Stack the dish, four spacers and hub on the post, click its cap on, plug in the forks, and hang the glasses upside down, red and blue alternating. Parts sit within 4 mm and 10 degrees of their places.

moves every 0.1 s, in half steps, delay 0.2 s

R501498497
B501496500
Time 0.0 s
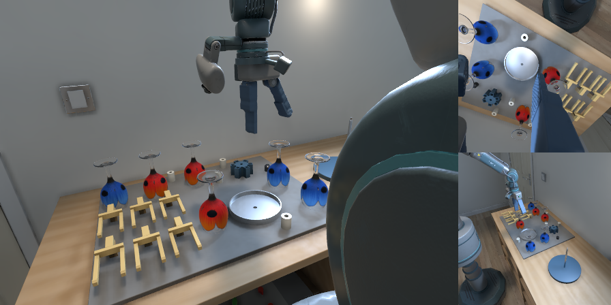C522 R510542387500600500417500445090e519423308

B503484500
B506469500
B508455500
B510447500
B511443501
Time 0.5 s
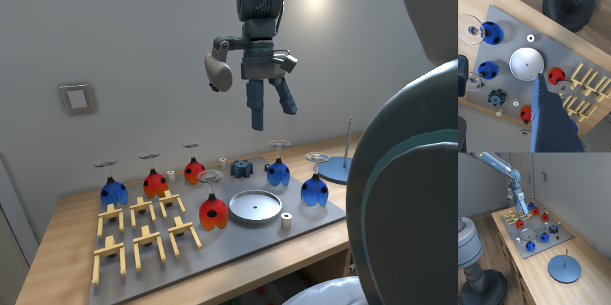C522 R516541392501600500417501445090e523424312

R499496496 B511445501
B509452500
B507463500
B504477500
hold
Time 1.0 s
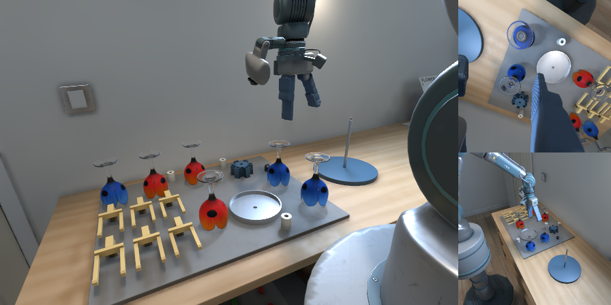C522 R538542414500600499417500445090e546423334

hold
hold
hold
R504500502
hold
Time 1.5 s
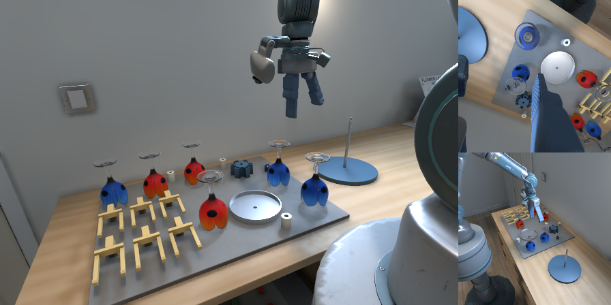C522 R539541415500600500417500445090e548423336

hold
R489488498
R477484498500504500489
R452498501496518498500
R431518500489538495475
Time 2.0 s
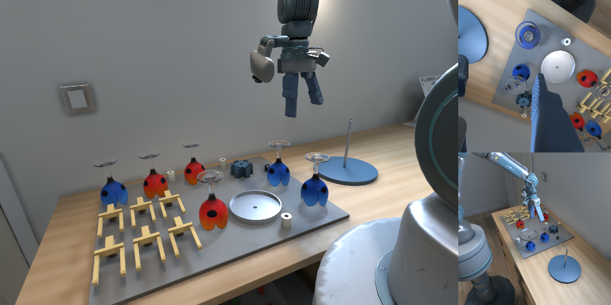C522 R537540415500600500416500446090e547423336

R425530502481566493500
R428534500477586494489
R436536497473596499500
R437536496472598504487
R443540497472598509500
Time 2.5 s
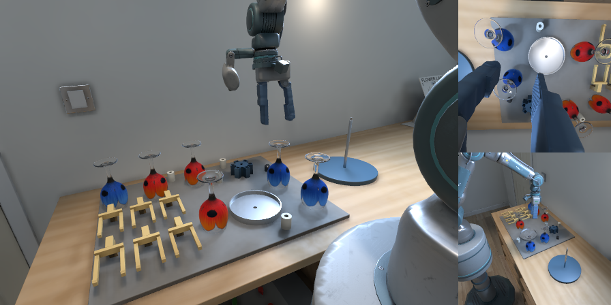C522 R518548416499598482400500505054e538433349

R444546499474596512485
R448556501479590516500
R450566504485578517497
R456588503493550512500
R462608501499524506500
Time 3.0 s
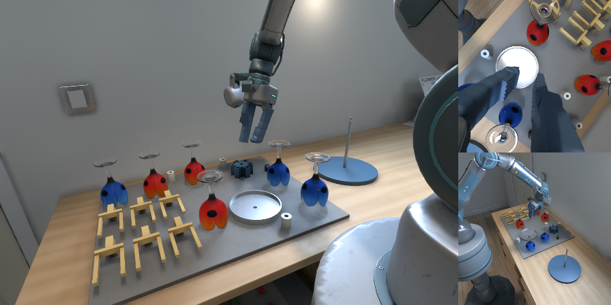C522 R504562417468591473436500577024e539442361

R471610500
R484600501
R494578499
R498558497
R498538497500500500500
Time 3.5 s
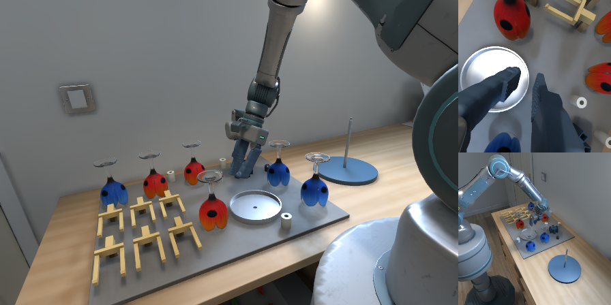C522 R497589417463590476445500583024e534457373

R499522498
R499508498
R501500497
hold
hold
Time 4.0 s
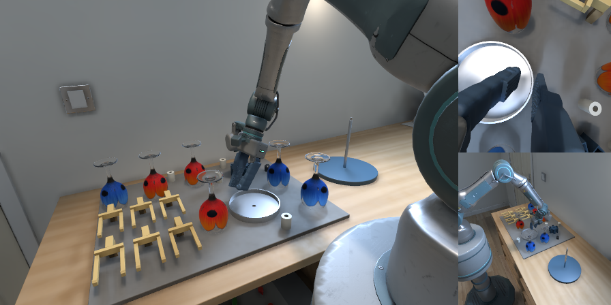C522 R497595417463590475445500583024e533462376

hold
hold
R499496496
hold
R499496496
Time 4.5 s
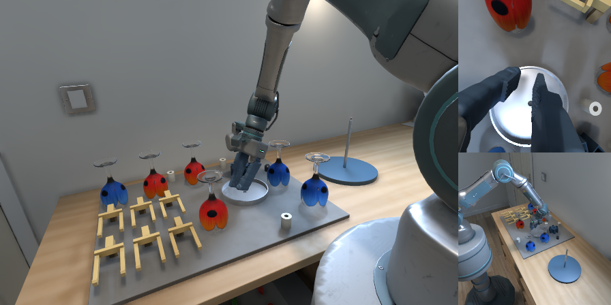C522 R497595417463590476445500583024e534461376

hold
hold
R501478497
R502460496
R509446492
R514446488500496500500
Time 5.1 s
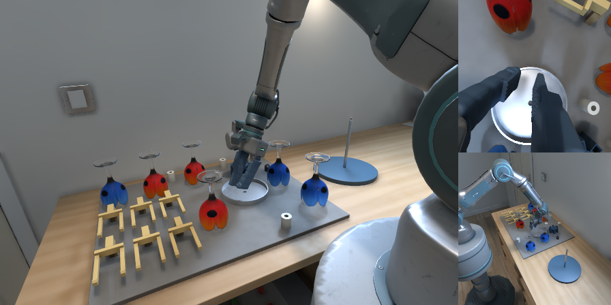C522 R497591417463590476445500583024e534459374

R515458490500478500500
R514476488500456500500
R516486487500430500500
R517486486500412500500
R520486487502400499500
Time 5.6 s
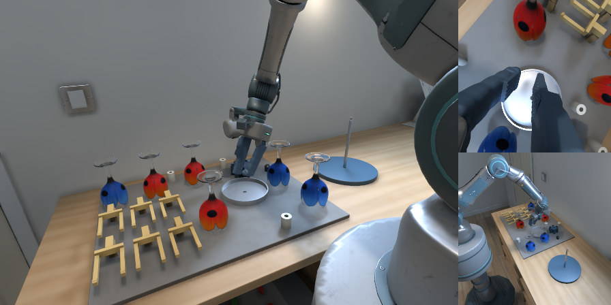C522 R501583415469590468428500569024e535454371

R523488487502396499500
R523490487499396498500
R522492490499396498500
R522494493501396497500
R520494494502396499500
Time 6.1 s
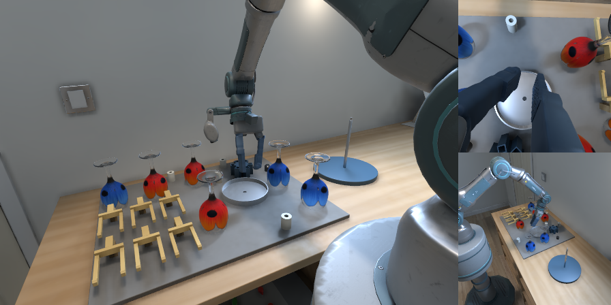C522 R507580412507590457401500483024e526459372

R521496496500396500500
R521498496500394500500
R519500497502394499500
R518500498502398499500
R516504499502404499500
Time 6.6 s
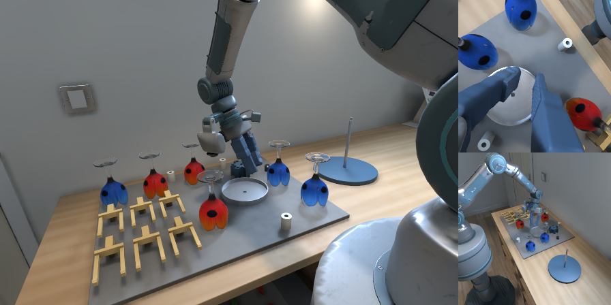C522 R513580412541590486468500405024e516452362

R514506500500412500500
R511508498499426498500
R509512496500442500500
R511524495500466500500
R516536492500484500500
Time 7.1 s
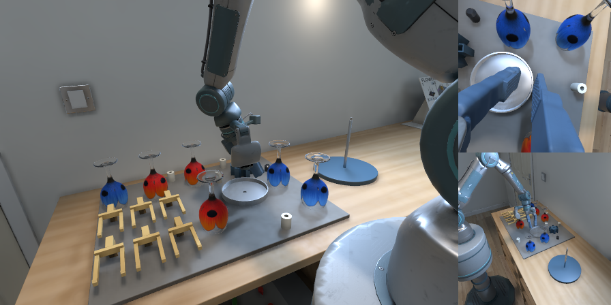C522 R516583412540590518541500409024e516444354

R513548494
R509550496
R505538497
R502524496
hold
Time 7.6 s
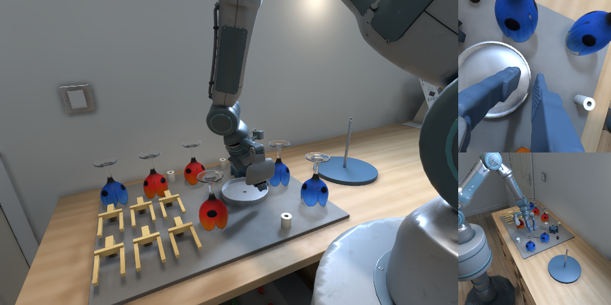C522 R518594411539590521548500412024e515449358

R501502497
hold
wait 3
R501508497
R498520497
R498528497
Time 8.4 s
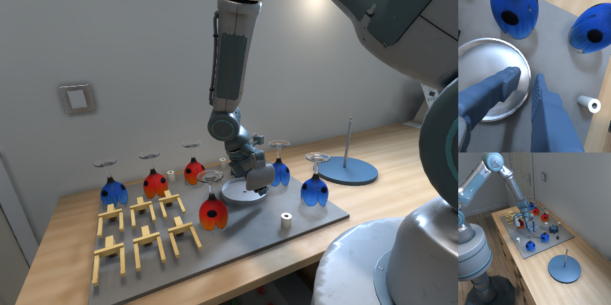C522 R518597410538590521548500412024e513452361

R499528498502500499492
R501524497
R501516497501500502489
R502508499
R501504502
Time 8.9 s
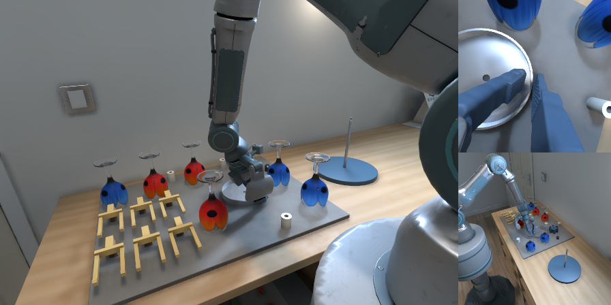C522 R518603410539590521548500412013e511457363

hold
hold
R501502502500500500487
hold
R501502502
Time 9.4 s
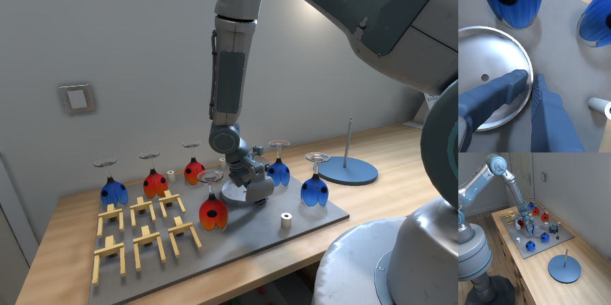C522 R518604410538590521548500412002e511458364

hold
hold
hold
R500490500
R500478500
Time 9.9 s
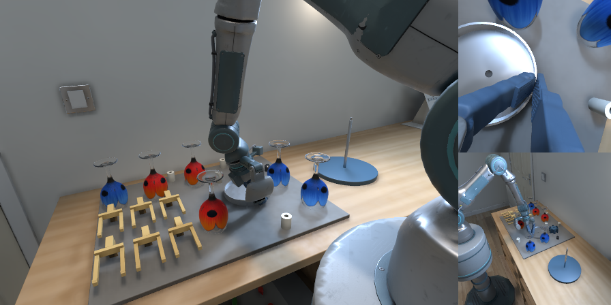C522 R518604410539590520548499412001e511458364

R502460499
R501450497
R501462497
hold
hold
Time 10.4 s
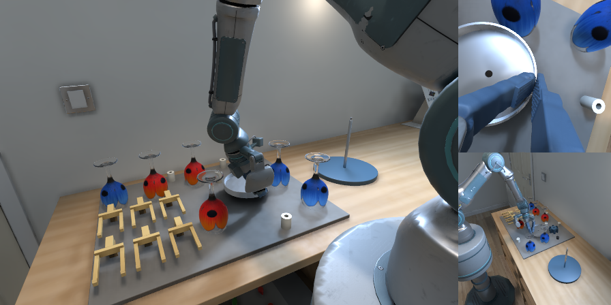C522 R518596411538590521548500412001e513452360

hold
hold
hold
R501478497503500501500
R501456497
R501426497
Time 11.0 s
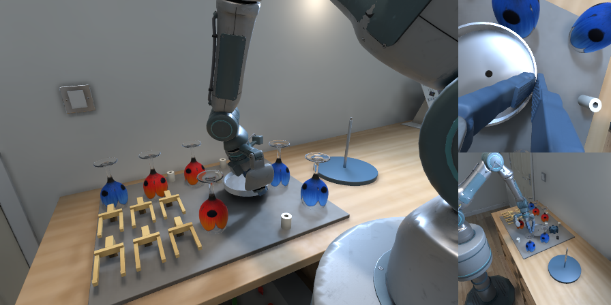C522 R518596411539590521548500412001e514451359

R500400500
R502376499
R501366497
R503370498
R508384504
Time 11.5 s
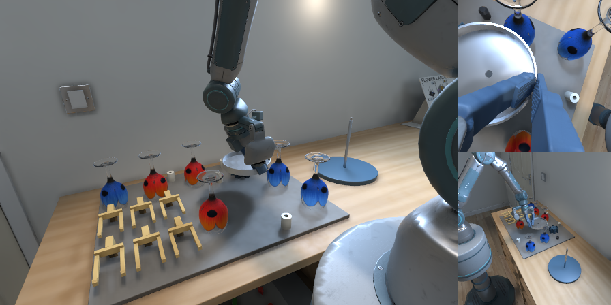C522 R518571411538590522548501412001e522434345

R527412518
R551440533
R580468555502504499500
R601484569
R613490576503504501500
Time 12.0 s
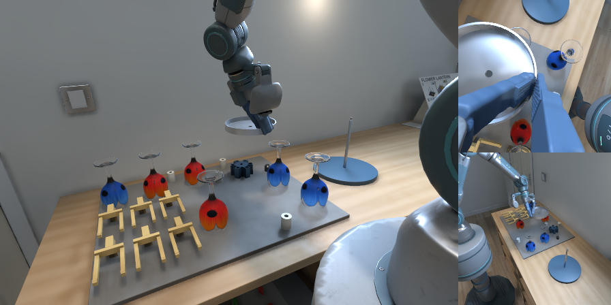C522 R525548416538590521548500412001e532427338

R617490578503506501500
R617490578503506498500
R615490579503506498500
R614490578
R612492574504504499500
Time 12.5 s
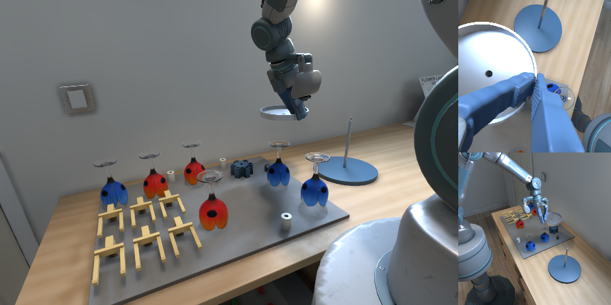C522 R556546436539590519543500410001e544432349

R600496568
R586502558503502498500
R566506545
R548510533
R528512520
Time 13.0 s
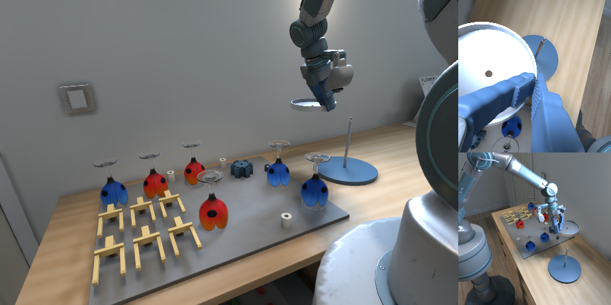C522 R583546454540590518540500408001e555440360

R513510508
R503504501503500501500
R499498498
hold
hold
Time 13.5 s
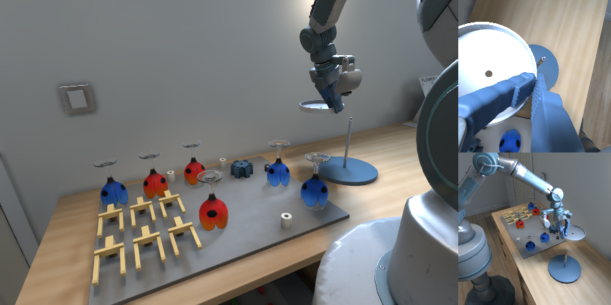C522 R588549458540590519540501408001e557443363

R511496491
R526496481
R548496468
R563498458503500501500
R568500455
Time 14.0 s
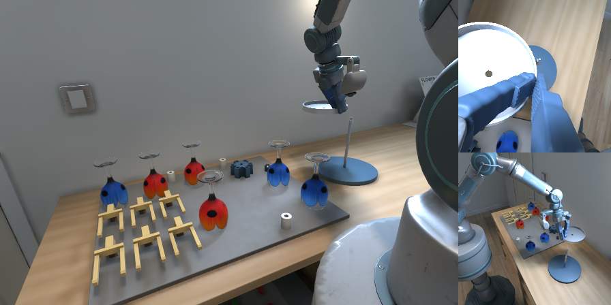C522 R594549455540590519540501408001e560441361

R563498458
R552500466
R538502475
R521506484
R509510489
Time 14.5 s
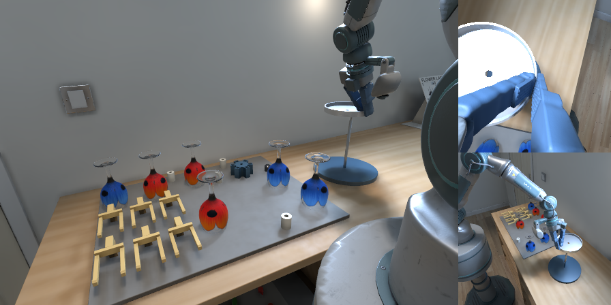C522 R609551446540590520540502409001e567438356

R501512494
R499514498
R499516498503500501500
R501518497
R499520496
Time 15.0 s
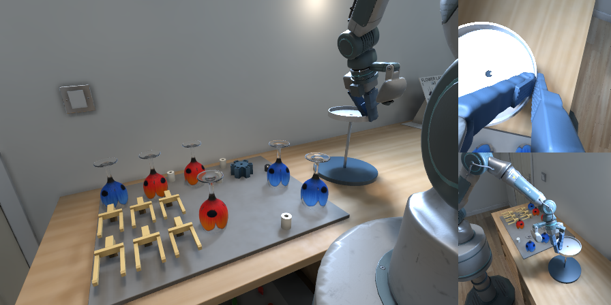C522 R610555445540589520540502408001e568439358

R498520497
R498510497
hold
hold
hold
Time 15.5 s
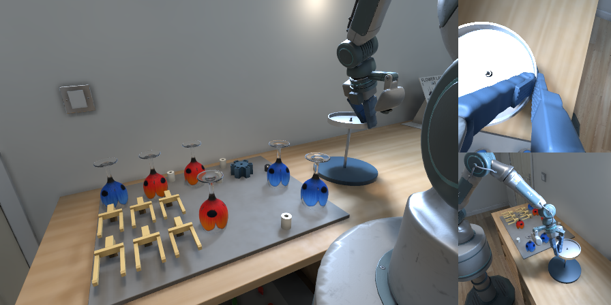C522 R610560445540589520540502408001e568441360

R499496498
R499504498
R499516498
R499534498
R499552498
R499566498
R498570497
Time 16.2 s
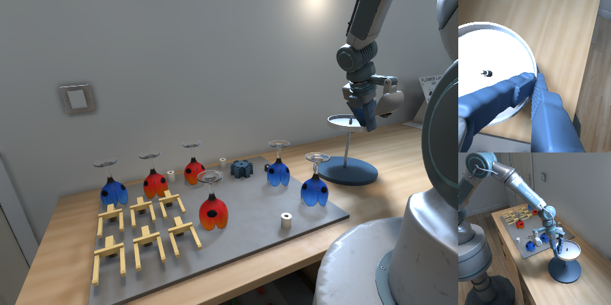C522 R610565445540589520540503408001e569444363

R498572497
R499572498
R499572498
R499572498
R499566498
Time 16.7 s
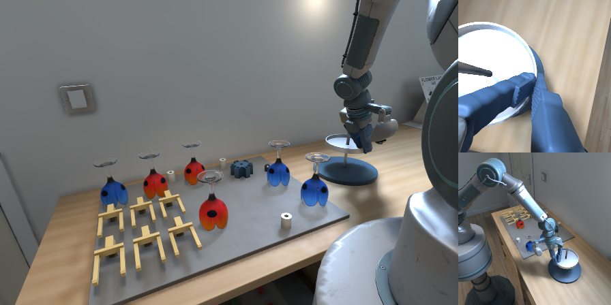C522 R610586445540589520540502408001e571456372

R499558498
R499542498
R499528498
R499514498
hold
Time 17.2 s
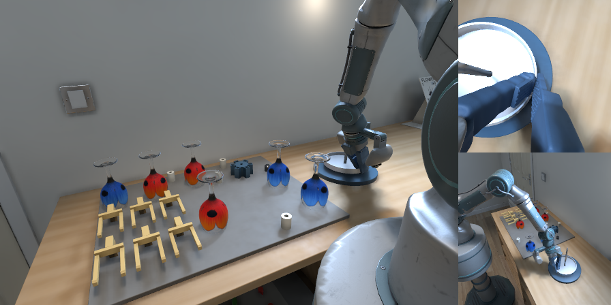C522 R610602445540589520540503408001e572466379

hold
R499496498
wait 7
R499496498501500502513
R499498498500500500500
hold
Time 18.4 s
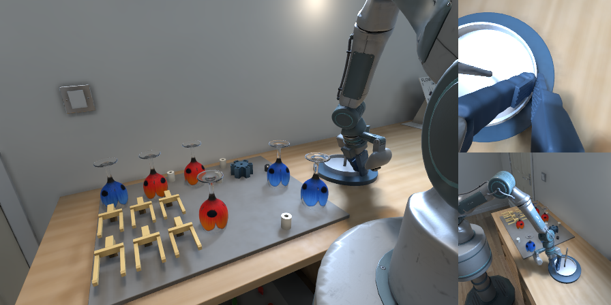C522 R610603445540589520540502408001e572466379

hold
R499500498
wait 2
R499482496
R500462493
R499432491
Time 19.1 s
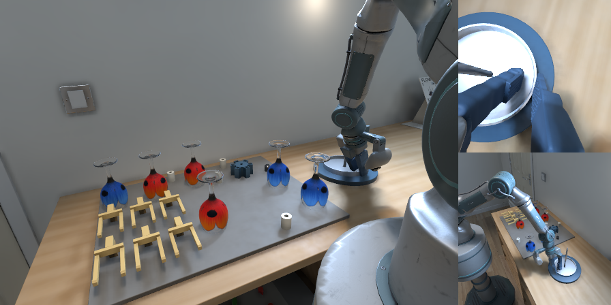C522 R610603445540589520540502408019e572466378

R494412487
R472400473
R446402452500502500503
R422412434498508501500
R407424422498518504506
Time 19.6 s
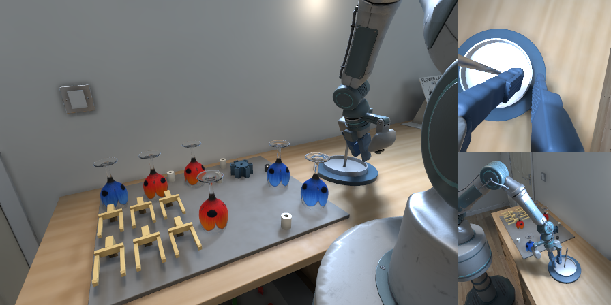C522 R607583441540589520540503408019e567448367

R400436415497530507500
R398446412496540508504
R397452410495548511500
R393456408494552513504
R392460406497554514500
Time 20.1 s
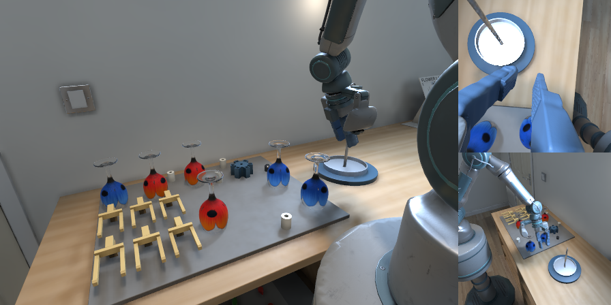C522 R582565421540591510517503402029e553432351

R390464407496554512503
R387474407498550511500
R387490407499546513503
R391518409499538510500
R399544416498526508500
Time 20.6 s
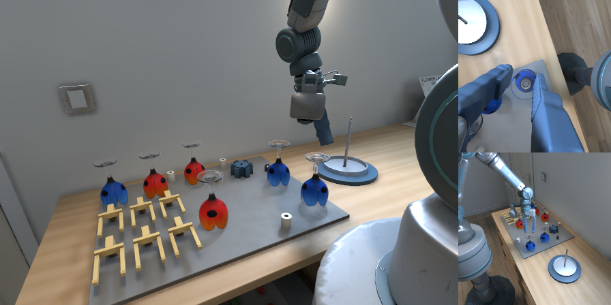C522 R553556398531595493471502404039e544424337

R416578431499514506500
R436604447
R460610464498502501500
R477602479
R489582488
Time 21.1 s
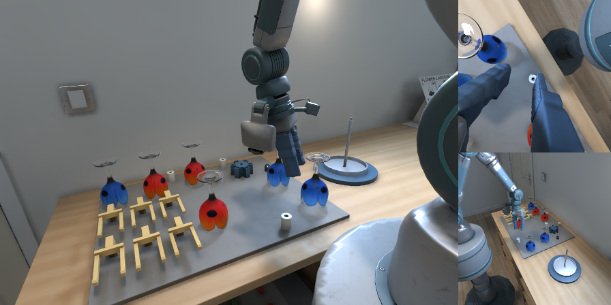C522 R530574380526596489456501410039e530431345

R496562491
R499540496
R499524498
R499510498
hold
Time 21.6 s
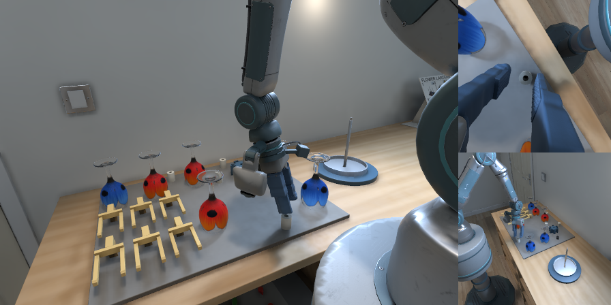C522 R528592378525596488456500410039e525441355

hold
hold
R502510499
R502524499
R502534499
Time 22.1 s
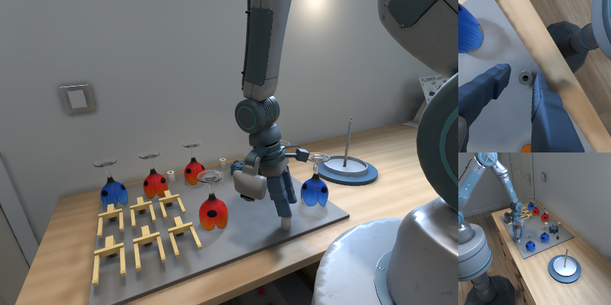C522 R528594378525596488456500410039e524442356

R501534497500500500490
R502528499
R502518499
hold
R502500499
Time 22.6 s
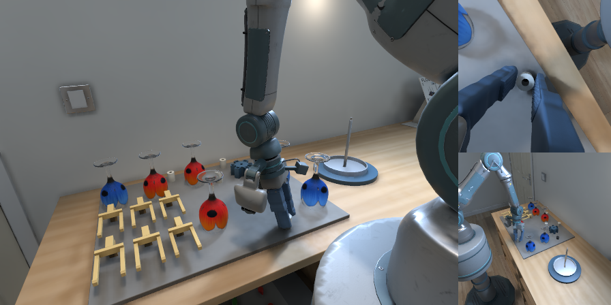C522 R528602379525596488456500410029e522448362

hold
R500498500501500502485
hold
R501496497500500500500
hold
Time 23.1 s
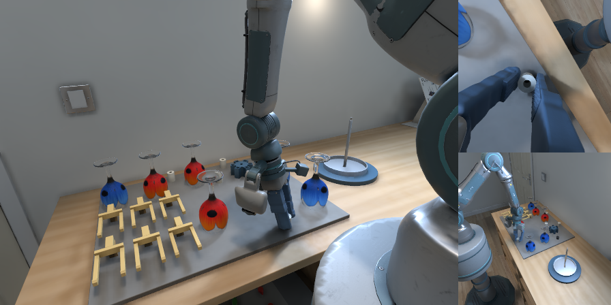C522 R528603379524596488456500410023e523449362

hold
hold
R502482499
R502460499
R504428502
R510404508
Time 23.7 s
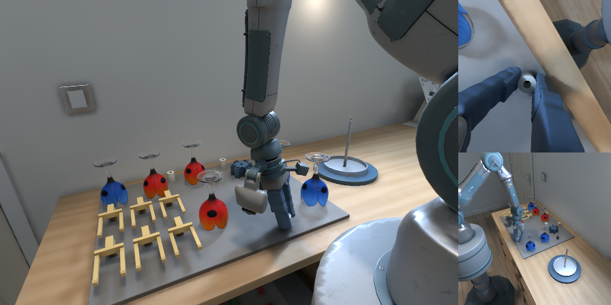C522 R529600379525596488456500410023e524445359

R518384519
R528376532
R542380549
R555390564
R566408578
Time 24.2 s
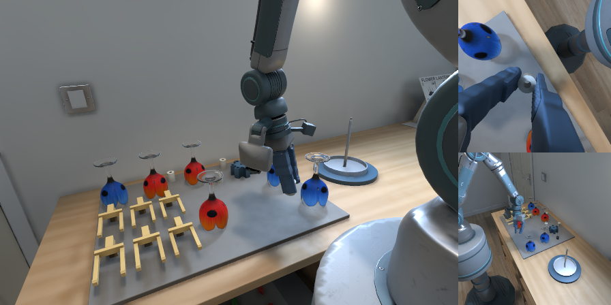C522 R533573385524596488456500410023e536428342

R576424589
R583442596499500498500
R586456601
R589470604
R590480606
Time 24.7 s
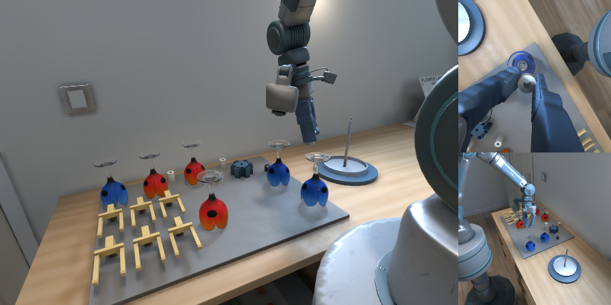C522 R552552407523596487455499411023e547428345

R591484608
R590486606502500499500
R590488606
R588490603501500497500
R579494594
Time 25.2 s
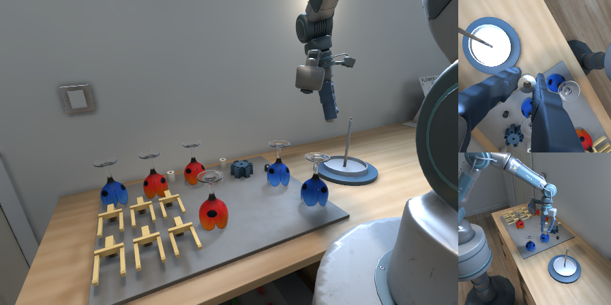C522 R576547435523596486455498411023e558441362

R568500580
R554504560
R540506546
R525508527
R512510514
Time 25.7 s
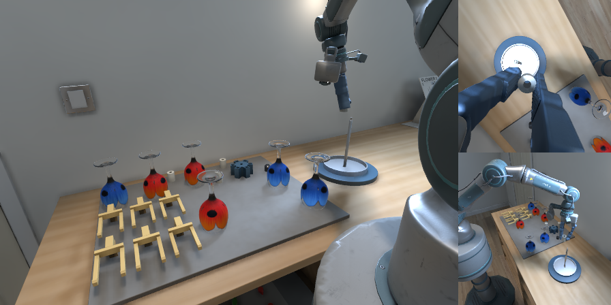C522 R594547457524596486455498411023e565459375

R505506504
hold
hold
hold
R509500492
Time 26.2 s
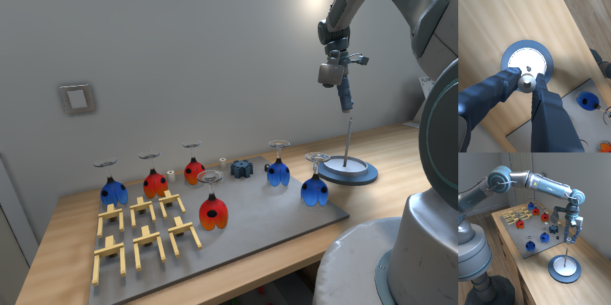C522 R597549460524596486455499411023e566462377

R517504486502500499500
R520506487
R515504490501500497500
R507508493
R501512494
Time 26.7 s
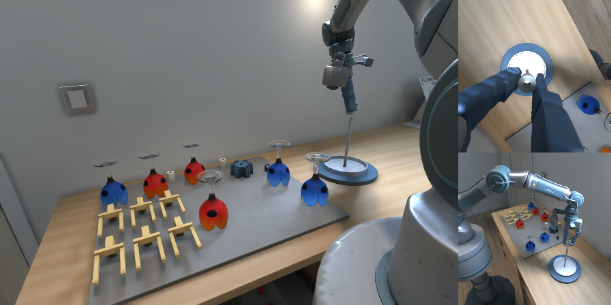C522 R601551458525596487455500411023e568461376

R499516496
R498516497
R499516498
R501514497
R499508496
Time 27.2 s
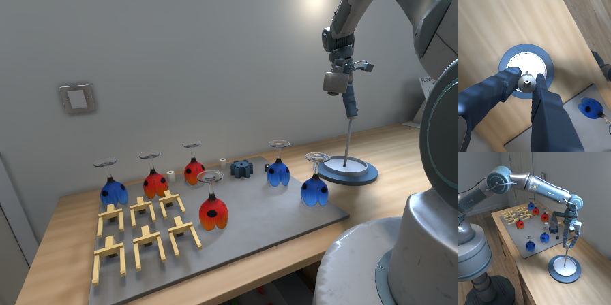C522 R601555458526596487455500411023e568462377

hold
hold
R498508497
R499520498501500502500
R499524498503500505500
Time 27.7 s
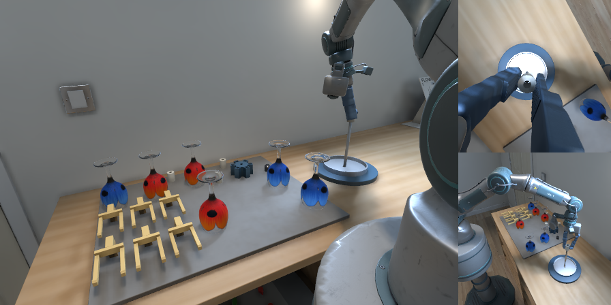C522 R601558458526596487455500411023e568463378

R498520497505500511500
R496518498508500516500
R496522498512500521500
R494526499513500527500
R494530499515500533500
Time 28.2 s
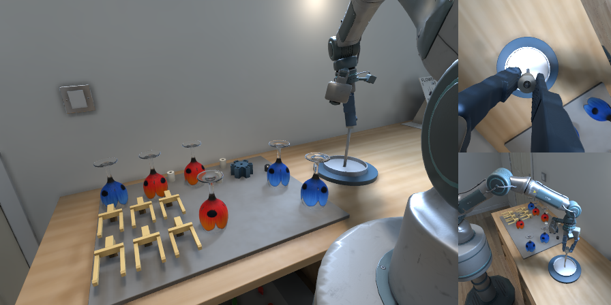C522 R601564458515599493455500411023e571463377

R494530499517500537500
R494526499519502536500
R494526499519502536500
R494526499516500535500
R494526499516500535500
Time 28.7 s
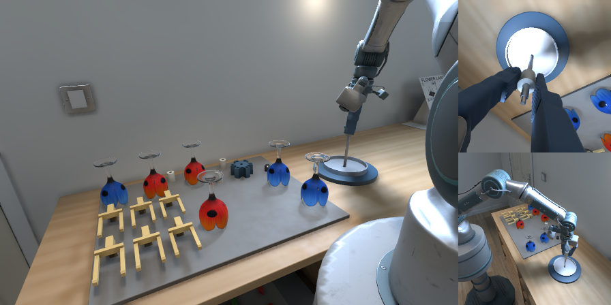C522 R600572459484598508455500411023e582462374

R493526500518500534500
R494524499516500531500
R494522499513500527500
R494522499511500524500
R496522498511500519500
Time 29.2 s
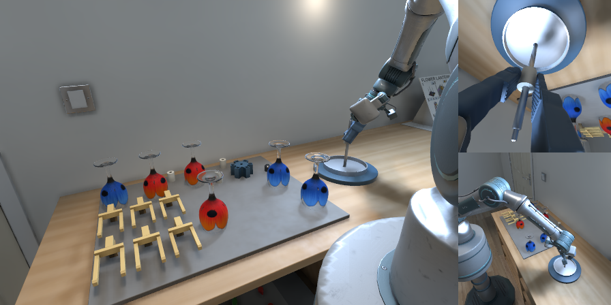C522 R599579459457588521455500411023e592468373

R496526498506500513500
R496532498503500508500
R496546498
R497560499
R496560498
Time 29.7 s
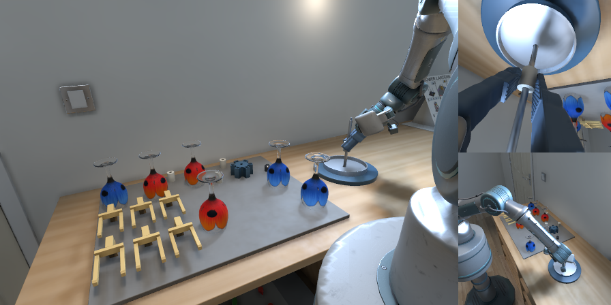C522 R598587459448582525455500411023e596476375

R499550498
R499534498
R499522498
R497508499
hold
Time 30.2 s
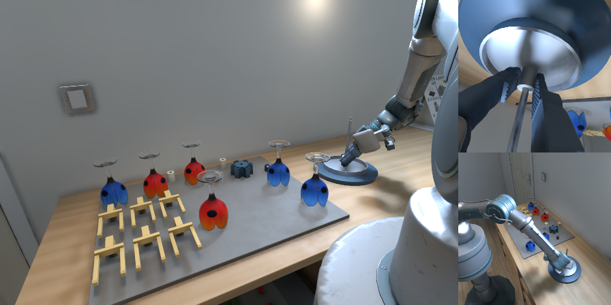C522 R598600459448582525455500411023e598485378

hold
R499496498
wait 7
R501496497500500500514
R499496498
hold
R499496498
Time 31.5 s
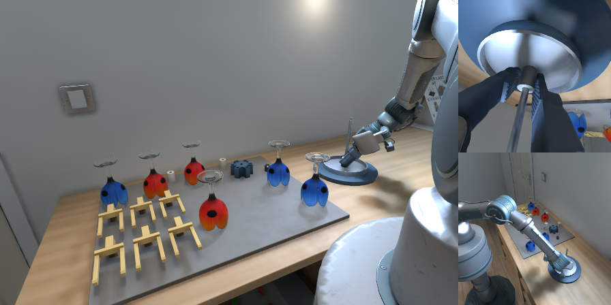C522 R598600459448582525455499411029e598485378

R499496498
hold
hold
R508486490
R519474482
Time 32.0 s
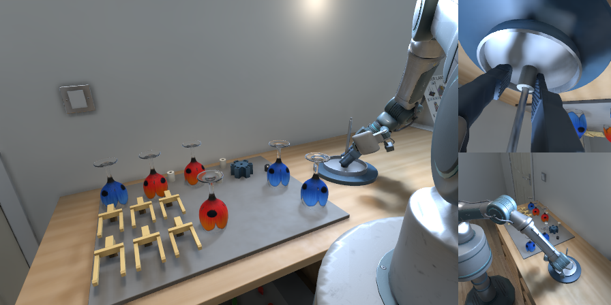C522 R598600459448582525455499411037e598485378

R537460473
R546446472
R533424481
R507406493
R471392507
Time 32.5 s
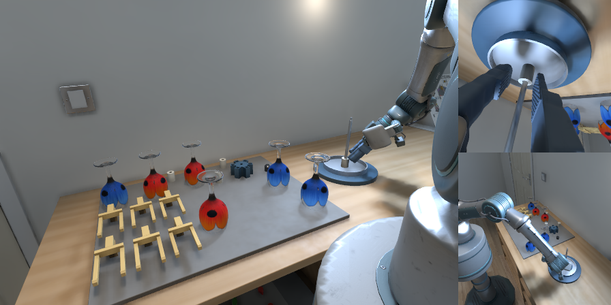C522 R606591454448582526455500411037e601477373

R446392519
R416412532499504498500
R395440544498508497500
R382472550496514493500
R378492552495518489500
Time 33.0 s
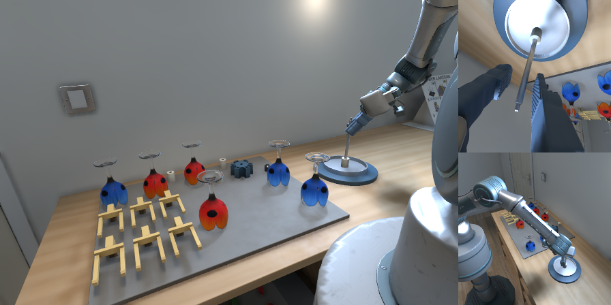C522 R593567460450582526453500412037e588461370

R378508552492522488500
R380518551492526488500
R382526550491530487500
R382526547488532486500
R379528542488532486500
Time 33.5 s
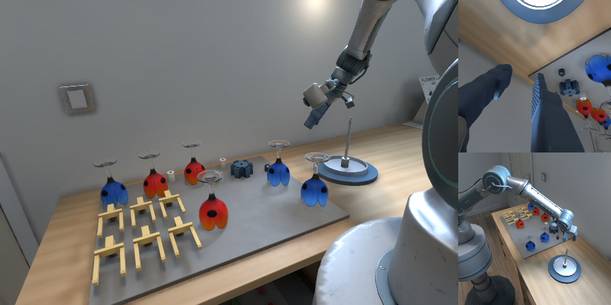C522 R561568475464589528437499423037e567461376

R378530538487532487500
R376528530488532489500
R375528521486532490500
R371530504486530490500
R372530492487528492500
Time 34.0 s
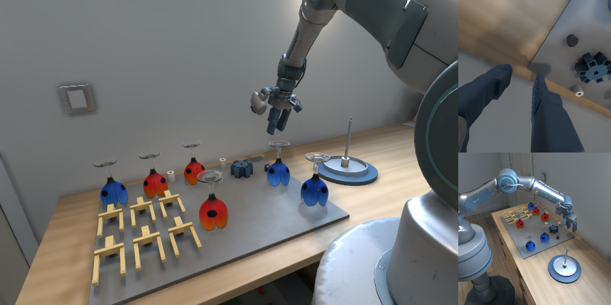C522 R529576486483596524417500444037e543475384

R374530473489526495500
R381528459491522497503
R395528457492516498503
R411528463494510499503
R433528472497506499500
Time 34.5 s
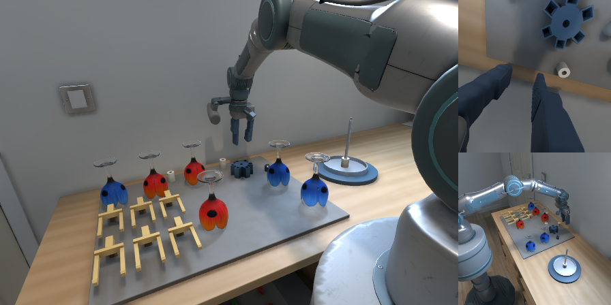C522 R496585481494599516406500465037e523488384

R452526479
R474522486
R488514493
R498504497
hold
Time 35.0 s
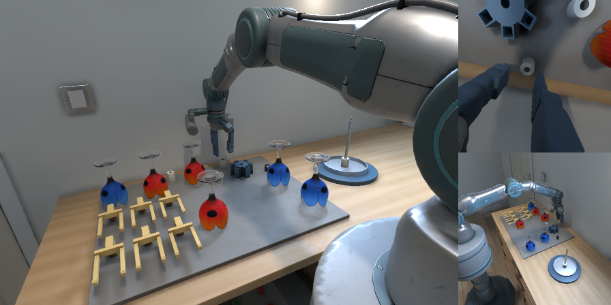C522 R482592476496599514405500469040e517493384

hold
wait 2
R507510496
R510524493
R508536494
R504536495500500500489
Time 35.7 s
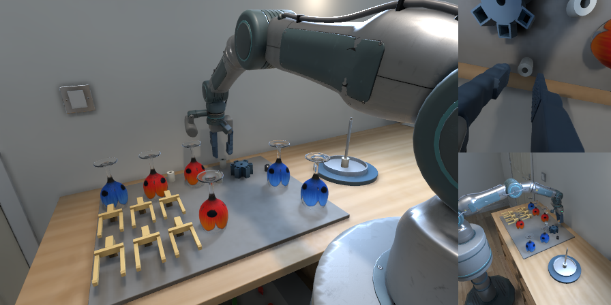C522 R483595476496599514405500468040e517495384

R502528496
R503516498
hold
hold
R499496496500500500485
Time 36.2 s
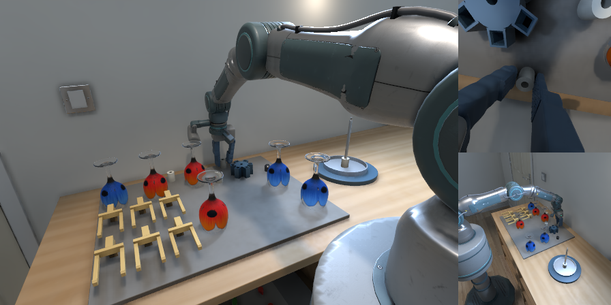C522 R484603476496599513405500468029e517499385

hold
hold
hold
hold
hold
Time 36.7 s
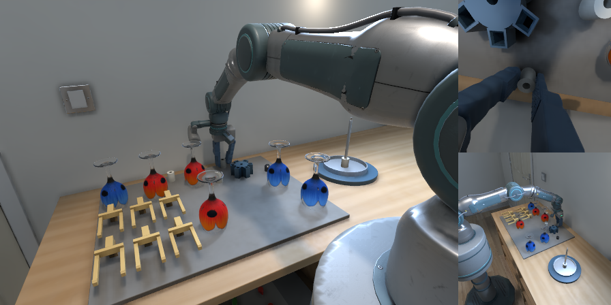C522 R484603476496599513405500468024e517499385

R502480496
R507462496
R521434496
R539416491
R567404489
R591408485
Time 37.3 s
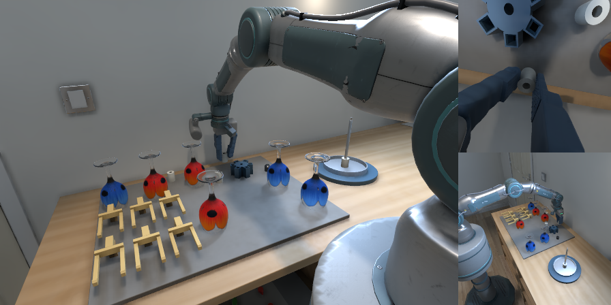C522 R488591475495599514405500468024e520488383

R608418486497498499500
R617428485
R621440484499496498500
R623446483500496500500
R625452482500496500500
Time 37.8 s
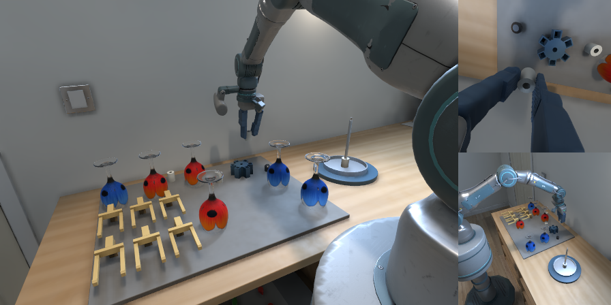C522 R516571472495599513406500467024e536465378

R628454482500496500500
R628456482499496498500
R629456484497496499500
R628458482497496499500
R629458484500496500500
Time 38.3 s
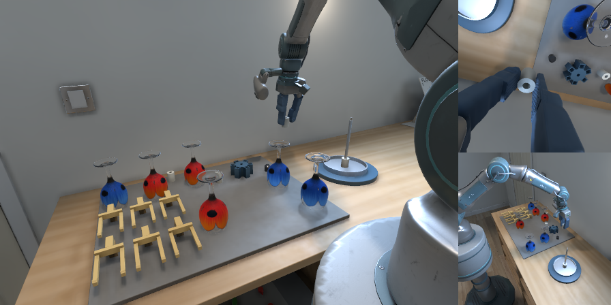C522 R550559468493599513407499463024e553454373

R628462482
R623462483499496498500
R610470485
R595478487
R574486489
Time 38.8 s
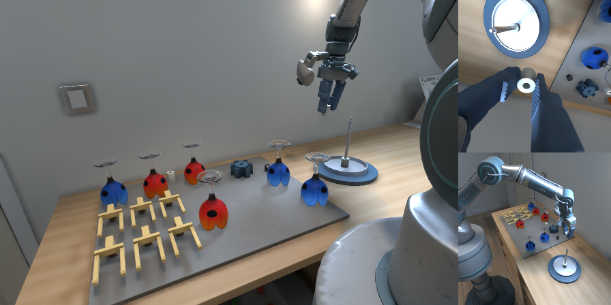C522 R583550464492599512409498460024e569451369

R555492490
R533500492502500499500
R518504495
hold
R501498497
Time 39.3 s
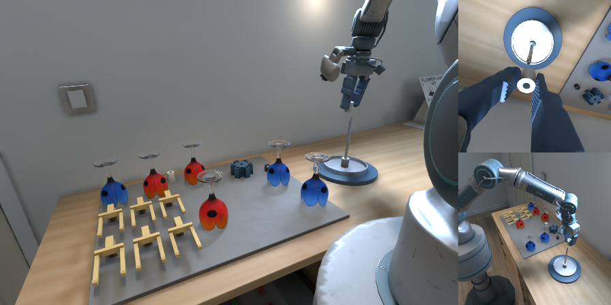C522 R597549463493599512409498460024e575452368

hold
hold
R503500491
R507504486
R507504486
R504504488
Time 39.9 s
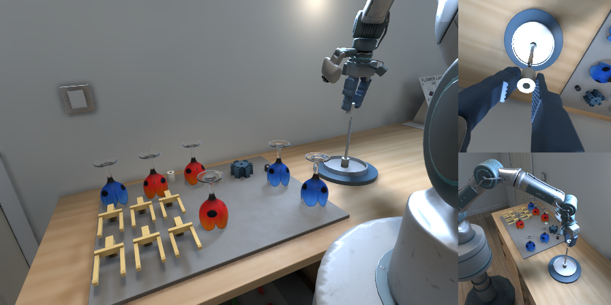C522 R598550462493599512409499460024e576452368

R502508492
R499512496
R501516497
R501516497
R499516496
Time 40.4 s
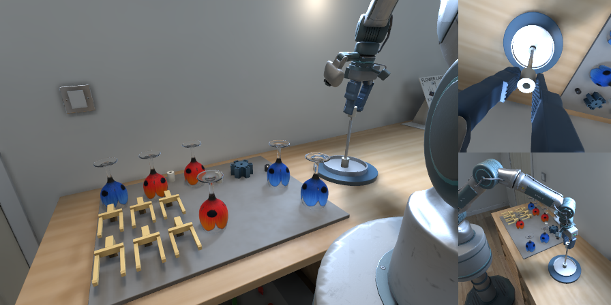C522 R598554460493599512409499460024e577452368

R498514497
R498508497
hold
hold
hold
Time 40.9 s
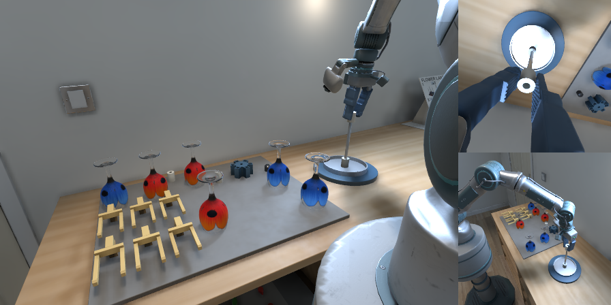C522 R598557460493599512409499460024e577453369

R501508497
R501522497
R499534498507500503500
R497538499514500507500
R497540499524500511500
R497540499528500513500
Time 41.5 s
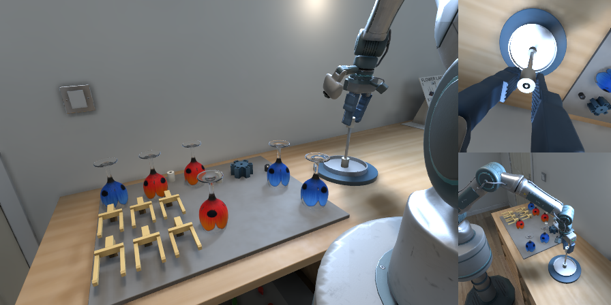C522 R598564461491598517409498459024e578455370

R497542499532502515500
R498542501532502515500
R497542499530500513500
R497542499524500511500
R499542498517502508500
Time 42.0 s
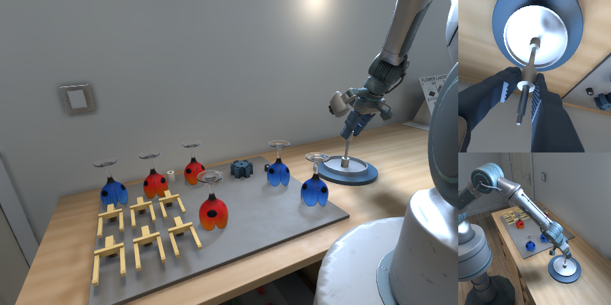C522 R598576461479588543409498459023e584455368

R499544498513502506500
R499544498
R499544498
R498532497
R498520497
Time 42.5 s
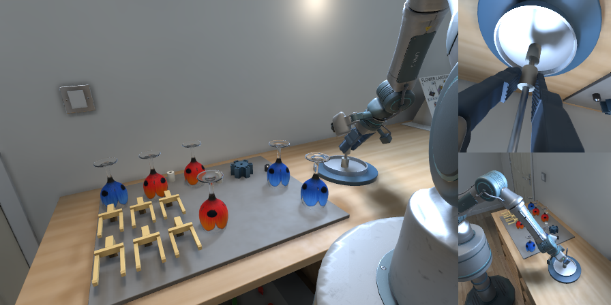C522 R598589462476582552408499460023e588462371

hold
hold
R498500497501500502514
hold
hold
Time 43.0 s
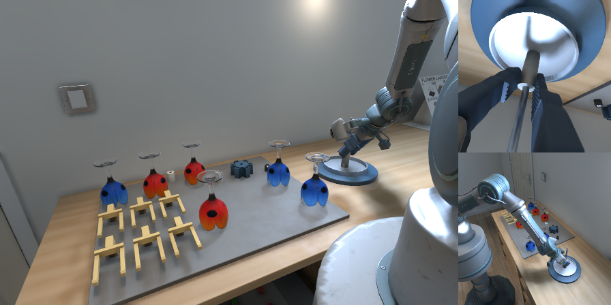C522 R598591462476582552408499460025e588464372

R499496498
hold
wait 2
R502486484
R504476471
R513460455
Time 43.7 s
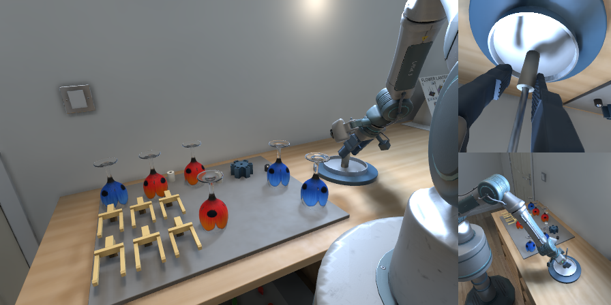C522 R598592462476582552408498460037e589464372

R518448447
R509436456
R488432467499498498500
R451434458496492498500
R420442441493486497500
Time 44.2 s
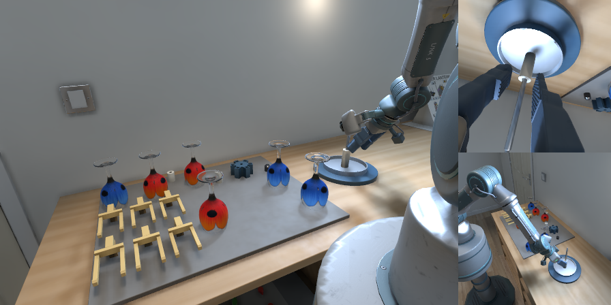C522 R600579451476581553408499460037e588450362

R399456428492476496500
R388468426488466493500
R377474438486458493500
R370474452485452488500
R365476470486446486500
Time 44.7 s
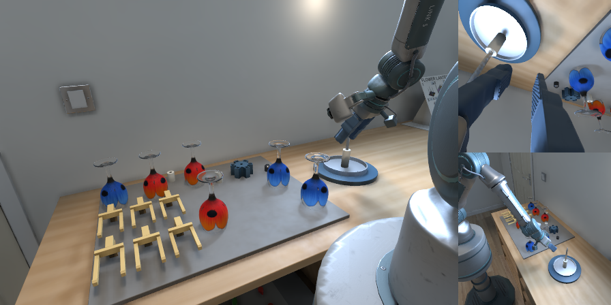C522 R577567436471586541418500443037e574436352

R365476484486444486500
R366476498486444483500
R367474507489444481500
R367476514492444481500
R368478518493448483500
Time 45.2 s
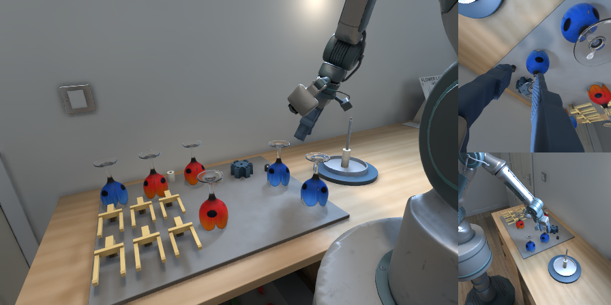C522 R545562431469594518450500413037e559433352

R369488523496452483500
R369500523500458486503
R373522522499466488503
R382544521502474492503
R400574519502486496500
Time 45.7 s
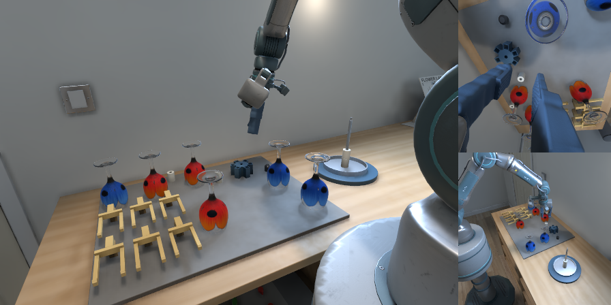C522 R506559438483599500497500400040e534443361

R419592515
R446598509501500502500
R469592504
R487576502
R496558501
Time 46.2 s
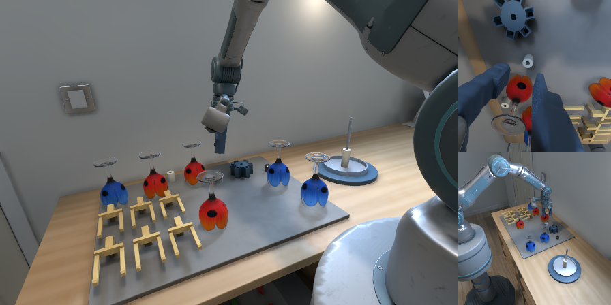C522 R485578442487599498507499400040e522458370

R499536498
R501522497
R501508497
hold
hold
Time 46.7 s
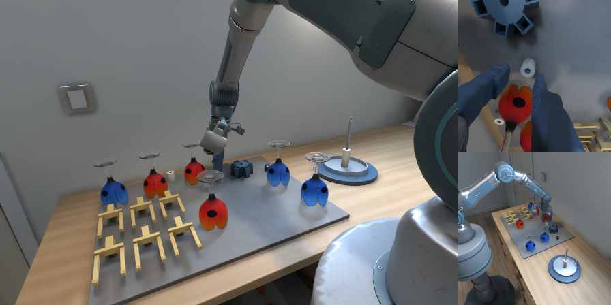C522 R483593442486599499506500400040e519467374

R502510499
R504524499
R503536498
R502534499500500500489
R500528500
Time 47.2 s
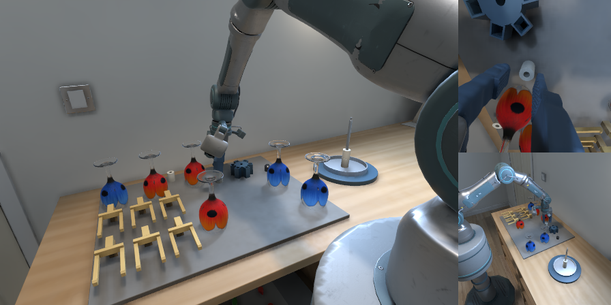C522 R484597443486599499506500400040e519471376

R498516501
hold
R501498497
R502496499501500502485
hold
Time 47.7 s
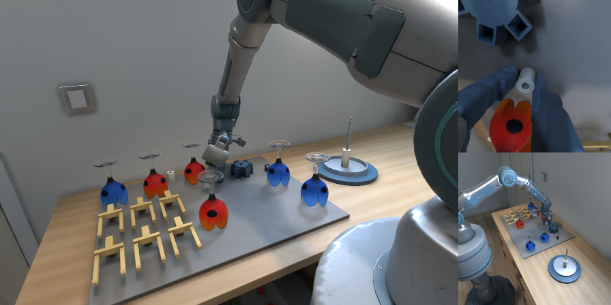C522 R484603443486599499506500400029e518474377

hold
hold
hold
hold
R501480497
R503458498
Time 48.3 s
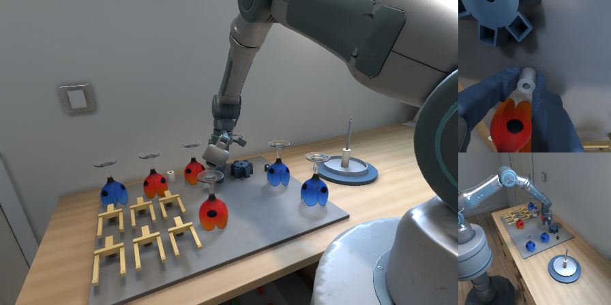C522 R484603443486599499506500400024e519474378

R512426499
R524404501
R548388504
R571386506
R593396510499502498500
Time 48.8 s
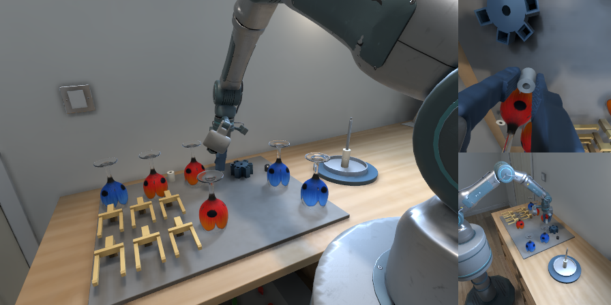C522 R487586444485599500506501400024e524461372

R609412512499504498500
R619430517499506498500
R626444517499506498500
R631456516499508498500
R634462514499510498500
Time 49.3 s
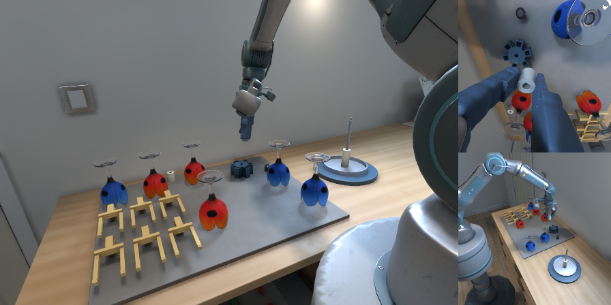C522 R512564447486599500503500400024e537449367

R635466516499510498500
R635470516499508498500
R636472517499508498500
R635472516500508500500
R635472516500508500500
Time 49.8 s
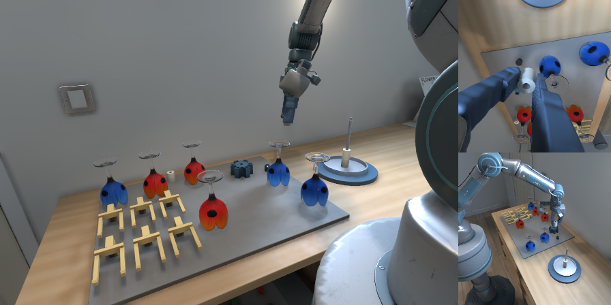C522 R551554452486599499495499400024e558447367

R633474515501508497500
R620482514
R603486513
R580494509
R561498505
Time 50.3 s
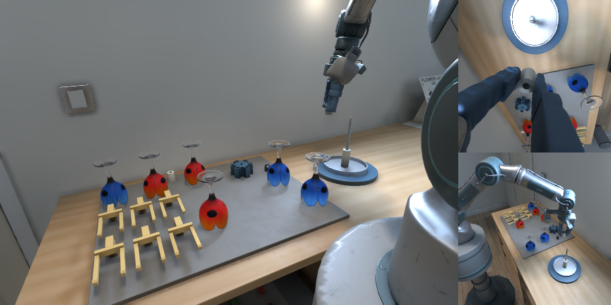C522 R586549457486599500489498401024e574453370

R537504502
R519506499
R505504497500500500500
R501500497
hold
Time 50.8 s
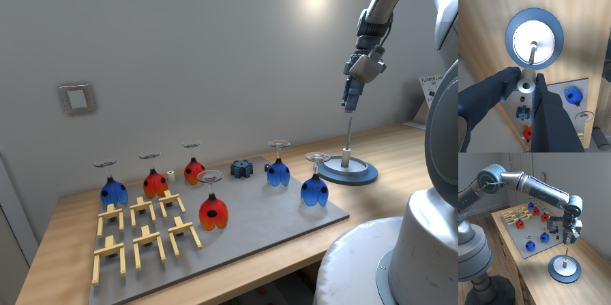C522 R598550458486599500489498401024e578457371

hold
R505498497
R511502495
R513504494
R511504495
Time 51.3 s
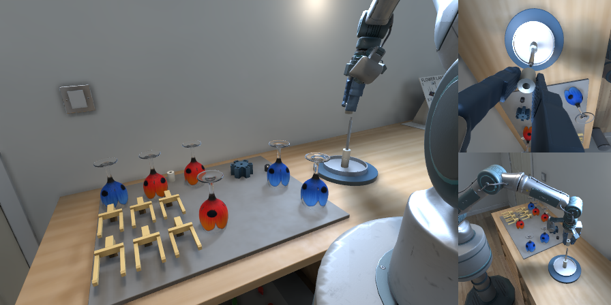C522 R599550458486599500489498401024e579458371

R507506496
R502512496
R498516497
R499518498
R498516497
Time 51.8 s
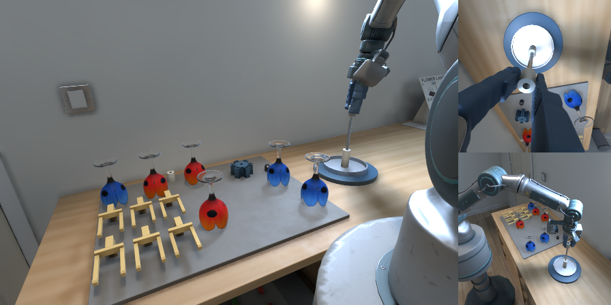C522 R601553458486599500489498401024e580458372

R499514496
R499508496502500499500
hold
hold
hold
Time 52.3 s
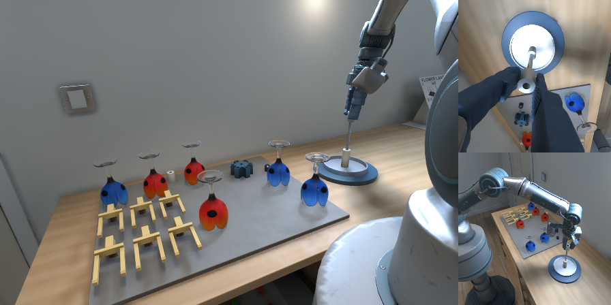C522 R600558458486599500489499401024e580460373

R499506498
R501520497
R498532497500500507500
R498538497502502513500
R499542498504502521500
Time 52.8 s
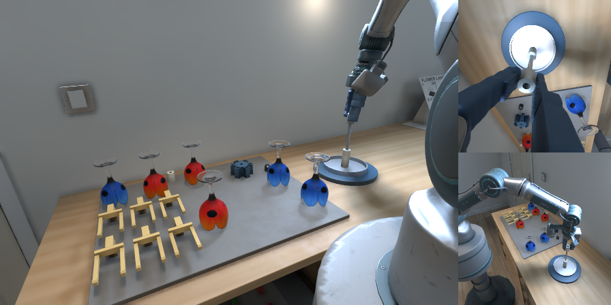C522 R600561458486599500489499401024e581462374

R496542498505500526500
R496544498504500528500
R496544498503500529500
R496540498502500528500
R496536498503502522500
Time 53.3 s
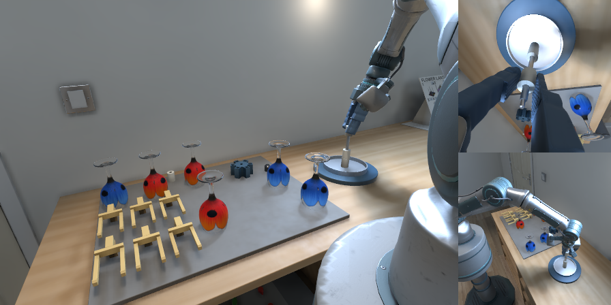C522 R600573458465594503489499401023e589473377

R496530498502502518500
R496526498502500513500
R496524498501500509500
R498516497500500507500
R498508497
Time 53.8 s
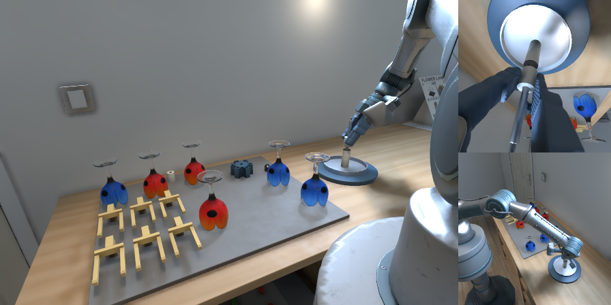C522 R599582458451587505489499401023e594482378

hold
hold
hold
R499496496500500500500
hold
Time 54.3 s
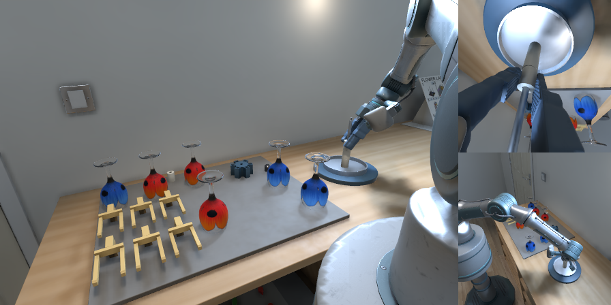C522 R599583458449586505489499401023e595484379

hold
hold
R499496498500500500514
hold
R498498497
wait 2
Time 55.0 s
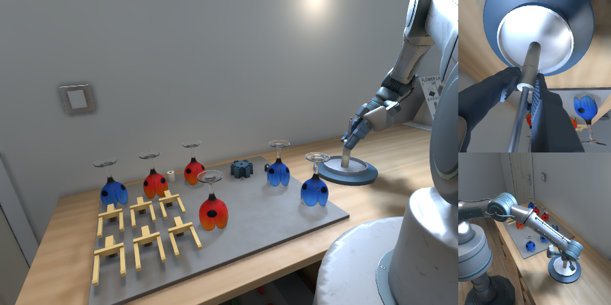C522 R599583458449586505489499401037e595483379

hold
R510486493
R524474489
R543460488
R550448488
R531436492
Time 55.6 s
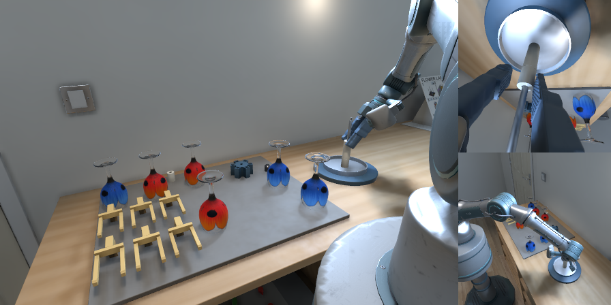C522 R602581457449586505489499401037e596482378

R496426498
R446428505500500500500
R407438509
R384454513499504498500
R374468517499510496500
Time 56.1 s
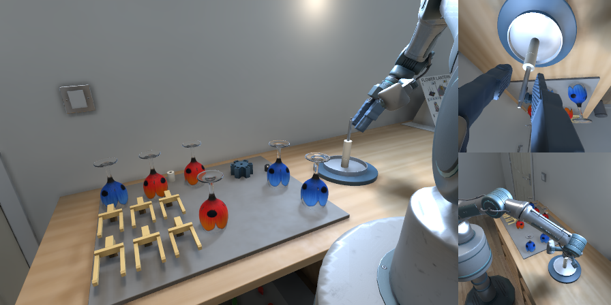C522 R601564458449586505489499401037e592471375

R370480517499514496500
R367486517500516493500
R369490515499520491500
R369492515499522491500
R370496517497522492500
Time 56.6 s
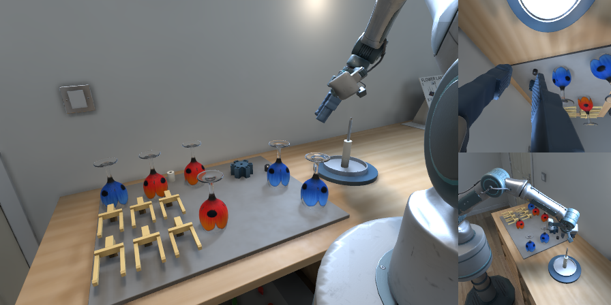C522 R567558463455589510477499403037e572457373

R368496518496522491500
R368496518498524489500
R370496517498526489500
R370496514496528491500
R369496513493528490500
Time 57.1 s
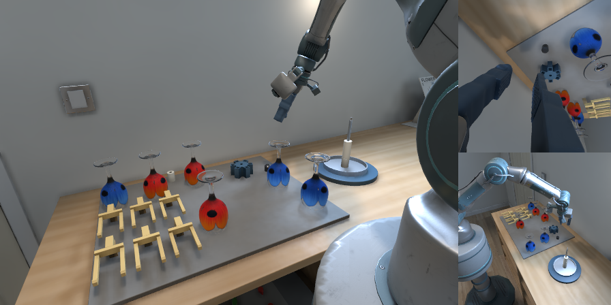C522 R532558469466593515457499410037e551454373

R367496507493526490500
R366496500494526492500
R367496492494526492500
R370496485494524492500
R381496480496522493500
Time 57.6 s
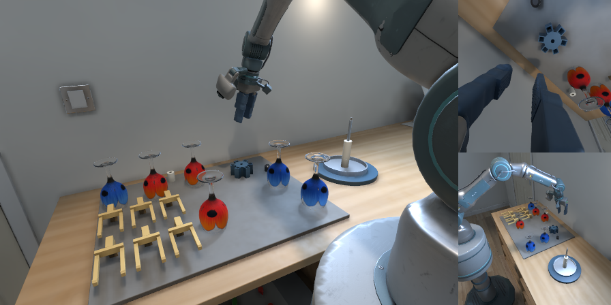C522 R497557471479596517436499423037e530460374

R394496474495520496500
R415496473495514496500
R435498474496510498500
R455498479497508499500
R466498482
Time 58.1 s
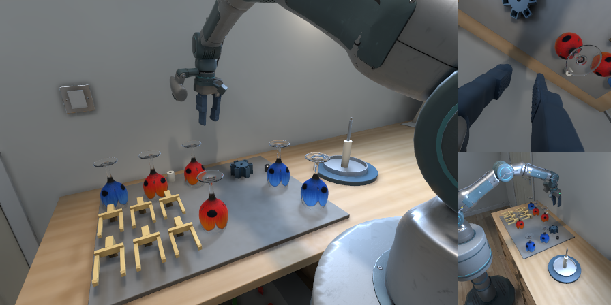C522 R469557466488598515424500435037e514468372

R457500476499506498500
R440506468498508497500
R416526457496510498500
R407548451496510498500
R415576456
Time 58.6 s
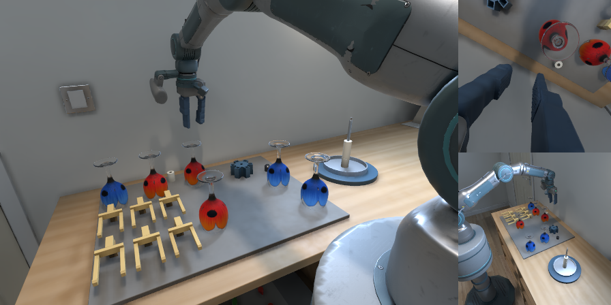C522 R455559460491599513419500441037e505473370

R432594466500504500500
R457600478
R477590487
R492572491
R497554495
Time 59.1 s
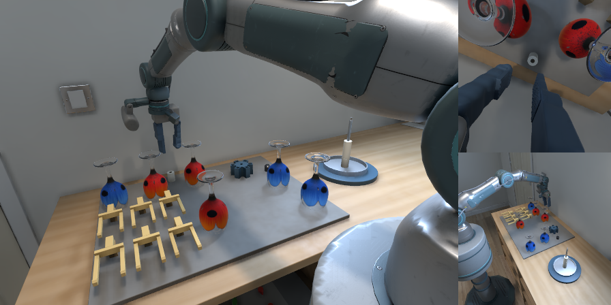C522 R436582452493599512416501445037e494489370

R501536497
R502522499
R503508498
hold
hold
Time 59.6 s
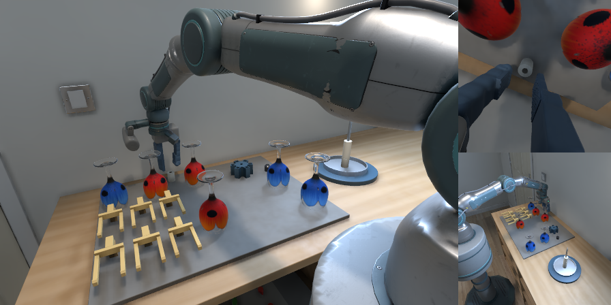C522 R435593451492599512417500445037e493495371

hold
hold
hold
R503496498
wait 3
R506510498
R507524500
R507536500
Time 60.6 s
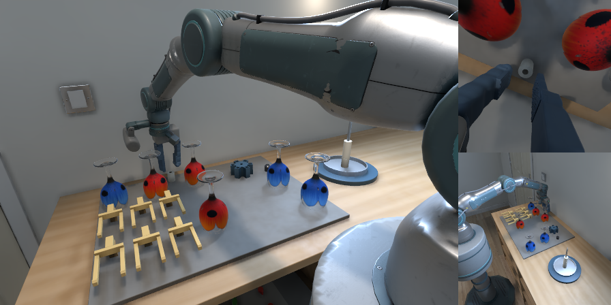C522 R436593451492599512417500445037e494495371

R504536499500500500492
R504528499
R504516499
hold
hold
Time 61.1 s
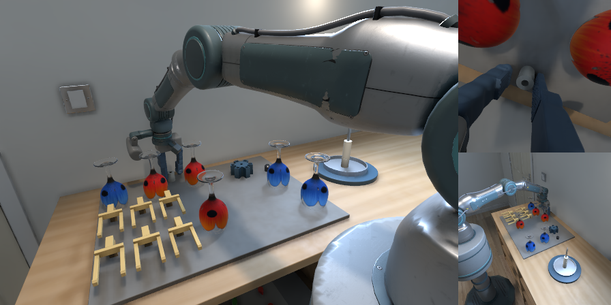C522 R437602452492599512417500445029e493501372

hold
R503498498500500500485
hold
hold
R503496498
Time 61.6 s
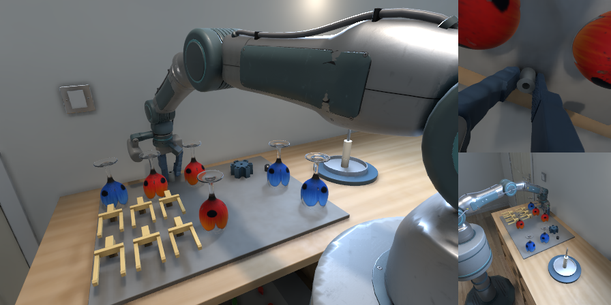C522 R437603452492599512417500445024e493502372

hold
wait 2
R501480497
R502458496
R505426497
R512402497
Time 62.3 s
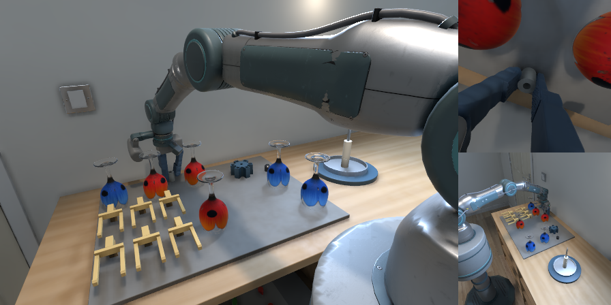C522 R437601452492599512417500445023e494498372

R523380499
R536370500
R556372501
R573382502
R596400503
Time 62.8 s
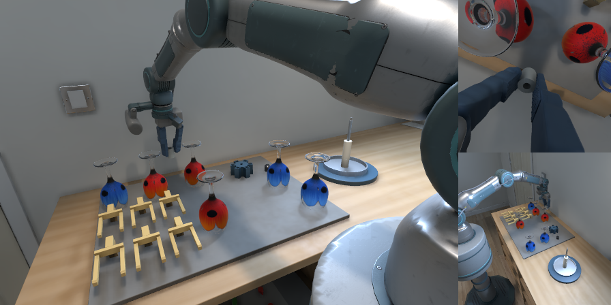C522 R442572452492599512417500445023e500475368

R611416505
R624436506
R631454506
R637474507
R638484509
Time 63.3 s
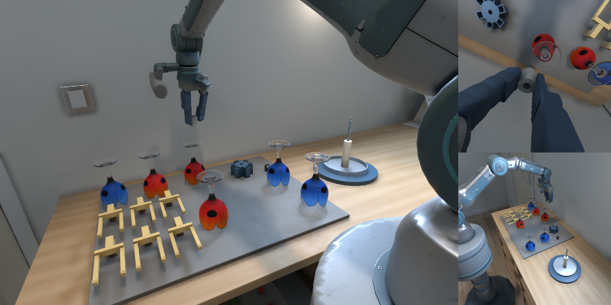C522 R470550454492599512417500445023e518453364

R640490508
R639492506
R639494506500500500500
R637494507
R637494507
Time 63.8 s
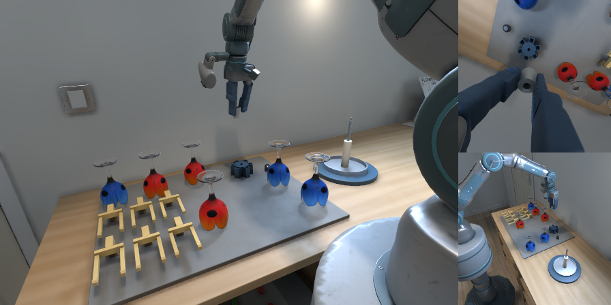C522 R507547456491599512417499445023e536445363

R636494506499500498500
R636494506
R637492507
R639494506
R636496506
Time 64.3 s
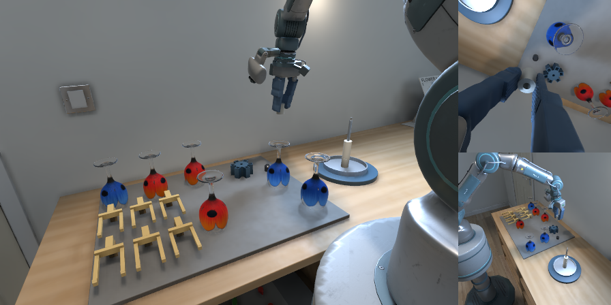C522 R544546459491599511417499444023e553443364

R634498507
R631498506
R620500507500500500500
R603504503
R579508503
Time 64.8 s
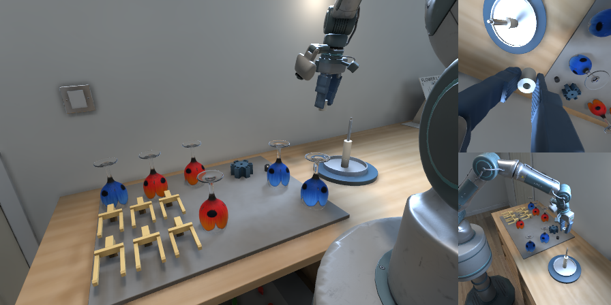C522 R580546461491599511417498444023e570448367

R556510501
R533510499
R518508498
R508504497
hold
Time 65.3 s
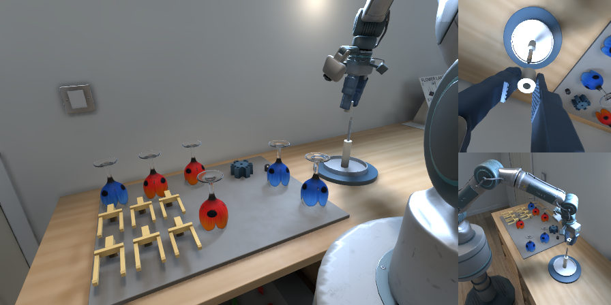C522 R596549462490599511417498444023e576453369

hold
hold
hold
R498496497
R495496496
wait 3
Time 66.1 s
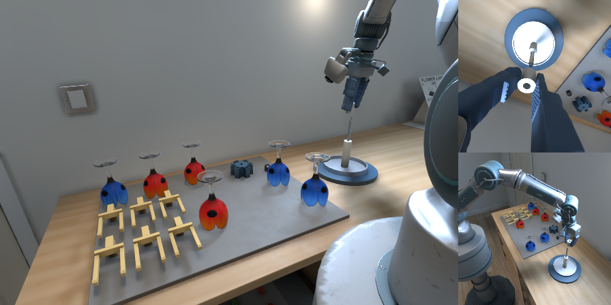C522 R597550462491599511417498444023e576453369

R504498492
R508502487
R507502486
R505502489
R503506493
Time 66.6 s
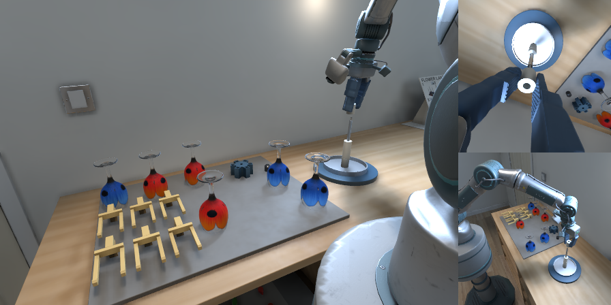C522 R598551461491599511417498444023e577452368

R501514494
R499516496
R498516497
R498516497
R498516497
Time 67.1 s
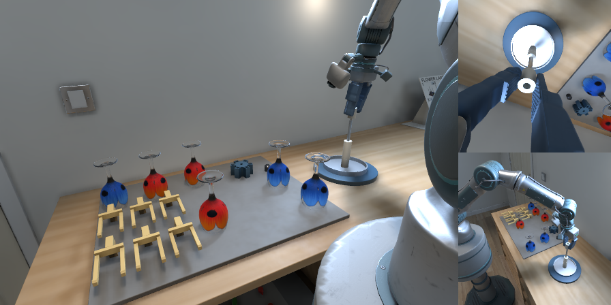C522 R599555460491599511417498444023e577453369

R501508497
hold
hold
hold
R498510497
R499524498
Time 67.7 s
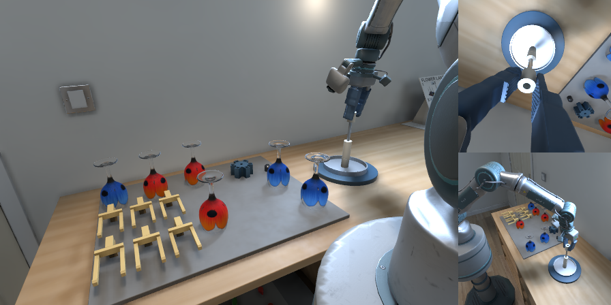C522 R599557460491599511417498444023e578454369

R499544498
R501556497
R499560496
R499550496502502499500
R498534497
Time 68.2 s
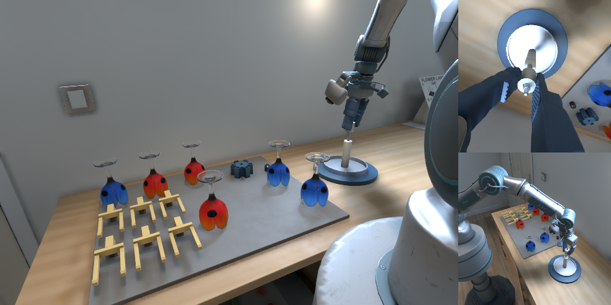C522 R599570460491599510417498444023e579460373

R499518498
R501506497
hold
R499498496
hold
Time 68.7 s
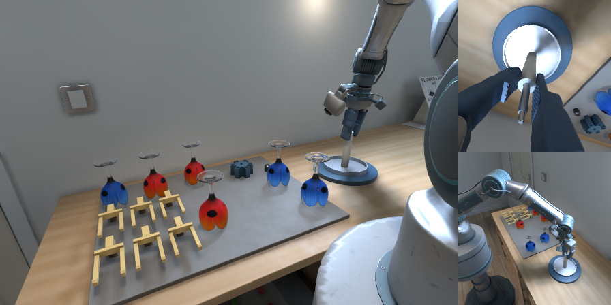C522 R599575460491599511416499445023e579462374

R498498497500500500514
hold
hold
R501496497
hold
hold
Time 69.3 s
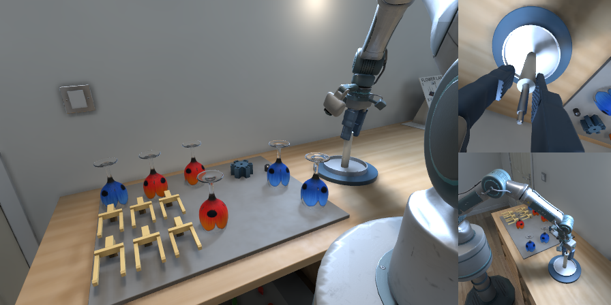C522 R598576460491599511416499445037e579462374

hold
hold
R490484507
R479472516
R471458529
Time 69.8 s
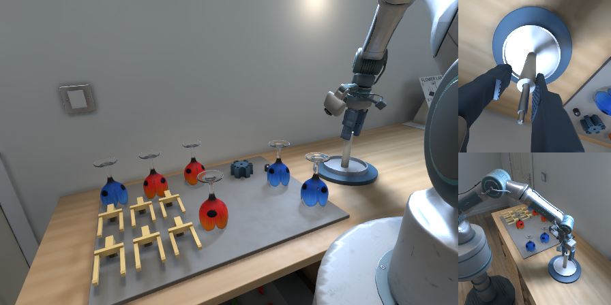C522 R598575460491599511416499445037e579462374

R470452534
R476454525
R477462508
R457470493
R426480482500496500511
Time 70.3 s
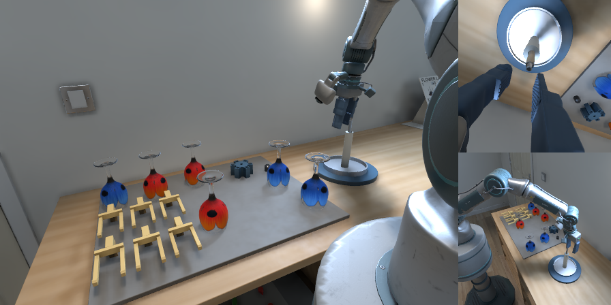C522 R592565468491599511416499445037e574461375

R391488474499482498500
R372492470498466497522
R364494468494448494500
R361498468493436493516
R361502468494428492500
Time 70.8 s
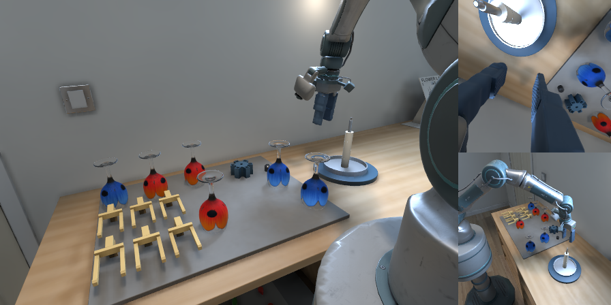C522 R567562463492599508427500431059e560453372

R361506468497424492512
R364514465497428492500
R366526469497436492506
R373548472498454494500
R385568475501472497500
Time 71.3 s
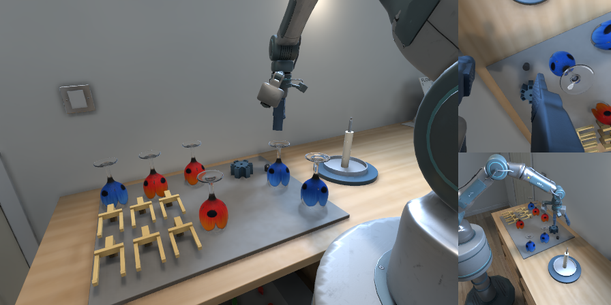C522 R533564456497600501479500402084e544453371

R415580480
R442584486501498502500
R467576491
R484560494
R495538496
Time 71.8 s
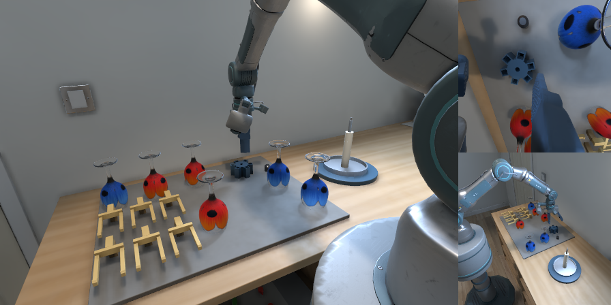C522 R506584450501600500503500400090e527465376

R499522498
R501510497
hold
hold
hold
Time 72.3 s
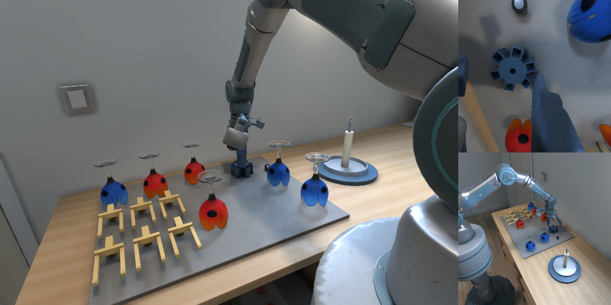C522 R505593450500600500503500400090e526469378

hold
R499512496
R500528493
R501542494
R501544497
R499534498
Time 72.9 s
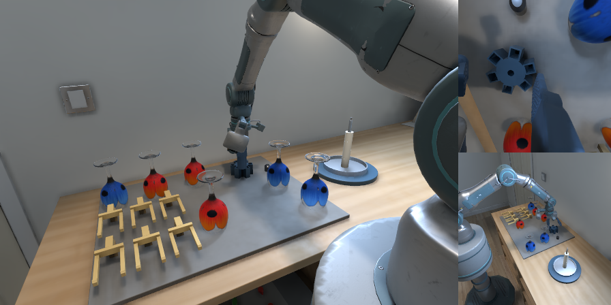C522 R505597450500600500503500400090e526472379

R499520498
R499506498
hold
hold
R499496498500500500481
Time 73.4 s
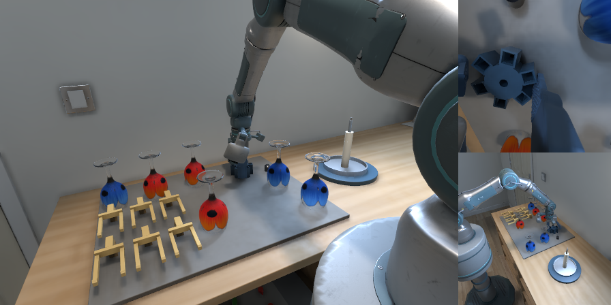C522 R505604450500600500503500400090e525476381

hold
hold
R501498497
hold
hold
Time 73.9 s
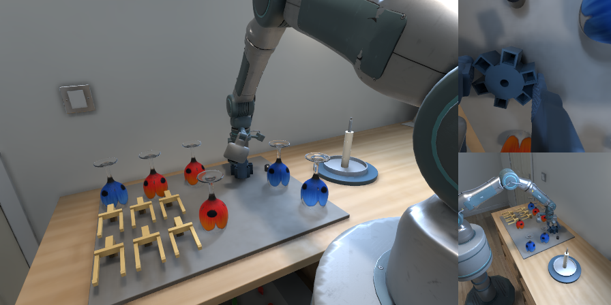C522 R505604450500600500503500400084e525476381

R501482497
R501460497
R504428499
R511402498
R522382497
R535374498
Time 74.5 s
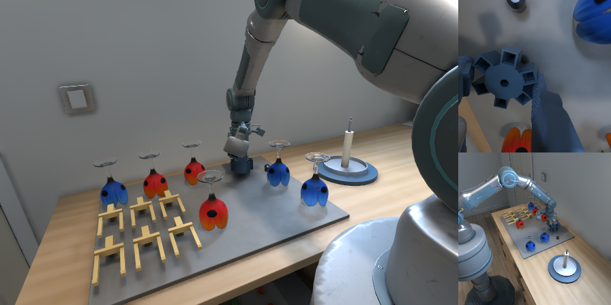C522 R506594450500600500503500400084e527467377

R555376499
R572384500
R589400501500504500500
R607416501500506500500
R619436502501508497500
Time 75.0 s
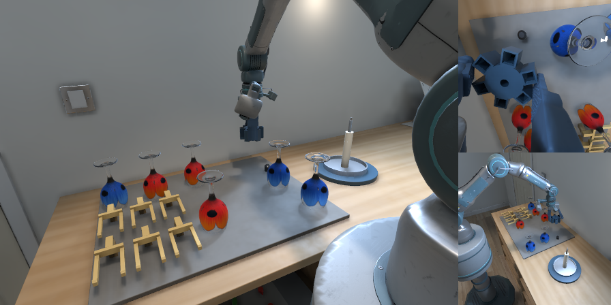C522 R519563450499600500502500400084e538450368

R626454502501510497500
R630468500501510497500
R631476502502510499500
R631482502502510499500
R628486501500508500500
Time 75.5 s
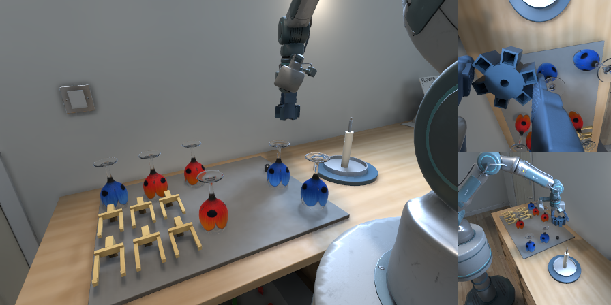C522 R552551451500600500494500400084e554444365

R615490500
R598494502501502497500
R574498499
R554502498
R532506498
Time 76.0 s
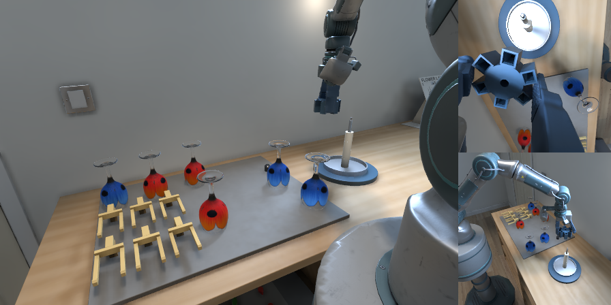C522 R583549452499600499489499401084e567447366

R516508499
R504504499
hold
hold
R516496494
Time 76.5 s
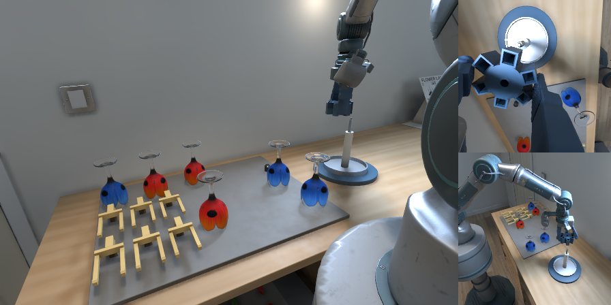C522 R589551453500600499489499401084e570448367

R532498493503502501500
R543502493
R543502493502500499500
R532500493
R520498494
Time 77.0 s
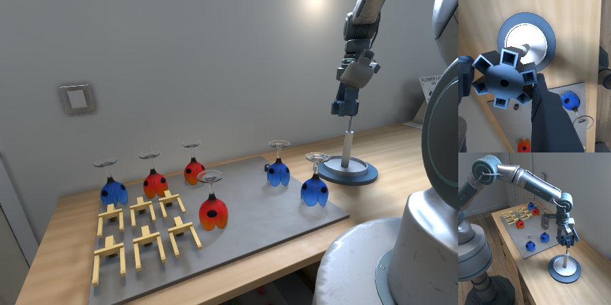C522 R596552452500600500488500401084e573449366

R509504496
R503510498
R501516497
R499516496
R499514496
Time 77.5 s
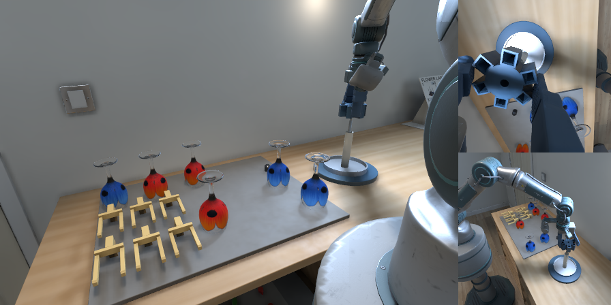C522 R600554451500600500489500401084e575451367

R498512497
R499506498
R499500498
hold
hold
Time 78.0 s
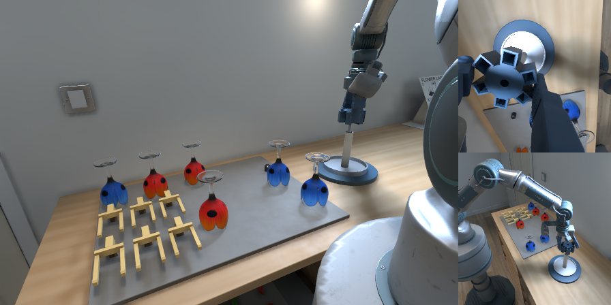C522 R600559451500600500489500401084e575452368

R499506496
R499520496
R501532497
R499536498
R499530498
R498518497
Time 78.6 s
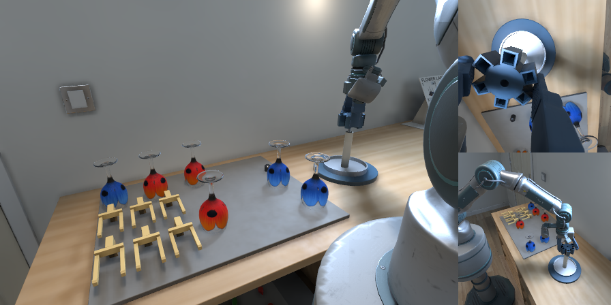C522 R600564451500600500489500401084e576455370

hold
hold
R501500497
hold
R498496497
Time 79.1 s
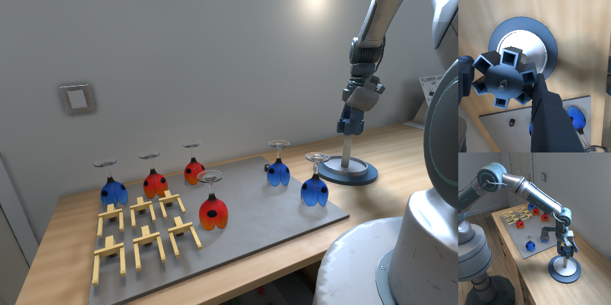C522 R600568451500600501489501401084e576455371

hold
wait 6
R499496496502500499510
R501498497500500500500
hold
R501500497
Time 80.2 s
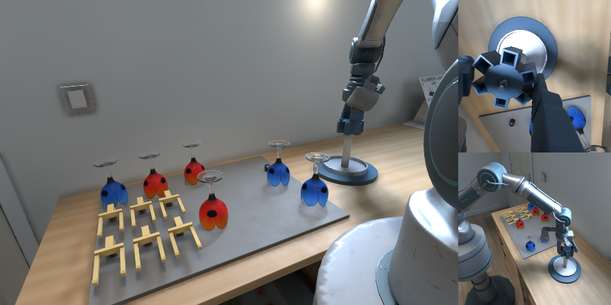C522 R600568451501600501488501401090e576455371

hold
hold
hold
R499482496
R499466491
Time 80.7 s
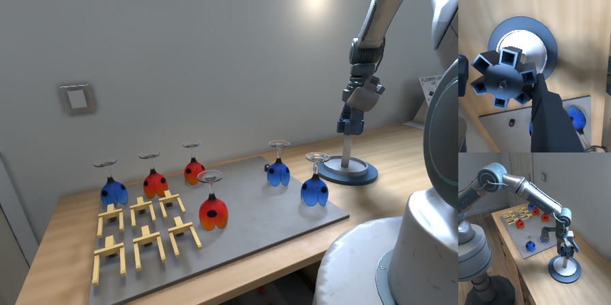C522 R600568451500600500488500401090e576456371

R499450491
R497446495
R488460501
R475480502
R450504504
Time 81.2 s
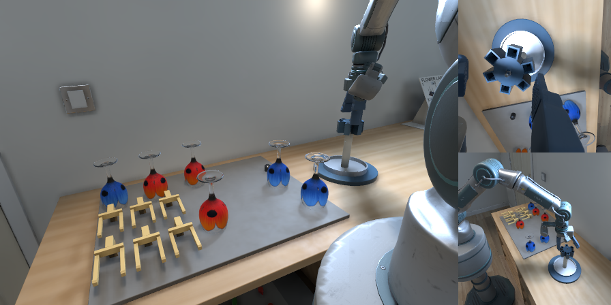C522 R599558451500600501488501401090e575451368

R428520507500504500486
R404536511500512500500
R391546513500518500473
R384554513500526500500
R385554514501530502475
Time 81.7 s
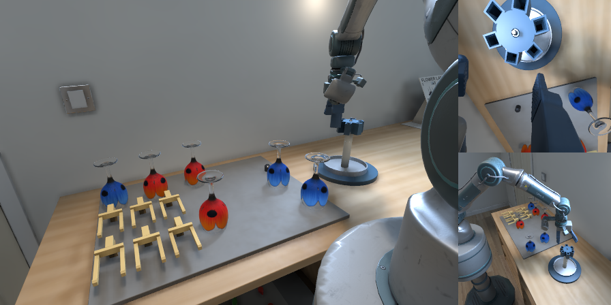C522 R578565454501600500481500402076e565453371

R385556514501532502500
R386556516501532502488
R386558513501528502500
R393556513501522502497
R407552512501514502500
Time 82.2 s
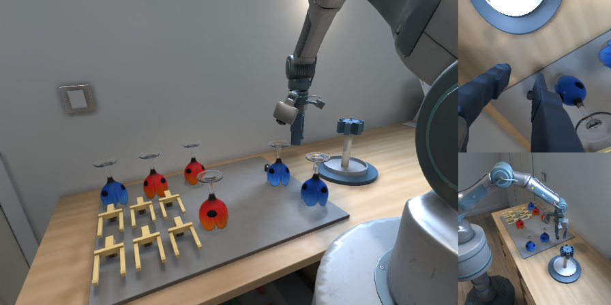C522 R548581459501600500454500411039e550463379

R423548508501508502500
R443540504
R461530502
R477520501
R488514501
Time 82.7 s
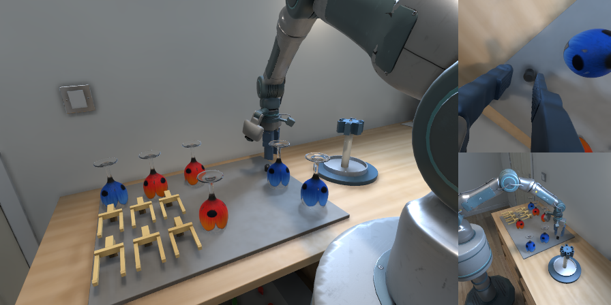C522 R529593461500600500448500415036e540474383

hold
R501500497
hold
hold
hold
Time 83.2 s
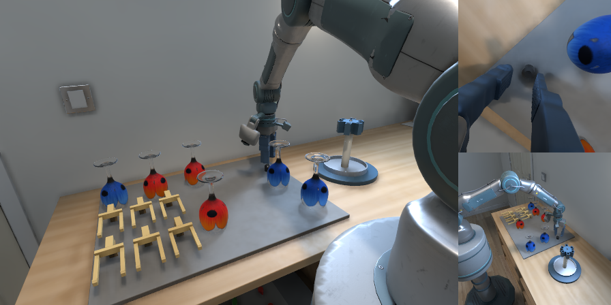C522 R528596462500600500448500415036e539476384

hold
R499510496
R499524496
R499534496
R501532497500500500491
R501524497
R502516499
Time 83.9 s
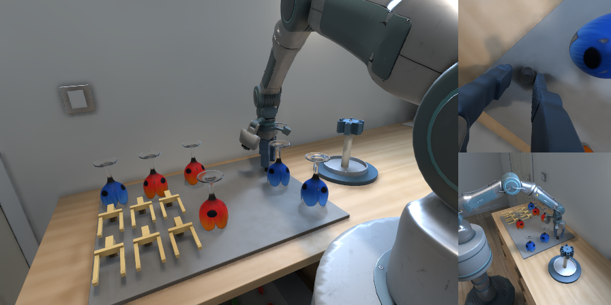C522 R528602461500600500448500415036e539480386

hold
hold
R501496497502500499484
hold
R499496498500500500500
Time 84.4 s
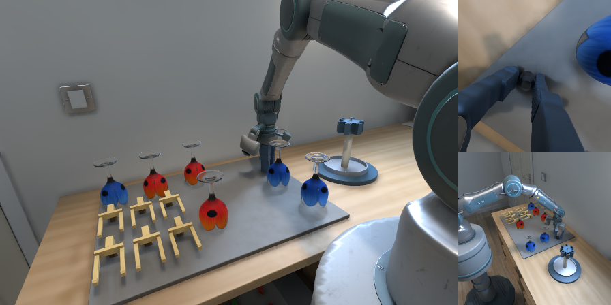C522 R528605462500600500448500415024e539481386

hold
hold
hold
R501480497
R502458496
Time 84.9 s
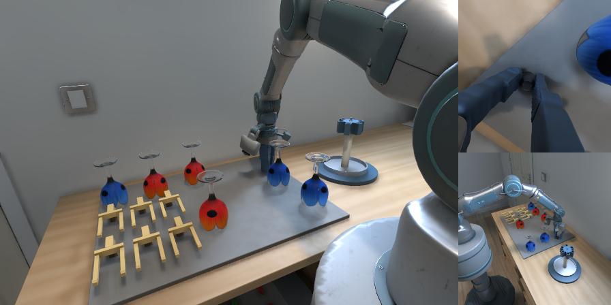C522 R528605462500600500448500415022e539482386

R512424497
R526402495
R548386497
R569384495
R592392494498496501500
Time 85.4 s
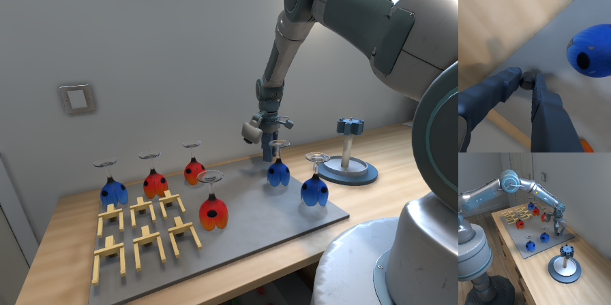C522 R532588462500600500448500415022e542468381

R607406494
R616422495497494499500
R624432495499492498500
R628440494499492498500
R626444495499494498500
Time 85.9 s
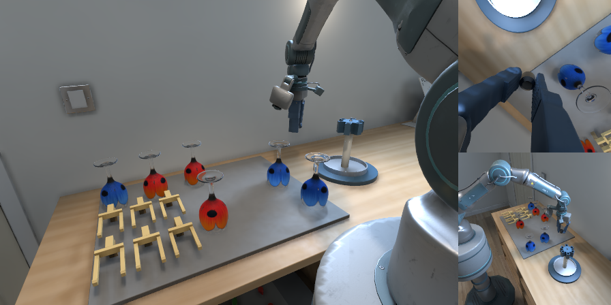C522 R555565461499600500450499413022e554457375

R616454495499496498500
R602464495
R582476496
R560486496
R537498497500498500500
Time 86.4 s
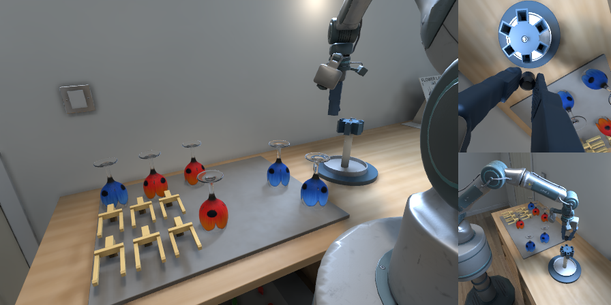C522 R590552460499600499455498411022e571456372

R519504497
R508504497
hold
hold
hold
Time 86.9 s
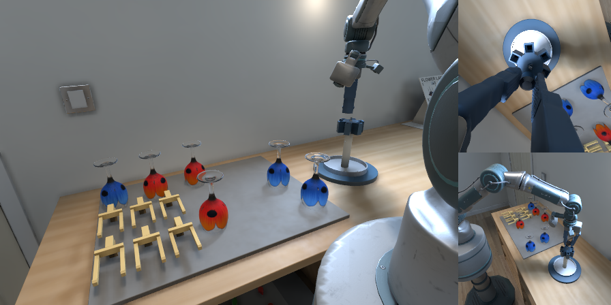C522 R597552460499600499456498410022e574457373

R504500492
R512502489
R514502488
R511502491
R504504495
R501508497
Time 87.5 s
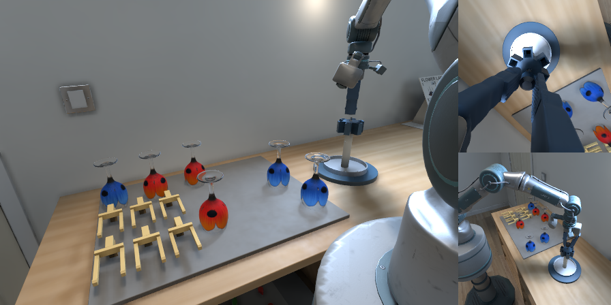C522 R600553459499600499455498410022e576457372

R498508497
R498508497
R499508496
R499510496
hold
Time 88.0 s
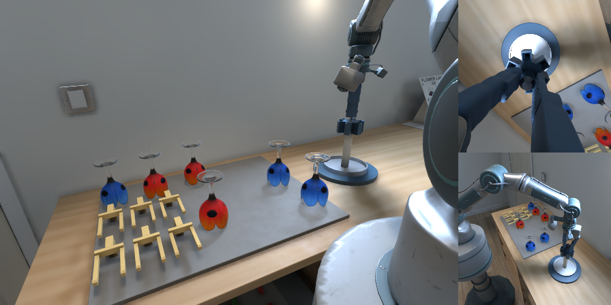C522 R600556459499600499456498410022e576458373

hold
hold
R499502496
R501508497
R499510498
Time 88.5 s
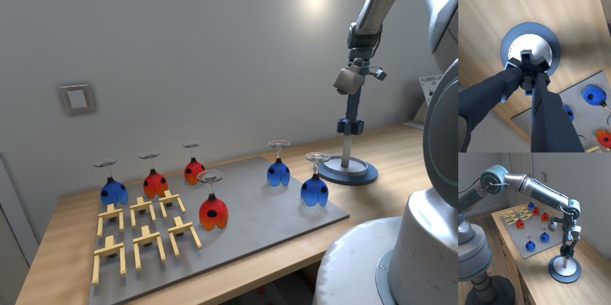C522 R600558458499600499456499410022e576458373

R498512497
hold
hold
R499520496
R499526496
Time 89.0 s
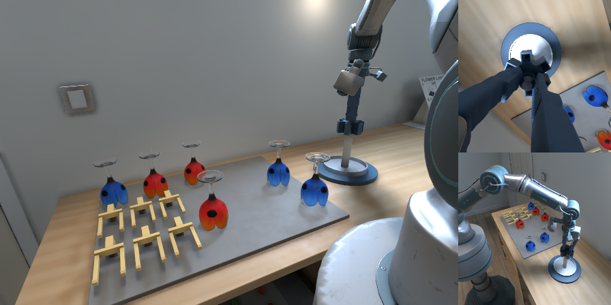C522 R600558459499600499456499410022e576459373

R498526497
hold
hold
R498510497
R498496497
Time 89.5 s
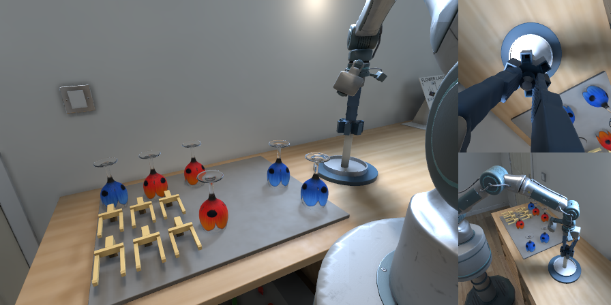C522 R600558459500600500455500410022e576459374

R498494497
hold
hold
R498492497
R498490497
hold
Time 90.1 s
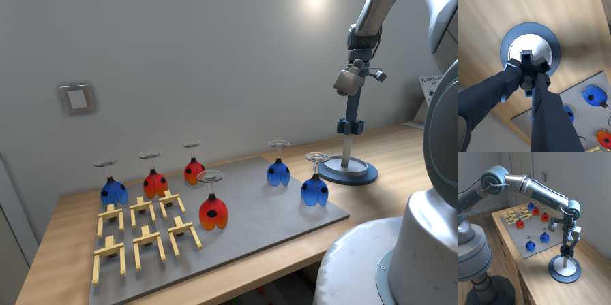C522 R600558459499600498455498410022e576459373

hold
R499496496
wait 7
R499496496500500500512
R499492496
R498490497
R499490498
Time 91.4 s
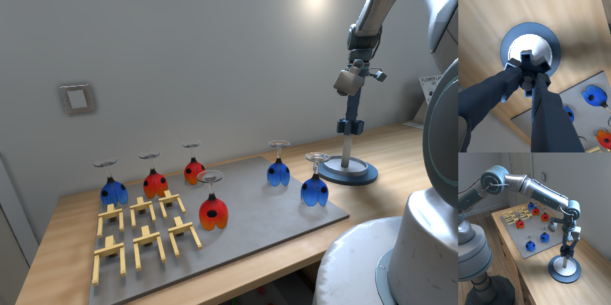C522 R600558458499600498456498410027e576459373

hold
hold
R498482494
R497466492
R497450492
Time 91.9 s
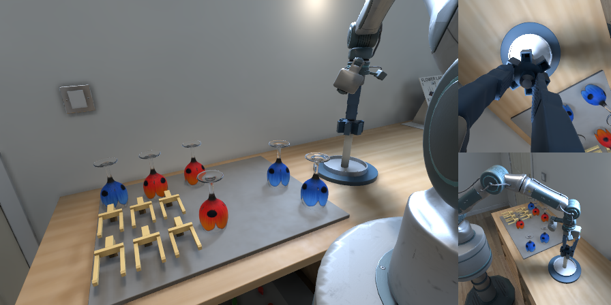C522 R600556458499600498456498410034e576458373

R496446493
R486458490
R468474485
R438492472500502500500
R414500461500504500503
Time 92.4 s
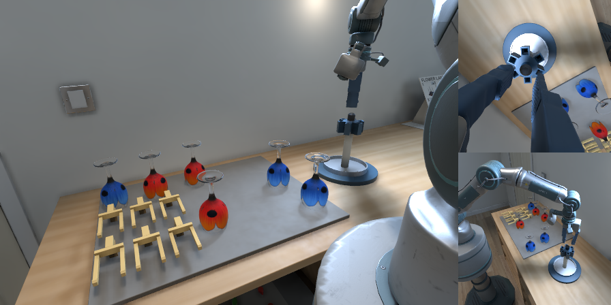C522 R596546457499600499456498410034e573452369

R393508451500506500500
R381514447500510500506
R376520443500512500500
R377522445500516500503
R377522445498518501500
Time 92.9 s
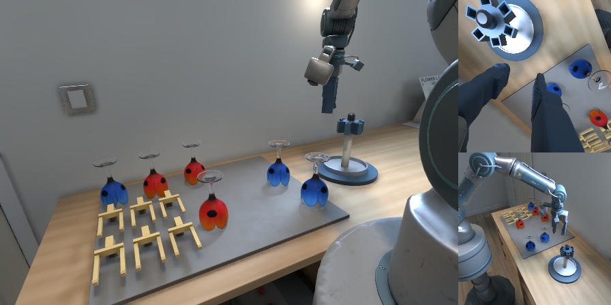C522 R568549445500600499449499414040e560441361

R375522446499520503503
R375522446501522502500
R377522445501522502503
R377522445498522501500
R378522447498524501503
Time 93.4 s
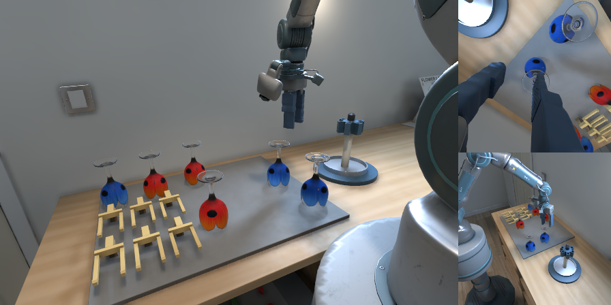C522 R535556431500600500434500425049e545435354

R376524448501524502500
R377522445501524502503
R377522445501522502500
R376524448499522503503
R376526448498520501500
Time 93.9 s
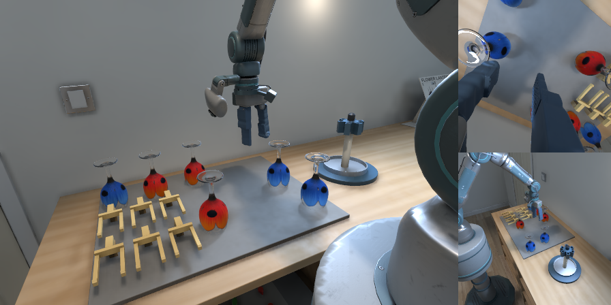C522 R502563418500600500419501441055e529435350

R376526448500518500503
R378530447501516502500
R380534450499516503503
R386544451499512503500
R391552455501508502500
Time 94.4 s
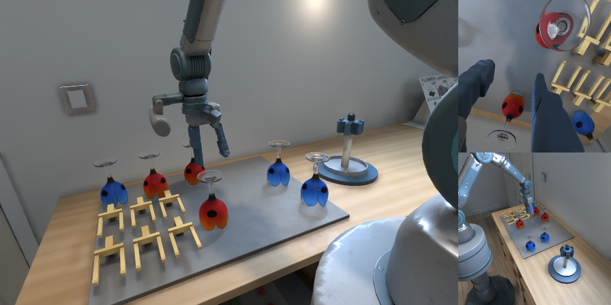C522 R472570406501600500411501454064e514440348

R410558462
R430558470
R456554481499500503500
R477546491
R491534497
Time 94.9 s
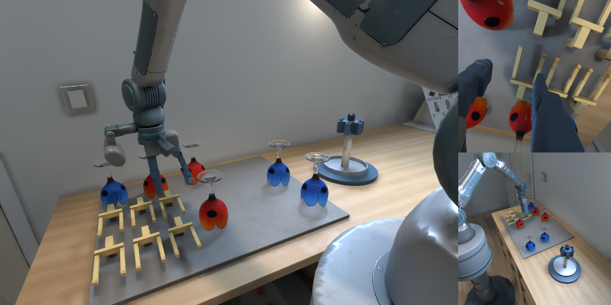C522 R447586395501600500409501459064e495454347

R497520499
R502508499
hold
hold
R503496501
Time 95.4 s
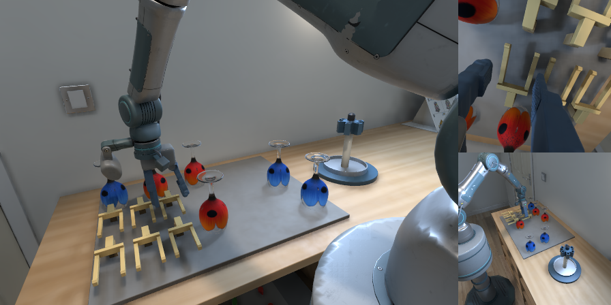C522 R446592394500600500409500459064e492457349

hold
hold
R504498502
R507498503
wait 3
R498508504
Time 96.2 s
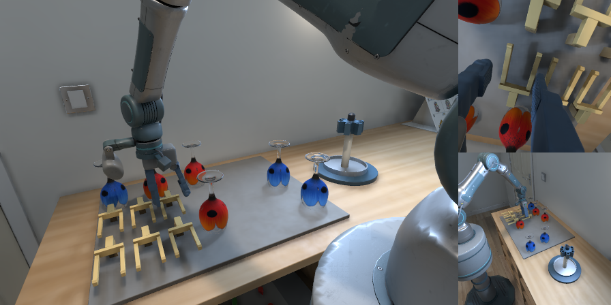C522 R446592395500600500409500459064e493457349

R494522506500502500500
R496534505
R501536502500500500497
R503526501
R504516499
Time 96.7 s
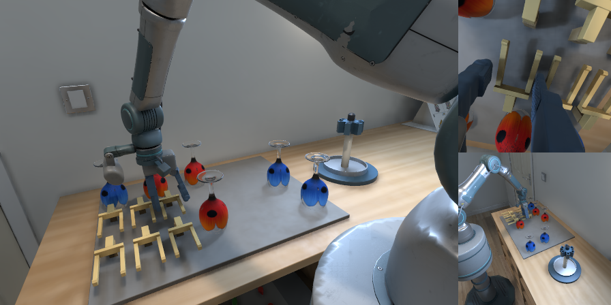C522 R445599396501600500408500460064e490462351

R504506499
hold
hold
R502496499501500502486
hold
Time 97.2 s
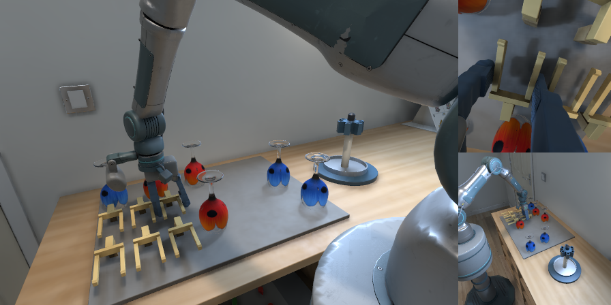C522 R446601396500600500408500460061e490464352

hold
hold
hold
hold
hold
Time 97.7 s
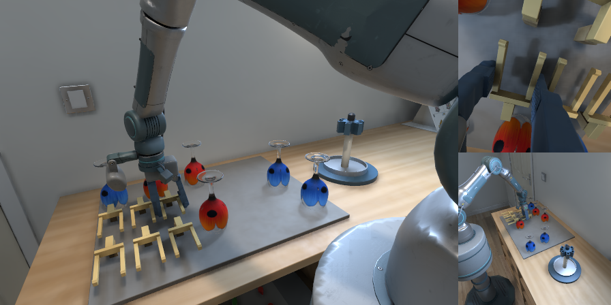C522 R446601396500600500408500460057e490464352

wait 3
R501480497
R502460496
R502436496500500500500
R505418497
R510394501
R522378504
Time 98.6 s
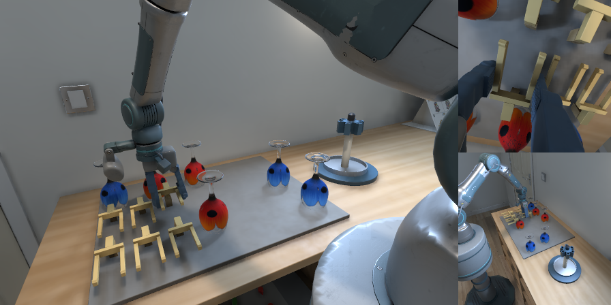C522 R446589396500600500408500460057e493456348

R541374511
R563380518
R585396527499496498500
R603414532499492498500
R617434535499486498500
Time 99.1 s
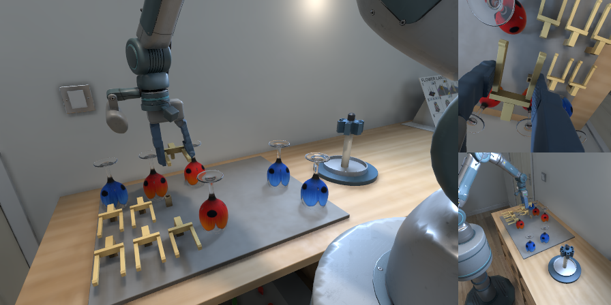C522 R458559400500600501409500459057e509438341

R625452537499482498500
R632468539499478498500
R633478541501476497500
R636486542501474497500
R635490540501472497500
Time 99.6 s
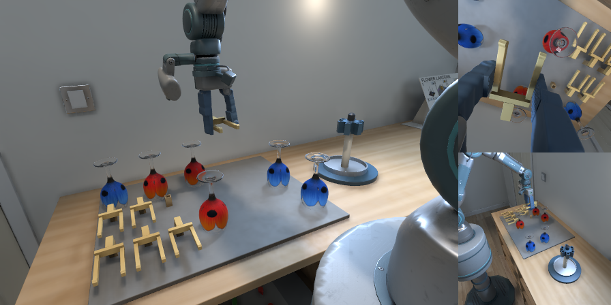C522 R491547410499600500417499444057e528429339

R635492540501470497500
R633494541499468496500
R634494543499468496500
R634492543501468497500
R635492540501466497500
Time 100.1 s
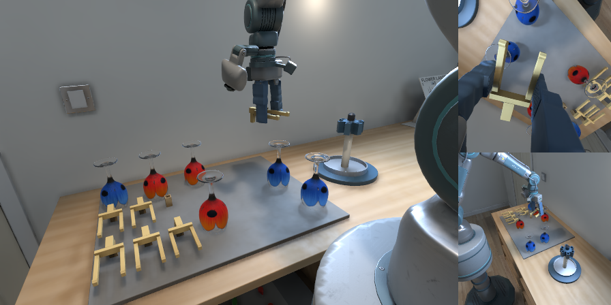C522 R526545421501600499436500423057e542428343

R635492540501466497500
R633492541501468497500
R633492541501470497500
R633492541502470496500
R633492541502472496500
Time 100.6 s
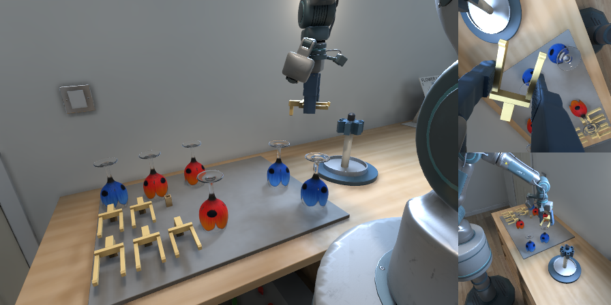C522 R558543431501600499459499409057e553430348

R633492541501474497500
R633494541501476497500
R633496541502480496500
R629496539502484496500
R615500536501490497500
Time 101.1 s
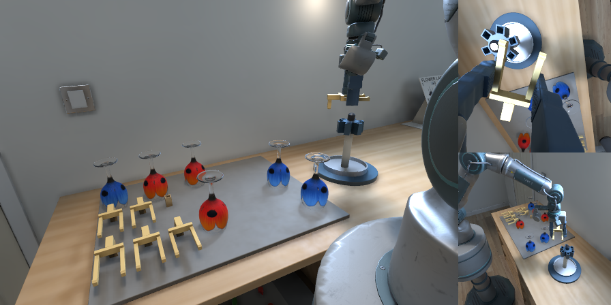C522 R597541443502600500483500401057e572440358

R599504530502494499500
R578508523
R556508516
R532510508501500497500
R516510502
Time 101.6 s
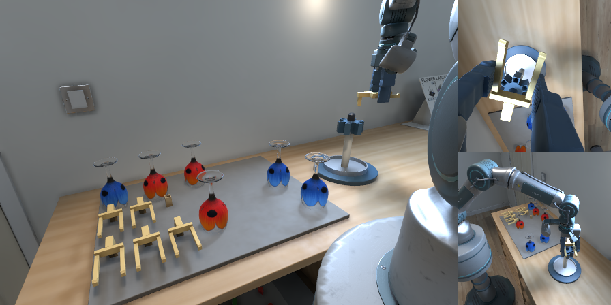C522 R620543450502600500489500401057e583450365

R504504499
hold
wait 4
R497498495
hold
hold
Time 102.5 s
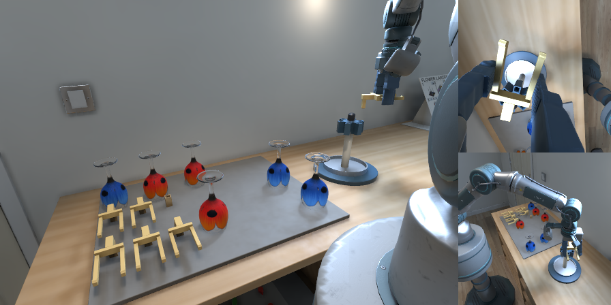C522 R624545451503600500489500401057e585454366

hold
R501510497
R499526496
R498538497
R498542497
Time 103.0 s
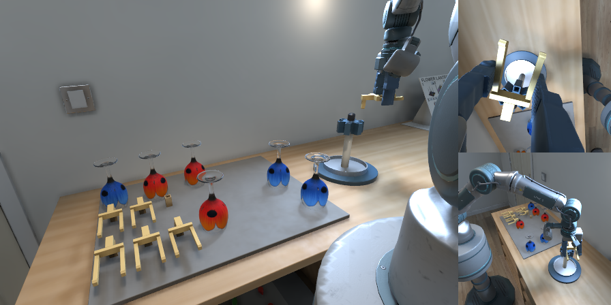C522 R623547451503600500489500401057e585455367

R498540497
R499538496
R499532498
R501530497500498500500
R499522498
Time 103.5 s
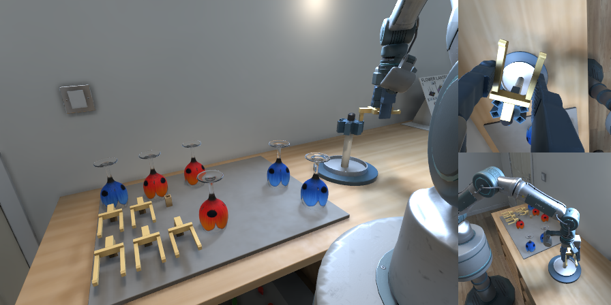C522 R623557451503600500489500401057e586457369

R499516496
hold
hold
hold
R499498498
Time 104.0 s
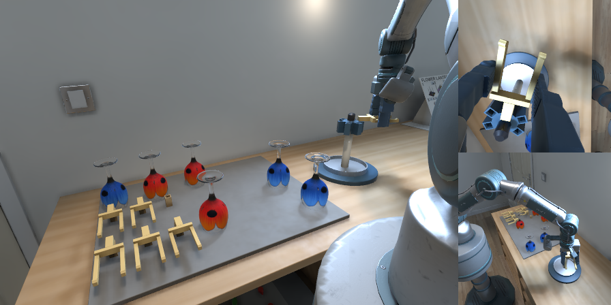C522 R623563451503600500489500401057e586460370

R498498497500500500511
R498498494
hold
R499496496
R499496496
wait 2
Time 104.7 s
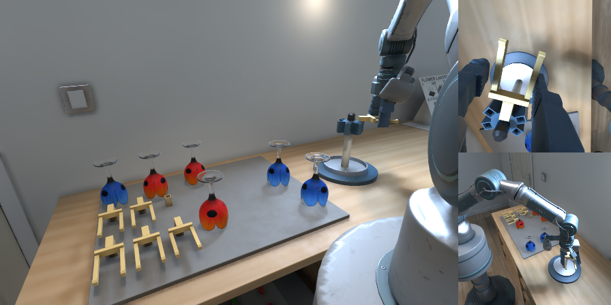C522 R623563451503600500489500401068e586460370

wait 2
R498480494
R499462491
R499448491
R497446492
R487456487
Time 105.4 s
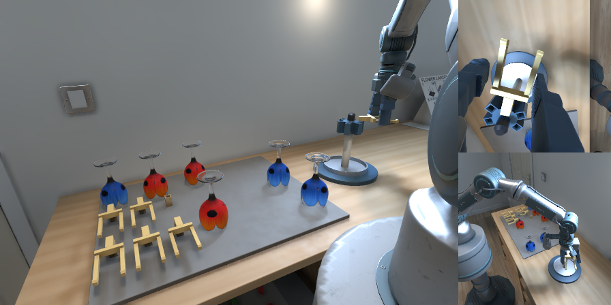C522 R623558450503600500489500401068e586456368

R472470476
R446480454500502500500
R422484437500504500500
R404486420500508500500
R395490414500512500500
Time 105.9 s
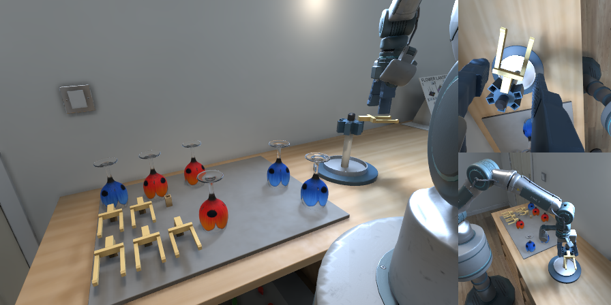C522 R615550443503600500488500401068e579444360

R392494411498516501500
R392498411499520503500
R392498411499522503500
R392498411499524503500
R392498411497526502500
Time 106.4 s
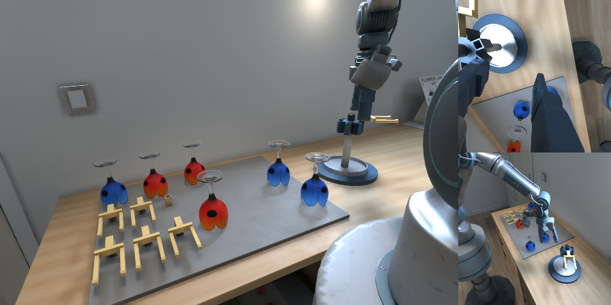C522 R587549421503600501475501403068e565428343

R392500411498528504500
R392500413499530503500
R392498413499530503500
R389498413499530503500
R389498416499532503497
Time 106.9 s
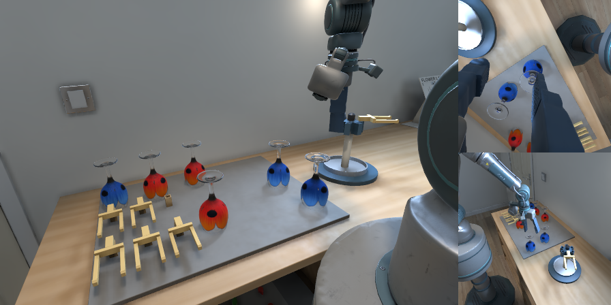C522 R558549399503600500451501413068e553419326

R385498421499532503500
R380500428498530504500
R377500435498530504500
R375498442499530503500
R369498448501528504500
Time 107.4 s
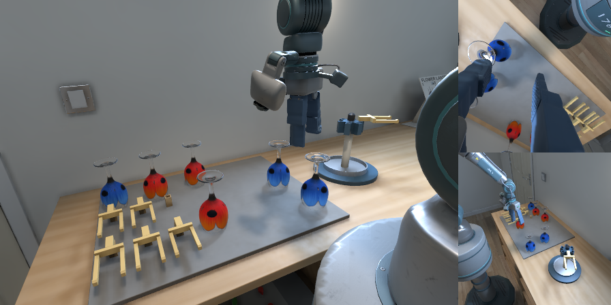C522 R528549378502600500429501429065e545416315

R369498455501526504500
R376498465499522503500
R387498474499518503500
R406500481498514504500
R426498487498512504500
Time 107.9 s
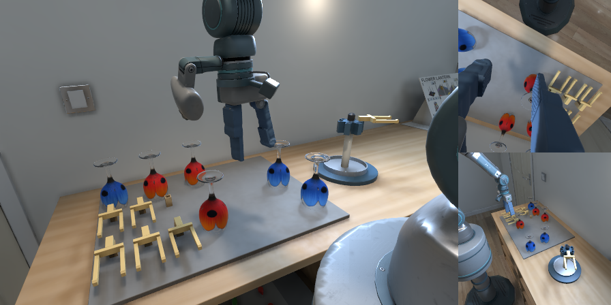C522 R495549366502600500415502448065e534417314

R447498492499508503500
R457498497499504503500
R451504494499506503500
R435514493501508502500
R424540491501506502500
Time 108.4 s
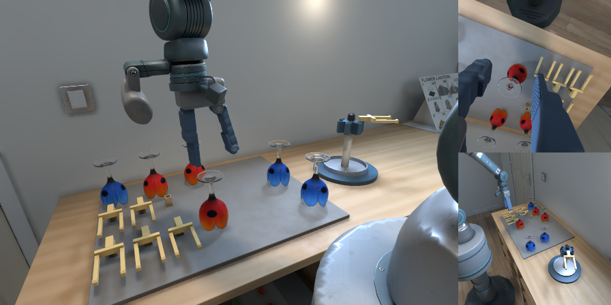C522 R479550364501600500411501455065e528419315

R425568492501504502500
R448600494
R473618496
R492614498499500503500
R500600500
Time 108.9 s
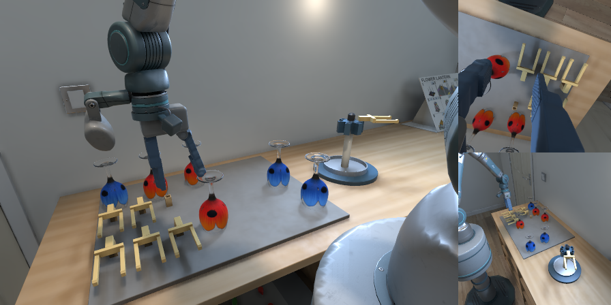C522 R461568362501600500409501459065e507431326

R504578499
R504558499
R504536499
R503522501
R502508499
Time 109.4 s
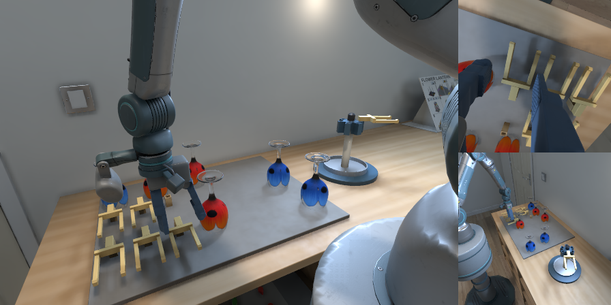C522 R460590362500600500409500459065e496442334

R502500499
hold
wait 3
R504498499
R506498501
hold
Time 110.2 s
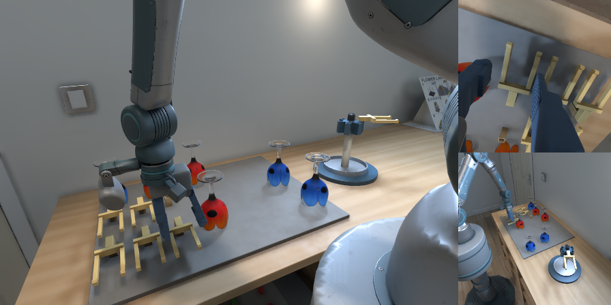C522 R460592362500600500409500459065e496443334

hold
hold
R499510503
R495522503500502500500
R497532502
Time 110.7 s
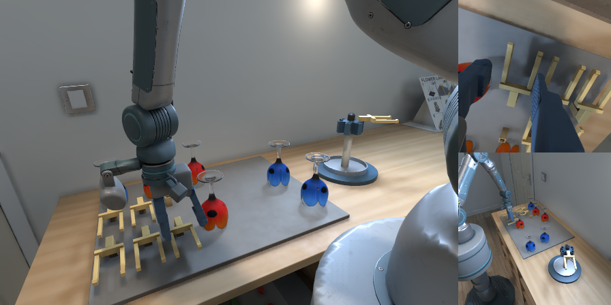C522 R460593363500600500409500459065e495444335

R500534500500500500496
R503528501
R504516499
R504506499
hold
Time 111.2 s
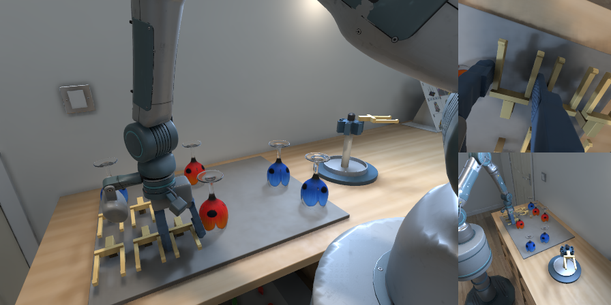C522 R460601363500600500408500460061e491449338

hold
R503498501501500502486
R503496501
R503496501500500500500
hold
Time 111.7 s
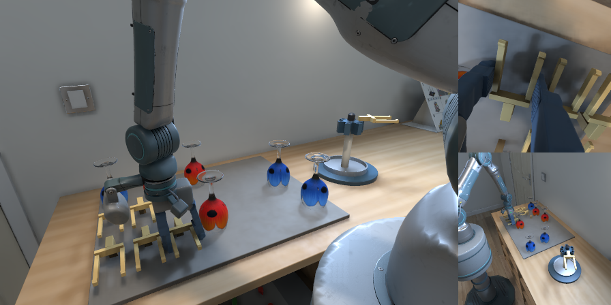C522 R460601363500600500409500460057e491450338

hold
hold
R502480499
R503460498
R503436498
R505418497
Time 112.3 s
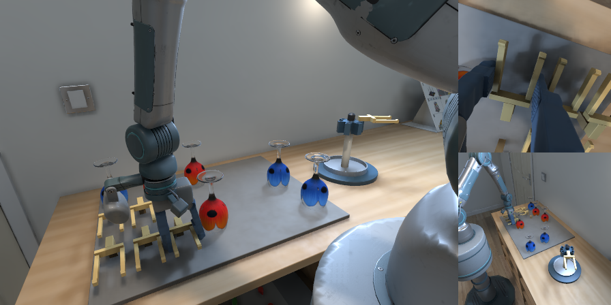C522 R460599363500600500408500460057e493447337

R508396497
R514380500
R530370502
R547372502
R570386501
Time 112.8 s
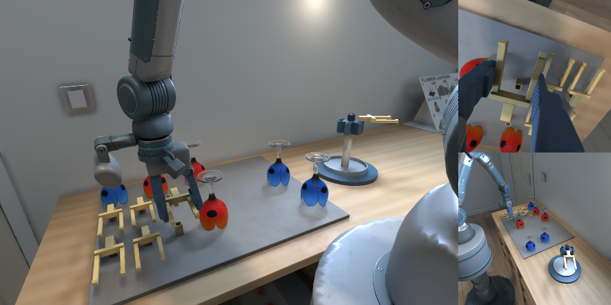C522 R462573363500600501409500460057e509430326

R588408502
R592436504
R584462504
R569482502
R554492502
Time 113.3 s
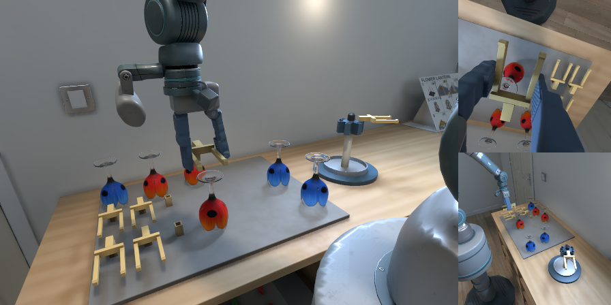C522 R481549364499600500409499460057e531418314

R547496502
R551494504
R575494512499500498500
R599492523
R618490537
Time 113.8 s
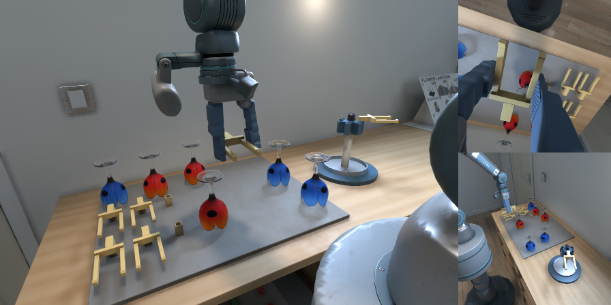C522 R496547365500600500409500460057e539416310

R625490551
R625490561499502496500
R620490569
R616490577
R614490581
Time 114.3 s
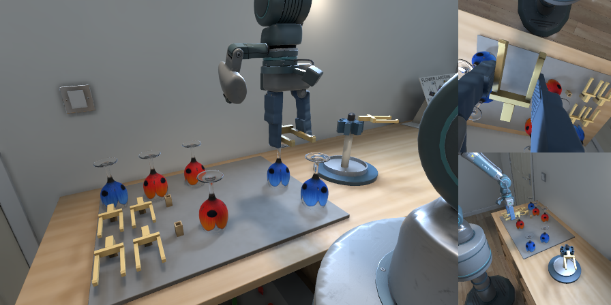C522 R527545377499600498408499460057e548415313

R613490583
R610490586501500497500
R608490587
R608490587
R610490586501500497500
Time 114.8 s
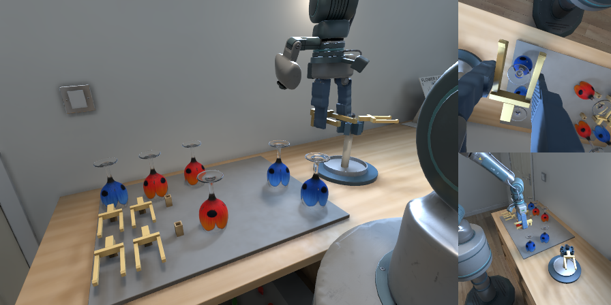C522 R557543399500600498408499460057e555420327

R608490587
R608492587
R604496584
R595500574502500496500
R581502564
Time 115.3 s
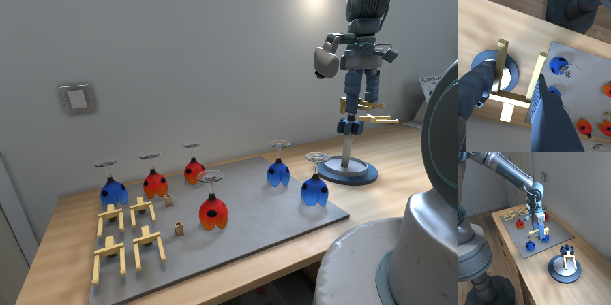C522 R586541422500600497408499460057e567429345

R562504550
R546508537
R526510521
R514508510
R504504502
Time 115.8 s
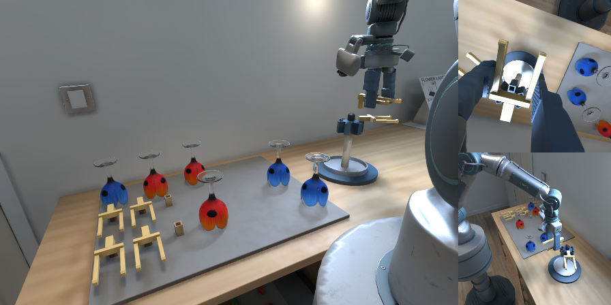C522 R603543436501600497408500460057e575439355

hold
hold
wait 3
R497496495
hold
hold
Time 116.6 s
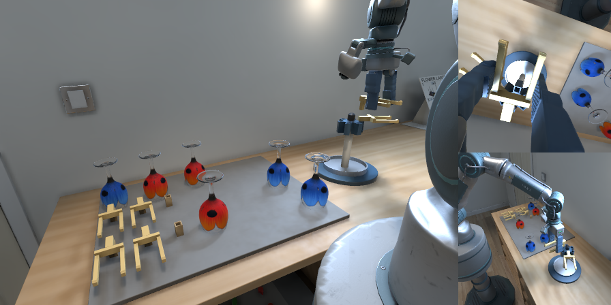C522 R604544437502600498408501460057e575439356

hold
R499512498
R499526498
R497540499
R497544499
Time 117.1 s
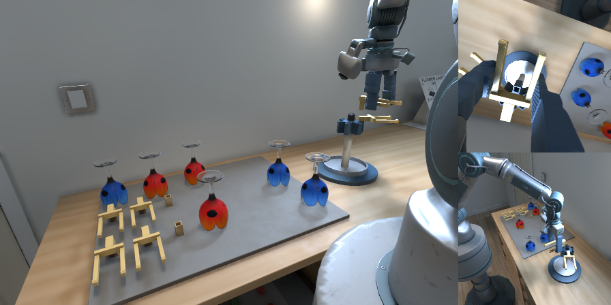C522 R604545437502600498408501460057e575439356

R499542498500500500500
R501538497
R501534497
R501530497
R501522497
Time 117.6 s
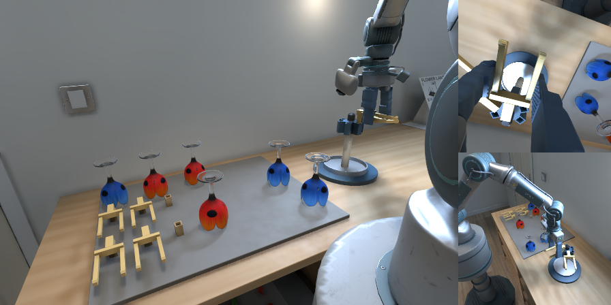C522 R604557437502600497408500460057e576444361

R501514497500498500500
R499506496
hold
hold
R498496497500500500511
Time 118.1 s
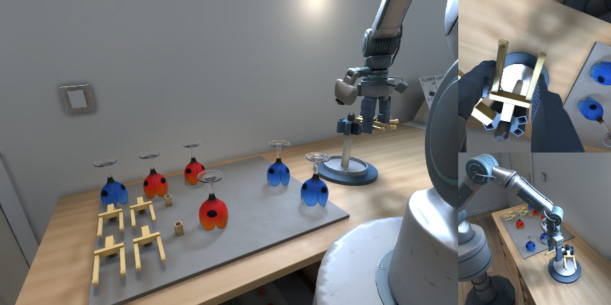C522 R604563437502600497409500459057e577446363

R495496496
hold
hold
R501498497
hold
hold
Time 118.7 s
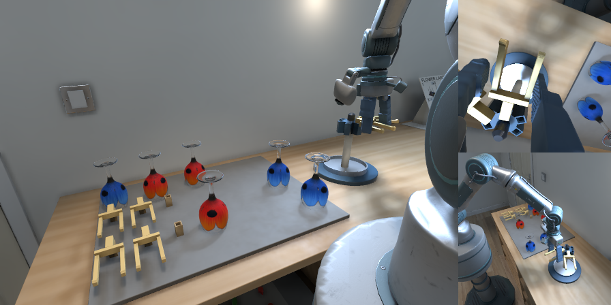C522 R603563437502600497409500459068e577446363

hold
R497480495
R494464494
R494448494
R495446496
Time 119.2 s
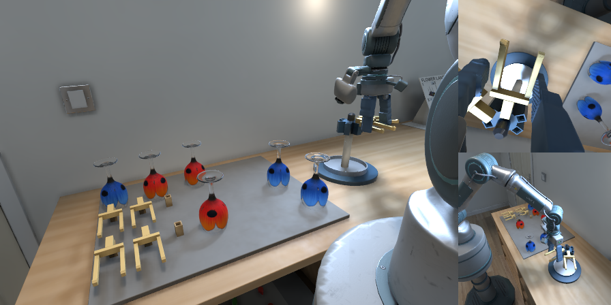C522 R603560437502600497409500459068e576444361

R484458494
R465474487
R432486478
R405494469
R384502462
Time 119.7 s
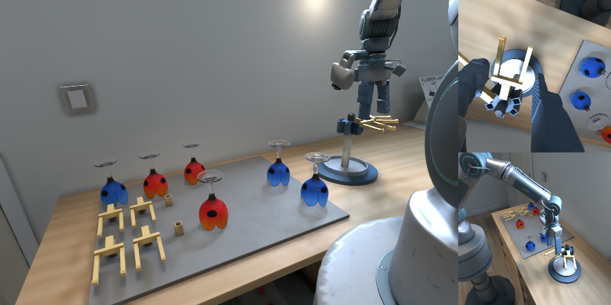C522 R595551435502600497409500459068e571438356

R374506462
R368508461
R368510461
R369512458
R370512459
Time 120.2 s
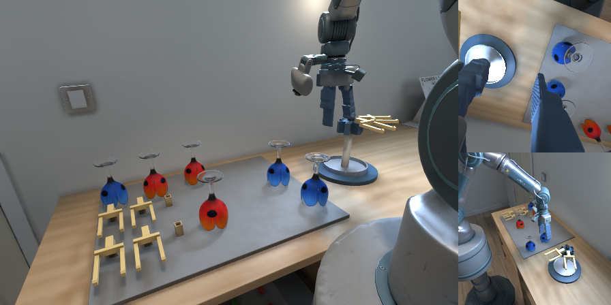C522 R562553425503600497409501459068e556432350

R367512459502500503500
R368512461
R368512461
R368512461499500503497
R366512462
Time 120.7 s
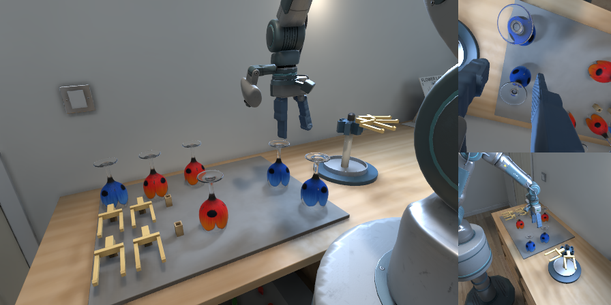C522 R527557415502600499409501459068e541430346

R368514461
R368514461502500503500
R366512462
R366512462
R366514462
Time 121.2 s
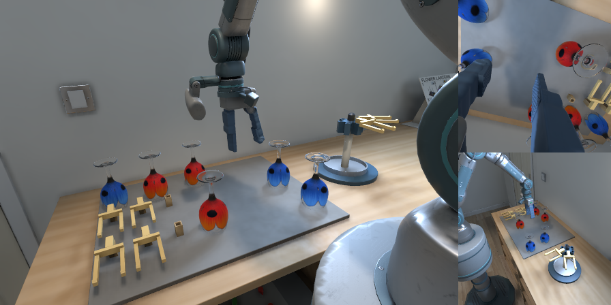C522 R492561406501600499409501460065e524432343

R369516462
R369518462
R369526462
R372534463
R379548466
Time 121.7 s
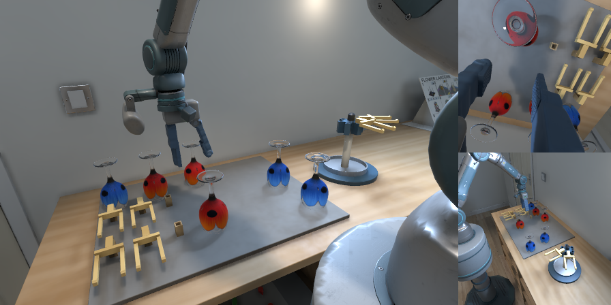C522 R460566397501600500409501460065e510438342

R388558469502498503500
R410568476
R436572483
R463566491
R483554497
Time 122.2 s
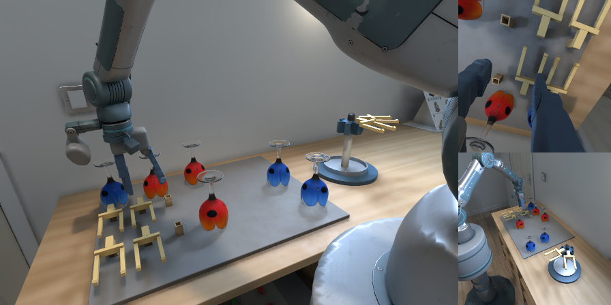C522 R430583388501600500409501459065e487457342

R496536501
R500522500
hold
hold
hold
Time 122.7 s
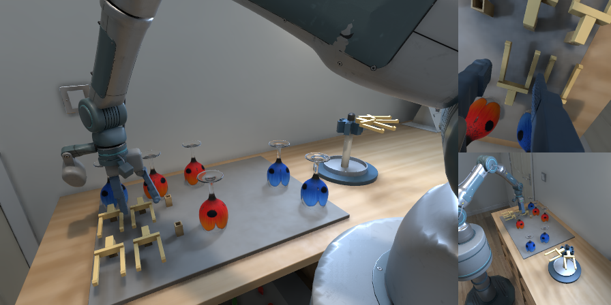C522 R427592387501600500409501459065e483463344

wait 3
R503498501
R506498501
hold
hold
R503496501
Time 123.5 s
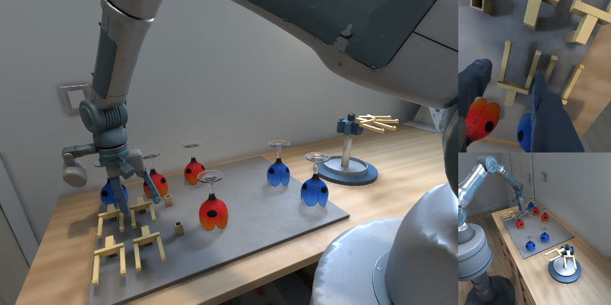C522 R427592388500600500409500459065e483463344

hold
R503502501
R501514502500502500500
R502526503
R503534501
R504532499498500501496
R504522499
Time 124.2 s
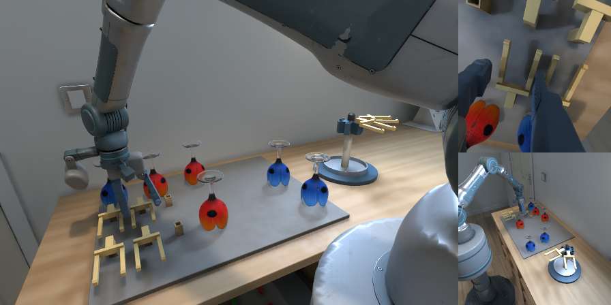C522 R427597389501600500409501460065e482467345

R506512501
hold
hold
R502496499500500500486
hold
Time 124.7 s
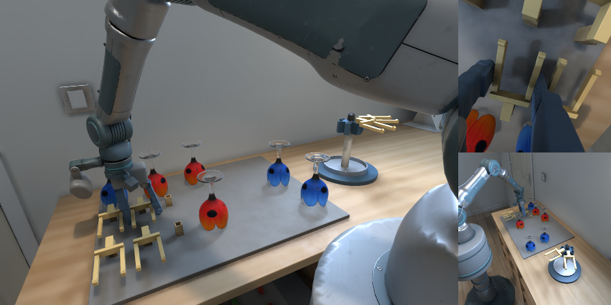C522 R428601389500600500409500460061e481469346

R503496501
hold
hold
hold
R503480498
R503460498
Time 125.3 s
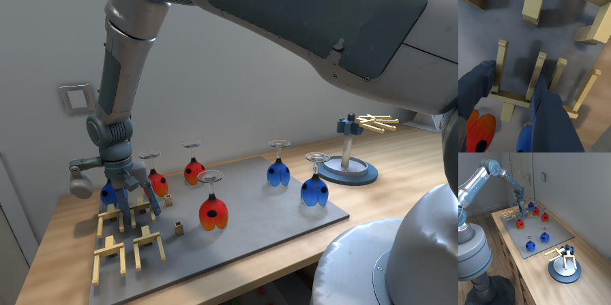C522 R428601389500600499408500460057e481469346

R503436498
R509420499
R523402506
R547394517
R577402528500504500500
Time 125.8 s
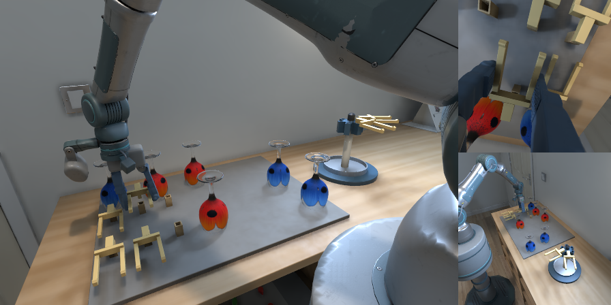C522 R430584389500600500409500460057e487457343

R601418536500506500500
R614436542499512498500
R621448544499518498500
R625460547499524498500
R628466547501528497500
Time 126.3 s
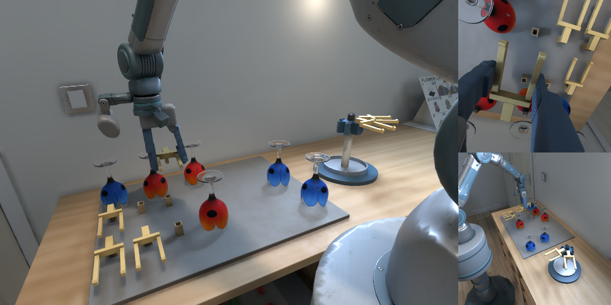C522 R455564399499600500405499468057e506440342

R628472547499530496500
R629474549499532498500
R629476549499534498500
R630476548499536498500
R628474547501538497500
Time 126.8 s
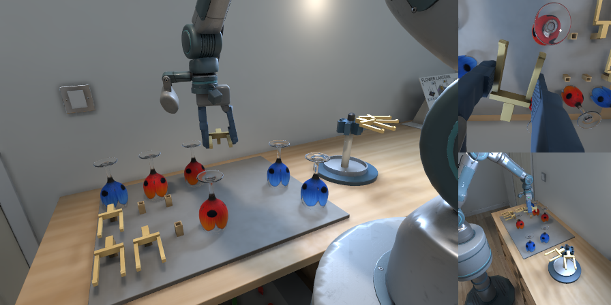C522 R489557412499600499400499495057e525433345

R628474547501538497500
R628474547499538498500
R628476547499536498500
R626476548499536498500
R625476547499534498500
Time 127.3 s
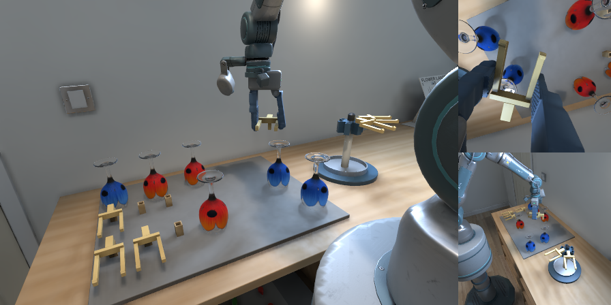C522 R523550424498600498404499529057e541431348

R626476548499530498500
R626476548501528497500
R625478547501524497500
R621480544501520497500
R610484542501514497500
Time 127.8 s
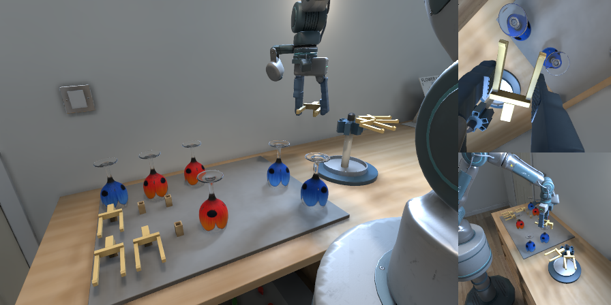C522 R557544437498600497416500554057e555435354

R594490536502508499500
R573496526
R553500518
R533506509
R518508505
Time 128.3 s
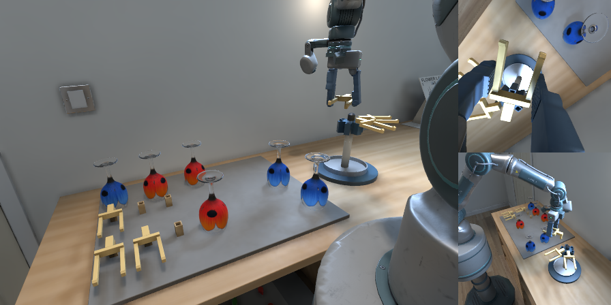C522 R580543446498600497420500560057e565441360

hold
hold
hold
hold
hold
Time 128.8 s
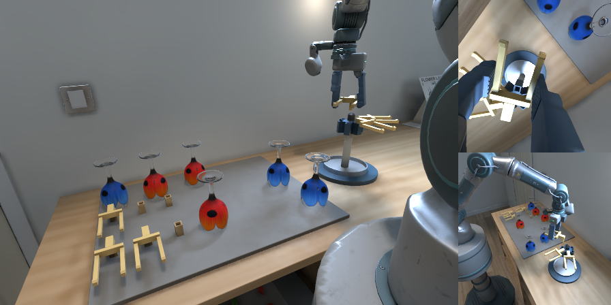C522 R582544447498600498420500560057e566442362

hold
R498498497
R497498495
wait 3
R499510498
R499526498
R500540500
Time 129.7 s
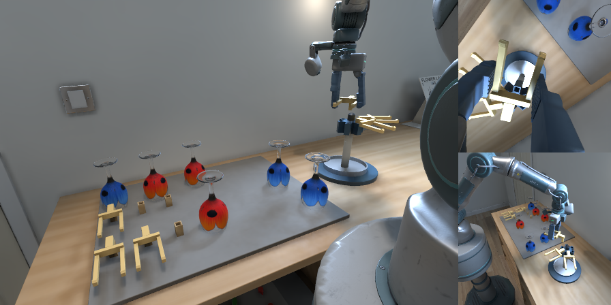C522 R582544447498600498420500560057e566442362

R500544500
R501542497
R501536497
R501532497
R501532497500498500500
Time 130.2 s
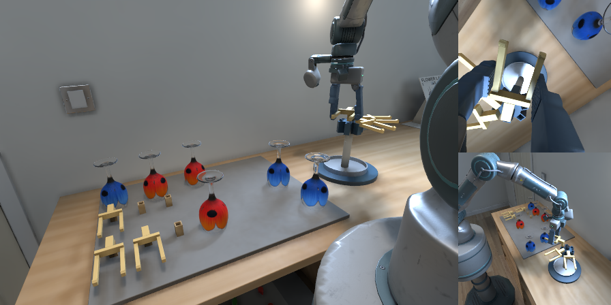C522 R582556447498600497420500560057e567447366

R499524496
R499514496
R499504496
hold
hold
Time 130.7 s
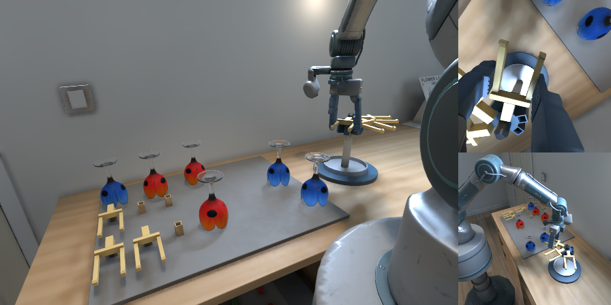C522 R582563447498600497419500559057e567449368

R499496498500500500511
R497496499
hold
hold
hold
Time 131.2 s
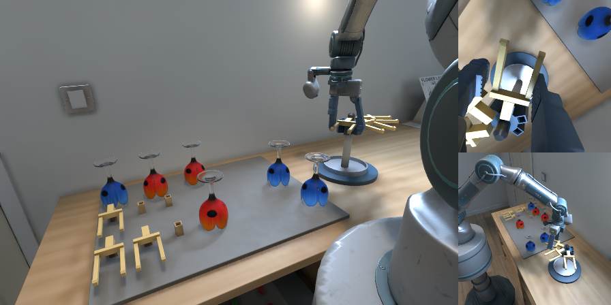C522 R582563447498600497419500559068e567449368

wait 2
R497482499
R494464502
R494448499
R496446493
R488458486
R474476472
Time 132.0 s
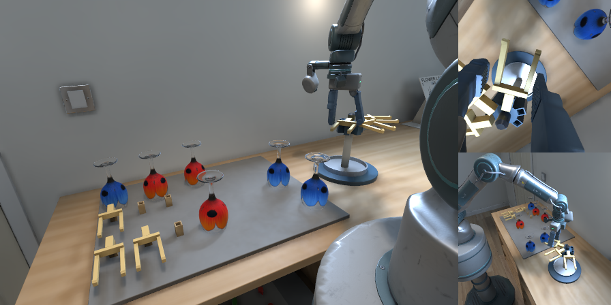C522 R581555448498600497419500559068e566446365

R452492450500498500500
R432502430500496500500
R415510412500492500500
R407516403500486500500
R405518400500480500500
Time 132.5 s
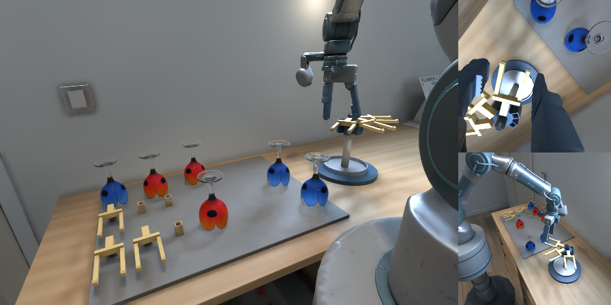C522 R569552436498600498418500557068e559436355

R405520400500478500500
R406522402500474500500
R406524402500472500500
R404522403499470503500
R404522403499468503500
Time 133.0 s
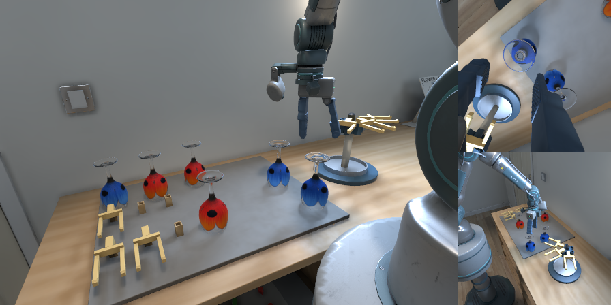C522 R544558411500600499408501540068e548426342

R404522403498466501500
R401524402500466500500
R399524406501466502500
R397524410499466503497
R393524415498466501500
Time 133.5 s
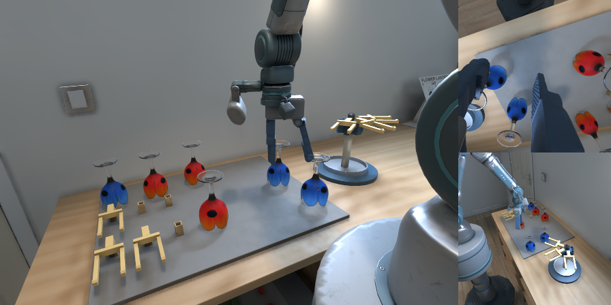C522 R518565386501600499401501511068e536423332

R390524422498468501500
R388524433499470503500
R391522445499472503500
R403518459499478503500
R418514471499482503500
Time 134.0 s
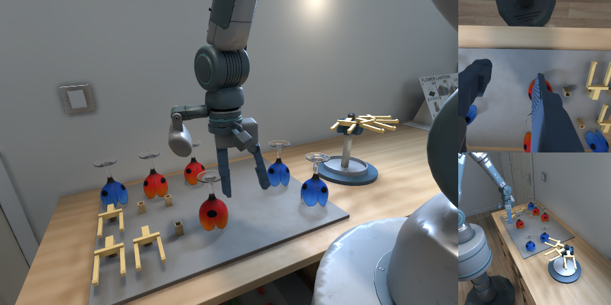C522 R489572365501600500402501481065e519426327

R440510482499488503500
R456508491499492503500
R457506493499494503500
R446510491499492503500
R422518487498488501500
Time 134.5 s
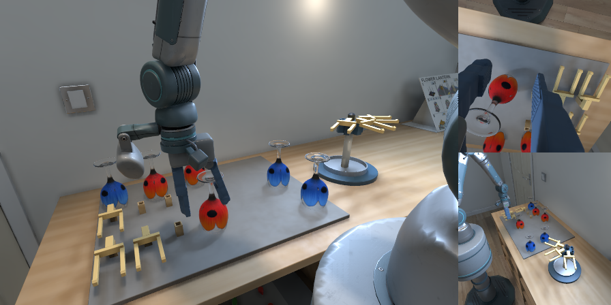C522 R471575359501600500405501468065e509430326

R403528485498486501500
R402538483501490502500
R417544483501494502500
R443544487
R467540493
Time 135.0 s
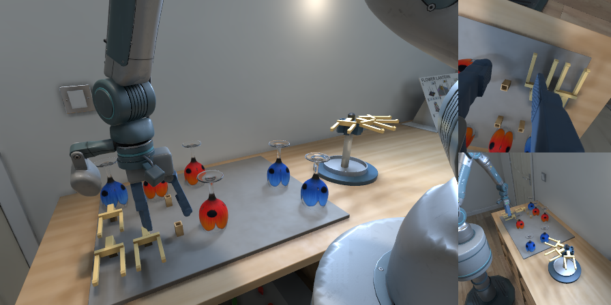C522 R449583356501600500409501460065e493441327

R486530497
R494520499
hold
hold
hold
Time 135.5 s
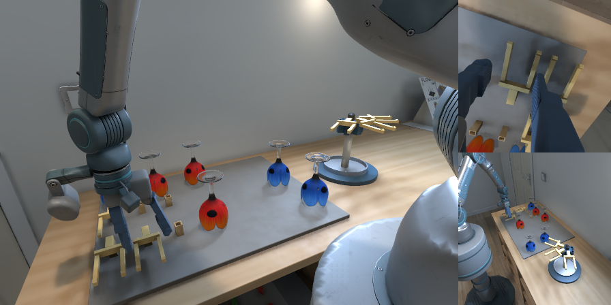C522 R442592355501600500409501459065e487447328

R504498499
R503500501
R501510502
R501522504500502500500
R501532502
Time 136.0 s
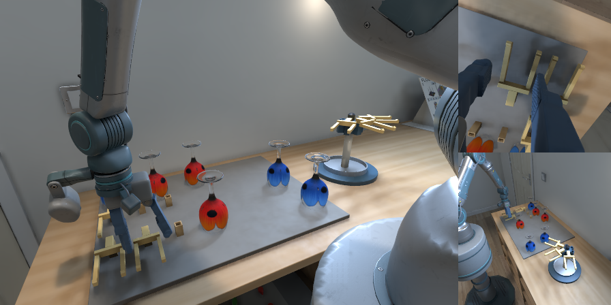C522 R442593355500600500409500459065e486448328

R503534501500500500496
R503526501
R506516501
R504506499
hold
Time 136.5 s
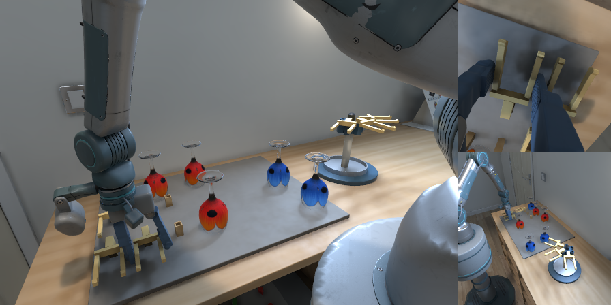C522 R442601355501600500409501459061e483453331

hold
R502496499501500502486
R503496501
hold
hold
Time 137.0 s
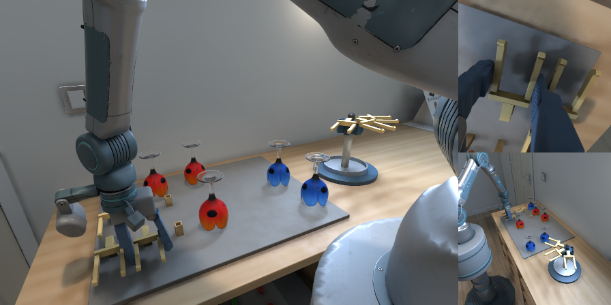C522 R442601355500600500409500459058e483453331

hold
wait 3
R504496502500500500500
hold
hold
R504498502
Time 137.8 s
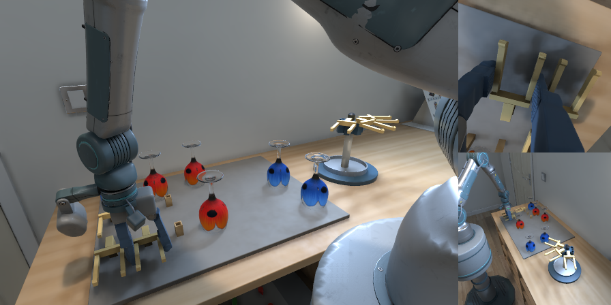C522 R442601355500600500409500459057e483453331

hold
R504494502
R504480502
R504460499
R504436499
R508416502
R518396509
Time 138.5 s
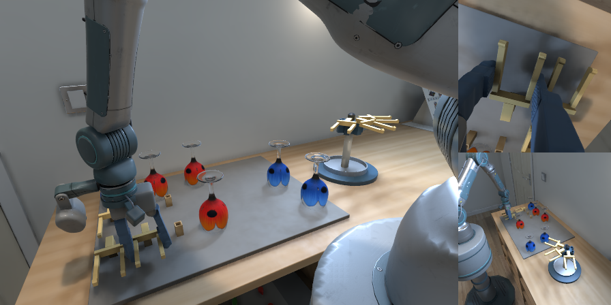C522 R442598355500600500409500459057e485451330

R532384522
R553390544499502498500
R574406561499508498500
R590426574499518498500
R598442582499530498500
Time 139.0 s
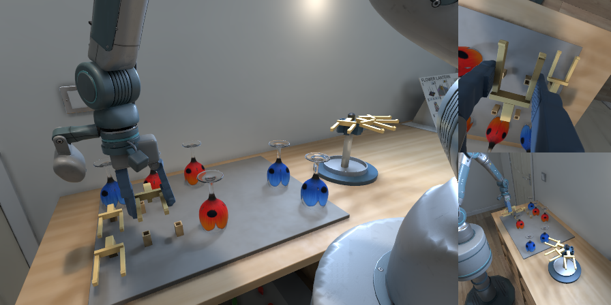C522 R451569362500600500408500461057e505432326

R603456586499540498500
R606466588501546497500
R608474589501552497500
R609478591502558499500
R609480591500562500500
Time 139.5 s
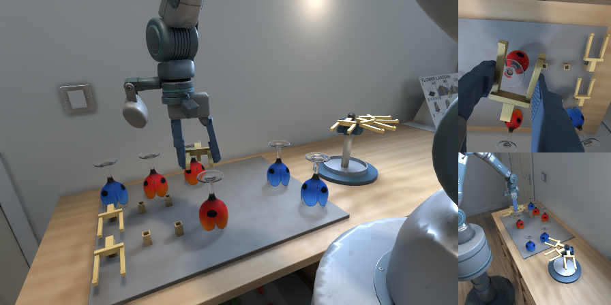C522 R477556384500600499400500492057e522426331

R609482591499564498500
R608482589501568497500
R606484591501570497500
R606482591501570497500
R608482589499570498500
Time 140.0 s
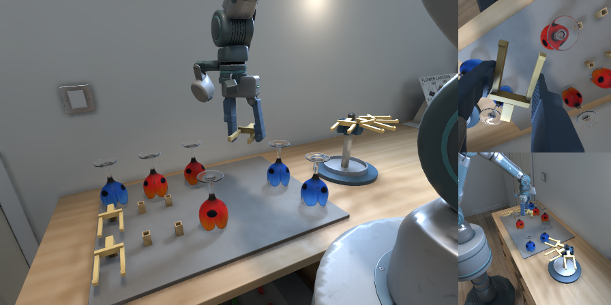C522 R505551408499600498413500549057e535428340

R608482589500568500500
R606482591502566499500
R606482591502564499500
R606482591502562499500
R606482591502556499500
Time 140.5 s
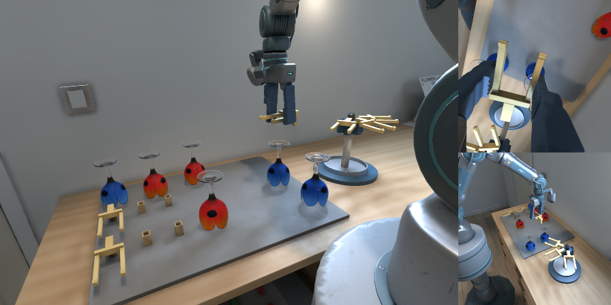C522 R533547432497600498457501590057e546434353

R606484591502550499500
R605486589500544500500
R603488586500536500500
R593492578502524499500
R579496565503514498500
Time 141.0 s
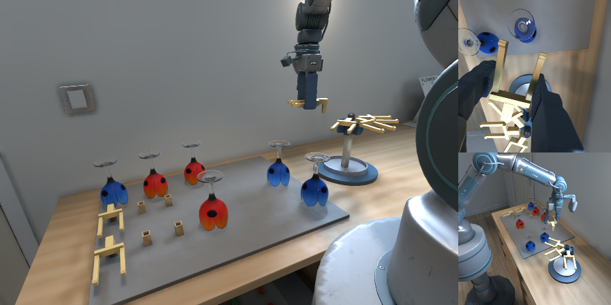C522 R561543456496600499503502600057e559448368

R562500550
R545504535
R526508521
R512508511
R504504502
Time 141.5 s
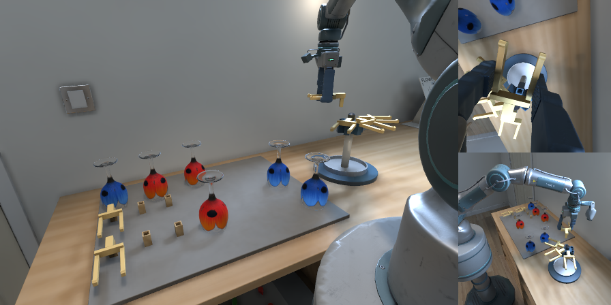C522 R579543471496600500512501599057e566463378

hold
hold
R499496496
hold
R498496494
R497496492
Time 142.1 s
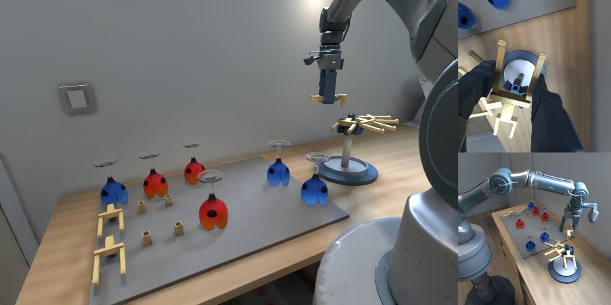C522 R580544472497600500512500599057e567464378

hold
hold
hold
R499512496
R498526494
R498540494
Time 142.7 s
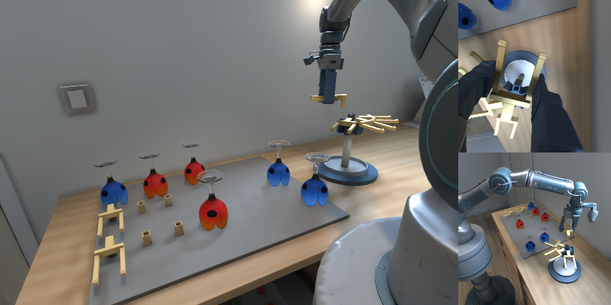C522 R580544472497600500512500599057e567464378

R499544496
R499544496
R499536496
R499532496500498500500
R499530496
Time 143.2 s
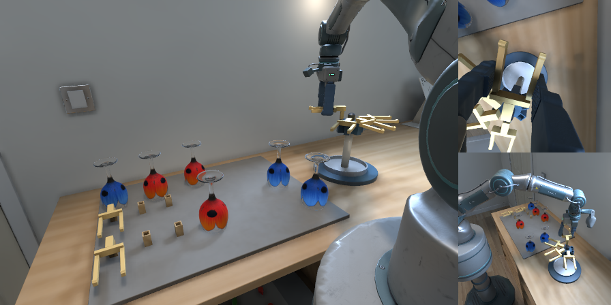C522 R580556471497600500512500599057e567466380

R499524496
R499516496
hold
hold
hold
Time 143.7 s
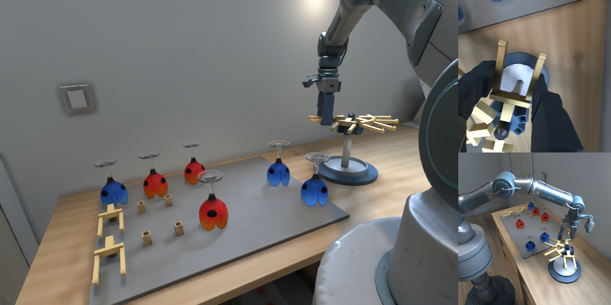C522 R580563471497600500511501599057e567469381

R497496492501494497510
R496496486501486494504
R492496477501476494500
R491498468501464497500
R493496457500452500500
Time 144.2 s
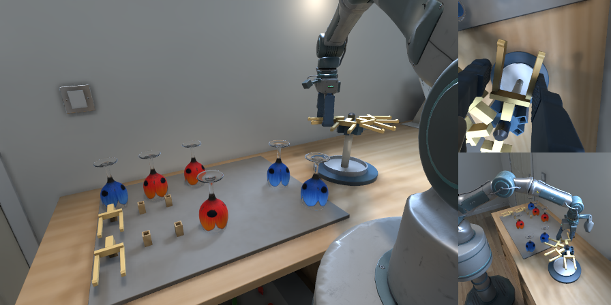C522 R579563469499600500504500600065e566465379

R494496448500442500500
R501496440500434500500
R507498435500426500500
R519496435500422500500
R527496436500420500500
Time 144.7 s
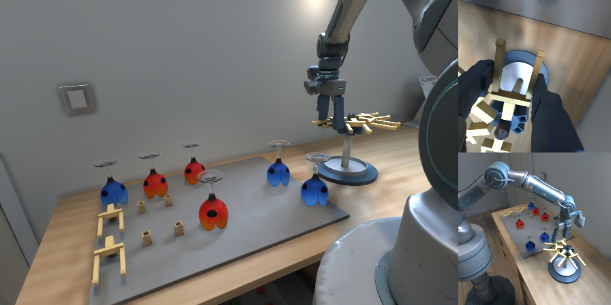C522 R578563457500600500454500589061e565453371

R536496442500420500500
R542498448500420500500
R548498456499422498500
R552498463499424498500
R552496473499430498500
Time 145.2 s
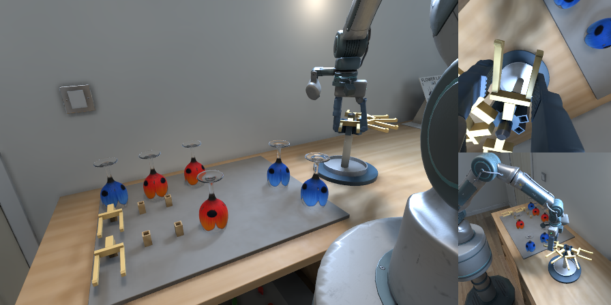C522 R587563442500600501406499535061e570445363

R549496480500438500500
R544496487500446500500
R538498492500452500500
R531498496499460498500
R525496498499470498500
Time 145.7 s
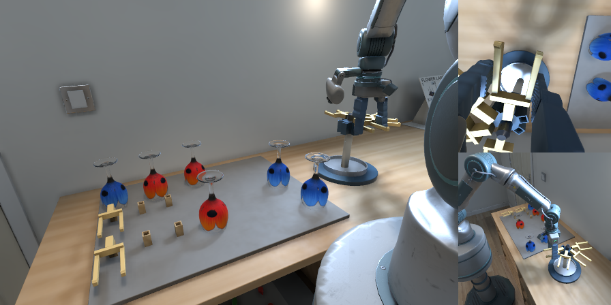C522 R600563437500600501403500477061e576444361

R519496499500478500500
R512496499500486500500
R501496497500498500500
R492498496500508500490
R492498496
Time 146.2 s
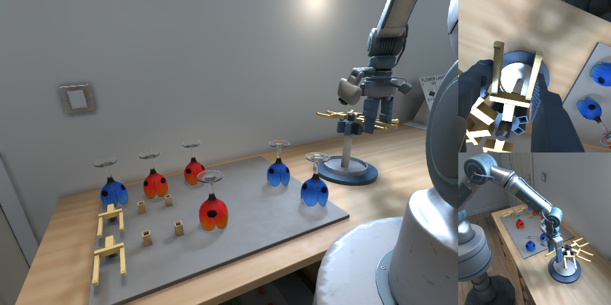C522 R605563437500600500410500456061e578446362

R496496498502504499500
hold
hold
R501496497500500500500
R501496497500500500490
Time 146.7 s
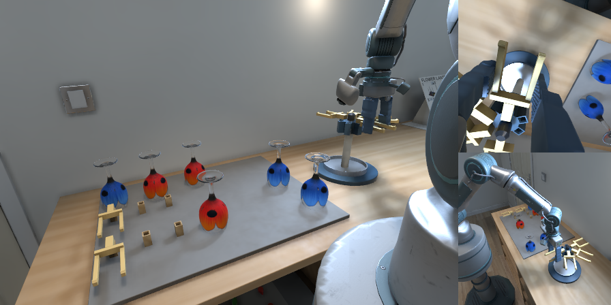C522 R604563437500600500408500460057e578445362

hold
hold
R498496497500500500511
R495496496
hold
hold
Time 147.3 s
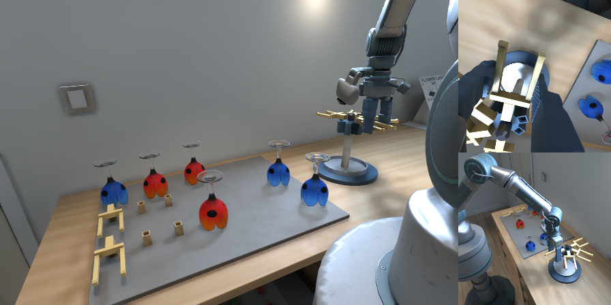C522 R604563437500600500408500460061e577445362

hold
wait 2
R497480495
R494462494
R494448494
R496448493
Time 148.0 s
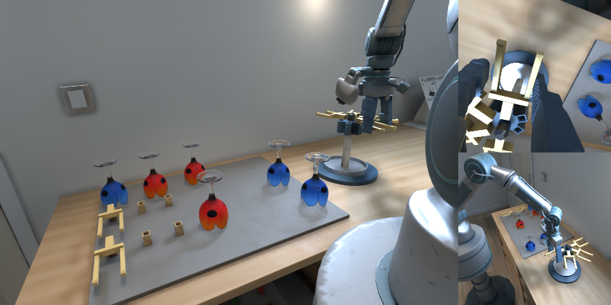C522 R603561437500600500408500460068e577443360

R483458492
R462474487
R430486477
R401496467
R380500460
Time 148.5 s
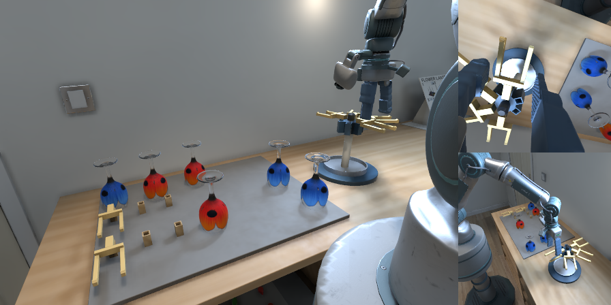C522 R598551435500600500408500460068e572437355

R369504458
R366508457
R366510457
R367510456
R366510457
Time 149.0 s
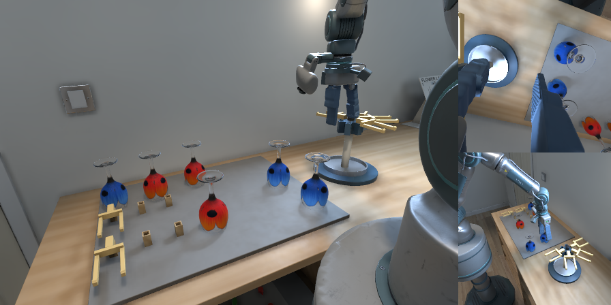C522 R564552426501600500408501460068e556430348

R366512457
R366512457
R366512457
R366512457499500503497
R364512458
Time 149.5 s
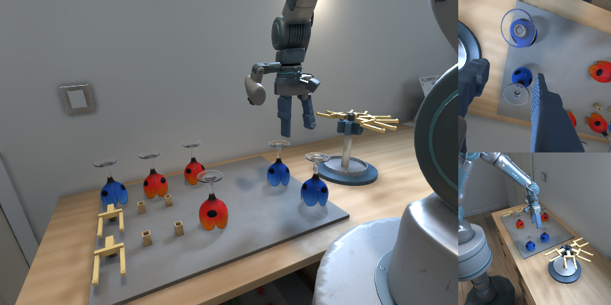C522 R529556415501600500408501460068e541428344

R364512458
R364510458501498502500
R365512460
R365512460
R365512460
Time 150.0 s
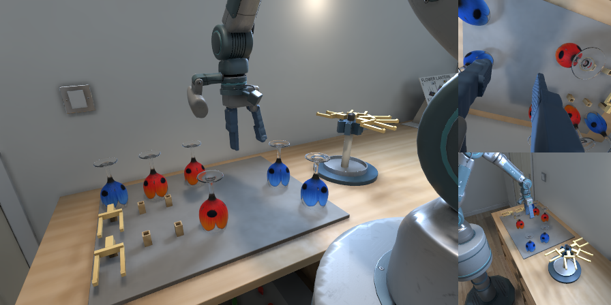C522 R493560404501600501409501459065e524431341

R365512460
R365512460
R365514460
R365518460
R368524461
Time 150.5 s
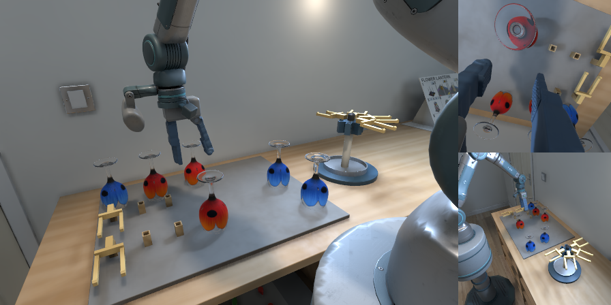C522 R457563394501600501409501459065e505439339

R371532461
R375544463
R384556467
R406568474
R432574481
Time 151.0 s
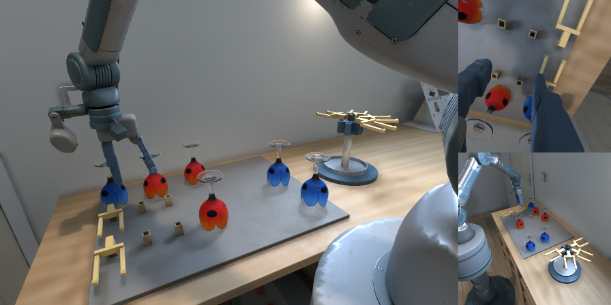C522 R423573384501600500409501459065e485456337

R459568489
R481556496499498503500
R494538499
R500522500
R502510499
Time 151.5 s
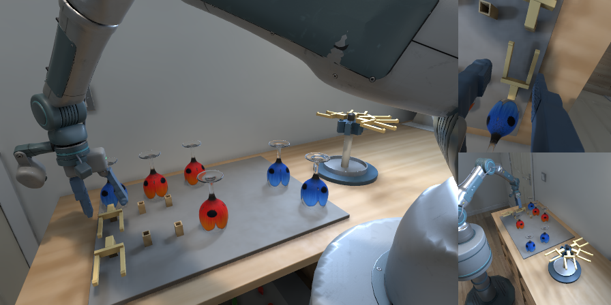C522 R409590380501600500409501459065e475470338

hold
hold
R503496501
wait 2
R506496501
R507496503
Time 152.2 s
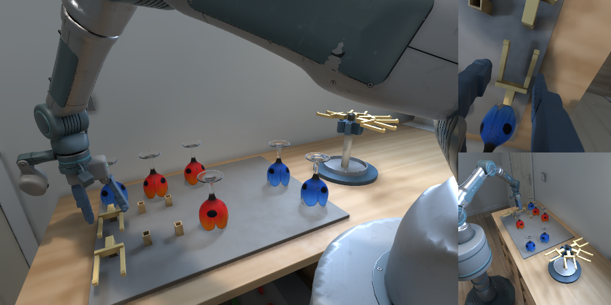C522 R409592380500600500409500459065e475471338

hold
hold
R503500501
R503510501500502500500
R504522502
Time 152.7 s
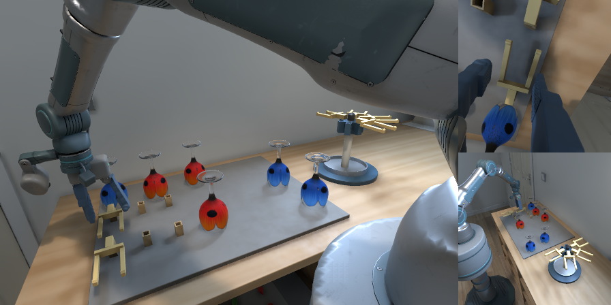C522 R409592380500600500409500459065e475471339

R504532502500502500500
R504534499500500500496
R504526499
R504514499
hold
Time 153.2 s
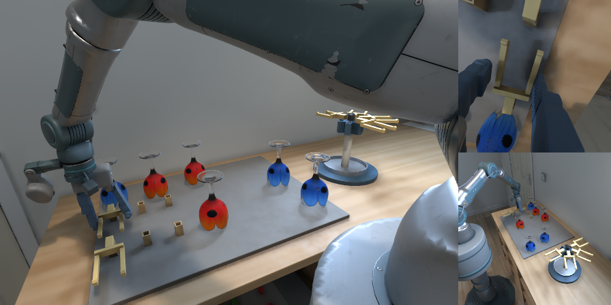C522 R410600381501600500409500460065e473476340

hold
R503496501501500502486
hold
hold
hold
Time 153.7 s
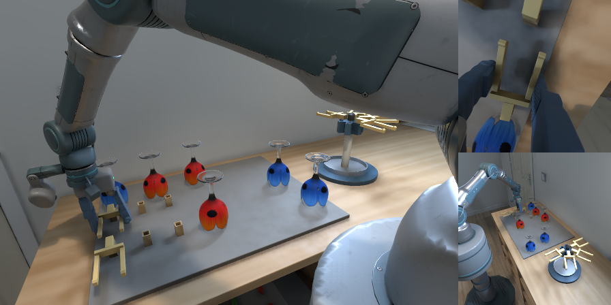C522 R410601381500600500409500459058e473476340

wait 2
R502480499
R503460498
R503434498
R509420499500500500500
R530410509
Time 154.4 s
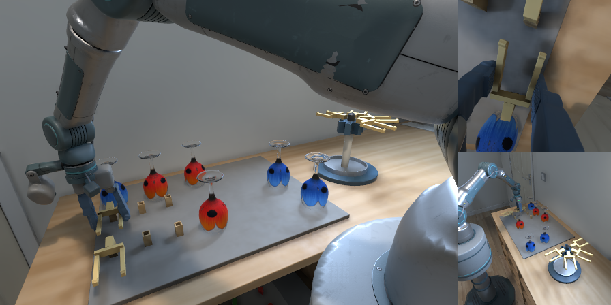C522 R410596381500600500409500460057e475471339

R558412519
R589422532500504500500
R611434541499508498500
R623446548499512498500
R626456548499516498500
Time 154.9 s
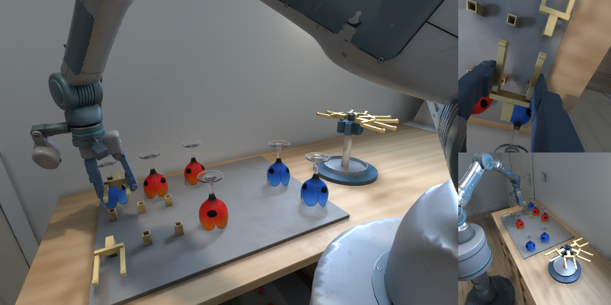C522 R424575386499600501408500461057e489452339

R628464547499522498500
R630468548499524498500
R631470549499526498500
R631472549501528497500
R631472549499530496500
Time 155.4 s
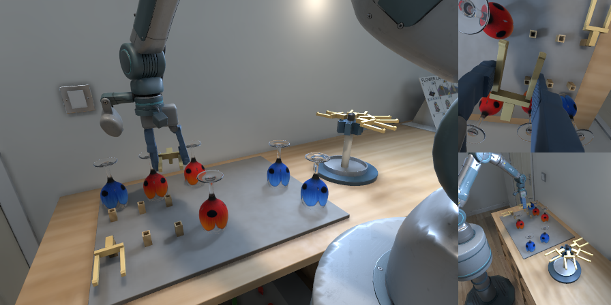C522 R457565398499600499402499478057e509439343

R629472549498532497500
R630472551499534498500
R630472551499534498500
R630472548501532497500
R630474548501532497500
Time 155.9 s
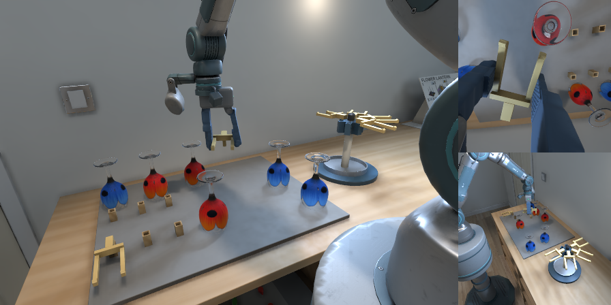C522 R491558412499600498400499507057e527433346

R629472549499532498500
R627472550499532498500
R629472549499532498500
R629472549501530497500
R630472551501526497500
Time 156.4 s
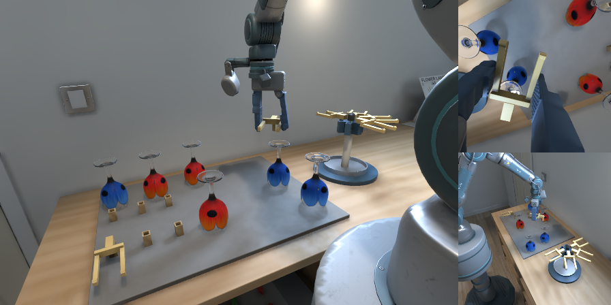C522 R525551425499600497407500535057e543432349

R627474550501524497500
R626476548499520498500
R625478547500518500500
R613482543502512499500
R596488537501506497500
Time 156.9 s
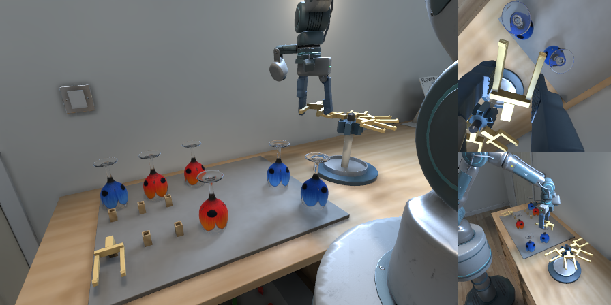C522 R559544438498600496417500555057e558436356

R575494527501502497500
R557500520
R533504509
R517506503
R504504499
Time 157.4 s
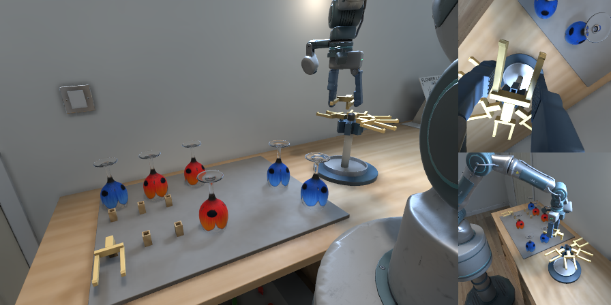C522 R581543446498600497419500559057e566442361

R502500499
hold
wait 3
R497496495
R496496493
hold
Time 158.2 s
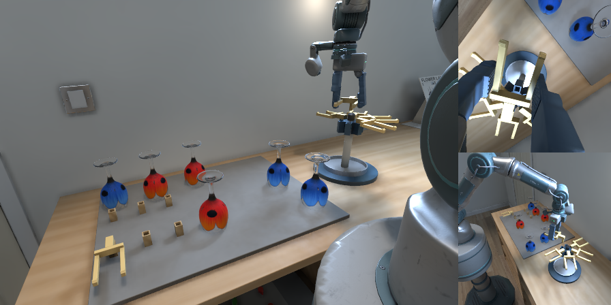C522 R582544447499600497419501559057e566442362

hold
hold
R501512497
R502528499
R502540499500498500500
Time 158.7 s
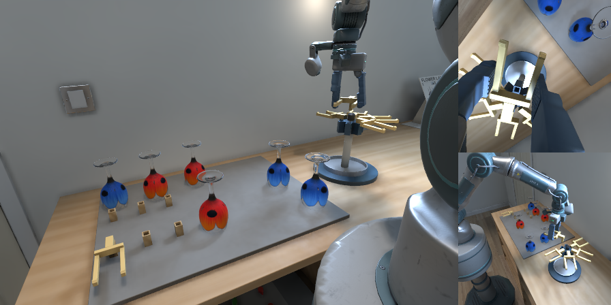C522 R582545446499600497419501559057e566442362

R500544500
R499542498
R499536498
R499534498502502499500
R497532499502504499500
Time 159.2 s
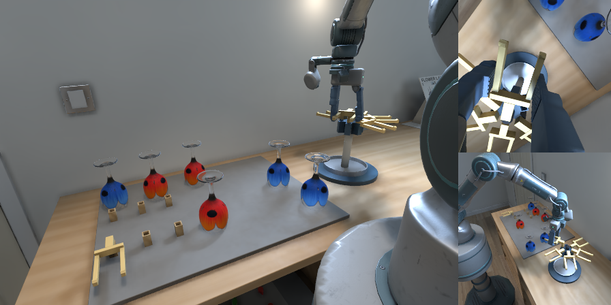C522 R582557447498600497419501558057e567447366

R497524499500504500500
R497514499
R499506498
hold
hold
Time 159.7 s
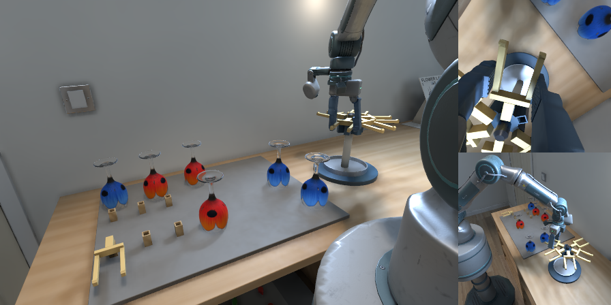C522 R582563448499600497420501560057e567449368

R499498498500500500511
R497496499
hold
hold
R498498497
hold
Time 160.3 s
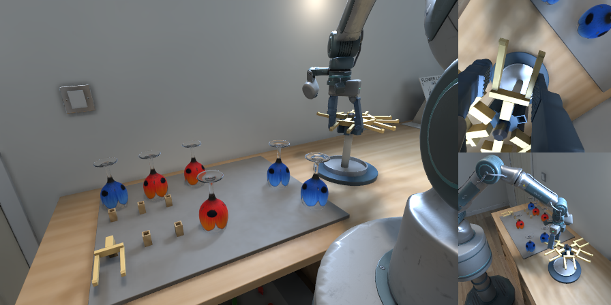C522 R582563448499600497420501560068e567450368

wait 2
R499480498
R496462501
R494448499
R494446494
R485456488
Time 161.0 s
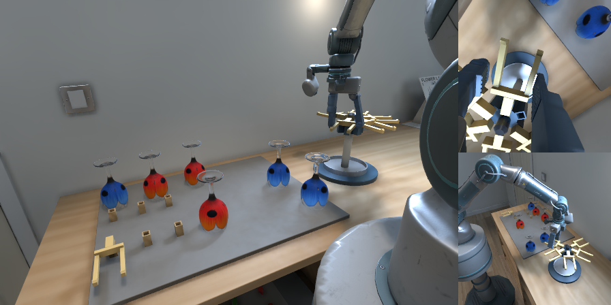C522 R581558448499600497420501560068e566447366

R467472476
R438488457
R414496439500496500500
R395502428500490500500
R387506424500486500500
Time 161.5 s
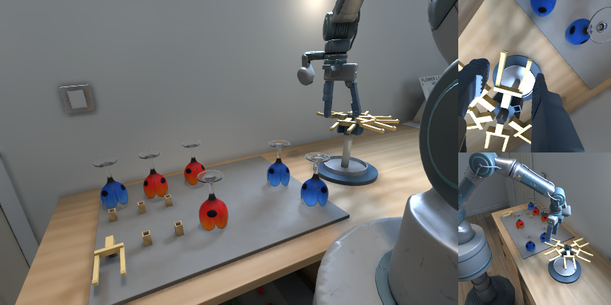C522 R571551442499600497420501560068e560439359

R385510421501480502500
R385510421501478502500
R385510421500474500500
R383512422498472501500
R383514422499470503500
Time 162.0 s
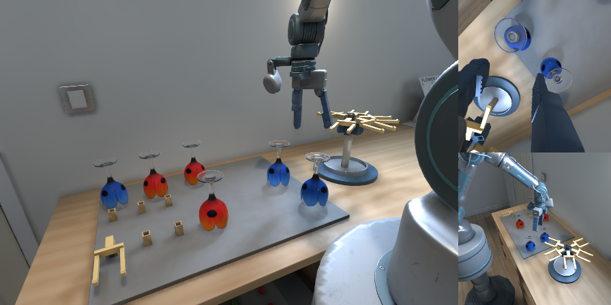C522 R541554422500600498411501546068e546430347

R383514422501468502500
R382512420500468500500
R382512420498468501497
R383512422499466503500
R384512423499466503500
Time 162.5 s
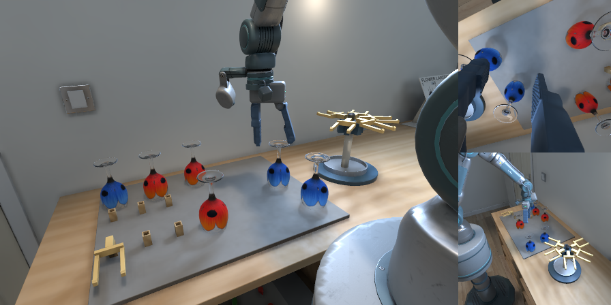C522 R510558402501600499402502519068e533427338

R382512424499466503500
R381514423499466503500
R381514423499468503500
R381514423499470503500
R384516423499472503500
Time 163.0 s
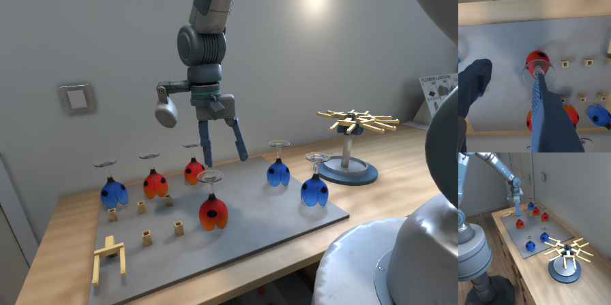C522 R479561382501600500401501488065e518428330

R384518423499474503500
R385524425499476503500
R386532427499480503500
R390546429499486503500
R398558433499490503500
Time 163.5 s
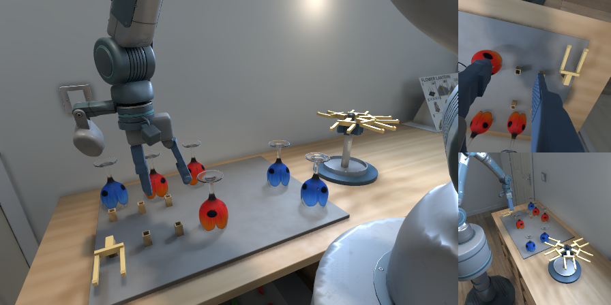C522 R448567362501600500406501465065e500434324

R417570447
R440574463
R465568480
R483554489
R495538496
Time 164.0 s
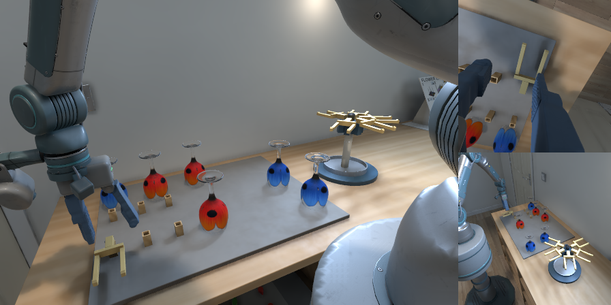C522 R426585348501600500409501459065e482449322

R499522498
R500510500
hold
hold
hold
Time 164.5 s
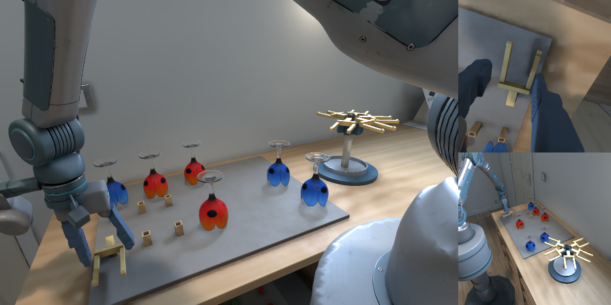C522 R424593347500600500409500459065e479453322

hold
hold
R506496501
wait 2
R503498501
hold
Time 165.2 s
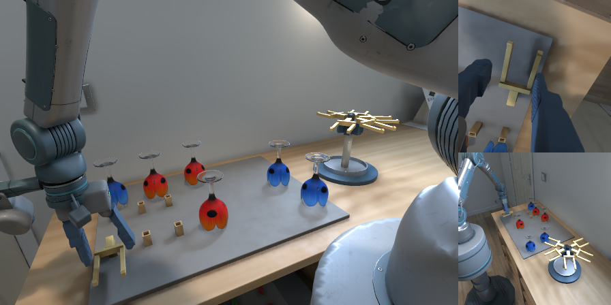C522 R424592347500600500409500459065e479453323

hold
R500508500
R498520501
R498530501500502500500
R500534500500502500496
R504528499
R506518498
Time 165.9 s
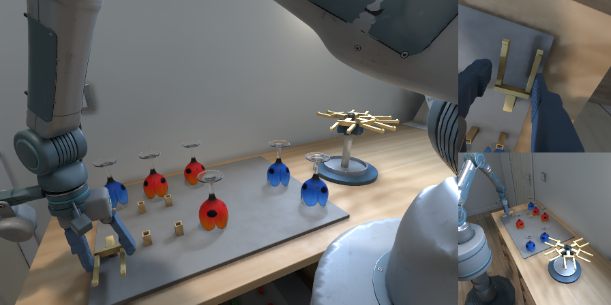C522 R424599348500600500408500460065e476457324

R504506499
hold
hold
R503496501500500500486
hold
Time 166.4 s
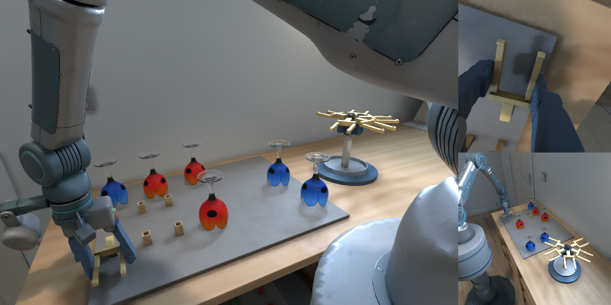C522 R424602348500600500408500460061e475459324

hold
hold
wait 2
R504480499
R504458499
R503432498
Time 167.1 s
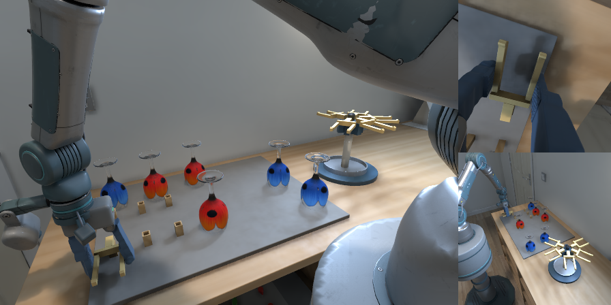C522 R424601348500600500408500460057e476458324

R507414500
R518396509
R535384524
R559390545500502500500
R579406561499506498500
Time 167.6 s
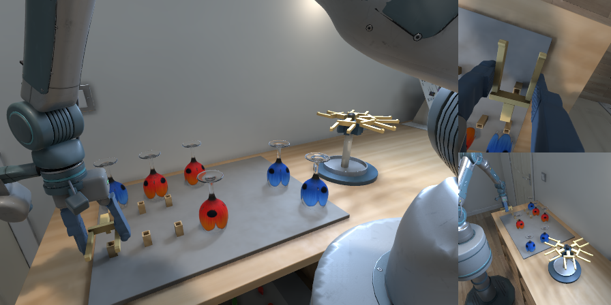C522 R426580349500600500408500460057e488443321

R595428574499518498500
R602444581499528498500
R607460585501534497500
R610468586501540497500
R611476587501546497500
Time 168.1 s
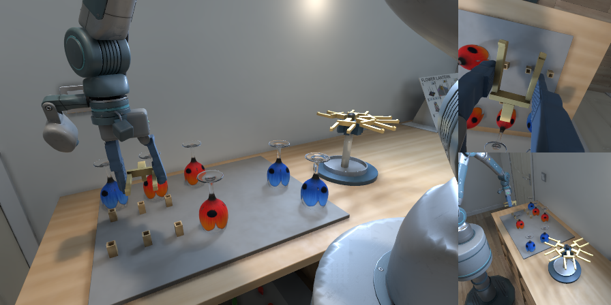C522 R449559367499600499403499474057e508430326

R614480588501550497500
R615484589501554497500
R613484591500558500500
R610484590500560500500
R612482589501562497500
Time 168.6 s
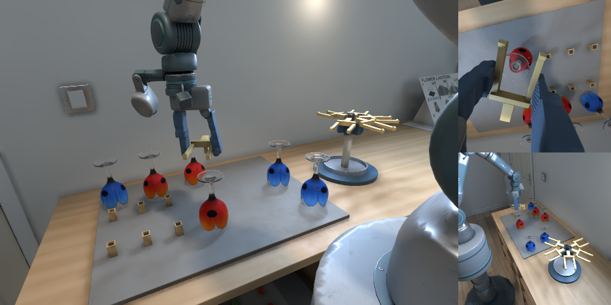C522 R478554390500600498402500519057e523427333

R612484589501564497500
R610484590502564499500
R611484587501564497500
R611482587501562497500
R609484588500560500500
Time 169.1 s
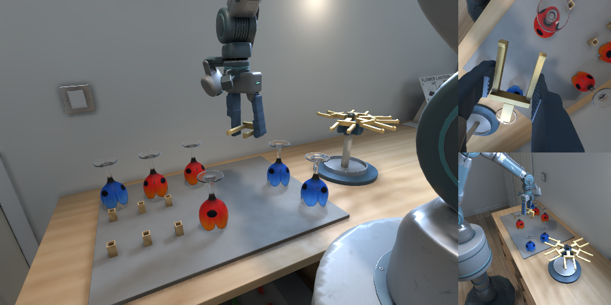C522 R507550414498600498428500569057e536429343

R610484590500560500500
R610484590502556499500
R611484587501554497500
R610484586502550499500
R609484588502544499500
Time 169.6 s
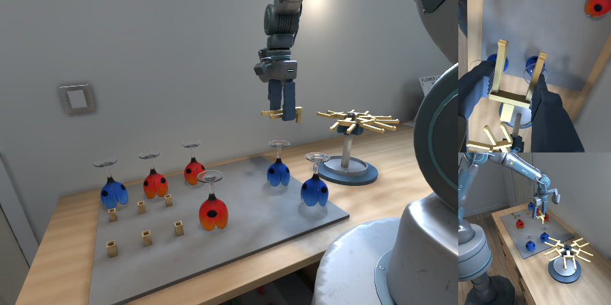C522 R537545437497600498473501596057e548436356

R609486588502538499500
R605488586502532499500
R597492577502522499500
R584496564502514499500
R565502551
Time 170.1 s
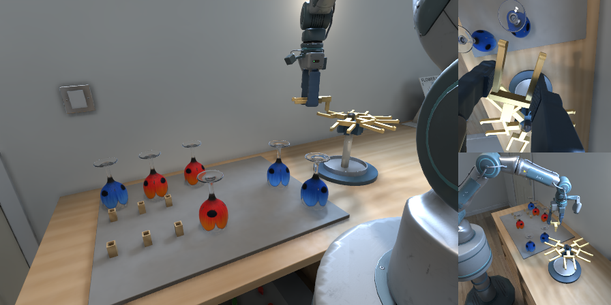C522 R565542460496600499509501600057e561452371

R546506537
R529508522
R514508510
R506504501
R501500497
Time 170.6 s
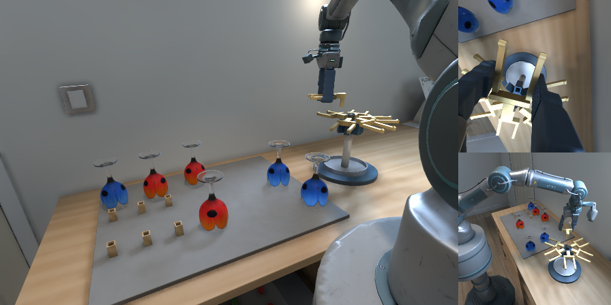C522 R579544472496600500513501599057e567464378

hold
hold
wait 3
R496496493
hold
hold
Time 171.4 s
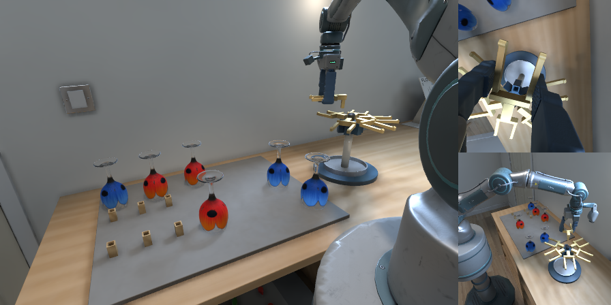C522 R580544472496600500513501599057e567464378

hold
R501512494
R503528493499498498500
R504540495
R502544496
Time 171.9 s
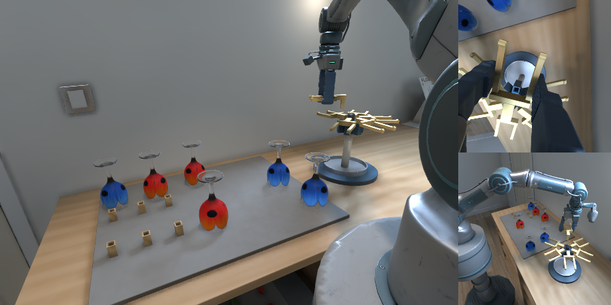C522 R579546471497600500513501599057e567464379

R501544494502500499500
R499538496
R499532496502498499500
R498532494500496500500
R498524494
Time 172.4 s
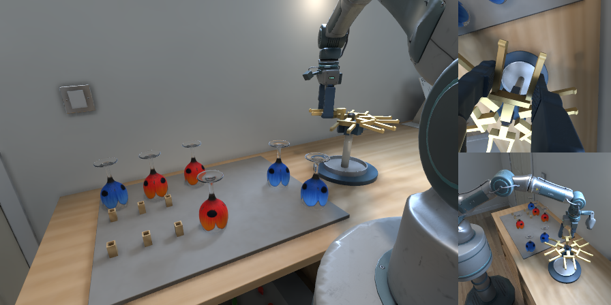C522 R580558471498600500512501599057e567467380

R499516496
R499506496
hold
R499496496500498500500
hold
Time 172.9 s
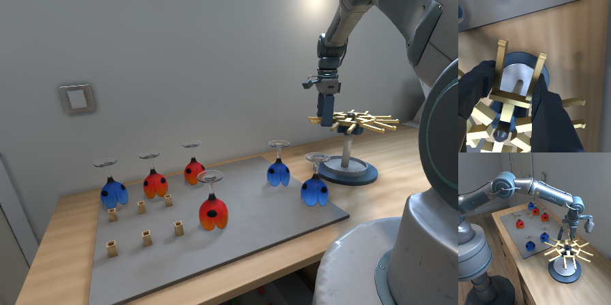C522 R580563471498600500510501599057e567468381

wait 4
R502496496
hold
hold
R502496499502500499511
hold
R502496499
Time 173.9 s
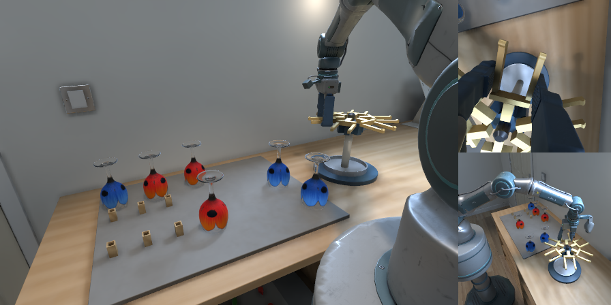C522 R580563471497600500510501600057e567468381

hold
hold
R498496497
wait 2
R500482500
R499464503
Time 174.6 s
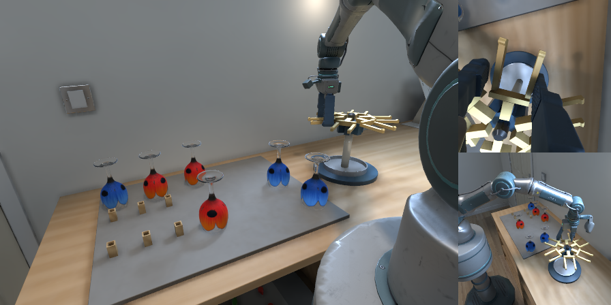C522 R580563471498600500510500600068e567469381

R500450500
R497446495
R489454488
R478468478500498500500
R461482463500486500500
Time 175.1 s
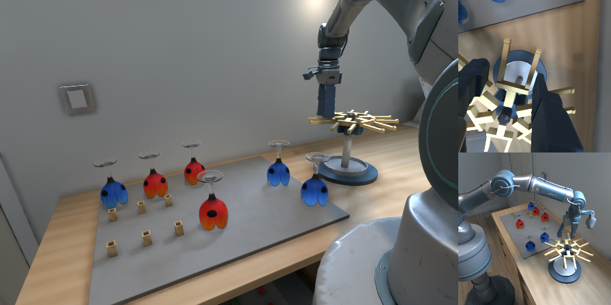C522 R580553471498600500510500600068e566465379

R449488452500470500503
R448492448500444500500
R452496453500420500504
R458500458500406500500
R462500461499402498500
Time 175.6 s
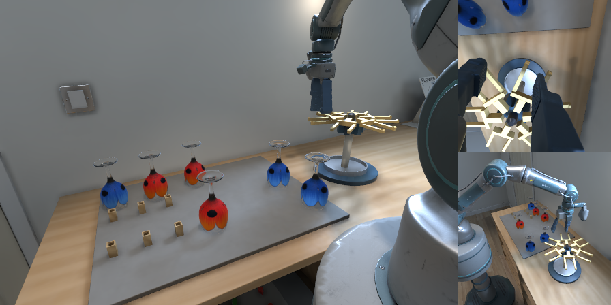C522 R569550461498600500479500598072e560452371

R464498464500402500500
R465498466500402500503
R467500469500402500500
R469500468500402500500
R469500468500402500500
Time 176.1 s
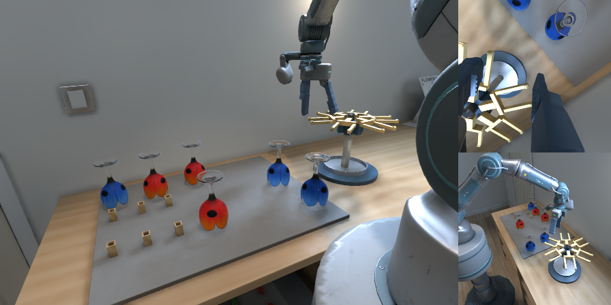C522 R559551453500600499410500544075e555445366

R466500467500402500500
R466502467501402502500
R466502467501402502504
R465504466500402500500
R461506463500402500505
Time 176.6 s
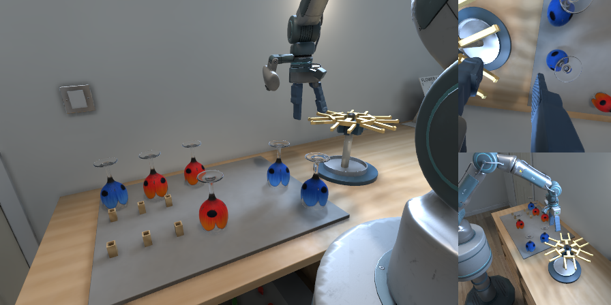C522 R550552445500600500410500456075e551440360

R459510460500408500500
R458512458501420502500
R453520454498444501500
R453528454498468501500
R461534463500486500500
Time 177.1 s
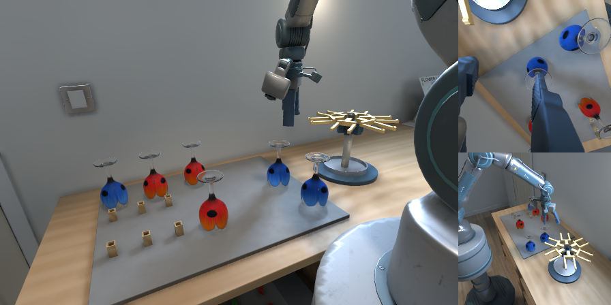C522 R541554437500600501466501406080e547437356

R475534473
R487528484
R496518493
hold
R499500496
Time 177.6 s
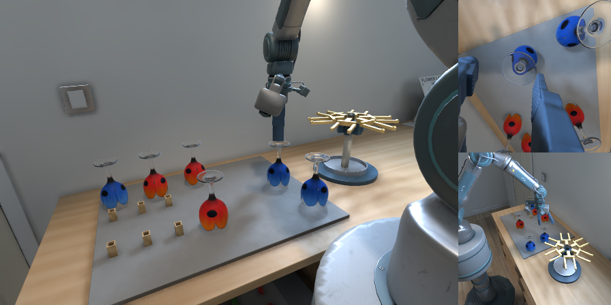C522 R532564429500600500480500402080e543437356

hold
hold
R503514493
R505530489
R504542492
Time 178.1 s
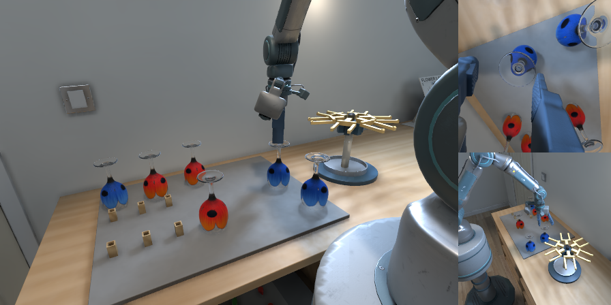C522 R532565429500600500480500402080e543438357

R501544497500500500497
R501536497
R499522498500500500492
R500508500
hold
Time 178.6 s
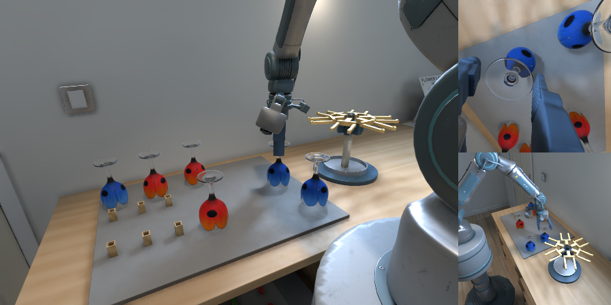C522 R533575428500600499480500402077e542442361

hold
R501496497501500502484
hold
R500496500
hold
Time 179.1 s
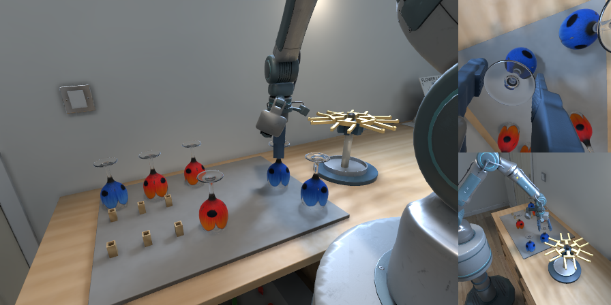C522 R533576428499600500480500402069e543443362

hold
R501496497502500499500
hold
hold
R498480497
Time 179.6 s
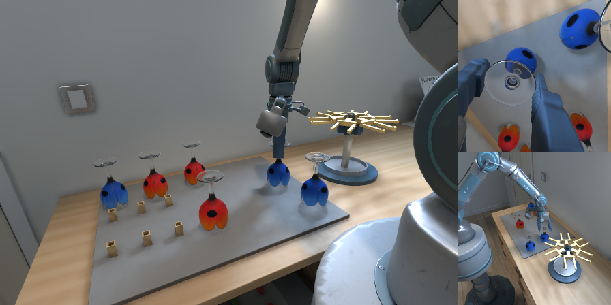C522 R533576428500600500480500402068e542443362

R499460496
R502430496
R507406496
R517382496
R527372494
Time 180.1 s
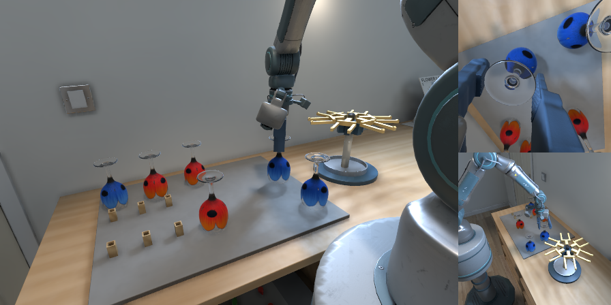C522 R533566428500600500480500402068e544436355

R543372493
R559378492
R578390491
R593404488499498498500
R609420487
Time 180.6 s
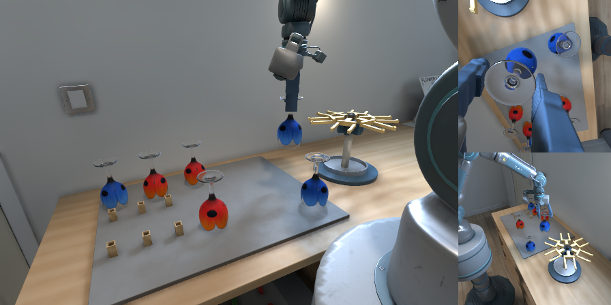C522 R544534427499600500480500402068e551425340

R618434486499498498500
R624450485
R629464484501498497500
R633474486501496497500
R635476490502496499500
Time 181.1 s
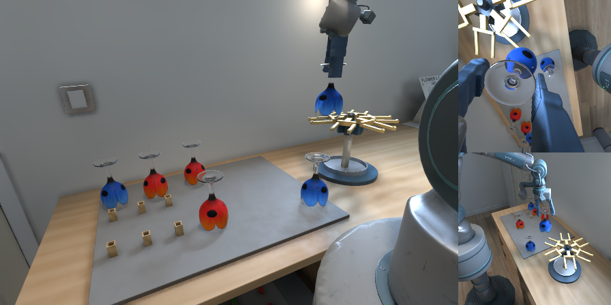C522 R575516424499600499482499402068e561423334

R635478497502496499500
R635478504501496497500
R634478517
R630478529499498498500
R623480548
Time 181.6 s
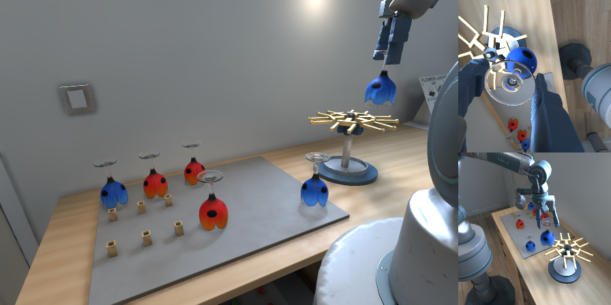C522 R611511423499600500485500401068e575427339

R614484563501498497500
R597504570502496496500
R580530567
R563570554
R548602543
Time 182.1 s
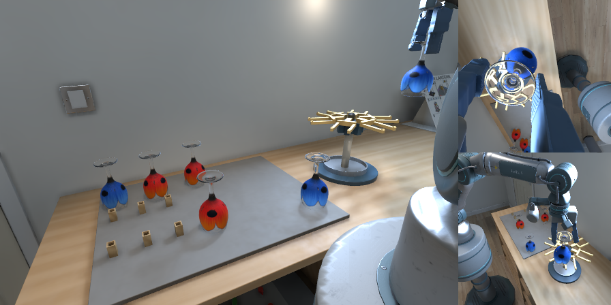C522 R641509438500600499488499401068e593450359

R530624528
R514628514
R501622504
R489606502
R465580502
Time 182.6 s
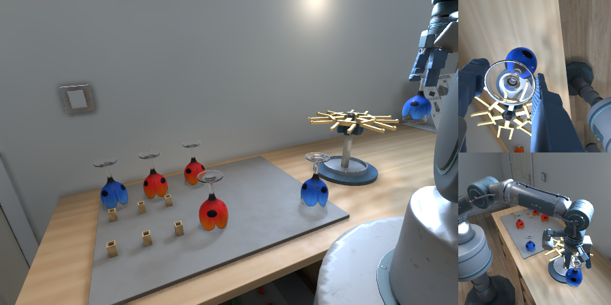C522 R651538447500600499488499401068e600464367

R443552504
R427524505
R423510503
R432500502
R445498503
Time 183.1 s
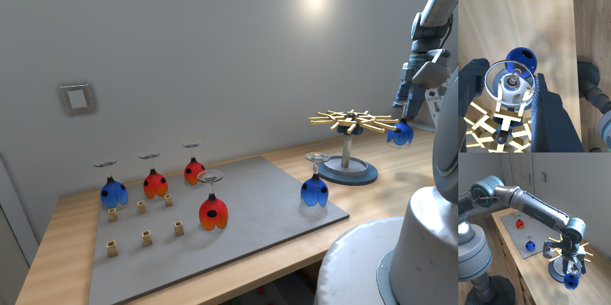C522 R638555449501600500488500401068e593461368

R461498502
R476498499
R489496498
R496494498501500502500
R498496497
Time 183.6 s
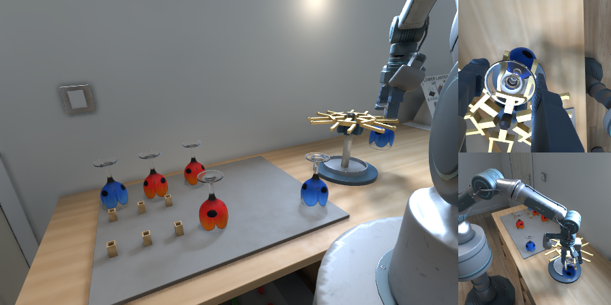C522 R627555450501600500488500401068e589458368

hold
R498498497
R499506496
R499518496
R499528496
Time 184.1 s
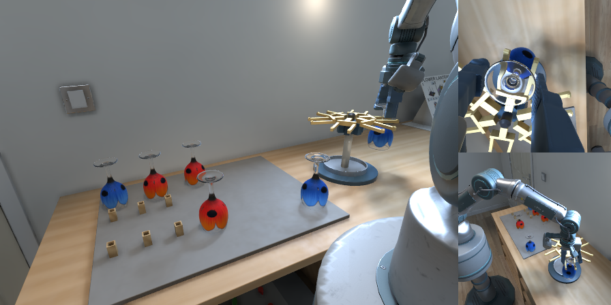C522 R627555450500600500488500401068e589458368

R499532496
R499530496
R499522496
R499516498
R498510497
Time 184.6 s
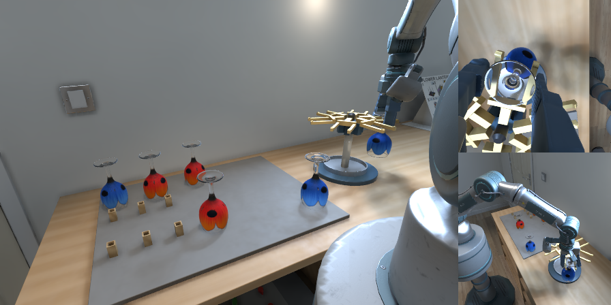C522 R627564450500600500488500401068e589461370

R498504497
R499500496
hold
R501500497
R501496497
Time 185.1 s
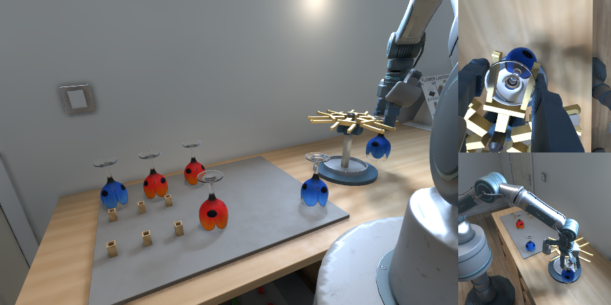C522 R627566450500600500488500401068e590462370

hold
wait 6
R499496496500500500511
R499498496
R499500498
R499500498
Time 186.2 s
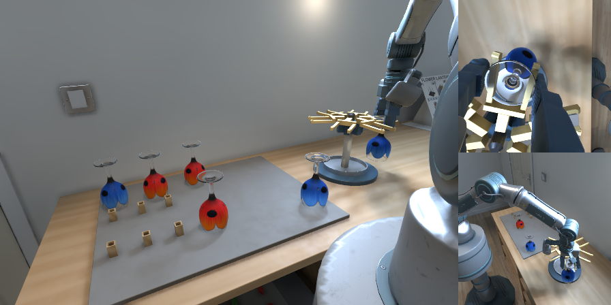C522 R627566450500600500488500401071e590462370

hold
hold
R499496496502498499477
hold
R498498497500500500500
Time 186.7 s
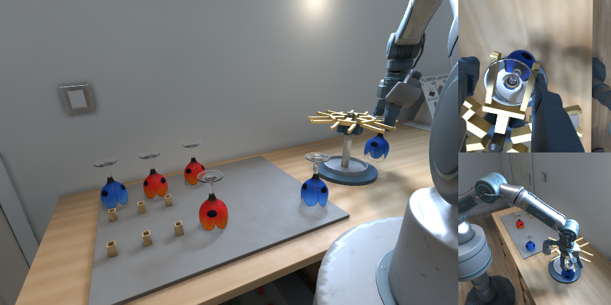C522 R627566450500600500488500401079e590462370

hold
hold
R501496497
hold
hold
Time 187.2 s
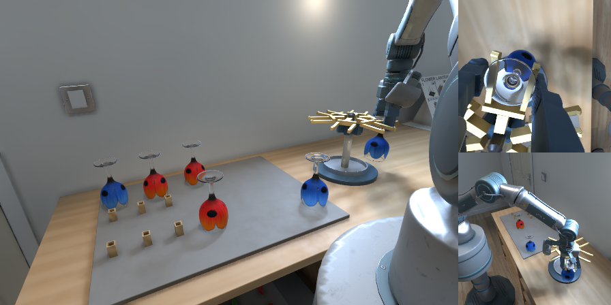C522 R627566450500600500488500401069e590462371

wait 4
R499488496
R498480497
R496482498
R494492499
R496500498
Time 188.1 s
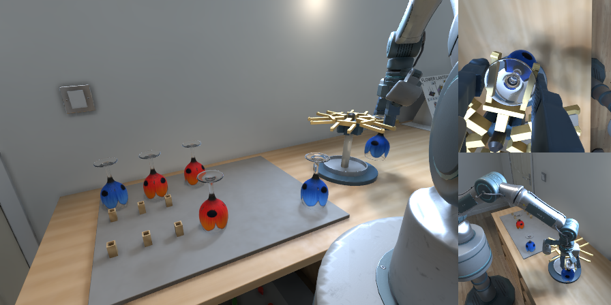C522 R627564450500600500488500401068e589461370

R498504497
R499506498
R499506498
hold
R499498496
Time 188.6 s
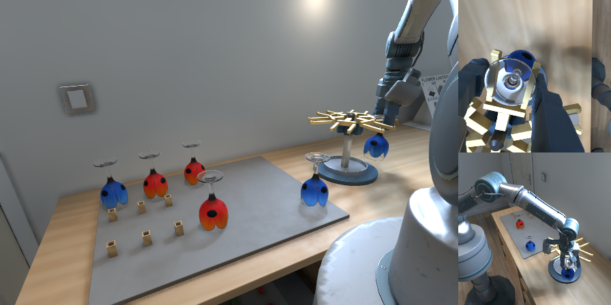C522 R626566450500600500488500401068e589462371

hold
hold
R501500497
hold
R498500497
hold
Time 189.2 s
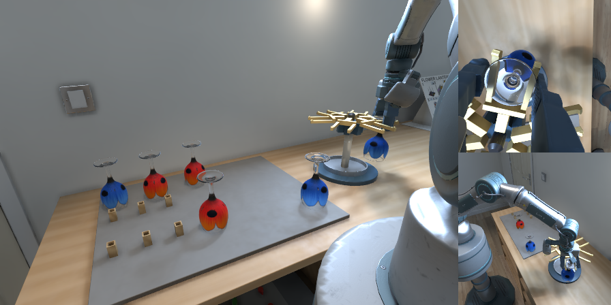C522 R626566450500600500488500401068e589462371

hold
R501496497
hold
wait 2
R498498497500500500511
hold
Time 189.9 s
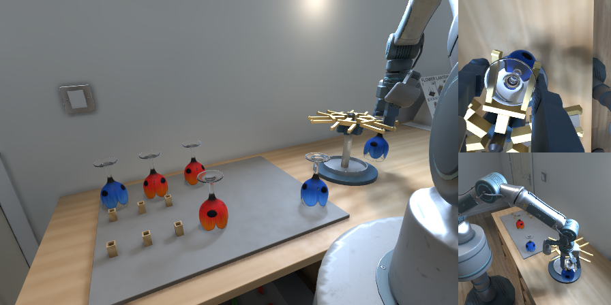C522 R626566450500600500488500401068e589462371

R498500497
hold
hold
hold
R498480494
R499458491
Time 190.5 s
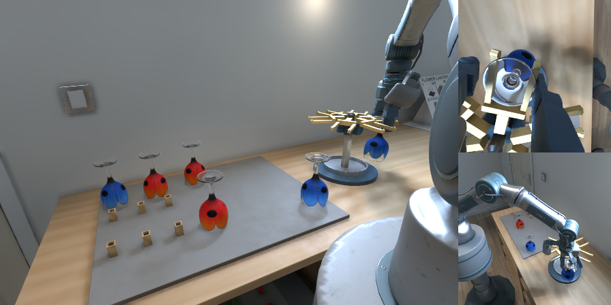C522 R626567450500600500488500401079e589462371

R497428492
R493410493
R472406494
R446418495500502500500
R409446493500508500500
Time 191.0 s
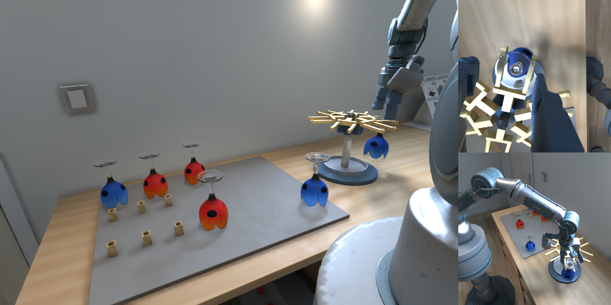C522 R625552449500600500488500401079e586454366

R381476490500512500500
R364498490500516500500
R362508491500520500500
R362512491499524503500
R362512488499526503500
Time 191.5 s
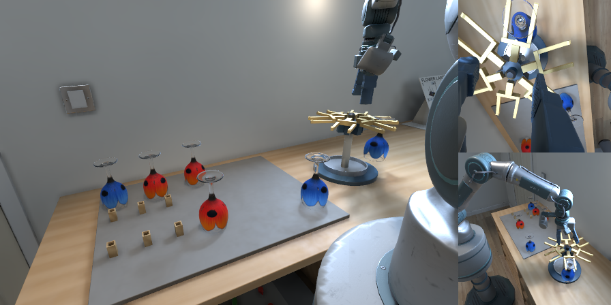C522 R597543448501600500478500402079e571443361

R362512488499528503500
R361514489500528500500
R361514489500530500500
R362512491501532502500
R364512490499532503500
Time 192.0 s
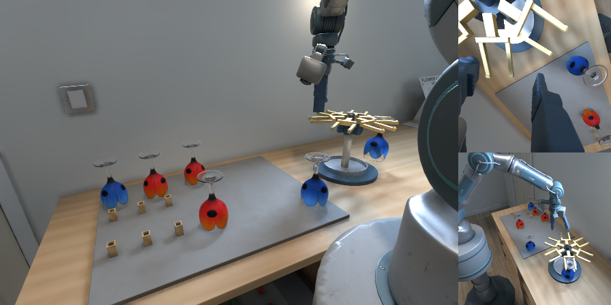C522 R560547446501600500455500411079e554440360

R362512491499530503500
R359514490501530502500
R361514489501530502500
R362514488501530502500
R363512493501528502500
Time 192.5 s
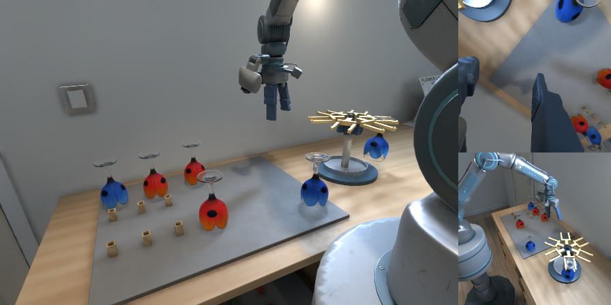C522 R523552444501600500431501428079e537443361

R362514491501524502500
R362514491499522503500
R364516490499520503500
R366518490501516502500
R379520492501510502500
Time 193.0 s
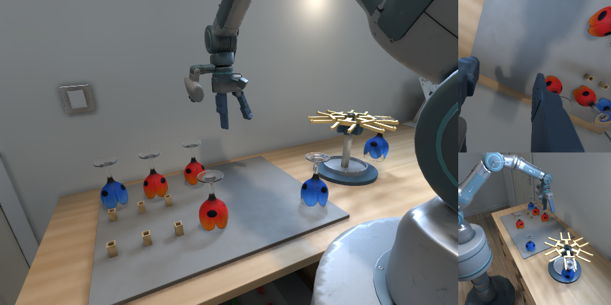C522 R486556443501600500416500446079e519452364

R398520491501506502500
R423518493
R445516496
R467516498
R484512498
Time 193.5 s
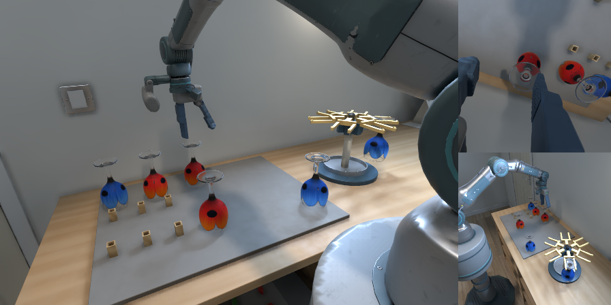C522 R458562441501600500412501452079e505465365

R496506498
hold
hold
hold
hold
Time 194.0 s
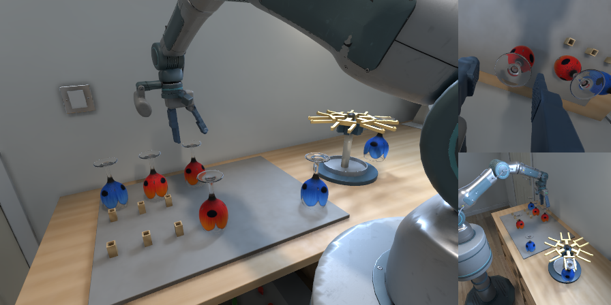C522 R455564441500600500412500452079e504466366

hold
R503498501
hold
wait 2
R503514498
R504532499
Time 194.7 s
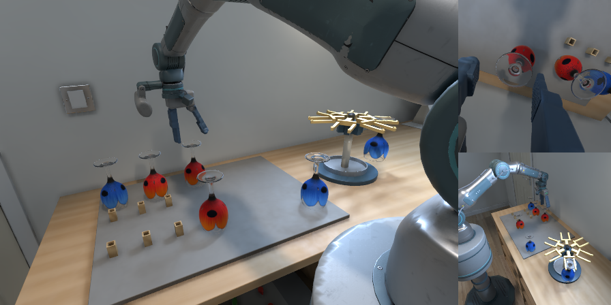C522 R455565442500600500412500452079e504467366

R504546499
R503546501500500500497
R503536498
R503522498500500500495
R503506498
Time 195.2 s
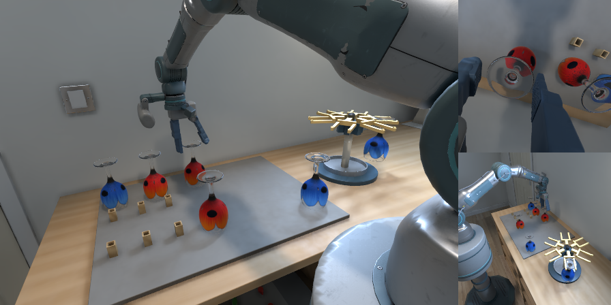C522 R455575442500600500412500452076e503472368

R504500499
R503498501501500502484
R502498499
hold
hold
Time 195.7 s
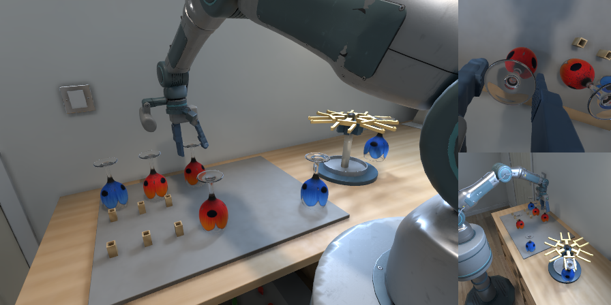C522 R456577442500600500412500452068e503472368

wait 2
R502480496
R505458497
R513426494
R526404488
R548390478
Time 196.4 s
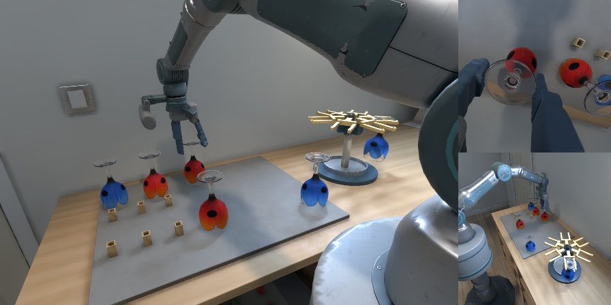C522 R456573442500600500412500452068e504470367

R569390471
R593402462
R608420457
R619438452499502498500
R624452449
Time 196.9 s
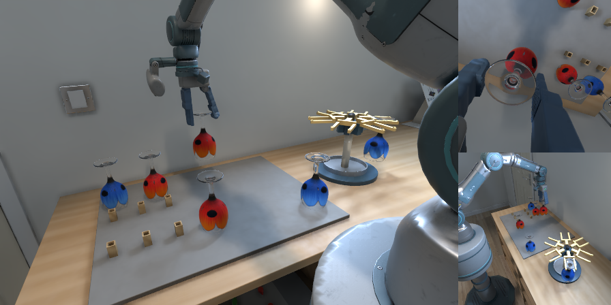C522 R473545435499600501412500452068e519443355

R628466446498502497500
R629476445498504497500
R629480445
R630482447499502498500
R630482447499504498500
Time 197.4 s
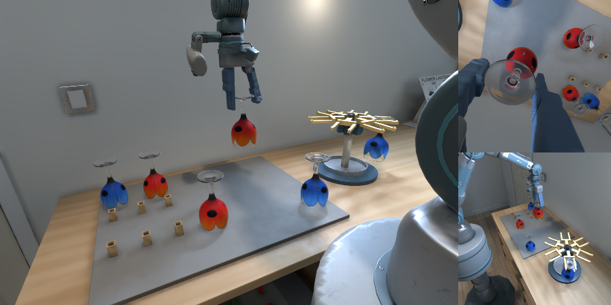C522 R506535422499600500411499454068e537426339

R630484447
R633482450501504497500
R633482455
R636482462499502498500
R636482470498504497500
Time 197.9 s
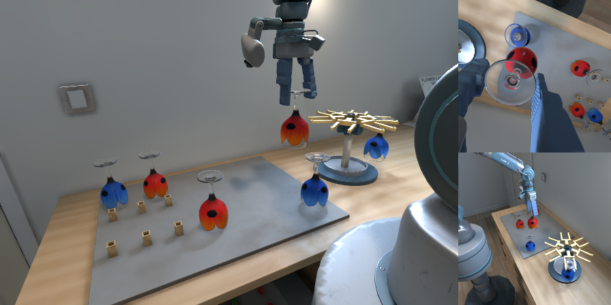C522 R540531409499600501410499457068e551418324

R638482480
R639482492
R639482506501502497500
R639486518
R638500526499502498500
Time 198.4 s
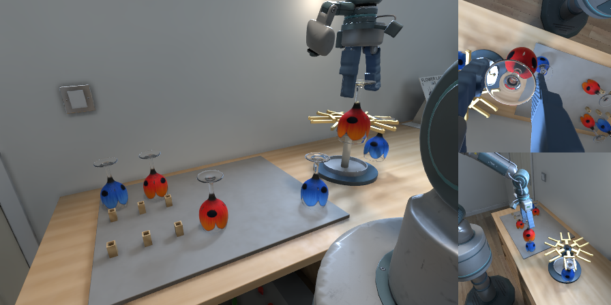C522 R576527403499600500409499459068e561418321

R633518530499502498500
R613548528501502497500
R587574522
R552592513
R522598512
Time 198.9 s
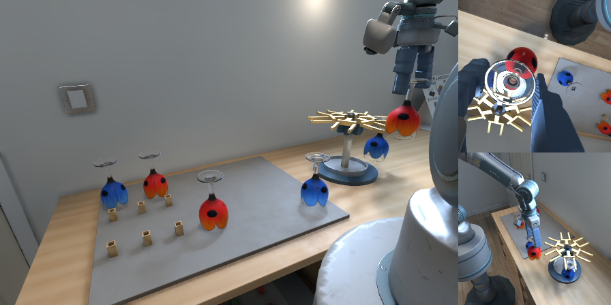C522 R609533410498600499408498461068e575425335

R496582527
R481558547
R472530562
R469512569
R472502562
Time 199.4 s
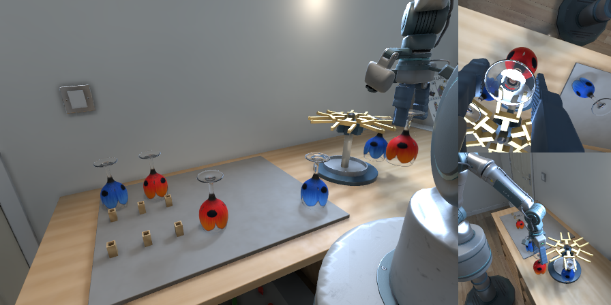C522 R611554419499600499408499461068e579435349

R476500550
R483498533
R489496519
R496496508
hold
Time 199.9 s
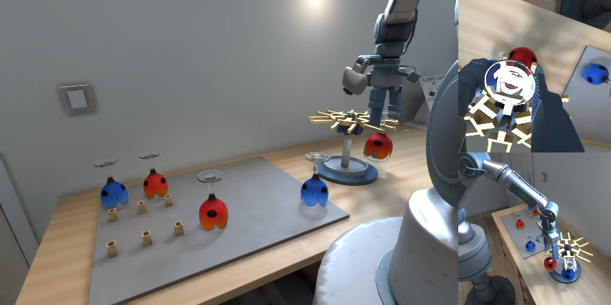C522 R605555433500600499408499461068e577440357

R501496497
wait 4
R498496497
hold
hold
hold
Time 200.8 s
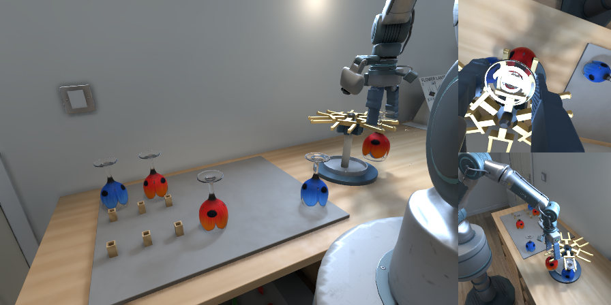C522 R605555434499600500408499461068e577440357

R499508498
R499520498
R499530498
R499532498
R499530498502500499500
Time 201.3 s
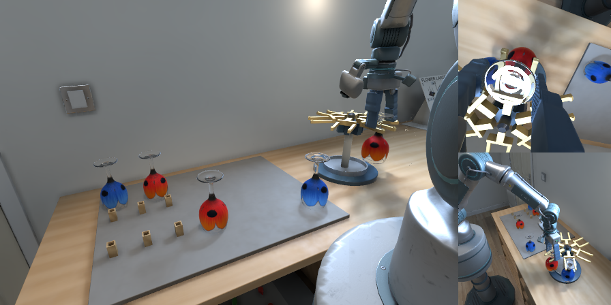C522 R604559434499600500408499461068e577442358

R499522498
R499516498
R498512497
hold
hold
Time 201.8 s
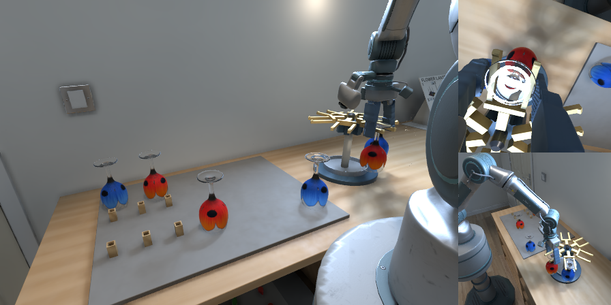C522 R604566434500600500408500461068e578444361

R501500497
hold
R499496498500500500500
hold
hold
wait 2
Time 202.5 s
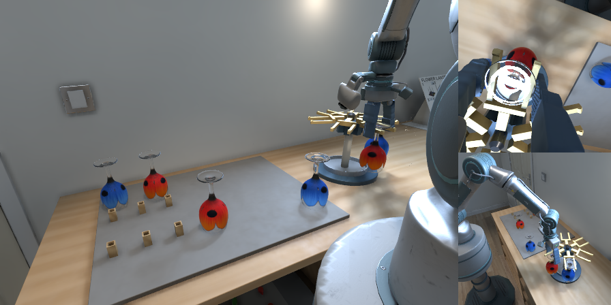C522 R604566434500600501408500461068e578445361

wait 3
R501496497500500500511
R499498496
R499502496
R499502496497500499500
hold
R501496497500500500500
hold
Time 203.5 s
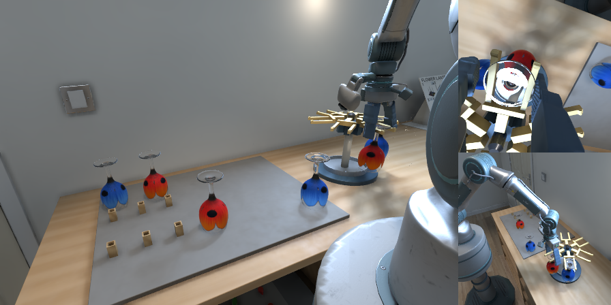C522 R604566434500600500408500461079e578445361

hold
hold
R496482498
R494462494
R494434494
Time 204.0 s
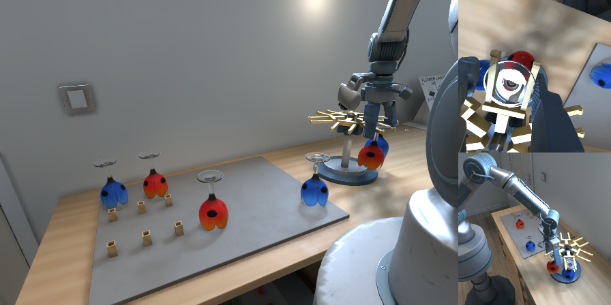C522 R604566434500600500408500461079e578445361

R491418494
R475418488
R452436479500504500500
R420466467500524500500
R395492457500550500500
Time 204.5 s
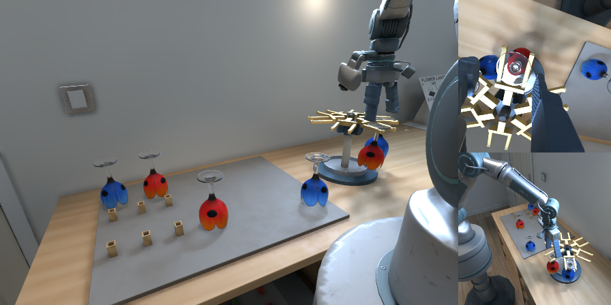C522 R602550433500600500408500461079e574438354

R384514452498574501500
R385526454498590501500
R388536454501596502500
R391540455501592502500
R400540458501568502500
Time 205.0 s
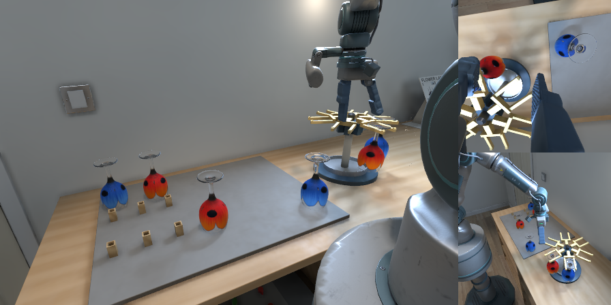C522 R572550422501600500402501519079e560429345

R415538466499540503500
R436534473499518503500
R455530479
R474522486
R488516493500500500500
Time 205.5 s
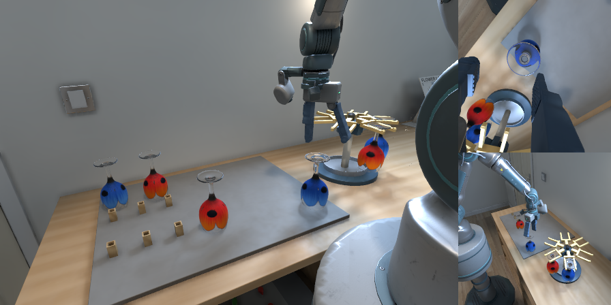C522 R550561414500600500420500559079e551429346

R495506496
hold
hold
R501498497
hold
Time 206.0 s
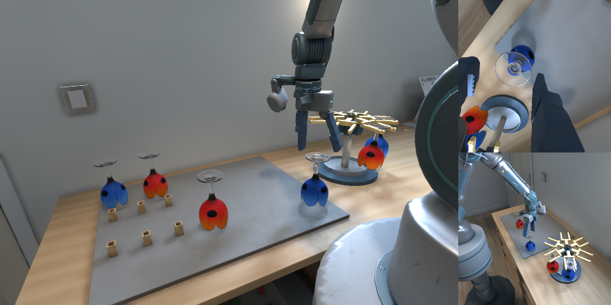C522 R547564413500600500420500559079e550430347

hold
R502514496
R504532492
R503544493
R499546496500500500497
R499536496
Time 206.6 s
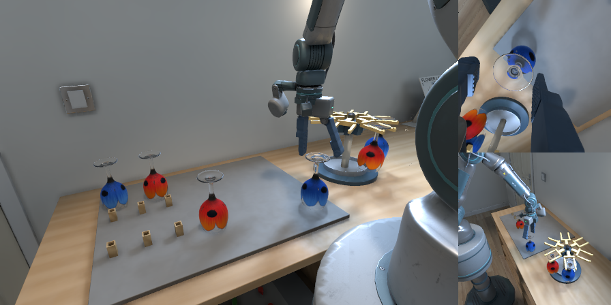C522 R548571412500600500420500559079e550432351

R502522496502500499493
R502508496
R502500496
hold
R501498497500500500484
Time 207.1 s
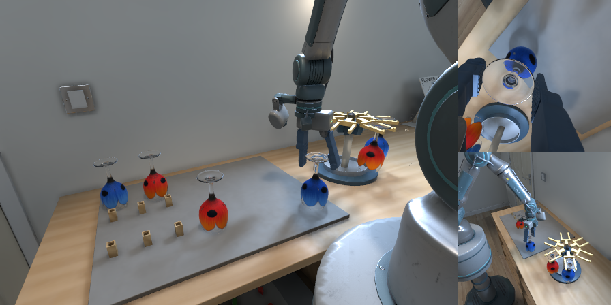C522 R548577412500600500420500559072e550435355

R499498496
hold
hold
hold
hold
R502480499
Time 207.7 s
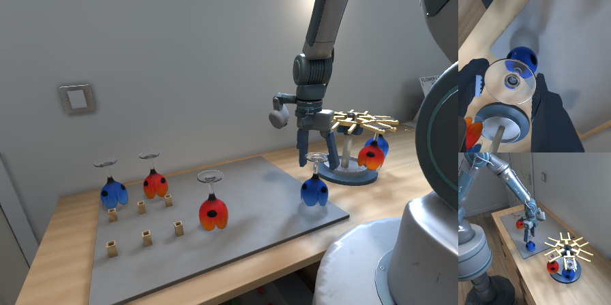C522 R548576412501600500420500559068e550435354

R507460503
R524434518
R542420534
R561420556
R570434566501502502500
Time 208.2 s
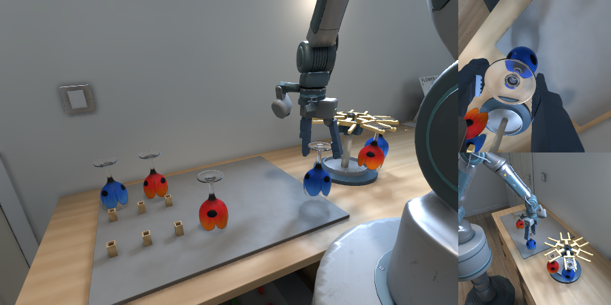C522 R553565416500600500420500559068e553431349

R570456569
R562474564
R552488564
R548496562
R544500555
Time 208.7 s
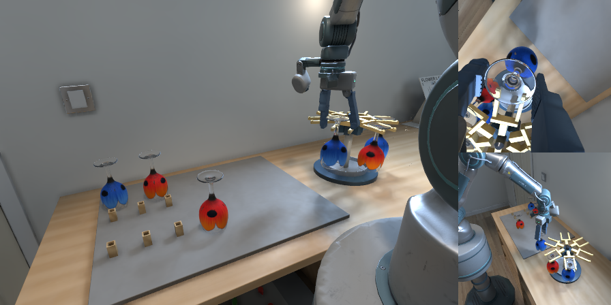C522 R571555434499600500420499560068e561436355

R537500545
R523498531
R514496517
R506496506
hold
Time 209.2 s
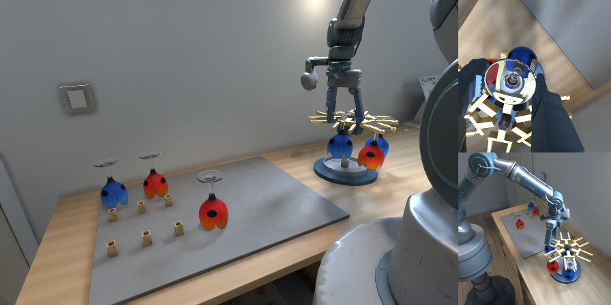C522 R579555445499600500420499560068e565442362

hold
R499512496
R499528496499498498500
R498538494
R498534497
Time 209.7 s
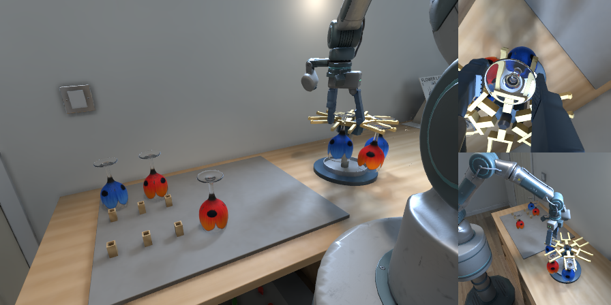C522 R579559445500600500420500560068e565444364

R499526496
R499518496
R499508496
hold
hold
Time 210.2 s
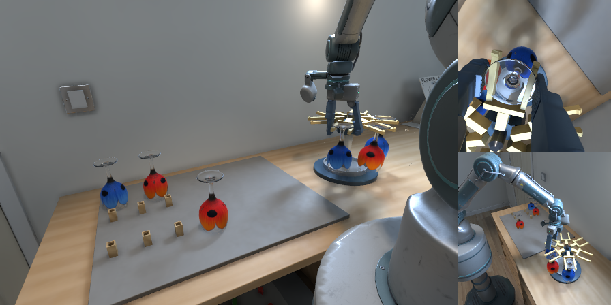C522 R579565445500600500420500559068e566447366

R498498497500500500511
hold
hold
R501498497
hold
hold
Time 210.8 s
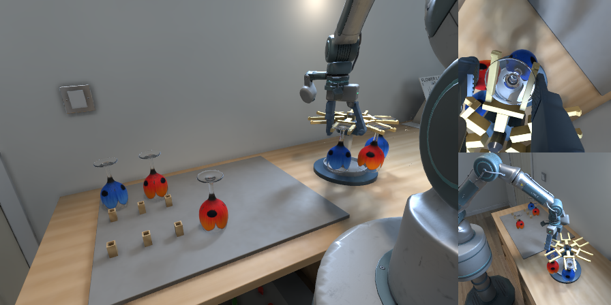C522 R579566445500600500419500559079e565447366

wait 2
R501496497500500500477
hold
R498498497
R498498497
hold
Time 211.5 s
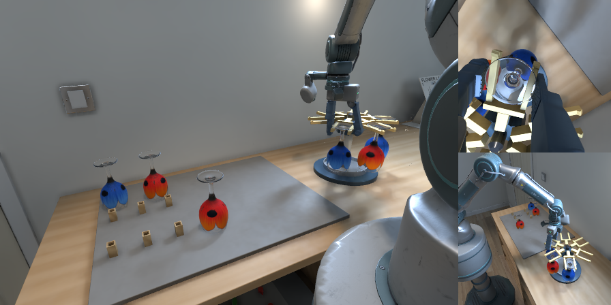C522 R579566445500600500420500559068e566447366

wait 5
R501488497
R501482497
R502484499
R502492499
R500500500
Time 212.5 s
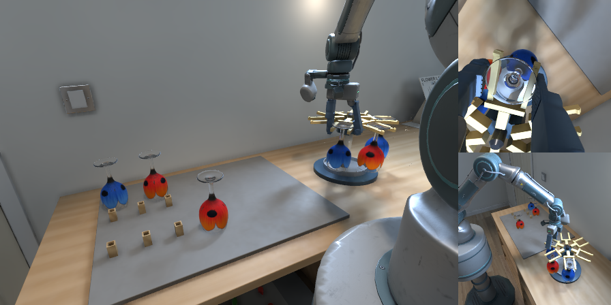C522 R579564445500600500420500559068e566446366

R500504500
R499506498
R501504497
hold
R501498497
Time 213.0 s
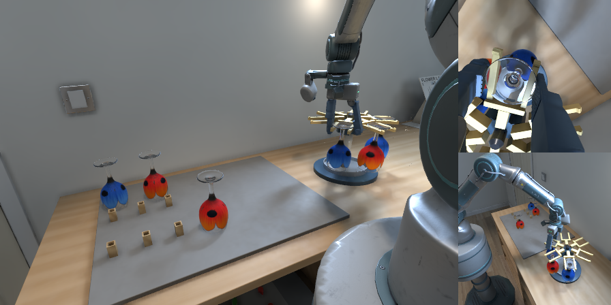C522 R580565446500600500419500559068e566448367

hold
hold
R498498497500500500511
hold
hold
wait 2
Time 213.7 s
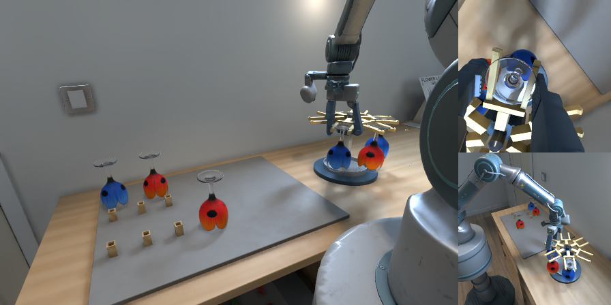C522 R579566446500600500420500559079e566448367

R501496497
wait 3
R497480499
R496460501
R496432501
R497416502
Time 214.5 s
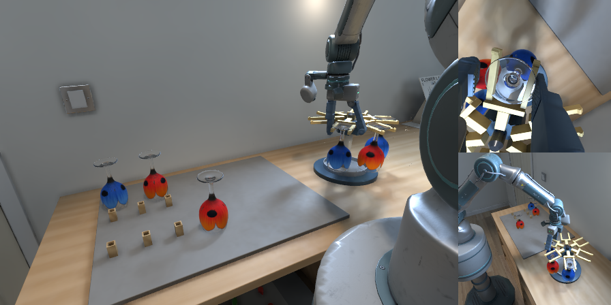C522 R579563446500600500420500559079e565446366

R499422517500508500500
R500444536500520500497
R502470549500544500500
R501490552500568500500
R500502550501586502497
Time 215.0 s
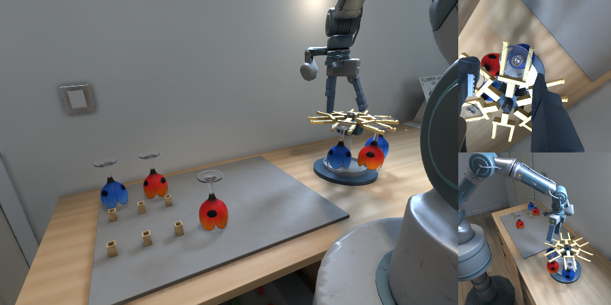C522 R579546452500600500426500568079e565446365

R499506549501594502497
R499508546502588499500
R501512545502572499500
R499520542502546499500
R501526538500524500500
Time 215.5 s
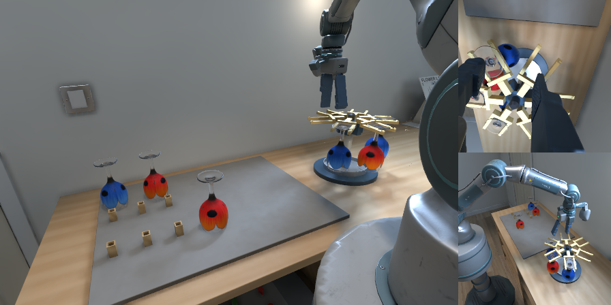C522 R579548466500600499495501600073e565459375

R499522524
R499516510503502501500
R499506498
R499500496
hold
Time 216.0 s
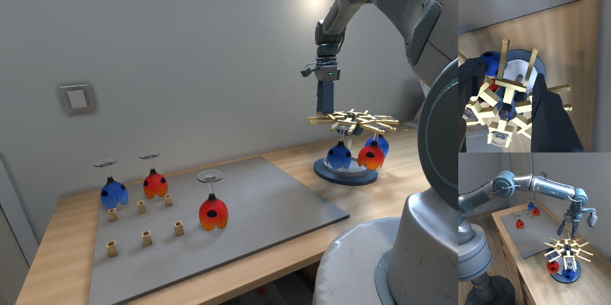C522 R580554473500600499511501599073e566468381

hold
R501510497500500500497
R502522496500500500495
R502532496
R501532497500500500496
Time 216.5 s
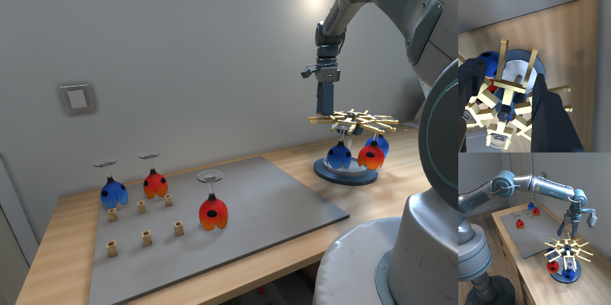C522 R580556473500600500511500599073e566469381

R499526496
R498516494502500499494
R496506483502494499500
R494500473500486500500
R493496468500478500500
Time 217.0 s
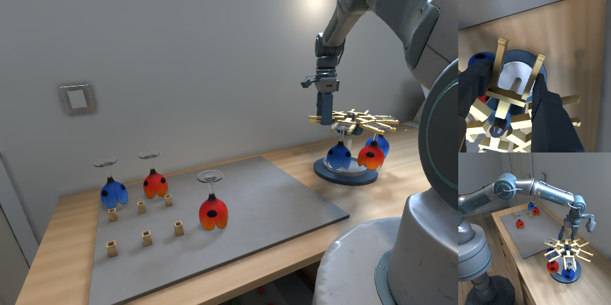C522 R580563473500600500511500599061e566469381

R492494467500470500500
R491496461500458500500
R493496457500450500500
R498496451500446500500
R502496448500444500500
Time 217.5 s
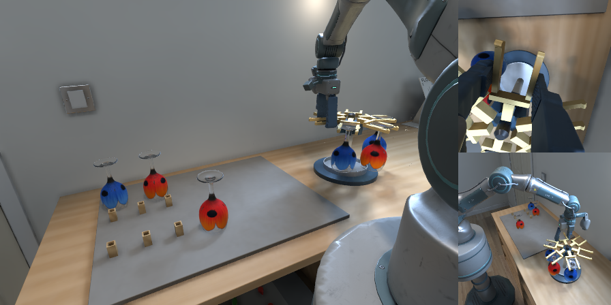C522 R578563464500600500482500598061e565460376

R509496448500444500500
R513496451500442500500
R518498452500442500500
R522498454499442498500
R526496456497444499500
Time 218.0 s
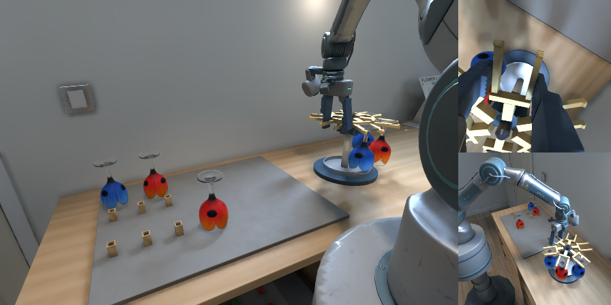C522 R580563452500600501435499576061e566450369

R530496458498444501500
R535498462500442500500
R538496467500442500500
R539496472499442498500
R544496476499444498500
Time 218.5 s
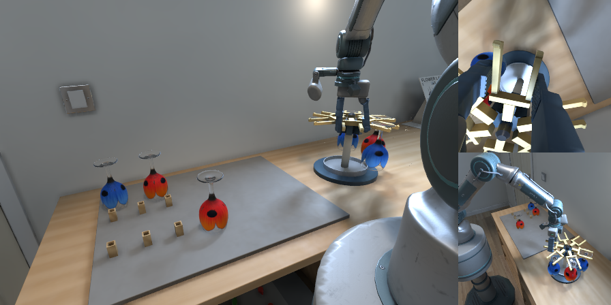C522 R588563442500600501405500532061e570445363

R543496481500446500500
R543498486500448500500
R539498491499454498500
R534498494499460498500
R527496497500468500500
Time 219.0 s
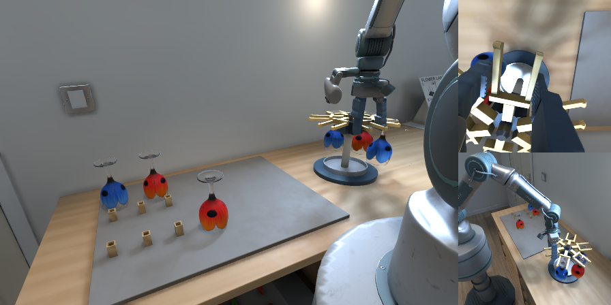C522 R599563437499600500402500481061e576445362

R522496497500474500500
R516496499502480499500
R511496498502488499500
R501496497499500498500
R493498497499510498490
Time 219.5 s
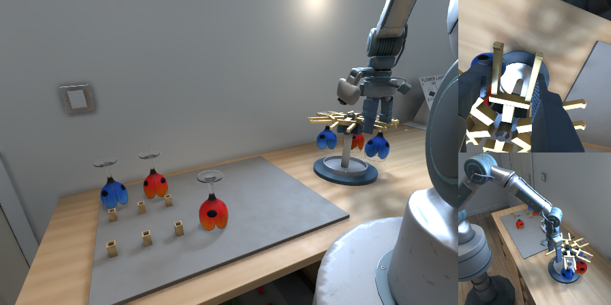C522 R605563437500600500410500456061e578445362

R492498498
hold
hold
hold
hold
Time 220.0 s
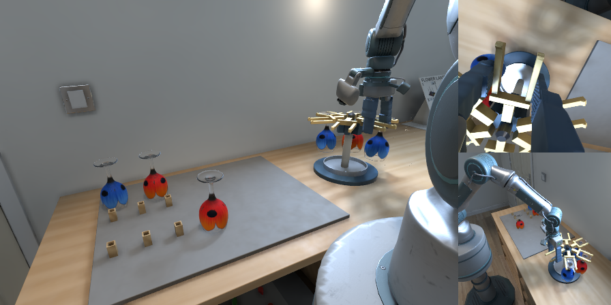C522 R604563437500600500408500460058e578445362

R497496495500500500510
hold
R497496495
hold
hold
hold
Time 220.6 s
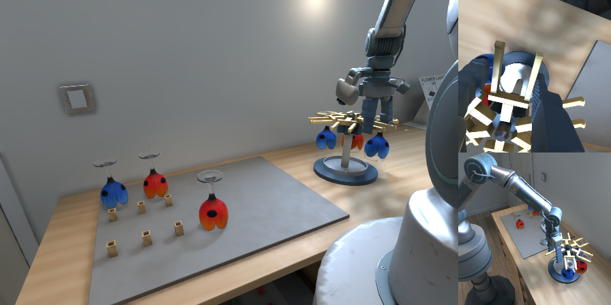C522 R604563437500600500408500460068e577445362

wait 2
R495482496
R494462494
R495436496
R492422496
R472420494
R444432492
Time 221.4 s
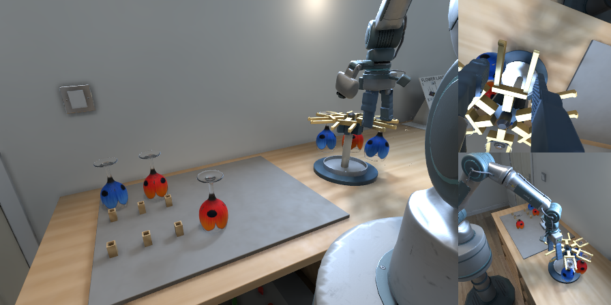C522 R603556437500600500408500460068e576442359

R408452489
R381470488500500500503
R369486487
R367496485
R367506485
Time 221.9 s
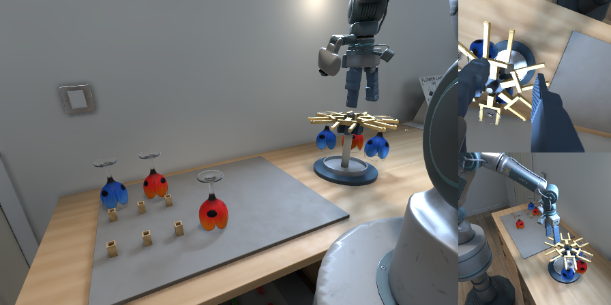C522 R581541435501600500408501460068e563432350

R367510485
R366514486
R367516488499500503503
R369516487
R369516487
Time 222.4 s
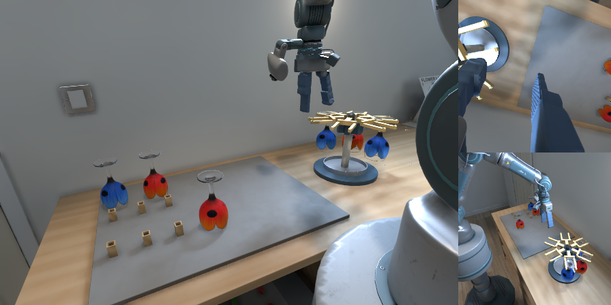C522 R546543432501600500408501460074e548431349

R367514485
R366514486
R366516486
R367516488501500502503
R369516487
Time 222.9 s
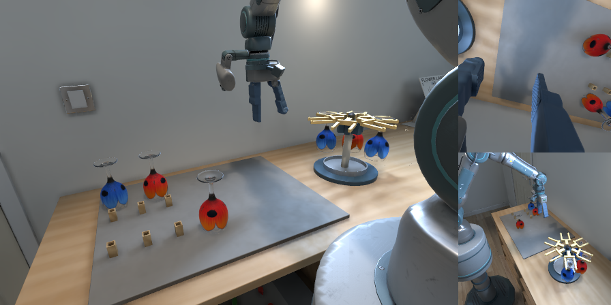C522 R510548429501600500408501460074e533435351

R369514487501500502504
R369514487
R367516488
R367518488
R370518488499500503503
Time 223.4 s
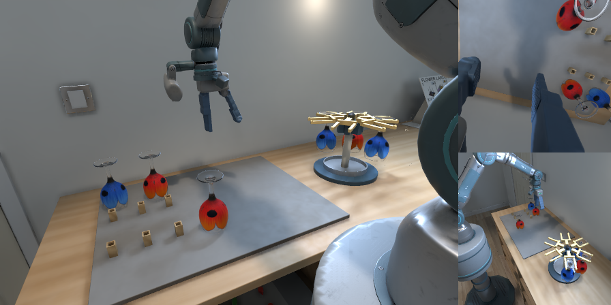C522 R479552427501600500408501460078e518442353

R371518487
R377520488
R390520489
R408520492
R431520493
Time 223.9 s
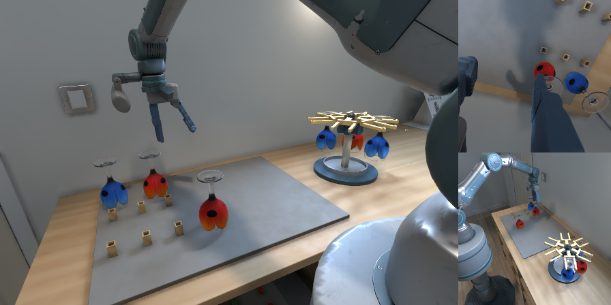C522 R441558424501600500408501460081e496461356

R451518494
R472514497
R487510499
R497506499
hold
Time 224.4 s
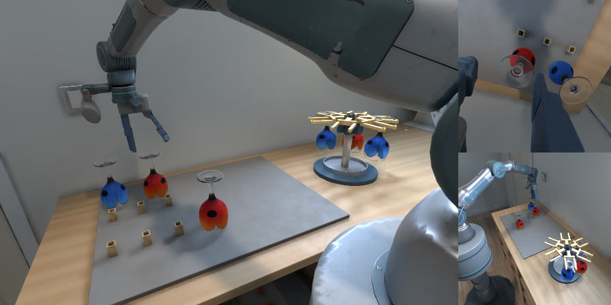C522 R425564422501600500408500460081e489471356

hold
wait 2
R504496499
R507496500
hold
R506498501
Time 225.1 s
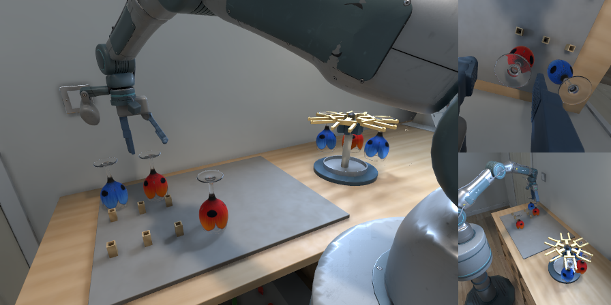C522 R425564423500600500408500460081e489471356

hold
hold
R502512499
R503530501
R503544501
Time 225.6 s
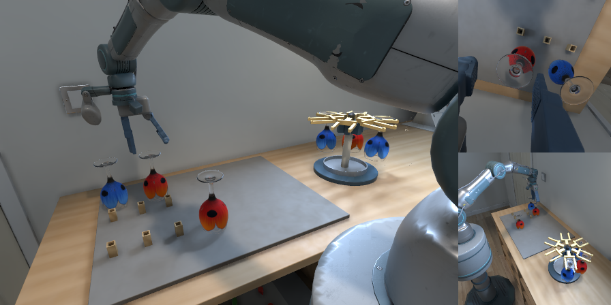C522 R425565423500600500408500460081e489472357

R504546499500500500496
R503536498
R506522498501500502493
R506508498
hold
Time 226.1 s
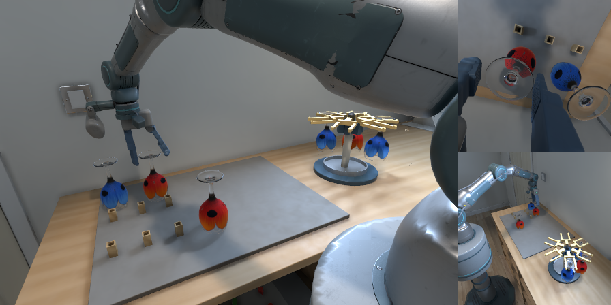C522 R426575423500600500408500460077e487476358

R504496499
R504498499500500500484
hold
hold
R503496498
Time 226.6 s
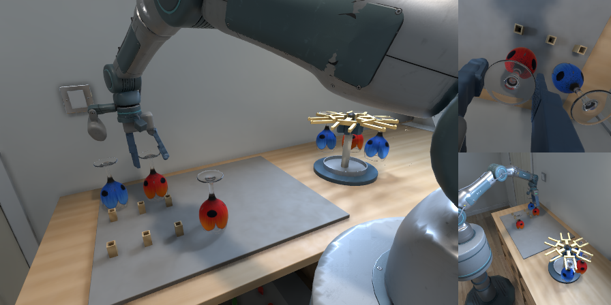C522 R426576423500600500408500460068e488476358

hold
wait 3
R502496499
hold
hold
R503480498
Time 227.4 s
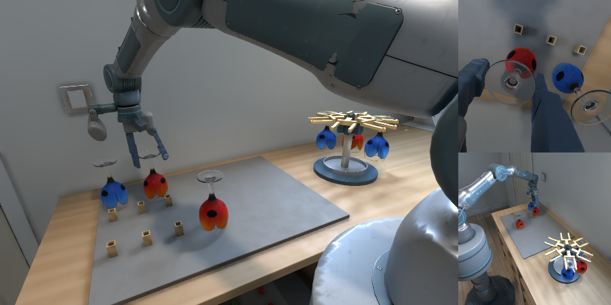C522 R426576423500600500408500460068e488476358

R508460497
R520430494
R538412492
R570406487
R600416484
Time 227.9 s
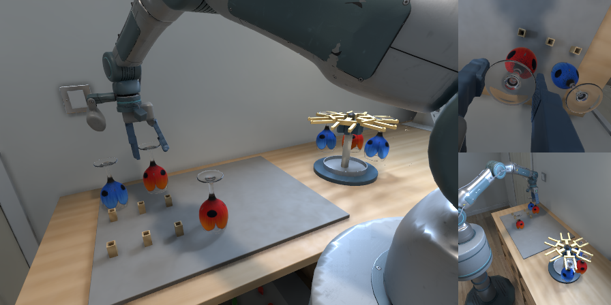C522 R428567423499600500408500460068e490471357

R622434481499500498500
R631456477
R636476477
R638486476
R638494476
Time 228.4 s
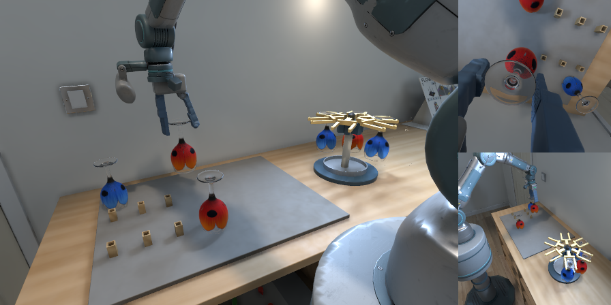C522 R460550417499600500408499460068e511441348

R638498476
R638502476
R638502476
R638502476
R638502476
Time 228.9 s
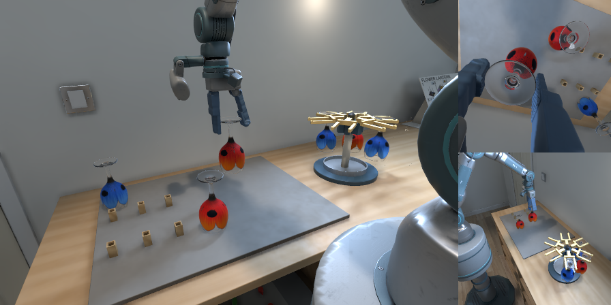C522 R493549412499600500408499460068e526431342

R638504476
R636504477501498497500
R636502477
R636500477
R637502478
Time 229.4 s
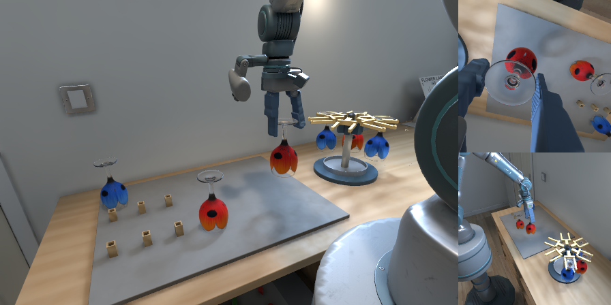C522 R532551405499600500409499459068e545423334

R638502480
R638502487
R637502493
R638502502
R638502509
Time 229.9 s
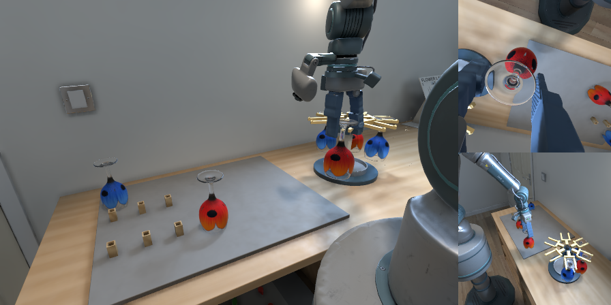C522 R569552401499600500409499459068e559422332

R636502520
R631502531
R618502539
R597502548
R560502561
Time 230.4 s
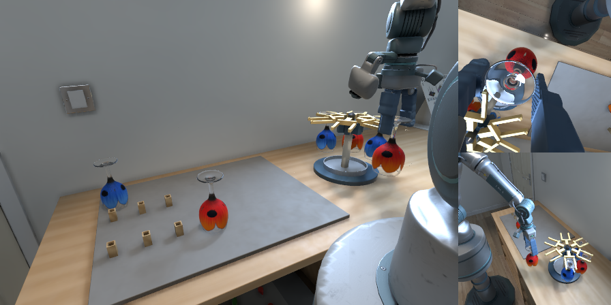C522 R603553407499600500409499459068e574427339

R526502572
R495502575
R477500573
R473500564
R476500550
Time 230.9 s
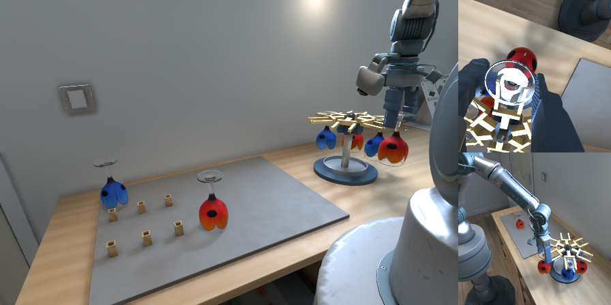C522 R609554425500600499409500459068e578437352

R483498533
R491496518
R497496507
R498496501
hold
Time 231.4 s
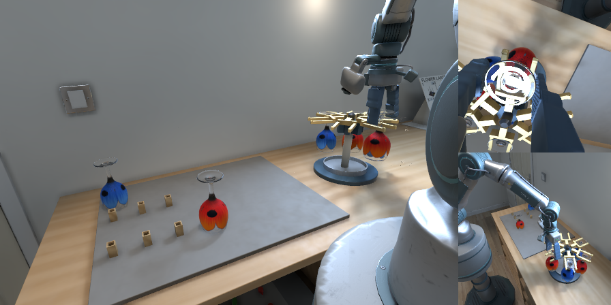C522 R605555434500600500409500459068e577441357

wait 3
R498496497
hold
hold
R499496496
hold
hold
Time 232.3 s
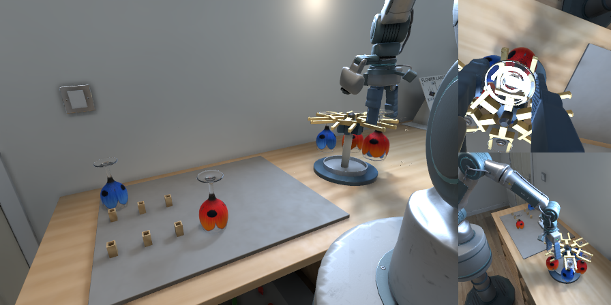C522 R605555434500600500409500459068e577440357

R499512496500498500500
R501528494
R503536493500498500500
R503534493
R501526494502498499500
R499518496
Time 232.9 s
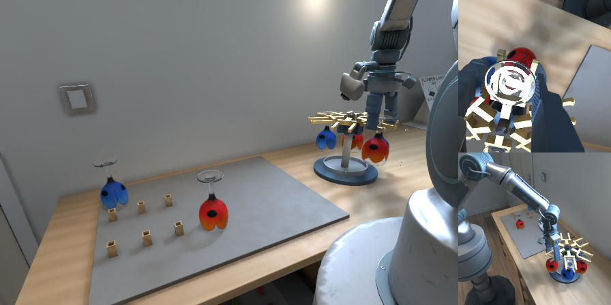C522 R605561434500600500409500458068e578443359

hold
R501500497
R501498497
hold
R499500498500500500511
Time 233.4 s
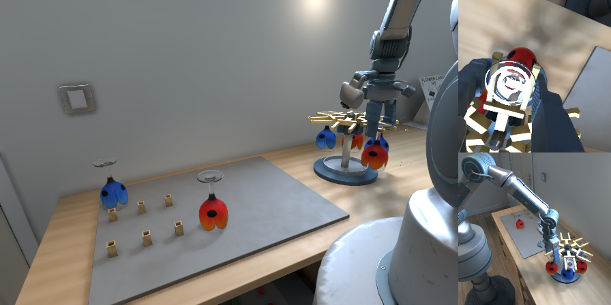C522 R605565433500600500410500457068e578444360

R499498498
hold
R499496496
hold
hold
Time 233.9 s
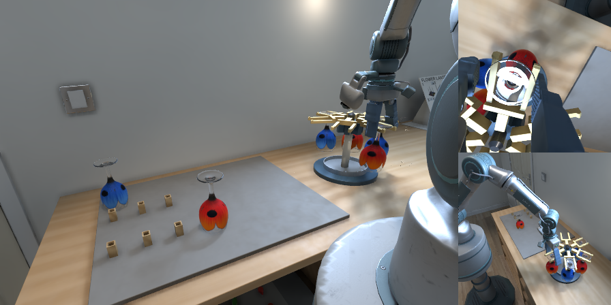C522 R605565433500600500410500457079e578444360

hold
R498482497
R494462494
R494438494
R492424496
R472426494
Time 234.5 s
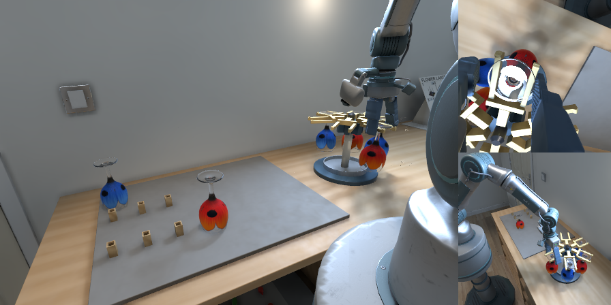C522 R605560433500600500410500457079e577441357

R443442490498496501500
R408466484498488501500
R384484484500478500500
R370498481500470500500
R367504480500466500500
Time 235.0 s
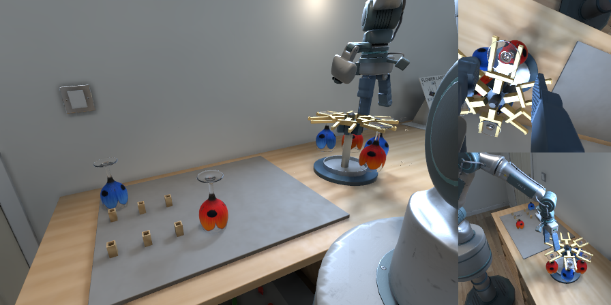C522 R593546432500600500411500454079e570434351

R369508479500460500500
R369508479499456503500
R367508480499452503500
R367508480499450503500
R367508480501446502500
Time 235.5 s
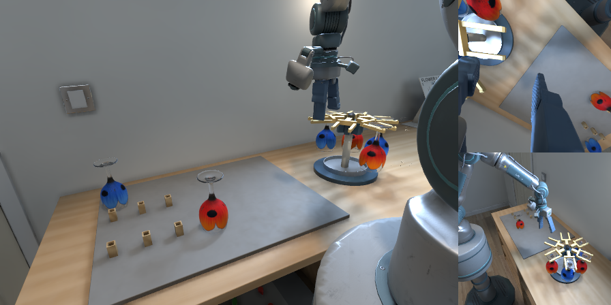C522 R555548427501600500435500424079e552430347

R367508480501444502500
R366510479498444501500
R365510482498442501500
R366508483499442503500
R367508480501442502500
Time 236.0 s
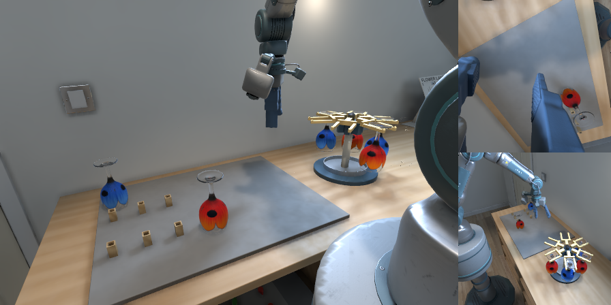C522 R519551422501600500479500402079e537431347

R367508480501442502500
R365508482499444503500
R366508483499446503500
R366508483499446503500
R366508483501450502500
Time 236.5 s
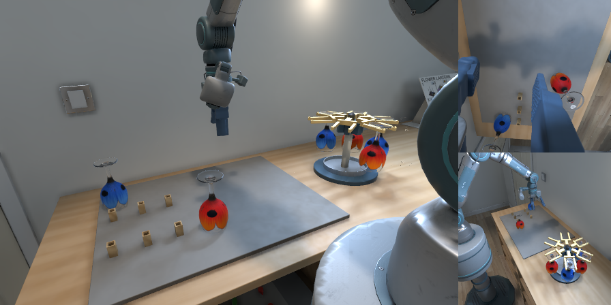C522 R483554418501600500532500405079e520437348

R368510482501454502500
R368510482499458503500
R368510482499462503503
R369512484501468502500
R375514485501474502500
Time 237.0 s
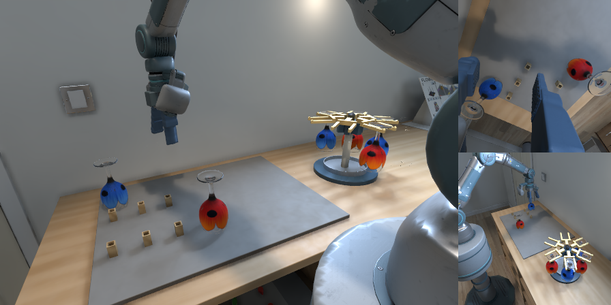C522 R448557414501600500569499427079e501450349

R389516485501482502500
R406516488499490503500
R430514492
R452516496
R473514496
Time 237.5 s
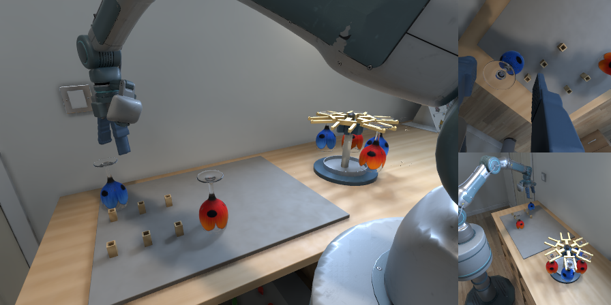C522 R417561410501600500581499441082e485468350

R488510496
R497504499
hold
hold
hold
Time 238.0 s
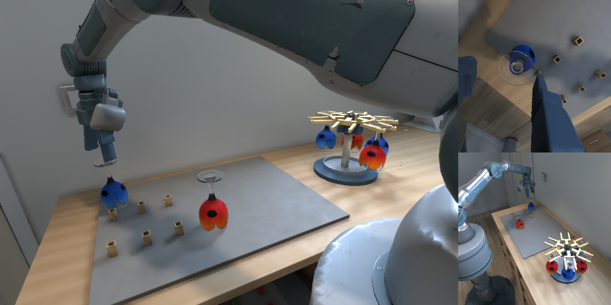C522 R411564410500600500581500441082e482473350

hold
hold
R504496499
R507496500
hold
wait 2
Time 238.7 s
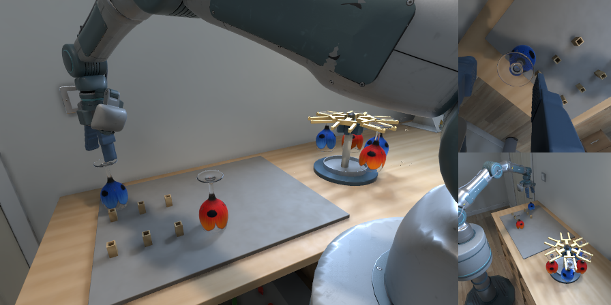C522 R412564410500600500581500441082e482473350

R503514501
R503532501
R504546499
R503546501500500500495
R504536499
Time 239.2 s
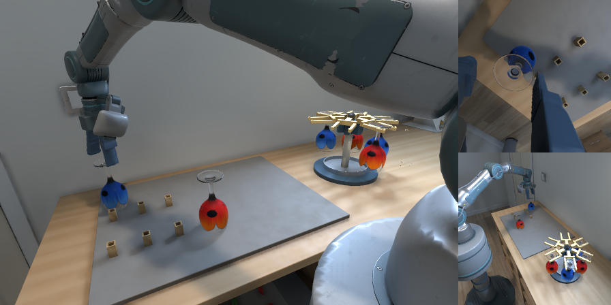C522 R412571410500600500581500441082e481475351

R503522501501500502490
R500506500
R500500500
hold
hold
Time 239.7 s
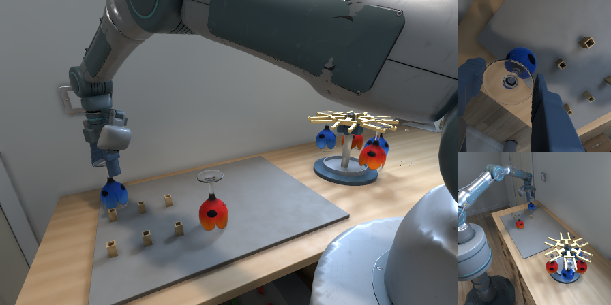C522 R412577410500600500581500441072e480479352

hold
R504496499500500500484
hold
hold
hold
hold
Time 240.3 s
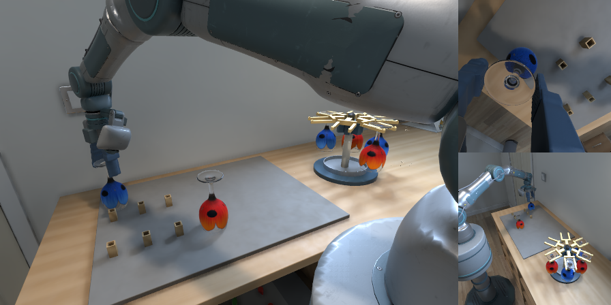C522 R411577411500600500581500441069e480479352

hold
R504480499
R509460499
R526434499
R550422500
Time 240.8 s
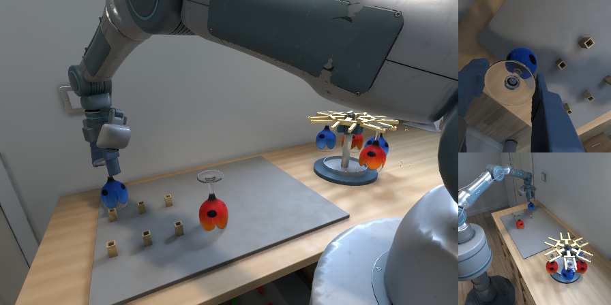C522 R412573411500600500581500441068e481477352

R588430502
R616452502
R635472504
R639484503
R639492503
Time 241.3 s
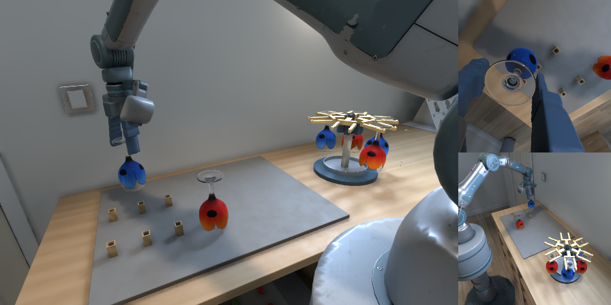C522 R435559411499600500581501441068e496453349

R639492503
R640492505501498497500
R642492504
R639492503
R639492503
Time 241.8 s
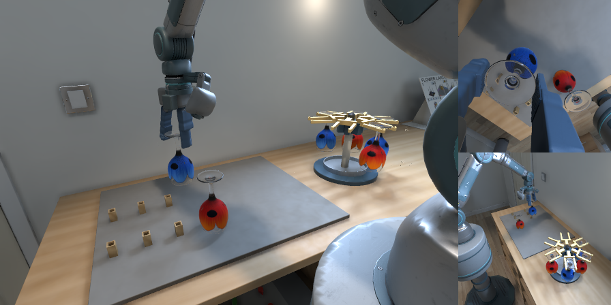C522 R468558412499600500581501441068e512440347

R639492503
R639492503
R638490505499498498500
R638492505
R639492506
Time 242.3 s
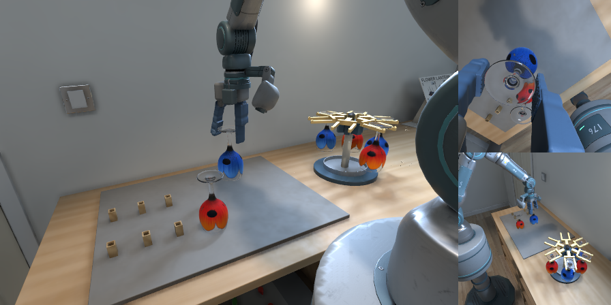C522 R509556413499600500581501442068e534430344

R639492503
R639490503
R638492505501498497500
R638492505
R636492506
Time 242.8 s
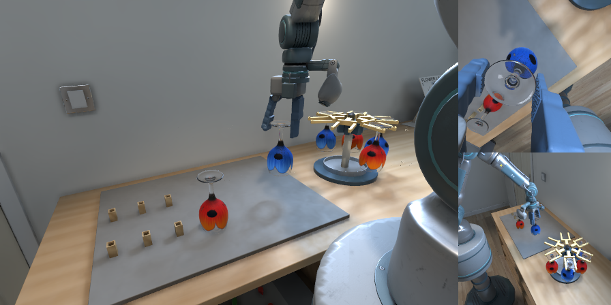C522 R546555414499600499582500443068e550427343

R629492510
R619492517
R599494530
R578498542
R561500556
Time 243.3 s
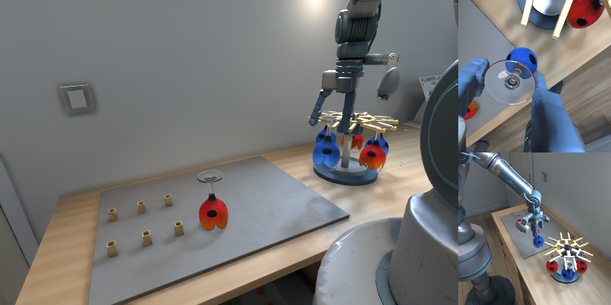C522 R578554418499600499582500443068e564429345

R550500561
R540500557
R533500546
R523498531
R514498517
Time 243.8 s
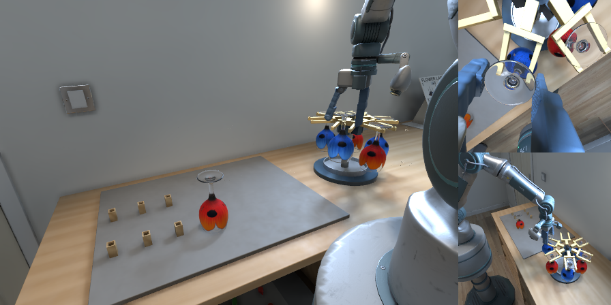C522 R591555433500600499582499443068e570438356

R504496507
hold
hold
hold
hold
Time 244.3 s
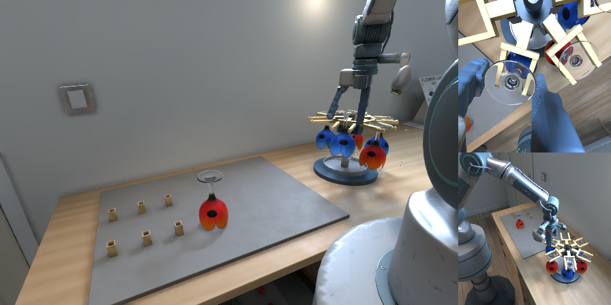C522 R593555435500600499582499443068e571439357

hold
R497496495
R495496496
R495496496
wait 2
R501512497
R501528497501502502500
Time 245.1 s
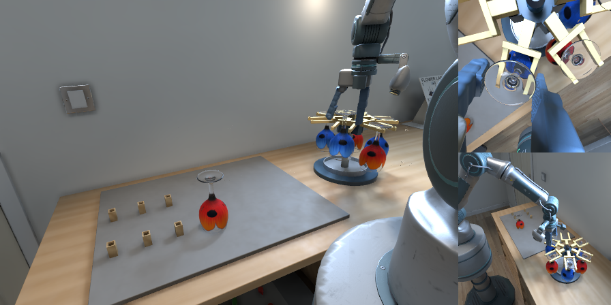C522 R592555435500600499582499443068e571439357

R499538496501504502500
R498534497
R498526497
R498518497
R501508497
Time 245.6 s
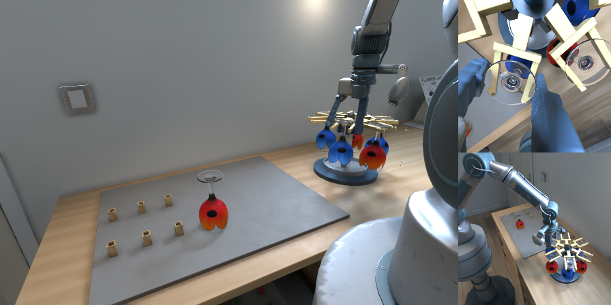C522 R592563435500600500581500441068e572443361

R501500497
hold
hold
R501498497500500500511
hold
hold
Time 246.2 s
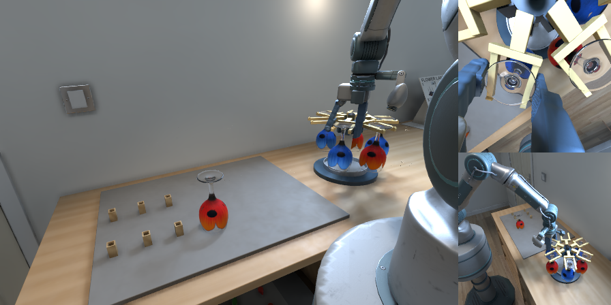C522 R592565435500600500581500442068e572443361

R498496497
hold
hold
hold
R502480496
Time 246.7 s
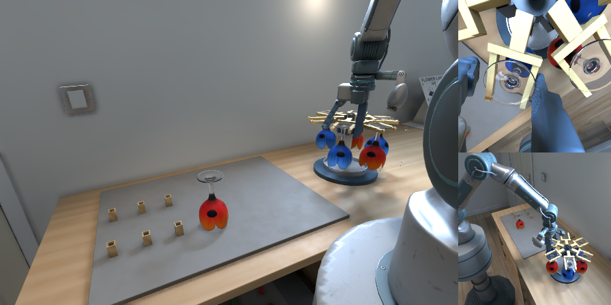C522 R592565435499600500581500442079e572443361

R504462495
R503442493
R497434492
R476440485
R451454473499502498500
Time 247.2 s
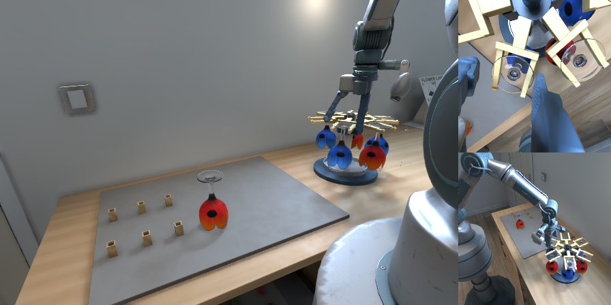C522 R593555435500600500581501442079e571439356

R420470455499506498500
R395484443500512500500
R382496434500522500500
R378502432498532501500
R378508432499540503500
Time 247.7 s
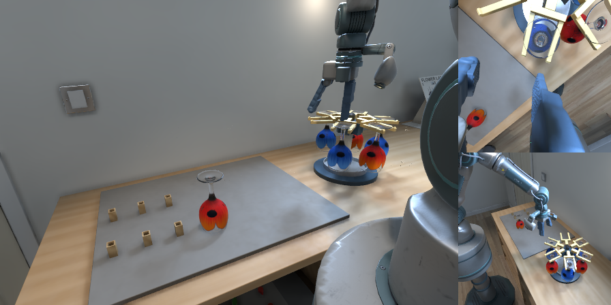C522 R571548423501600500575500434079e560429345

R379512434499546503500
R378514432499550503500
R378514432498552501500
R376514433498554501500
R377516435499552503500
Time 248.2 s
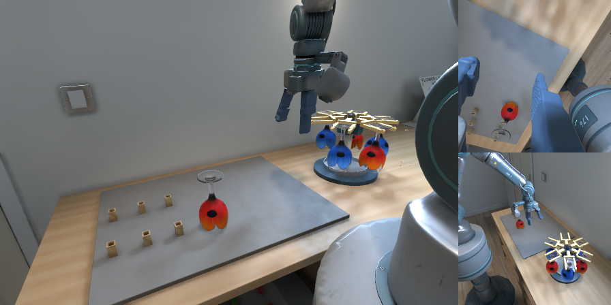C522 R538552406501600500542500409079e547423335

R379516434499550503500
R379516434499546503500
R377518435499540503500
R381520437499532503500
R395522443499522503500
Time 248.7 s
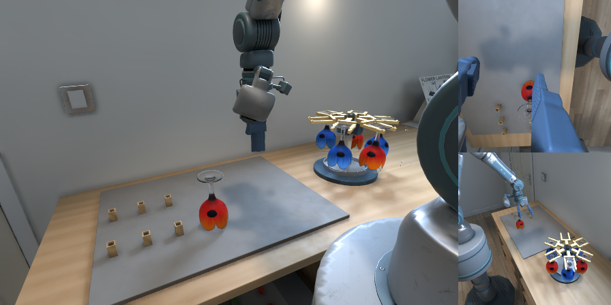C522 R506556390501600501499501400079e534423330

R410522452499512503500
R431520462
R451518473
R470518484
R484514491
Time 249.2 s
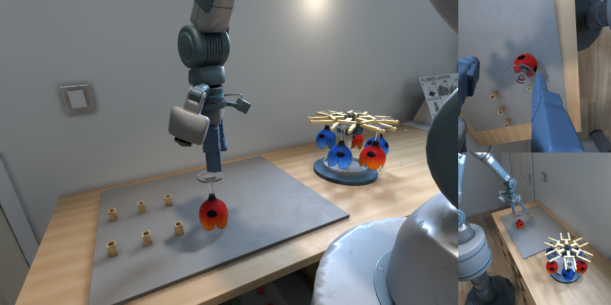C522 R484562378501600501489501401079e523425329

R495506496
hold
hold
hold
hold
R503498501
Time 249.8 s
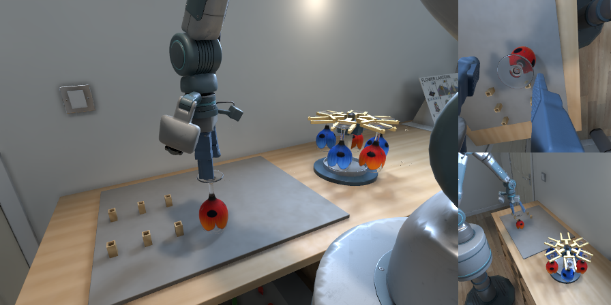C522 R482564377500600500489500401079e521426330

hold
R503498501
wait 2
R498514497
R497532495
R498546497
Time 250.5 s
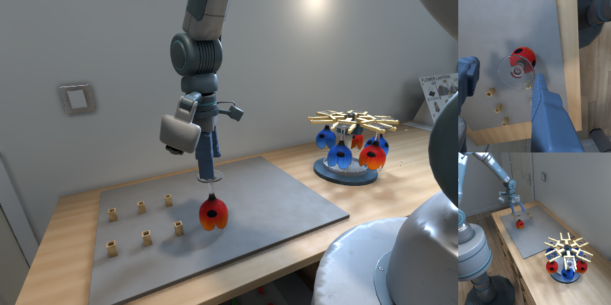C522 R482565378500600500489500401079e520427330

R501548497500500500497
R502538499
R502522499500500500494
R503508501
R501500502
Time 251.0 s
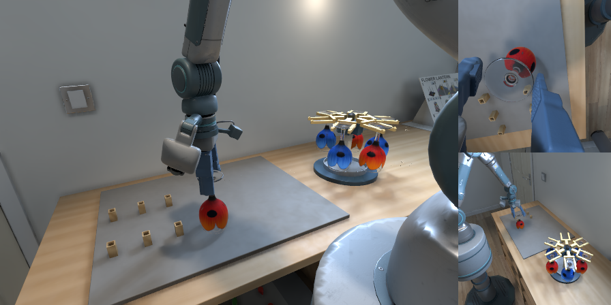C522 R482576377500600500489500401073e515432336

R501498502
hold
hold
R502498499501500502484
hold
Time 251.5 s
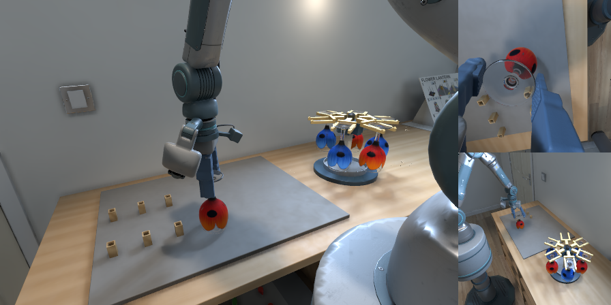C522 R482577378500600500489500401072e515432337

R502496499500500500500
hold
hold
hold
R508482504
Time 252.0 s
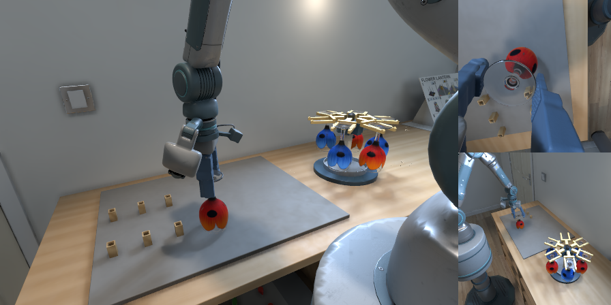C522 R482577378500600500489500401069e515432337

R517466515
R537454541
R557450563
R575454587
R587462598
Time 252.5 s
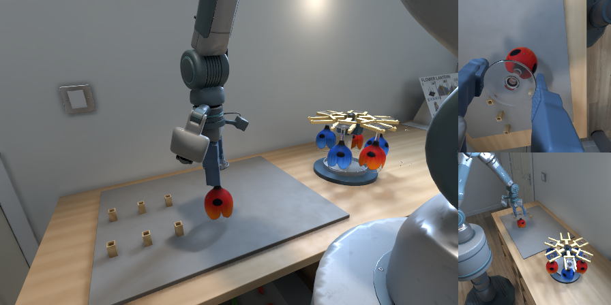C522 R487570384500600500489500401069e519430336

R591468605
R593472607
R593476607
R593480607
R593480607
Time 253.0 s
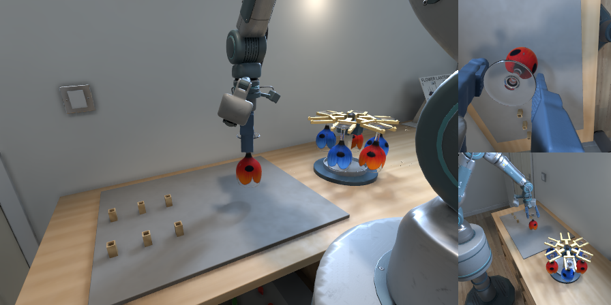C522 R512561413499600499489499401069e535431347

R593480607502498499500
R593480607
R590480606
R588482600
R589484590
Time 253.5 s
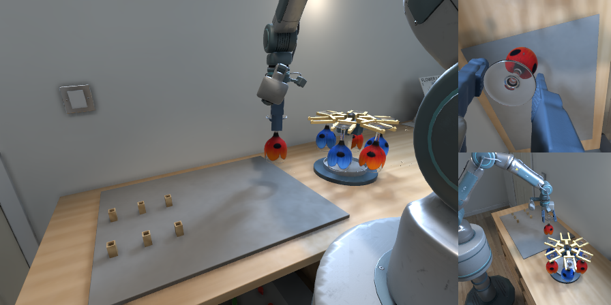C522 R537556442499600498490498401069e546441361

R586488565
R583492538
R583496512
R581498499
R572500493
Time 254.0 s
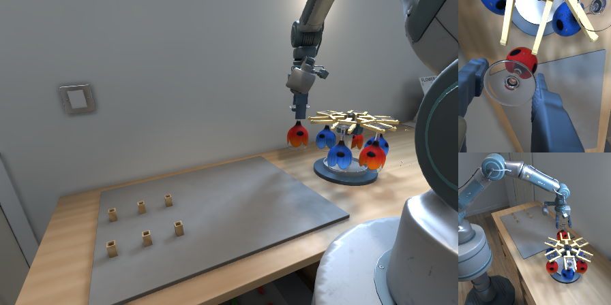C522 R560554457499600499490499401069e556450370

R559500492
R540498492
R524498493
R511496495
hold
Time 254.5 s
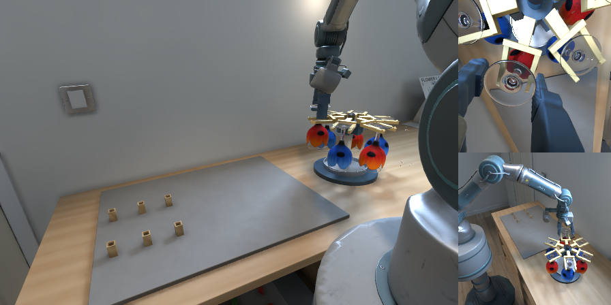C522 R574555456499600499490499401069e563451370

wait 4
R497496495
hold
hold
hold
R499506498
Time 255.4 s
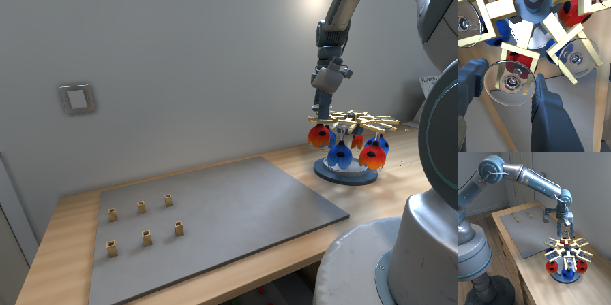C522 R575555456500600499490499401069e563450369

R497520499
R496530498502500499500
R496532498
R498526497
R498522497
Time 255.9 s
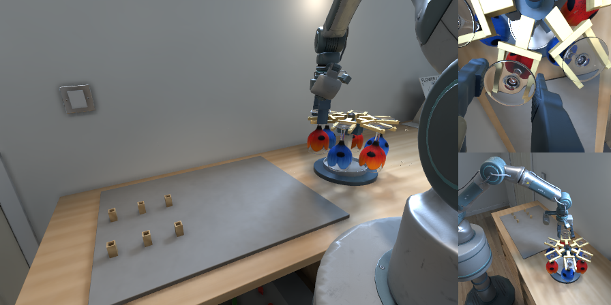C522 R574561456500600500490500401069e563453371

R499516498
R499512498
hold
R499498496
hold
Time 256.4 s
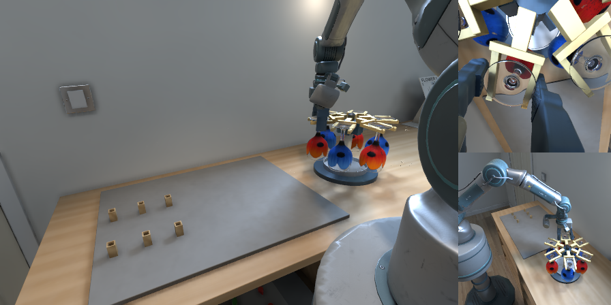C522 R574566456500600500490500401069e563455373

hold
R499498496500500500510
hold
hold
R499496498
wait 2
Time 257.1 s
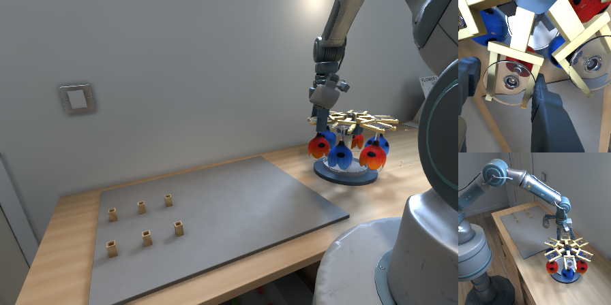C522 R574566456500600500490500401079e563455373

hold
R500484493
R499466491
R499440491
R499422491
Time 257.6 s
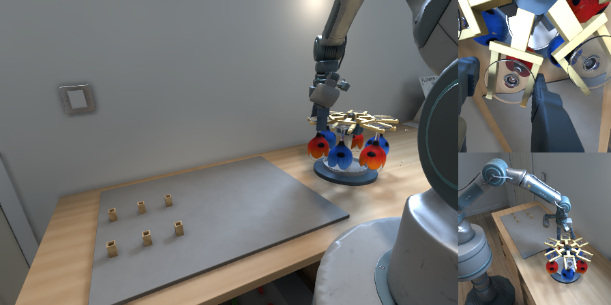C522 R574563456500600500490500401079e563453371

R498408479
R496406462
R493418432
R491438407
R492456405
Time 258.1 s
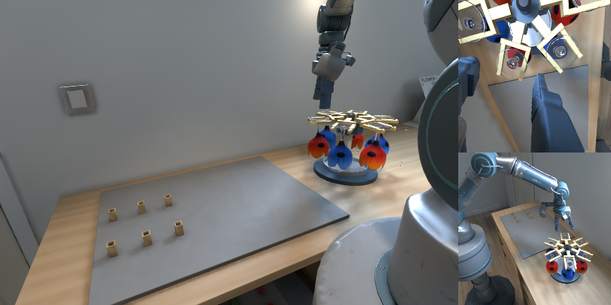C522 R573543450500600500490500401079e562443363

R492468416
R495478434
R494484448
R497488466
R497492478
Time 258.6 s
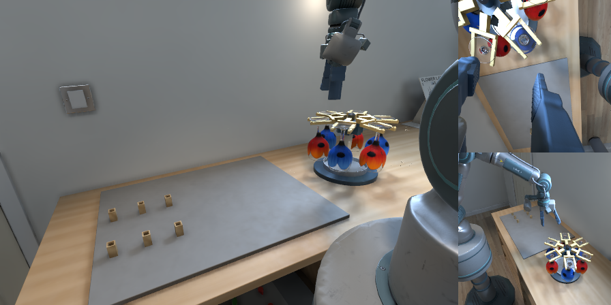C522 R571533428500600501490501401079e560427342

R498496487
R500496493
hold
hold
hold
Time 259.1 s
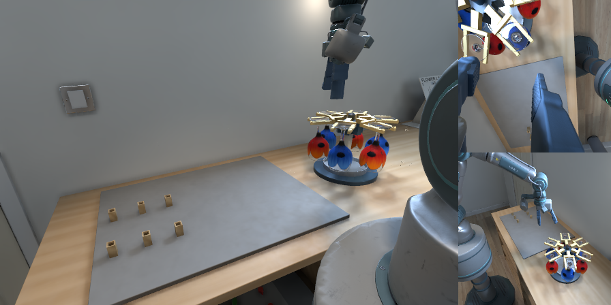C522 R571533426500600500490500401079e560426340

hold
hold
hold
hold
hold
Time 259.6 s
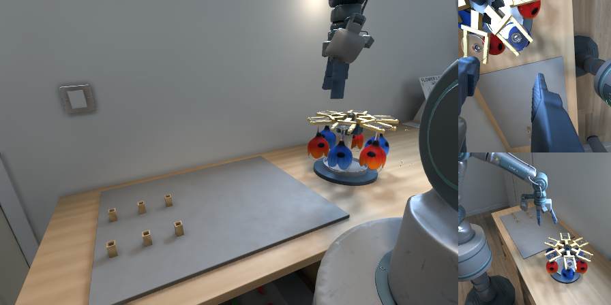C522 R571533426500600500490500401079e560426340

hold
hold
hold
hold
hold
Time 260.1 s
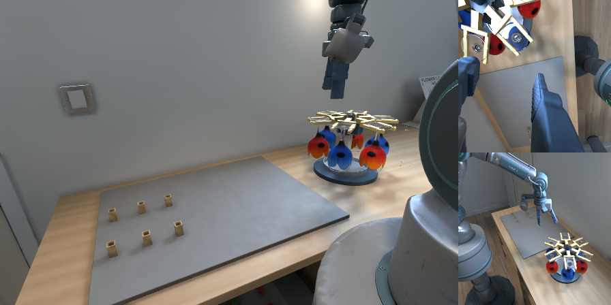C522 R571533426500600500490500401079e560426340

done
